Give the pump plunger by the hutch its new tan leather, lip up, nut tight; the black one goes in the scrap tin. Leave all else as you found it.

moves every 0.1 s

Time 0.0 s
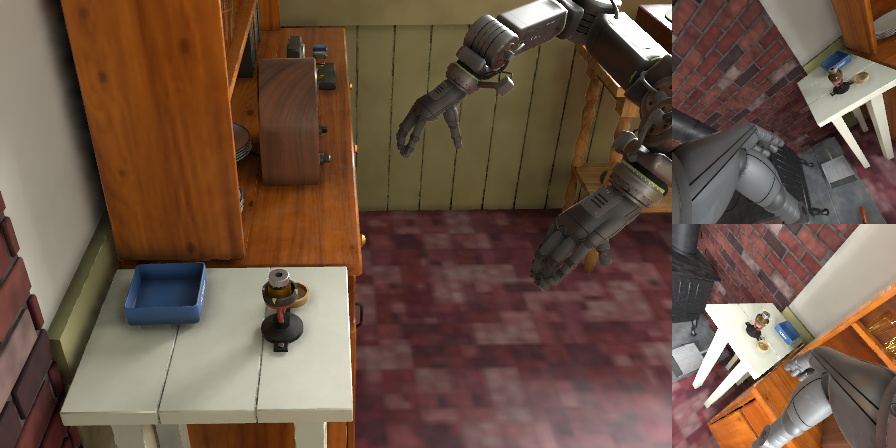C534 R540645525500600500404500472081t513490603i518589604m503590605r489590602l476588586e618604582 L572635427500600500596500528081t513510603i518411604m503410605r489410602l476412586e628566369

R502499499 L502500499
R502498499
R502494499e499496500 Le497497501
R501491499e499492500 Le495494501
R501489500e499491500 L501499500
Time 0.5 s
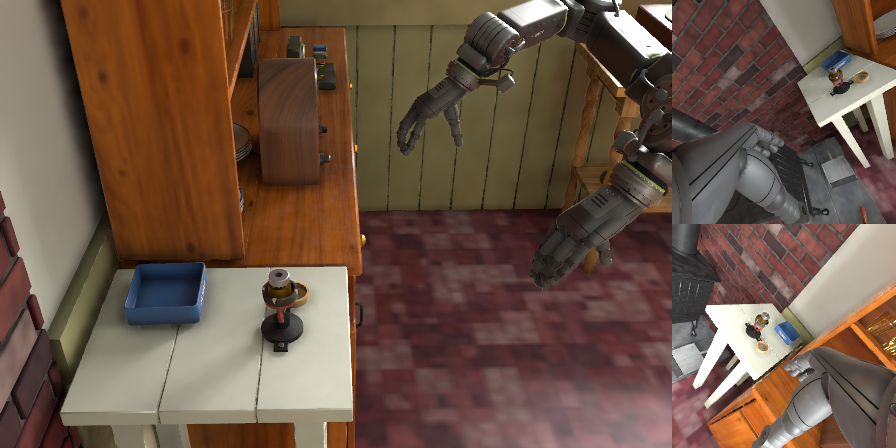C534 R540643525500600500404500472081t513490603i518589604m503590605r489590602l476588586e618604582 L572635427500600500596500528081t513510603i518411604m503410605r489410602l476412586e628565369

Re499493500
hold
hold
hold
hold
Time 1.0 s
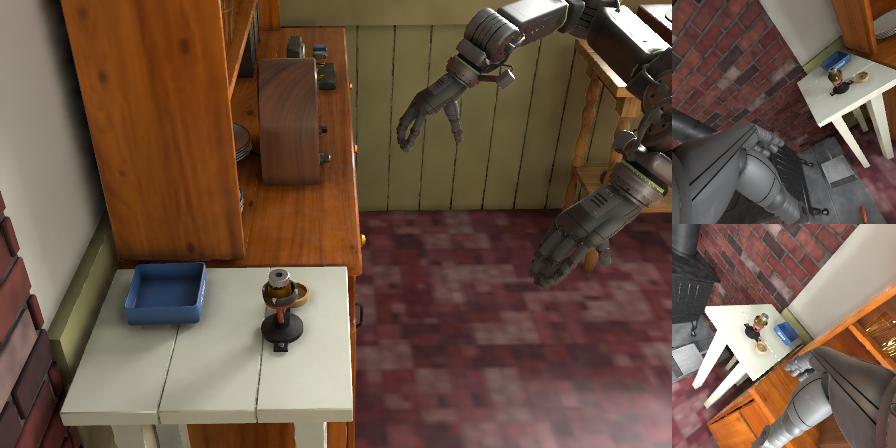C534 R540642525500600500404500472081t513490603i518589604m503590605r489590602l476588586e618602582 L572635427500600500596500528081t513510603i518411604m503410605r489410602l476412586e626564370

R502499499 B502496498
B507486494
B515472487
B521459482
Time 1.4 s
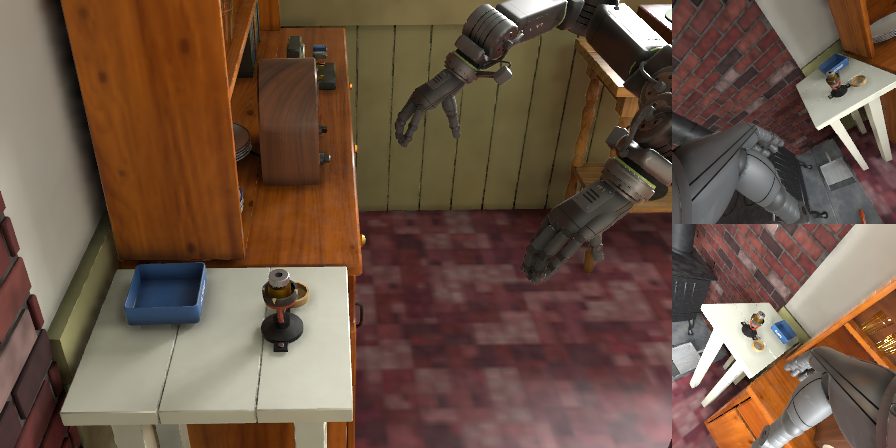C534 R538641530500600501404500474081t513490603i518589604m503590605r489590602l476588586e616602587 L569635431500600501596500527081t513510603i518411604m503410605r489410602l476412586e621564375

B525451478
B525449477
B523454479
B518464484
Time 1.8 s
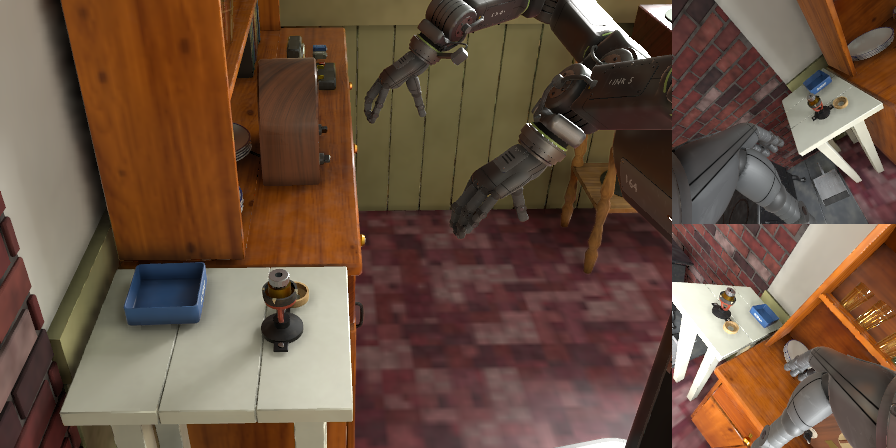C534 R525643557501600499402501480081t513490603i518589604m503590605r489590602l476588586e609602607 L549636457501600499598499521081t513510603i518411604m503410605r489410602l476412586e600564394

B511479491
B506493496
B508500496
B518500492
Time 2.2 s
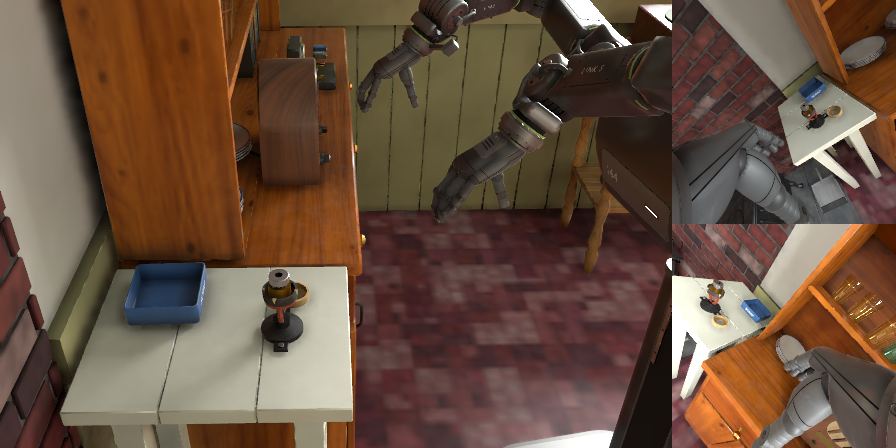C534 R524641563500600500402500482081t513490603i518589604m503590605r489590602l476588586e606602612 L546635462500600500598500519081t513510603i518411604m503410605r489410602l476412586e594564399

B530497487
L493502504 B541495482
B549494479
B554493476
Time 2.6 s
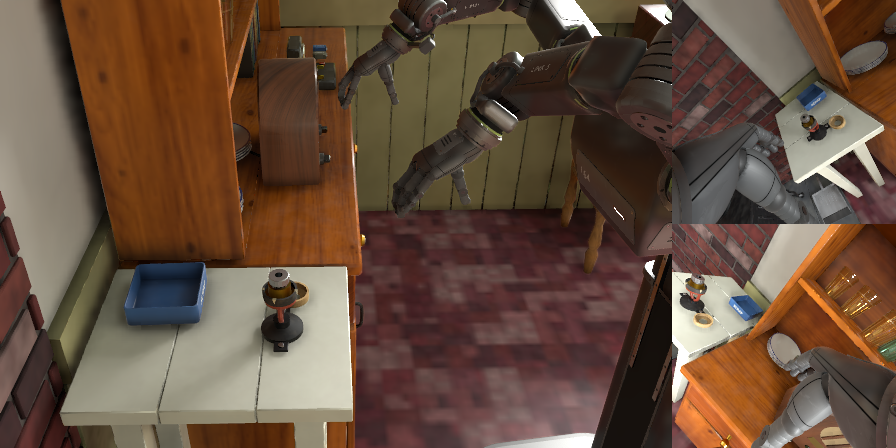C534 R511642568500600500401500486081t513490603i518589604m503590605r489590602l476588586e597602612 L529635466500600500599500514081t513510603i518411604m503410605r489410602l476412586e574564401

B557493475
B557493475
B556494476
B552494477
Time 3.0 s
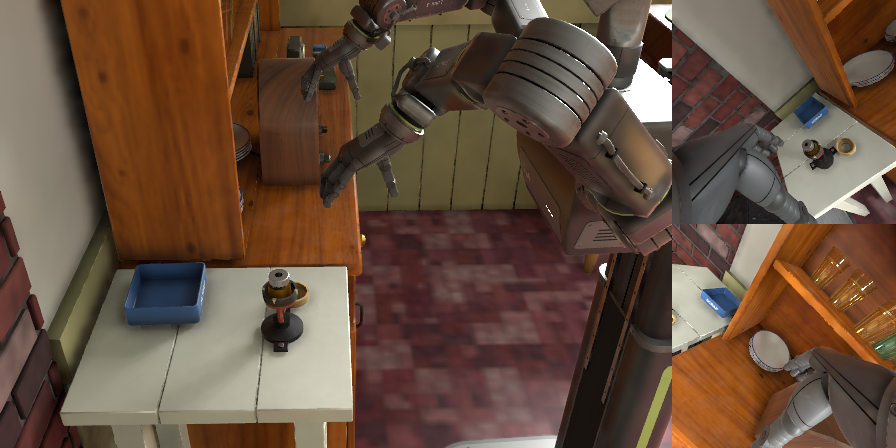C534 R493642575500600500400500493081t513490603i518589604m503590605r489590602l476588586e582602614 L504635472500600500600500507081t513510603i518411604m503410605r489410602l476412586e545564405

B546495480
B537495484
B528497488
B517498492
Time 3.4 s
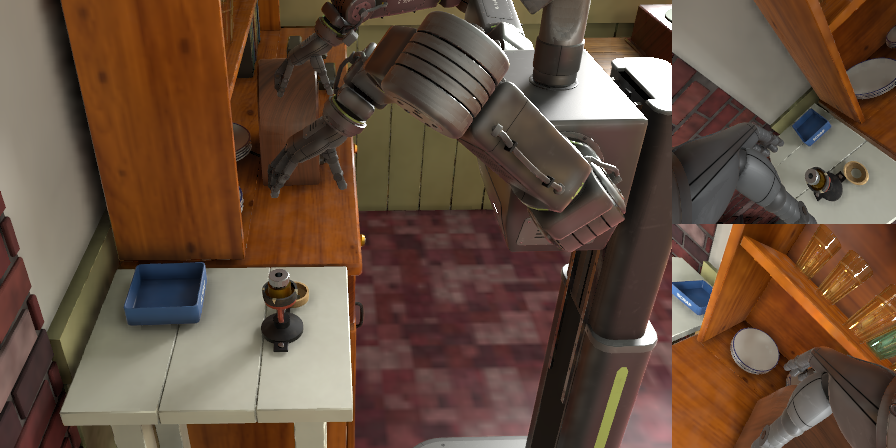C534 R481642582501600500400501498081t513490603i518589604m503590605r489590602l476588586e573601616 L486635479501600500600499502081t513510603i518411604m503410605r489410602l476412586e525564409

hold
hold
hold
hold
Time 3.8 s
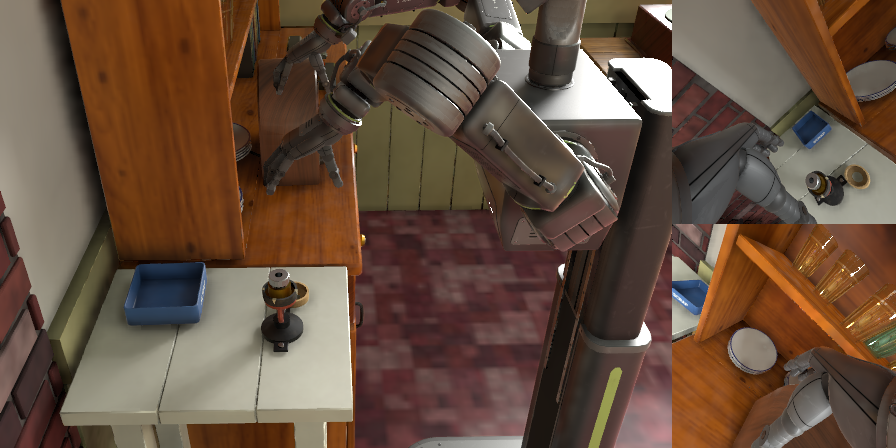C534 R481642582500600500400500499081t513490603i518589604m503590605r489590602l476588586e572601616 L486635479500600500600500502081t513510603i518411604m503410605r489410602l476412586e523564409

hold
hold
hold
hold
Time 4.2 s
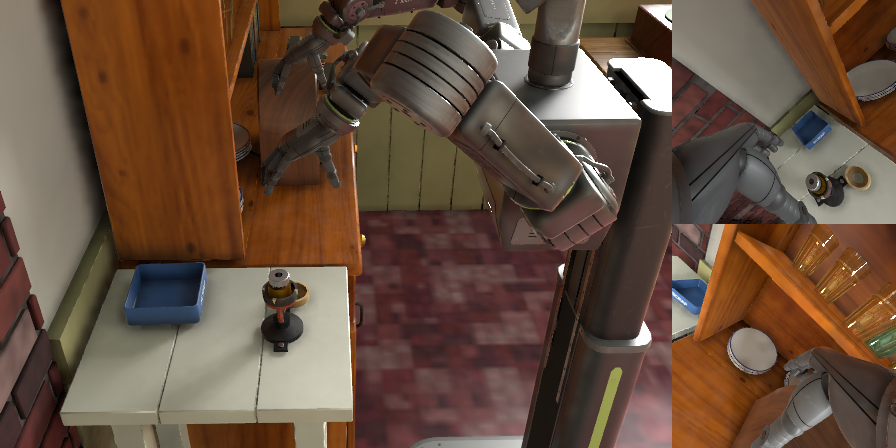C534 R480642582500600500400500499081t513490603i518589604m503590605r489590602l476588586e571602616 L485635479500600500600500502081t513510603i518411604m503410605r489410602l476412586e522564409

hold
hold
hold
hold
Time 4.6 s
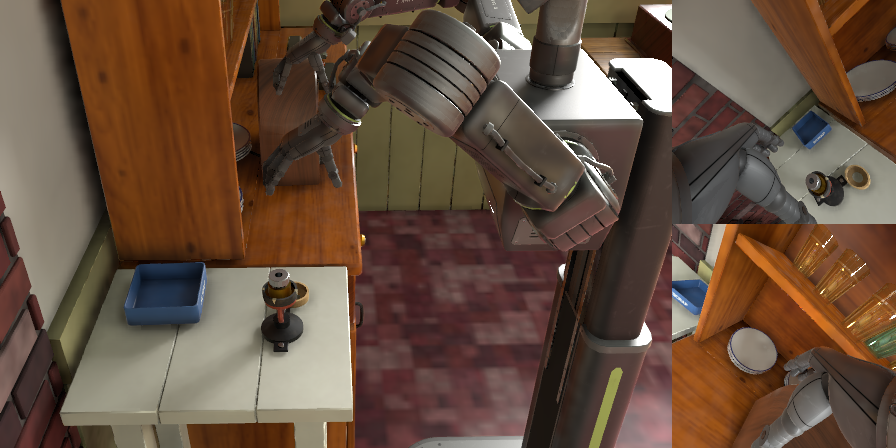C534 R481642582500600500400500499081t513490603i518589604m503590605r489590602l476588586e571602616 L485635479500600500600500502081t513510603i518411604m503410605r489410602l476412586e522564409

hold
Li501500500r500511501l500503502
Lm501500500r500539494l501520506
Li502500500m502500500r501551474l505547495
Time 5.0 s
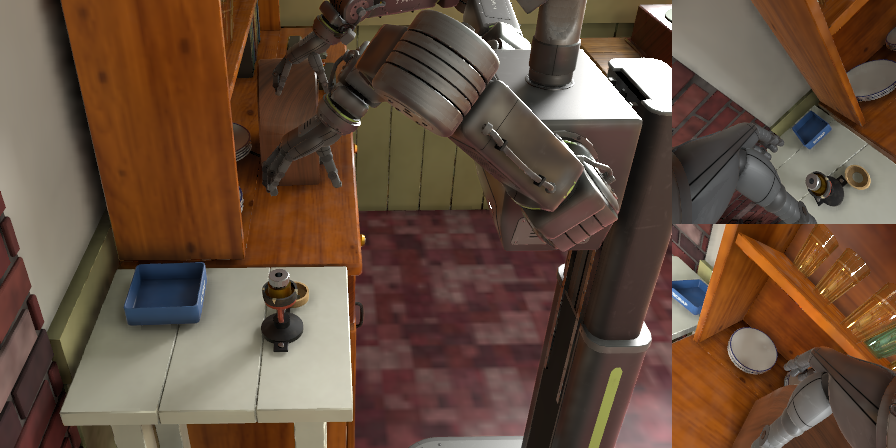C534 R481642582500600500400500499081t513490603i518589604m503590605r489590602l476588586e571602616 L485635479500600500600500502081t513510603i518411604m504410605r489426603l477418589e523564409

Lr502540458l506551471
Lr502518461l504532461
Lr500504479l501508470
Lr501501493l500500489
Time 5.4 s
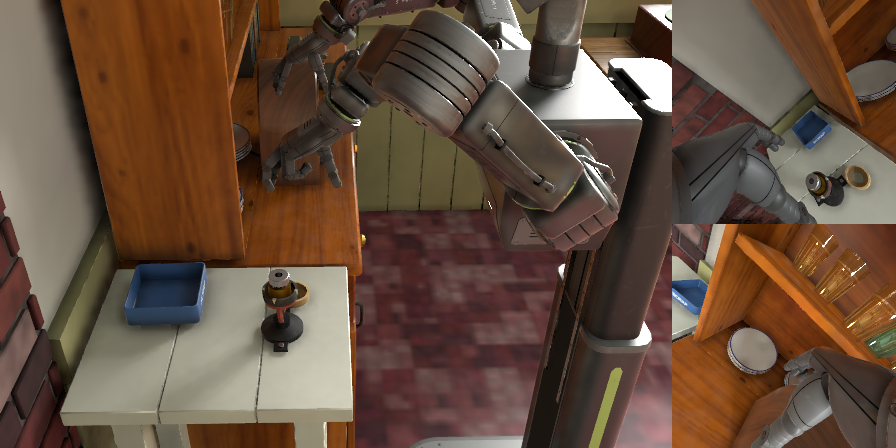C534 R481642582500600500400500499081t513490603i518589604m503590605r489590602l476588586e571602616 L485635479500600500600500502081t513511603i520411604m505410605r491466558l482468555e522564409

Lt500499500i500503501m500501500r500500497l500499495
L500503498500502500500t500494501i500509501m500507500
L497508496500505500500t500488501i500514501m500512500r500500499
L492517493500510500500t500485501i500512500m500512500
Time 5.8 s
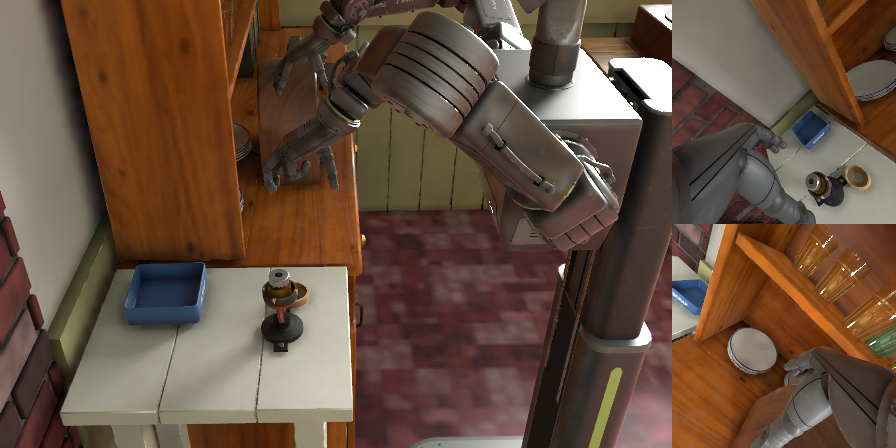C534 R481642582500600500400500499081t513490603i518589604m503590605r489590602l476588586e571602616 L485636479500600500600500500073t513504604i520421606m505417605r492466555l482467550e522565409

L486527489500516500500t500487500i500510500m500512500
L483535487500520500500t500489500i500505500m500512500
L481540485501523500500t500494500i500504500m500505500e487533476
L483543486501524501500t500496500i500504500m500505500e488533476
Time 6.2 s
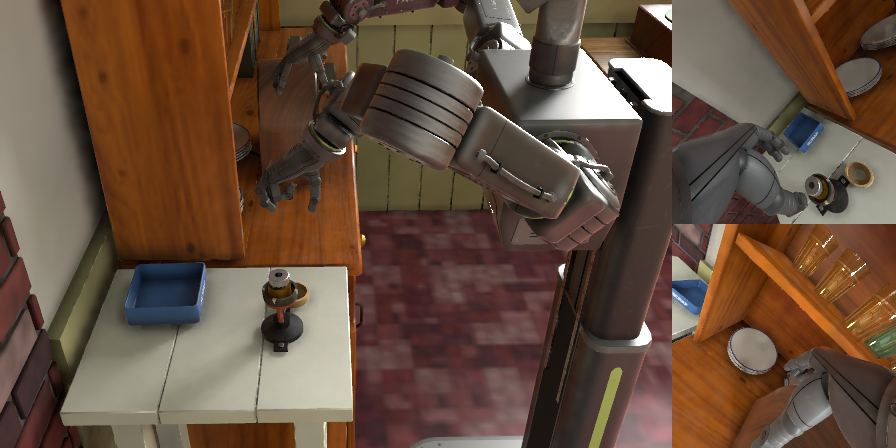C534 R481642582500600500400500499081t513490603i518589604m503590605r489590602l476588586e571602616 L480645476501600500598499482047t513490605i520430606m505431605r492466555l482467550e518572403

L485545488501525501500t500494500i500502500
L489546491500525501500t500501500m500501500
L492546493500525500500t500495499i500503499m500503499
L495541495500521500500t500501500i500501500m500501500e489536486
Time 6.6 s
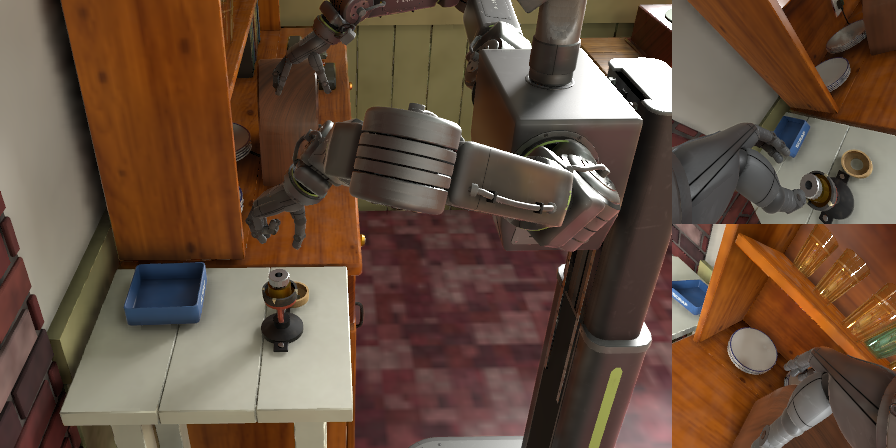C534 R481642582500600500400500499081t513490603i518589604m503590605r489590602l476588586e572601616 L476659473500600500590500457042t513487604i520433605m505433605r492466555l482467550e515582397

L498533496500517500500i500501500e492533487
L500521498501520501500e497531484
L501511498501529500500e502523483
L502505498500540500500e504518484
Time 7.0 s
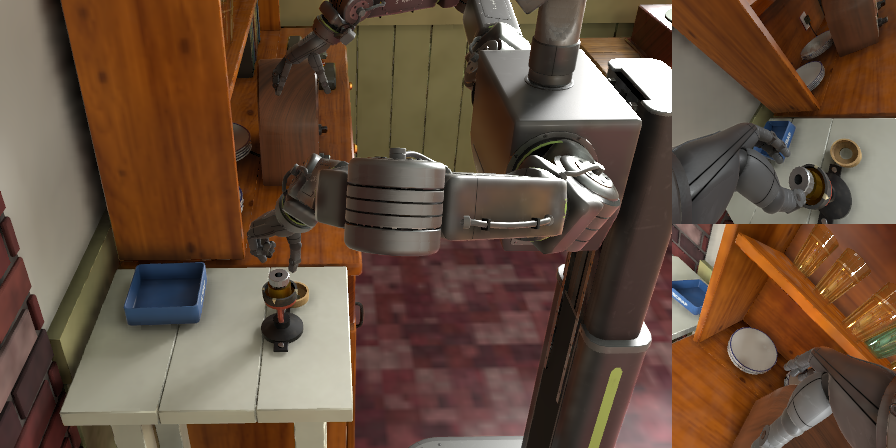C534 R480642582500600500400500499081t513490603i518589604m503590605r489590602l476588586e572602616 L475667473501600500579499438041t513487605i520433605m505434605r492466555l482467550e513591393

L501501498500548500500e503519486
L500500499501554501500e500536485
L499499500501562501500
L499498500502569501500
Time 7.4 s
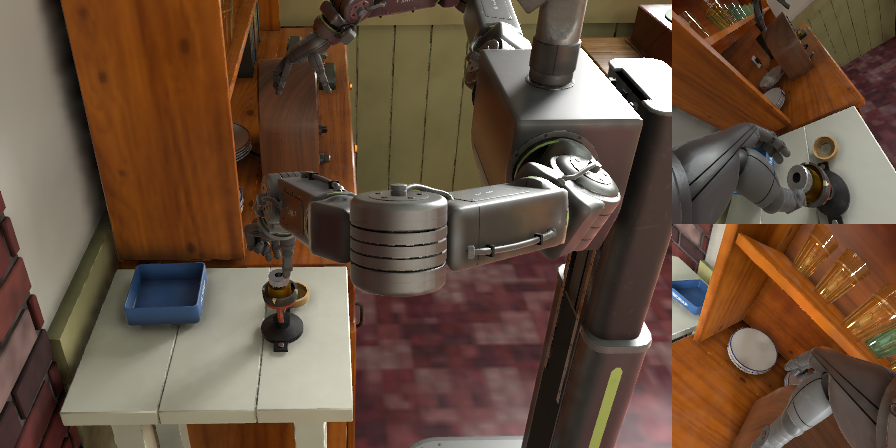C534 R481642582500600500400500499081t513490603i518589604m503590605r489590602l476588586e572602616 L475668472501600498537497407041t513488605i520434605m505434605r492466555l482467550e513600388

L501498500503575500500
L502497501503578499500e474536528
L503498501503579499500e469522542
L503498501503578499500e468500553
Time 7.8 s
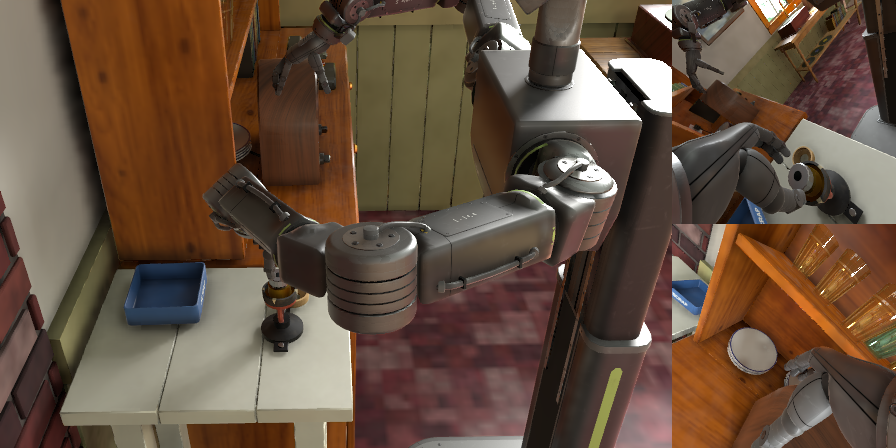C534 R480642582500600500400500499081t513490603i518589604m503590605r489590602l476588586e572601616 L474668472500600498462498408041t513488605i520434605m505434605r492466555l482467550e507612394

L503498502502570499500e472478558
L503498501501559499500e478457562
L501498500500540500500e487458549
hold
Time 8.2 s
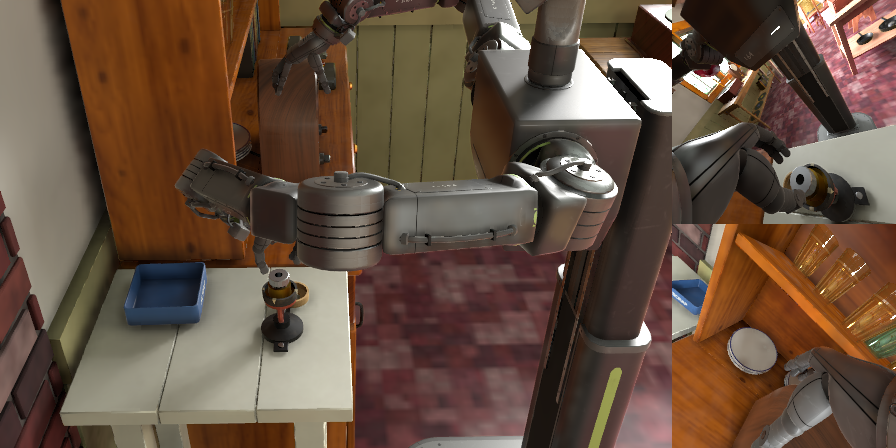C534 R480642582500600500400500499081t513490603i518589604m503590605r489590602l476588586e572601616 L475668473501600500413501451041t513488605i520434605m505434605r492466555l482467550e500604411

hold
hold
hold
L501499499
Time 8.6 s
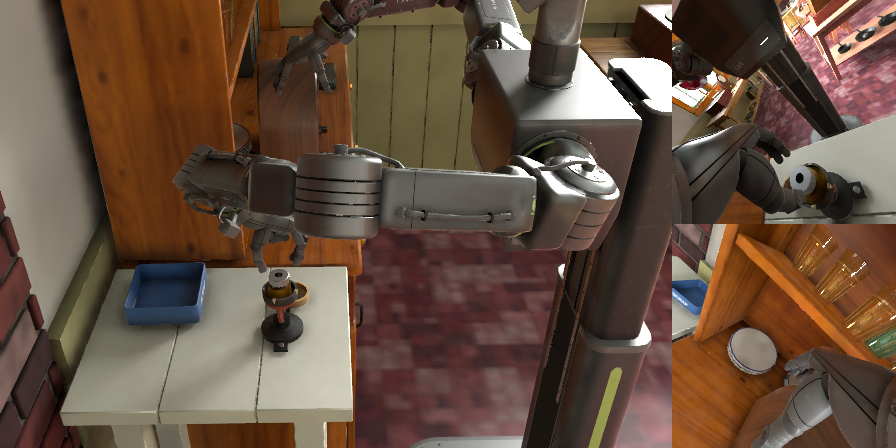C534 R481642582500600500400500499081t513490603i518589604m503590605r489590602l476588586e572601616 L475668472500600500409500458041t513488605i520434605m505434605r492466555l482467550e499600414

hold
hold
hold
hold
hold
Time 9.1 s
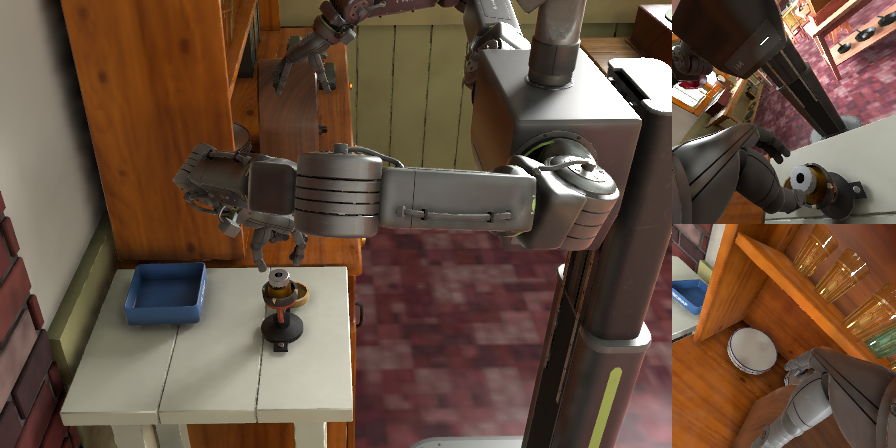C534 R481642582500600500400500499081t513490603i518589604m503590605r489590602l476588586e572601616 L475668473500600500409500458041t513488605i520434605m505434605r492466555l482467550e499600414

hold
L502499498
hold
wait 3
L501504498
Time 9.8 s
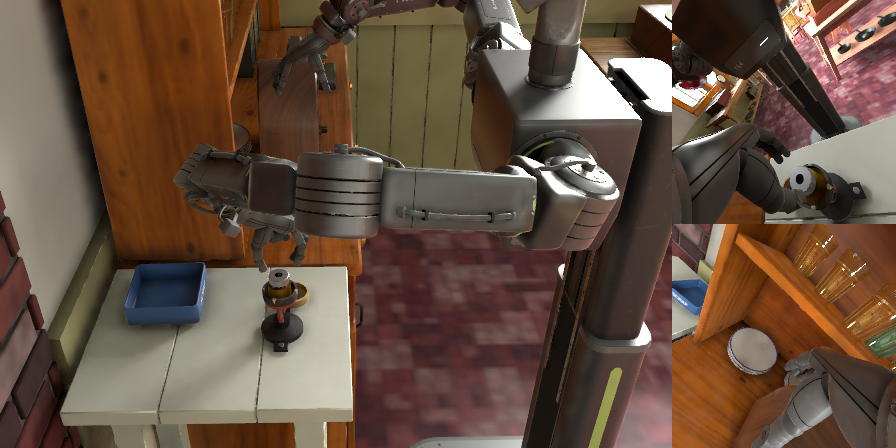C534 R481642582500600500400500499081t513490603i518589604m503590605r489590602l476588586e572601616 L475667472500600500409500458041t513488605i520434605m505434605r492466555l482467550e499600414

L501509497t500497500i500503500m500503500
L501514497t500492500i500508500m500505500e498506502
L500516498t500495500i500505500m500505500
L501516498t500496500i500505500m500505500
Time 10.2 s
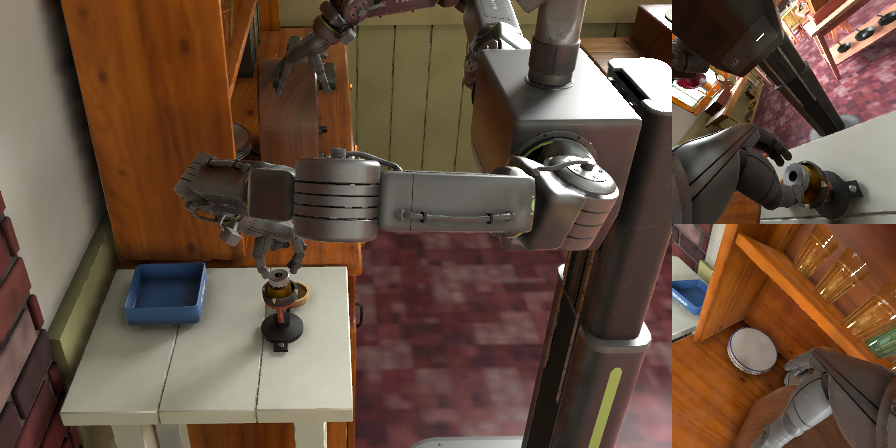C534 R481642582500600500400500499081t513490603i518589604m503590605r489590602l476588586e572601616 L475671472500600500409500458030t513482605i520440605m505439605r492466555l482467550e499602414

L501515499t500496500i500504500m500505500
Lt500499500i500501500m500501500
L501506499t501490498i500503499m500503499r500500499
Lt501489498i500504499r500500498l501500498
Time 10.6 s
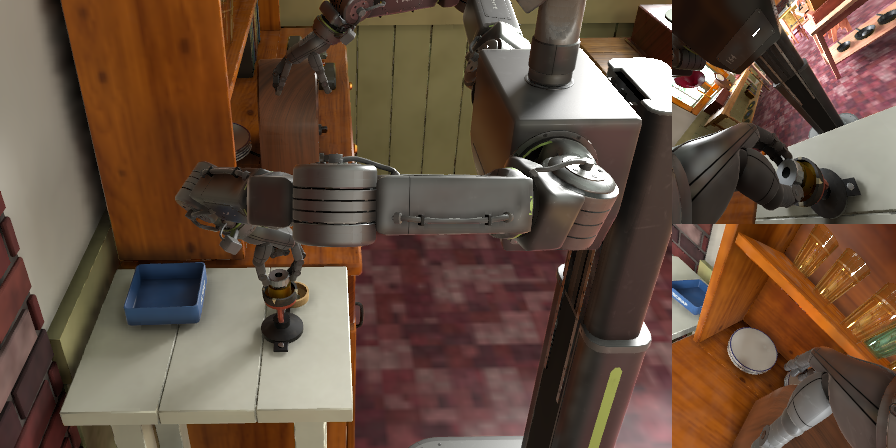C534 R481642582500600500400500499081t513490603i518589604m503590605r489590602l476588586e572601616 L475675472500600500409500458029t512482605i520441605m505441605r492466555l482467550e498604414

Lt501487497i499506499m500505498
Lt501486497i499507499m500506498r500500498l501500498
Lt502485496r500500498
L502500499500498500500t502484496i499508498m500507498l500499498
L502500499500486500500t502483496r500499498
L502500499500472500500t502482496i499509498m500508498
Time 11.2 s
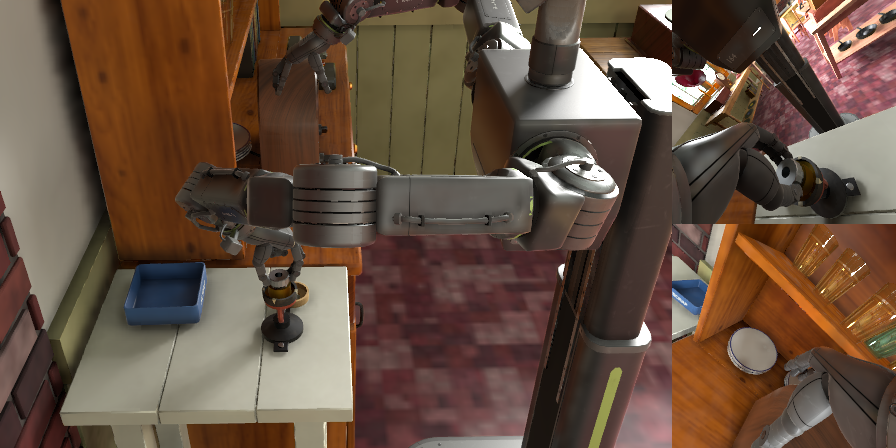C534 R480642582500600500400500499081t513490603i518589604m503590605r489590602l476588586e572601616 L475675472500600500410500456027t512481604i520442605m505441605r492466552l482466546e499604414

L502501499500453500500t503481495e515509459
L501500499500438500500t504479494m500509497r500499499l500500499e522513447
L501500499501428500500t505478494i498510498
L501500498501424500500t505477493i498510497m499510497
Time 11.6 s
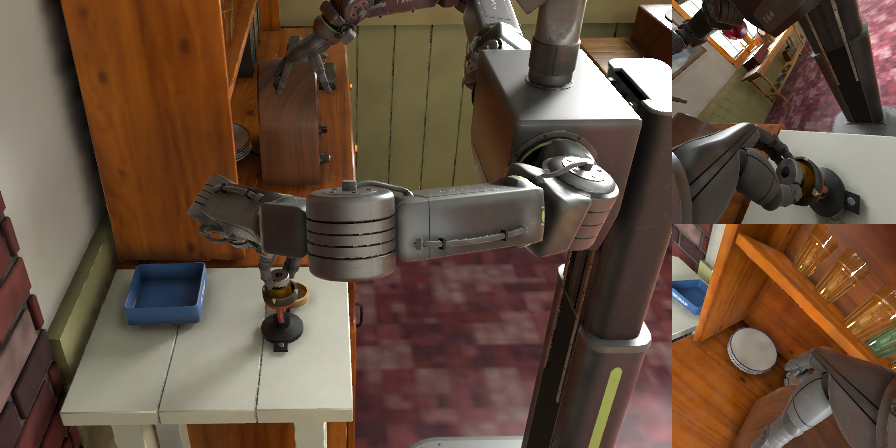C534 R481642582500600500400500499081t513490603i518589604m503590605r489590602l476588586e572601616 L475675472500600498446498416027t511481604i520442605m506441605r492465550l482466545e504605401

L501500498502424501500t505476493i498512497r500500499e527475467
L501500499502426501500t505476492i498513496m499512496e521453490
L501500500503439501500
L502500499503454500500t503475491i498515495m500513495r500500499l500499499e508437529
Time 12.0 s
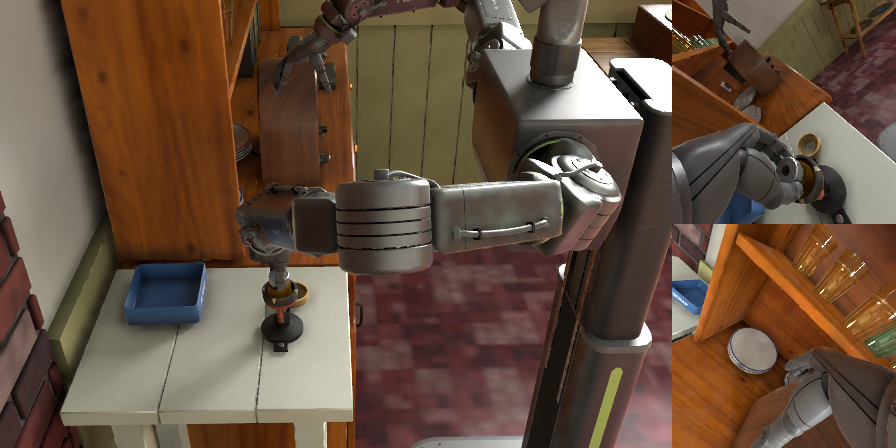C534 R481642582500600500400500499081t513490603i518589604m503590605r489590602l476588586e571602616 L474675472499600497520498402026t514480604i520441605m504442605r492465550l482466545e510594394

L502500498503467499500t502473491i498516496e504447534
L503500498502475499500t502472490e503469521
L503500499501478499500t502471489i498516495m500513495r500499499
L503500499501478500500t503470488i498517495l500500499
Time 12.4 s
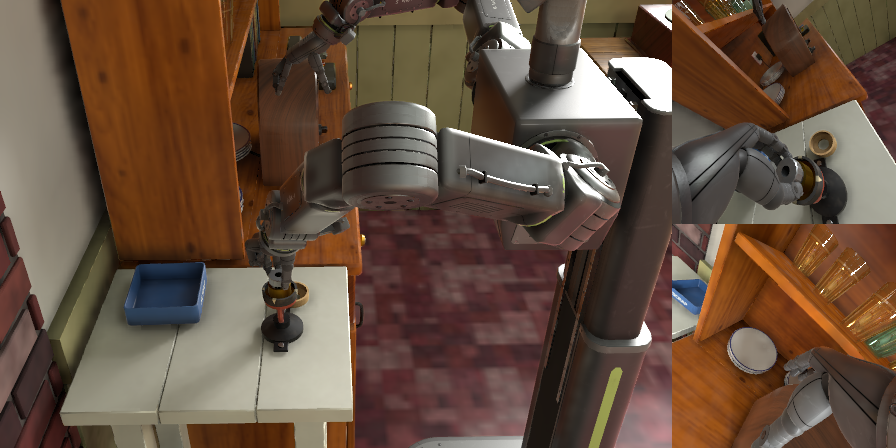C534 R480642583500600500400500499081t513490603i518589604m503590605r489590602l476588586e571602616 L475675472501600499549499413026t513480604i520441605m504441605r492465549l482465544e512583401

L502500498501477501500t504469488m500515495
L501500498500467501500t505468487i498517494m500516494r499500499e498546472
L501500498500451501500
L500500498500436501500
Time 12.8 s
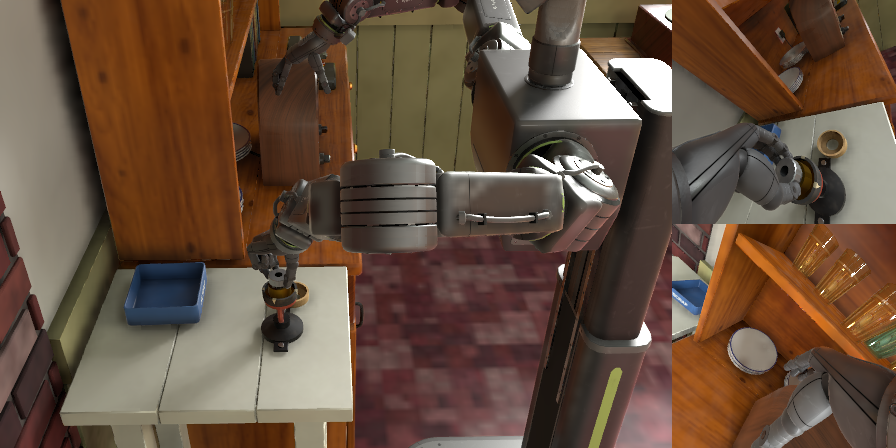C534 R481642582500600500400500499081t513490603i518589604m503590605r489590602l476588586e572601616 L475675472501600499573499431025t511479604i520441605m504440605r491464548l481465543e511593394

L500500498501426501500t506471489e476523525
L500500499501422502500e471498551
L501500499500421502500e472474574
L501500499499421502500e479458590
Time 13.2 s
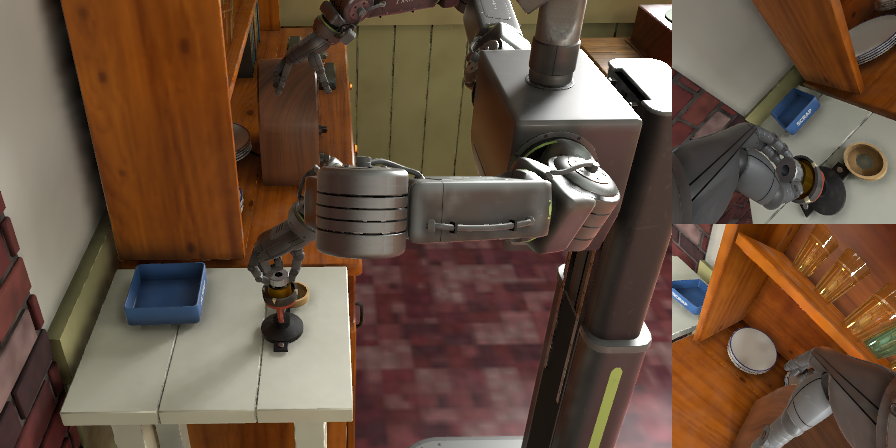C534 R481642582500600500400500499081t513490603i518589604m503590605r489590602l476588586e571602616 L475675472502600501600498501025t514479604i521441605m504441605r491464548l481465543e504596404

L502500498498421501500e490452598
L502499498498421501500e499457597
L502499497498421501500t502471489m501514495r500499499e505469588
L502499498499426502500e503487567
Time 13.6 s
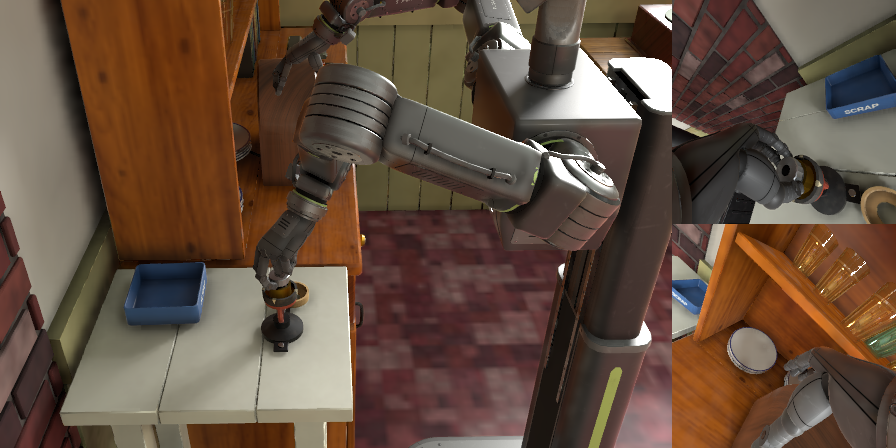C534 R481642583500600500400500499081t513490603i518589604m503590605r489590602l476588586e571602616 L475675472502600500568499573025t516479604i521441605m504442605r491464547l481465543e502583432

L501499498499435502500t500472489i497517495e501499546
L502499498499451501500t500486496i498508498m500506498
L502500498499468500500t500499500i500499500m499500500r500501500e499505519
L502500499500490500500t501500500m499499500e499503506
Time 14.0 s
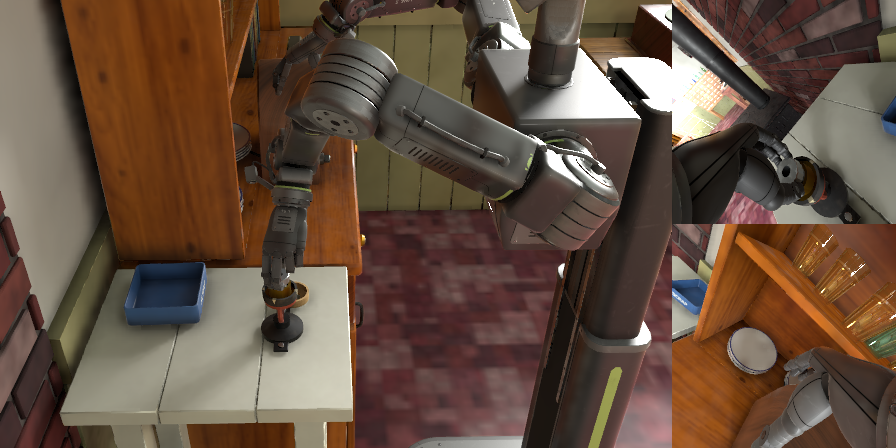C534 R480642582500600500400500499081t513490603i518589604m503590605r489590602l476588586e571602616 L474674472500600500516500599027t515482604i520441605m504442605r491464547l481465543e503583443

L502500499500512500500t501500500i500498500m500498500
L502500499500535500500t501500500i500498500m500497500
L501499499500553500500t500502500i500496500m500496500
L501499499500565500500t498507499i500494500m500494500r500500503l500501503e506487471
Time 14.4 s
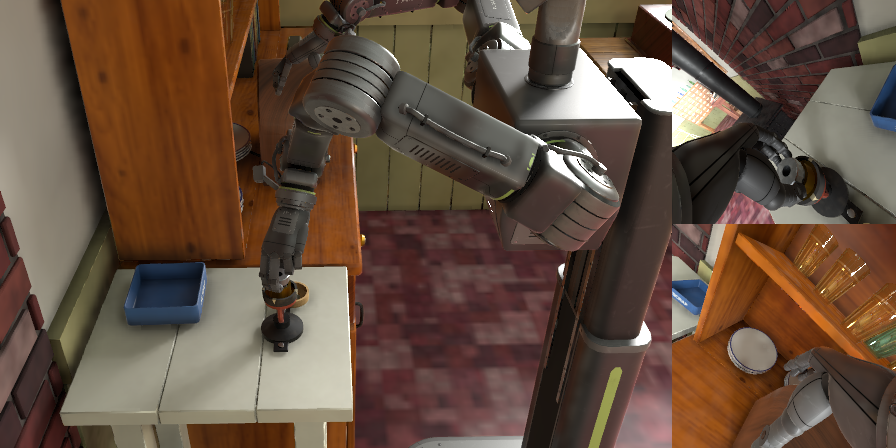C534 R481642582500600500400500499081t513490603i518589604m503590605r489590602l476588586e571602616 L475675472500600500538500592033t516484605i521438605m504439605r491464547l481465543e504581442

L502499499500572500500t497507499i500496500m501496500r500501503e503496452
L502499500500574500500t497503500i499498500m501497500r500501506l501502503e499513432
L502499500501575500500l501501503e502521420
L502499500501575500500r500501504l501500503e506536409
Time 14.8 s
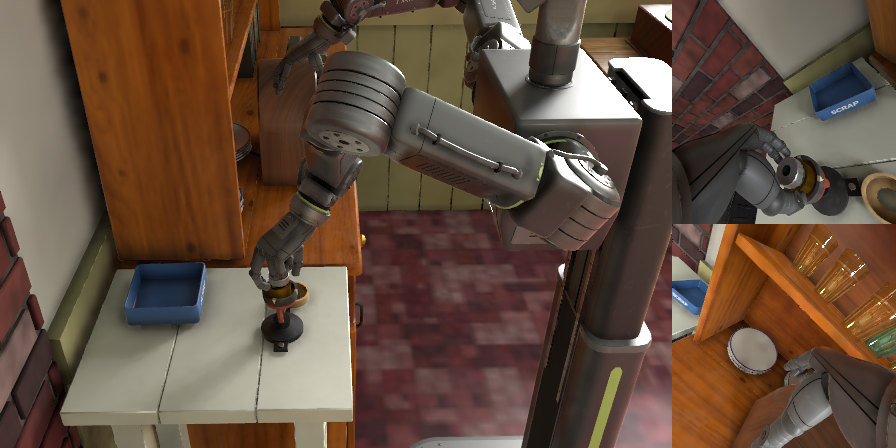C534 R481642582500600500400500499081t513490603i518589604m503590605r489590602l476588586e571602616 L475675472501600499591499541042t513489604i520434605m505434605r491466553l482467547e504581425

L502499500502575501500t500499500r500500502e514542407
L502499499501575501500t500499500e520544413
L501499498501575502500r500500501l500500501e524538428
L500499497501569502500e522526448
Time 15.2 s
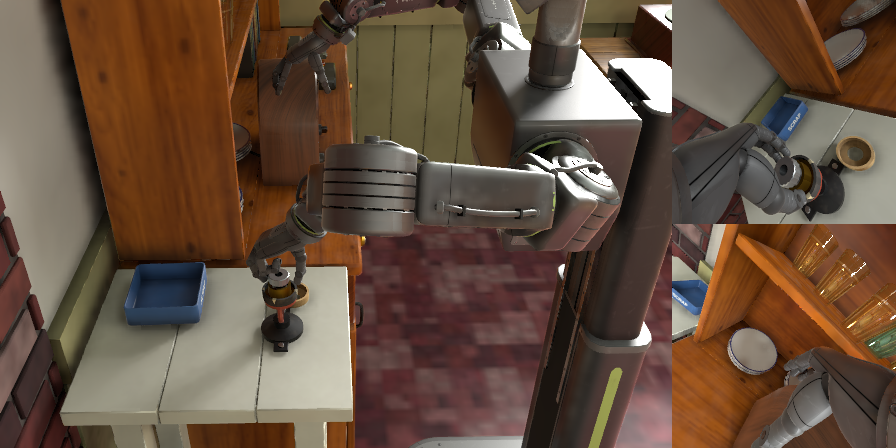C534 R481642582500600500400500499081t513490603i518589604m503590605r489590602l476588586e572602616 L475675472502600499593498464041t513488604i520434605m505434605r491466555l482467549e508593399

L500500497502561501500
L500499498502553501500e509491492
L498498499502547501500e504494498
L497497500502545501500e501519490
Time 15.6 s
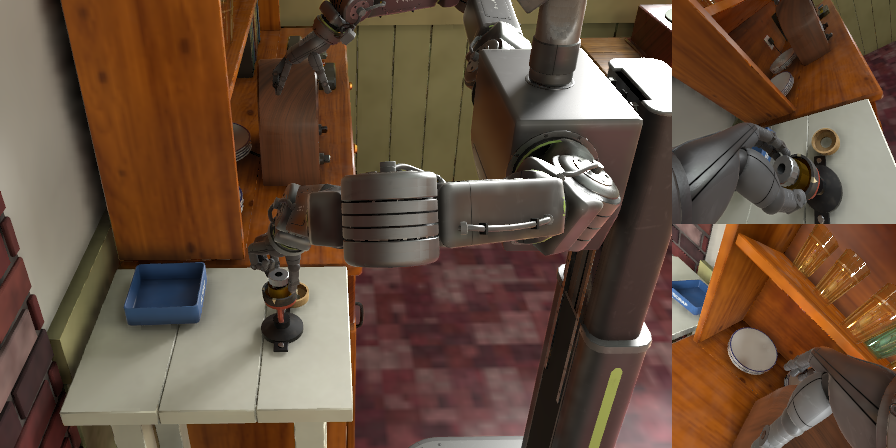C534 R481642582500600500400500499081t513490603i518589604m503590605r489590602l476588586e572601616 L476675472501600498556498417041t513488604i520434605m505434605r491466555l482467550e512593393

L497498500502545501500e499547483
L499499499502548500500
L501499498502556500500
L502499498502564500500t500497500i500502500m500502500
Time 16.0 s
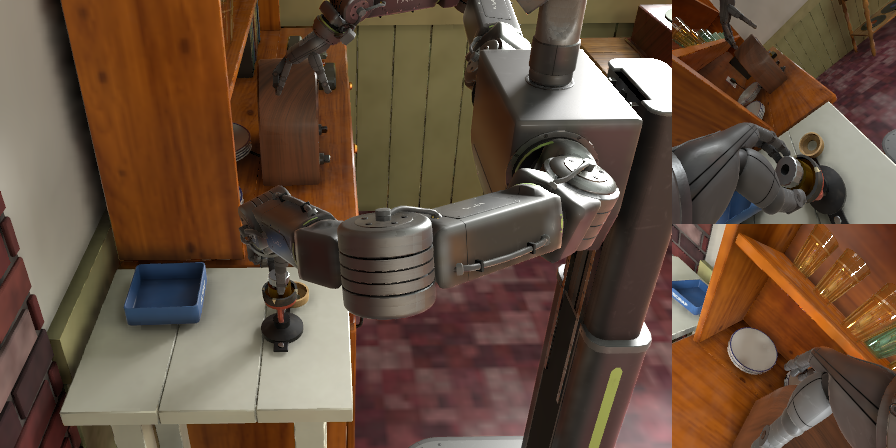C534 R481642582500600500400500499081t513490603i518589604m503590605r489590602l476588586e572601616 L474675472500600498511498401041t513488604i520434605m505434605r491466555l482467550e511607389

L503498500502571500500t500492500i500508500m500508500
L503498501502573499500t500497500i500501500m500501500e473524539
L502498501502567499500t500487498i500505500m500505499r500500499l500500499e473506545
L502499500502557499500t502477494i499510498m500510497r500500497l501500498e476491545
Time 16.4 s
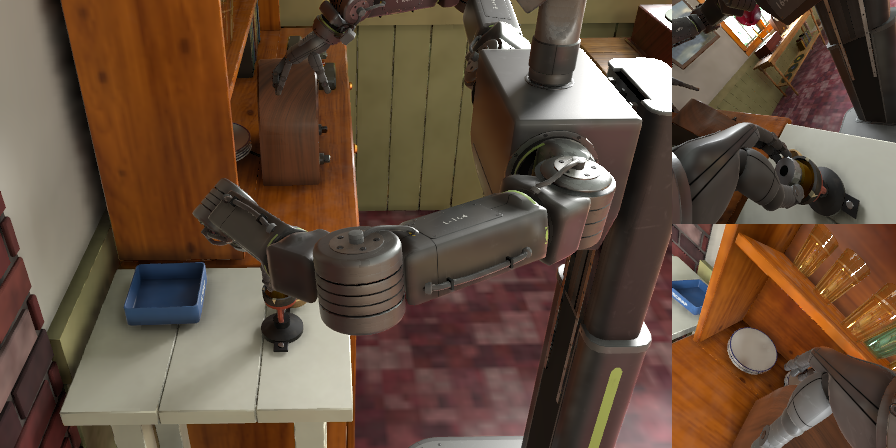C534 R480642582500600500400500499081t513490603i518589604m503590605r489590602l476588586e572601616 L475675472500600499442499418031t513482604i520438605m505438605r491466555l482467549e504616398

L502499500501538499500t503468488i498517496m500516495
L502499500500522500500l501500498
Lt502468487i498515496m500516495r500500498l500500498
Lr500500498
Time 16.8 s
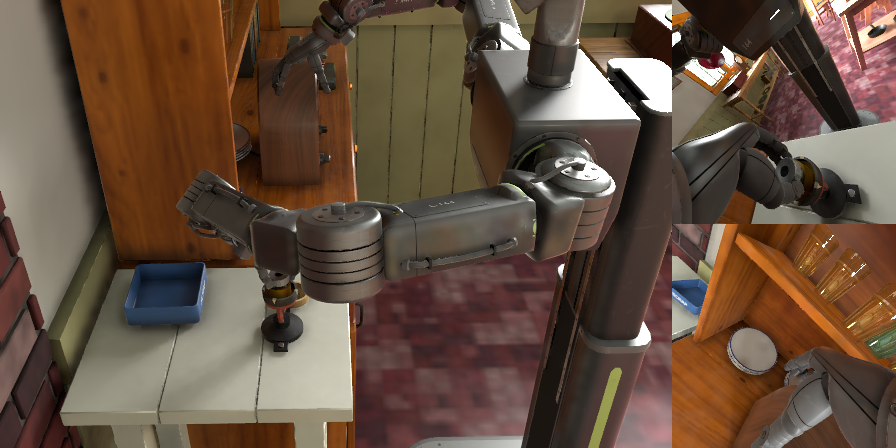C534 R480642582500600500400500499081t513490603i518589604m503590605r489590602l476588586e572601616 L474675472501600500419501441026t515480604i519442605m505441605r491466552l482467547e500613406

Lt501468486r500500498l500500498
Lt500470488i499513496m500513495r500500498
L502499499500498501500t499475491i499510497m500511496r500500498l500499498
L502499500500487501500t499477493i499509498m500509497r500499498
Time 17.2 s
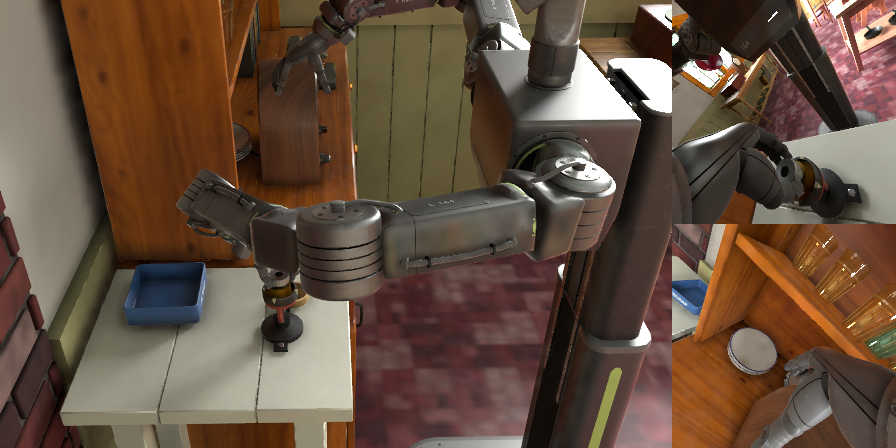C534 R480642582500600500400500499081t513490603i518589604m503590605r489590602l476588586e572601616 L475675472501600500418501442026t515480604i520442605m504441605r492466550l482467545e500613406

L502499499499472501500t498479493i499508498m501508497r500499498e510494480
L502499500499454500500t498481494i499507498l500499499
L501499499499440500500t499482495i499506499m500507498r500499499e522482464
L501499500500432500500t500485496i499504499m500506498r500499499l500499499
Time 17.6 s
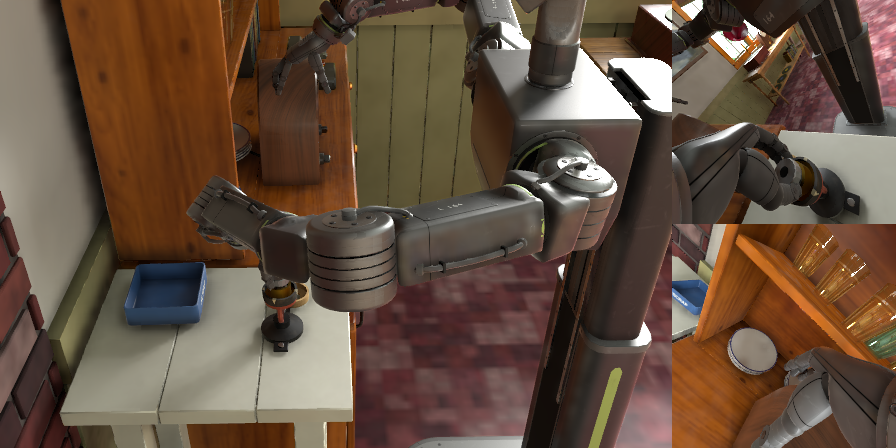C534 R481642582500600500400500499081t513490603i518589604m503590605r489590602l476588586e572601616 L475675472500600499445499417027t512480604i520442605m505440605r492465548l482465543e504611399

L501499500501429501500t502485496i499505499m500507498e525463472
L500499500501431501500t502483495i499506498m500508497r500499499
L501499501502436501500e514427516
L500499499502444500500t501484496e509417540
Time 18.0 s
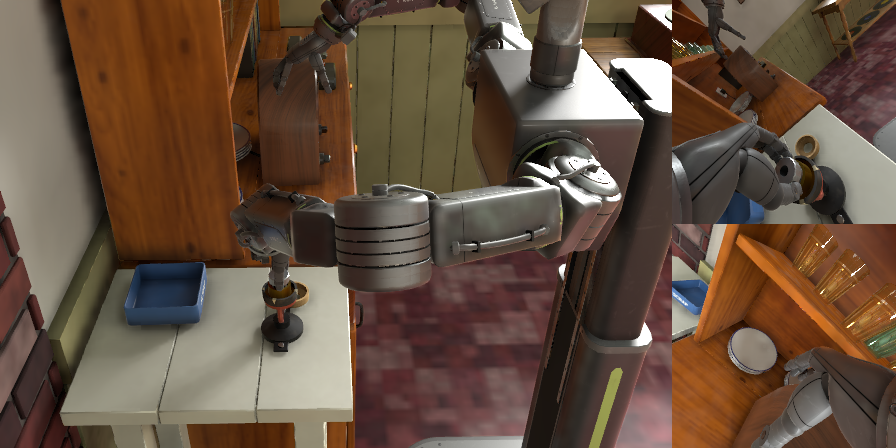C534 R481642582500600500400500499081t513490603i518589604m503590605r489590602l476588586e571602616 L475675472500600498514498401027t513480604i520441605m505440604r492464547l481465543e510597393

L501498498502457500500i499506499m500508498e506434539
L502498498502468499500
L502499499502476499500
L501499499501478500500t500487497i499505499m500507498
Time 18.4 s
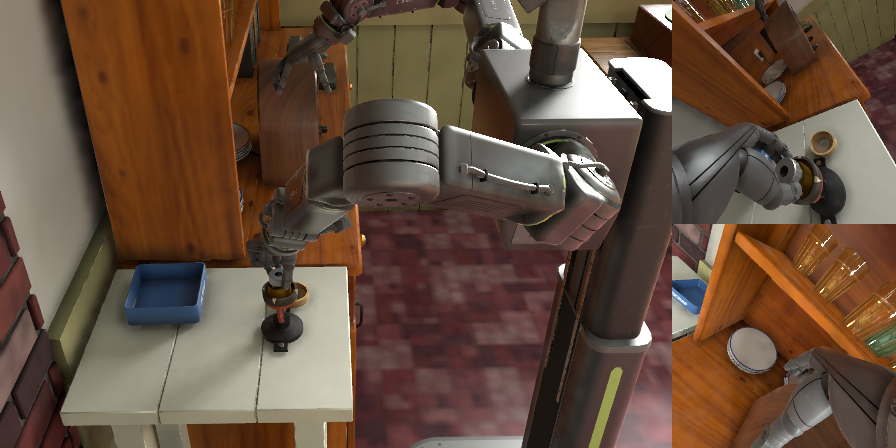C534 R481642583500600500400500499081t513490603i518589604m503590605r489590602l476588586e571602616 L475675472501600499552499415027t512480604i520441605m505439605r492464547l481465543e512582401

L500499498501479501500t502486497
L500499498500479501500t503485496i499506499m500509498e499533478
L500499499500475501500i498507498
L500499499500462500500t502485496i498508498m499510497
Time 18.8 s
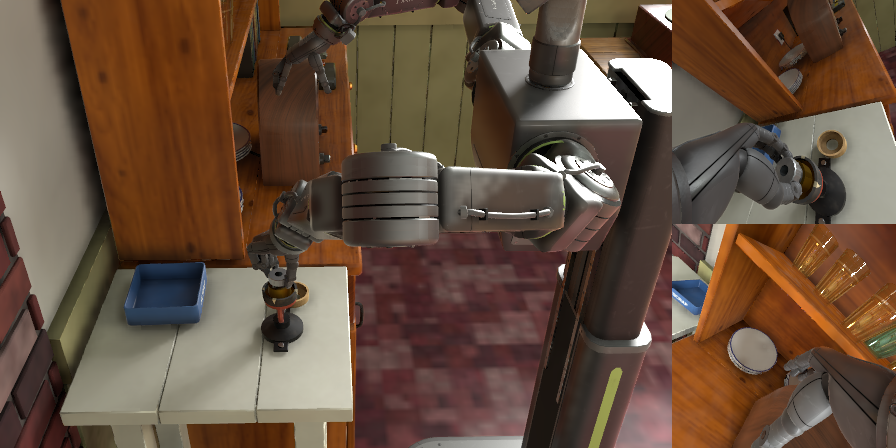C534 R481642582500600500400500499081t513490603i518589604m503590605r489590602l476588586e572602616 L475675472501600500569499428027t513479604i521440605m506439605r492464547l481465543e512592394

L500499499500446500500
L500499498500434501500e478517523
L500499498500428501500e473502545
L501499499500426502500e473481566
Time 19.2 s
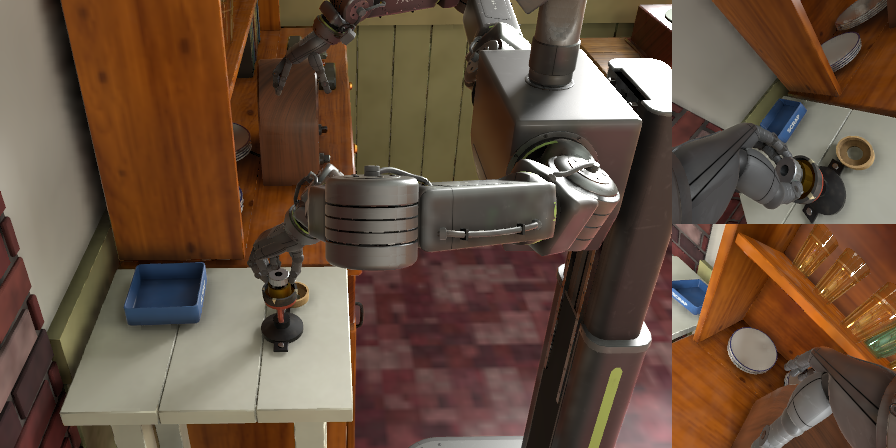C534 R481642582500600500400500499081t513490603i518589604m503590605r489590602l476588586e571602616 L475675472502600500598498479027t514479604i520440605m505440605r492464547l481465543e507598399

L501499498500426501500e480462582
L502499498499425502500e489453593
L501499497499425501500e497458592
L502498497498425501500e504466587
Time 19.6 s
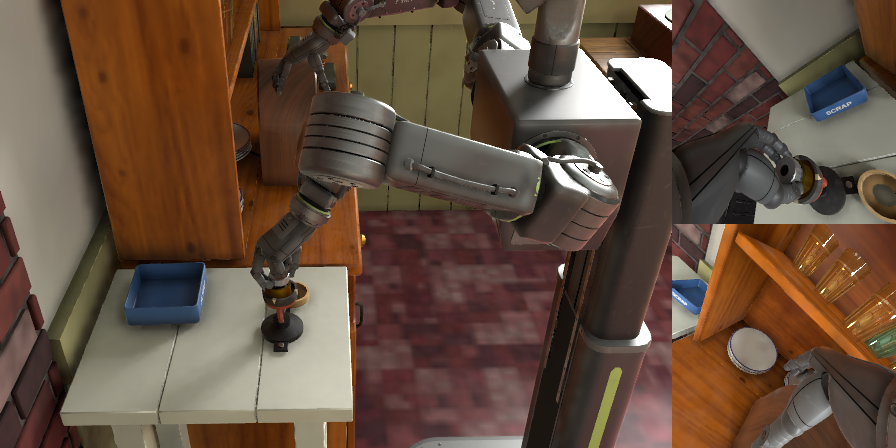C534 R480642582500600500400500499081t513490603i518589604m503590605r489590602l476588586e571602616 L475675472501600501584498554026t515479604i520440605m505440605r492464547l481465543e502586424

L501498497499427501500e504482571
L502498498499434501500t498484496m501507498
L502498498499445501500t498489497i499505499m500505499e499504534
L502499498500462500500t500496500i500501500m500501500
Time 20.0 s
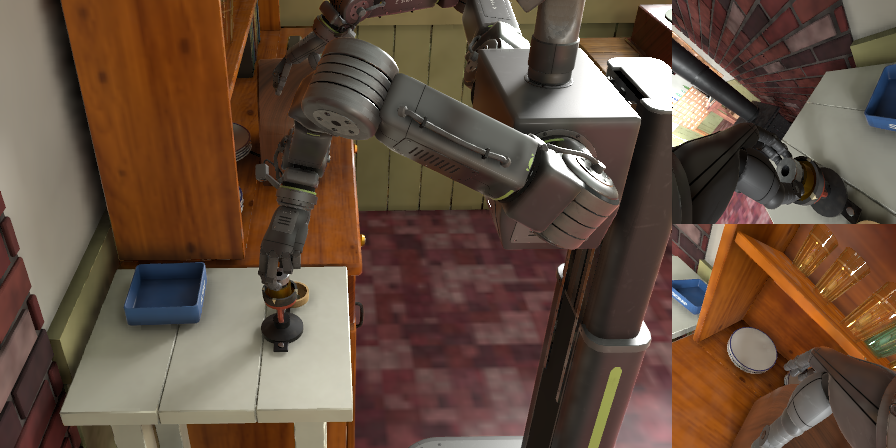C534 R480642583500600500400500499081t513490603i518589604m503590605r489590602l476588586e571601616 L474674472500600500529500596027t515480604i520441605m505441605r492464547l481465543e503582442

L502499498500480500500t501500500i500499500m499499500
L503499498500503500500t501500500i500498500m500498500
L502500499500524500500t501500500i500497500m500497500
L501500499500545500500t500501500i500497500m500497500
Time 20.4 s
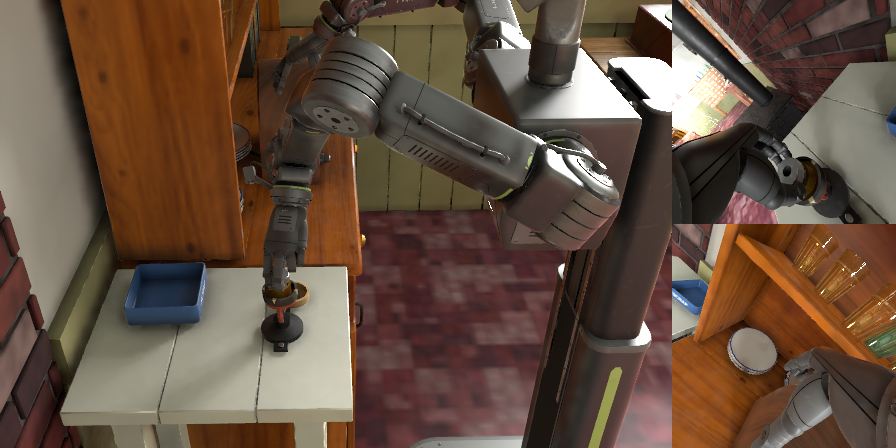C534 R481642582500600500400500499081t513490603i518589604m503590605r489590602l476588586e572601616 L475674472500600500520500598032t516483605i520439605m505439605r492464547l481465543e503582443

L500500499500560500500t499504499i500495500m500496500r500500501l500500501
L501499499500569500500t497505499r500501504l500501503e505491460
L503499499500573499500m501497500r500501503l501502505e500506438
L503499500501575500500t498501500r500502505l500501503e500518423
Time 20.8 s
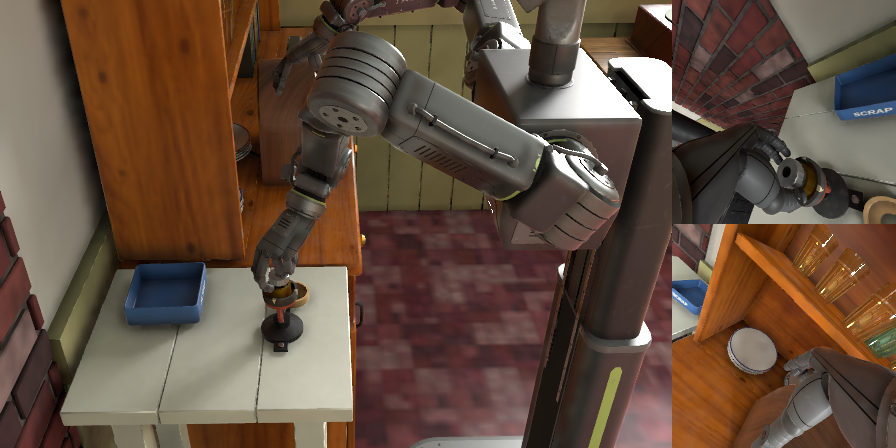C534 R481642582500600500400500499081t513490603i518589604m503590605r489590602l476588586e571601616 L474674472500600499575500566040t514488604i520434605m505435605r492465550l482466545e505579434

L503499500501575500500r500500503l501502503e503530412
L502499500501575501500r500499503l501501502e509541406
L502499500501575501500r500500502l501501502e517545408
L501499498501575501500e523543419
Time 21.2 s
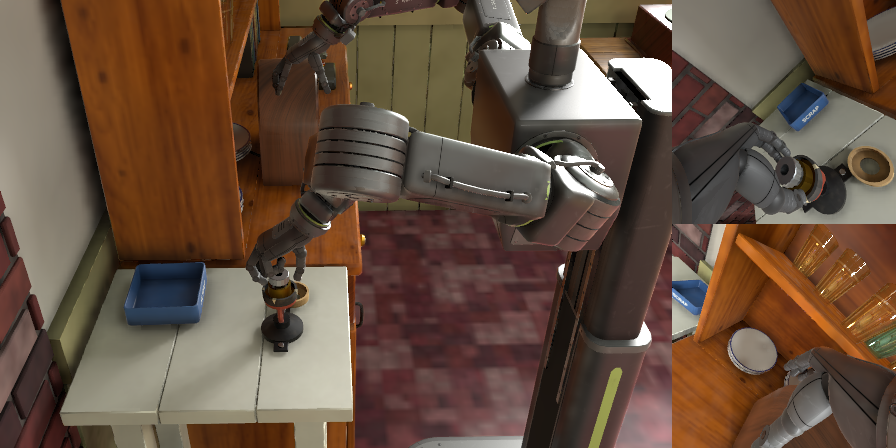C534 R480642582500600500400500499081t513490603i518589604m503590605r489590602l476588586e571601616 L475674472502600499600498493041t513487604i520434605m506434605r492465554l482467549e506588408

L501499497501573501500l500500501e524534438
L500499497502565501500r500501501e520517459
L499498498502557501500
L498498499503550501500e506490497
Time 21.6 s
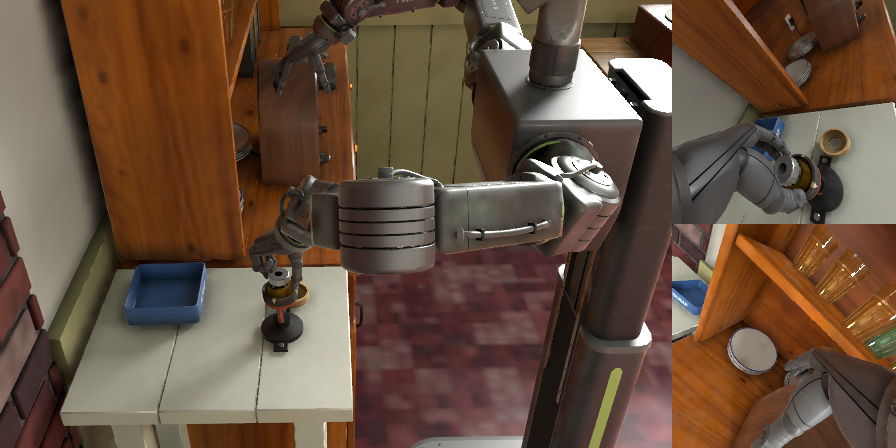C534 R481642582500600500400500499081t513490603i518589604m503590605r489590602l476588586e572601616 L476675472502600498571497429041t513487604i520434605m506434605r492466555l482468550e511595392

L497498500502546501500e502507494
L497498501502545502500e500536485
L498498500502547501500e497556484
L501499498502553500500
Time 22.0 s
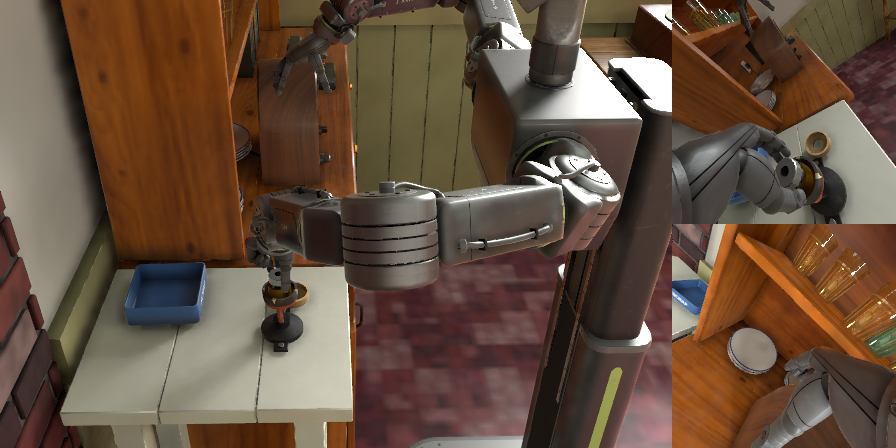C534 R481642582500600500400500499081t513490603i518589604m503590605r489590602l476588586e572601616 L474675472500600498530498405041t513487604i520434605m506434605r492466555l482468550e512601390

L502499498502562499500
L502498499502570499500t500495500i500506500m500506500
L502498501502574499500i500510500m500510500e473528537
L502498501503570499500i500505500m500505500e473512543
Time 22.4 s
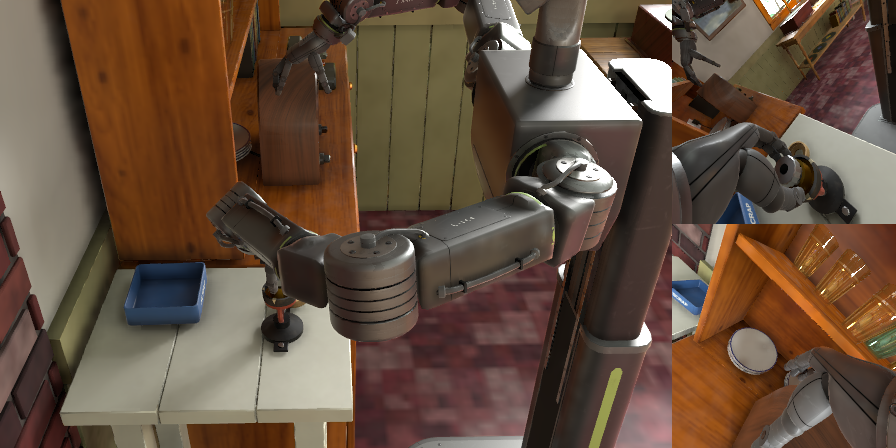C534 R481642582500600500400500499081t513490603i518589604m503590605r489590602l476588586e572602616 L474675471500600498465498406034t513484604i520438605m505437605r492466555l482468550e507615394

L502499501502562499500t499496500i500499500m500498500e475494546
L502498499502546500500e481487538
L502498499501528500500t499500500i499501500m500502500
Lt500494499i499506500m500507499r500500499
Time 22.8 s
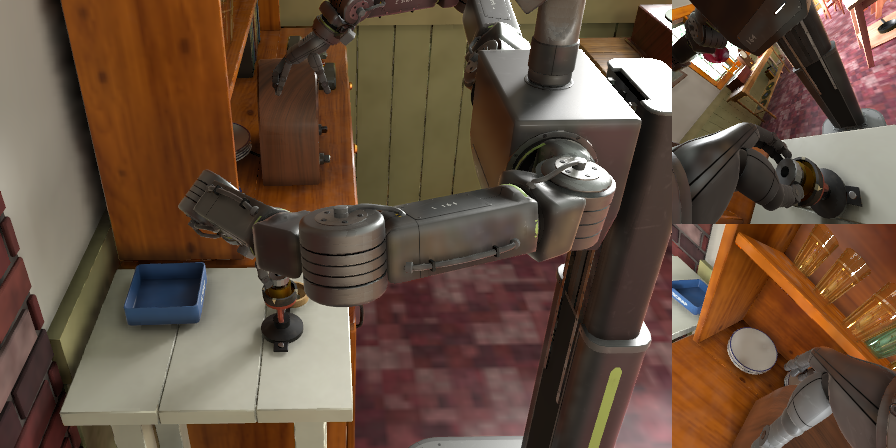C534 R480642582500600500400500499081t513490603i518589604m503590605r489590602l476588586e572602616 L475674472501600500421501439032t513483605i520438605m505437605r492466555l482468550e501613405

Lt501487497i499509499m500510498r500500498l500500498
Lt501484496i499508498m499508497r500500497l501500498
hold
Lt500483496i499508498m500508498r500500498l501500498
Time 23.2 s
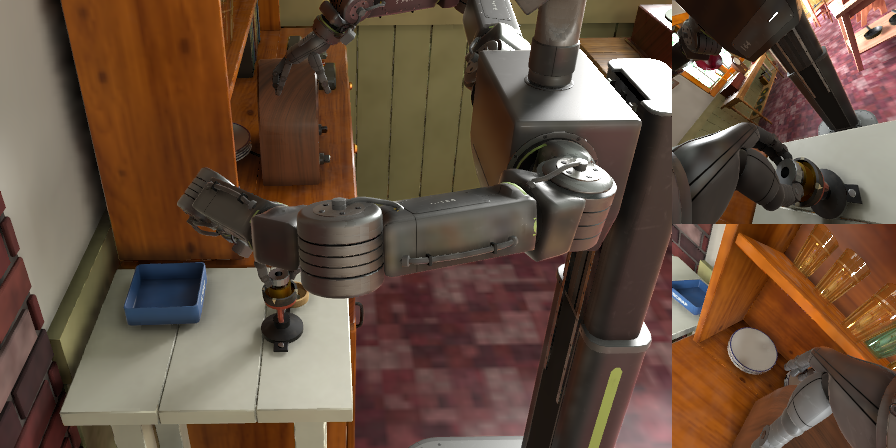C534 R480642582500600500400500499081t513490603i518589604m503590605r489590602l476588586e572602616 L475674472500600500418500442027t514481604i519442605m505441605r492467552l483468548e500613407

L501499499500492500500m500508498r500500498
L501499499500479500500r500500498l500500498
L501499499500462501500r500500498l500500498e513494474
L501499499500446501500
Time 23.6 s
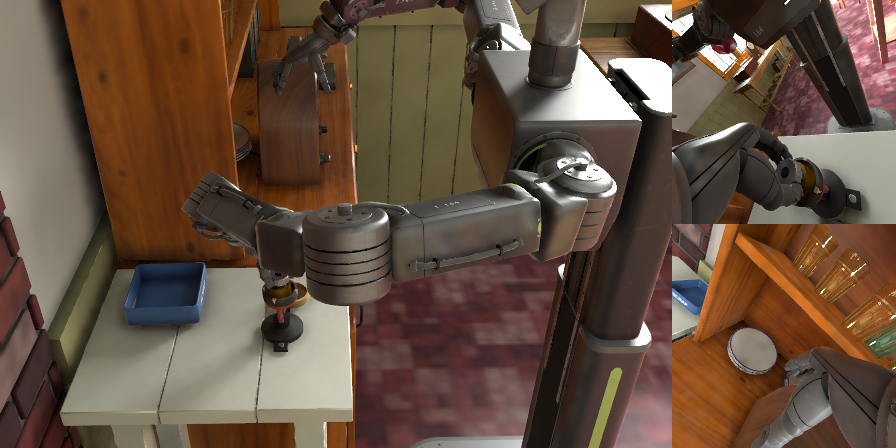C534 R481642582500600500400500499081t513490603i518589604m503590605r489590602l476588586e572602616 L475674472500600499433500425027t513481604i520442605m505441605r492467550l483467545e502612403

L501499499500435501500r500499498l500499498e526480460
L500499499501429500500
L500499499501429500500e523457479
L500500499502433500500e517438501
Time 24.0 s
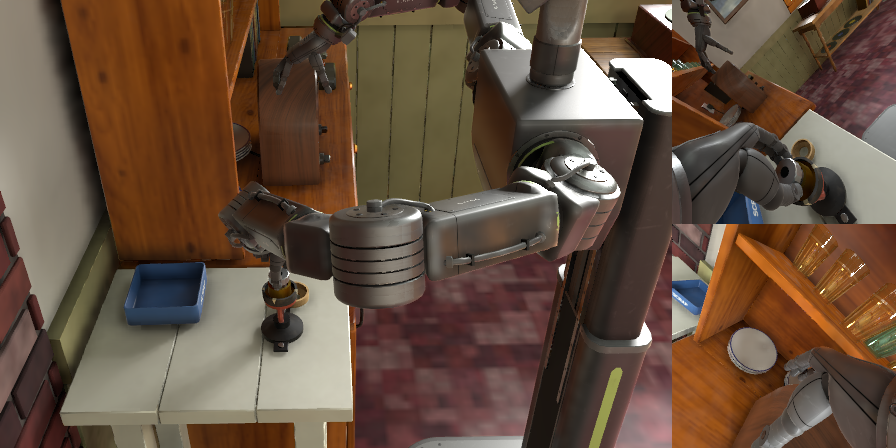C534 R481642582500600500400500499081t513490603i518589604m503590605r489590602l476588586e572602616 L475674472500600498499498400027t513481604i520442605m505441605r492466548l482466544e509605392

L500500499502440501500m500509497r499499499l500499499e511415533
L501499498502452501500e507423542
L502499497502463500500
L502499498502472499500e504484506
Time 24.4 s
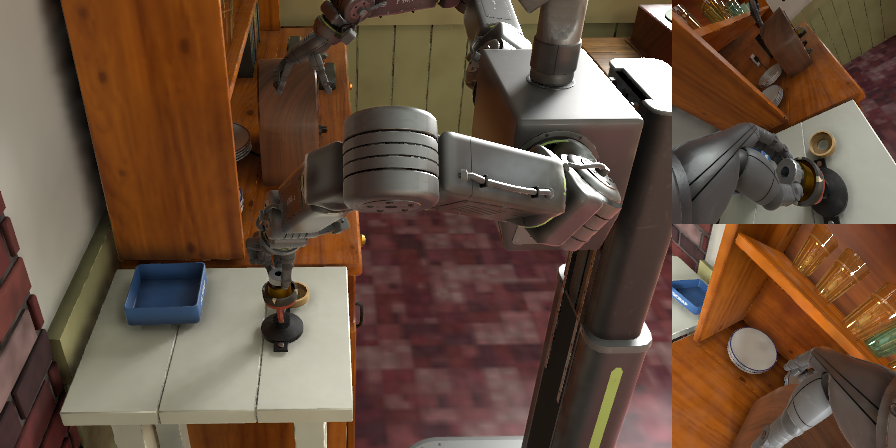C534 R481642583500600500400500499081t513490603i518589604m503590605r489590602l476588586e571602616 L475674472500600499548499412027t513481604i520442605m506441605r491465548l482466543e512583401

L502499498501476499500
L501499497501477500500r500499499l500499500e500529476
L501499497500477501500e499536475
L501499497500473501500
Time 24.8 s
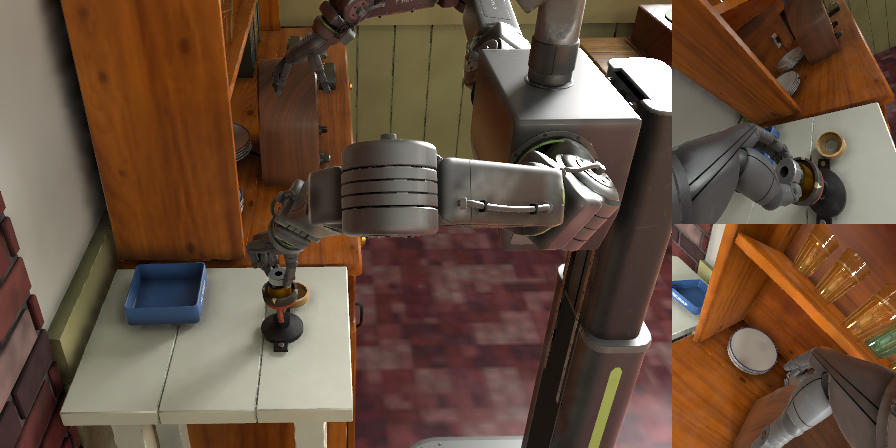C534 R480642582500600500400500499081t513490603i518589604m503590605r489590602l476588586e571601616 L475674472501600500567500426027t512480604i520442605m506440605r491464547l482465543e512588396

L501499498500459501500
L500499498500444500500t503485496m499511497
L500499498500433501500e477517525
L501499498500427501500e472501547
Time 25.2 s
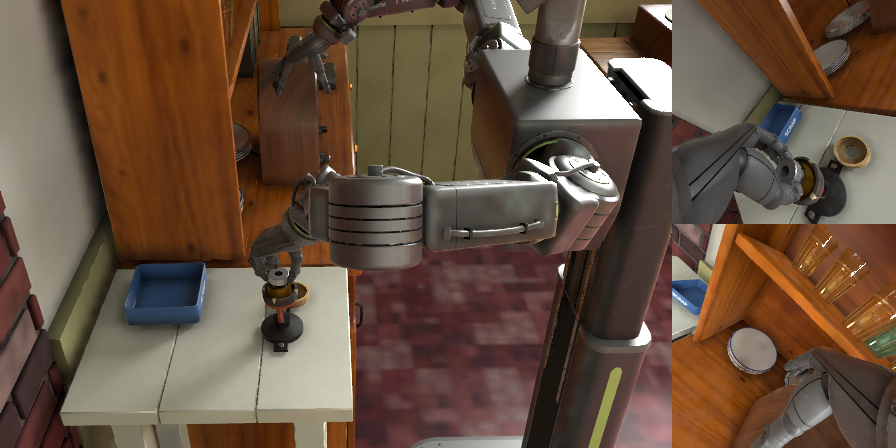C534 R481642582500600500400500499081t513490603i518589604m503590605r489590602l476588586e572602616 L475674472501600500596499471027t514480604i520441605m505441605r491464547l482465543e509597396

L502499498500426501500e474478568
L502499498499425501500e480461585
L502499498498425501500e490452595
L502499497498424501500e498458594
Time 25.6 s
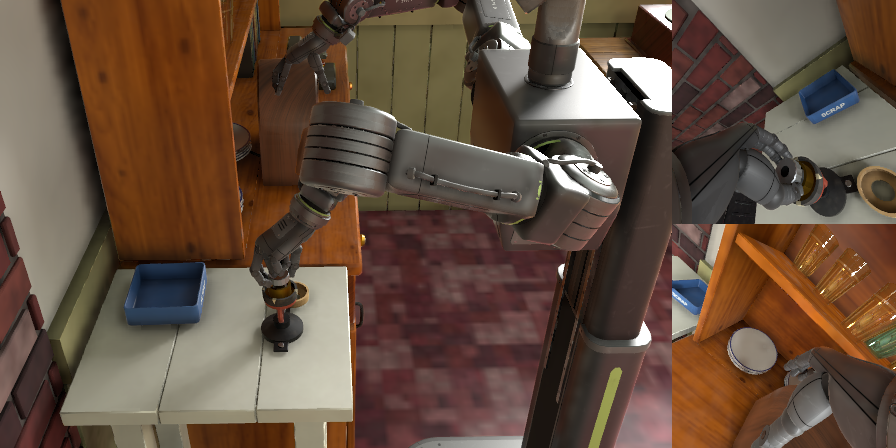C534 R480642582500600500400500499081t513490603i518589604m503590605r489590602l476588586e571601616 L474674472501600501589498546027t514480604i520441605m505441605r491464547l482465543e502588417

L503499497498424501500e504469586
L503499497499426501500e504484569
L502499498499435501500
L502499499499447500500t499489498i499506499m500505499e499505533
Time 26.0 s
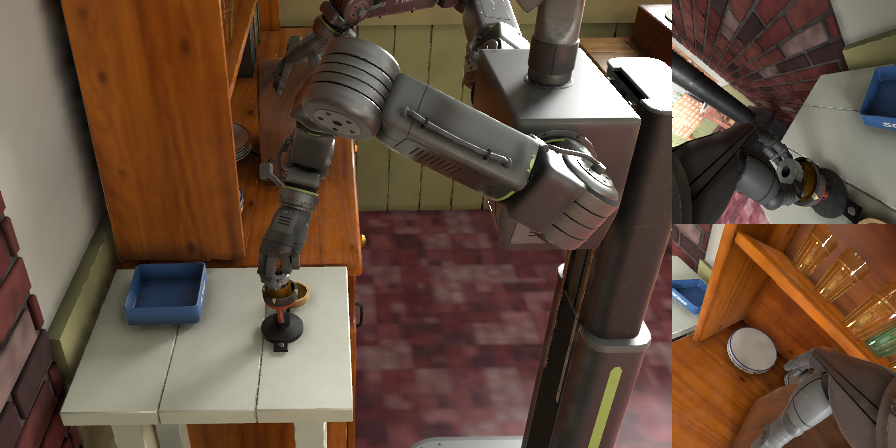C534 R480642583500600500400500499081t513490603i518589604m503590605r489590602l476588586e571602616 L474674472499600500534500594027t515481604i520442605m505442605r491464547l482465543e503581439

L503499499500464500500t500497500i500501500m500501500
L503499499500482500500t500500499i500499500m500499500
L503499499500505500500t500501500i500498500m500498500e499501499
L502499499500526500500t500501500i500497500m500498500
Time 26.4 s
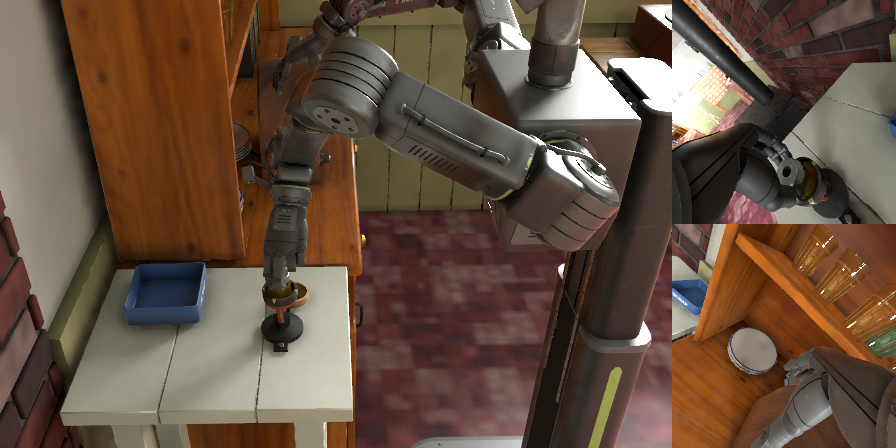C534 R481642582500600500400500499081t513490603i518589604m503590605r489590602l476588586e571602616 L475674472500600500517500599031t515484604i520440605m505440606r491464547l482465543e503582444

L501499499500547500500t500501500i500497500m500497500
L501499499500561500500t499505500i500494500m500494500r500500501l500500501
L501500499500569500500r500503503l500502504e505491462
L503500500500573499500t498503500r500502505l500501503e501506440
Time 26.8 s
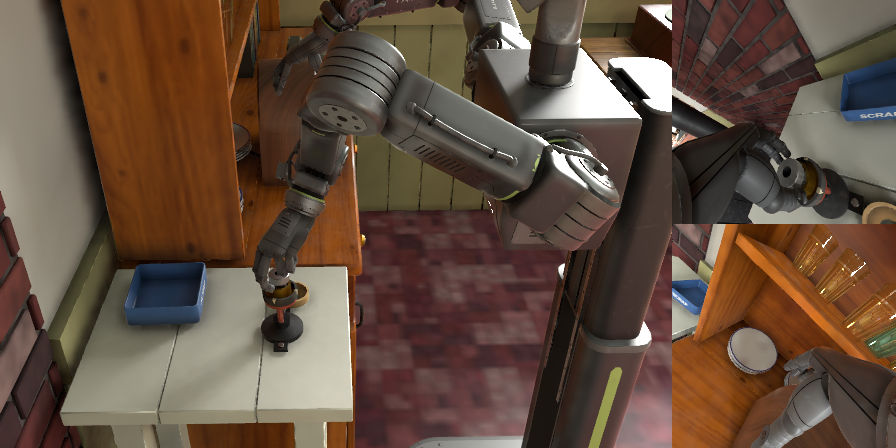C534 R481642582500600500400500499081t513490603i518589604m503590605r489590602l476588586e571601616 L474674472500600500570500571041t514488605i520434605m505435606r492466549l482466545e505578437

L503499500500574500500t499500500r500501503l501502504e501517426
L502499500501575500500t499499500r500500502l500500503e504531413
L502499500501575501500r500500502l500500501e510541407
L502499499501575501500l500500501e517546410
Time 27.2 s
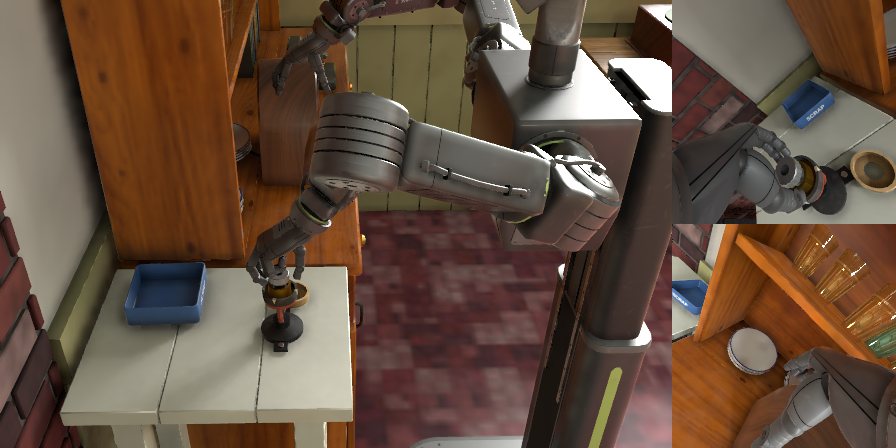C534 R480642582500600500400500499081t513490603i518589604m503590605r489590602l476588586e571602616 L475674472502600500600498501041t513488605i520434605m505434606r492466552l481466548e505585414

L501499498501574501500r500500502l500500501e522543422
L500499497501572501500r500500502e523534440
L500499497501564501500
L500499498502557501500r500500502l501500501e513498483
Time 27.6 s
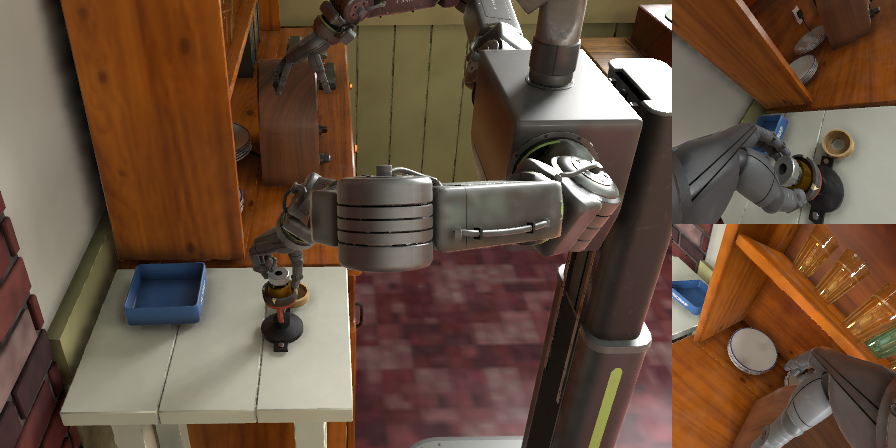C534 R481642582500600500400500499081t513490603i518589604m503590605r489590602l476588586e572601616 L476674472502600498575497434041t513487605i520434605m505434606r492466554l481466549e511595394

L499498499502550501500l501501501e506493495
L497498500503547501500e502512492
L497497500503546502500e499539486
L498498500502548501500e497557484
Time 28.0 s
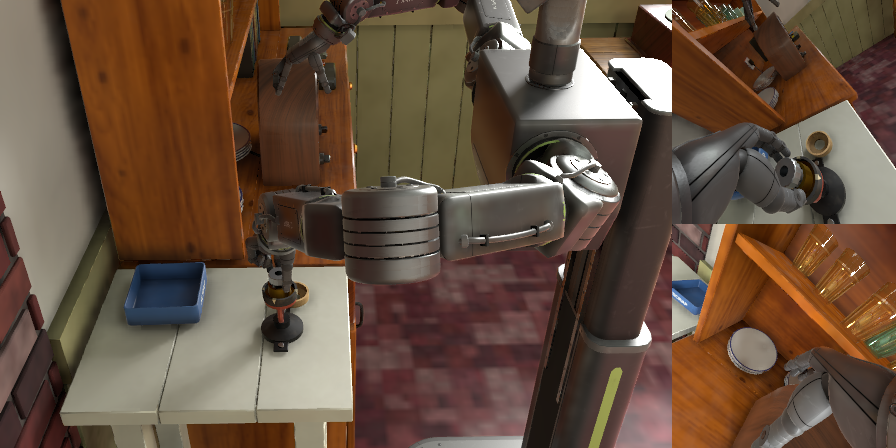C534 R481642582500600500400500499081t513490603i518589604m503590605r489590602l476588586e572602616 L475674472501600498534498406041t513487605i520434605m505434606r492467556l482467550e512597391

L500499498502555500500
L501499498502563500500t500498500i500502500m500502500
L502499499502570499500t500495500i500505500m500506500e479536524
L503498501502573499500i500505500
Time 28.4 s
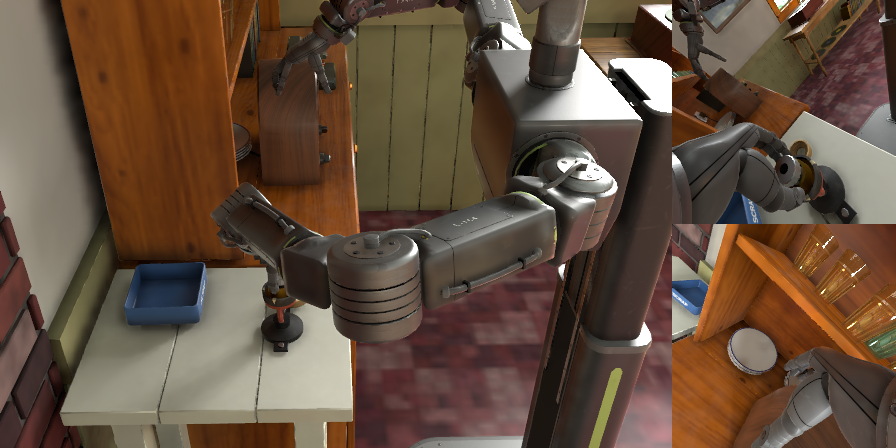C534 R481642582500600500400500499081t513490603i518589604m503590605r489590602l476588586e572601616 L474674471500600498472498404035t513485605i520437606m505437606r492467556l482467550e509613391

L503498501502568499500t499495500i500505500m500506500e472508545
L502498501502559499500t499495500i500500499m500500499e475492546
L502498499502542500500i500498500
L501498499501525500500t500496499i500503500m500503499
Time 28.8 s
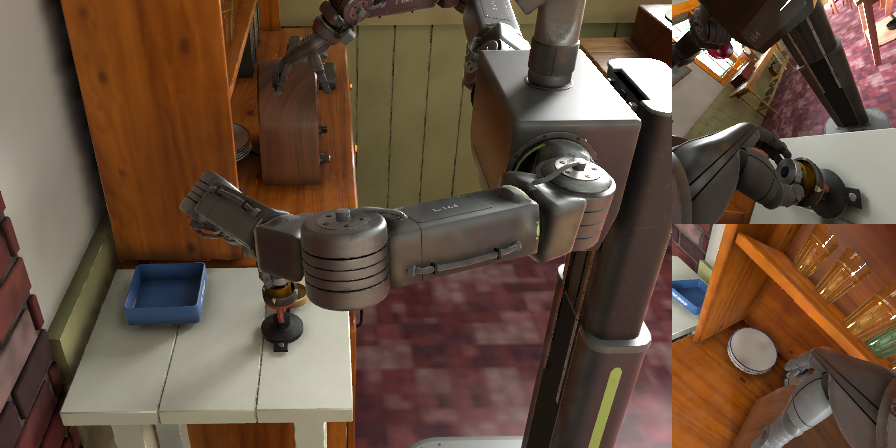C534 R480642582500600500400500499081t513490603i518589604m503590605r489590602l476588586e572602616 L475674472501600500423501436032t513482605i520438605m505438605r492467556l482467550e501614403

Lt500489497i499507499m500507498r500500498l500500498
Lt501483495i499510498m500510497
Lt501485496i499507498m500508498r500500497l501500498
Lt500489498i500504499m500506499l501499498
L502499499500499501500r500500498
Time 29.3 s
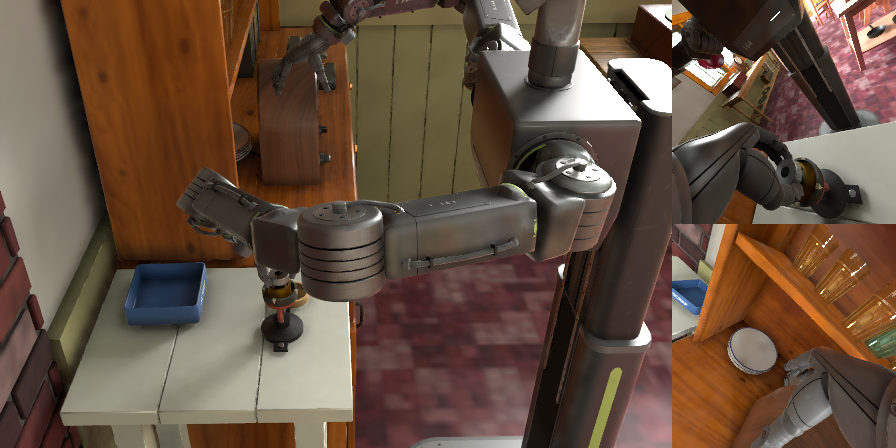C534 R480642582500600500400500499081t513490603i518589604m503590605r489590602l476588586e572602616 L475674472501600500419501441027t513481604i520442605m505441605r492467553l483467547e500613406

L502499499500489501500r500500498l500500498
L501500499500476500500r500500498l500500498e508494484
L501500499500459500500
L501499499500444500500r500500498l500500498
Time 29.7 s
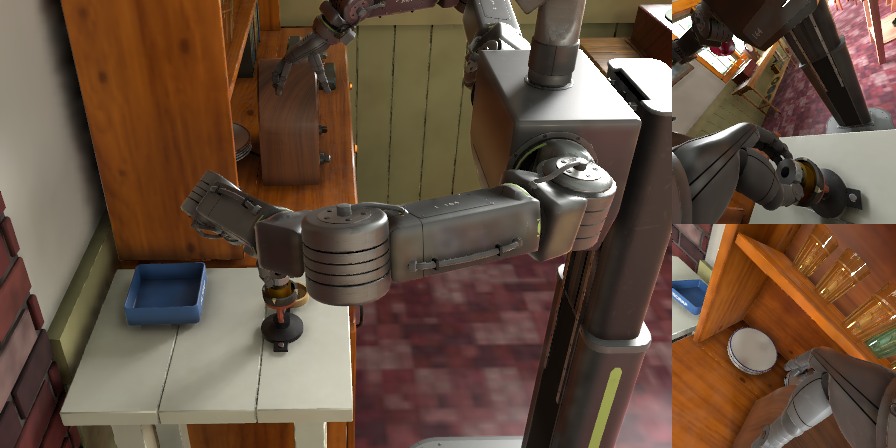C534 R480642582500600500400500499081t513490603i518589604m503590605r489590602l476588586e572601616 L475674472500600500432500427028t513482605i520442605m505441605r492467551l482466545e502612402

L501499499500434500500e526478462
L501499499500429500500t501487497i499505499m500506498r500499498l500499498
L501499499501431500500t502485496m500507497e522453483
L501499500502435501500t502484496i498507499m500509497
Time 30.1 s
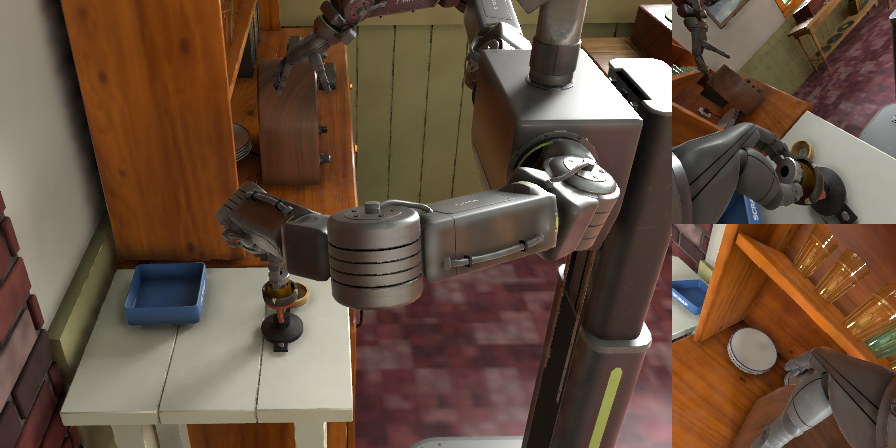C534 R481642582500600500400500499081t513490603i518589604m503590605r489590602l476588586e572602616 L475674472500600498494498400027t513481604i521441605m505440605r492466548l482466543e509604392

L501499499502443501500r500499499l500499500
L502499498502455500500e507427542
L502499498502466499500m500508498
L502499498502474499500
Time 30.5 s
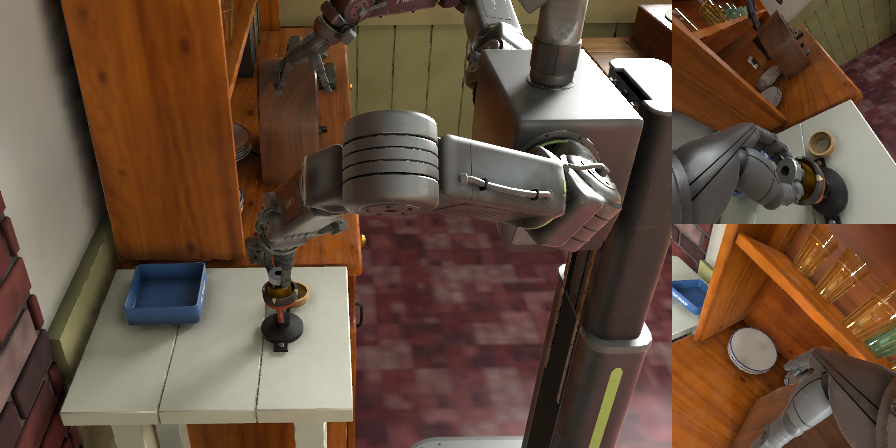C534 R481642583500600500400500499081t513490603i518589604m503590605r489590602l476588586e571602616 L475674472500600499546499411027t514481604i520441605m505441605r492465548l482465543e512582401

L502499498501477499500r499499499
L501499498501478500500t501486497i499506499m500508498e499532474
L501499498500478501500t502485496i499507498m500509497
L501499498500475501500i499508498e497535481
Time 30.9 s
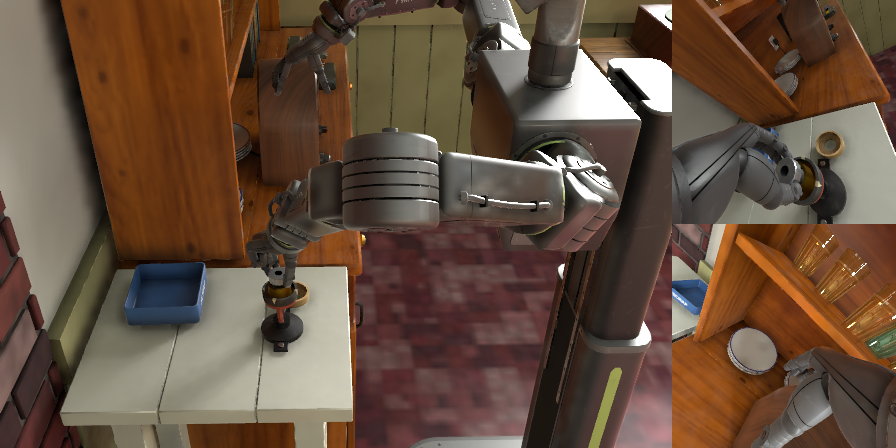C534 R480642582500600500400500499081t513490603i518589604m503590605r489590602l476588586e571602616 L475674472501600500565499424027t512480604i520441605m505440605r491464547l482465543e512588396

L501500498500463501500
L501499498500447500500t502486496
L500499498500435501500e478519523
L500499498500428501500e473502543
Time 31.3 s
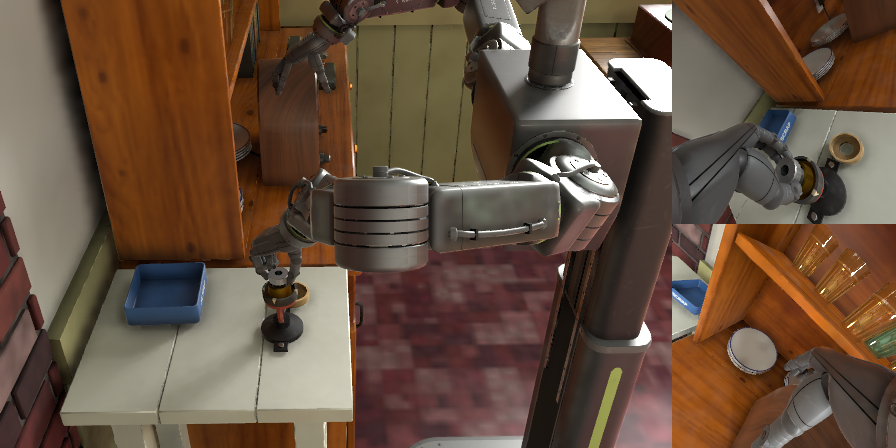C534 R481642582500600500400500499081t513490603i518589604m503590605r489590602l476588586e572602616 L475674472501600500591499460027t513479604i520440605m505440605r491464547l482465543e509597395

L501499499500426501500e473481565
L501499499500425501500e479463582
L502499498499425501500e488453593
L502499498498425501500e497457594
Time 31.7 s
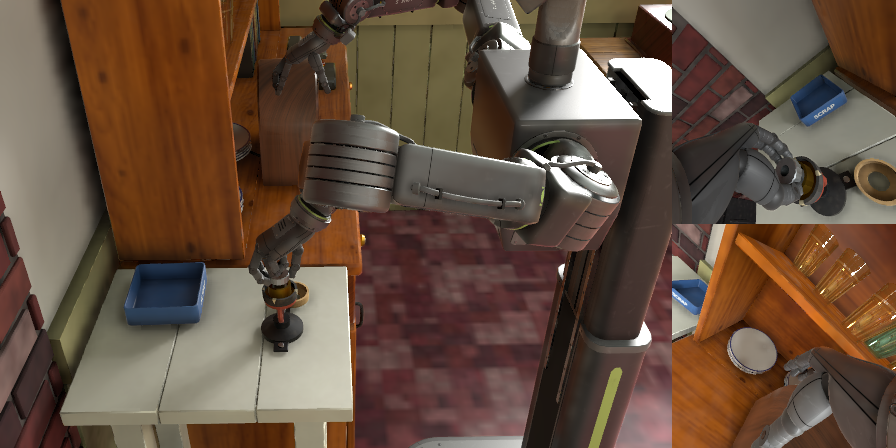C534 R480642582500600500400500499081t513490603i518589604m503590605r489590602l476588586e571602616 L475674472501600501594498534027t514480604i520441605m505440605r491464547l482465543e502589416

L502498497498424501500e503468587
L502498498498426501500e504482573
L502498498499433501500
L502498499500444501500t500488498i499506499m500506499e499504535
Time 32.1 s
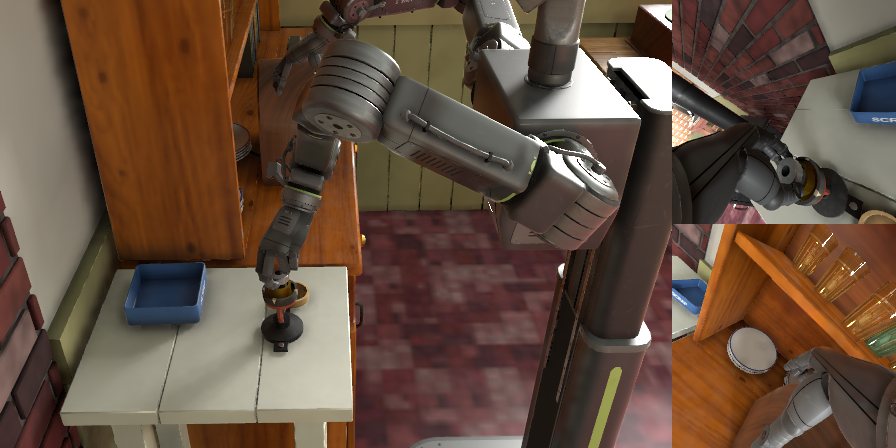C534 R481642583500600500400500499081t513490603i518589604m503590605r489590602l476588586e571602616 L474674472500600500544500590027t515481604i520442605m505442605r491464547l482465543e503581439

L502499499500461500500t500496500i500502500m500502500
Lt500499500i500499500m500499500
L502499499500501500500t500500499i500498500m500498500
L502500499500522500500t500501500i500497500m500497500
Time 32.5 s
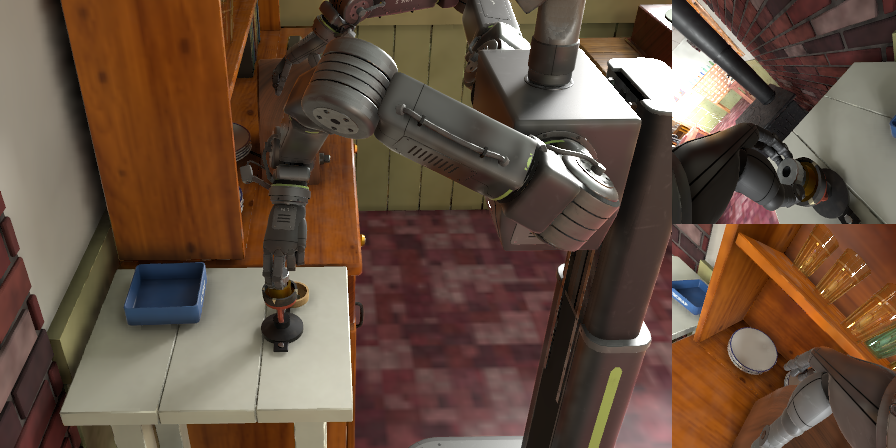C534 R481642582500600500400500499081t513490603i518589604m503590605r489590602l476588586e571602616 L475674472500600500513500599030t514483605i521440605m506440605r491464547l482465543e503582444

L501500499500543500500t500501500i500497500m500497500
L501499499500558500500t500504500i500495500m500495500r500501501l500501501
L502499499500568500500t499504500r500502503l500500502e505490464
L503499499500572500500t499503500i499497500m500497500r500501505l500501503e501503443
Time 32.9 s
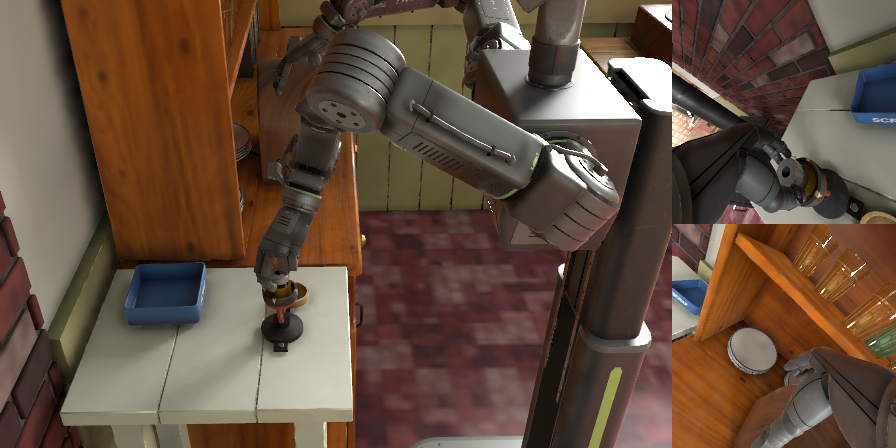C534 R481642582500600500400500499081t513490603i518589604m503590605r489590602l476588586e571602616 L474674472500600500559500580038t514486604i521435605m506436605r491465548l481465544e505578439

L503499500501574500500t499501500e500515427
L502499500501574500500t499500500r500500502l501502504e503523419
L502499500501574500500r500500502e508535411
L502499500501574501500e514547409
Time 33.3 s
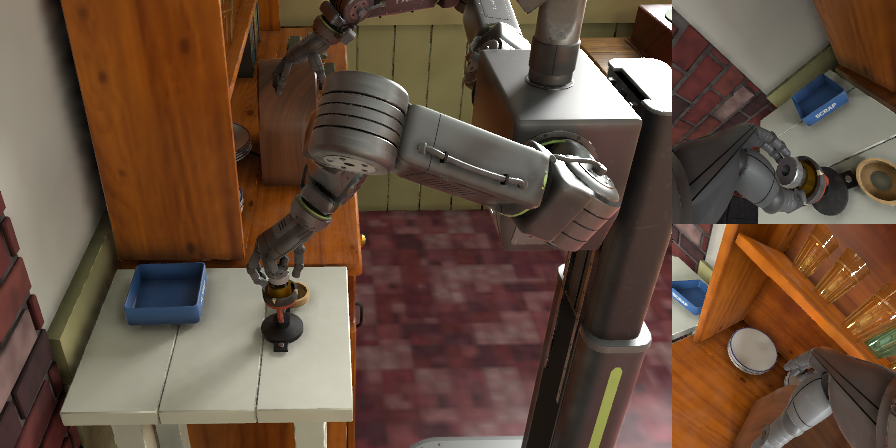C534 R480642582500600500400500499081t513490603i518589604m503590605r489590602l476588586e571602616 L475674472501600500599499516041t513487605i520434605m506434605r491466552l482467548e505583416

L502499499501574501500r500500502l500500502e520546418
L501499497501573501500r500500502e524540431
L500499496501566502500e521524454
L500499497502559501500e515505476
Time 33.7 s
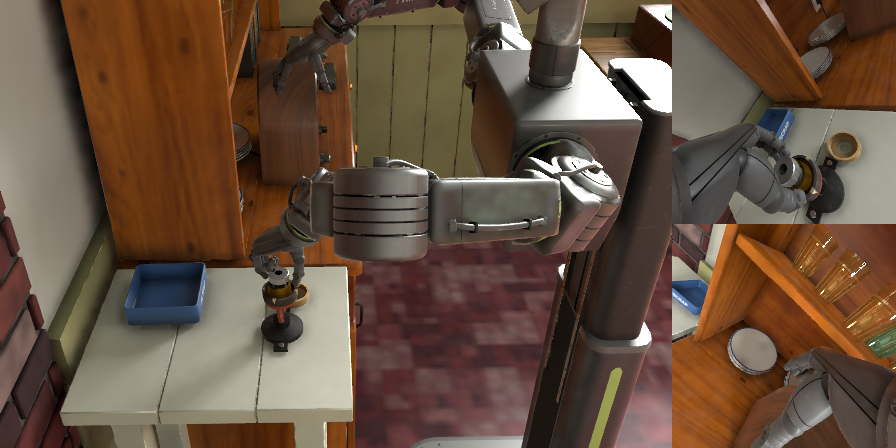C534 R481642582500600500400500499081t513490603i518589604m503590605r489590602l476588586e572602616 L475674472502600498583497444041t513487605i520434605m506434605r491466555l482467550e510595394

L499499499502553501500e508495491
L498498500502549501500e503509492
L497497501502547502500e500535486
L498498500502548501500
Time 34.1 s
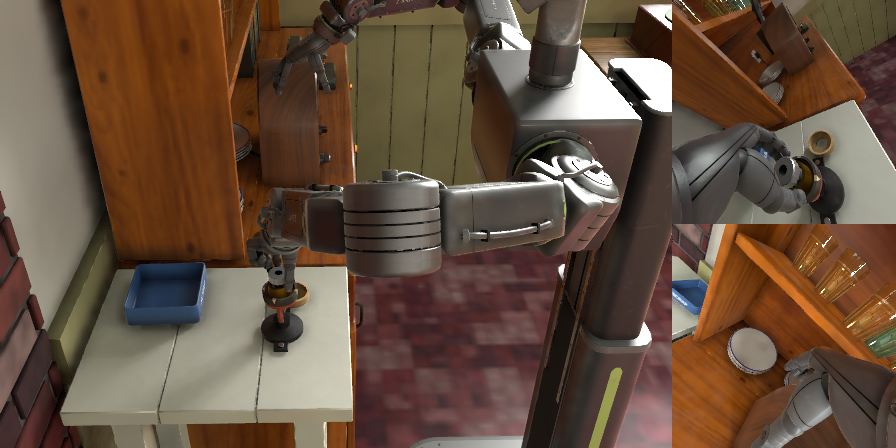C534 R481642582500600500400500499081t513490603i518589604m503590605r489590602l476588586e572602616 L475674472501600498542498409041t513487605i520434605m506434605r491466555l482467550e512597391

L500499498502554500500
L501499498502563499500t500498500i500502500m500502500
L502499500502570499500t500495500i500505500m500505500
L502498501503573499500e473531536
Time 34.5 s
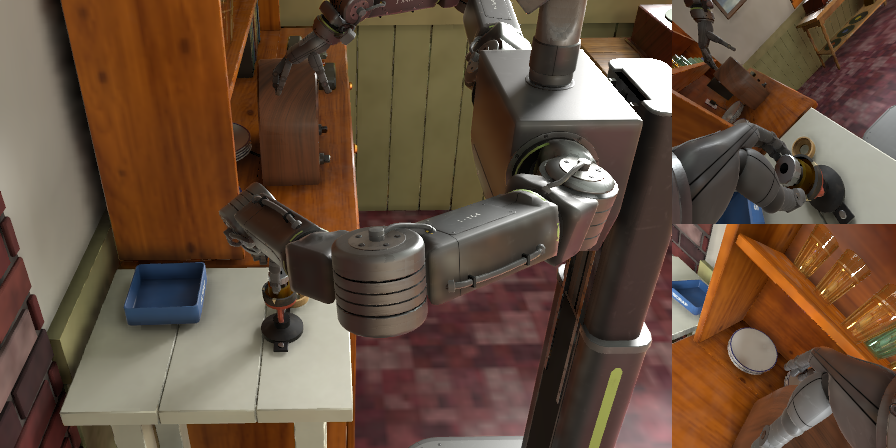C534 R481642582500600500400500499081t513490603i518589604m503590605r489590602l476588586e572602616 L474674471500600497484497401037t513486605i520436605m506436605r491466555l482467550e509612391

L502498501503568499500t500495500i500505500m500505500e473515542
L502498500502559499500t500496500i500499500m500499500e477499541
L502498500501541500500t500496500m500498500
L502498499501524500500t500499500i500502500m500502500e490490521
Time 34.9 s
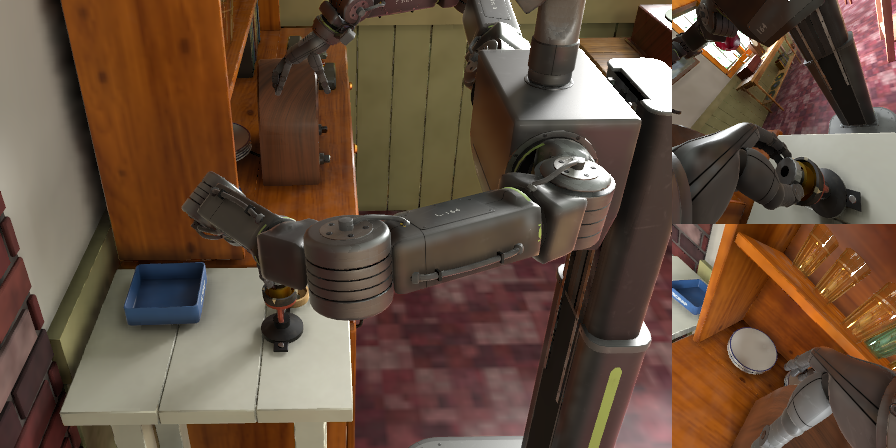C534 R480642582500600500400500499081t513490603i518589604m503590605r489590602l476588586e572601616 L474674472500600500428500431032t513482605i520437605m506437605r491466555l482467550e502615402

Lt500492498i500506499m500506499r500500499l501500499
Lt500486496i499509498m500509497r500500498l501500498
Lt500484495i499508498m500508497
Lt500483496m499508498r500500498l501500498
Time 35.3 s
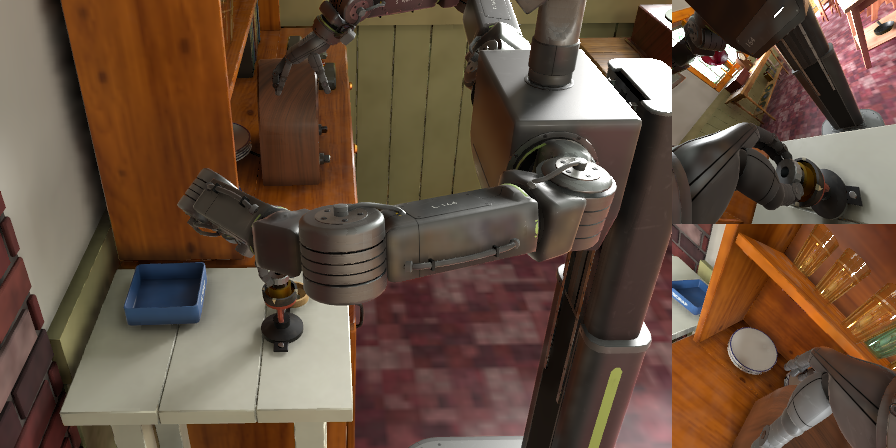C534 R480642582500600500400500499081t513490603i518589604m503590605r489590602l476588586e572601616 L475674472501600500421501438027t514480604i520442605m506440605r491466553l482467548e501613405

Lr500500498l501500498
L501499500500490500500r500500498
L501499500500477500500r500500498l500500498
L501499500500459500500
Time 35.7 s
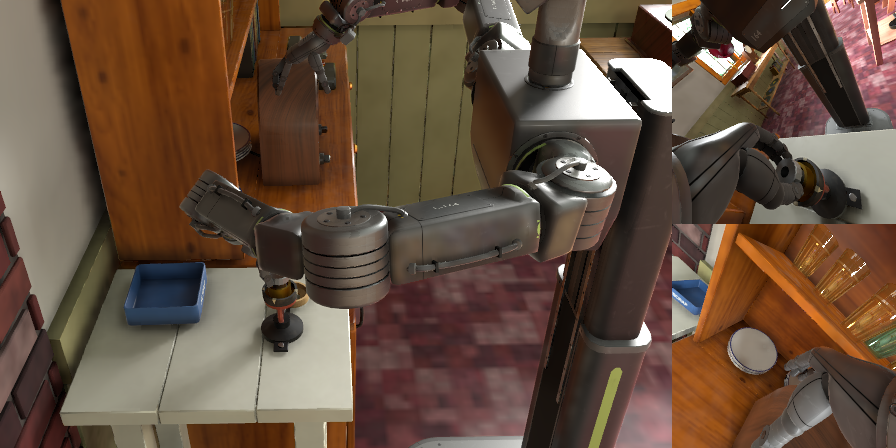C534 R480642582500600500400500499081t513490603i518589604m503590605r489590602l476588586e572601616 L475674472500600500426500432027t514480604i520442605m505441605r492466551l483467546e501613403

L501499499500444501500r500500498l500500498e523488462
L501499499500434501500
L501499499500430500500r500499498l500499498e526466469
L501499499501435500500
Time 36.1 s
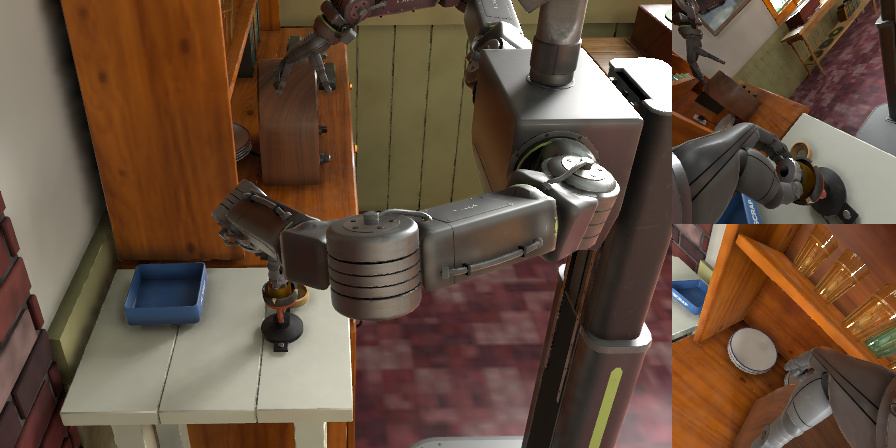C534 R481642582500600500400500499081t513490603i518589604m503590605r489590602l476588586e572601616 L475674472500600498488498401026t514480604i520441605m505440605r492466549l482466544e508608393

L501499500502445500500
L500499500502453501500e509443514
L500499499502459501500t500485496i499508499m500509497r500499499l500499499e505437529
L501499498501463500500e503448528
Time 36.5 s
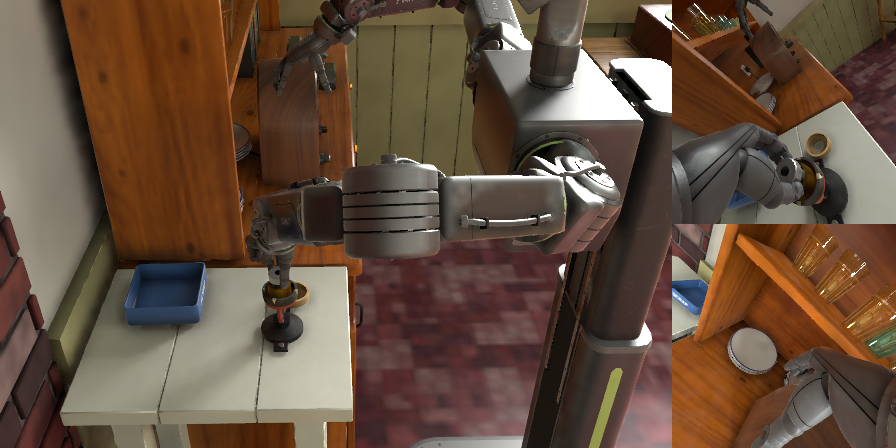C534 R481642582500600500400500499081t513490603i518589604m503590605r489590602l476588586e571602616 L475674472499600499538500408027t514480605i520441605m505440605r492465548l482466543e512593394

L502500498501466499500e502480510
L502500499501468499500e501513490
L501500498501468500500e499533481
L500499497500463501500
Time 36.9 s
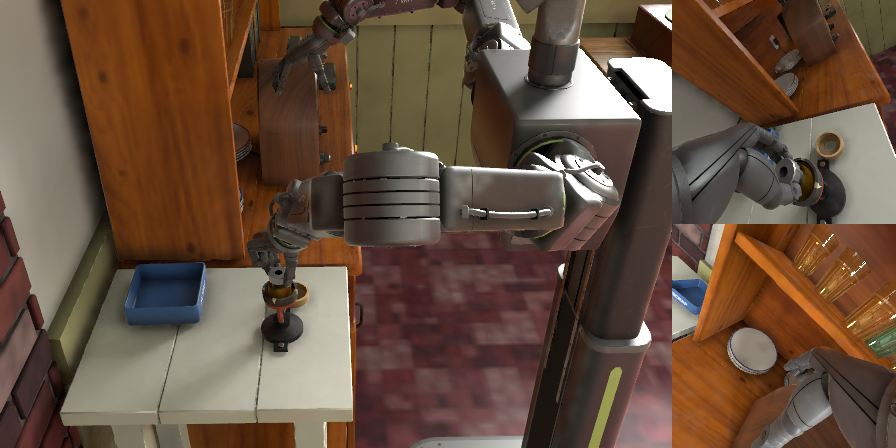C534 R480642582500600500400500499081t513490603i518589604m503590605r489590602l476588586e571602616 L475674472501600500566499425026t512480604i520442605m505439605r492464547l482465543e512590394

L500499497500451501500
L500499498500440501500e482523514
L500499498500431501500e475510533
L500499498500427501500e472489555
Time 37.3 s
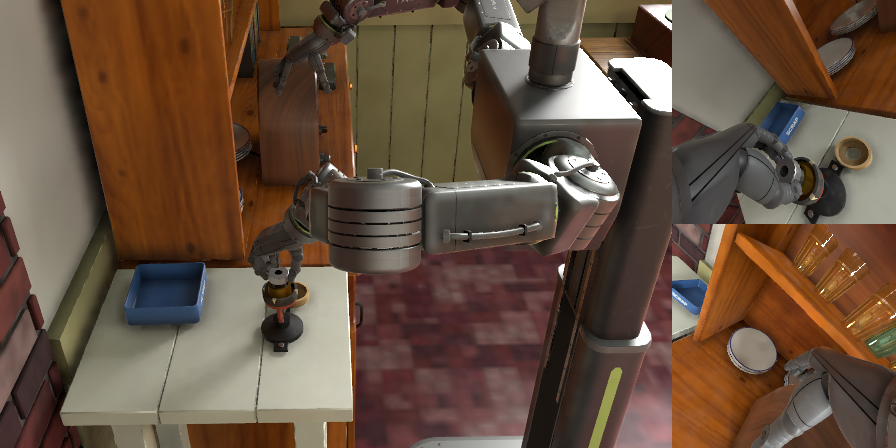C534 R481642582500600500400500499081t513490603i518589604m503590605r489590602l476588586e572602616 L475674472501600500597499475027t513479604i520441606m505439605r492464547l482465543e508598396

L501499498499426501500e475469575
L501499498499426501500e483455589
L502499497498426501500e492454594
L502499497498426501500e500461590
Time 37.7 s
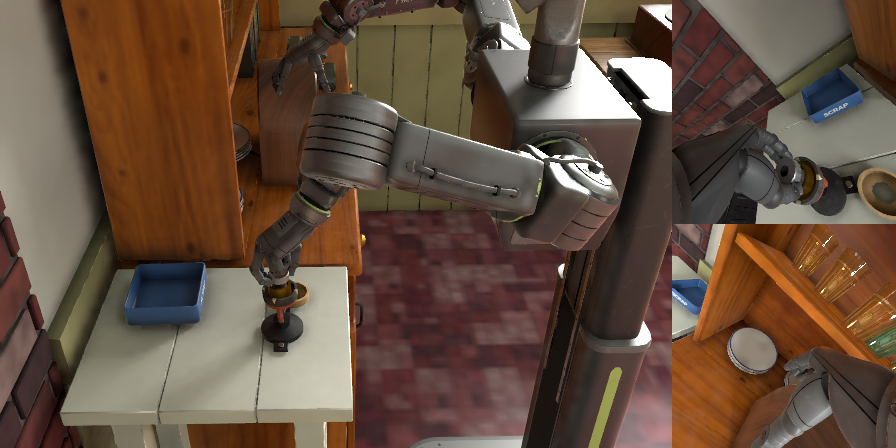C534 R480642583500600500400500499081t513490603i518589604m503590605r489590602l476588586e571602616 L474674472501600501587499549026t514479604i520441606m505440605r492464547l482465543e502587419

L502499496498425501500e504473581
L502499497499428501500e502489563
L502499498500436501500e500500545
L503499498500449501500t499490498i499505499m500505499e499504531
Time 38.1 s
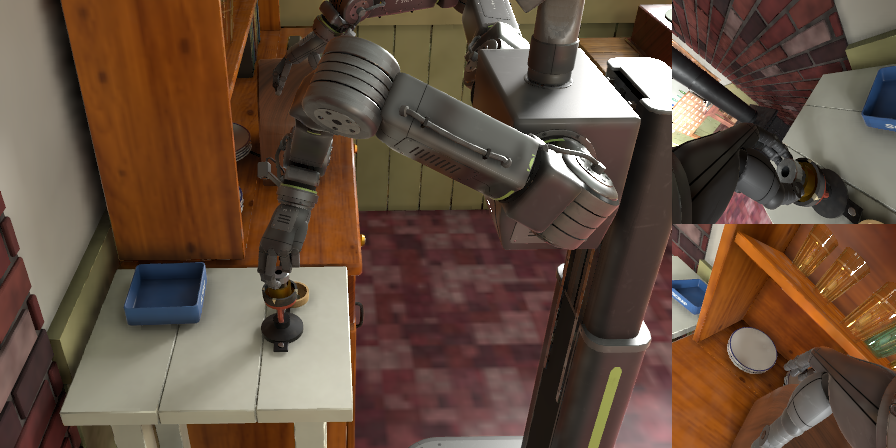C534 R480642583500600500400500499081t513490603i518589604m503590605r489590602l476588586e571602616 L474674472500600500532500595027t515481605i520442605m505441605r492464547l482465543e503581440

L503499498500466500500t500498500i500501500m500501500
L503499499500485500500t500500499i500498500m500499500
L503500499500507499500t500500499i500497500m500497500e499501497
L502500499500529500500t500500499i500497500m500497500
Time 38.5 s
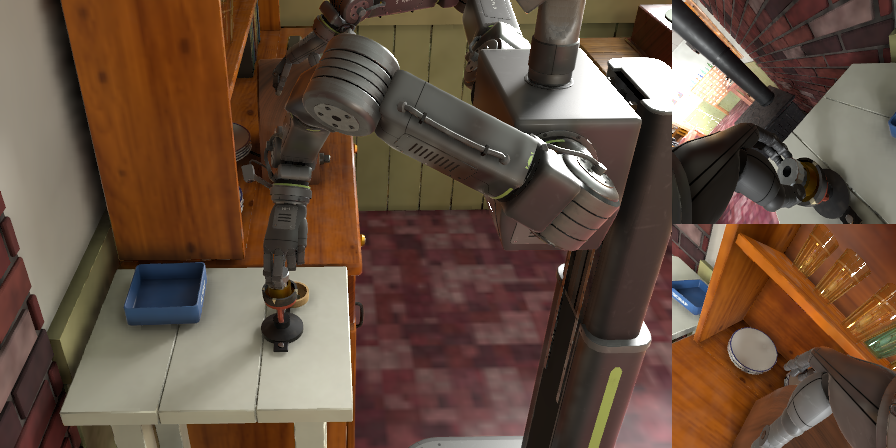C534 R481642582500600500400500499081t513490603i518589604m503590605r489590602l476588586e571601616 L475673472500600499517501598031t515483604i520440606m505439605r492464547l482465543e503582444

L501500499501549500500t500501500i500497500m500496500
L501499499501563500500t499505500i500494500m500495500r500500501l500500501
L502499500500571499500t497505500i500495500r500503503l500501502e505492458
L502499500500575500500t497503500r500501505l501502505e503502442
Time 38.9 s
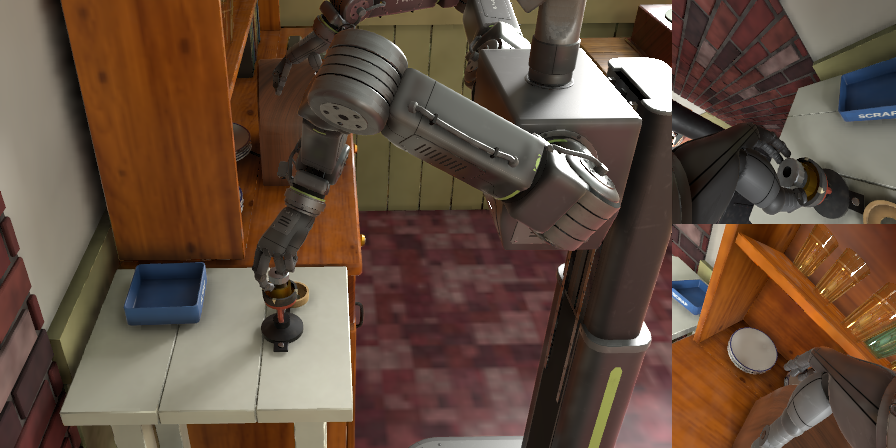C534 R481642582500600500400500499081t513490603i518589604m503590605r489590602l476588586e571601616 L474673472500600500572500569041t514488604i520434606m505434605r492466549l482466544e505578437

L502500500500576500500r500501503l500501503e503512429
L502500500501577500500r500500502e505527414
L503499500501577500500t500499500r500500502l500500501e510542405
L502499499501576501500e517551405
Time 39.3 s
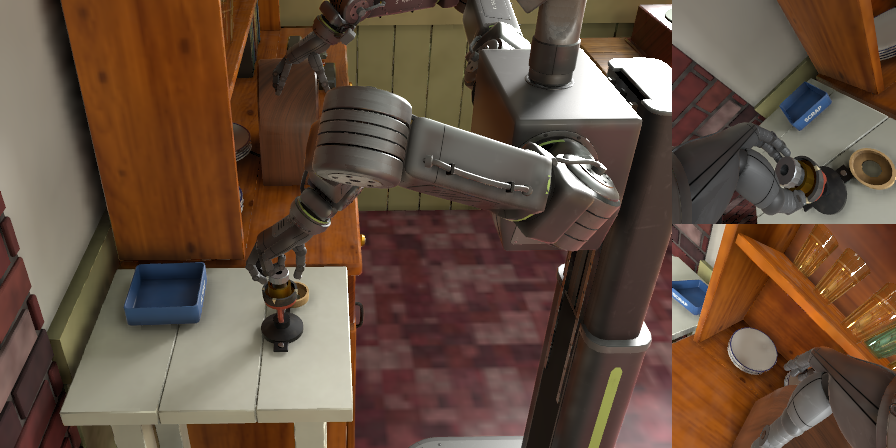C534 R480642582500600500400500499081t513490603i518589604m503590605r489590602l476588586e571602616 L475674472502600499600498496042t513488604i520434606m505434605r492466553l482467547e506583414

L501499498501576501500r500500502e522550417
L500499497501573501500r500500502l500500501e523536438
L500499497502566501500l500500501
L499498498503557501500l500500501e511498486
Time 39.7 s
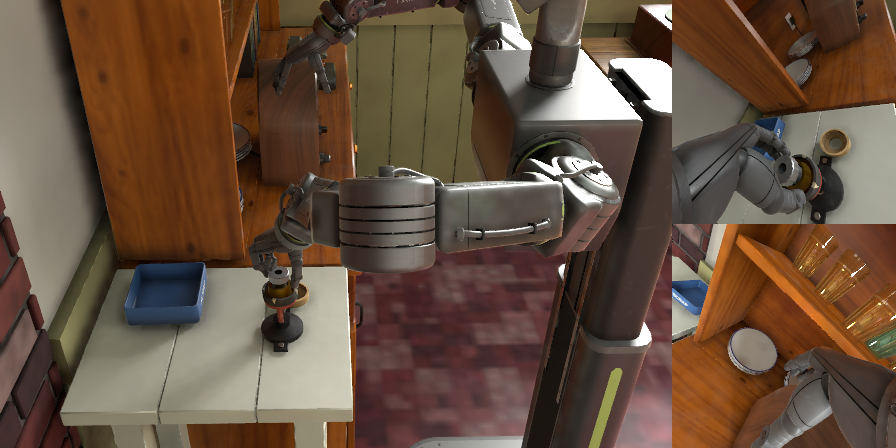C534 R481642582500600500400500499081t513490603i518589604m503590605r489590602l476588586e572602616 L476674472502600497570497429041t513488604i520434606m505434605r492466555l482467548e511595393

L498498499503551502500l501500501e505507490
L497497501503550502500e500533487
L498498500502552501500l500500501e497553485
L499498499502558500500l500500501
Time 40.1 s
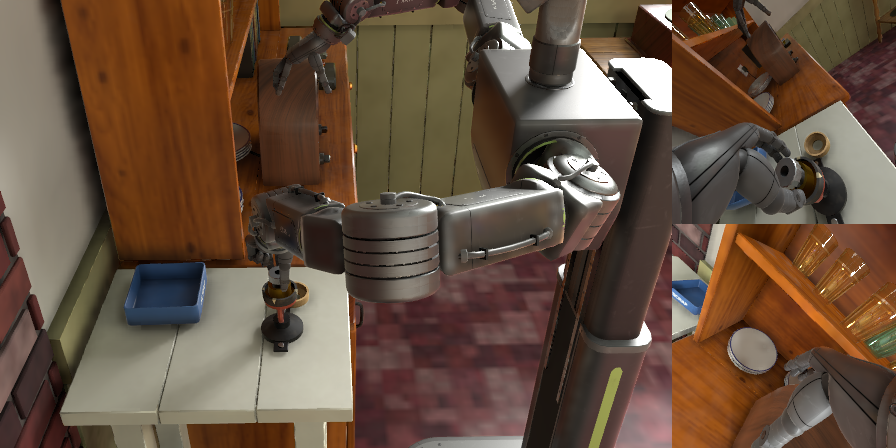C534 R481642582500600500400500499081t513490603i518589604m503590605r489590602l476588586e572602616 L475674472500600498526498403041t513488604i520434606m505434605r492466555l482467549e512601389

L501499498502566499500
L502498499503572499500t500495500i500505500m500505500
L503498501503576499500t500490500m500510500e473528537
Re498501500 L503498501503573499500t500495500i500506500m500505500e471509546
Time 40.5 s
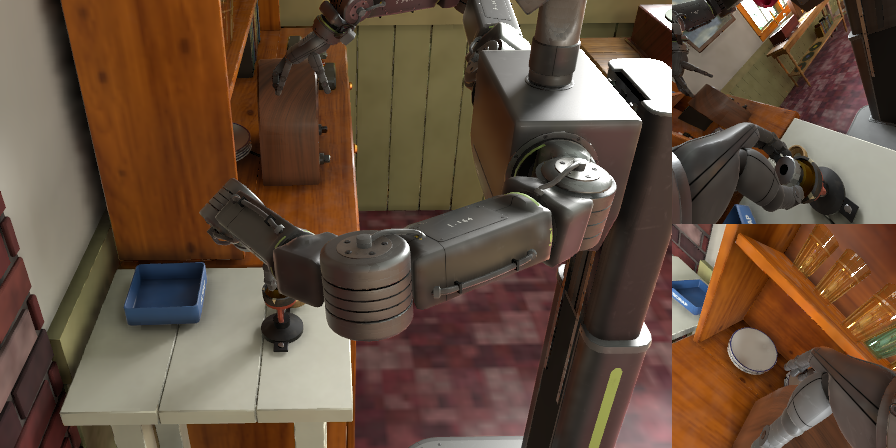C534 R480642582500600500400500499081t513490603i518589604m503590605r489590602l476588586e572602616 L474674472500600498455499411031t513482604i520438606m505438606r492466555l482467550e507615394

L502499501502565499500t500496500i500506500m500499500e473491550
L502499500501550500500t500499500i500502500m500502499e480483542
L501498500501531500500t500493499i499503499m500505499r500500499l500500499
Lt500486497i499505498m500509498r500500497l500500498
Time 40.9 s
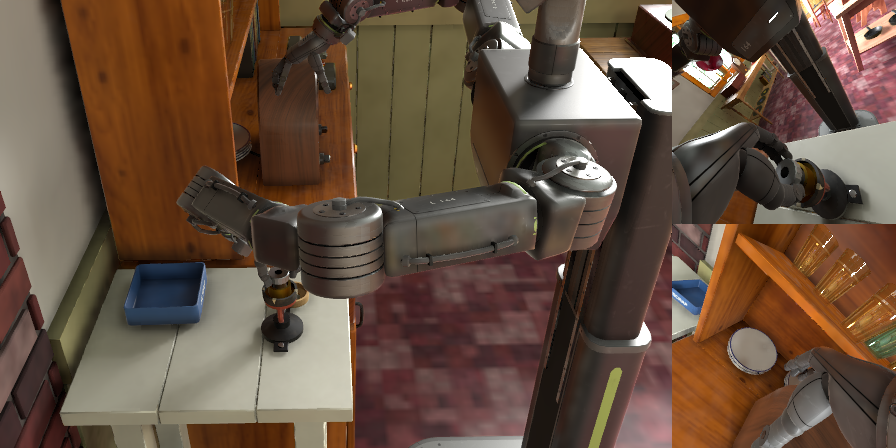C534 R480642582500600500400500499081t513490603i518589604m503590605r489590602l476588586e572601616 L475674472501600500417501444029t514482605i520441605m505441605r492466555l482467549e500612406

Lt500483496i499507498m500508498l501500498
L501499499t499482495i499507498m500508497l501500498
L501499499499501501500r500500498l501499498
Lr500500498l500500498
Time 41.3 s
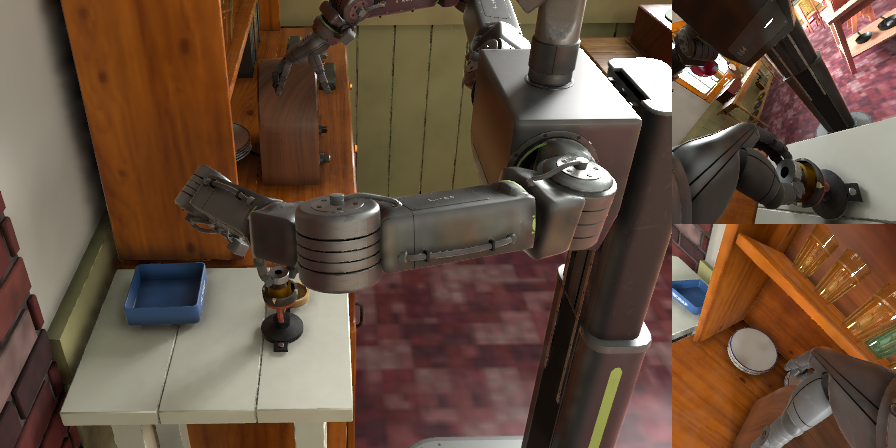C534 R480642582500600500400500499081t513490603i518589604m503590605r489590602l476588586e572601616 L475674472501600500415501447027t515481604i520442605m505441605r492466552l483466547e500612408

L501499500499494501500r500500498l500500498
L501499500500482501500
L501499499500465500500t497483496r500500498l500500498e513494474
L501499499500448501500
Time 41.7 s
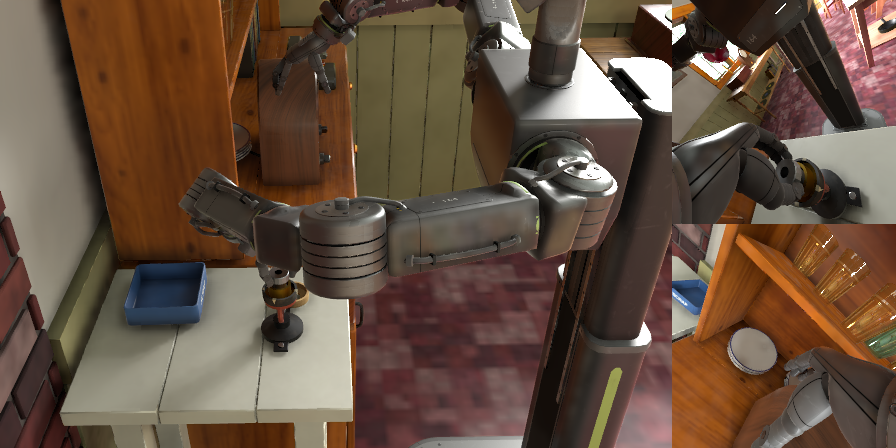C534 R481642582500600500400500499081t513490603i518589604m503590605r489590602l476588586e572601616 L475674472500600500427500432027t514481604i520442605m506441605r492466549l482467545e501611405

L501499499500435500500e525480460
L501499499500428500500t500485496i500506499m499508498r500499499l500499499
L500499499501427500500t501484496i499507499m499509498
L500499499501430501500i499507499
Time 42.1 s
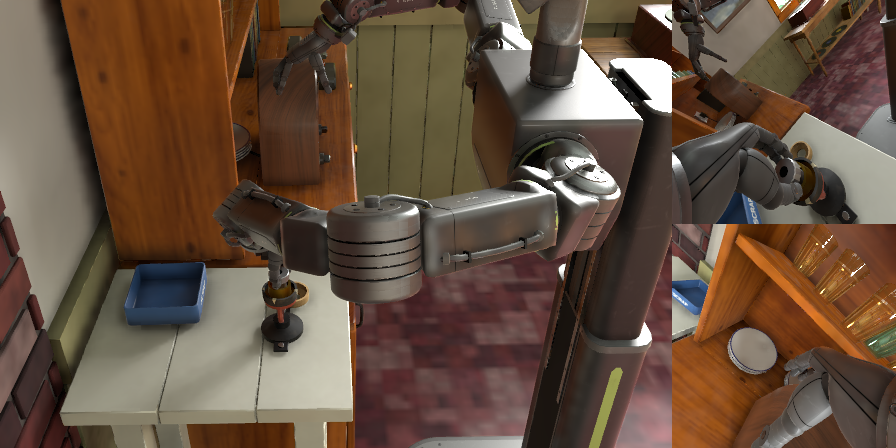C534 R481642582500600500400500499081t513490603i518589604m503590605r489590602l476588586e572602616 L475674472500600498491498400027t513480604i520441605m505440605r492466548l482466543e508604394

L500499500502436501500t502484496m500510497r499499499l500499499e515434512
L500498500503448501500i499508498
L501498498503461500500e506436539
L503498498502471499500e505465521
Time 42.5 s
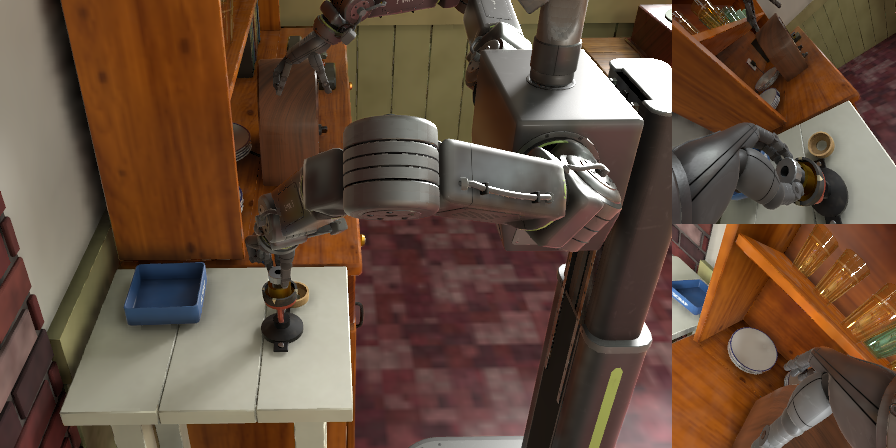C534 R481642582500600500400500499081t513490603i518589604m503590605r489590602l476588586e571602616 L475674472500600500544500410027t514481605i521442605m505441605r491465547l482465543e512584400

L502499498501476499500
L502499498500477500500t500486497i499506499m500508498r500499499
L501498498501477501500t501488497i499505499m500507498
L501499498500474501500t503487497i499506499m500509497
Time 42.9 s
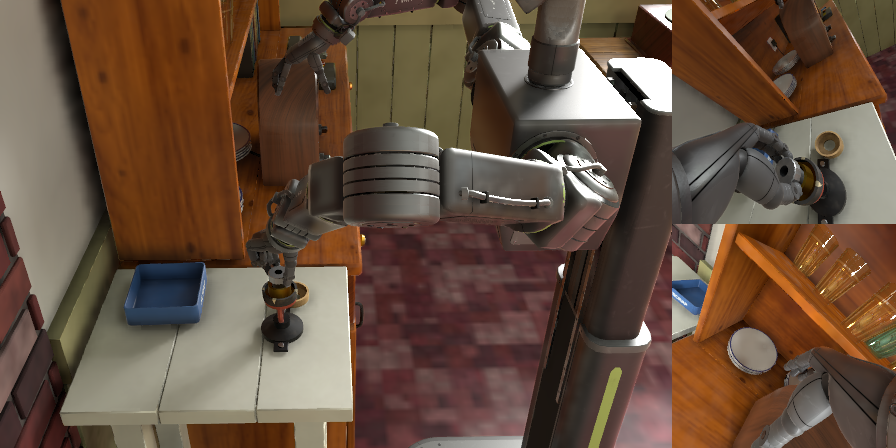C534 R480642582500600500400500499081t513490603i518589604m503590605r489590602l476588586e571602616 L475674472501600500563499423027t512480604i521441605m506439606r491464547l482465543e512586397

L501499498500462501500t503486496i498508498m499511496
L500499498500446501500t503485496
L500499498500434501500i498509498e479521519
L500498498500427501500e473511539
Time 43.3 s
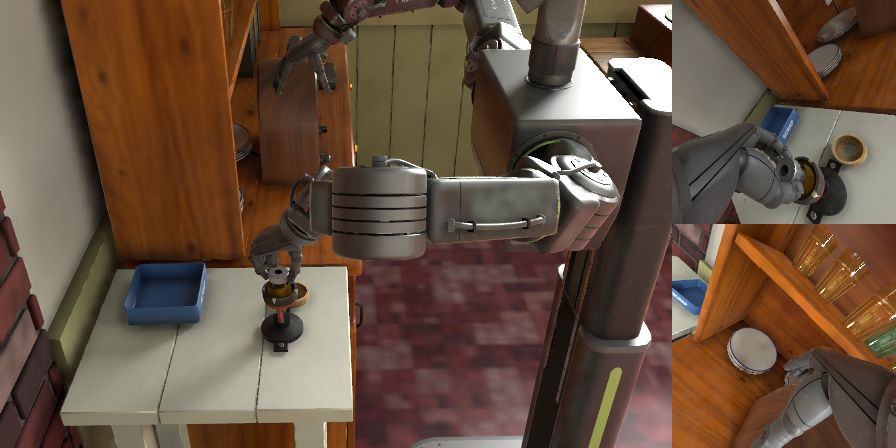C534 R481642582500600500400500499081t513490603i518589604m503590605r489590602l476588586e572601616 L475674472501600500594499465027t515480604i520441605m505440605r491464547l482465542e509594396

L501498498500425501500e474486561
L502499498500424501500e479468580
L502498498499424502500e488457591
L502498498498424502500e496459593
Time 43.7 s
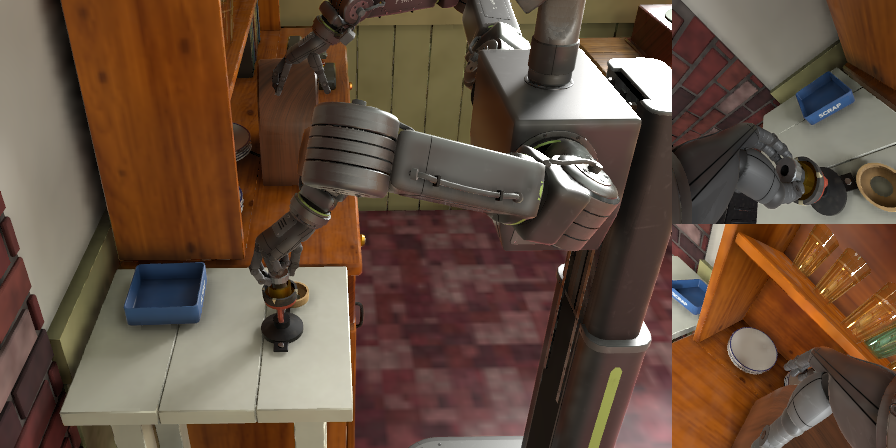C534 R480642582500600500400500499081t513490603i518589604m503590605r489590602l476588586e571602616 L475674472501600501591498542027t516480604i520441605m505441605r491464547l482465542e503588416

L502498497498423501500t499485496e503468588
L502498498499425501500e504482573
L502498498499432501500
L502498499500443501500t498488497i499506499m500506498e499504535
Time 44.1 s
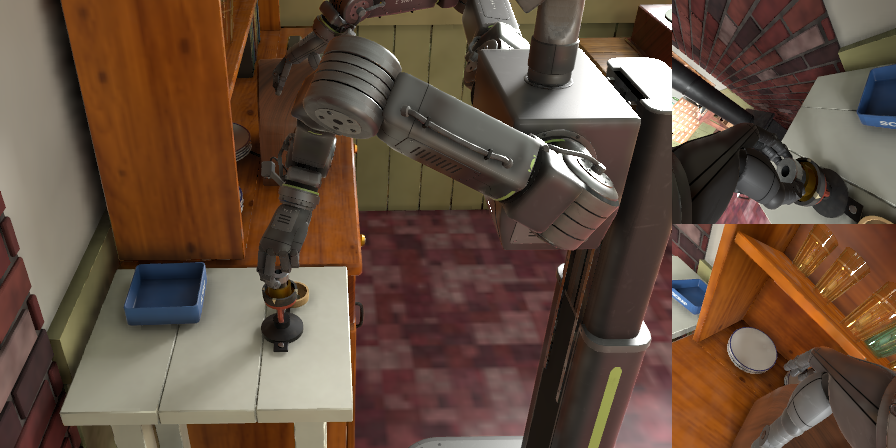C534 R480642583500600500400500499081t513490603i518589604m503590605r489590602l476588586e571602616 L474673472500600500537500593027t516481605i520442605m505442605r491464547l482465542e504580439

L502499499500460500500t499496499i500502499m500502499
Lt501500500i500499500m500499500
L503499499500501500500t501500500i500498500m500498500
L502499499500522500500t501501500i500497500m500498500
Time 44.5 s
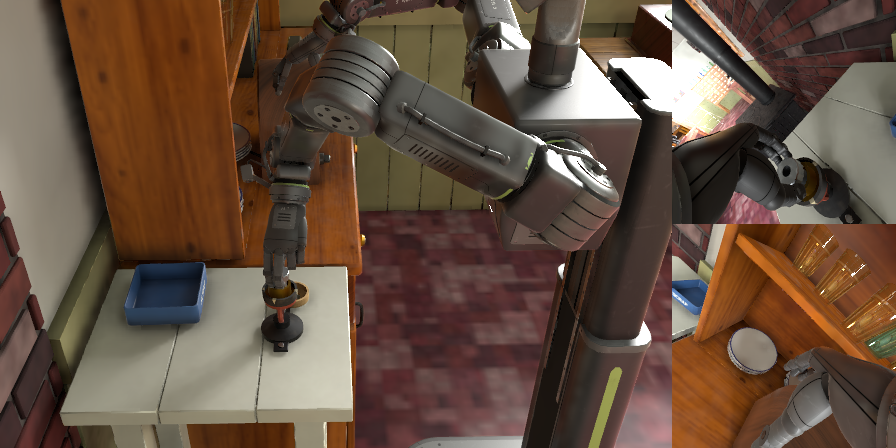C534 R481642582500600500400500499081t513490603i518589604m503590605r489590602l476588586e572601616 L475673472500600500515500599031t516483605i520440605m505440605r491464547l482465542e503582444

L501499499500543500500t500501500i500497500m500497500
L501499499500558500500t499505500i500494500m500495500r500501501l500500501
L502500499500567500500t498505500m500495500e506488465
L502499499501572500500t497503500i500497500r500500504l500501503e501503443
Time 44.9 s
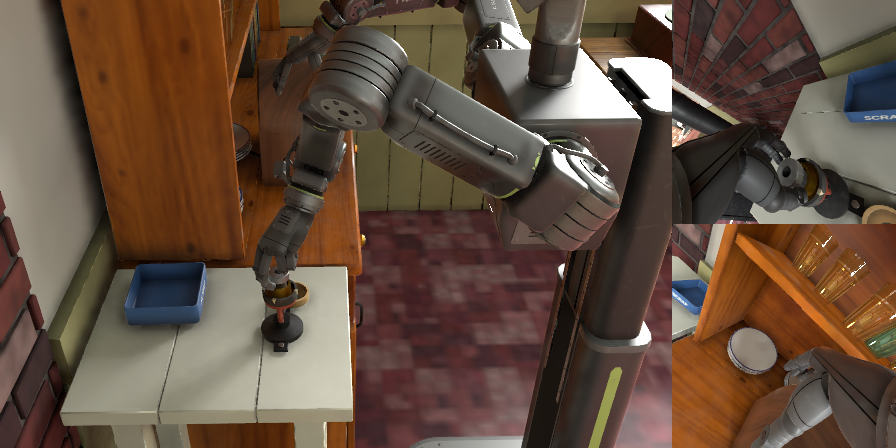C534 R481642582500600500400500499081t513490603i518589604m503590605r489590602l476588586e571602616 L474673472500600499567500575040t515488605i520434605m505435605r491465548l481465543e505578439

L502499500501573500500r500501504l501502505e499516427
L502499500501574500500r500501506e502524418
L502500500501574500500l500500502e507537410
L502499499501574501500r500501504l500500501e514545411
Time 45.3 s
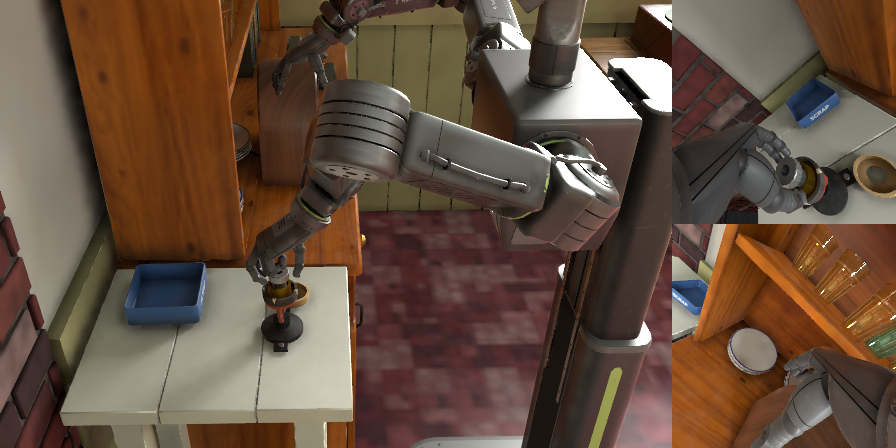C534 R480642582500600500400500499081t513490603i518589604m503590605r489590602l476588586e571602616 L475673472502600500600498507041t513488605i520434605m505434605r492466554l482467548e505583416

L502499498501573501500r500500502l500500501e520545417
L501499497501572502500l501501502e523537433
L500499497501567501500l500500501e521524452
L500499498502560501500l500500501
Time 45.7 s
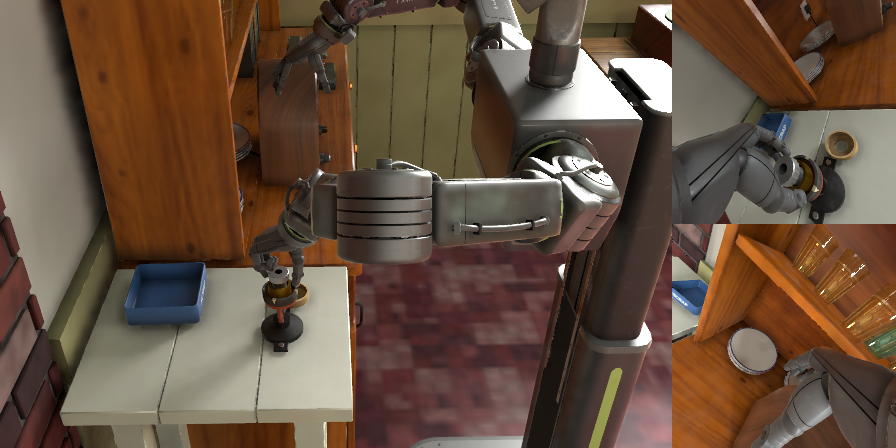C534 R481642582500600500400500499081t513490603i518589604m503590605r489590602l476588586e572601616 L476674472502600498578497437041t513488605i520434605m505434605r492466555l482467549e510594394

L499498499502554501500e508496491
L498498500502549501500e503508492
L497497500502547501500e499532488
L498498500502547501500
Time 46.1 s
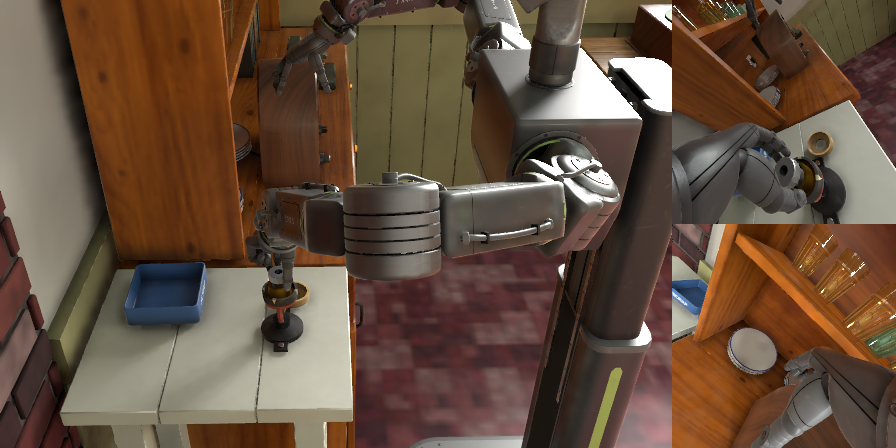C534 R481642582500600500400500499081t513490603i518589604m503590605r489590602l476588586e572601616 L475673472501600498537498407041t513488605i520434605m505434605r492466555l482467550e512596391

L500498499502553500500
L501499498502562500500t499498500i500502500m500501500
L502499500502569499500t499492500i500505500m500507500
L502499501503573499500t500495500m500510500e474530534
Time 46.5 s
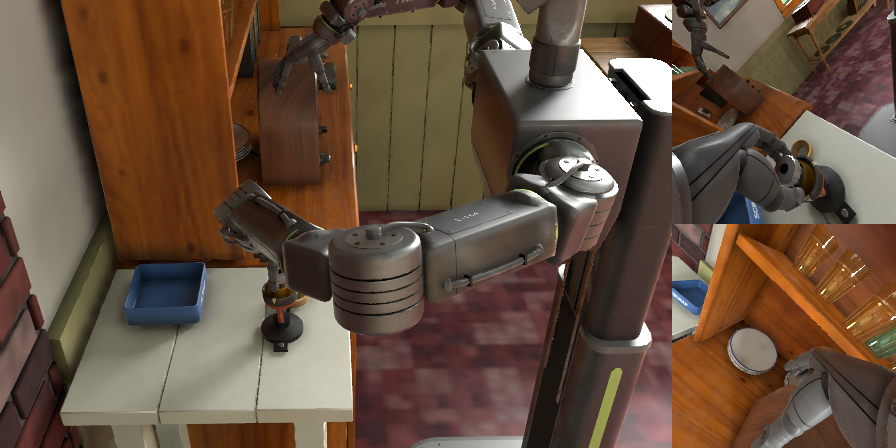C534 R481642582500600500400500499081t513490603i518589604m503590605r489590602l476588586e572602616 L474674471500600497476498403034t512484605i520437605m505437605r492466555l482467550e509611391

L502498501503567499500t500495500i500505500m500505500
L503498500502559499500t500495500i500499500m500498500e477504540
L503498499502541499500t500498500i500501500m501500500
L502498499501524500500t500494499i499503500m500504499e489493522
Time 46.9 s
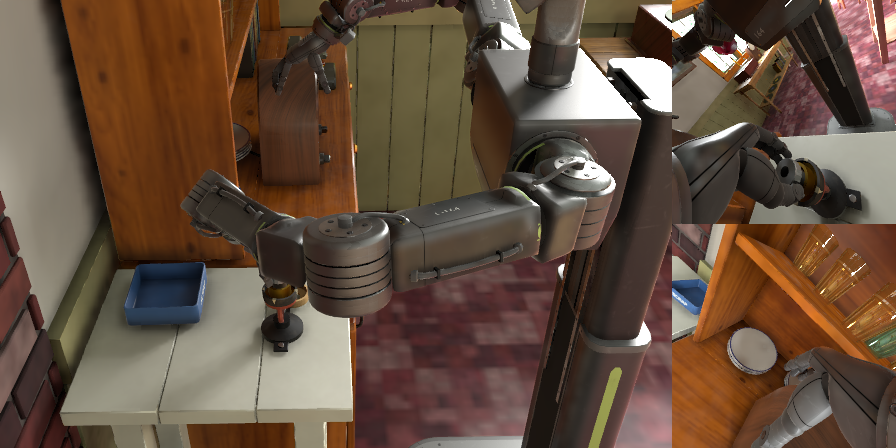C534 R480642582500600500400500499081t513490603i518589604m503590605r489590602l476588586e572601616 L475673472501600500426501433031t513482605i520439605m505438606r492466555l482467550e502615402

Lt500488497i499507499m500508498r500500497l501500498
Lt501483495i499508498m500509497
Lt500486496i500505499m500507498
Lt500484496i500506499m500509498r500500498l501500498
Lt500483496i499507499r500500498
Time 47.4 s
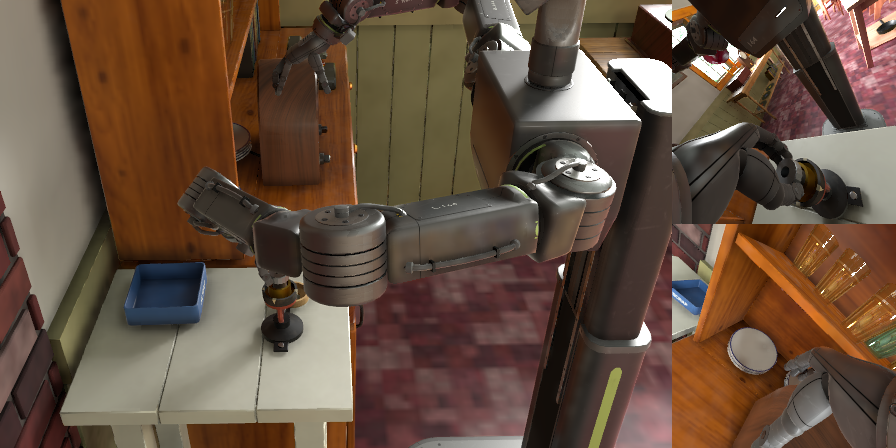C534 R480642582500600500400500499081t513490603i518589604m503590605r489590602l476588586e572602616 L475673472500600500422501437027t514481604i520441605m505441605r492466553l482467547e501613405

L502499499500490500500t500484496i499506498r500500498l500500498
L501499499500476500500t500485496m500508497r500500498l500500498
L501499499499458500500i499505499m500507498r500500498e516494471
L501499499500442501500t500486497r500500498l500500498
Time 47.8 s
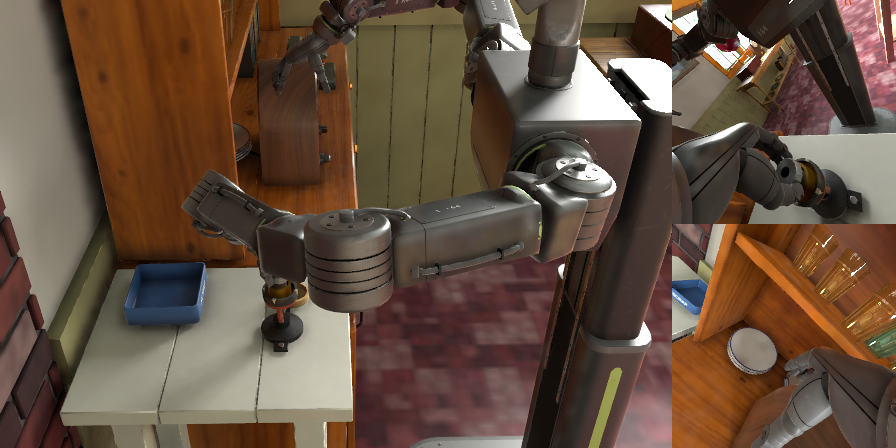C534 R480642582500600500400500499081t513490603i518589604m503590605r489590602l476588586e572602616 L475673472500600500431500428027t513481605i520442605m505441605r492466550l482467545e503613401

L501499499500432501500i499505499r500499498l500499498e527476462
L501499499501428501500
L501499499502434500500r500499499e521455484
L501499499502445500500t500487497r500499499l500499499
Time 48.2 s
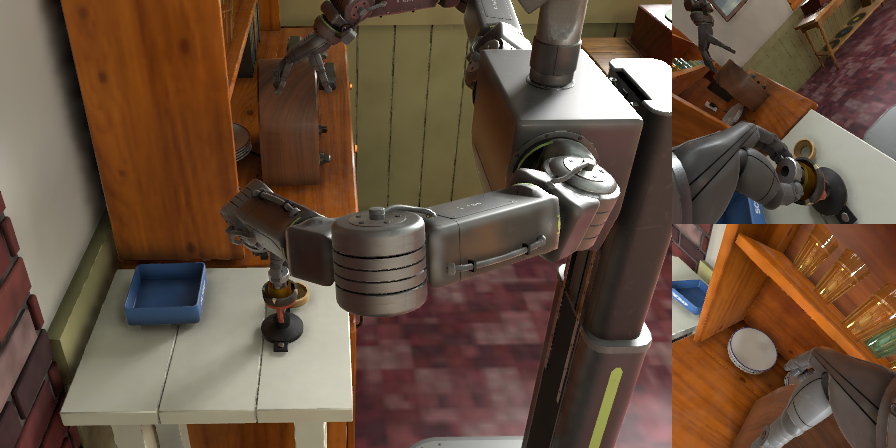C534 R481642582500600500400500499081t513490603i518589604m503590605r489590602l476588586e572602616 L475673472500600498501498400027t513481605i520441605m505440606r492465548l482466543e510604391

L501499499502454500500
L501499498501460500500e505446523
L503499498501461499500e503469514
L503499499501459499500e501505496
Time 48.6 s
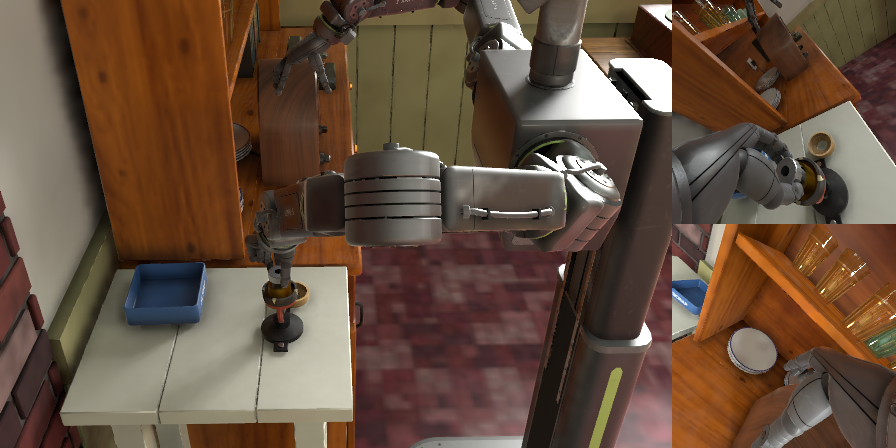C534 R481642583500600500400500499081t513490603i518589604m503590605r489590602l476588586e571602616 L475673472500600499545499411027t513481605i520441605m506440606r492465547l482465542e512589395

L502499498501456500500
L500499498501448501500
L499498497500438502500t503489498r499499499
L499498498500430502500e477516525
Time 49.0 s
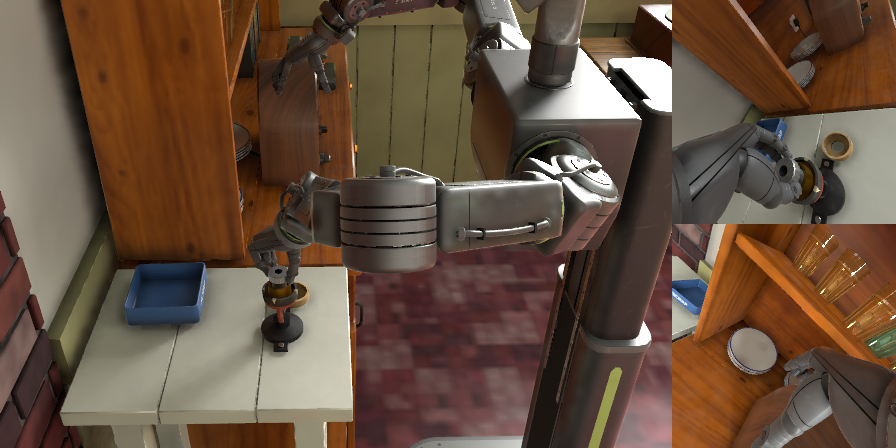C534 R481642582500600500400500499081t513490603i518589604m503590605r489590602l476588586e571602616 L475673472502600499582498443027t513479604i520440605m506438606r492465547l482465542e511596393

L499499498500426502500e472501546
L500499498500424502500m499511497e472479566
L501499498499424501500e478462583
L501499498498428501500e487454589
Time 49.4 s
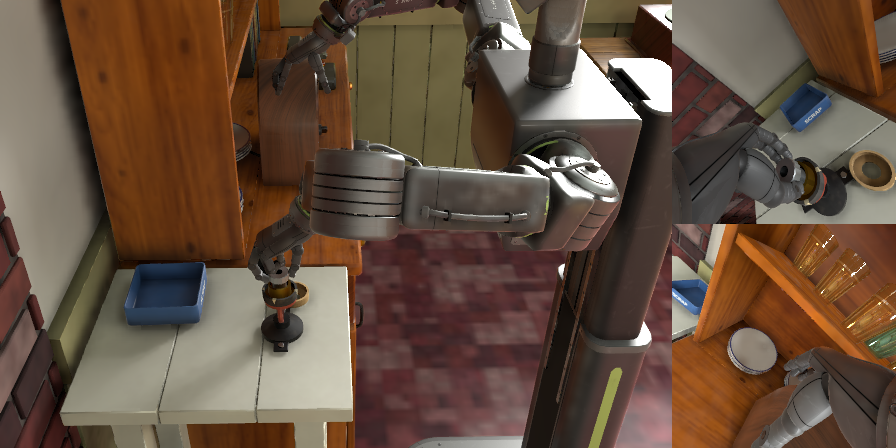C534 R480642582500600500400500499081t513490603i518589604m503590605r489590602l476588586e571602616 L475673472502600501600498506027t515480605i520441605m505440606r491464547l482465542e503593408

L502499498498436501500t498489497e496459583
L502498497498447502500e503466571
L502497497499458501500e504479551
L502496497499465501500e504486539
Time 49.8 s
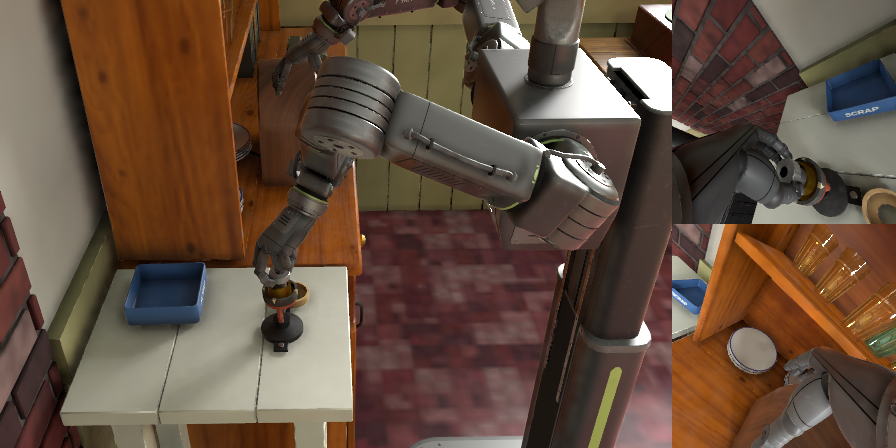C534 R480642583500600500400500499081t513490603i518589604m503590605r489590602l476588586e571602616 L475673472500600500572500569027t515480605i520441605m505440606r491464547l482465542e503581431

L502496498500470500500e504491530
L502494499500472500500e505491528
L502493499500472500500e504494523
L502491499500472500500t497487497i499504499m501507497e502498517
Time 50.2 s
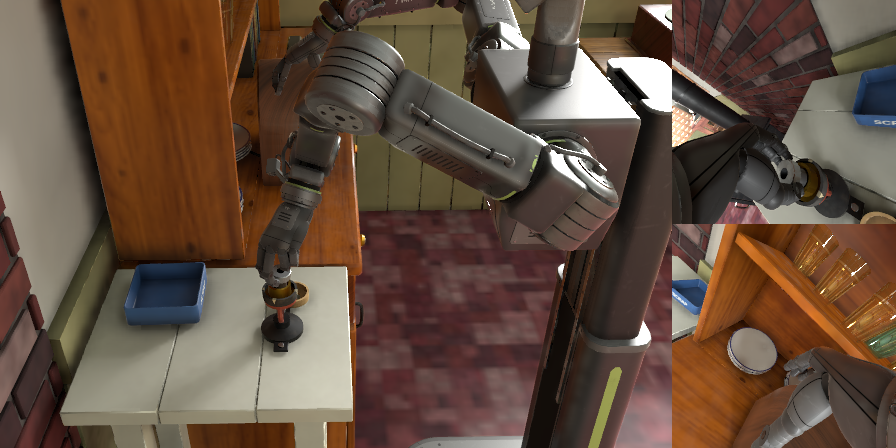C534 R480642582500600500400500499081t513490603i518589604m503590605r489590602l476588586e572601616 L475672472500600500547500588027t514481605i520442605m505441606r491464547l482465542e505578439

L501492499500473500500t498488498i499503500e499503512
L501494500500477500500t499487497e499504509
Lm500509497
L501497500500492500500i500504499
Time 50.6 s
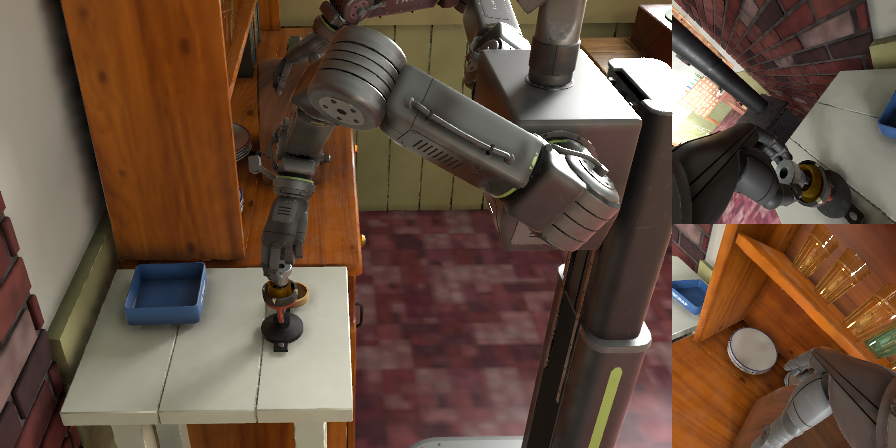C534 R480642582500600500400500499081t513490603i518589604m503590605r489590602l476588586e571602616 L475670472500600500523500597027t512481605i520442605m506440606r491464547l482465542e505579442

hold
hold
hold
hold
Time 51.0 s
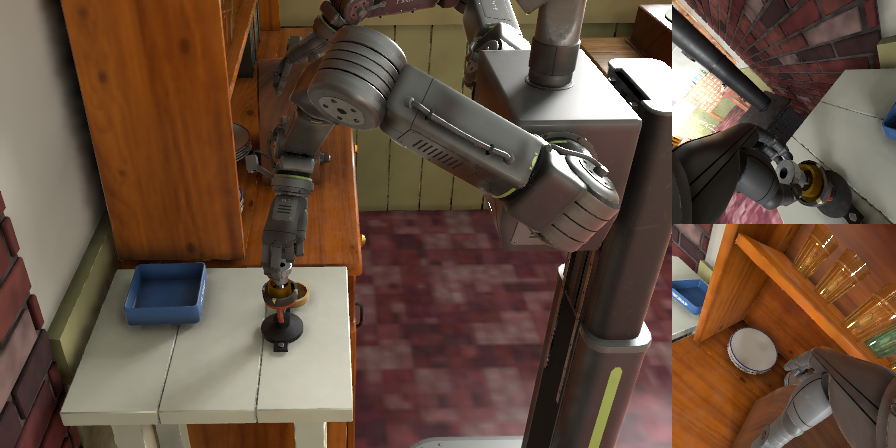C534 R481642582500600500400500499081t513490603i518589604m503590605r489590602l476588586e571602616 L475669472500600500521500598027t512481605i520442605m506440606r491464547l482465542e505579443

Lt502487497
hold
hold
L501494498500502500500
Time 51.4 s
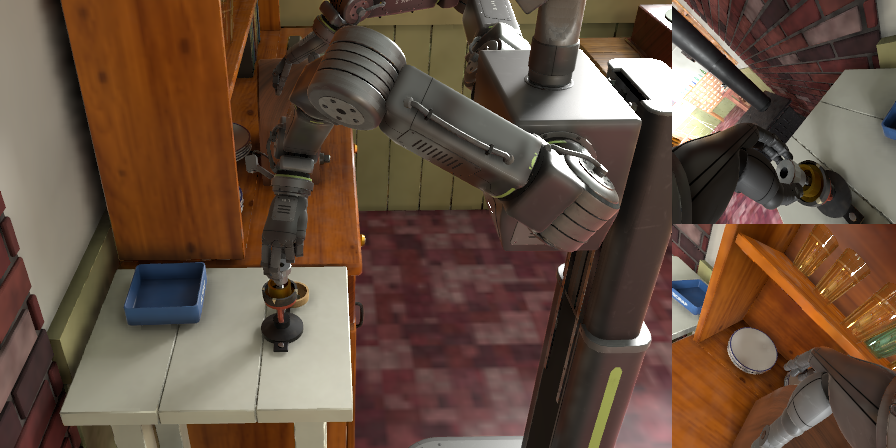C534 R481642582500600500400500499081t513490603i518589604m503590605r489590602l476588586e571602616 L475670472500600500521500598027t513481605i520442605m506440606r491464547l482465542e505579443

L499489498500505500500
L489491495500511500500e504492497
L477497492500516500500e502496498
L463508488500520500500e496505496
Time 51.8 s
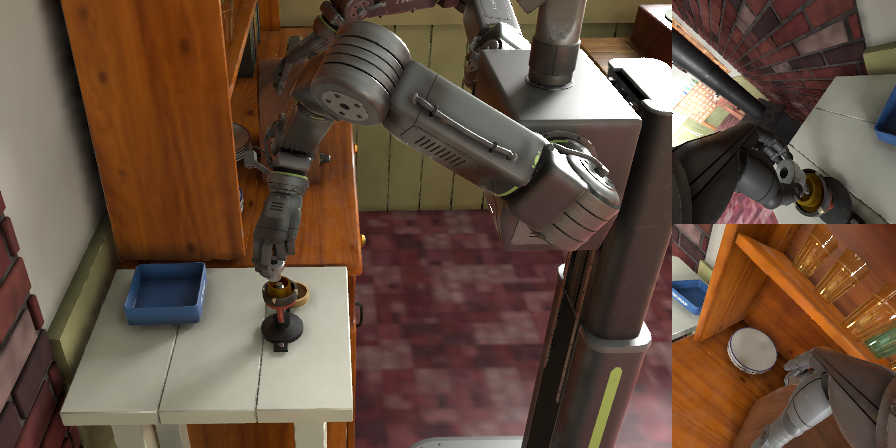C534 R481642582500600500400500499081t513490603i518589604m503590605r489590602l476588586e571602616 L471668471500600500531500595027t513481605i520442605m506440606r491464547l482465542e506577442

L453517485500523500500e491515493
L448524483500524500500e485526485
L445528482500525501500e481538475
L447530483500525501500e480546469
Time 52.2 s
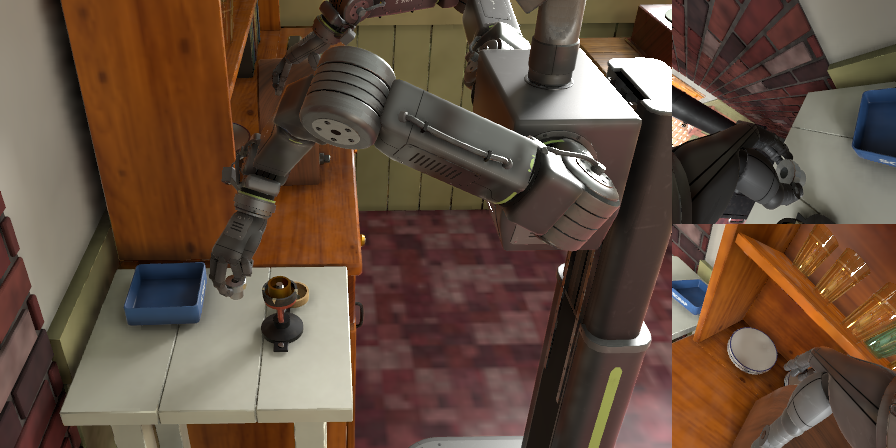C534 R480642582500600500400500499081t513490603i518589604m503590605r489590602l476588586e571602616 L455675467501600500554500584027t513481605i521442605m506440606r491464547l482465542e502583438

L452534483500525501500e481552467
L463540487500524501500e484554469
L476546490500523501500e488553472
L487544494500519502500e491549478
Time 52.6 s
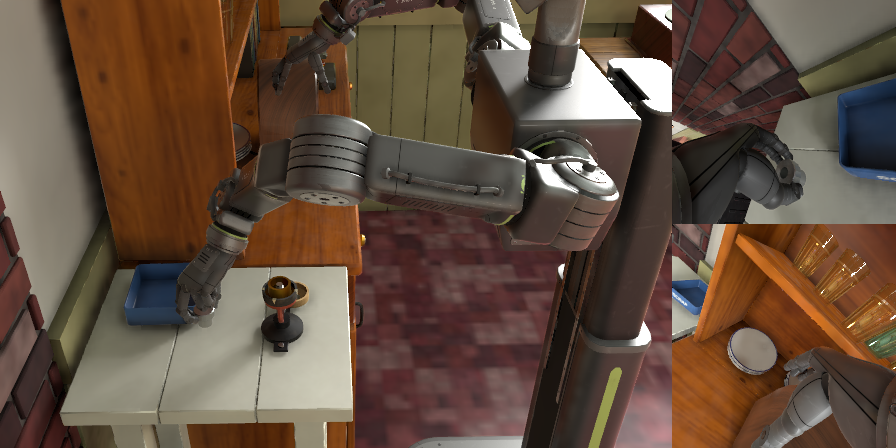C534 R480642582500600500400500499081t513490603i518589604m503590605r489590602l476588586e572601616 L443687464501600499573500568027t513481605i521442605m506440606r491464547l482465542e497598429

L495538496500515502500e495541481
L499528498e497531488
L501520499501505501500
L501512499
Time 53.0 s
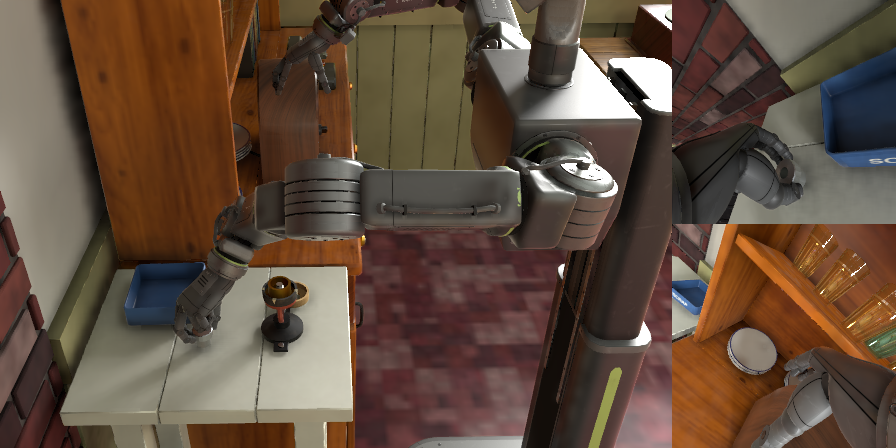C534 R480642582500600500400500499081t513490603i518589604m503590605r489590602l476588586e572601616 L442696463500600499580501561027t513481605i521442605m506440606r491464547l482465542e495609424

hold
hold
hold
hold
L502500499500501500500t501494499i499502500m500505499
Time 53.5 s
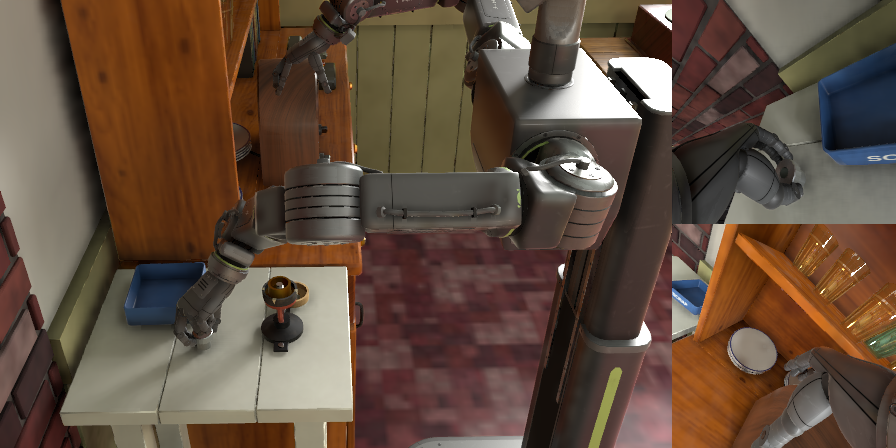C534 R481642582500600500400500499081t513490603i518589604m503590605r489590602l476588586e572601616 L442697463500600500580500560027t513481605i521442605m506440606r491464547l482465542e495610424

L502500499500502500500t499500500i500501500m500501500
L501500499500503500500t500501500i500499500m500499500
L501499499500504500500t500501500i500498500m500498500
L501499499500504500500t500501500i500497500m500497500
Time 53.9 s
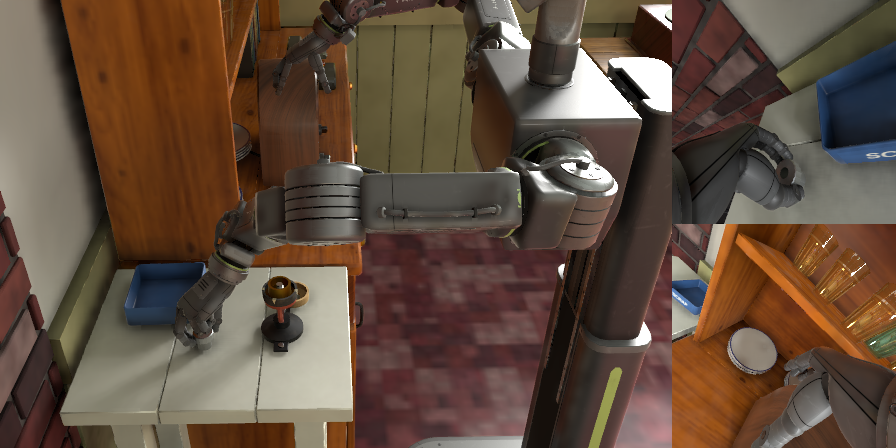C534 R481642582500600500400500499081t513490603i518589604m503590605r489590602l476588586e572601616 L442697463500600500581500558030t514483605i521441605m506439606r491464547l482465542e495610423

L501498499500504500500t500499500i500500499m500500499
L501494499500505500500t500505500i500495500m500495500r500500501l500500501
L501487499500506500500t499508500i500491500m500493500r500501503l501502502
L501474499500510500500l500501503
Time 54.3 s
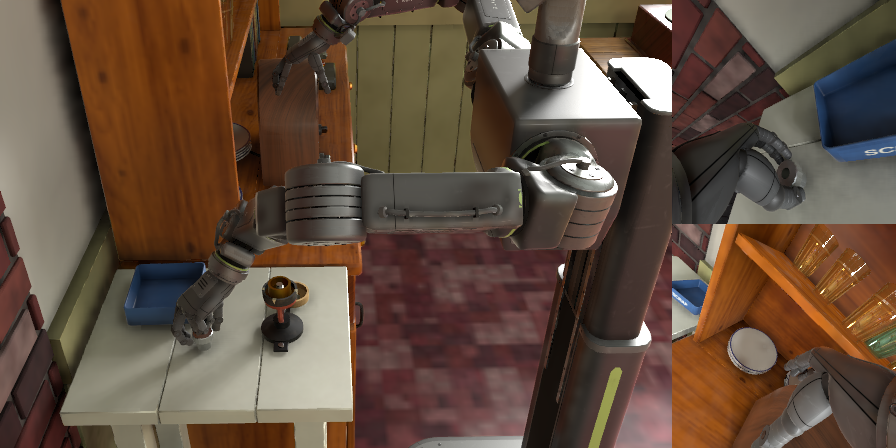C534 R480642582500600500400500499081t513490603i518589604m503590605r489590602l476588586e572601616 L442696463500600500584500554039t513487605i521435605m506434606r491464548l482466543e496609422

L502462499500513500500r500502505l500501505
L508454501500517500500i499499500r500500504l500501504
L516452503500520500500r500500503e514474471
L530457508500522500500r500500502l501501502
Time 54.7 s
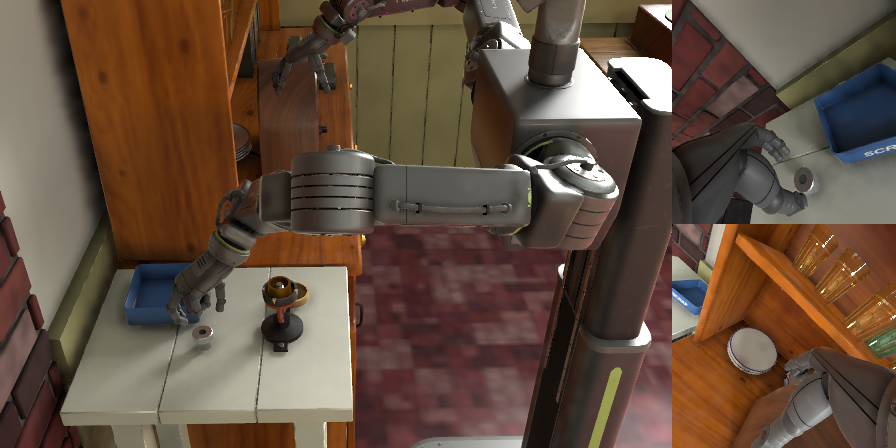C534 R481642582500600500400500499081t513490603i518589604m503590605r489590602l476588586e572601616 L444684463500600499591501540047t513491605i520431605m506431606r491465553l482467548e498601416

L544465512500524500500r500500502l501500501
L556472515500525500500l501500501
L563478517500525500500t500499500r500500501e515480479
L564481517501524499500l500500501e515479483
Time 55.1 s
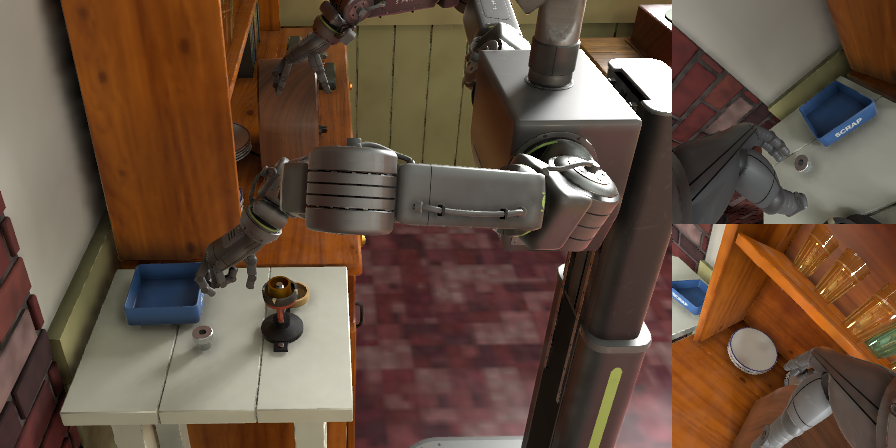C534 R481642582500600500400500499081t513490603i518589604m503590605r489590602l476588586e572602616 L458674467499600499599501516047t513491605i520431605m506431606r491466555l482468549e503595407

L560485516501522499500r500501501
L546494511500518499500
L530503507500514499500
L516506503
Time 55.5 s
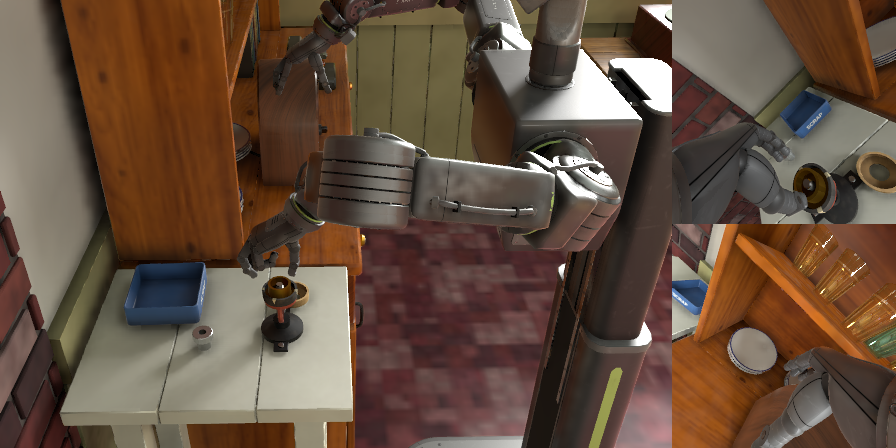C534 R481642582500600500400500499081t513490603i518589604m503590605r489590602l476588586e571602616 L473671471499600500600501495047t513490605i520431605m506431606r491466556l482468550e506591404

hold
hold
hold
L502500499
hold
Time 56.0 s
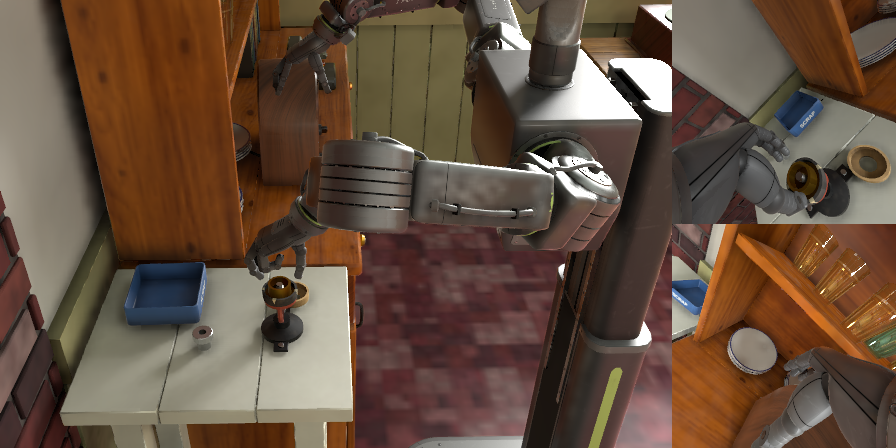C534 R481642582500600500400500499081t513490603i518589604m503590605r489590602l476588586e571602616 L475672472500600500600500492047t513490605i520431605m506431606r491466556l482468550e506591404

hold
L501500499
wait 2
L500505500
L500511500t500498500i500503500m500503500
L500516500t500493500i500508500m500509500
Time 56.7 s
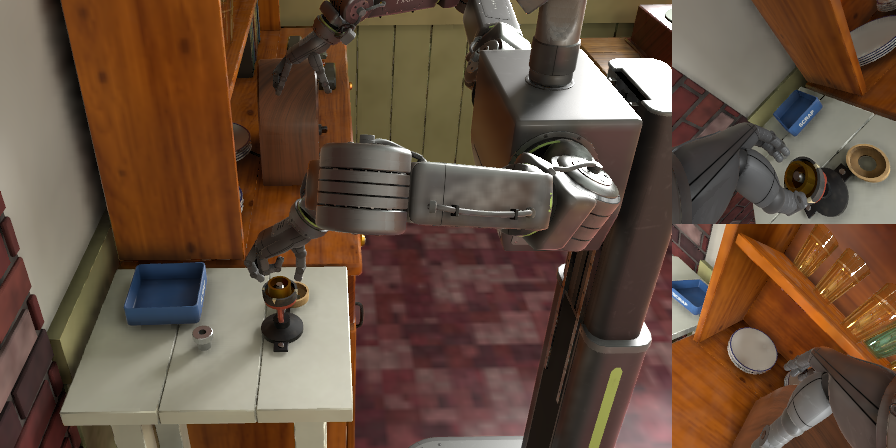C534 R481642582500600500400500499081t513490603i518589604m503590605r489590602l476588586e571602616 L475674472500600500600500492044t513489605i520433605m506433606r491466556l482468550e506592404

L500516499t500488500i500512500m500512500
L500512499t500498499i500501500m499502499
Lt500494499i500502500m499503499r500500499l500500499
Lt501491498i500503499r500500497l501500498
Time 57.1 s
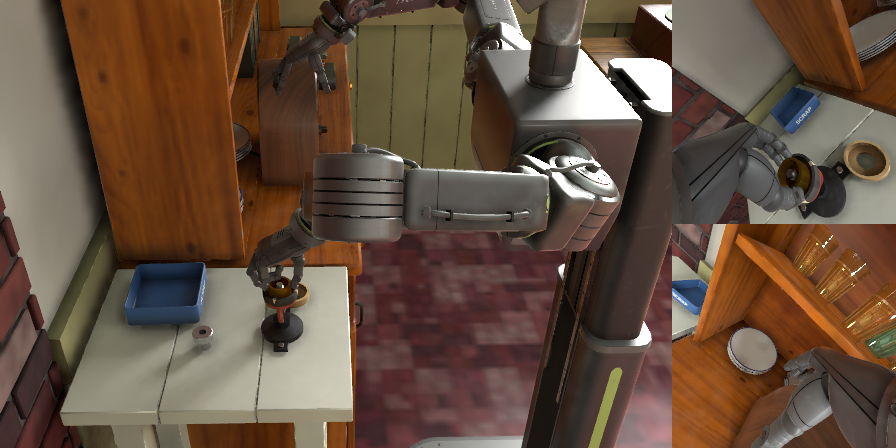C534 R481642582500600500400500499081t513490603i518589604m503590605r489590602l476588586e571602616 L474678472500600500600500492032t512484604i520438605m505439605r491466555l482468550e504595405

Lt501490498i500505499m500505499
Lt501489498i499506499m500506499l501500498
Lt501489498i499507499m500507498r500500498l501500498
L501499499500501500500r500500498
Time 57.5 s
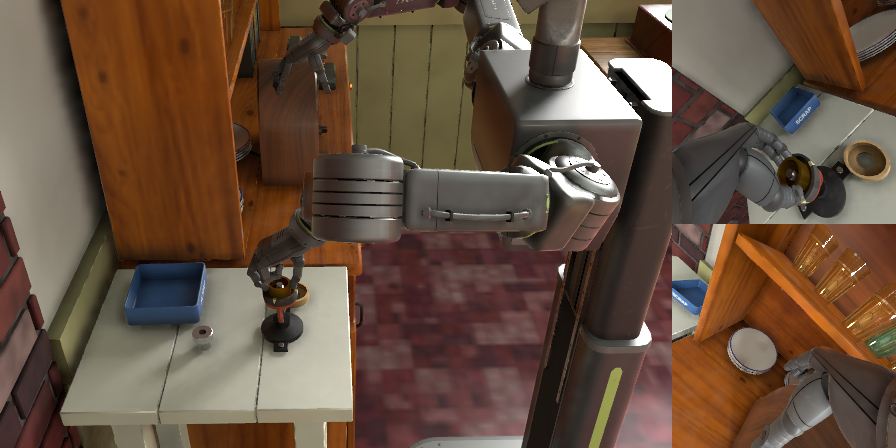C534 R481642582500600500400500499081t513490603i518589604m503590605r489590602l476588586e571602616 L474678472500600500600500492030t513483604i520439605m505440605r492467552l483468547e504596405

L502494499t501488498r500500498l500500498
L502488499500502500500
L501478498500503500500m500505499r500500498l500500498e508485495
L499472495500504500500e513479489
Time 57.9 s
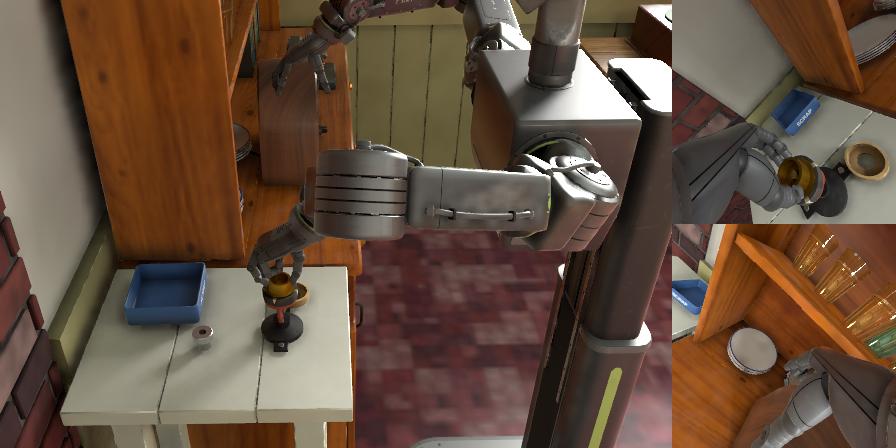C534 R480642582500600500400500499081t513490603i518589604m503590605r489590602l476588586e572602616 L474674472500600500599500490030t513483604i520439605m505440605r492467550l482467545e505594404

L493478483500505500500e517484480
L487490470501506500500m500506498r500499498l500499499e520502466
L481505456501507500500e522521456
L476517447501507500500e525536448
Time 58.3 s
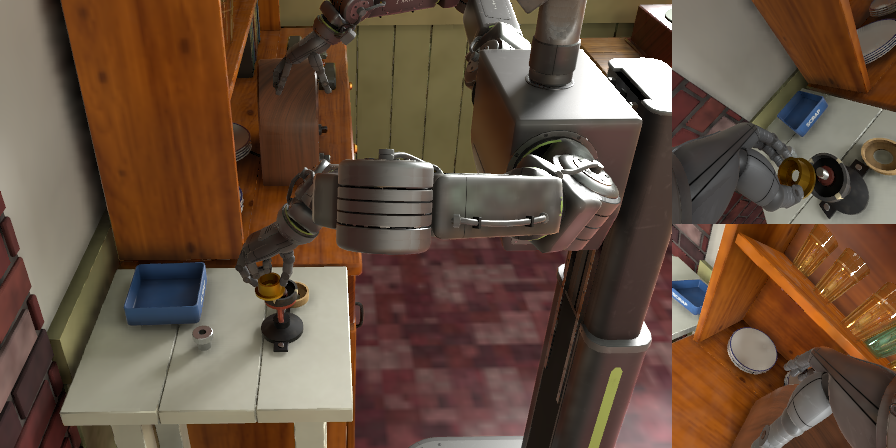C534 R481642582500600500400500499081t513490603i518589604m503590605r489590602l476588586e571602616 L470671464500600500599500483030t513483604i520439605m505440605r492466548l482467544e510592396

L475528444500508501500e525546451
L477537446500508501500e523546460
L483546458499508501500
L490552472500507501500
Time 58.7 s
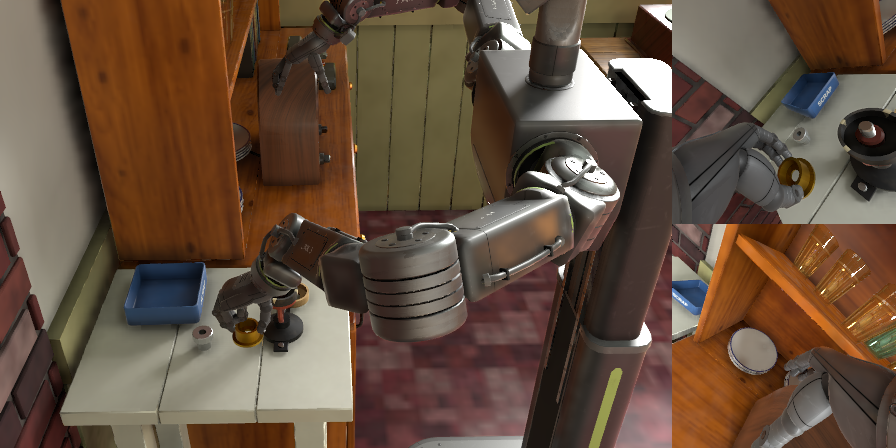C534 R481642582500600500400500499081t513490603i518589604m503590605r489590602l476588586e572602616 L463683449500600500597500475030t513483604i520439605m505440605r492466548l482467544e517605382

L496549486500506500500
L500542494500504500500
L501530498500503500500
L501521499
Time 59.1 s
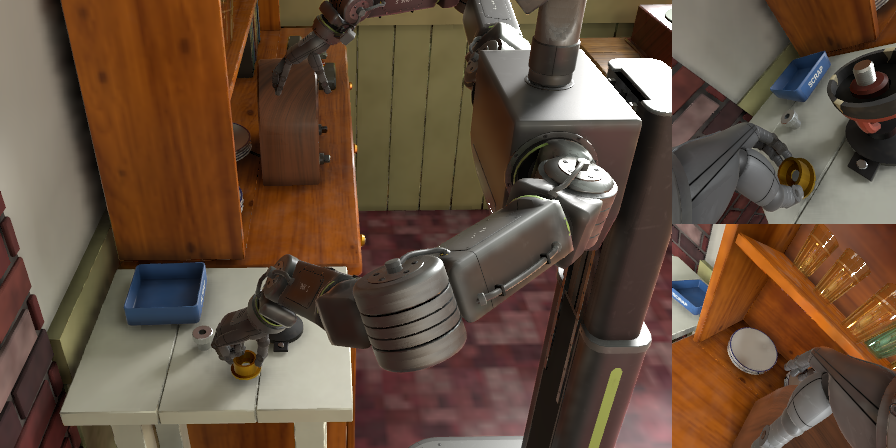C534 R480642582500600500400500499081t513490603i518589604m503590605r489590602l476588586e572602616 L462695447500600500596500471030t513483604i520439605m505440605r492466548l482467544e517614381

hold
hold
hold
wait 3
L501500500500501500500t500494499i500503499m500503499
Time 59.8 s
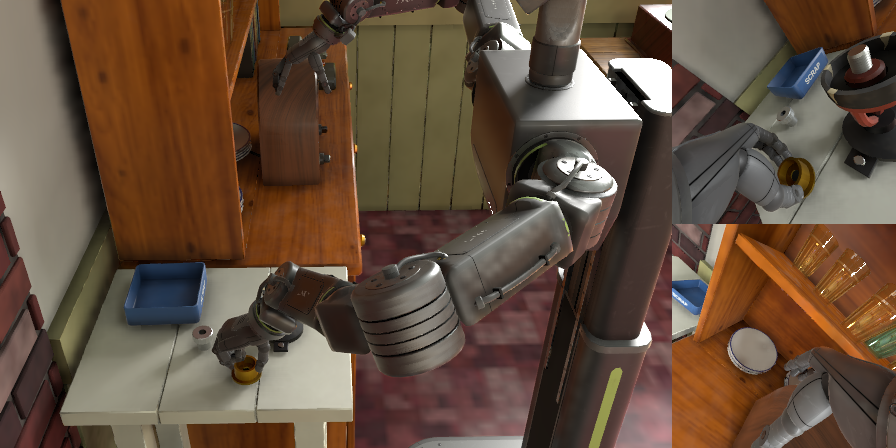C534 R481642582500600500400500499081t513490603i518589604m503590605r489590602l476588586e571602616 L462697447500600500595500470030t513483604i520439605m505440605r492466548l482467544e516616382

L501500500500502500500t499500500i500501500m500501500
L501500500500503500500t500501500i500499500m500499500e502505497
L501500499500504500500t500501500i500498500m500498500
L501500499500504500500t500502500i500497500m500497500
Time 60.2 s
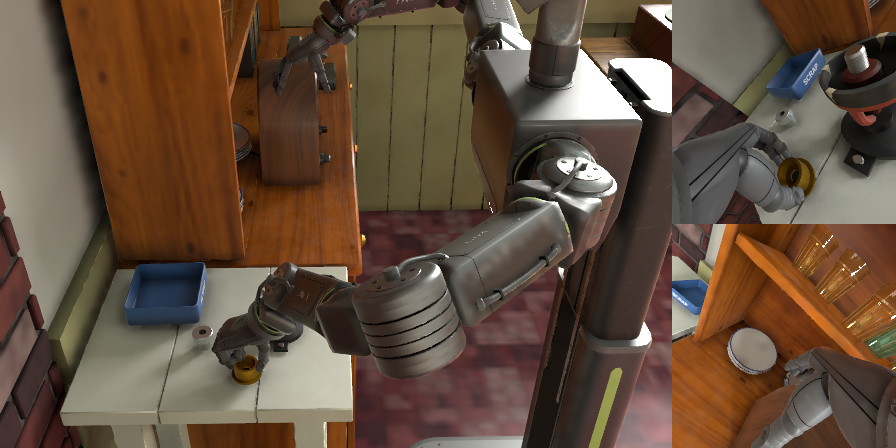C534 R481642582500600500400500499081t513490603i518589604m503590605r489590602l476588586e571602616 L462698447500600500595500468034t512485605i520438605m505439605r492466548l482467544e517617381

L501499499500504500500t501500500i500499500m500499500
L502493500500504501500t500505500i500495500m500494500r500500501l500500501
L503486503t500510500i500490500m500489500r500501502l500500503
L508476515500504500500t500515500i500485500m500485500r500500505
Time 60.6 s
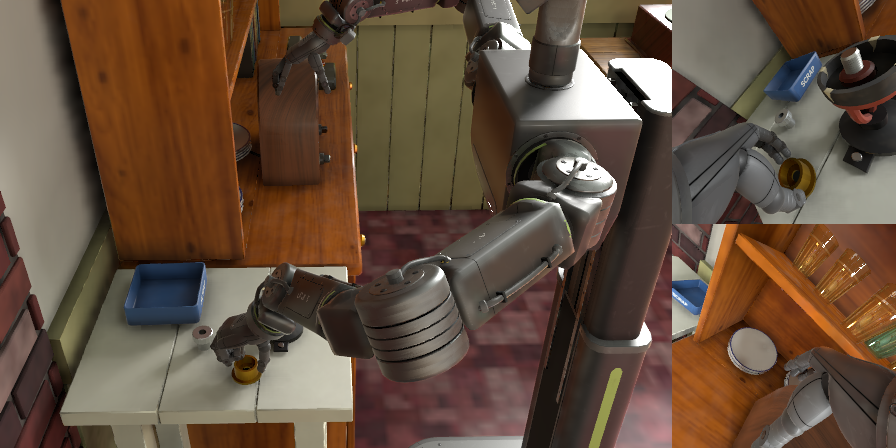C534 R480642582500600500400500499081t513490603i518589604m503590605r489590602l476588586e571602616 L462696447500600500593500464044t512489605i520432605m505432605r492466549l482467545e518616381

L514469528500505500500t500512500i500488500m500488500r500500503l500501504
L520462541500507500500r500501503
L524459549500508500500m500497500r500500502l501501502
L526458551500508500500i500499500r500500502e483476522
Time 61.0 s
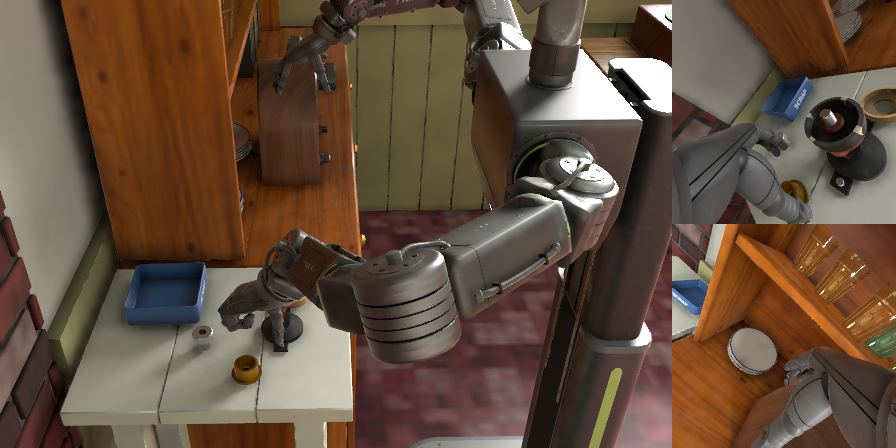C534 R481642582500600500400500499081t513490603i518589604m503590605r489590602l476588586e571602616 L467686457500600500591500458068t512501605i520421605m505421605r492467553l482468549e515612383

L525461548500508500500l501500501
L520468538500506500500r500500501
L515477528r500500501
L510486516
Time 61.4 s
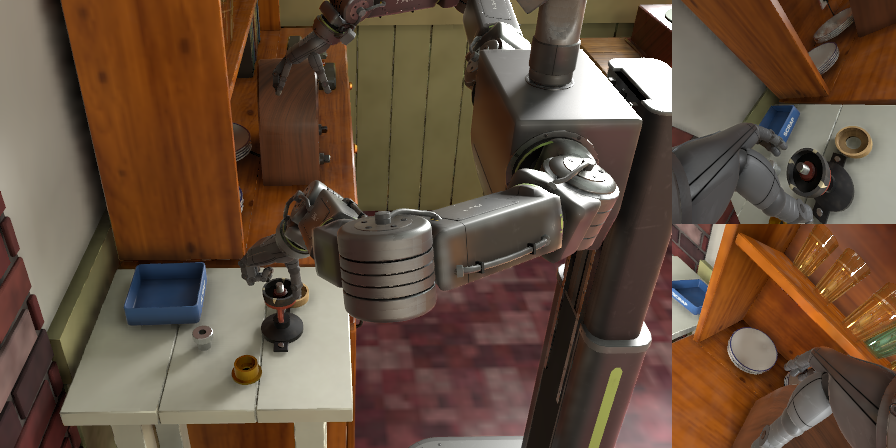C534 R481642582500600500400500499081t513490603i518589604m503590605r489590602l476588586e571602616 L473676470499600500588500452069t512501605i520420606m505420605r492467555l483468550e511605389

L505493508501502500500
L503497502
hold
L501500499500500500500
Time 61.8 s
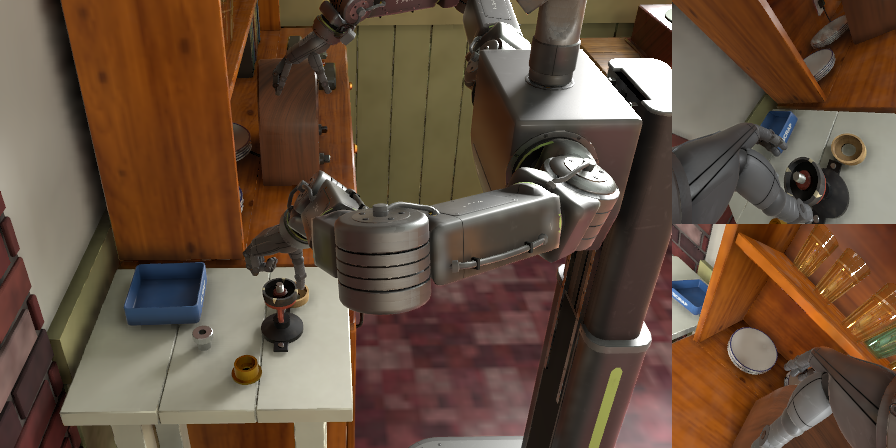C534 R481642582500600500400500499081t513490603i518589604m503590605r489590602l476588586e571602616 L474674472499600500587501451069t512501605i520420605m505420605r492467555l483468550e510605390

L501500499
hold
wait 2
L502504499
L502509499t500498500i500502500m500503500
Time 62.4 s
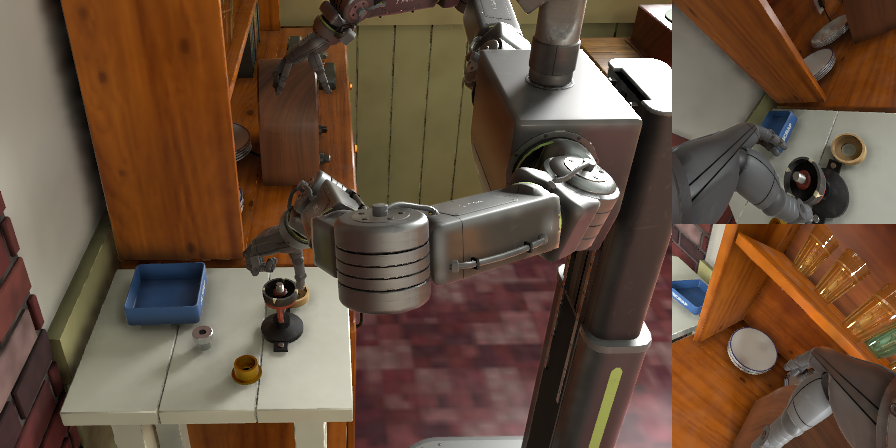C534 R481642582500600500400500499081t513490603i518589604m503590605r489590602l476588586e572602616 L474674472499600500587501451069t512501605i520420606m505420605r492467555l483468550e510605390

L502514499t500492500i500508500m500508500
L501516499t500489500i500511500m500512500
L501516499t500489500i500511500m500511500
L501515499t500498500i500501500m500501500
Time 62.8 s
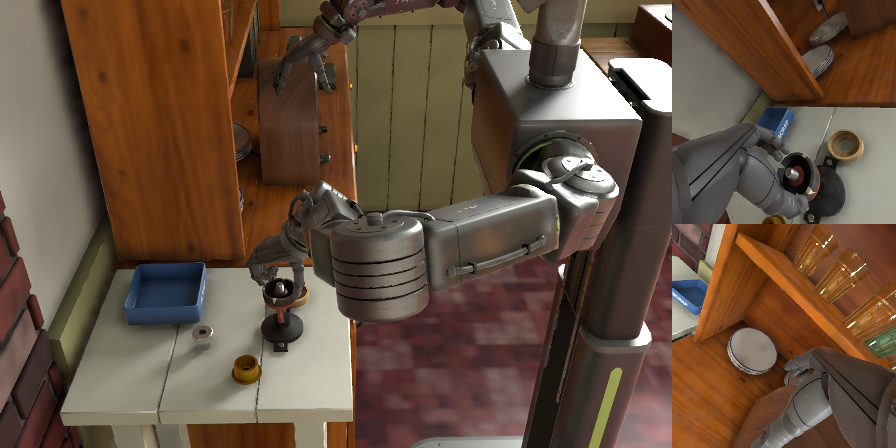C534 R481642582500600500400500499081t513490603i518589604m503590605r489590602l476588586e571602616 L474679472500600500587500451048t513492605i520431606m505431605r492467555l483468550e509608391

L501511499t500493500i500502500m500503500r500499499l500499499
Lr500500498l500500498
Li499505500m500505499r500500497
Lt501490500i499506500m500506499l500500498
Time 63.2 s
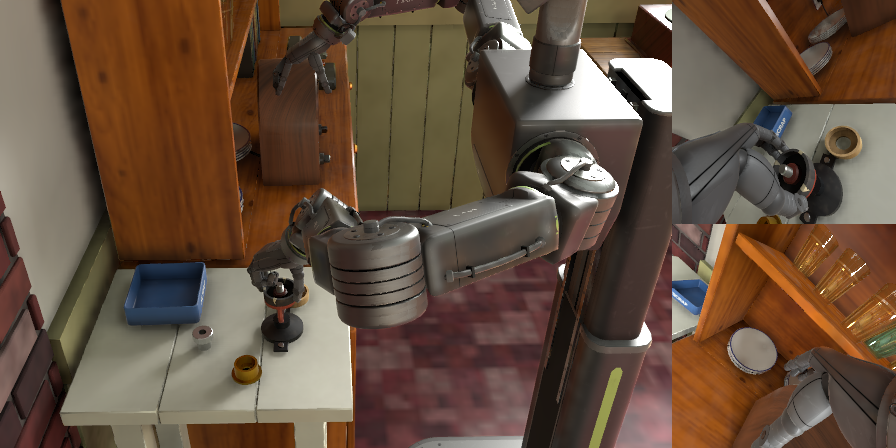C534 R481642582500600500400500499081t513490603i518589604m503590605r489590602l476588586e571602616 L474681472499600500587501451050t512493605i520429606m505430606r492466553l482467548e509610391

Lt501489499r500500498l501500498
Lt502487499m500506499r500500498
L501499499i499506500r500500498l500500498
L501494499e500492502
L501487499500501500500r500500498l500500498
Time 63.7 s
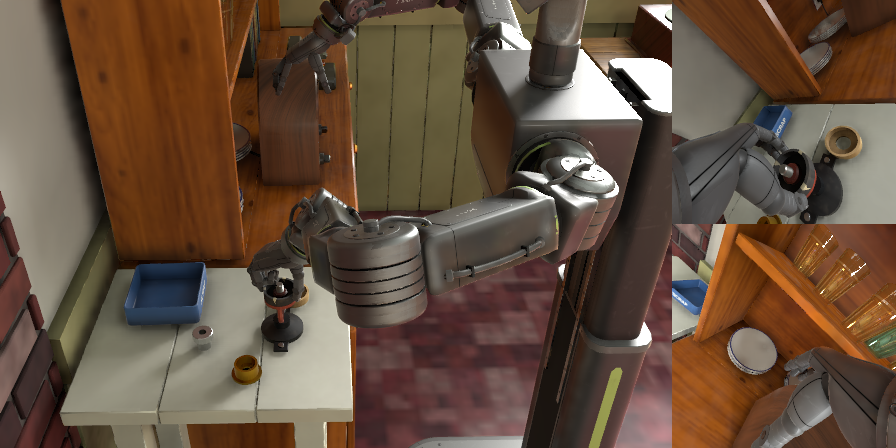C534 R481642582500600500400500499081t513490603i518589604m503590605r489590602l476588586e571602616 L474681472500600500587500451049t513491605i520430606m505431605r492467550l482467545e509609391

L499476500500502500500
L495470502500503500500
L481476507500505500500t500488499i500506499r499499499l500499499
L465488512500505500500
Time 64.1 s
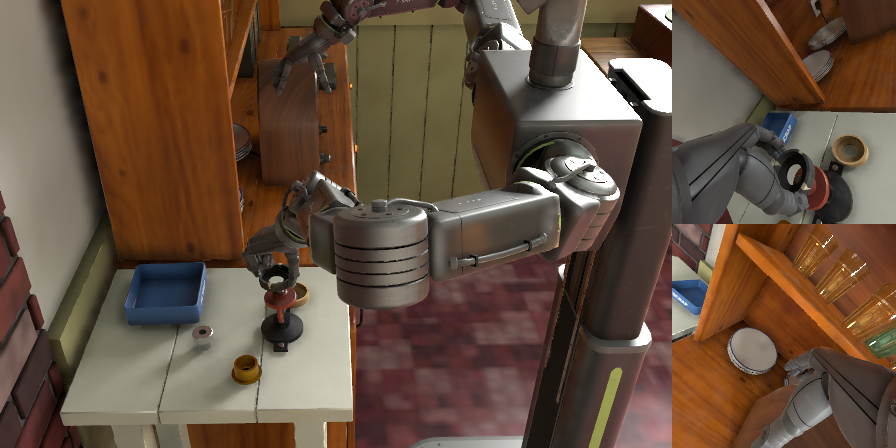C534 R481642582500600500400500499081t513490603i518589604m503590605r489590602l476588586e572602616 L472674473500600500585500448048t513491605i520430605m505431605r492466548l482467544e510604391

L449502517500506500500e481498529
L439512521500506500500e476505537
L434517523501507500500r500499499l500499499e474510543
L432519524501507501500e474516547
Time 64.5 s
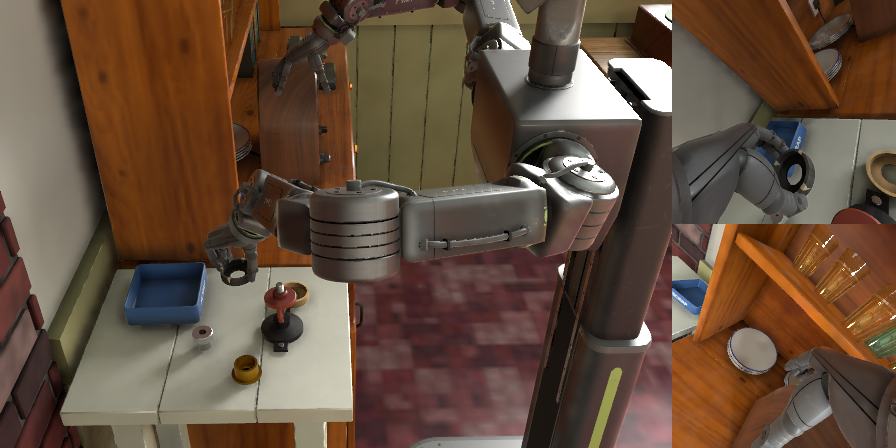C534 R480642582500600500400500499081t513490603i518589604m503590605r489590602l476588586e571602616 L454677480501600500582499442048t513491605i520430605m505431605r491465548l482466543e504604401

L431519524501506501500
L431519524501506501500
L433518523501506501500
L439517521501506502500
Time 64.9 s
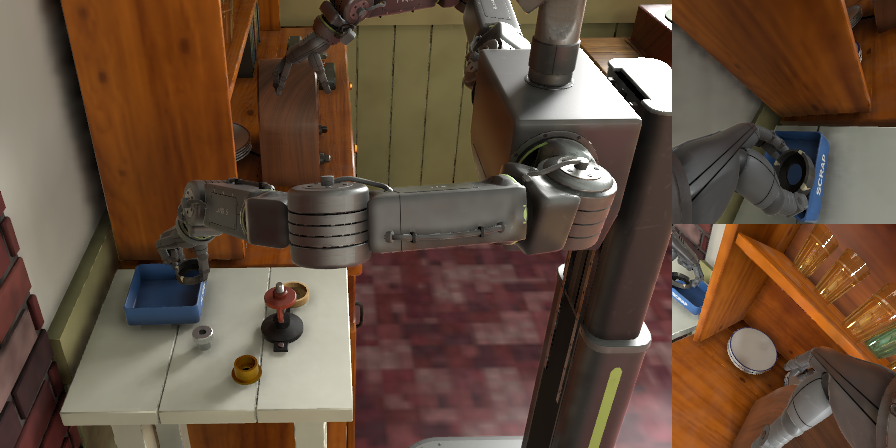C534 R481642582500600500400500499081t513490603i518589604m503590605r489590602l476588586e572601616 L433682488502600500578499437048t513491605i520430605m505431605r491465547l482465543e497612416

L454516516
L470515510500503502500
L485511504
L493507501500501501500
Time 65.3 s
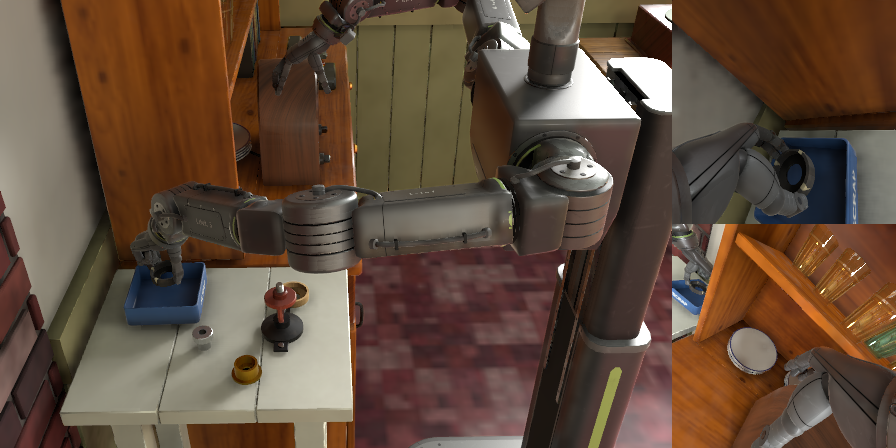C534 R480642582500600500400500499081t513490603i518589604m503590605r489590602l476588586e572601616 L423687491500600500575500434048t513491605i520430605m505431605r491465547l482465543e495622428

hold
hold
hold
hold
L502506499
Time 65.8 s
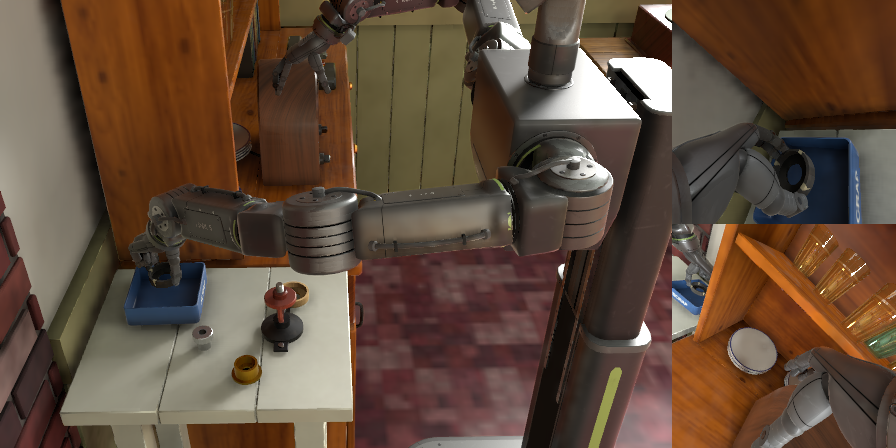C534 R480642582500600500400500499081t513490603i518589604m503590605r489590602l476588586e572601616 L422687491500600500575500434048t513491605i520430605m505431605r491465547l482465543e495623429

L502514499
L502524499
L502530499
L502528499
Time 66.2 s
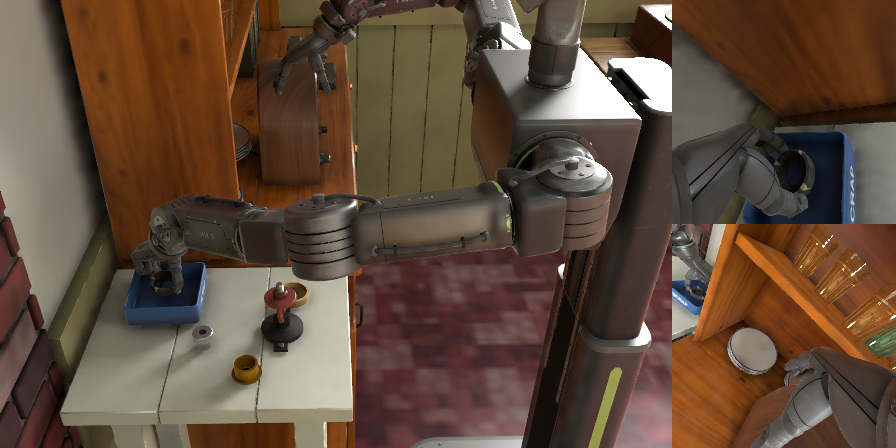C534 R481642582500600500400500499081t513490603i518589604m503590605r489590602l476588586e572601616 L422693491500600500575500434048t513491605i520430605m505431605r491465547l482465543e495627431

L502523499
L502514499
L502507499
hold
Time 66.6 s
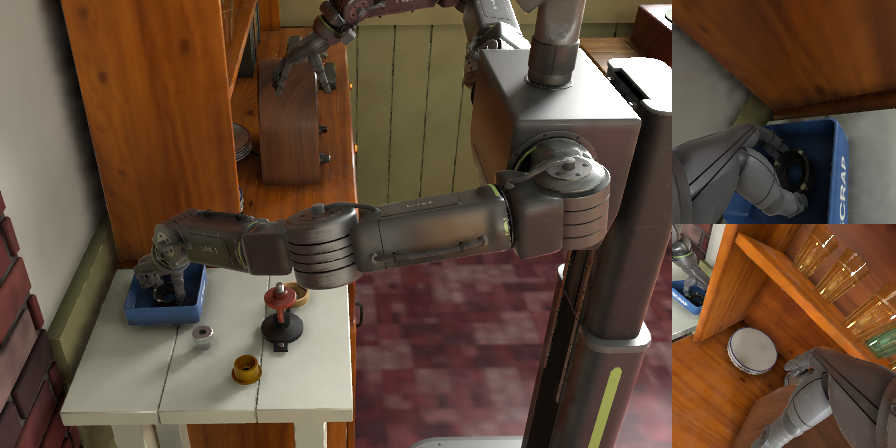C534 R481642582500600500400500499081t513490603i518589604m503590605r489590602l476588586e572601616 L422699491500600500575500434048t513491605i520430605m505431605r491465547l482465543e495631432

hold
Lt499489499r500499500l500499500
hold
Lt500491499i499504500m500504499
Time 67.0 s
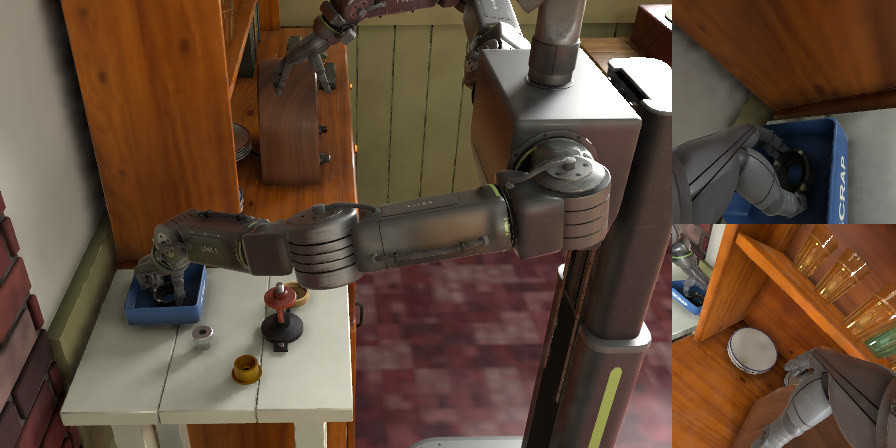C534 R481642582500600500400500499081t513490603i518589604m503590605r489590602l476588586e572601616 L422699491500600500575500434048t512491605i520430605m505431605r492464547l482465543e495631432

L501500499500499500500t500497500i500501500m500501500l500501500
L501500499500498500500t501500500i500499500m500499500r500501500e499497504
L501500499500497500500t501501500i500499500m500499500
L501500499500496500500t501502500i500498500m500498500
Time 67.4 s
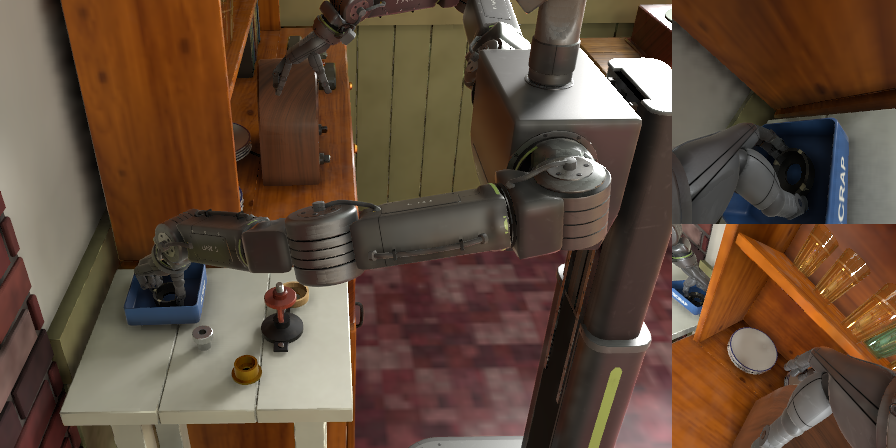C534 R481642582500600500400500499081t513490603i518589604m503590605r489590602l476588586e572601616 L422699491500600500577500436052t513493604i520428605m505429605r492465547l481466543e495630433

L501499499500496500500t500502500i500498500m500498500
L502498499500496500500t500505500i500494500m500494500r500500501l501500501
L502492499500496500500t500508500i500492500m500492500r500502502l501502502
L503485499500495500500t500506500m500493500r500501505l501501504
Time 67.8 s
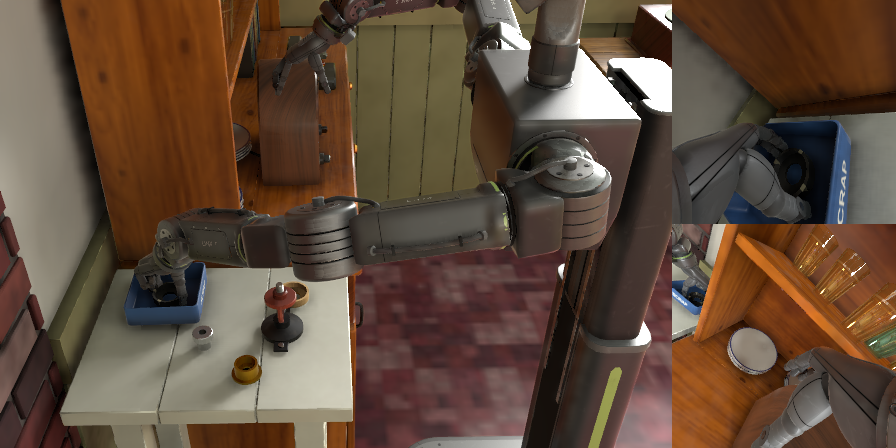C534 R480642582500600500400500499081t513490603i518589604m503590605r489590602l476588586e572601616 L422699491500600500579500439065t513500605i520421605m505422605r492466549l482467544e495629433

L506473499500492500500
L513465499500489500500r500500503l500500502
L531470500500487500500r500500502l500500503e500462479
L549479501500485500500r500500502e503465473
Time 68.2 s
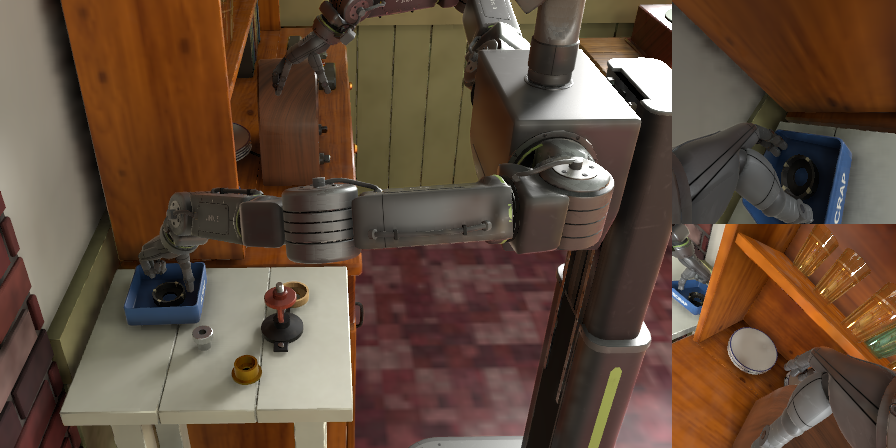C534 R480642582500600500400500499081t513490603i518589604m503590605r489590602l476588586e572601616 L427690492500600500585500448069t512501604i520420605m505420605r492466553l482467548e494620429

L564489502500484500500e505472472
L572495503501483500500r500500502l500500501e505480476
L575498503501483500500l500500501e505487480
L576499504501483500500e503494488
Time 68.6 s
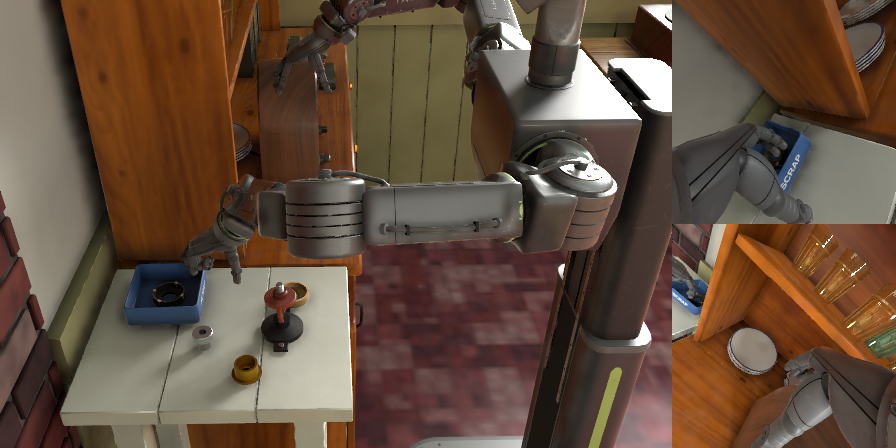C534 R481642582500600500400500499081t513490603i518589604m503590605r489590602l476588586e572602616 L448688492500600500593500464069t512501604i520420605m505420605r492466555l482467550e496612421

L577499504500483500500e502497492
L576500504500483500500e500499500
L571505503500484500500e498501509
Re499500500 L562510502500484500500e495506515
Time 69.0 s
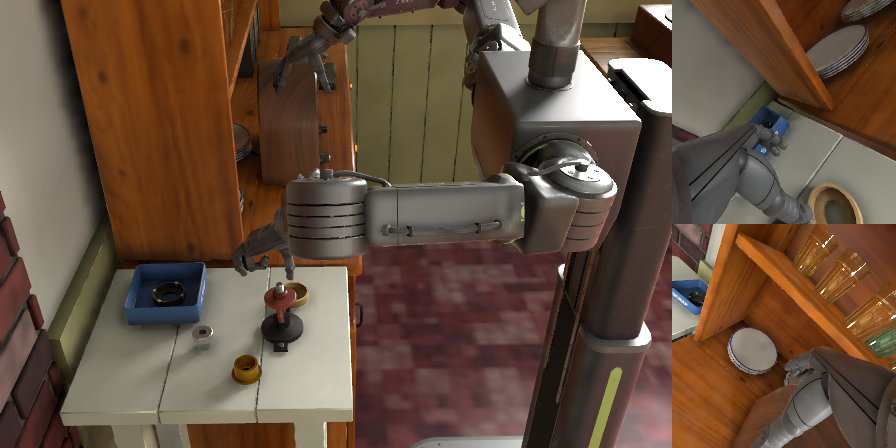C534 R481642582500600500400500499081t513490603i518589604m503590605r489590602l476588586e571602616 L469689493499600501598501480069t512501604i520420605m505420605r492466555l482467550e496611419

L544515501500487500500e496511517
L527518500500490499500
L513514500
hold
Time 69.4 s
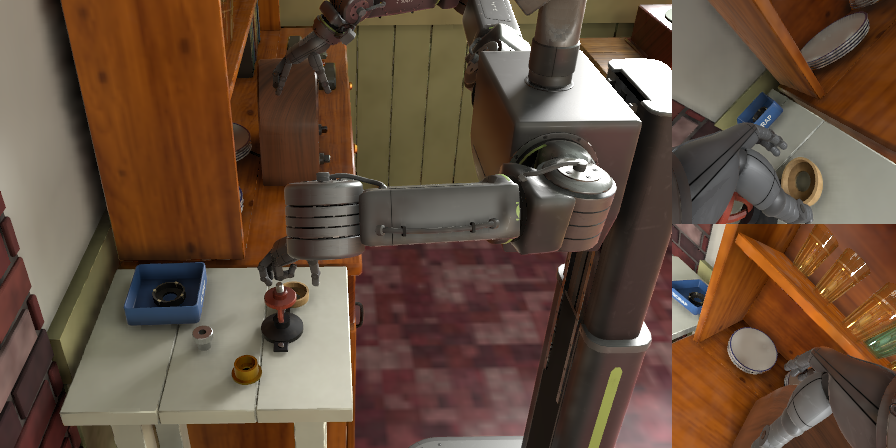C534 R481642582500600500400500499081t513490603i518589604m503590605r489590602l476588586e571602616 L478694493500600501600500491069t512501604i520420605m505420605r492466555l482467550e495615423

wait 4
L501500499
hold
hold
L501503498
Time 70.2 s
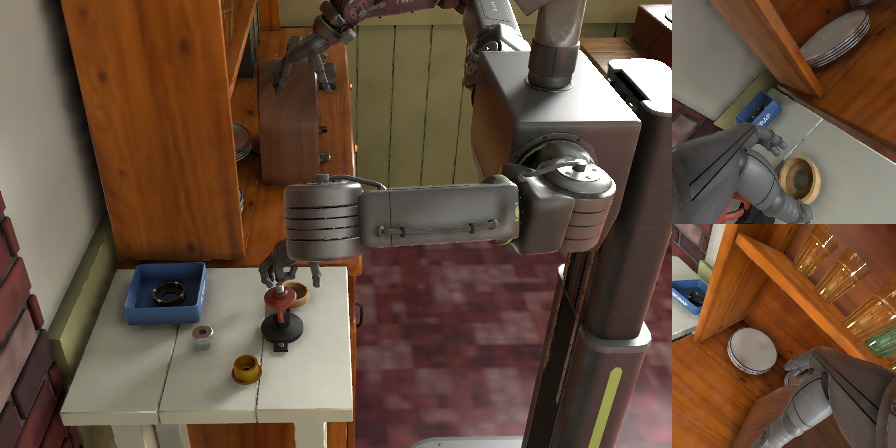C534 R481642582500600500400500499081t513490603i518589604m503590605r489590602l476588586e571602616 L478694494500600500600500491069t512501604i520420605m505420605r492466555l482467550e495615424

L500506498t500497500i500504500m500503500
L500511498t500491500i500509500m500509500
L500514498t500488500i500513500m500512500
L501514498t500492500i500507500m500508500
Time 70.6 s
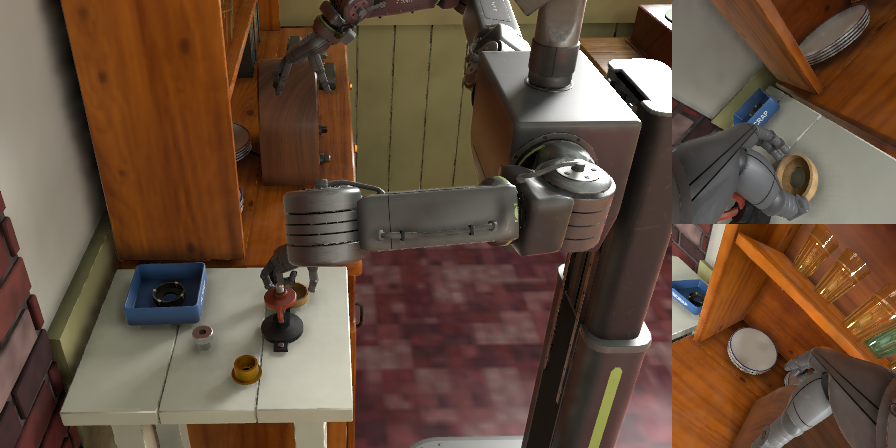C534 R481642582500600500400500499081t513490603i518589604m503590605r489590602l476588586e571602616 L478698493500600500600500491050t513492605i520430605m505430605r492466555l482467550e495617424

L501512498t500495500i499503500m500502500
Lt501492500i499503500m500502500r500500498l501500498
hold
L501504499t501491500i500505500m500504500r500500497
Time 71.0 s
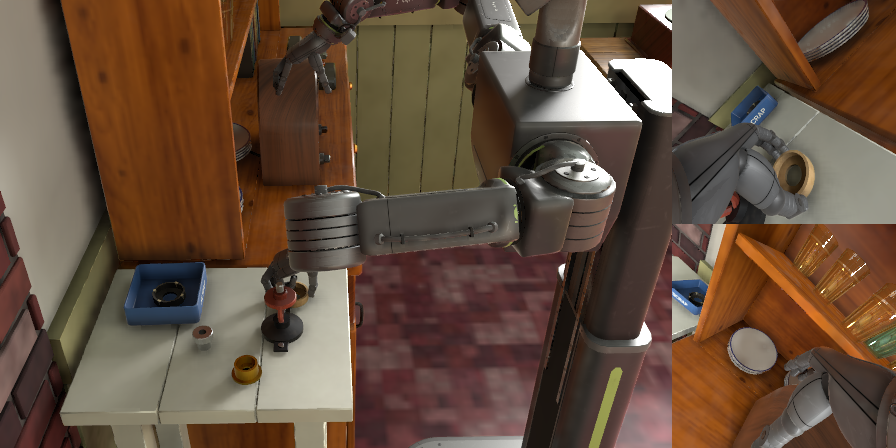C534 R481642582500600500400500499081t513490603i518589604m503590605r489590602l476588586e571602616 L478700493500600501600500491051t512493605i520429605m505429605r492466554l482467548e495619424

Lt501489499i500506500m500505499l500500498
hold
Lt501487499i499507500m500506499r500500498l500500498
L501501499
L501495499
L501488499r500500498l501499498e500489501
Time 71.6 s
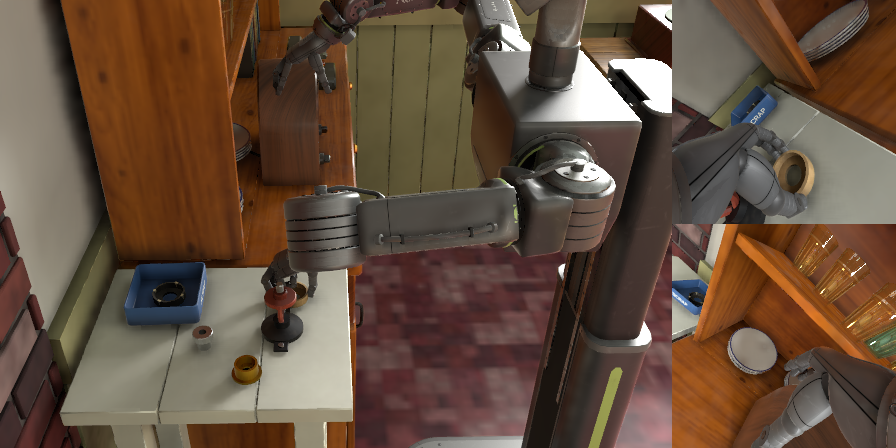C534 R481642582500600500400500499081t513490603i518589604m503590605r489590602l476588586e571602616 L478699493500600501600500491049t512492604i520430605m505430605r492467551l482467546e495619424

L501477499
L501468499e501469501
L501462499r500499498l500499499e502460501
L501459498e504459500
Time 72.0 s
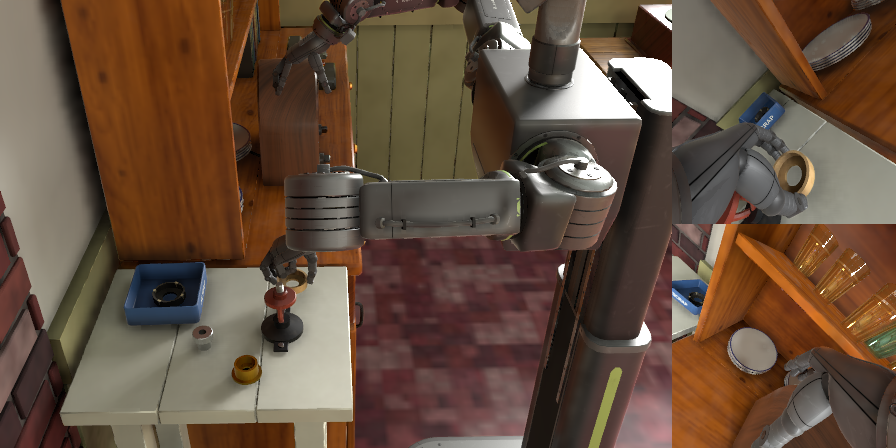C534 R481642582500600500400500499081t513490603i518589604m503590605r489590602l476588586e572601616 L478690493500600501600500491049t512492604i520430605m505430605r492466548l482466544e495612424

L500459494
L500460488
L497462475r499499499l499500499
L496464462
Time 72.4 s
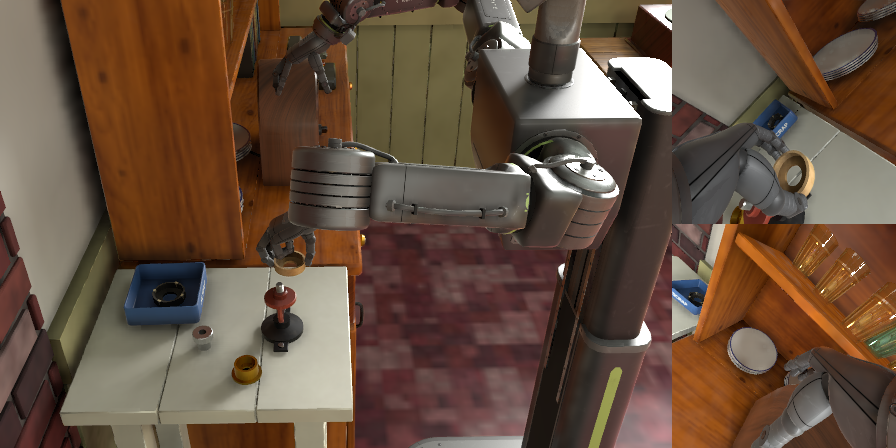C534 R481642582500600500400500499081t513490603i518589604m503590605r489590602l476588586e571601616 L477679489500600501600500491049t512491604i520430605m505430605r492465547l482465543e497602420

L494469451e523476451
L493475447
L495487456499500500500
L497498469
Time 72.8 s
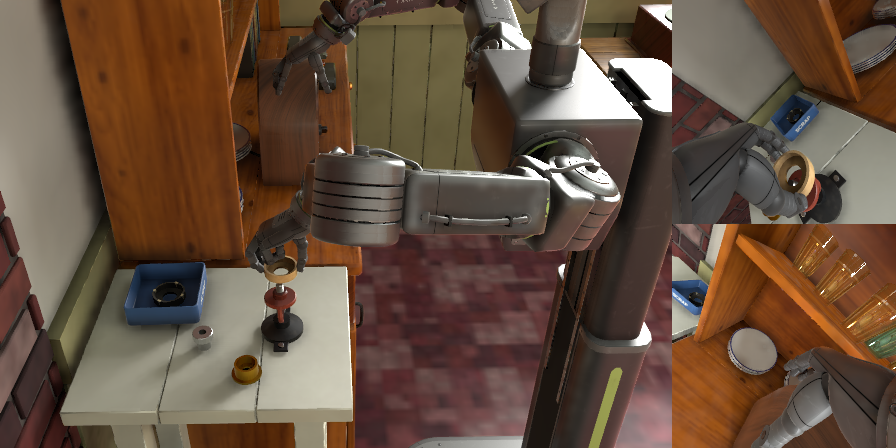C534 R481642582500600500400500499081t513490603i518589604m503590605r489590602l476588586e572601616 L475672475500600501600500491049t512491604i520430605m505430605r491465547l481465542e504596404

L499504484
hold
hold
hold
hold
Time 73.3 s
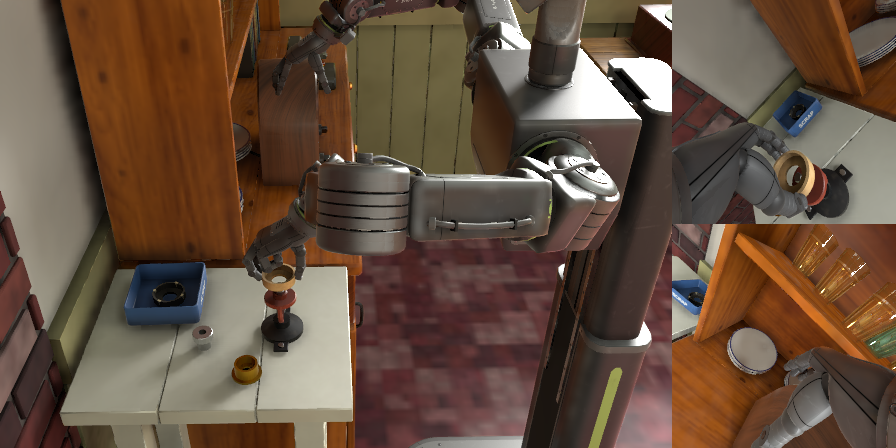C534 R481642582500600500400500499081t513490603i518589604m503590605r489590602l476588586e572601616 L474673472500600500600500491049t512491604i520430605m505430605r491465547l481465542e506596401

hold
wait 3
L502503498500500504500
L504507498501500508500
L505512498501500512500
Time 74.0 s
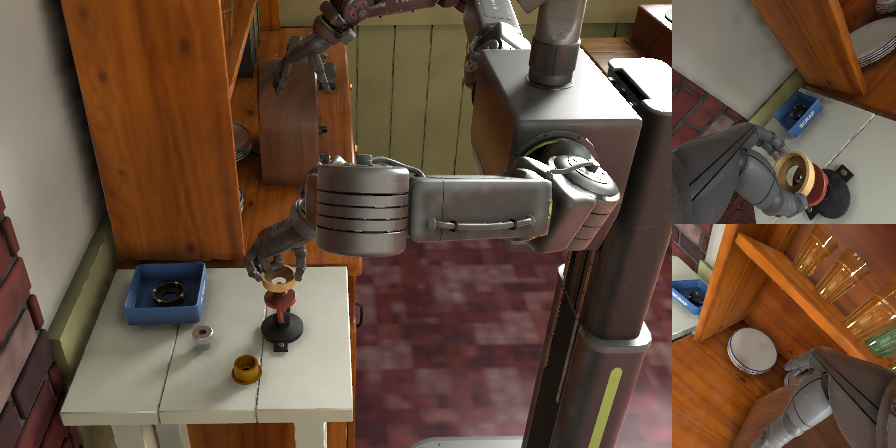C534 R481642582500600500400500499081t513490603i518589604m503590605r489590602l476588586e572601616 L474674472497600500600503491049t512491604i520430605m505430605r491465547l481465542e505597401

L506514499501500512500
L505513500501500510500
L504510500e496509503
L500506500e497504504
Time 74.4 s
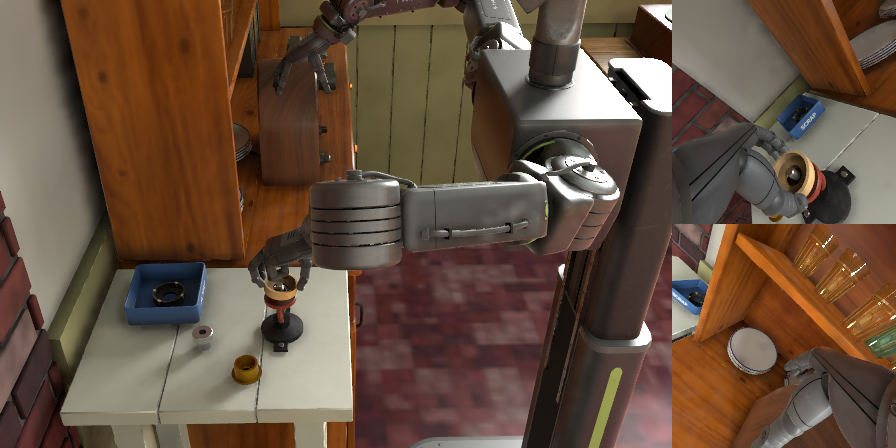C534 R481642582500600500400500499081t513490603i518589604m503590605r489590602l476588586e572601616 L475678472486599501599514491049t512491604i520430605m505430605r491465547l481465542e504602402

L498504499
L497503499500500499500
L498503499500500496500
L499504499500500491500
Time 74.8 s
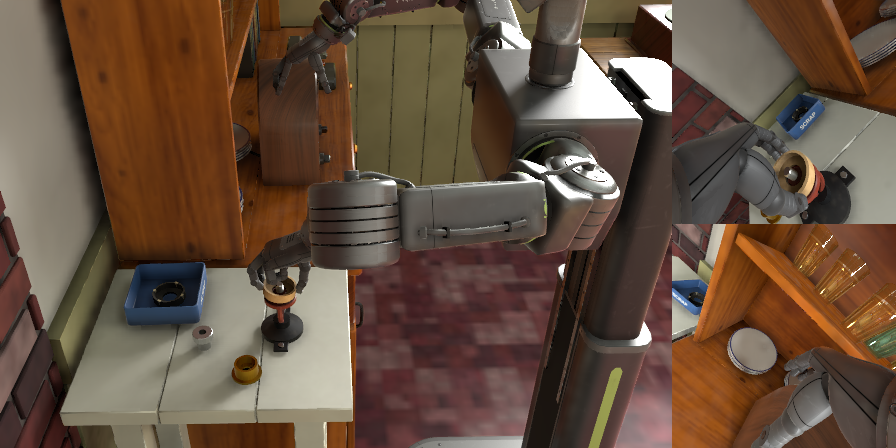C534 R481642582500600500400500499081t513490603i518589604m503590605r489590602l476588586e572601616 L475679472487599501599513491049t513492604i520430605m505431605r491465547l481465542e503602403

L498505499499500488500
L499505499499500489500
L499504499499500492500
L500503499
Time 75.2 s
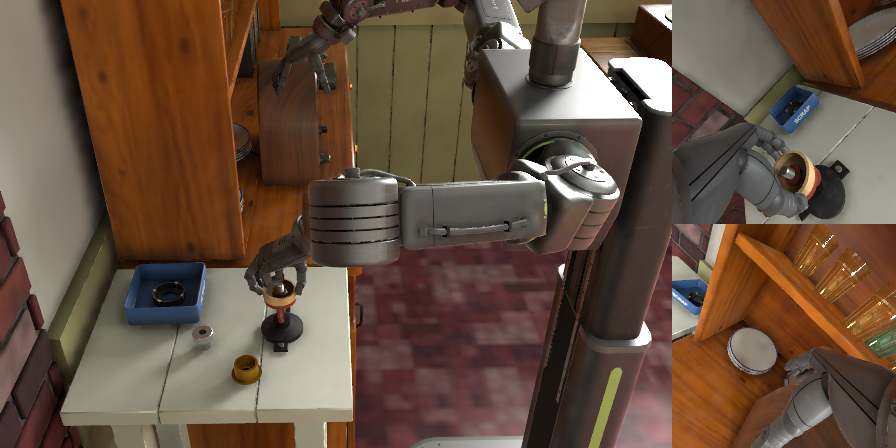C534 R480642582500600500400500499081t513490603i518589604m503590605r489590602l476588586e571601616 L474681472498600500600502491048t513492604i520430605m505431605r491465547l481465542e503601403

hold
hold
Lt499488499i500506500r500499500
hold
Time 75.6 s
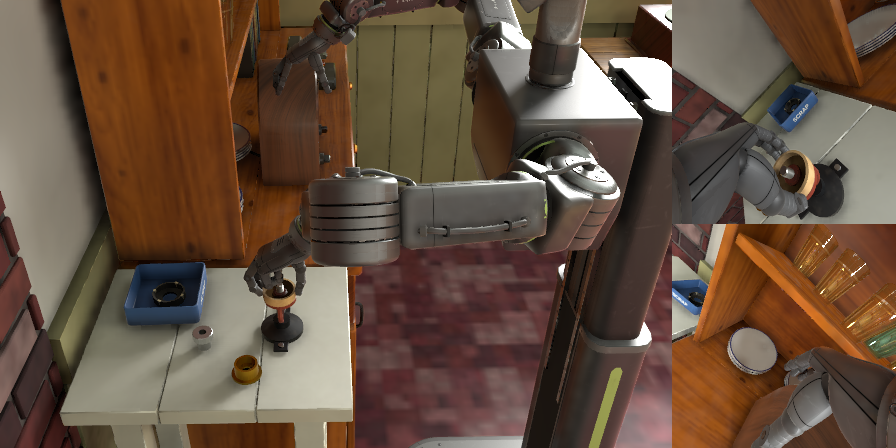C534 R481642582500600500400500499081t513490603i518589604m503590605r489590602l476588586e572601616 L474681472500600500600500491048t512492604i520430606m505430605r491464547l481465542e503601403

hold
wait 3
L501501499500499500500t500494500i500503500m500502500
L501501499500498500500t500499500i500500501m500501500
L501501499500497500500t500501500i500499500m500499500
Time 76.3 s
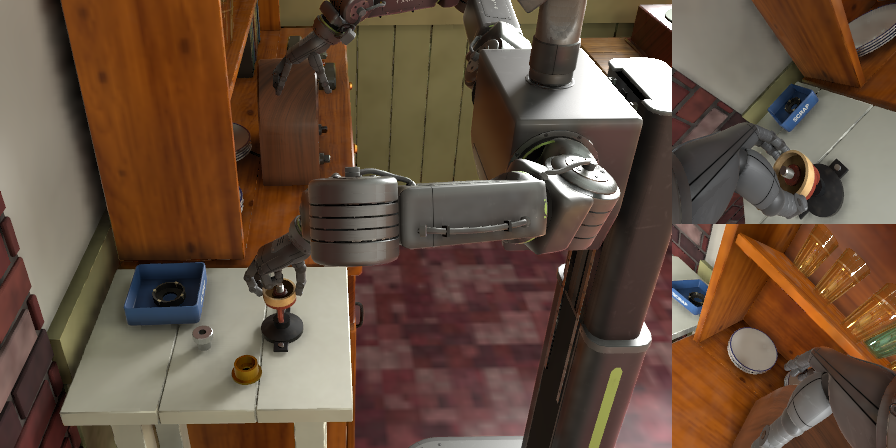C534 R481642582500600500400500499081t513490603i518589604m503590605r489590602l476588586e571601616 L474681472500600500600500492051t512493604i520429606m505430605r491464547l481465542e503601403

L501500499500496500500t500502500i500499500m500498500
L501500499501496500500t500502500i500498500m500498500
L501499499501496500500t500502500i500497500m500497500
L502494499500496500500t500508500i500492500m500492500r500501503l501501503
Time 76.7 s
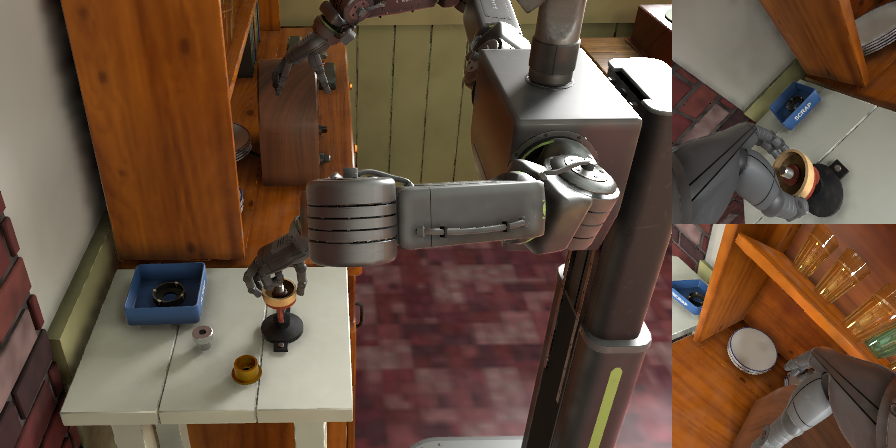C534 R480642582500600500400500499081t513490603i518589604m503590605r489590602l476588586e572601616 L474681472500600500600500496056t512495604i520426606m505426605r491464547l481465543e503602404

L501489498t501507500e502490500
L498483492500497500500r500501506l501501505e506487496
L494482483500496500500i499498499r500501504l500501503
L487491469500494500500r500500503
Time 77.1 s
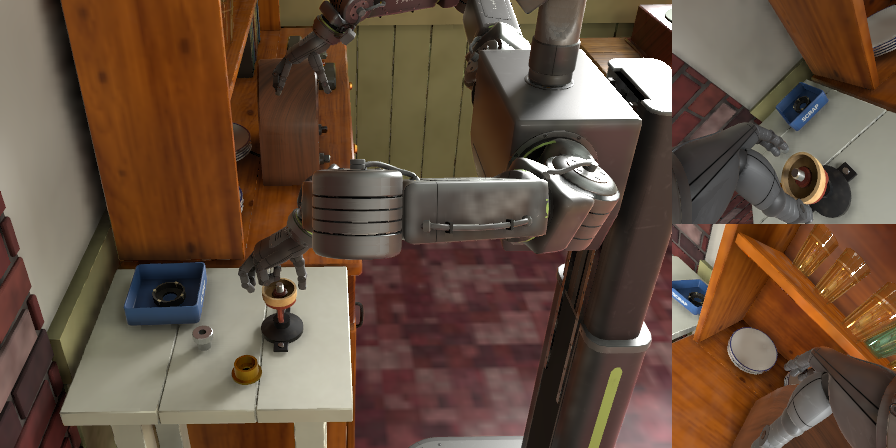C534 R481642582500600500400500499081t513490603i518589604m503590605r489590602l476588586e572602616 L473677470500600500600500500069t513502604i520420606m505420605r491466553l482467547e504599403

L481505456500494500500t500497500i500500499m500503500r500501503l501500503
L477517447500493501500t500491500i500506500m500509500
L475524444500494501500t500489500i500511500m500510500e519525464
L479531450500494501500t500495500i500504500m500502500e515529471
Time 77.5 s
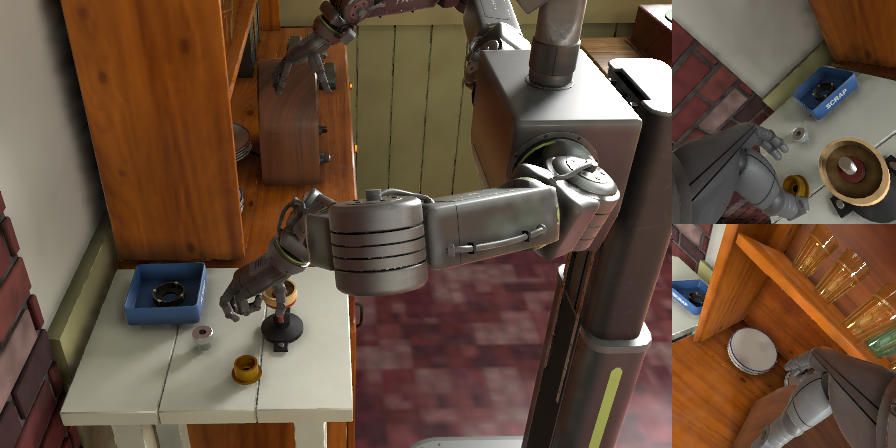C534 R481642582500600500400500499081t513490603i518589604m503590605r489590602l476588586e571602616 L466681455500600500600500507052t513493605i520428605m505429605r491466555l482467550e509602393

L484535460500494500500i500501500m500501500e510533479
L490532473500495500500t500501500i500501500e506533487
L495526485t500495500i500504500m500504500r500500499l500500499e503527492
L499516493500498501500t500498500i500502500m500502500r500499500l500501500
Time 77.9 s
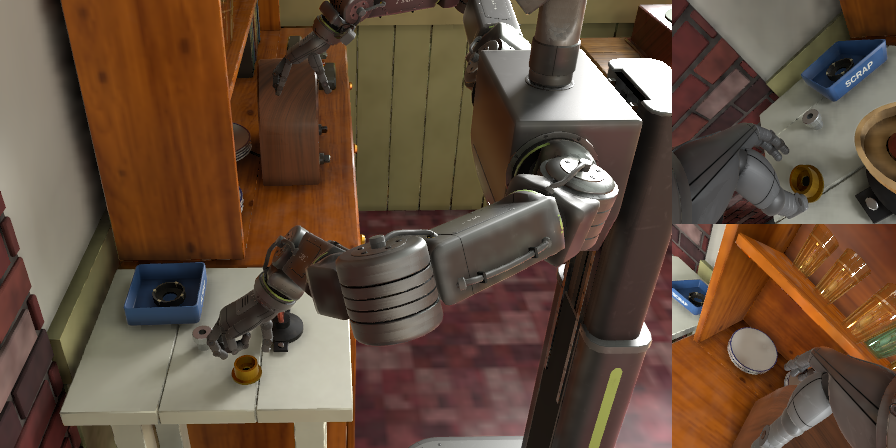C534 R481642582500600500400500499081t513490603i518589604m503590605r489590602l476588586e572602616 L462691447500600500599500511049t513491605i520430605m505430605r491466555l482467550e512611387

Lt500498500i500502500
L501503499m500501500r500500501
hold
Ll500499500
L501500500
hold
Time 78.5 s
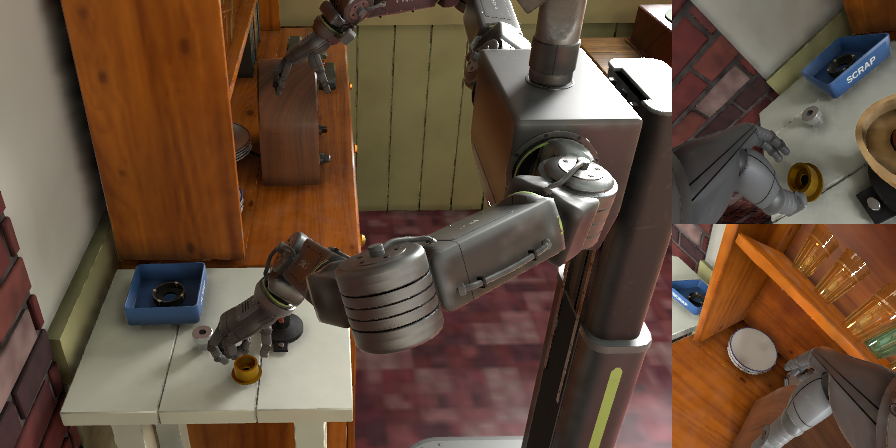C534 R481642582500600500400500499081t513490603i518589604m503590605r489590602l476588586e572601616 L462692447499600500599501512047t513490605i520431605m505431605r492466556l482467550e512614387

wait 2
L501505500
L501510500t500498500i500503500m500503500
L501515500t500492500i500508500m500508500
L501516500t500488500i500512500m500512500
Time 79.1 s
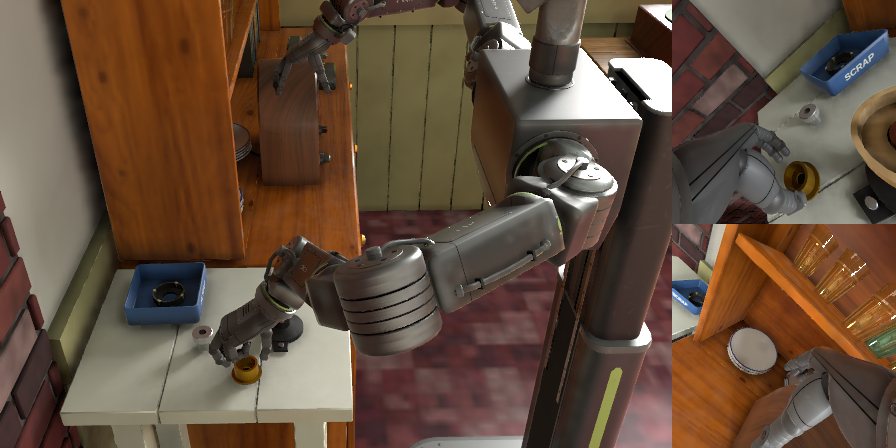C534 R481642582500600500400500499081t513490603i518589604m503590605r489590602l476588586e572601616 L462694447499600500599501512041t513488605i520434605m505434605r492466556l482467550e512615387

Lt500497500i500502500m500501500r500500499
L501507499t500492499i500504500m500503499r500500498l500500498
Lt501491498r500500497
Lt501490498i499505499m500505499l501500498
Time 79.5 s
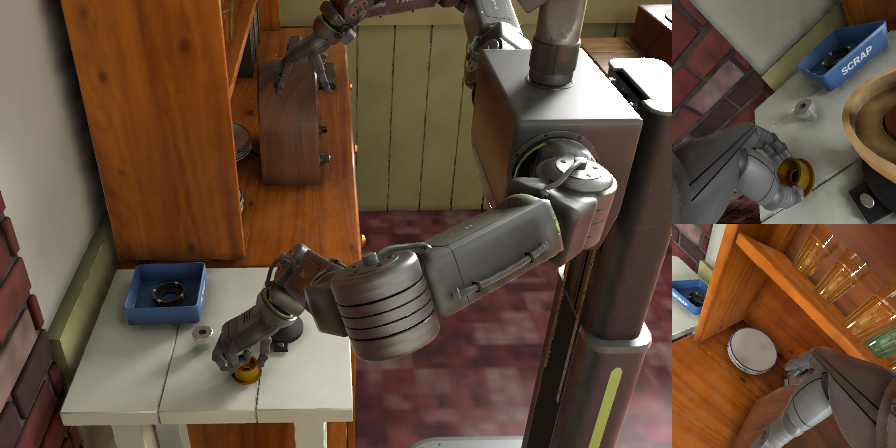C534 R481642582500600500400500499081t513490603i518589604m503590605r489590602l476588586e572601616 L462697447499600500599501512031t513483605i520439606m505439605r492466554l482467549e511617388

Lt501489498i499506499m500506499r500500498l501500498
Lt501488498i499507499r500500498
L501499499r500500498l500500498
L501494499r500500498l500500498
L501486499500499500500
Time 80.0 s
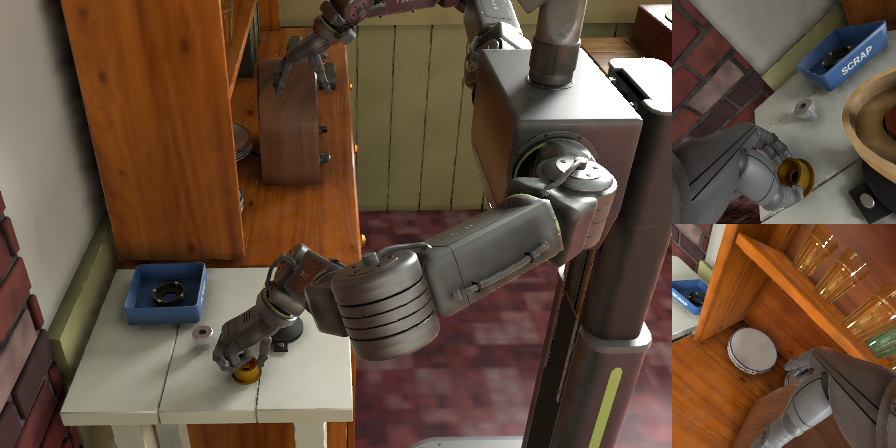C534 R481642582500600500400500499081t513490603i518589604m503590605r489590602l476588586e571601616 L462697447499600500599501512031t513482604i520439606m505439605r492466551l482467546e511617388

L501475499500498500500r500500498l500499498
L501466500e503479498
L502460501500498500500
L503458504500498500500m500506498r500499498l500499499
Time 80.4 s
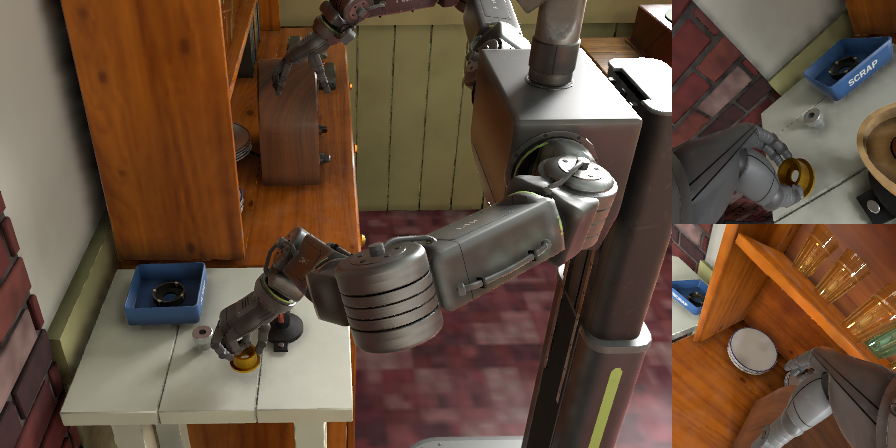C534 R481642582500600500400500499081t513490603i518589604m503590605r489590602l476588586e572601616 L462689447499600500599501514030t513482605i520439606m505439605r492466549l482466544e512612386

L507458511500497500500
L511460520500497500500
L518464535500496500500e486473524
L524467549500496500500e478461543
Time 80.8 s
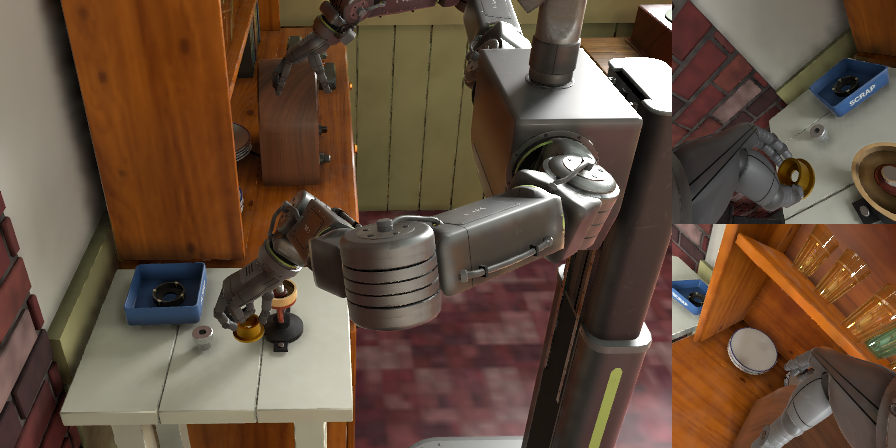C534 R481642582500600500400500499081t513490603i518589604m503590605r489590602l476588586e572601616 L464677452499600500599501517030t513482605i520439606m505439605r492466548l482465543e512606388

L528471556500496499500r500499499l500500499e477449557
L528475556499496499500e480445566
L523487543e486457557
L516498528499497500500e490474543
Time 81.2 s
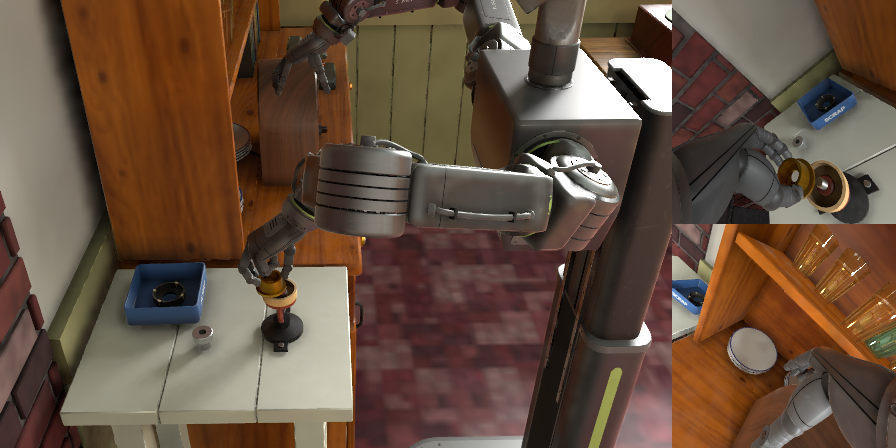C534 R481642582500600500400500499081t513490603i518589604m503590605r489590602l476588586e572601616 L472669469500600500598500521030t513482605i520439606m505439605r492465547l482465542e505591406

L509503513500498500500e495488525
L504503504e498494512
hold
hold
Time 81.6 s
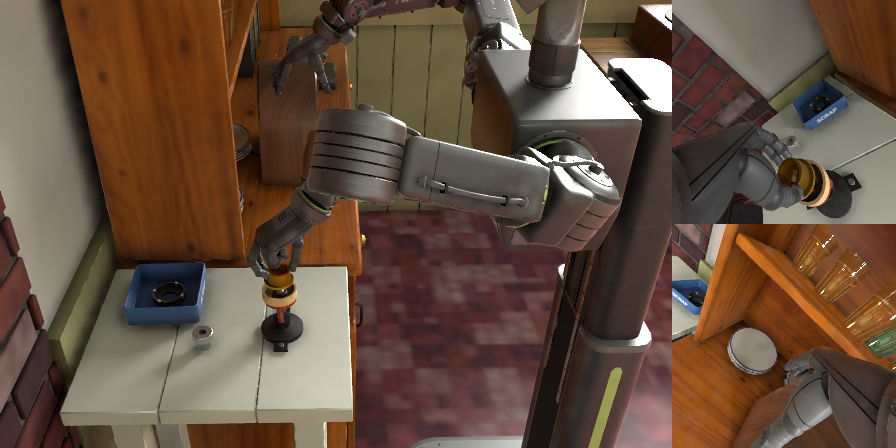C534 R480642582500600500400500499081t513490603i518589604m503590605r489590602l476588586e571602616 L474670472500600500597500523030t513482605i520439606m505439605r492465547l482465542e504588412

hold
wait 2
L501500499
hold
hold
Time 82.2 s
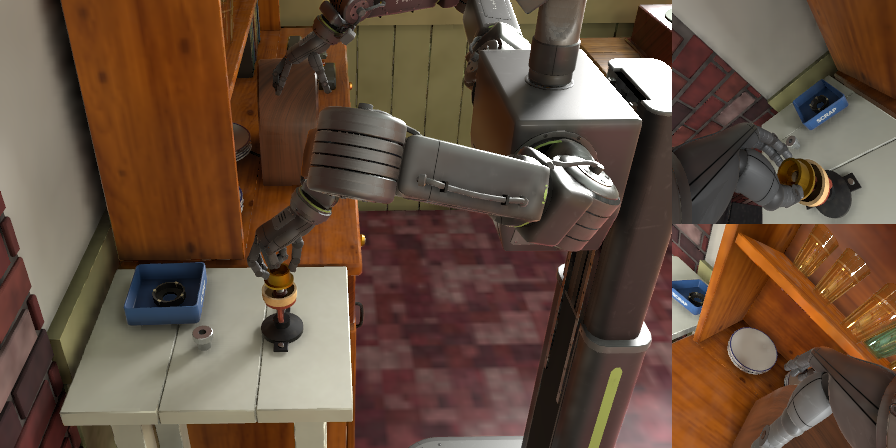C534 R481642582500600500400500499081t513490603i518589604m503590605r489590602l476588586e572602616 L474670472500600500597500523030t513482605i520439606m505439605r492465547l482465542e504588412

hold
L502502500499500503500
L502506500498500507500e496498513
L503510500498500510500e495497520
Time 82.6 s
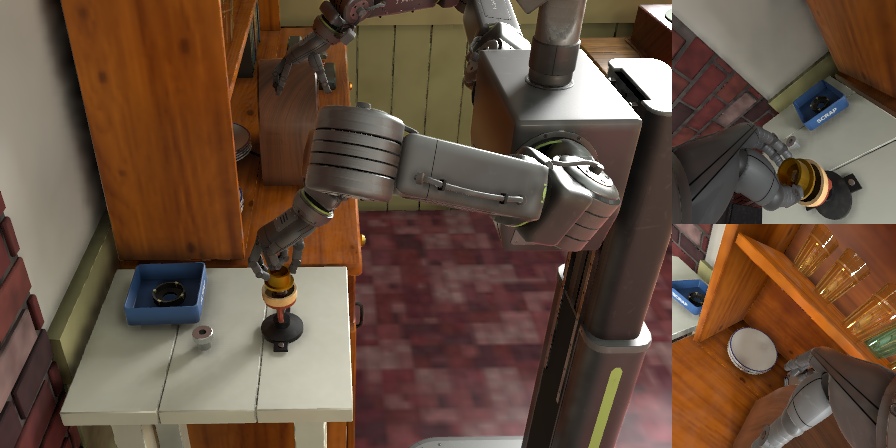C534 R481642582500600500400500499081t513490603i518589604m503590605r489590602l476588586e572602616 L474672472496600499597504523030t513482605i520439606m505439605r492465547l482465542e504588413

L503511501498500510500e495496522
L503509501499500505500
L503506500500500500500
L501504499501500496500
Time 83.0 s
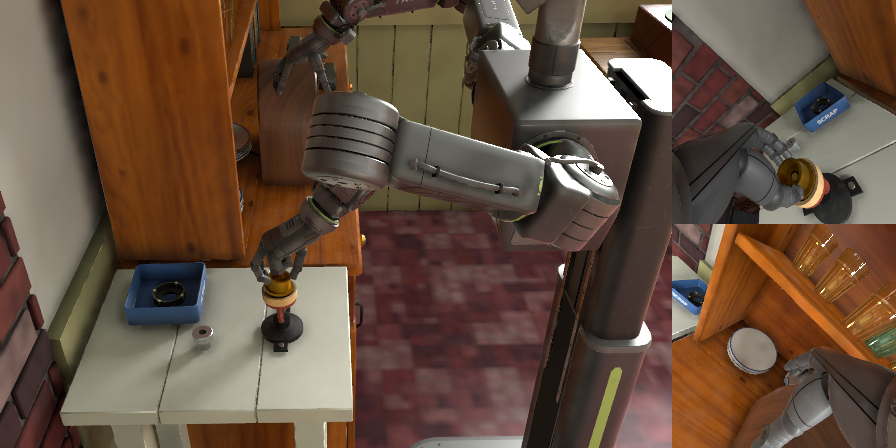C534 R481642582500600500400500499081t513490603i518589604m503590605r489590602l476588586e571602616 L475674473491600498597509522030t513482605i520439606m505439605r492465547l482465542e503587419

L501504498502500494500
L499504498502500493500
L499505498502500493500
L498506499
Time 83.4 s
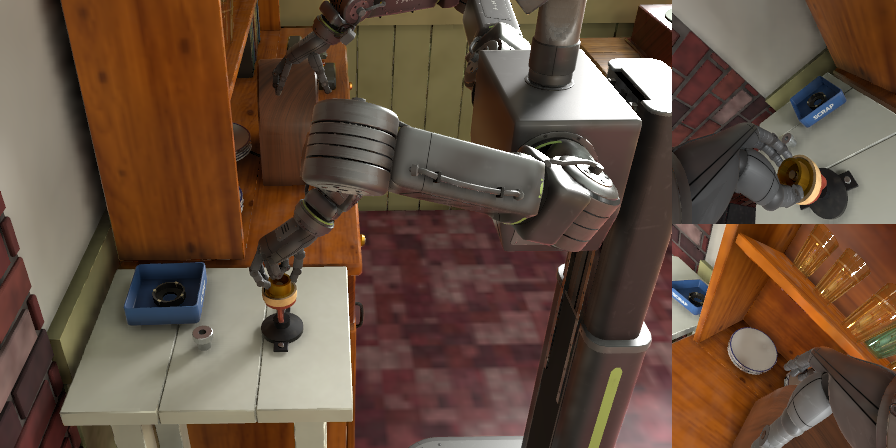C534 R481642582500600500400500499081t513490603i518589604m503590605r489590602l476588586e571602616 L474676472498600499597502523030t513482605i520439606m505439605r492465547l482465542e503588417

L499506499
hold
L501502499
hold
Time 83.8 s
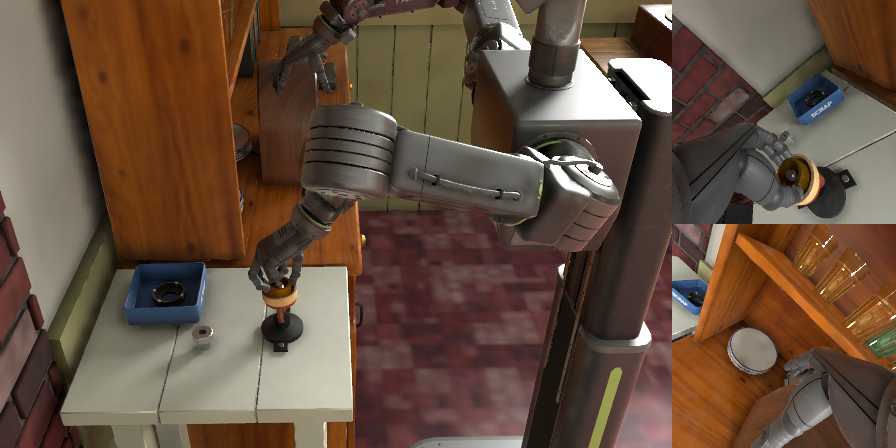C534 R481642582500600500400500499081t513490603i518589604m503590605r489590602l476588586e572602616 L474677472500600500597500523030t513482605i520439606m505439605r492465547l482465542e502589416

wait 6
L501500499500499500500t501494499i500503499m500503499
L501500499500498500500t501500500i500501500m500501500
L501500499500497500500t500501500i500499500m500499500
L501500499500496500500t500501500i500498500m500498500
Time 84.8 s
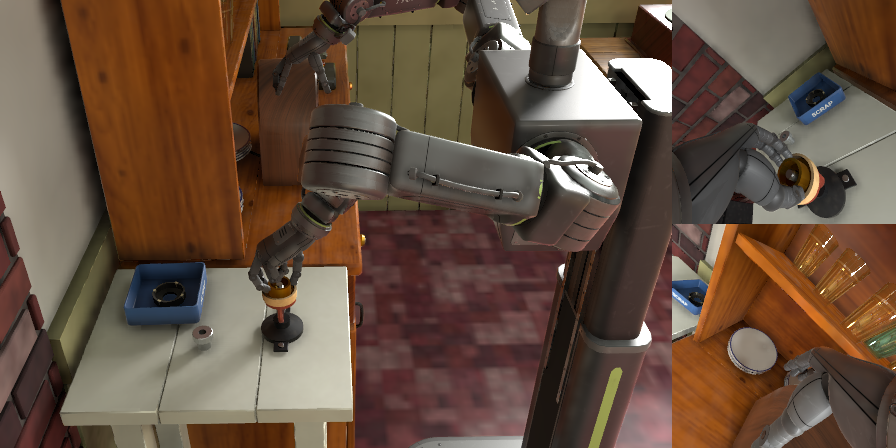C534 R481642582500600500400500499081t513490603i518589604m503590605r489590602l476588586e571602616 L474678472500600500597500524033t513484605i520439606m505439605r492465547l482465542e502589417

L501500499500496500500t500502500i500497500m500497500
L501499499500496500500t500503500i500497500m500497500
L501493499500495500500t500507500i500493500m500493500r500500503l500501503
L500486498500494500500t500505500m500495500r500501503e503490502
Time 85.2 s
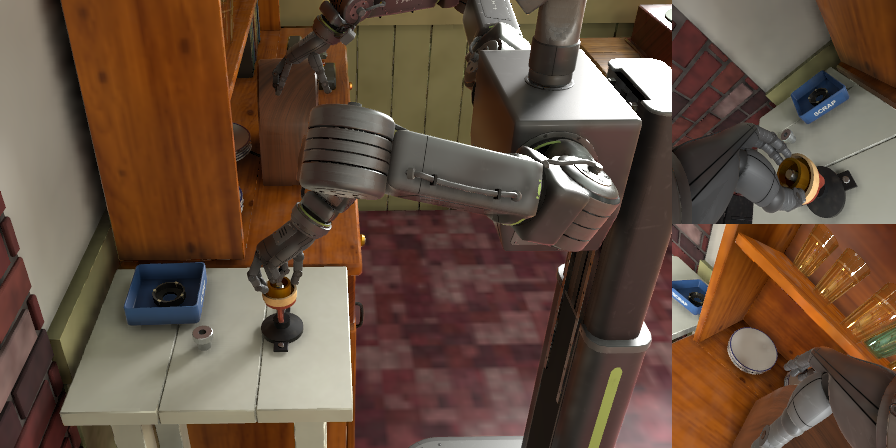C534 R481642582500600500400500499081t513490603i518589604m503590605r489590602l476588586e571602616 L474677472500600500596500528040t513487605i520434606m505435605r492465547l481465543e502589418

L491479496500491500500i500496500r500501506l501502505e505487501
L480478492500487500500l500500503e506482505
L463489487500484500500r500500502l500500503e502489510
L448504482500482500500t500498500i500502500m500502500r500500503l500500503e496502511
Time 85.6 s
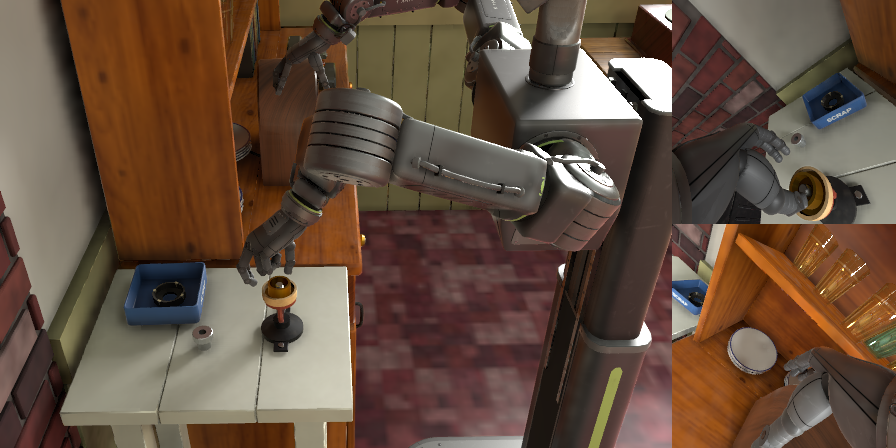C534 R481642582500600500400500499081t513490603i518589604m503590605r489590602l476588586e572601616 L469672471500600500592500539047t513491605i520430606m505431605r492466553l482466548e503585419

L437517478500481501500t500495500i499501500l501501502e489518513
L434526477500481501500t500491499i499503499m500504499r499500500l501500500e485530514
L442535479500481501500t500499500i500501500m500501500r500500501l501500500e482544512
L455543483500482501500i500501500e482552511
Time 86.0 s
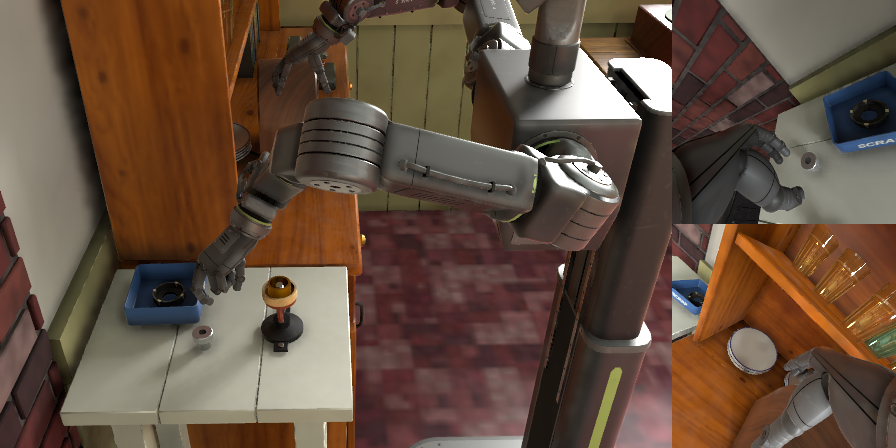C534 R480642582500600500400500499081t513490603i518589604m503590605r489590602l476588586e571602616 L450678465501600500583500556038t513484604i520433605m505435605r492466554l482467549e500592423

L472541488500485501500
L485535493500489501500
L495522496500493501500
L499512498
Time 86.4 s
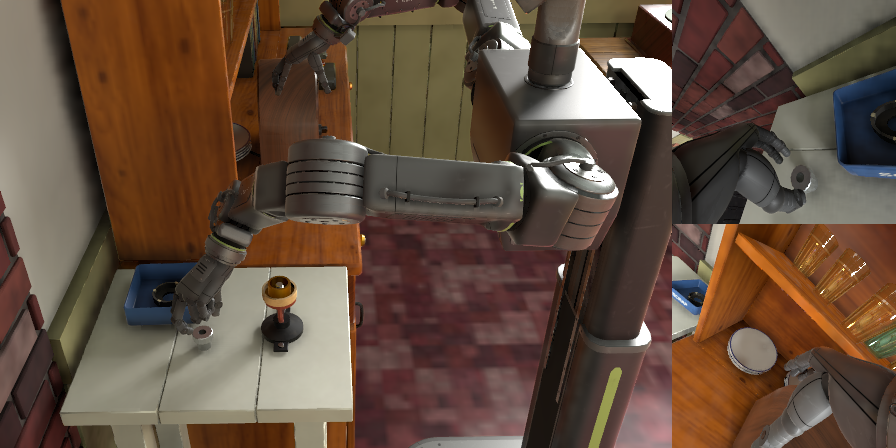C534 R480642582500600500400500499081t513490603i518589604m503590605r489590602l476588586e572601616 L443689463501600500574500567041t513487605i520433605m505434605r492466555l483467550e496604425

hold
hold
hold
hold
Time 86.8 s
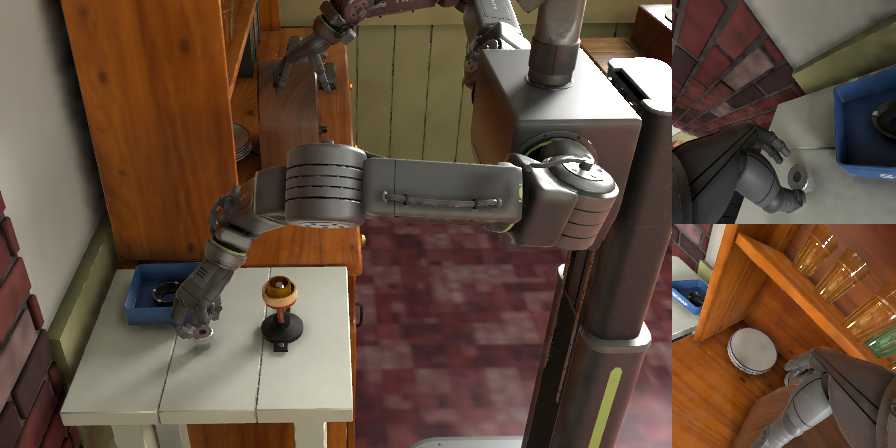C534 R481642582500600500400500499081t513490603i518589604m503590605r489590602l476588586e572601616 L443691462500600500573500568041t513488605i520433605m505434605r492466555l483467550e496605426

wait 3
L501503499
L501506499t500497500i500503500m500503500
L502511500t500492500i500508500m500508500
L502513500t500495500i500510500m501505500e498515500
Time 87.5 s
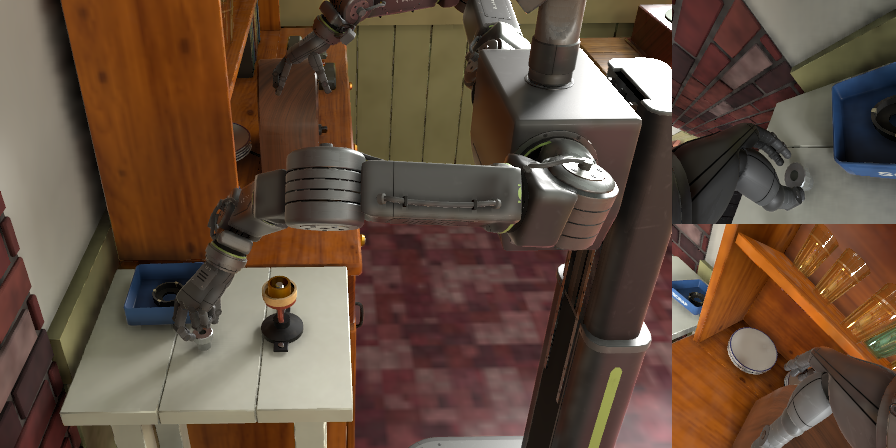C534 R481642582500600500400500499081t513490603i518589604m503590605r489590602l476588586e572601616 L443693463500600500573500568032t513483605i520438606m505439605r492466555l483467550e496606426

L501513499t500495500i500506500m501505500e498517499
L501512499t500496500i500504500m500504500e499516497
Lt500496499i500502499m500502499e499511499
Lt500491498i500504499m500503499r500500498l500500499
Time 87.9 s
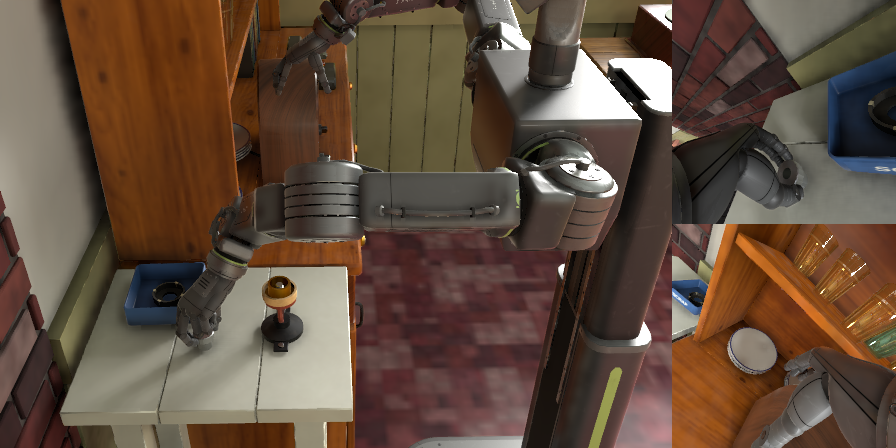C534 R481642582500600500400500499081t513490603i518589604m503590605r489590602l476588586e572602616 L443696463500600500573500568028t513482605i520442605m505441605r492466555l483467550e495610425

L501502499t501489497i499504498m500504498l500500498
Lt501487497i499506499m500506499r500500497
Ll500500498
Lr500500498l500500498
Lr500500498
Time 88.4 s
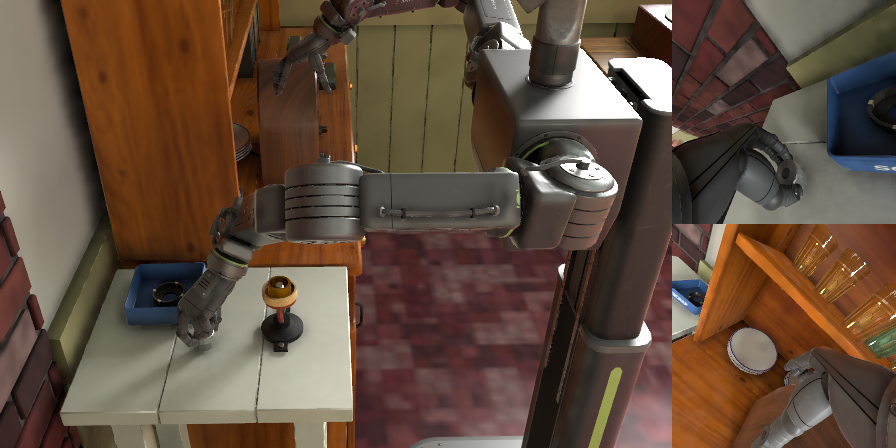C534 R481642582500600500400500499081t513490603i518589604m503590605r489590602l476588586e571601616 L443696463500600500573500568027t513481604i520442605m506441605r492466552l482467547e495611425

L501495499500498500500r500500498l501499498
L501489499500496500500
L501479499500492500500m499506498r500500498l500500498
L501469499500489500500
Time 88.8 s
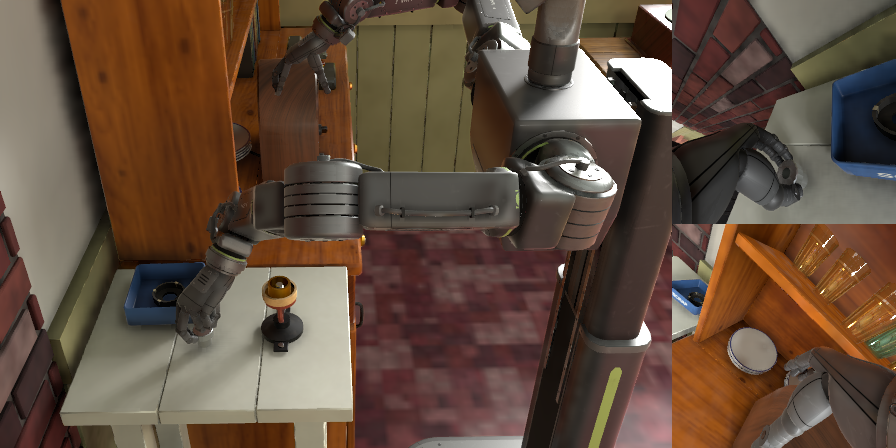C534 R480642582500600500400500499081t513490603i518589604m503590605r489590602l476588586e571602616 L443693463500600500570500572027t513481604i520442605m505441605r492466550l482466544e495610425

L503463499500487500500e502479505
L507461501500485500500m500506498r499499498l500499499e504470510
L515461504500483500500e505464517
L524463507500481500500e507460520
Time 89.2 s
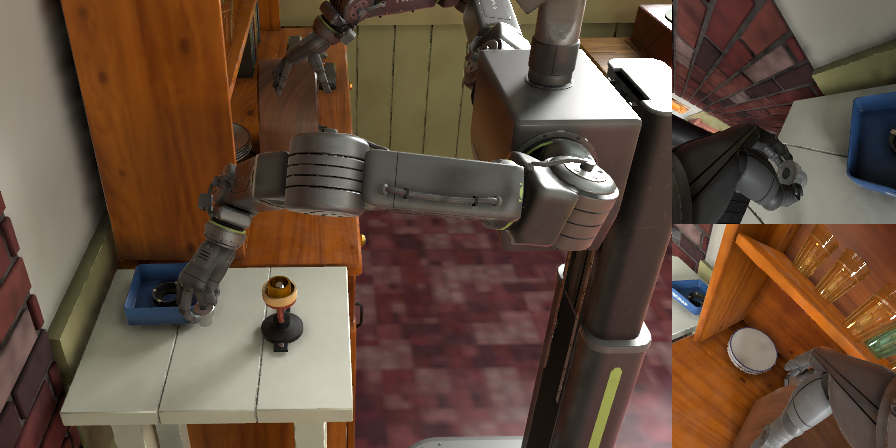C534 R481642582500600500400500499081t513490603i518589604m503590605r489590602l476588586e572601616 L445682463500600500558500582027t513481604i520442605m505441605r491465548l482466543e496602427

L537465510500479500500e510456525
L548468514500477500500e514453530
L555470515500476500500e517452533
L559472516499475500500e520455535
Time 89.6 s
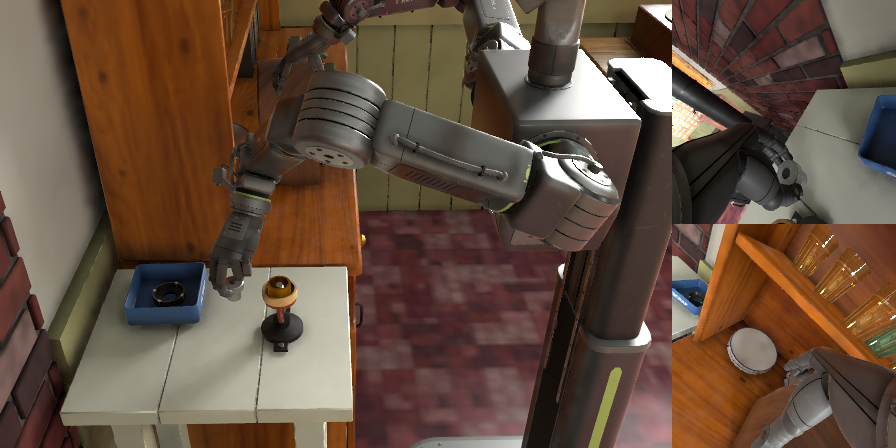C534 R481642582500600500400500499081t513490603i518589604m503590605r489590602l476588586e572601616 L458672468499600500538500593027t513481604i520442605m505441605r491465548l482465543e500588435

L557476515499475500500e520461533
L551482514499476499500e518470530
L538493509500480499500e511485522
L523503505500485499500
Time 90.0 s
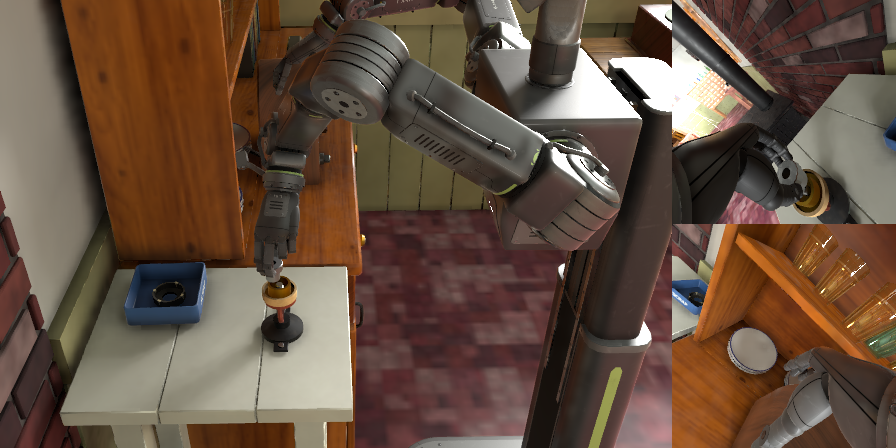C534 R481642582500600500400500499081t513490603i518589604m503590605r489590602l476588586e571601616 L473668472499600500515500599027t513481604i520442605m505441605r491465548l482465543e506577444

L512507502
L505505500500495499500
hold
hold
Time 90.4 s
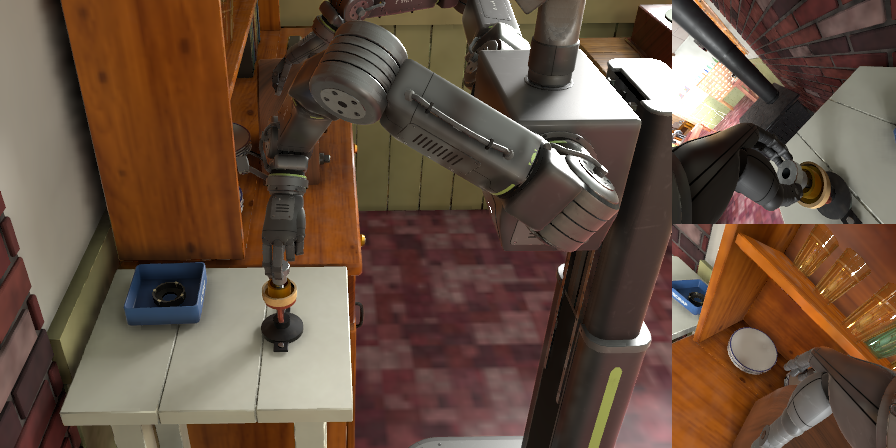C534 R480642582500600500400500499081t513490603i518589604m503590605r489590602l476588586e571602616 L474669472500600499509501600027t513481604i520442605m505441605r491465548l482465543e506578445

hold
hold
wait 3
L501502499
L501504498
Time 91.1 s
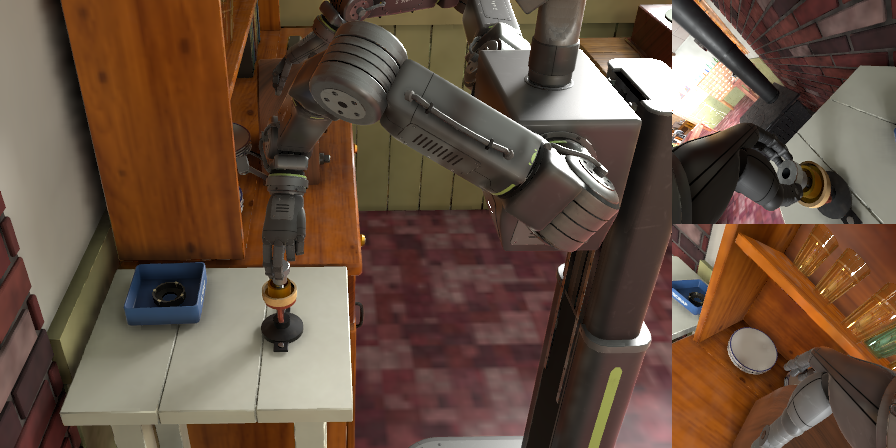C534 R481642582500600500400500499081t513490603i518589604m503590605r489590602l476588586e571602616 L474669472500600500509500600027t513481604i520442605m505441605r491465548l482465543e506578446

L501506498
L500506498
L501506499e495508499
L501506499500502500500e495508497
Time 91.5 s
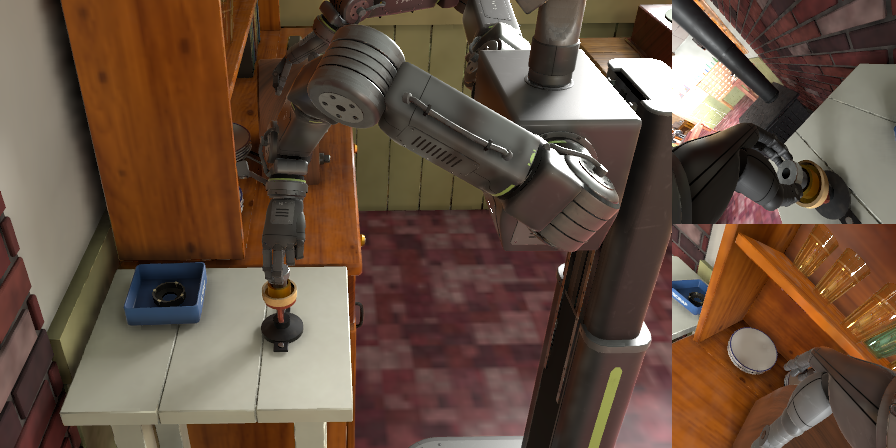C534 R481642582500600500400500499081t513490603i518589604m503590605r489590602l476588586e571602616 L474671472500600500509500600027t513481604i520442605m505441605r491465548l482465543e505580446

L501504499500514500500e495506490
L501503499500528500500e499499487
L502501498500547501500
L502501498501561500500e506488473
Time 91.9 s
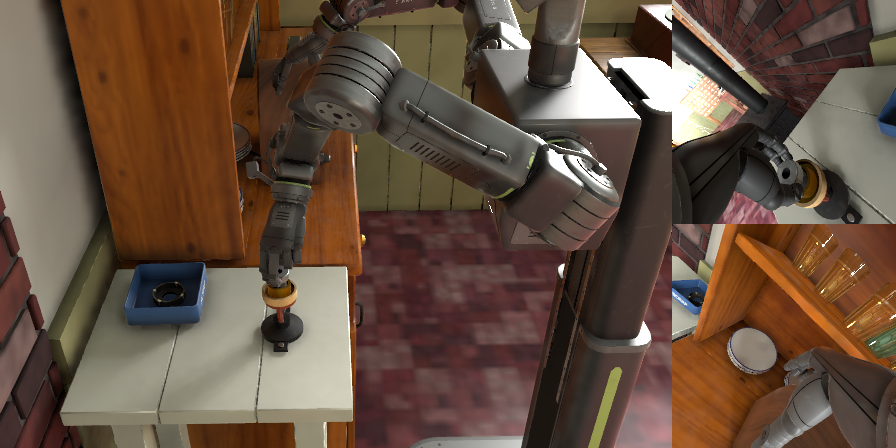C534 R481642582500600500400500499081t513490603i518589604m503590605r489590602l476588586e572602616 L474673472500600499530501595027t514482604i520443605m505442605r491465548l482465543e504580442

L502501499501571500500t498487497r500499499l500499499e505492459
L502501499500576499500e501505438
L502501499500578500500e502512428
L503501499501579500500e505525414
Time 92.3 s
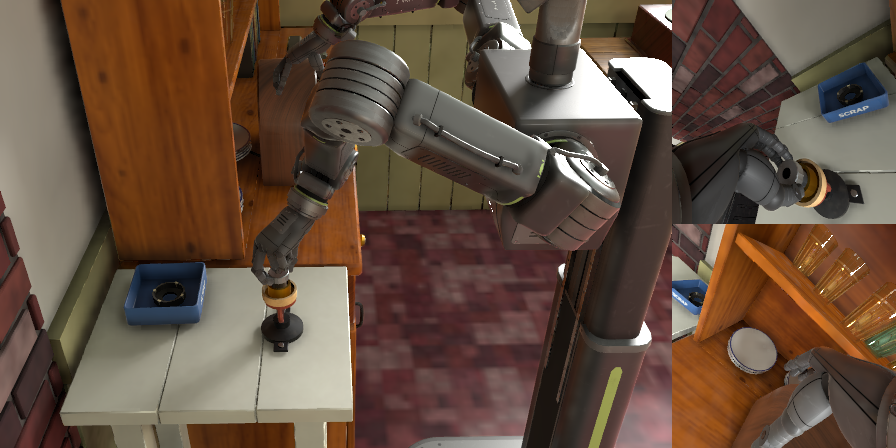C534 R481642583500600500400500499081t513490603i518589604m503590605r489590602l476588586e571602616 L474673472501600500587499549027t514482604i520443605m505442605r491464547l482465542e505579427

L503501499501579501500e510540406
L503501498501579501500e517549405
L502501497501579501500e522546418
L502501496501577501500e523531440
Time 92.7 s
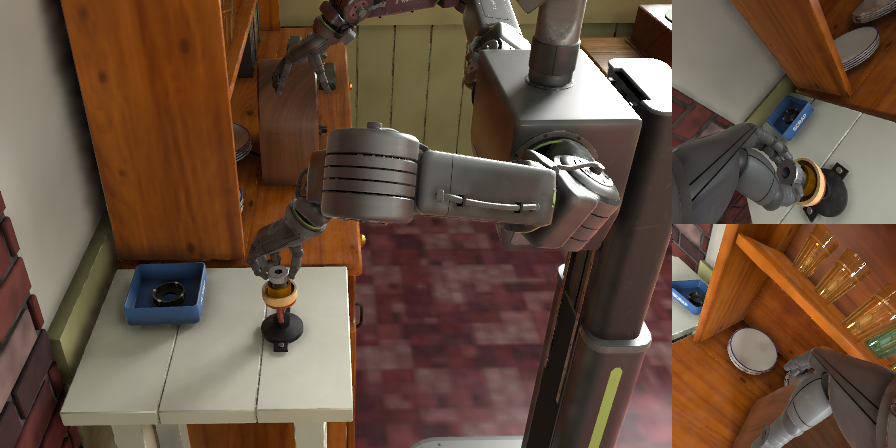C534 R480642582500600500400500499081t513490603i518589604m503590605r489590602l476588586e571602616 L474673472502600500595498470027t513481604i520442605m505441605r491464547l482465542e508590401

L502501497501569501500
L501501497502560502500t498489498i499507498r500499500e510495489
L499501497502552502500e504505492
L498500498502551502500t499491498i499508498m501509498e500536484
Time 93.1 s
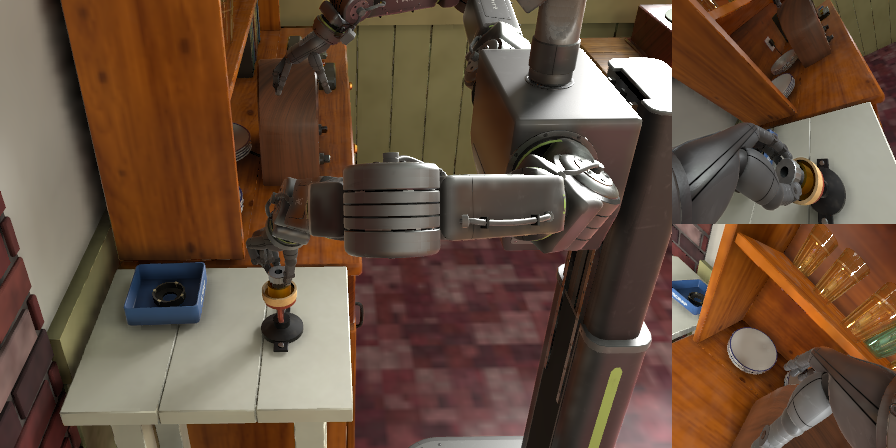C534 R481642583500600500400500499081t513490603i518589604m503590605r489590602l476588586e572601616 L475673472501600498555498417027t512480604i520441605m505440605r492464547l482465542e512592393

L498501498502554501500e496560482
L499501498502561500500
L500501497503569499500t498489498m500506498
L500501498503574498500e476542526
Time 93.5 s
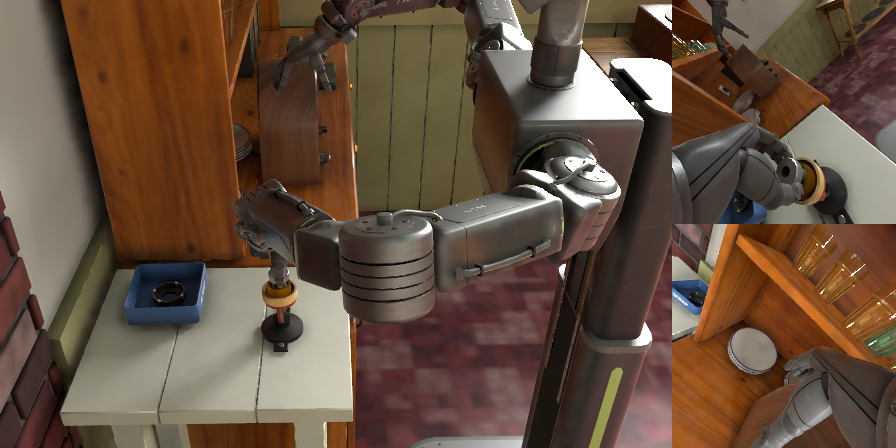C534 R481642582500600500400500499081t513490603i518589604m503590605r489590602l476588586e571602616 L475673472499600497500497400027t514480604i520441605m506440605r492464547l482465542e510608390

L500501498503577498500e471527540
L500501499503576498500e469509551
L501501500502568498500e472492554
L501501500501556499500t499494499i499505499m499505499e477477553
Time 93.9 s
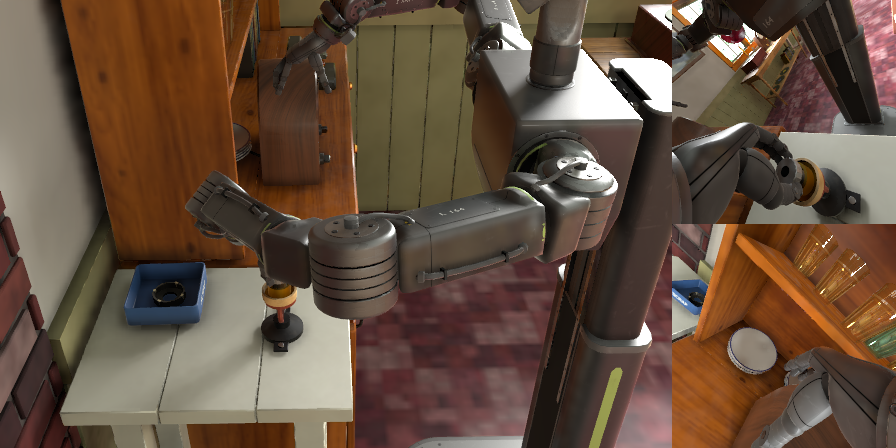C534 R481642582500600500400500499081t513490603i518589604m503590605r489590602l476588586e571602616 L475673472500600499430499429027t513480604i520441605m506440605r492464547l482465542e502614402

L501500500501539499500t500498500i500501500m500501500e485471543
L500500500500520500500t501500500i500499500m500499500
L500500499500495500500t500501500i500498500m501498500e500485505
L501500499500472500500t499501500i500497500m500497500e508489484
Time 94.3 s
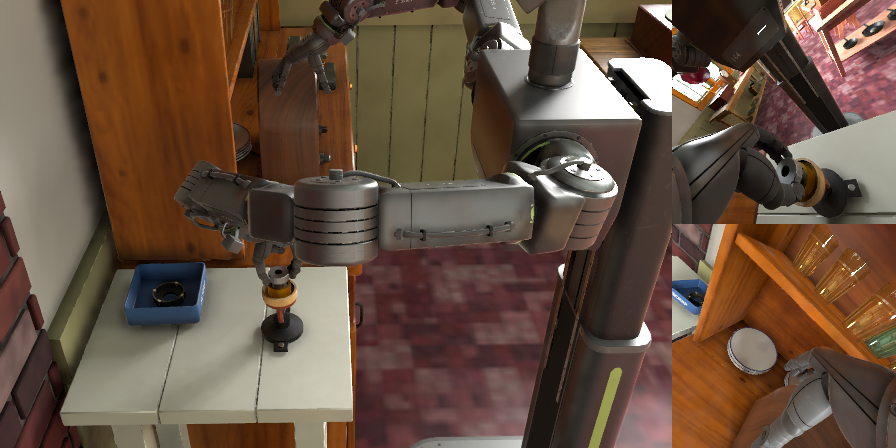C534 R480642582500600500400500499081t513490603i518589604m503590605r489590602l476588586e571602616 L474673472500600500412500453030t514482605i520440605m506439605r492464547l482465542e499606412

L502500498500450500500t499502500i500497500m500497500e517499461
L502499498500435500500t499505500i500495500m500496500r500500501l500501501e524501450
L501499498501426500500m500497500r500503503l500502504
L501498499501423500500r500501504l500501503
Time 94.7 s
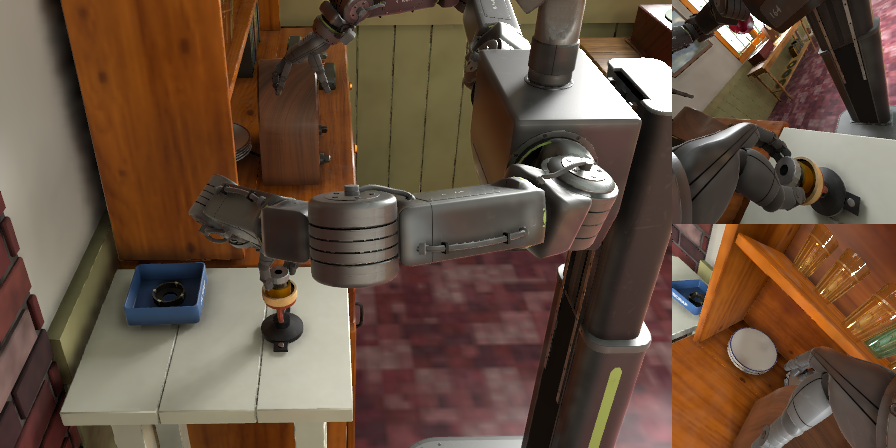C534 R481642582500600500400500499081t513490603i518589604m503590605r489590602l476588586e572601616 L474674472500600498452498413039t513486605i520435605m506435605r492465548l481466544e504605399

L501498500502422501500m499499500r500502504l501501505
L502498502502426501500r500501505l500500503
L503497502503441501500
L503496500503457500500r500499503l500500501e508438535
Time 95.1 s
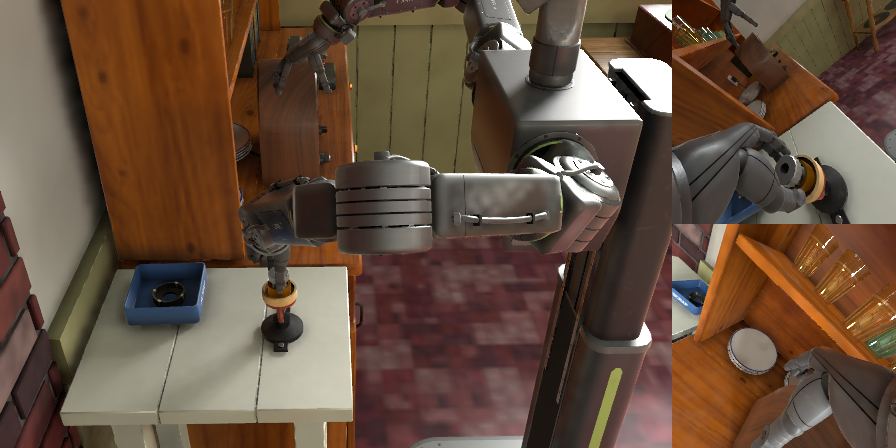C534 R481642582500600500400500499081t513490603i518589604m503590605r489590602l476588586e572601616 L474674472500600498527498404041t513487605i520434605m505434605r492467554l481466548e511589397

L503496498502470500500r500500501e506463524
L503498498502476499500r500500501l501500501e503490504
L502499499502478500500
L501499499501478500500l500500501
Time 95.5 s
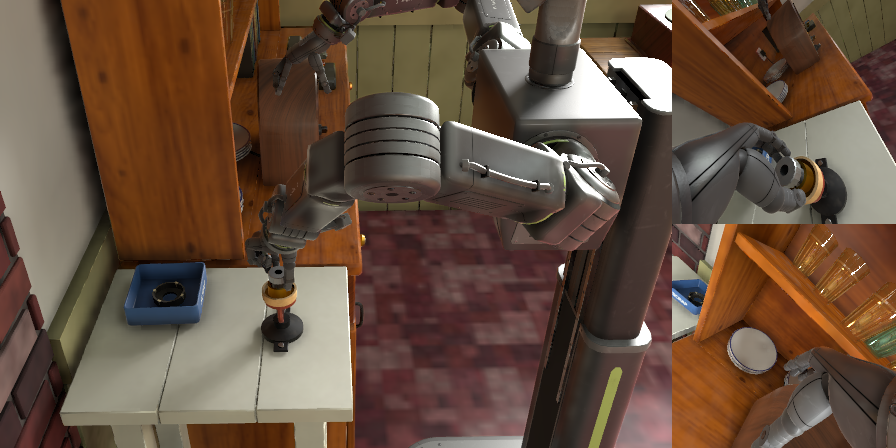C534 R481642582500600500400500499081t513490603i518589604m503590605r489590602l476588586e571602616 L475674472501600499553499415041t513487605i520434605m505434605r492466555l482466549e512581401

L499499500501478501500e499535473
L499499500500468501500l500501501e496541478
L500499500500451501500
L500499499500435501500e482530508
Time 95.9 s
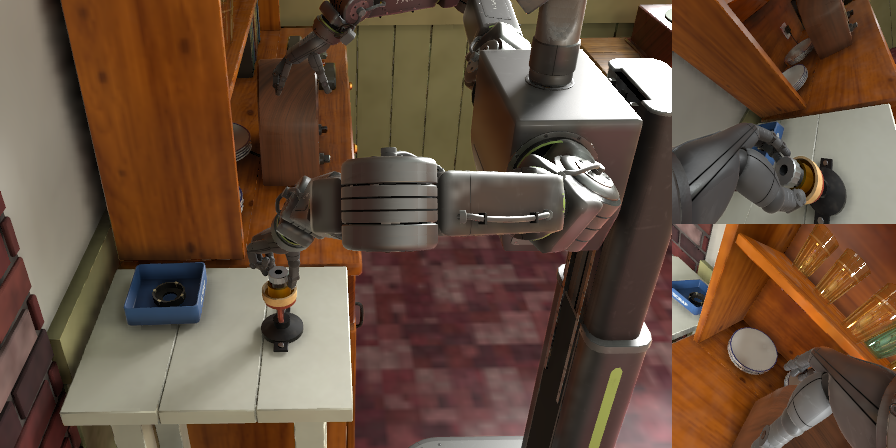C534 R481642582500600500400500499081t513490603i518589604m503590605r489590602l476588586e572602616 L475674472501600499576498435041t513487605i520434605m505434605r492466555l482467550e511593394

L499498499501425502500t500499500i500501500e474515532
L499497500500422502500t500495500i500505500m500506500e471492557
L501498501500421502500m500510500e475471579
L501498500499426502500t500495500i500505500m500505500e483460587
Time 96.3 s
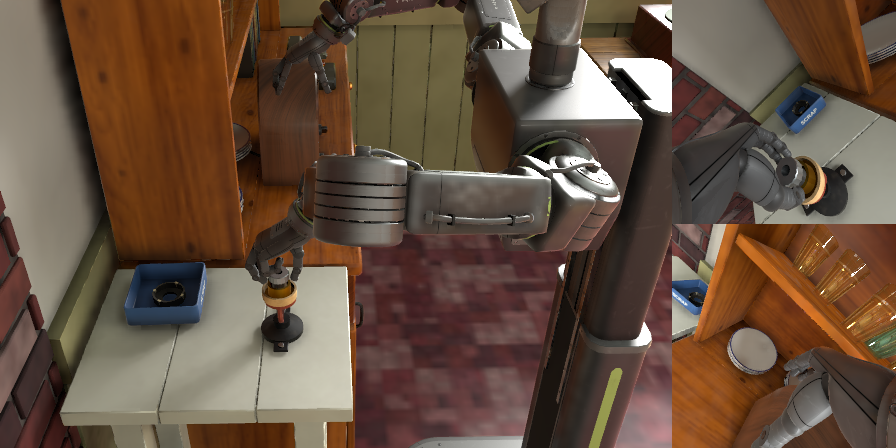C534 R481642582500600500400500499081t513490603i518589604m503590605r489590602l476588586e571601616 L474674472502600501600498508033t513484605i520438605m505439605r492466555l482467550e504594406

L502499499498435502500t500495500i500505500m500505500e493458584
L502498498498451501500t500495500i500505500m500499500e500468565
L502498498499470501500t500497499i500501499m500502499
Lt501493498i499502499m500505498r500500499l500500499
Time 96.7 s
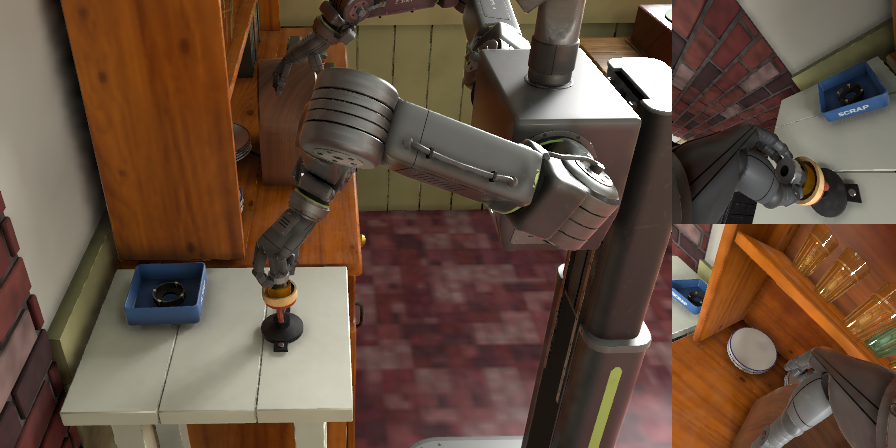C534 R481642583500600500400500499081t513490603i518589604m503590605r489590602l476588586e571602616 L474674472500600500579500561029t512481605i521441606m505439606r492466555l482467550e503583427

Lt501492498i499503499m500507498r500500497l501500498
L501499498
Li499504500l501500498
Lr500500498l501500498
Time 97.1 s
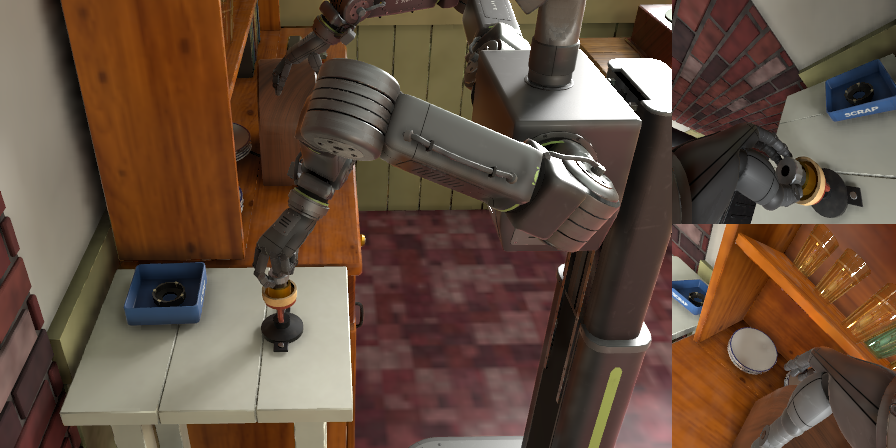C534 R481642582500600500400500499081t513490603i518589604m503590605r489590602l476588586e571602616 L474674472500600500576500565028t512481604i520441605m505441605r492467553l483467548e503583429

L501499499500508500500t501490498i499505499m500506498r500500498
L501499499500522500500t502489497r500500498l500500498
L501499498500540500500r500500498l500500498e508492476
L501499499500557500500r500500498e509502453
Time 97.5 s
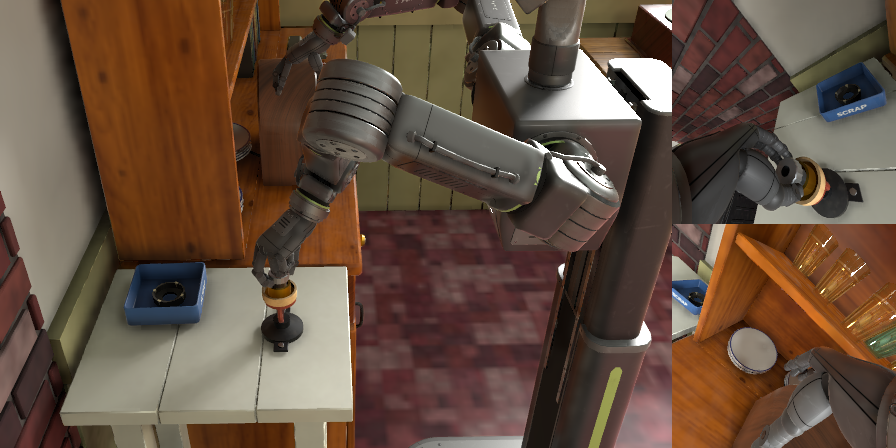C534 R481642582500600500400500499081t513490603i518589604m503590605r489590602l476588586e571602616 L474674472500600500586500551028t514481604i520441605m505441605r492467550l483467546e504582426

L502499499500569500500e511522427
L502499499500575500500t499487497i499505499m500506498r500499498l500499498e514542410
L502499499501578500500t499485497i499507499m500507498e520550412
L502499498501579501500t500484496i499508498m500509497e524539428
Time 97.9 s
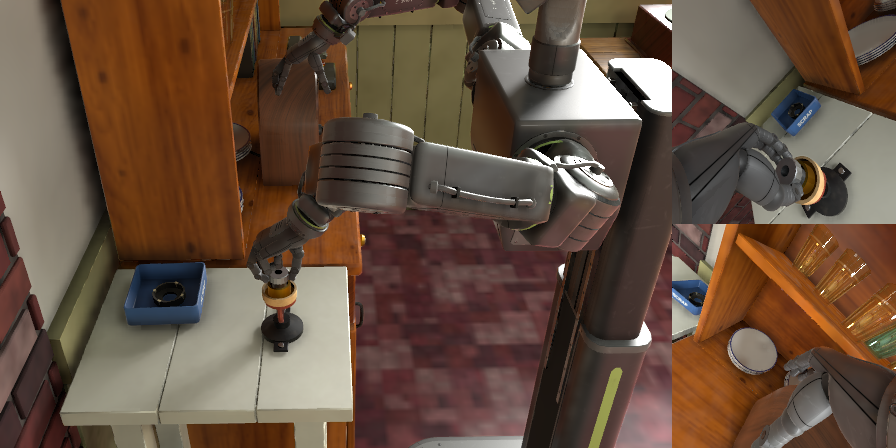C534 R480642582500600500400500499081t513490603i518589604m503590605r489590602l476588586e571602616 L474674472502600500598498481027t513481604i520441605m505441605r492466548l482466544e507590404

L502499498501572501500r499499499l500499499
L502499499502561502500
L501499499502550501500e507481502
L500499499502543501500e502494501
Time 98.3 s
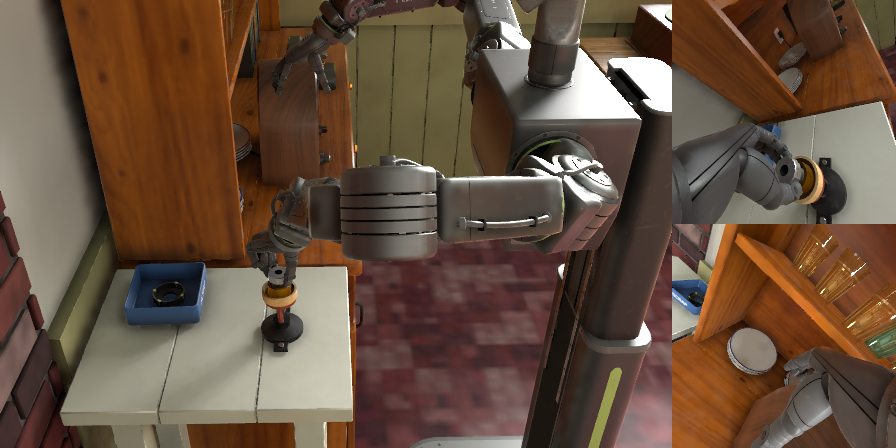C534 R480642582500600500400500499081t513490603i518589604m503590605r489590602l476588586e572601616 L475674472501600499562498422027t513479604i520440605m505440605r491465547l482465543e512592393

L499499499502543501500t501486497r500499499l500499500e499527488
L499499499501548501500e496556481
L500499499501555500500
L501499498502565499500
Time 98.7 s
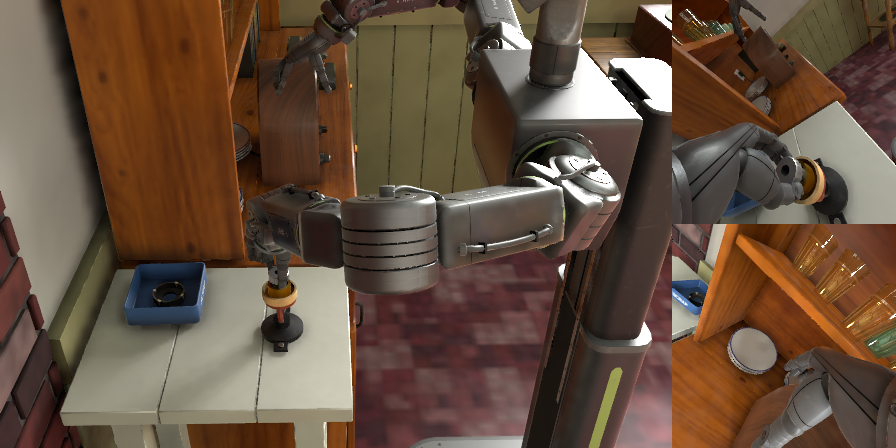C534 R481642582500600500400500499081t513490603i518589604m503590605r489590602l476588586e572602616 L474674472500600498520498402027t514480604i520441605m505441605r491464547l482465543e511602390

L501499499502572499500e478545521
L502499499502577499500t498486496r500499500
L502499499502578499500e469516549
L502499499502571498500e472500552
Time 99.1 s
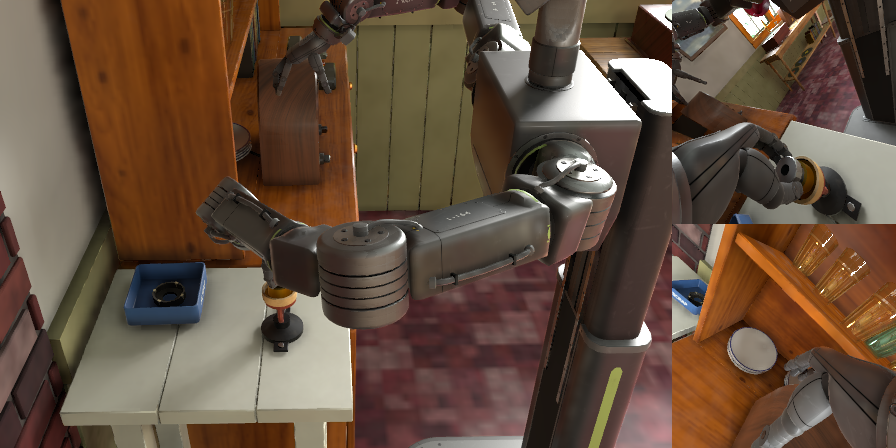C534 R481642582500600500400500499081t513490603i518589604m503590605r489590602l476588586e571602616 L474674472499600499448499415027t513480604i520440605m505440605r491464547l482464543e505614397

L502499500501560498500t499489497i499507498m500507498e476478555
L501498500501542499500t501496500i500502500m500503500e483474545
L501498499t501500500i500499500m500499500e491475530
L501498499500501501500t501500500i500498500e499483509
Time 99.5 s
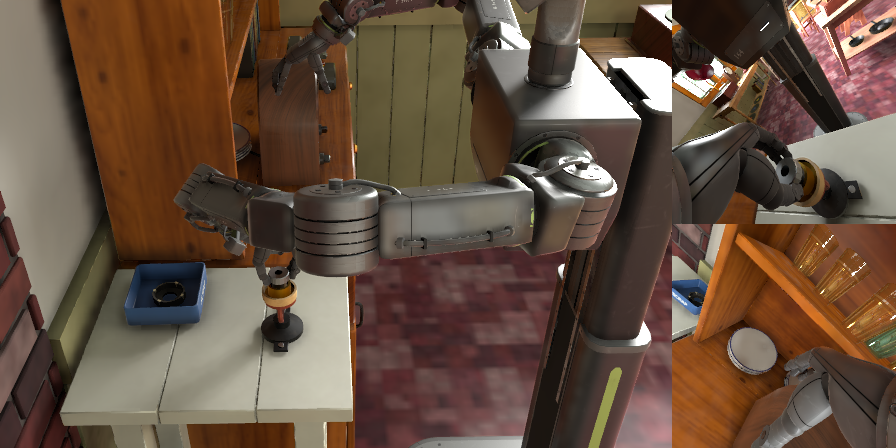C534 R480642582500600500400500499081t513490603i518589604m503590605r489590602l476588586e572601616 L474674472501600500412501453029t514481605i520440605m505440605r491464547l482464543e499608411

L502499498500479501500t500501500i500497500m500498500e506487489
L501500498499457500500t500502500i500497500m500497500e514494469
L501500498500441500500t500505500i500495500m500495500r500501501l500501501e520503455
L501499499500432500500m500496500r500502503l500500502
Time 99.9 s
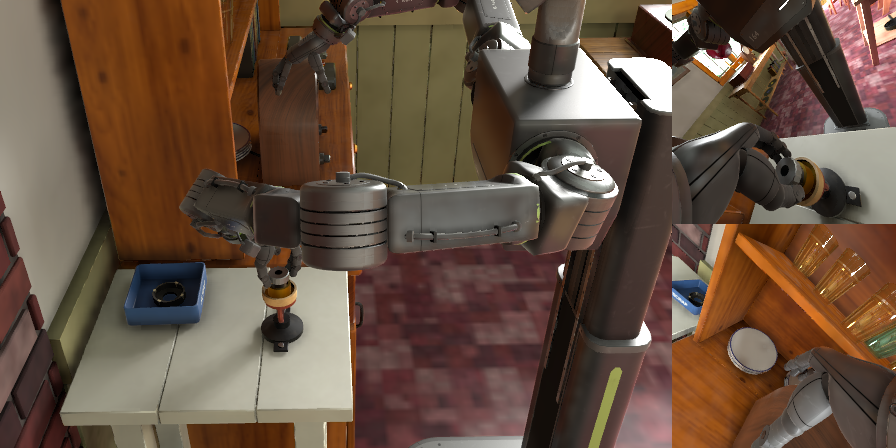C534 R480642582500600500400500499081t513490603i518589604m503590605r489590602l476588586e572601616 L474674472500600499431499428035t514484605i520436605m505436605r492464547l482465543e502605405

L501499499501428500500t499504500r500501503l500501503
L501498499501426501500r500500504l501502505e527477466
L501498500502428501500r500501504e523464481
L502497502503441501500r500500503l500500502
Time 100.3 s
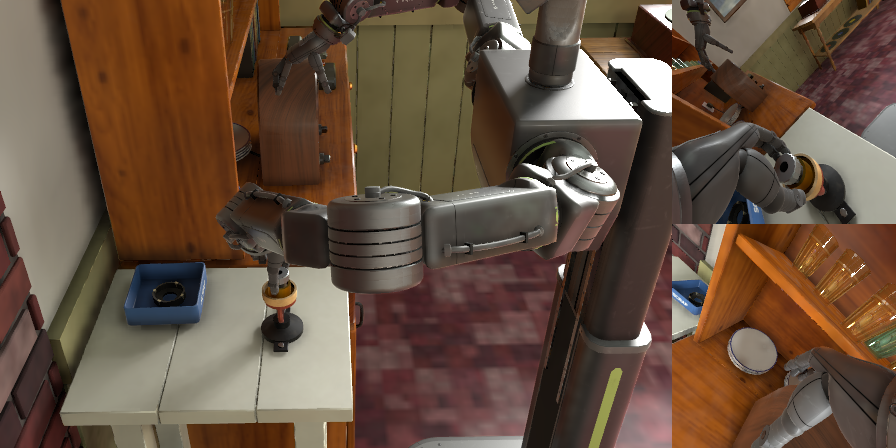C534 R481642582500600500400500499081t513490603i518589604m503590605r489590602l476588586e572601616 L474675471500600497500497400041t513488605i520434605m505434605r492465552l482467548e509600393

L503496502504457501500r500500502l500500501
L503497502503469500500r500500502l500500501
L503498500501475500500e503453534
L503499499501478499500e502468525
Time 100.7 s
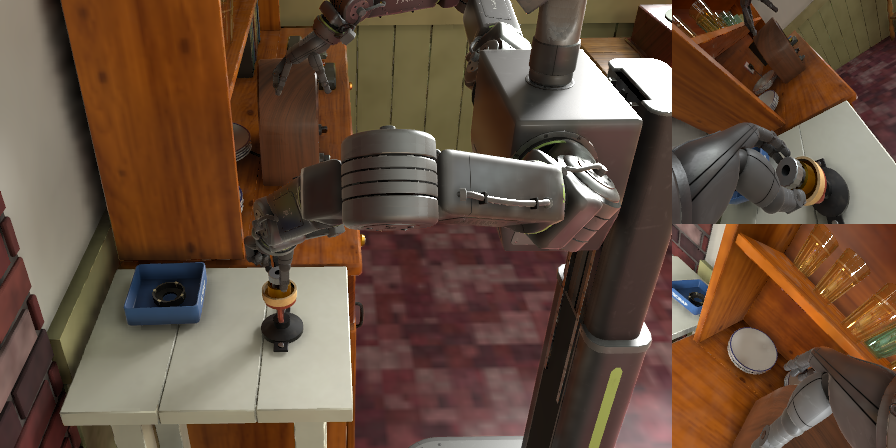C534 R481642582500600500400500499081t513490603i518589604m503590605r489590602l476588586e571602616 L474674472500600500540500408041t513488605i520434605m505434605r492466554l482467549e512585399

L503499499500479499500r500500501l501500501
L503499499501478499500
L502500500500467500500e498542468
L499499499500450501500
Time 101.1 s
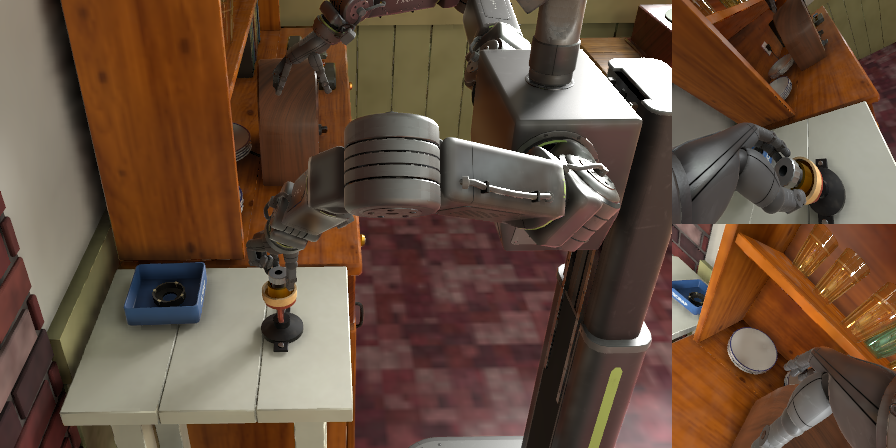C534 R481642582500600500400500499081t513490603i518589604m503590605r489590602l476588586e571602616 L475674472502600499560498420041t513488605i520434605m505434605r492466555l482467550e512586398

L498498498500436502500
L497496499501428503500e479527516
L498496500501425503500e474508539
L500498501501425502500e473487562
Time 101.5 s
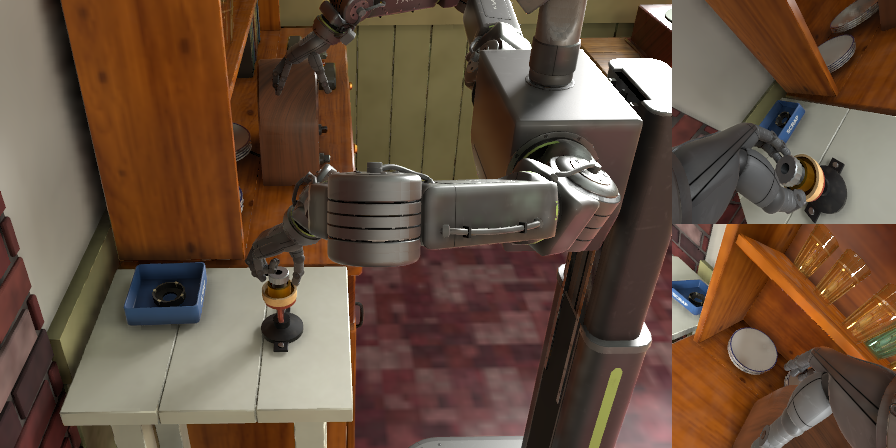C534 R481642582500600500400500499081t513490603i518589604m503590605r489590602l476588586e571602616 L475674472502600500597498476041t513488605i520434605m505434605r492466555l482467550e507596398

L501499500500425502500e478467580
L501499499499425501500t500498500i500501500m500502500e488454593
L501498498498424501500t500493500i500507500m500505500e496457595
L501498498498424501500t500495500i500510500e503466589
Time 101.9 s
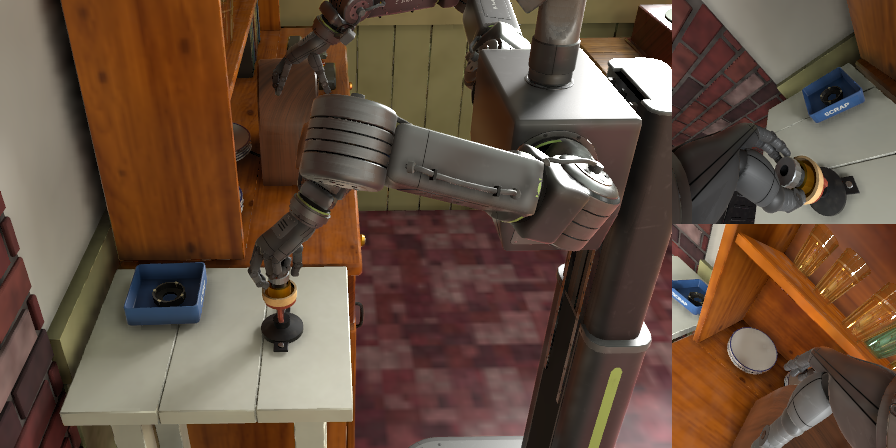C534 R480642582500600500400500499081t513490603i518589604m503590605r489590602l476588586e571602616 L474674472501600501586498551037t513486605i520436605m505436605r492466555l482467550e502586422

L501497499498431501500t500495500i500505500m500505500e504480572
L501498499498440501500t500498500i500504500m500505500
L501498500499458501500t500499500i500501500m500501500
Lt501492498i499504499m500502499r500500499l500500499
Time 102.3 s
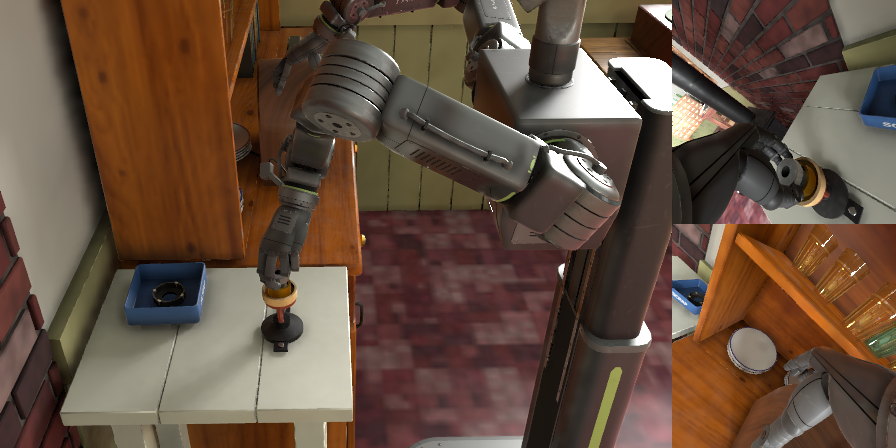C534 R481642583500600500400500499081t513490603i518589604m503590605r489590602l476588586e571602616 L474674472500600500537500593030t512483605i520441605m505441606r492466555l482467550e503582440

L502499499500489500500t502486497i499506499m500505498r500500497l500500498
Lt502483496i499508498m500507498
Li499508498m500506498l500500498
Lt502483496i498510498m500507498r500500498l501500498
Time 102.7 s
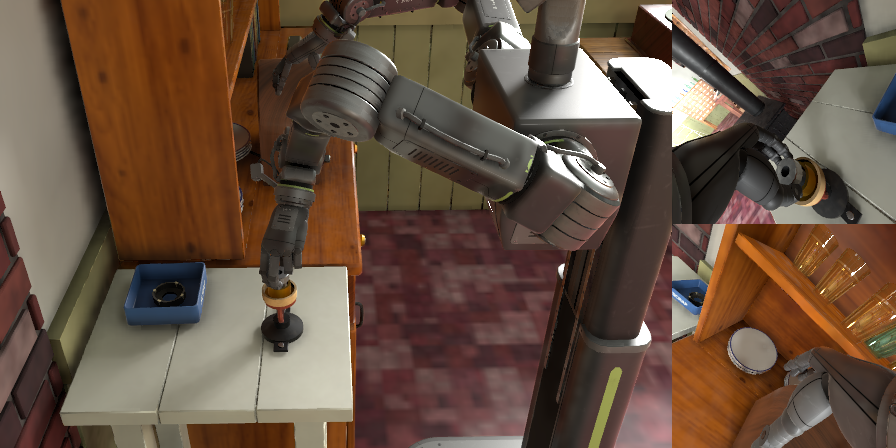C534 R481642582500600500400500499081t513490603i518589604m503590605r489590602l476588586e572601616 L474674472500600500528500596027t512481604i521442605m505441605r492466553l482467548e503582441

L501499499500501500500r500500498
L501499499500511500500r500500498l500500498
L502499499500524500500r500500498l500500498e505491496
L502499499500541500500
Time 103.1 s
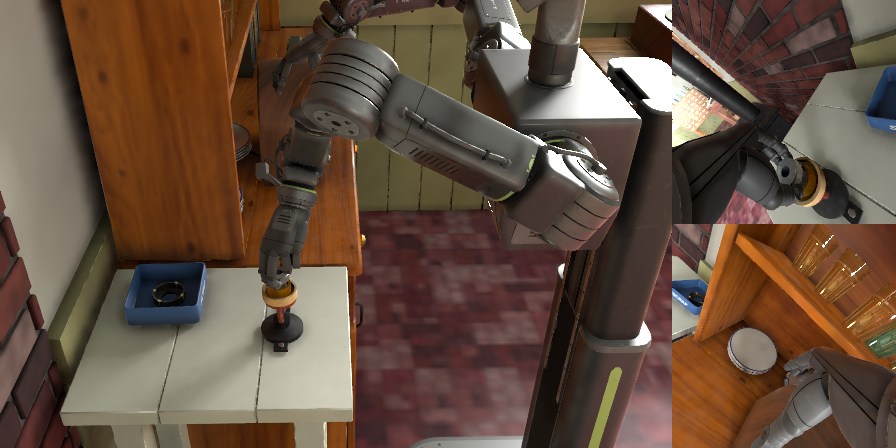C534 R481642582500600500400500499081t513490603i518589604m503590605r489590602l476588586e572601616 L474674472500600500540501592027t513481605i520442606m505442605r492466550l482467545e503581441

L501500499500556500500r500500498l500500498
L501500499500566499500e503498452
L502499499500571500500e502506438
L502500499501574500500t500483495r500499499l500499499e502521420
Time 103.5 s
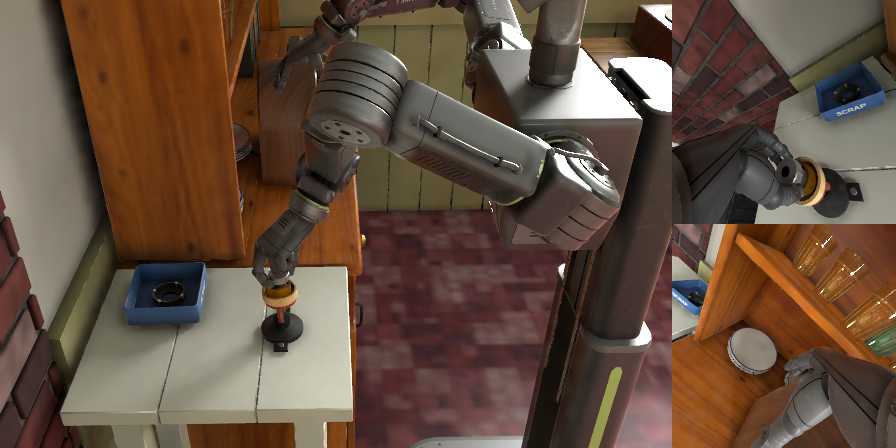C534 R481642582500600500400500499081t513490603i518589604m503590605r489590602l476588586e571602616 L474674472500600499588500548027t514481605i520442606m505442605r492466549l482467544e505579430

L502500499501574500500e506535409
L502500499501575500500e513545405
L502499499501574501500e519548414
L502499498501574501500t499484496r499499499l500499500e524540427
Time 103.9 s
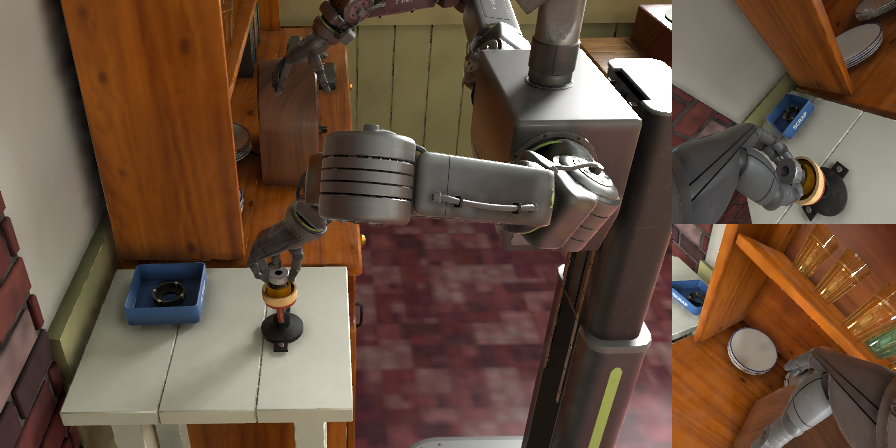C534 R480642582500600500400500499081t513490603i518589604m503590605r489590602l476588586e571602616 L474674472502600499596498472027t513481604i520441606m505441605r492465548l482466543e507589404

L502500498501574501500e522526449
L502500498501569501500
L500499498502561501500e508503488
L499499498503553502500t501486497i499512497m500510497e503521487
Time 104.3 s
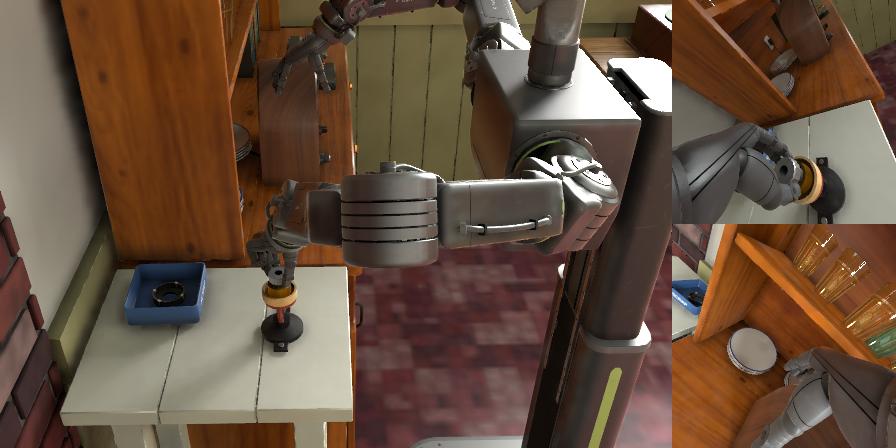C534 R480642583500600500400500499081t513490603i518589604m503590605r489590602l476588586e572601616 L475674472501600498554497416026t511479604i520441606m505440605r491464547l482465543e512594392

L498499498503554501500e499548483
L499499498502561500500
L500499498502568499500
L501499499503573498500
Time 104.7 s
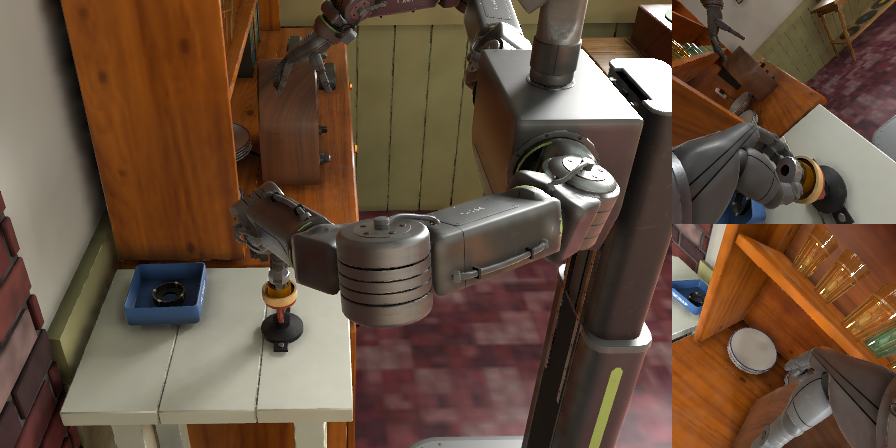C534 R481642582500600500400500499081t513490603i518589604m503590605r489590602l476588586e572602616 L474674472499600497496497400026t513480605i521441606m504441605r491464547l482465543e510608389

L501499499503575498500e473534535
L501499499503575498500e470516547
L501499499502569498500e471495553
L501499499502561498500t499487496i498510497m501507498e475480554
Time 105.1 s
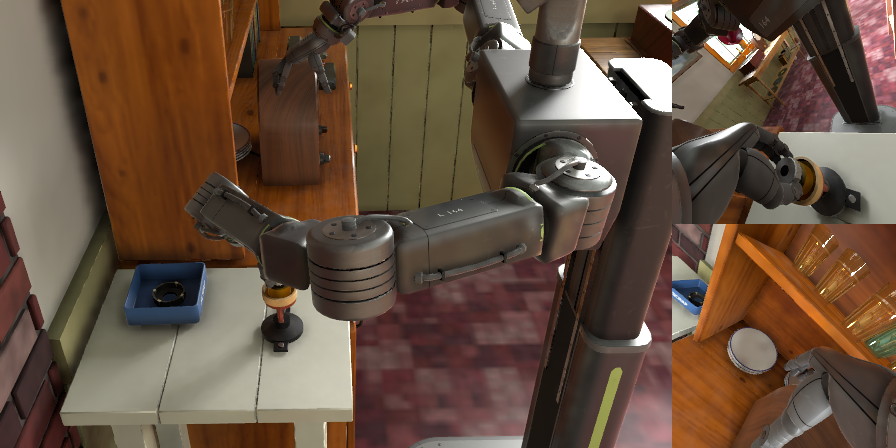C534 R481642582500600500400500499081t513490603i518589604m503590605r489590602l476588586e571602616 L474674472499600499429499430026t513480605i521442606m504441605r491464547l482465543e503615400

L501499499501545498500t500494499i499505499m500503499e482472547
L501498499500529499500t501500500i500499500m500499500e489473535
L501498499500506500500t501500500i500498500
L501499499500485500500t500501500i500498500m500498500
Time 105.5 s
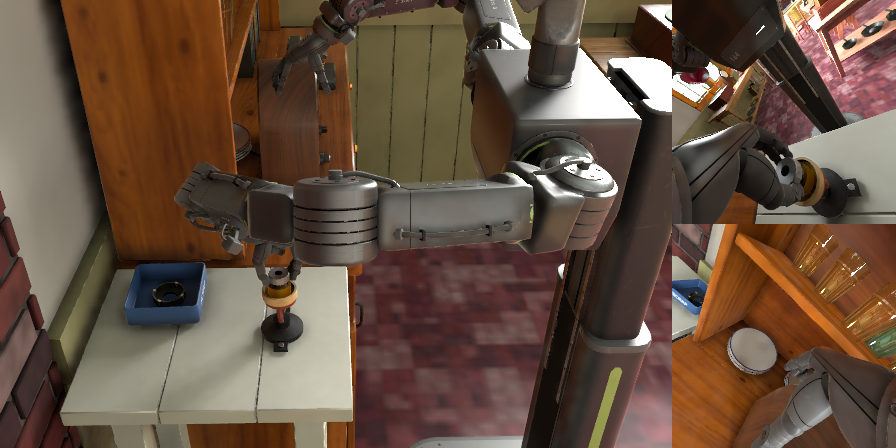C534 R480642582500600500400500499081t513490603i518589604m503590605r489590602l476588586e571602616 L474674472500600500412500453030t514482605i521440606m504440605r491464547l482465543e499607412

L501499498500463500500t500502500i500498500m500498500
L501500498500446500500t500503500i500496500m500496500e519501458
L501499499500434500500t500505500i500494500m500494500r500500501l501502502
L501499499501429500500i499496500m501496500r500502505l500501502
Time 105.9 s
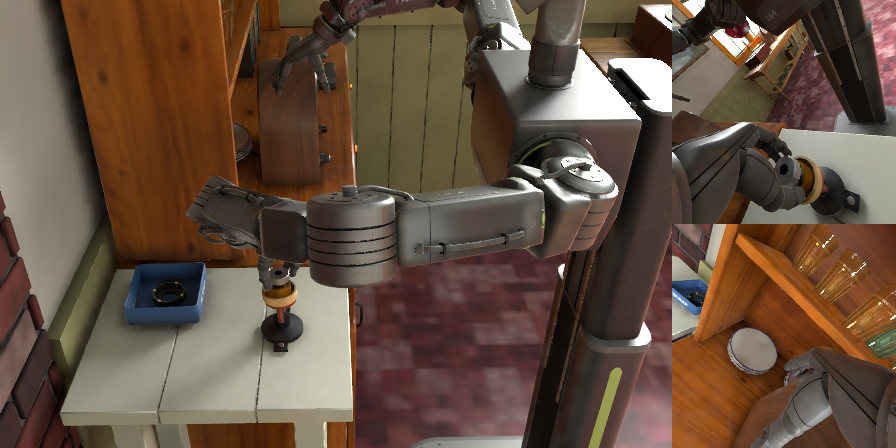C534 R481642582500600500400500499081t513490603i518589604m503590605r489590602l476588586e572602616 L474675472500600499448499415039t513486605i521435606m504435605r491465548l482466544e503606402

L502498500501428500500r500501504l500501505
L502498500502430500500l500500503e524469476
L502497500502438500500r500500502e518462491
L502497501503452501500l500500501
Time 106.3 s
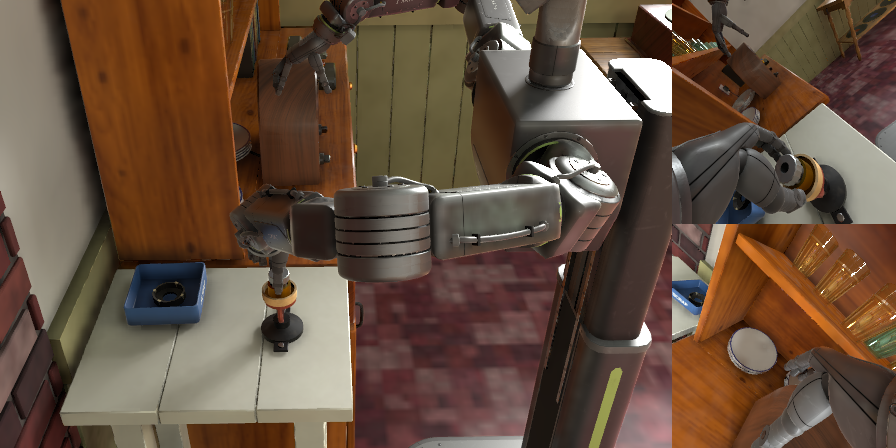C534 R481642582500600500400500499081t513490603i518589604m503590605r489590602l476588586e572602616 L474675471500600498516498401041t513488605i520434606m505434605r491466552l482466547e510598393

L502497502503465500500r500500502l500500501
L502498501502473500500l500500501e502450534
L502499499501476500500r500500502l501500501e502458532
L503499498500477500500
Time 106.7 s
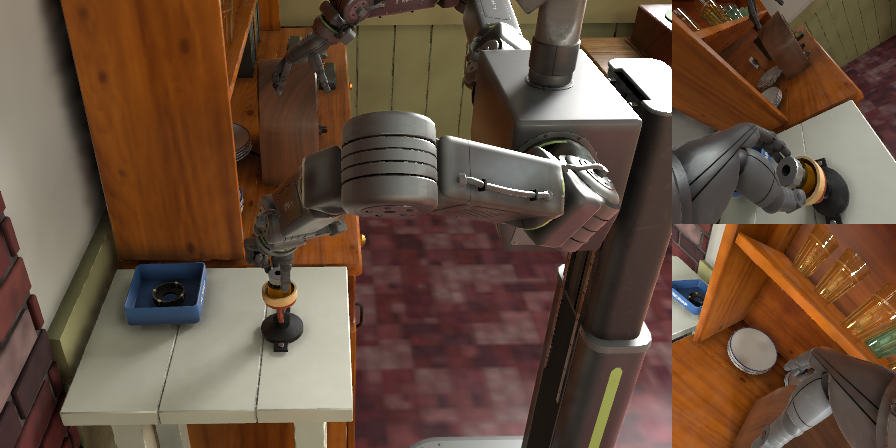C534 R480642582500600500400500499081t513490603i518589604m503590605r489590602l476588586e571602616 L474674472500600500545500411041t513488605i520434606m505434605r491466554l482466549e512584400

L503499499500478499500
L503500501500468499500r500500501l500501501e498539471
L501500499500452500500
L498498498501437502500
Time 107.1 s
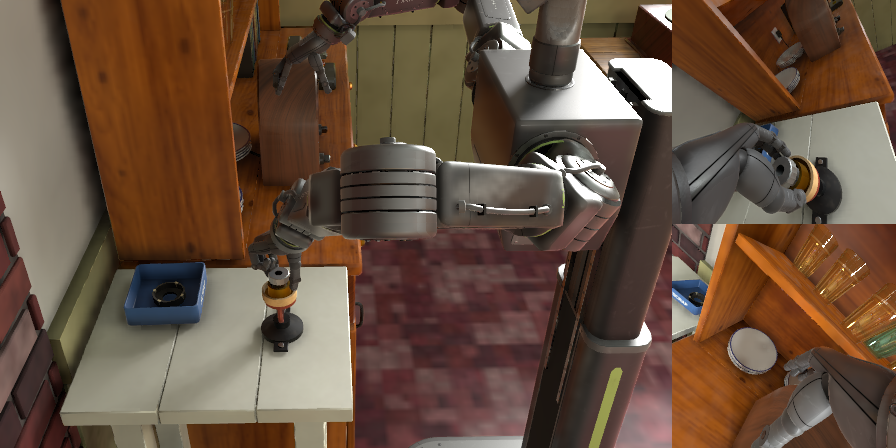C534 R481642582500600500400500499081t513490603i518589604m503590605r489590602l476588586e571602616 L476675472503600498573497431041t513488605i520434606m505434605r491466555l482467550e511589396

L496496498501428503500
L497495500501425504500e475513532
L500497501501425503500e473491557
L501498501500425502500e477468577
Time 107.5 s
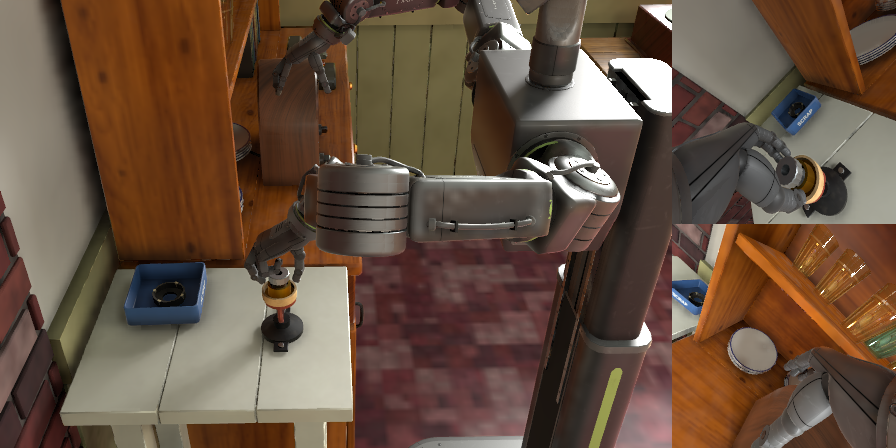C534 R481642582500600500400500499081t513490603i518589604m503590605r489590602l476588586e571602616 L475674472502600500600498491041t513488605i520434606m505434605r491466555l482467550e505597402

L501499500499426501500t500499500i500502500m500501500e485455591
L501499498498425501500t500495500i500506500m500506500e494454595
L501498498498425501500m500510500e502461592
L501497498498431501500t499495500i500506500m500505500e507472580
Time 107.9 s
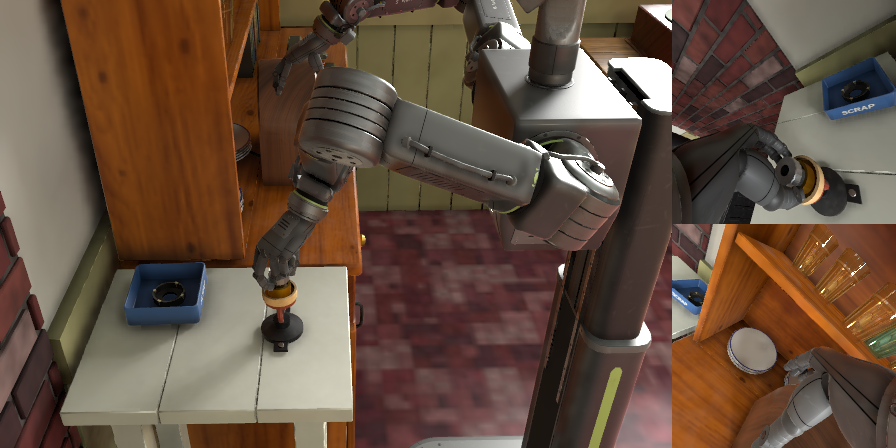C534 R481642582500600500400500499081t513490603i518589604m503590605r489590602l476588586e571602616 L474674472501600501571499570031t513484605i520439606m505440605r491466555l482467550e502584428

L501497499499440501500t499495500i500505500m500505500
L501498500499456501500t500499500i500502500m500501500
Lt501493499i499504499m500504499r500500499
Lt503487497i499507498m500507498r500500497l501500498
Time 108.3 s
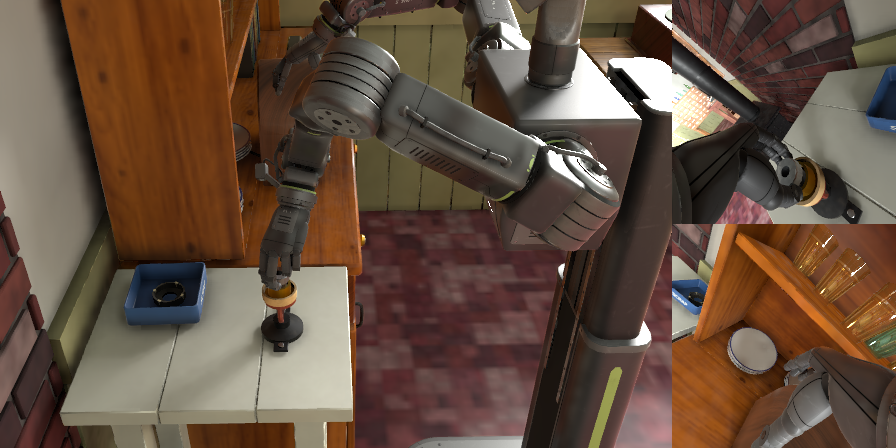C534 R480642582500600500400500499081t513490603i518589604m503590605r489590602l476588586e571602616 L474674472500600500533500594029t512482605i520441606m505441606r491466555l482467550e503581441

L502499499500495500500t503488497i499506498
Lt503487497i499507498m499508497
Lm499507498r500500498l501500498
L501499499500500500500r500500498
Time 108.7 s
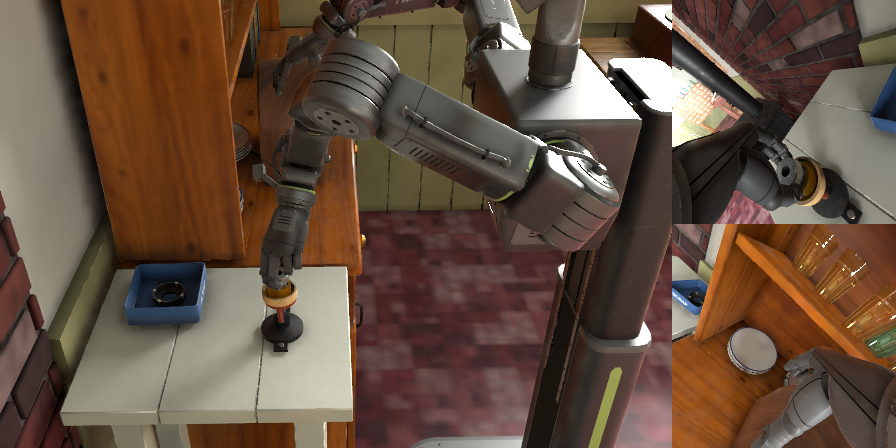C534 R480642582500600500400500499081t513490603i518589604m503590605r489590602l476588586e571602616 L474674472500600500531500595027t513482604i520442605m505442605r491466552l483467547e503582442

L501499499500509500500r500500498l500500498
L501499499500522500500e504491496
L501499499500540500500r500500498l500500498
L501499499500555500500e506488474
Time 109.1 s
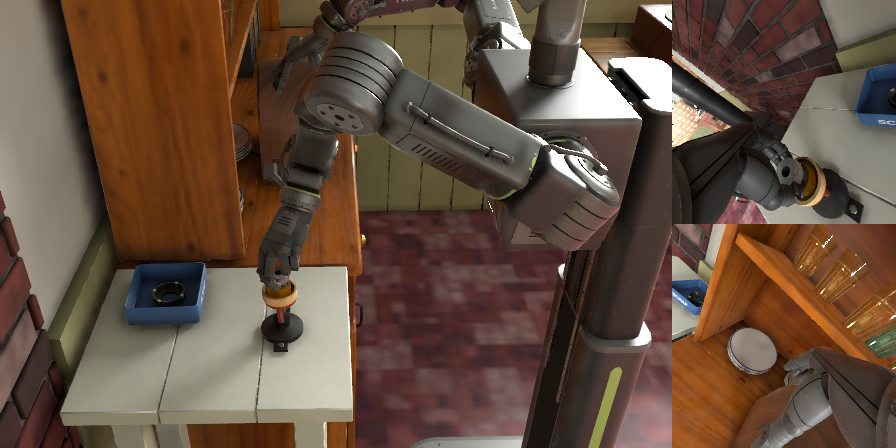C534 R481642582500600500400500499081t513490603i518589604m503590605r489590602l476588586e572601616 L474674472500600500552500585027t514482604i520441605m505443605r492466550l482467545e504580441

L501499499500565500500t500487497i499508498r500499498l500499498e502501450
L501499499500571500500t500485496i499509498m500507497r500499498e500513431
L502499500501573500500t500483496e502523419
L502499500501573500500t500482496i499510498m500508497r500499499l500499499e506537410
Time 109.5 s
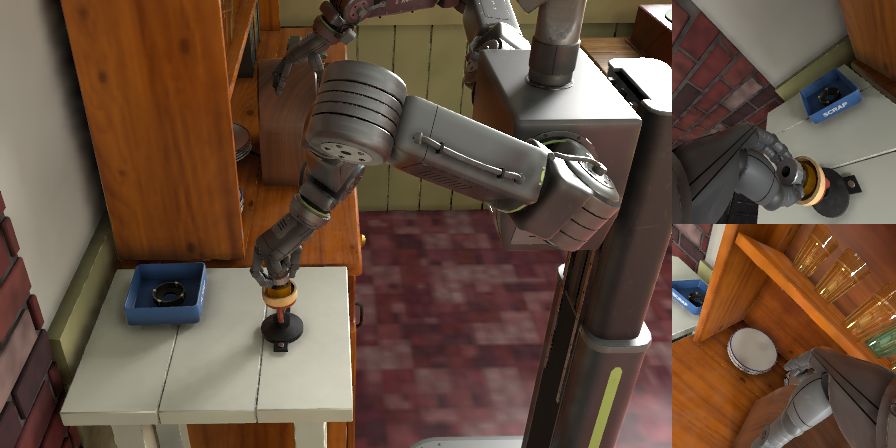C534 R480642582500600500400500499081t513490603i518589604m503590605r489590602l476588586e571602616 L474674472501600500596499529027t514482604i520442605m504443605r492465548l482466543e504581424

L502499500501573501500e513543410
L502499499501573501500r500499499e520544416
L502500498501574501500l500499500e524537431
L503500498501574501500e522522453
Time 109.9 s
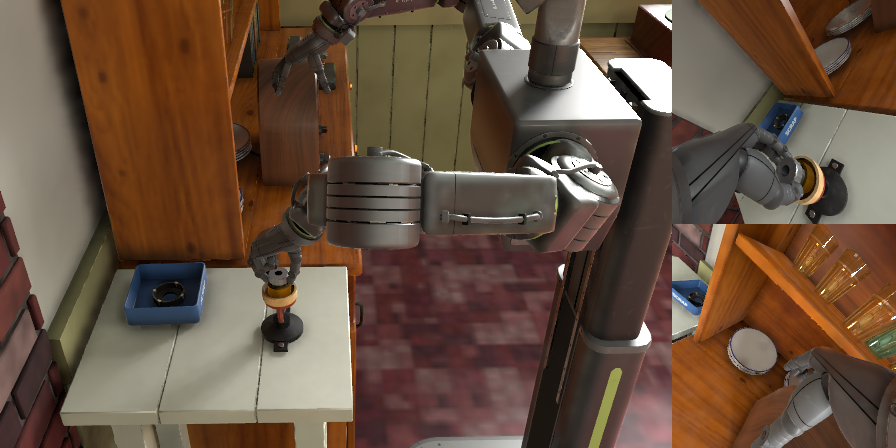C534 R480642582500600500400500499081t513490603i518589604m503590605r489590602l476588586e572601616 L474674472502600499589498454027t513481605i520441606m504442605r492464547l481465543e508593399

L503500498501568501500
L501499499502559501500t500485496i499512497m501510497e508495492
L499499499503551501500e502513491
L499499499502550501500e498543485
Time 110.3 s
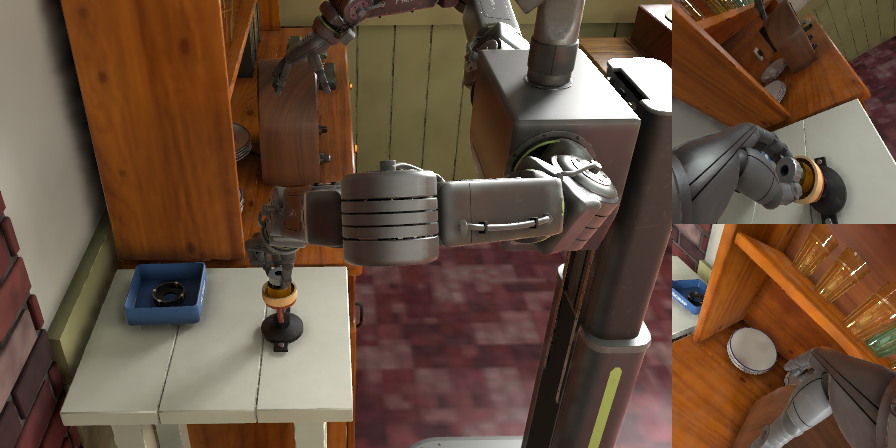C534 R480642583500600500400500499081t513490603i518589604m503590605r489590602l476588586e572601616 L474674472500600498545498410027t512480604i521441606m505441605r492464547l481465543e512594392

L500499499502556500500
L501499498502564499500
L501499499502571498500
L502499499503574497500e475538530
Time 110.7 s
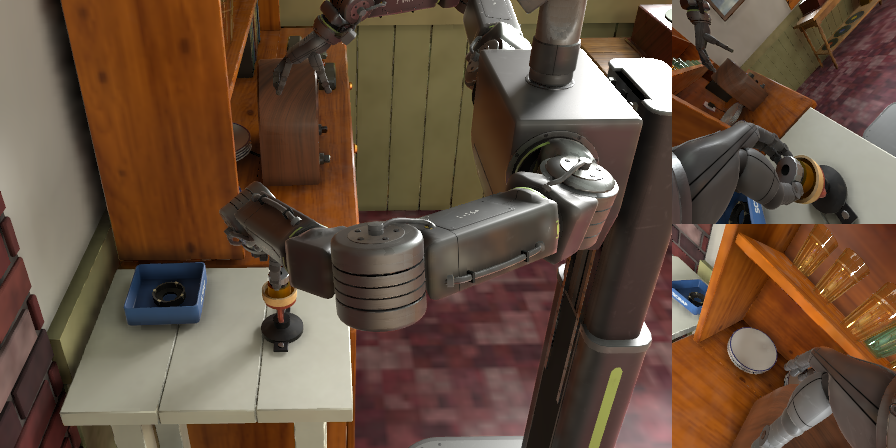C534 R481642583500600500400500499081t513490603i518589604m503590605r489590602l476588586e572602616 L474674472499600497481497402027t514480604i521440606m505441605r492464547l481465543e509610391

Re500498500 L502499499503575497500e471522543
L502499499502571497500e472502550
L502499499502563498500e474488553
L502498499501549499500t500492498i499507498m500506498e480473549
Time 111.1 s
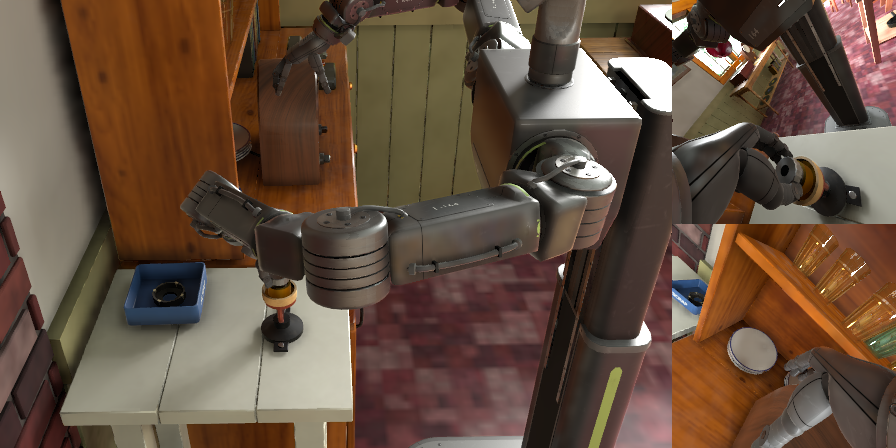C534 R480642582500600500400500499081t513490603i518589604m503590605r489590602l476588586e572601616 L474675472500600500421500438027t513480604i521441606m505441605r492464547l481465543e501614403

L501498499500533499500t501499500i500501500m500501500e487475538
L501498499500513499500t501500500i500498500m500499500e494479522
L501499498500491500500t501501500i500498500m500498500
L501499498500470500500t500501500i500497500m500498500
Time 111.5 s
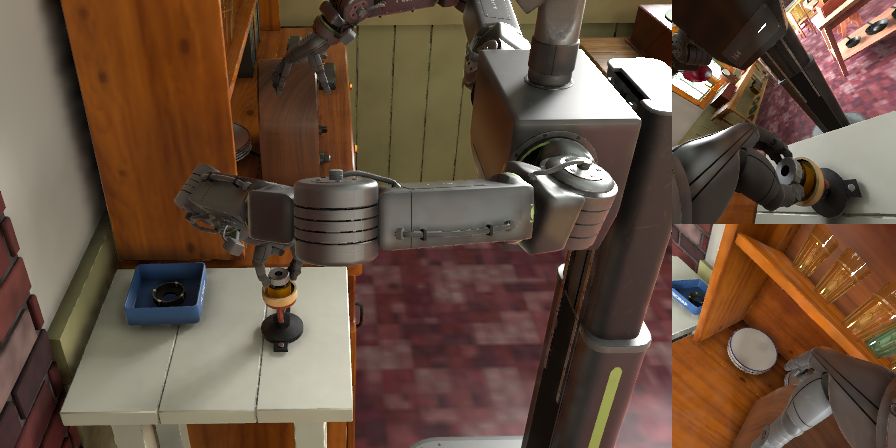C534 R480642582500600500400500499081t513490603i518589604m503590605r489590602l476588586e572601616 L474674472500600500414500450031t513483605i521439606m505439606r492464547l481465543e499607411

L502500498500451500500t500502500i500497500m500497500e517500461
L502499499500438500500t500506500i500494500m500494500r500501502l500500501e523502452
L501499499500430500500t500505500i499496500r500502505l501502504
L501498500501428500500t499503500m500497500r500500504l500501503e527480462
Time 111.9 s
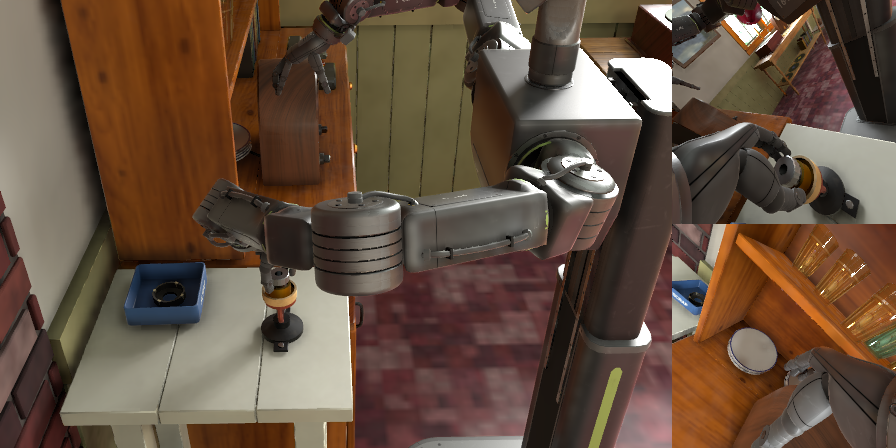C534 R480642582500600500400500499081t513490603i518589604m503590605r489590602l476588586e572601616 L474675471500600498459498409041t513487605i520434606m505433606r492466550l482466545e504606399

L501498500502429500500r500500502l501501504e525472472
L502498501502435500500r500500502l500500503e520463486
L502497501503447500500l500500501
L503497502503461500500l500500501
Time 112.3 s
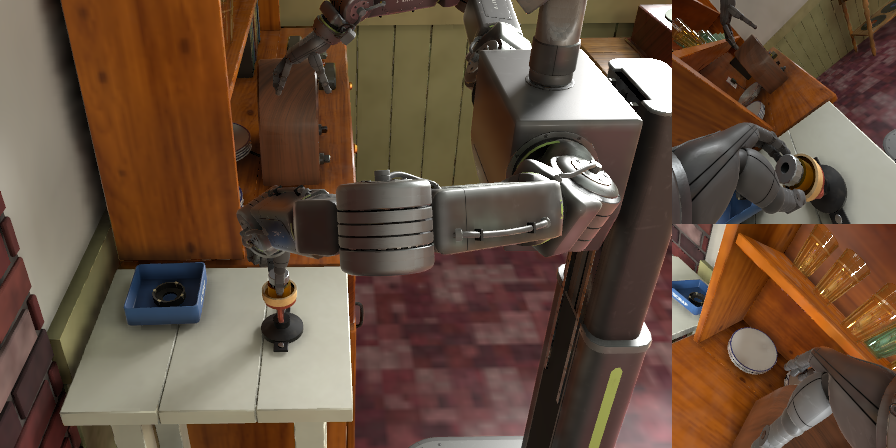C534 R481642582500600500400500499081t513490603i518589604m503590605r489590602l476588586e572601616 L474675472500600499523499403042t513488605i520433606m505433606r492466553l482466548e511596393

L502498501502470500500r500500502l500500501e503448531
L502498500501474500500e502453535
L502499499500476500500r500500502
L503499499501477499500
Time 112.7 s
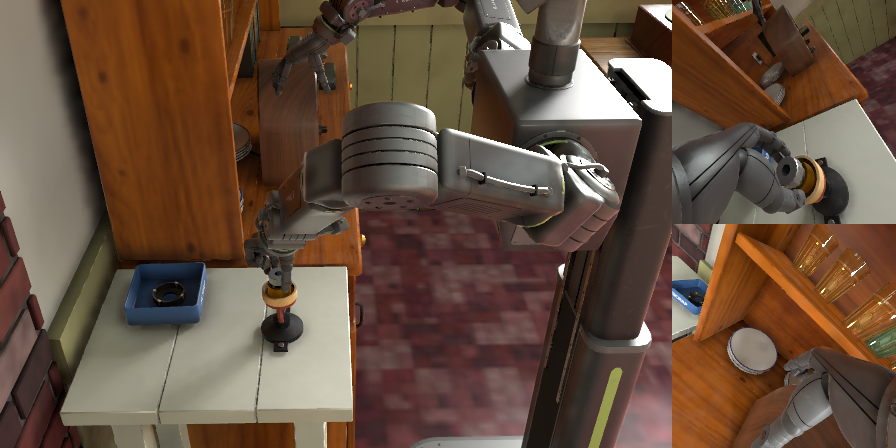C534 R481642583500600500400500499081t513490603i518589604m503590605r489590602l476588586e572601616 L474675472500600499549499413042t513488605i520433606m505433606r492466555l482466549e512582401

L504500500501467499500l501501501e499537472
L501500499500452500500e495554467
L498498498500437502500
L496496498500428503500e481534508
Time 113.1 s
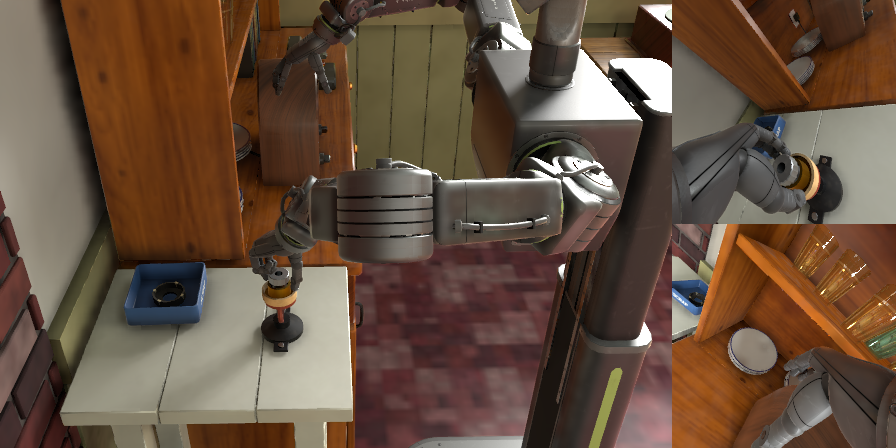C534 R481642582500600500400500499081t513490603i518589604m503590605r489590602l476588586e572601616 L475675472502600498583497445042t512488605i520433606m505433606r492466555l482467550e511594394

L497495500501425503500e475514533
L499497501501425503500e473490557
L501498501500426502500e476470577
L501499500499426502500t500499500i500502500m500502500e484455591
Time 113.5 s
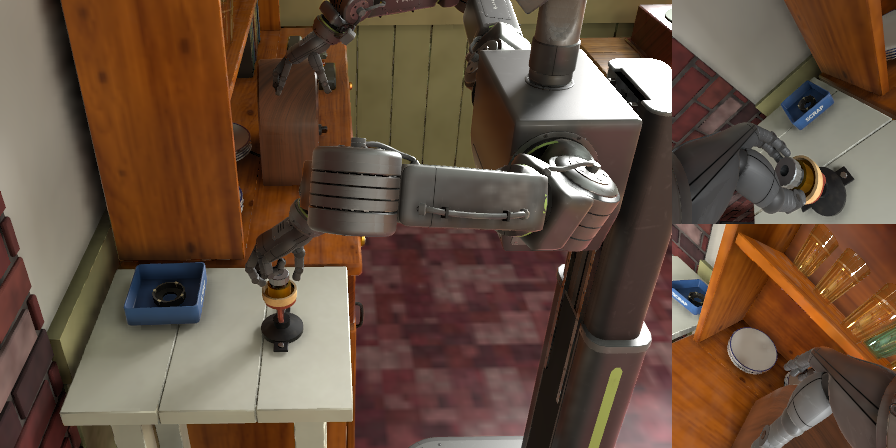C534 R481642582500600500400500499081t513490603i518589604m503590605r489590602l476588586e572601616 L475675472502600501598498519042t512488605i520434606m505433606r492466555l482467550e504595407

L501498498498425501500t500495500i500505500m500506500e494454595
L501498498498425501500i500506500e502460592
L501497498498431501500t500495500i500506500m500506500e507472579
L501497499498440501500t500495500i500506500m500506500
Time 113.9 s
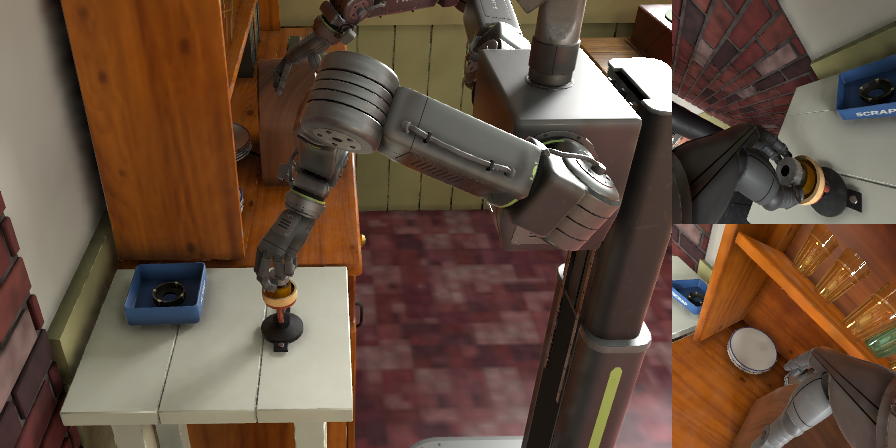C534 R481642583500600500400500499081t513490603i518589604m503590605r489590602l476588586e572601616 L474675472500600500559500581031t512483605i520440606m505440606r492466555l482467550e503582433

L501498500499456501500t500499500
Lt501495499i500504499m500502499e500501519
L501499499500488500500t502488497i499506498m500505497r500500498l500500498
Lt503482495i499508497m500508496
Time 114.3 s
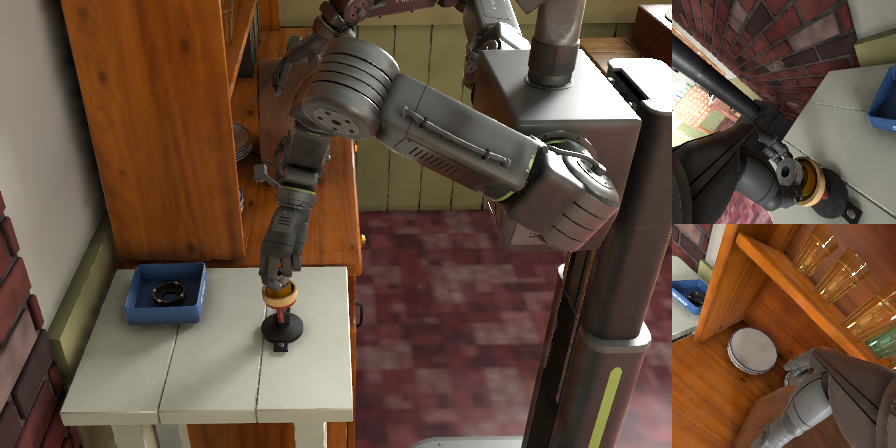C534 R480642582500600500400500499081t513490603i518589604m503590605r489590602l476588586e571601616 L474674472500600500533500595028t512482604i520442605m505442605r492466554l482467549e503581442

Lt503483496r500500498
Lt503482496i499509498m500508497r500500498l501500498
Lt503483496r500500498
L501499499500509500500r500500498l501500498
L501499499500522500500
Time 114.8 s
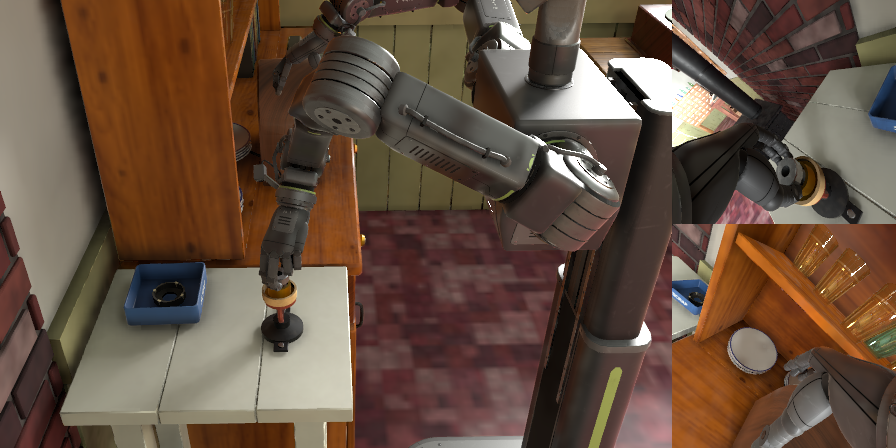C534 R481642582500600500400500499081t513490603i518589604m503590605r489590602l476588586e572601616 L474674472500600500533500594027t512482604i521442605m506442605r492466552l483467547e503581442

L501499499500539500500r500500498l500500498
L501499499500554500500e505490472
L501499499500565500500e501501450
L501499499500570500500r500500498l500499499e500513431
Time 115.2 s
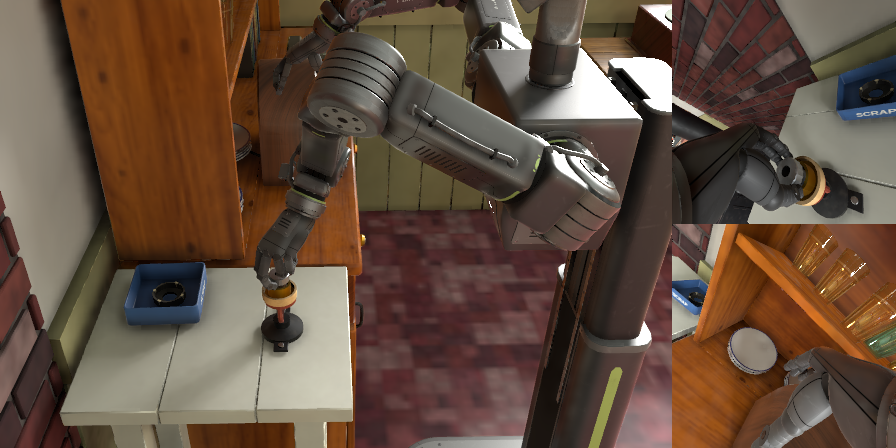C534 R481642582500600500400500499081t513490603i518589604m503590605r489590602l476588586e571601616 L474674472500600499573500569027t513482604i520442605m506442605r492466550l483467545e504579435

L501499500501573500500e502523420
L502499500501573500500e507535411
L502499500501573501500e514546408
L502499499501573501500m499507498r499499499l500499499e520546417
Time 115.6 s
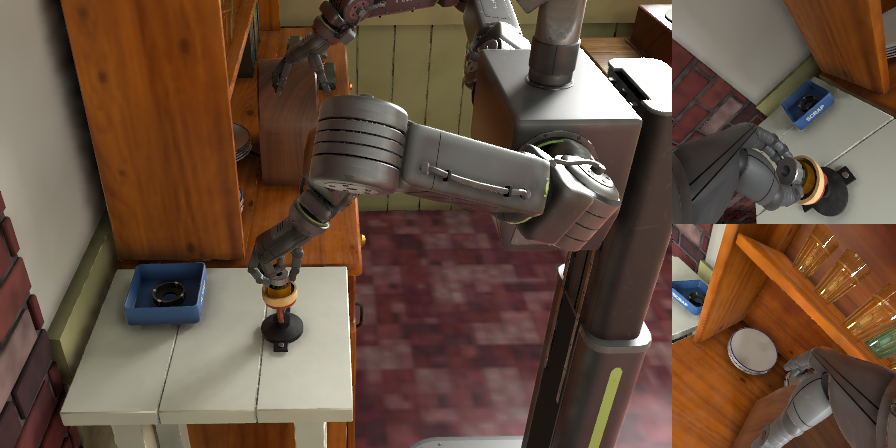C534 R480642582500600500400500499081t513490603i518589604m503590605r489590602l476588586e572601616 L474675472502600500600498500027t513481604i520442605m505442605r492466548l482466544e505587410

L502499499501574501500e524536432
L503500499501574501500e522519454
L503500499502568501500
L501499499502559501500i498512497m500509497r500499499e507494494
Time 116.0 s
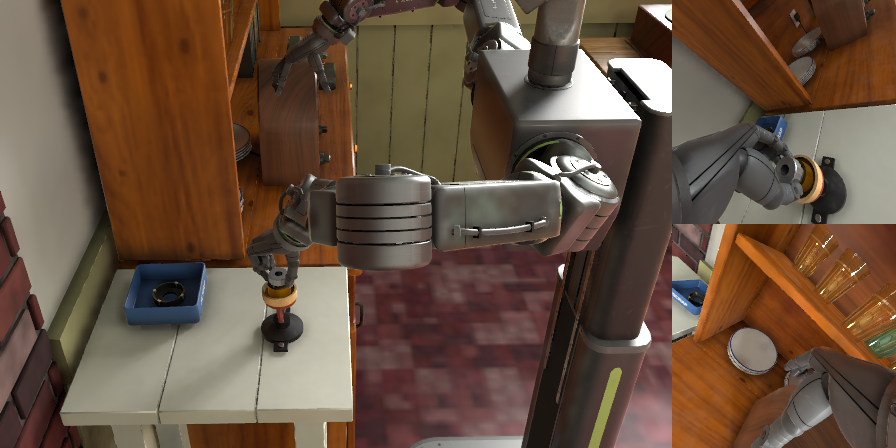C534 R480642582500600500400500499081t513490603i518589604m503590605r489590602l476588586e572601616 L475675472502600498572497430027t513479604i521440606m504441605r491465547l482465543e511595393

L499498499503550501500e502512492
L499498500502549501500e498543485
L500499499502556500500
L501499499502565500500
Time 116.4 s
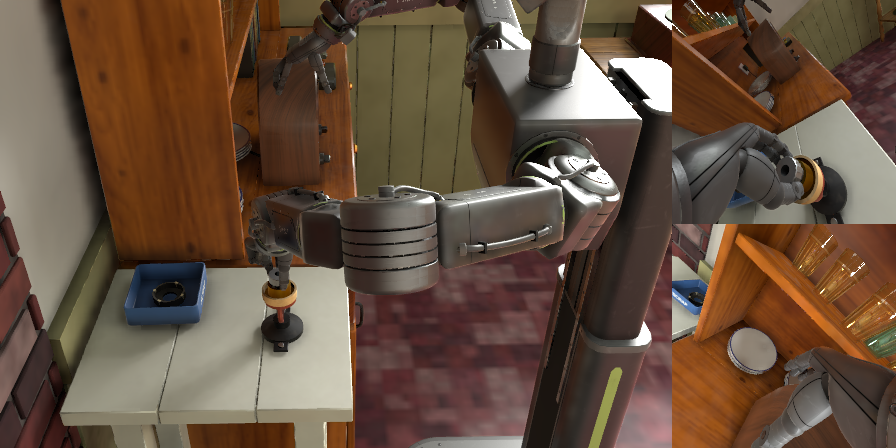C534 R481642582500600500400500499081t513490603i518589604m503590605r489590602l476588586e572601616 L474675472500600498526498404026t515480604i520441606m504442605r491464547l482465543e511602390

L501499499503572499500t499485496r500499500
L502499499503574499500e475535531
L502499499503575499500e471519544
L502499499502571499500t497485496m501508498e472500550
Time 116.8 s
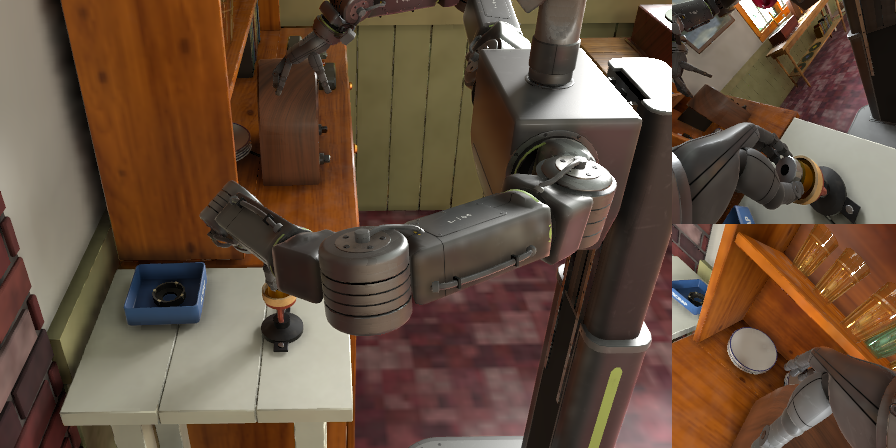C534 R481642582500600500400500499081t513490603i518589604m503590605r489590602l476588586e572601616 L474675472500600499454499411026t514480604i520441606m504442605r492464547l482465543e505615396

L502499499501563499500e474488553
L502498499501549499500t499492499i499506499m501505499e479475550
L501498499500533500500t502499500i500501500m500501500e487476537
L501498499500513500500t502500500i500498500m500499500e494479521
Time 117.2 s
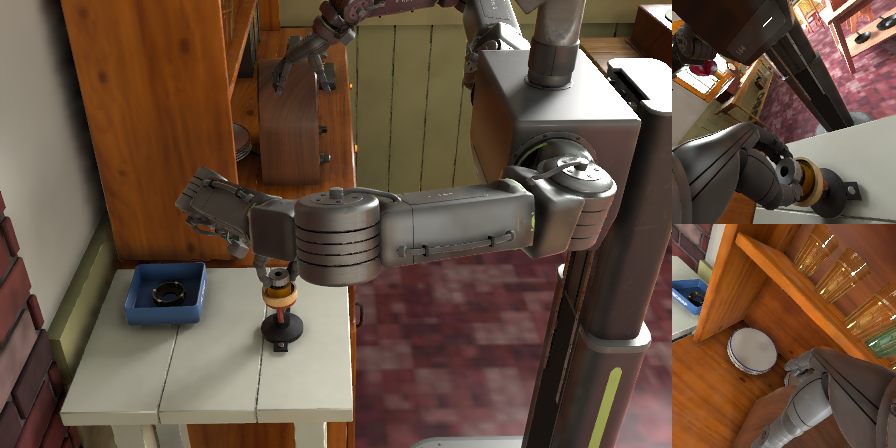C534 R480642582500600500400500499081t513490603i518589604m503590605r489590602l476588586e572601616 L474675472501600500413501451028t513482605i520441606m504441606r492464547l482465543e499610410

L501499499500491501500t501500500i500497500m499498500
L501499498500470500500t500501500i500497500m500498500
L501500498500450501500t500502500i500497500m500497500
L501500498500437500500t500505500i500495500m500495500r500500501l500501502e524501451
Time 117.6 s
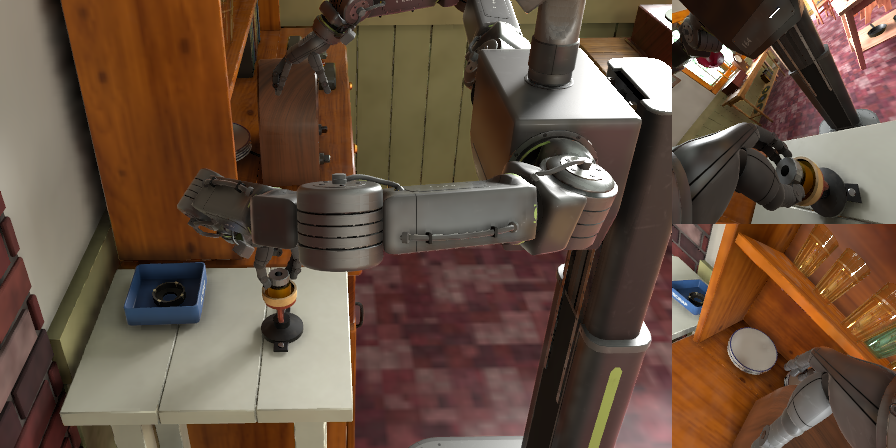C534 R480642582500600500400500499081t513490603i518589604m503590605r489590602l476588586e572601616 L474675472500600500424500435033t514483605i520437606m504438606r492464547l482465543e501606407

L501499499500429500500m501496500r500502505l500502504
L501498500501426500500t499503500r500501503l500501503
L501498500501425501500r500502505
L502497501502432501500r500501504l500500501
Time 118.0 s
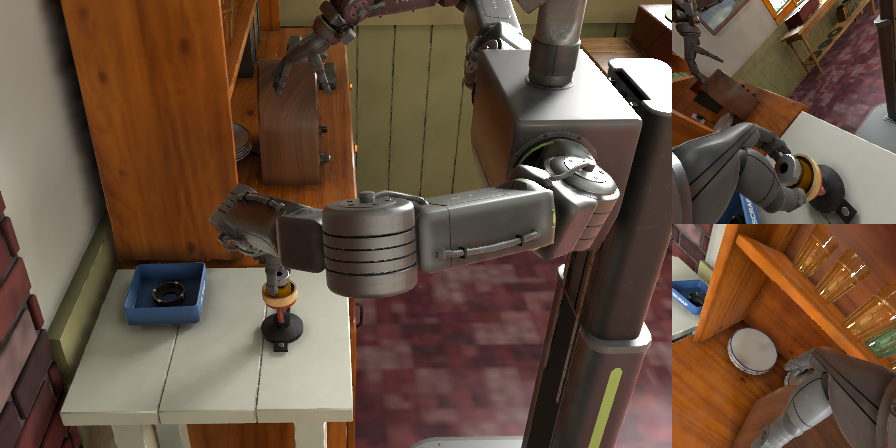C534 R481642582500600500400500499081t513490603i518589604m503590605r489590602l476588586e572601616 L474675471500600497488497401041t513487605i520433606m505435606r492465551l482467546e508602394

L503497502503447501500r500501504l500500501
L503496501504462501500l500500501e507446526
L502497500502472500500i499500500l500500501e504456529
L502498498501477500500l500500501e503471522
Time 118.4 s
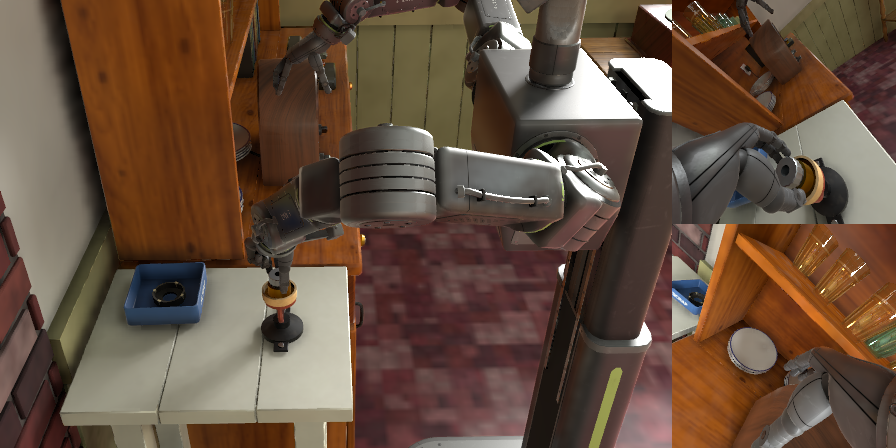C534 R481642582500600500400500499081t513490603i518589604m503590605r489590602l476588586e572601616 L474675472499600499537500407041t513487605i520433606m505435606r492466555l482467548e511585400

L503499499501479499500l500500501e502493504
L503500499501479499500l501500502
L502500500501474500500e499537472
L500500499500458501500
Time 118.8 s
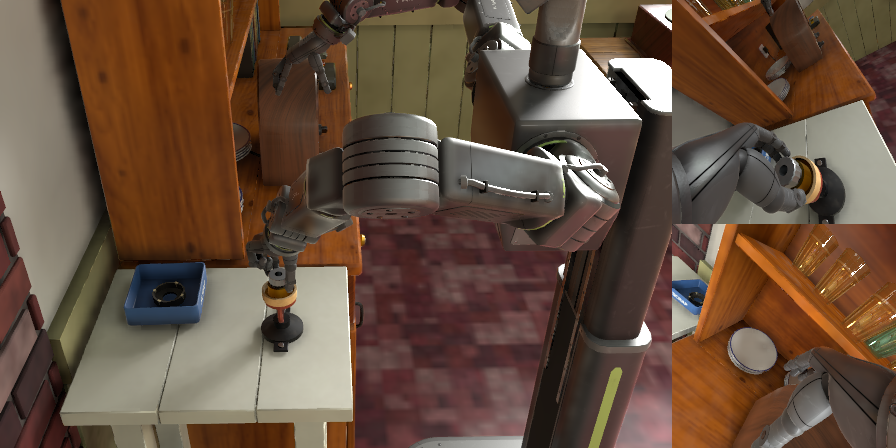C534 R481642582500600500400500499081t513490603i518589604m503590605r489590602l476588586e572601616 L475675472501600499557499418041t513487605i519433606m505435606r492466555l482467549e512586398

L498498499500443502500
L497497499500431502500
L497496500501426503500e476518528
L499497501501425502500e473494553
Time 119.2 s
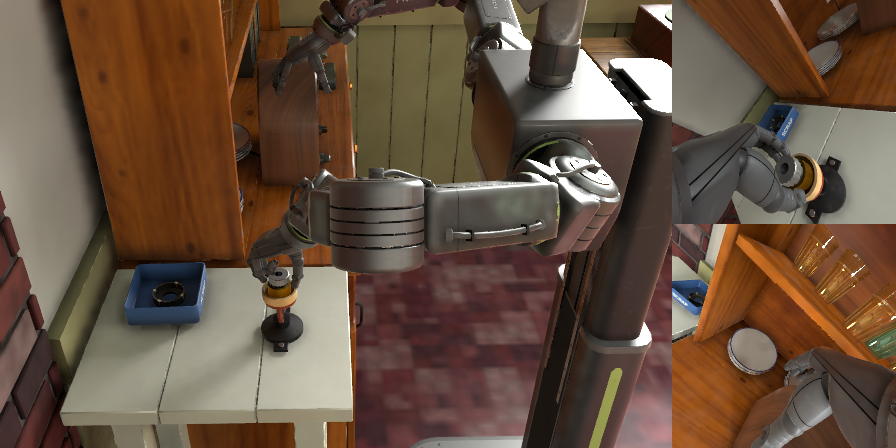C534 R481642582500600500400500499081t513490603i518589604m503590605r489590602l476588586e572601616 L475675472502600499594498466041t513487605i519433606m505434606r492466555l482467550e508598397

L501498501500425502500e475472574
L502499500499425502500e483456590
L501498498498424502500t500495500i500505500m500506500e491456593
L501498497498424501500i500510500e500461591
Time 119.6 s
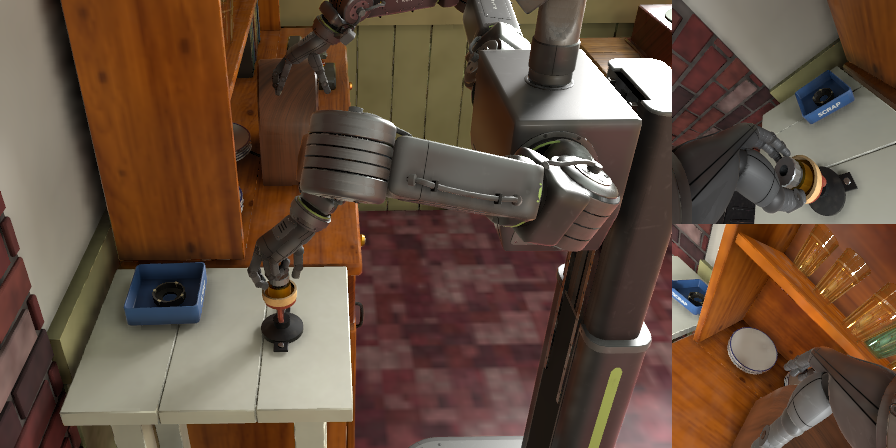C534 R480642582500600500400500499081t513490603i518589604m503590605r489590602l476588586e572601616 L474675472501600501591498542039t513487605i519434606m505436606r492466555l482467550e502588419

L501498497498427501500t500495500i500506500m500506500e505471581
L501498498499435501500t500495500i500506500m500505500e504485563
L501498500499448501500t500497499i500503499m500502499
L501498500499467500500t501491498i500506498m500504498r500500499l500500499
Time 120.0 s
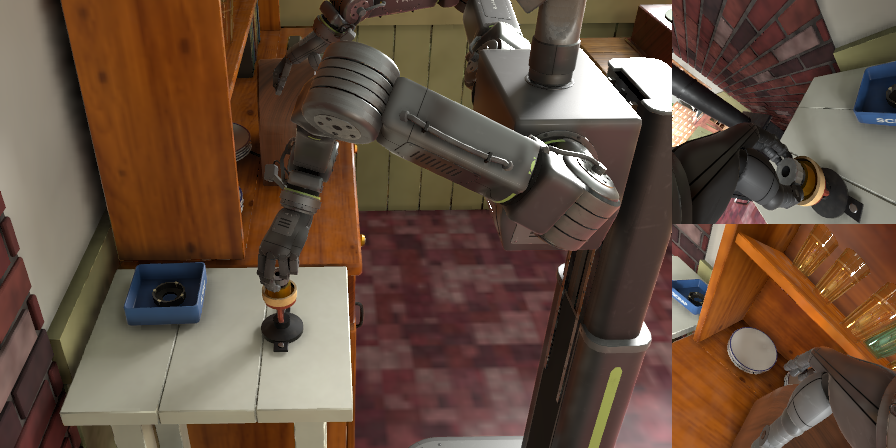C534 R481642583500600500400500499081t513490603i518589604m503590605r489590602l476588586e571601616 L474675472500600500542500591029t512483605i520441606m505442606r492466555l482467550e503582440

L501499500500483500500t502484496i499508498m500507497r500500497l500500498
hold
Lt503489498i499505499m500505498l501500498
Lr500500498l501500498
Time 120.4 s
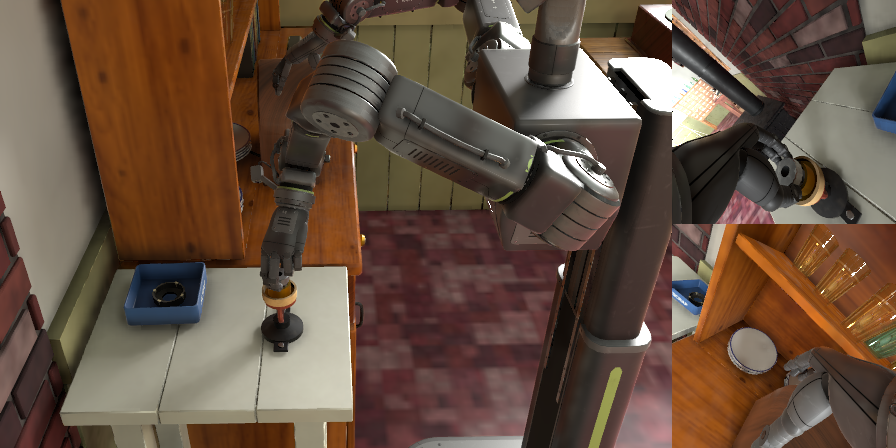C534 R481642582500600500400500499081t513490603i518589604m503590605r489590602l476588586e572601616 L474675472500600500528500596027t511482604i520442606m505442605r492466552l482467548e503582442

Li499506498r500500498
L501499499500505500500t503489498r500500498l500500498
L501499499500517500500
L501499499500532500500r500500498l500500498
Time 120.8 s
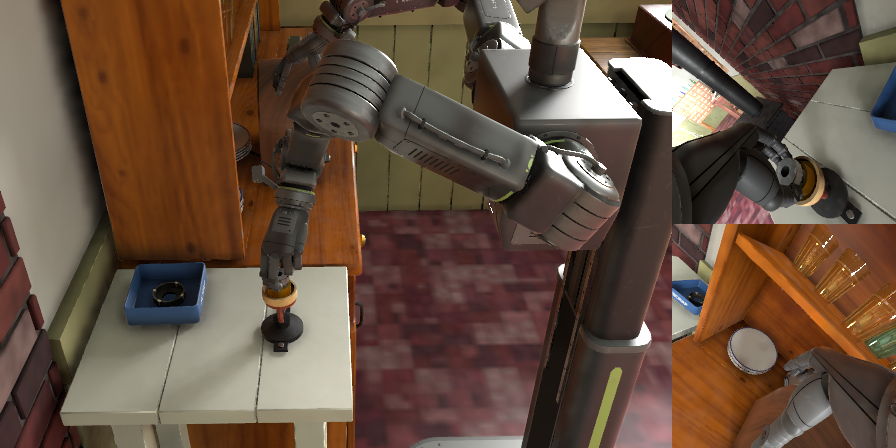C534 R481642582500600500400500499081t513490603i518589604m503590605r489590602l476588586e572601616 L474675472500600500532500595028t512482604i520442605m505442605r492467550l482467545e503582442

L501499499500549500500e509484485
L501499499500562500500e506491466
L502499500500569500500r500499499l500499499e501506440
L501499500500573500500t502486497i500507499e501515426
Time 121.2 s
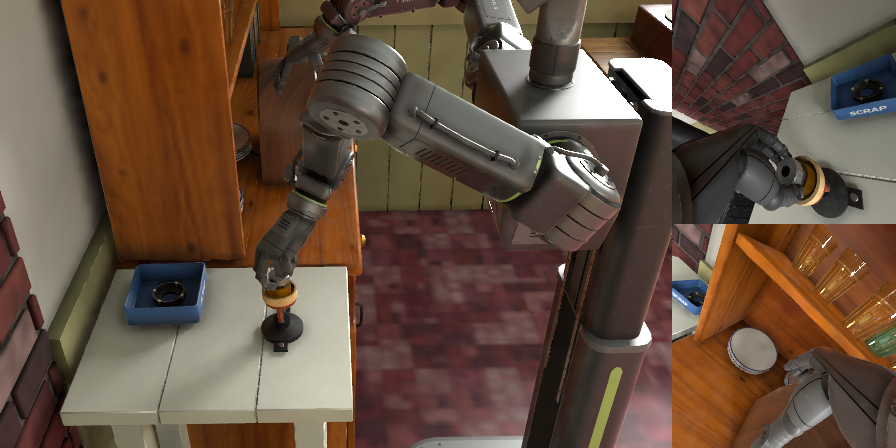C534 R481642583500600500400500499081t513490603i518589604m503590605r489590602l476588586e571601616 L474675472500600499578500563028t514482604i519441605m505442605r492466549l482466544e504579433

L501499500501574500500t501485496i499508498m500506498e504526416
L502499500501574501500t501484496i499509498r499499499l500499499e510537410
L502499500501574501500e517546409
L502499499501574501500t501485496e522545421
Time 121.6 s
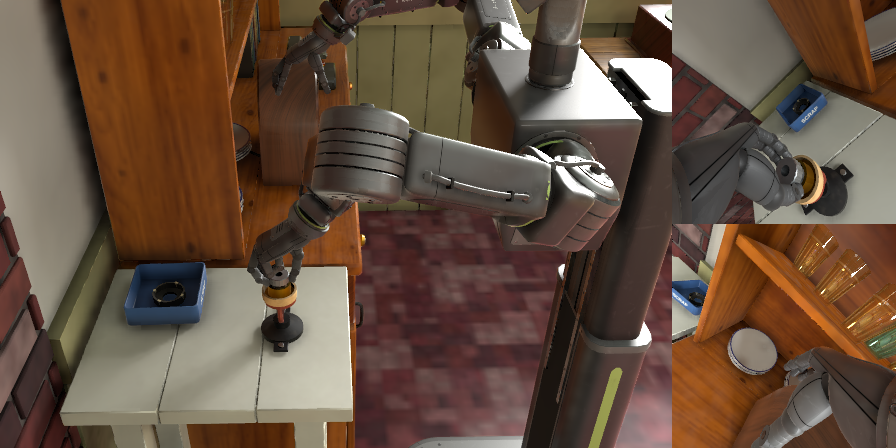C534 R480642582500600500400500499081t513490603i518589604m503590605r489590602l476588586e572601616 L474675472502600500600498491027t514481604i519441605m505442605r491465548l482465543e506588407

L502499499501574501500e524534438
L503499499501571501500i499510498m500507498r500499499
L502499499502564501500e512494486
L501499499502555502500e505500493
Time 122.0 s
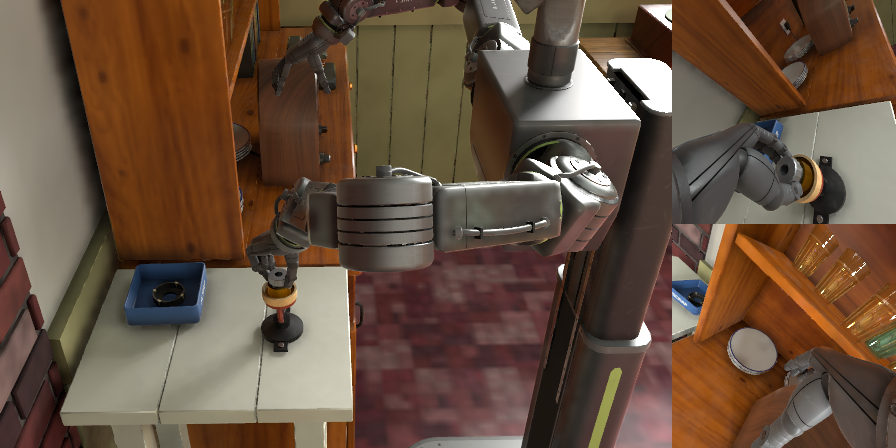C534 R480642582500600500400500499081t513490603i518589604m503590605r489590602l476588586e572601616 L475675472502600498566497425027t513480604i519440606m504440605r491464547l482465543e511594393

L500499500503549501500t502488497i499512497m500509497r500499500e501527487
L500499499502552501500
L501499499502560499500
L502499499502568499500
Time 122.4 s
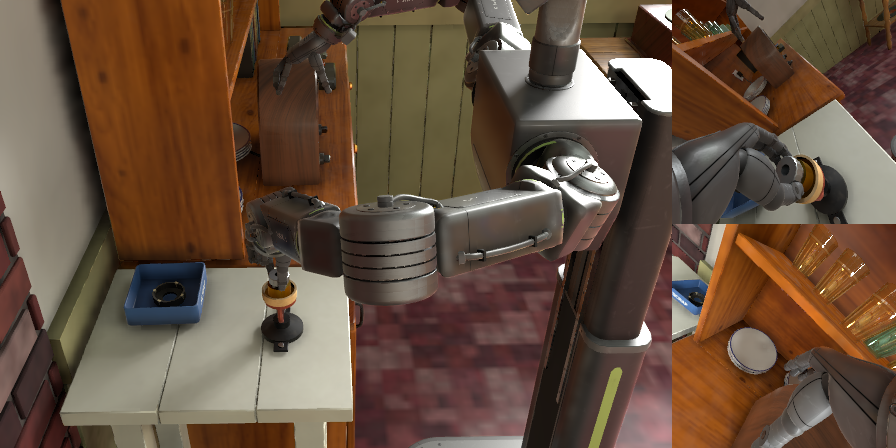C534 R481642582500600500400500499081t513490603i518589604m503590605r489590602l476588586e572601616 L474675472499600498518498402027t515480604i519440605m504442605r491464547l482465543e511604389

L502499499502572498500t499487497m501507498
L502499499502574498500e473532536
L503499499502574497500e470512549
L503499499501568497500e472494553
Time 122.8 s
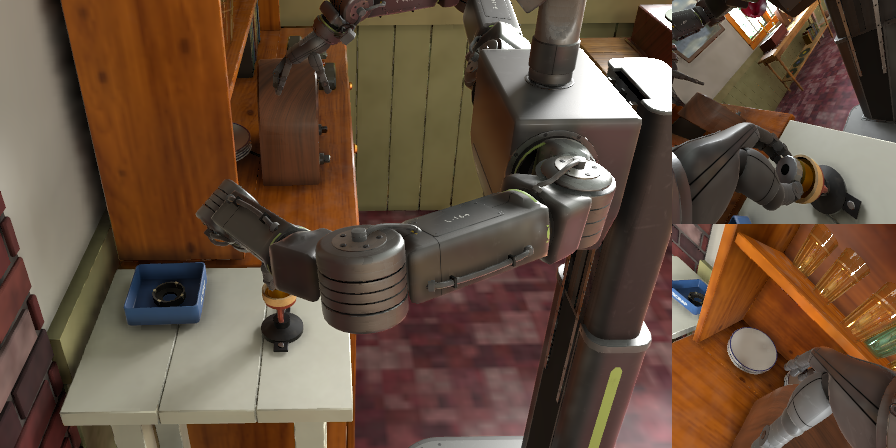C534 R481642583500600500400500499081t513490603i518589604m503590605r489590602l476588586e572601616 L474675472499600499447498415027t514480604i520440605m505441605r491464547l482465543e504615397

L502498499501558498500t500490498i499509498m500507498e476480553
L502498499500542499500t501496499i500503499m500503499e484474543
L501498499500525499500t502500500i500499500m500499500e490477532
L502498498500501500500t501501500i500498500
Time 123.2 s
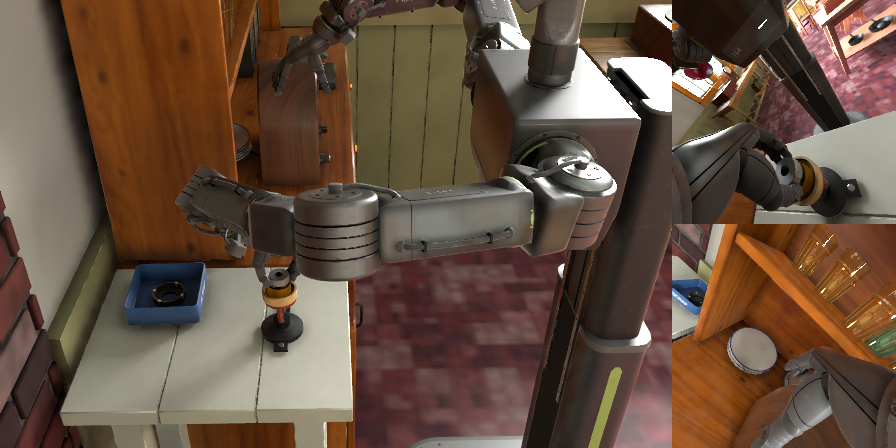C534 R480642582500600500400500499081t513490603i518589604m503590605r489590602l476588586e572601616 L474675472500600500412500453029t513482604i520440605m505440605r491464547l482465543e499609411

L501498498500479500500t501501500i500497500m500498500e505487491
L502499498500457500500t500502500i500497500m500498500
L501499499500440500500t500504500i500495500m500495500r500500501l500500501e521497456
L501500499500430500500t500504500i500497500m500495500r500502503l500501503
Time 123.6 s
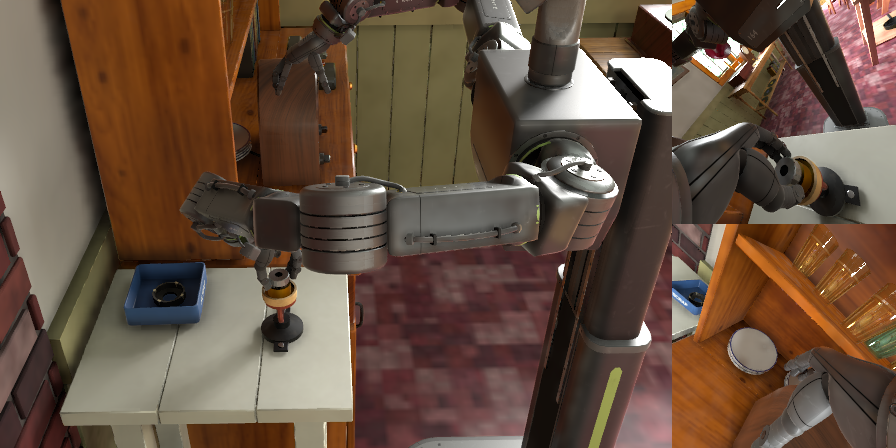C534 R481642582500600500400500499081t513490603i518589604m503590605r489590602l476588586e572601616 L474675472500600499431499428035t513484604i520436605m505437605r491464547l482465543e502606405

L501499500501424500500r500501503
L501498500501423500500t499502500m500499500r500501505l501502504e527474467
L502498502502424501500l500500503
L503497502503437501500r500500503
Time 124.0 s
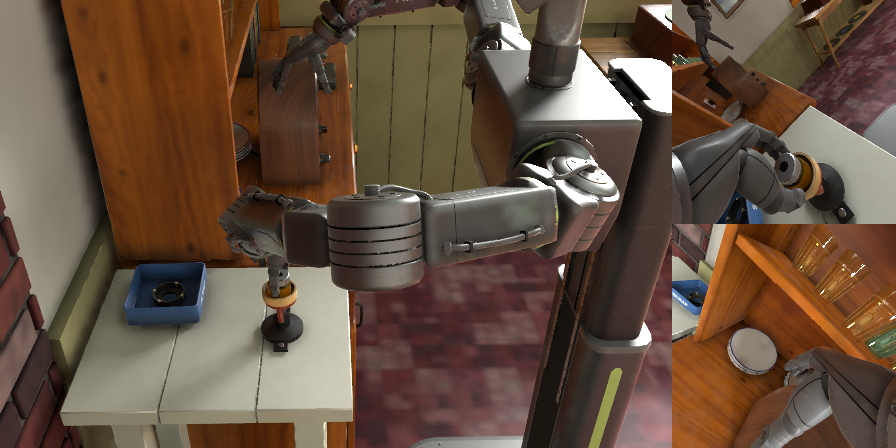C534 R481642582500600500400500499081t513490603i518589604m503590605r489590602l476588586e572601616 L474676471500600497503497400041t513487604i520434605m505434605r492465552l482467547e509599394

L503496501504453501500l500500501e508435532
L503496500503467500500r500500502l500500501e505452530
L503498499502475499500e503477515
L503499499502478499500
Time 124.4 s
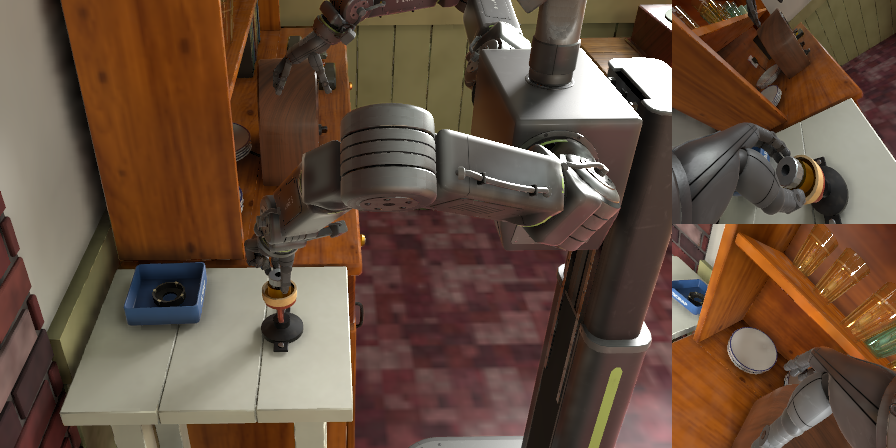C534 R481642583500600500400500499081t513490603i518589604m503590605r489590602l476588586e572601616 L474675472500600499545499411041t512487604i520434605m505434605r492465554l481466549e511582402

L502499499501478500500r500501501
L500498499501477501500
L500499499500467501500e498541476
L500499500500451501500l501501501
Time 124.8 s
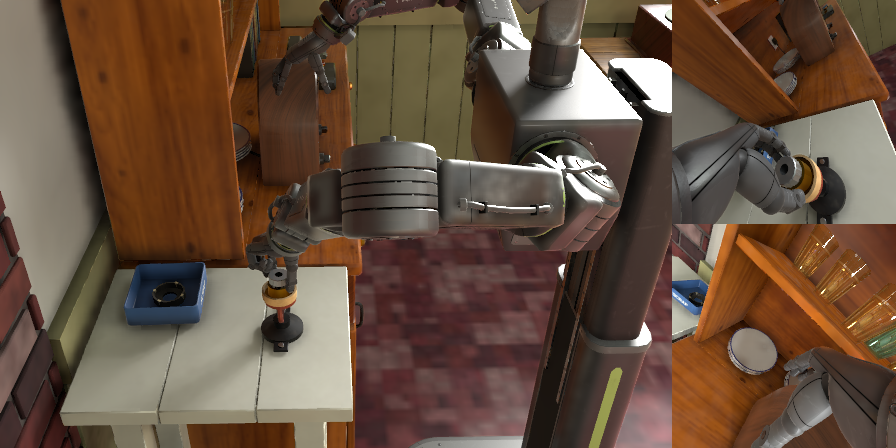C534 R481642582500600500400500499081t513490603i518589604m503590605r489590602l476588586e572601616 L475675472501600499565499424041t512487604i520434605m505434605r492466555l481466549e512590395

L499499500500436501500
L499497500501427502500e476519528
L499497500501423502500e471501551
L501498500500422502500e473476571
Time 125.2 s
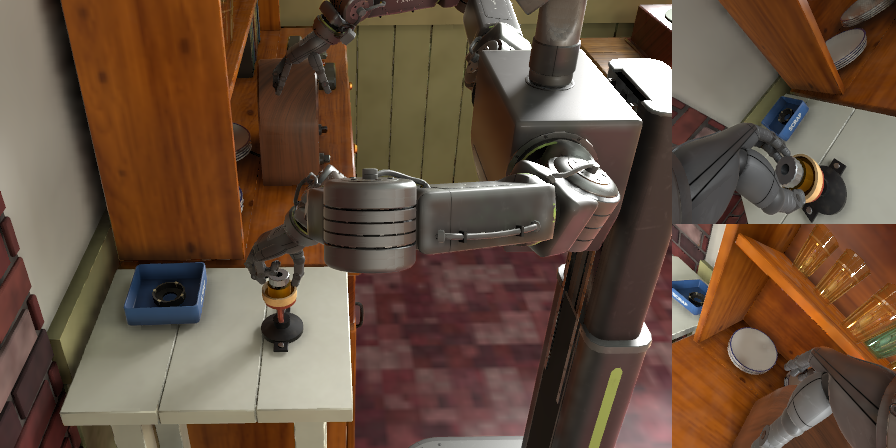C534 R481642582500600500400500499081t513490603i518589604m503590605r489590602l476588586e572601616 L475675472502600500599498483041t512487604i520434605m505434605r492466556l482467550e506598399

L501499500499422502500e479461587
L502499499498422501500t500499500m500501500e489454596
L501498498498421501500t500495500i500505500m500505500e500455598
L501497498498420501500m500505500e505467589
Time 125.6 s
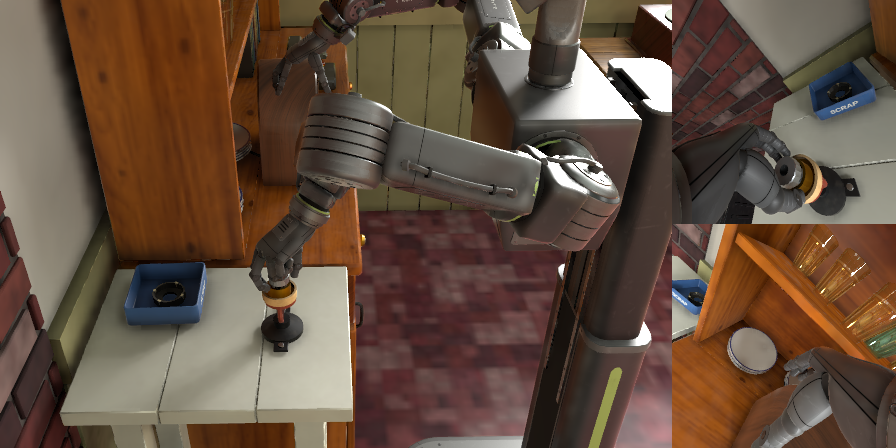C534 R480642582500600500400500499081t513490603i518589604m503590605r489590602l476588586e572601616 L475676472501600501581498559038t513486604i520435605m505435605r492466556l482467550e501587425

L501497499498426502500t500496500i500505500m500505500e504485567
L501497500499435501500t500496500i500505500m500505500e502497548
L501498500500452501500t500501500i500505500m500505500e501502531
L501499500500471500500t501497500i500501500m500501500
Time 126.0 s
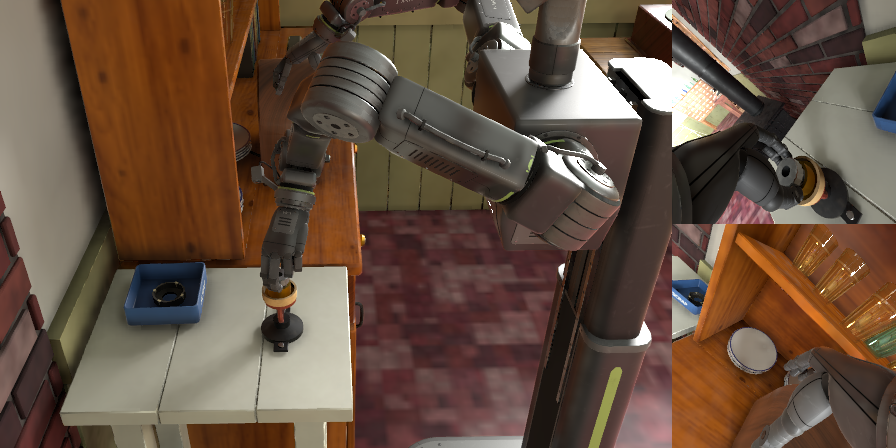C534 R481642582500600500400500499081t513490603i518589604m503590605r489590602l476588586e571601616 L474675472500600500522500597030t512484604i520441605m505441606r492466556l482467550e503583442

L501499500500486500500t501490498i500503499m500503498r500500498l500500499
Lt502483496i499505498m500506497l500500498
Li499506498r500500497l501500498
Lt502484496i499508498m500509497l501500498
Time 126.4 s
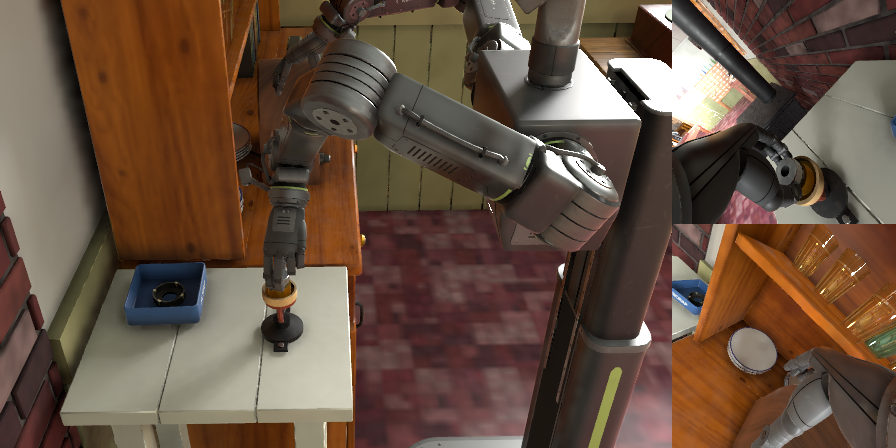C534 R481642582500600500400500499081t513490603i518589604m503590605r489590602l476588586e572601616 L474675472500600500511501599027t512481604i520441605m505441605r492466554l482467548e503583445

Li499509498r500500498l501500498
L501499498500508500500t503477493i498513497m499512496r500500498l500500498e499500495
L501499499500521500500t503475492m499513495r500500498l500500498
L501499499500539500500t503474491i498513496r500500498l500500498
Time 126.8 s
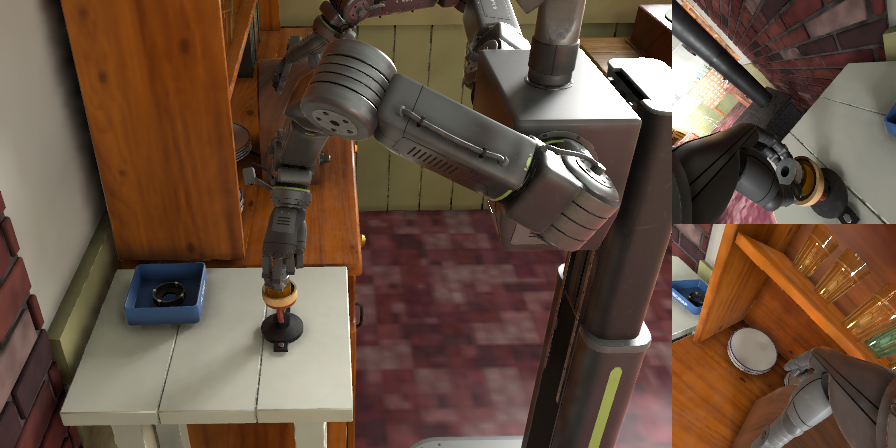C534 R480642582500600500400500499081t513490603i518589604m503590605r489590602l476588586e572601616 L474675472500600499521501598026t513481604i520442605m504442605r492467551l482467545e503583444

L501499499500556500500r500500498
L501499499500568500500r500500498l500499498e507486467
L502499499500574499500r500499498e501502444
L502499499500576500500e500513427
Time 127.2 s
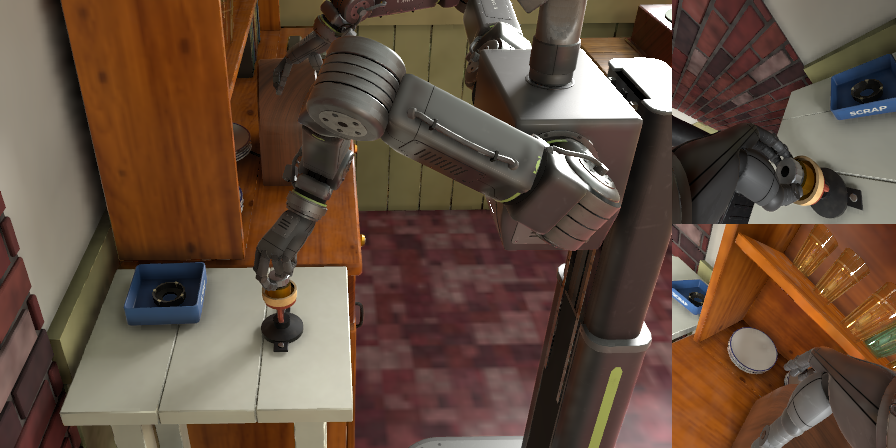C534 R481642583500600500400500499081t513490603i518589604m503590605r489590602l476588586e571601616 L474675472500600499578500563026t513481604i520442605m504443605r492466548l482466543e504579436

L502499499501577500500e503521417
L502499499501577500500t501475492m501511496r500499499l500499500e509533409
L502499499501578501500e516544406
L502499499501578501500t500477493i498512497e522547413
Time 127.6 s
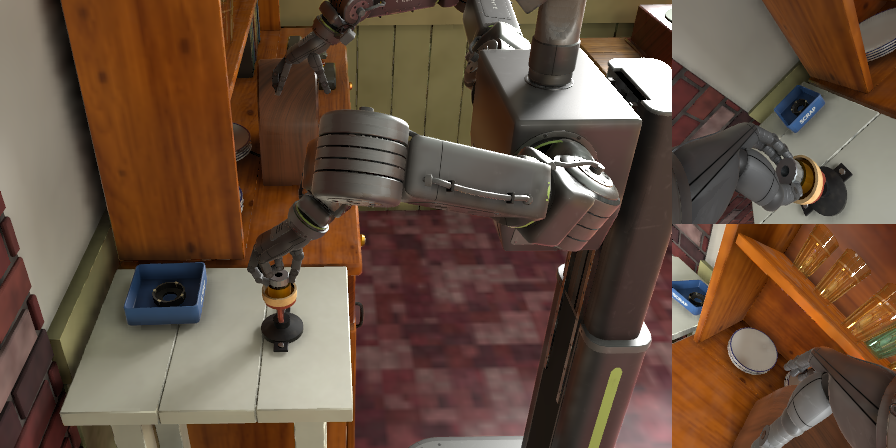C534 R480642582500600500400500499081t513490603i518589604m503590605r489590602l476588586e571601616 L474675472502600500599498487026t512481604i520442605m505442605r492465547l482465543e505587410

L502500498501578501500r499499499e525538430
L502500498501571501500t501478493i498511497m500511496e521519456
L502499498502561501500t501479494
L501499498502551501500t501480494r500499500e506487499
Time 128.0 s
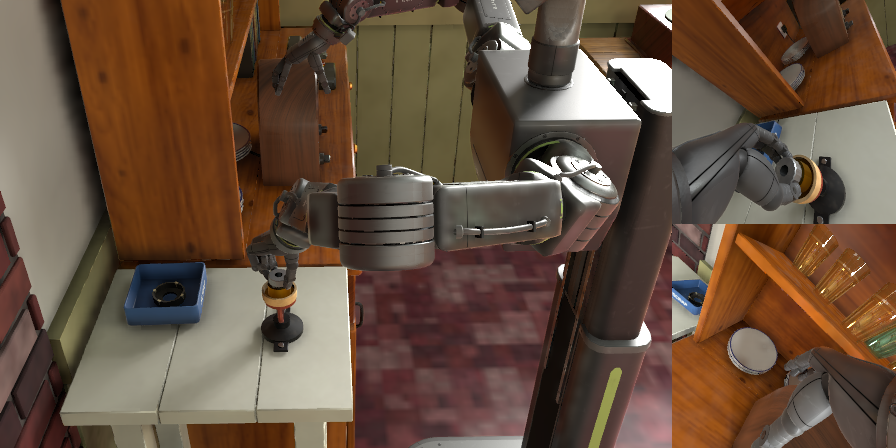C534 R480642582500600500400500499081t513490603i518589604m503590605r489590602l476588586e572601616 L475675472501600498565498424026t511479604i520441605m505440605r491464547l482465543e511595393

L500499499502545501500t502478493i498514496m500514495e502503495
L499499499502546501500
L499499498502551500500
L500499498502558499500t503476492
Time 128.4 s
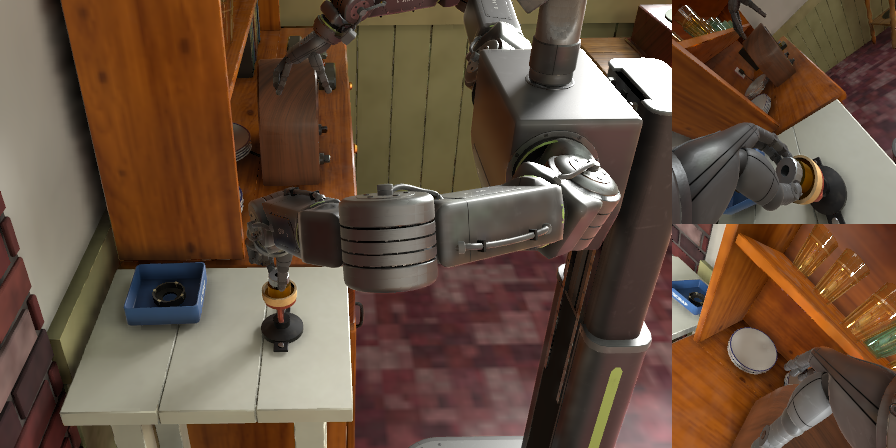C534 R481642582500600500400500499081t513490603i518589604m503590605r489590602l476588586e572601616 L474675472500600498522498402026t513480604i520441605m505441605r491464547l482465543e511599391

L501499498502566499500
L501499499502572499500e477541525
L502499499502576498500t498477492i498515496m500513496
L503499499502574498500e470511550
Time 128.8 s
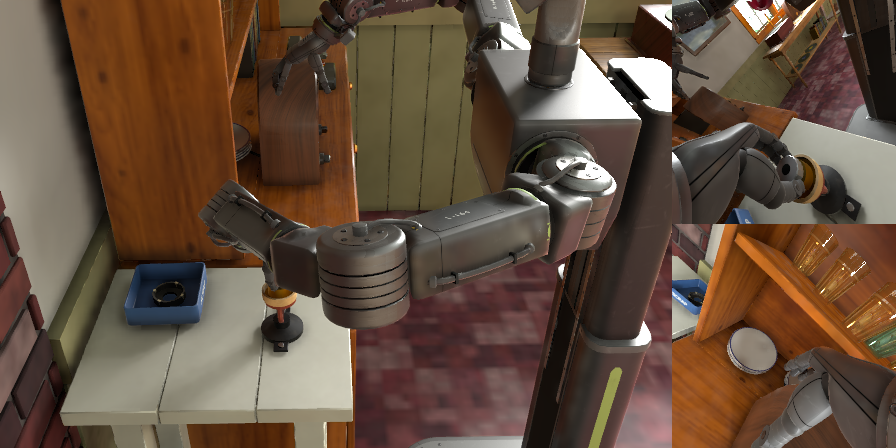C534 R480642583500600500400500499081t513490603i518589604m503590605r489590602l476588586e572601616 L474675472499600498451498413026t517479604i520440605m505442605r491464547l482465543e506613395

L503499499502567498500e473494553
L502499498502553499500t493478493e479484547
L501499499501534499500
L500499499t489480493i499511497m500512495
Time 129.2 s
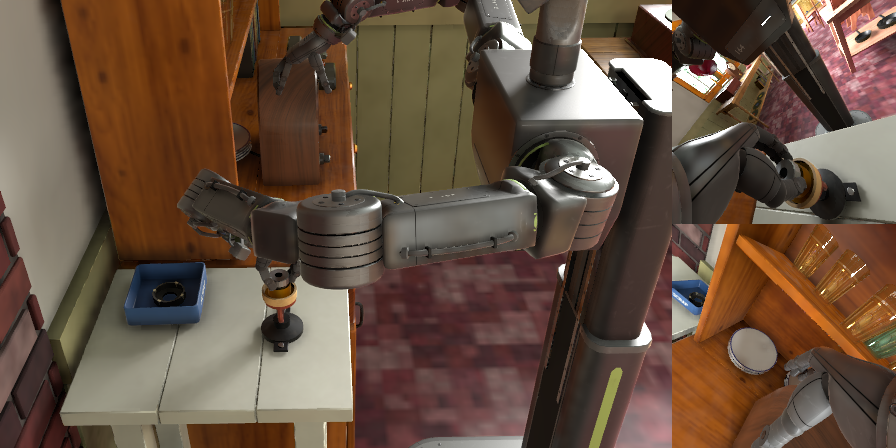C534 R481642582500600500400500499081t513490603i518589604m503590605r489590602l476588586e572601616 L475675471500600501414501449023t520478604i519444605m505442605r491464547l482465543e500611408

Lt487483494i499509497m500510496
L499499501499503500500t486485495i500508498
L499499501i500508498
Lm500511496
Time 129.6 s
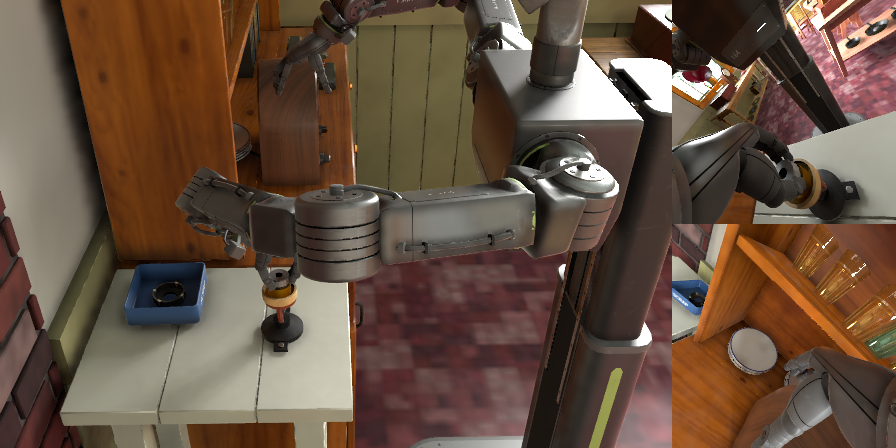C534 R481642582500600500400500499081t513490603i518589604m503590605r489590602l476588586e571601616 L475675471501600500412501453023t519478604i520444605m505441605r491464547l482465543e499610410

Lt487485495i499507498
L499499502500501501500t494491498i499504499m500507498
L499499502500502501500t499499500i500501500m500501500e499497504
L499499502500503501500t500501500i500499500m500499500e498494507
L499499501500503500500t499502500i500499500m500499500e498492508
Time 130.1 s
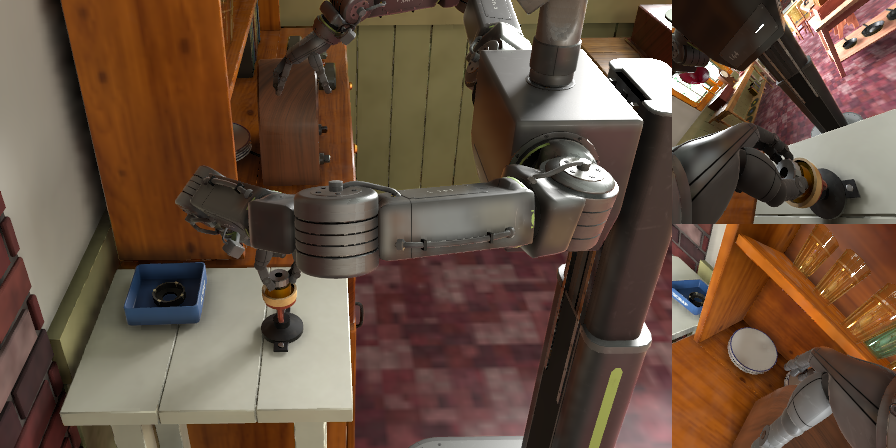C534 R481642582500600500400500499081t513490603i518589604m503590605r489590602l476588586e571601616 L475675472500600500411500455026t521480604i521442605m505440606r491464547l482465543e499610411

L500499501500503500500t498502500i499498500m500498500
L500499500500501500500t498502500i499498500m500498500
L501497499500498500500t496507500i499493500m500493500r500501502l500501502
L501491499500496500500t494511500i499490500m500493500r500502503l500502503
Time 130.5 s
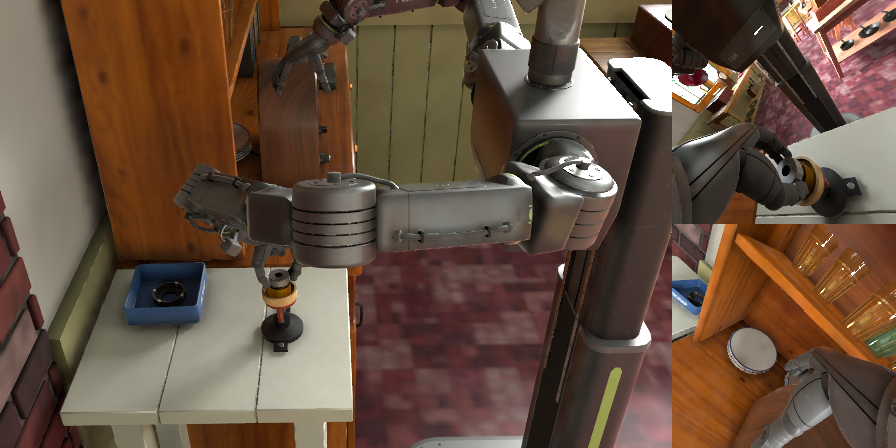C534 R480642582500600500400500499081t513490603i518589604m503590605r489590602l476588586e572601616 L474675472501600500410501455036t518485604i520436605m505435606r491464548l482466544e498608412

L502482498500493500500t495508500i500493500r500502506l501502503
L502471497500489500500t496503500m500498499l501501504e507483489
L504463490500485500500t498500500r500500503e512478480
L507462476500481500500r500500502e520476467
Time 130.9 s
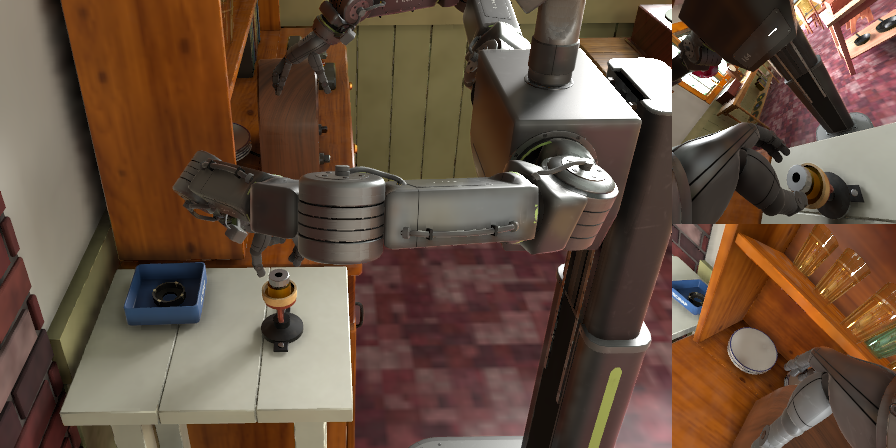C534 R480642582500600500400500499081t513490603i518589604m503590605r489590602l476588586e572601616 L475667471500600500416500446046t513490604i520431605m505432605r492466553l482467548e500604409

L512465460500479500500t499500500r500500502l500500502e529479453
L516470444500477500500e539483442
L518474436500476500500e547488438
L519477434500476499500e550493441
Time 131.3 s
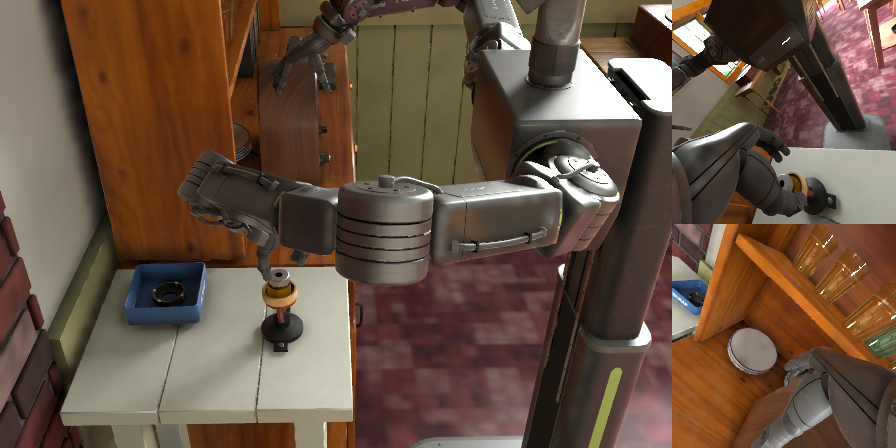C534 R481642582500600500400500499081t513490603i518589604m503590605r489590602l476588586e572601616 L478657455500600500431500427046t513490604i520431605m505431605r492466555l482467550e510598393

L517481440500478499500e548497450
L514485452500483499500
L510490467500488499500
hold
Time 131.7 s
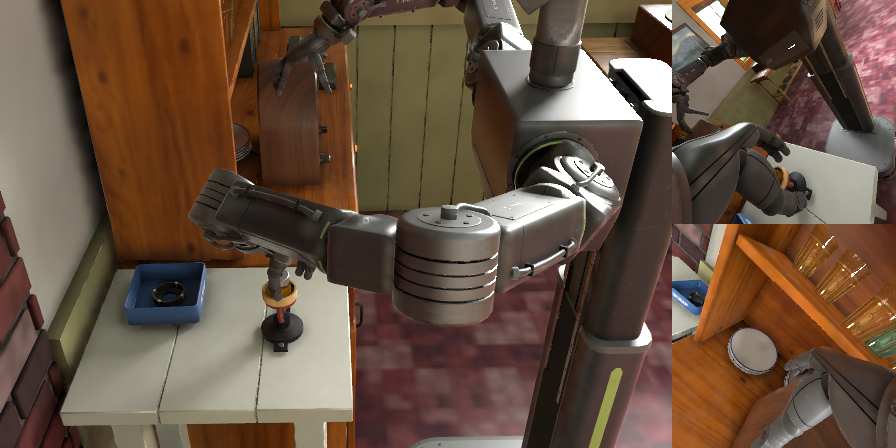C534 R481642582500600500400500499081t513490603i518589604m503590605r489590602l476588586e572601616 L482653441500600501446501416046t513490604i520431605m505431605r492466555l482467550e524597379

L503497491499497500500
hold
hold
hold
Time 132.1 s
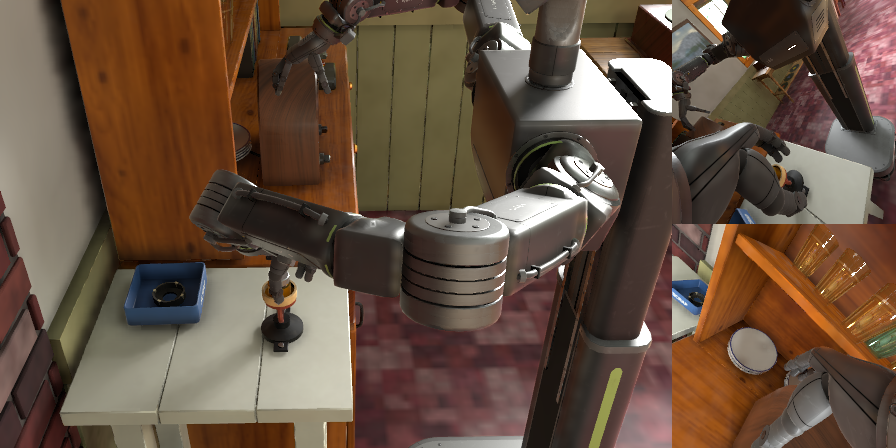C534 R480642582500600500400500499081t513490603i518589604m503590605r489590602l476588586e571601616 L482652439500600500447500415046t513490604i520431605m505431605r492466555l482467550e525597377

hold
hold
L501500500
hold
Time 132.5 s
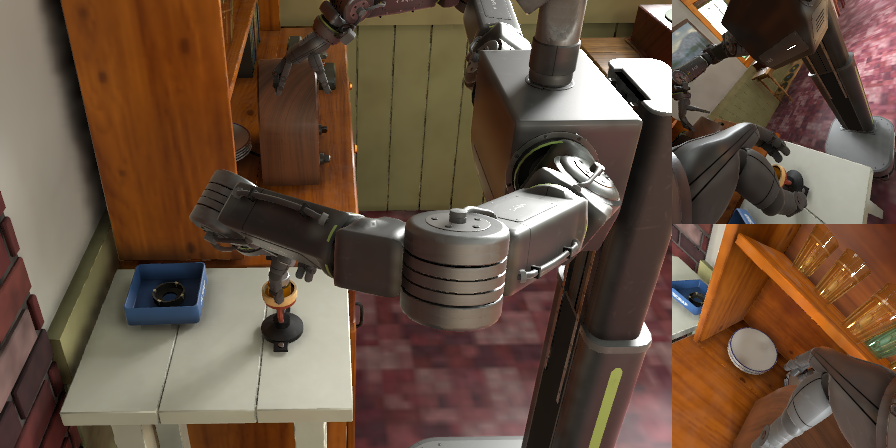C534 R481642582500600500400500499081t513490603i518589604m503590605r489590602l476588586e572601616 L482652439500600500447500415046t513490604i520431605m505431605r492466555l482467550e525597377

hold
hold
hold
hold
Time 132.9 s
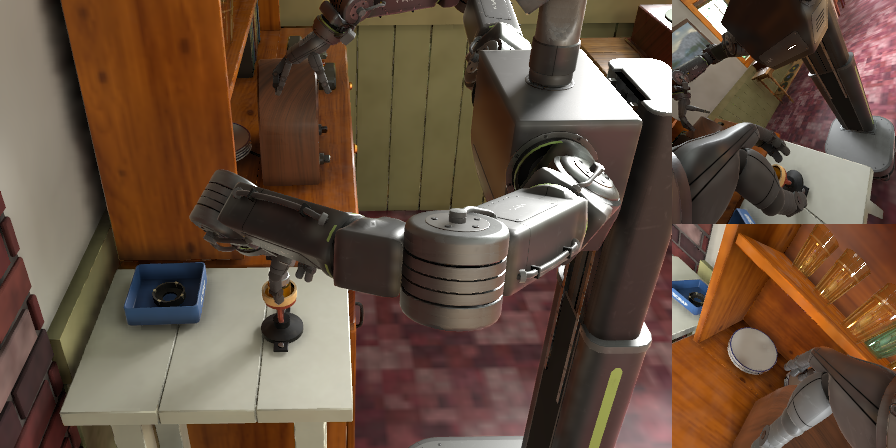C534 R481642582500600500400500499081t513490603i518589604m503590605r489590602l476588586e572601616 L482653439500600500447500415046t513490604i520431605m505431605r492466555l482467550e525597377

done
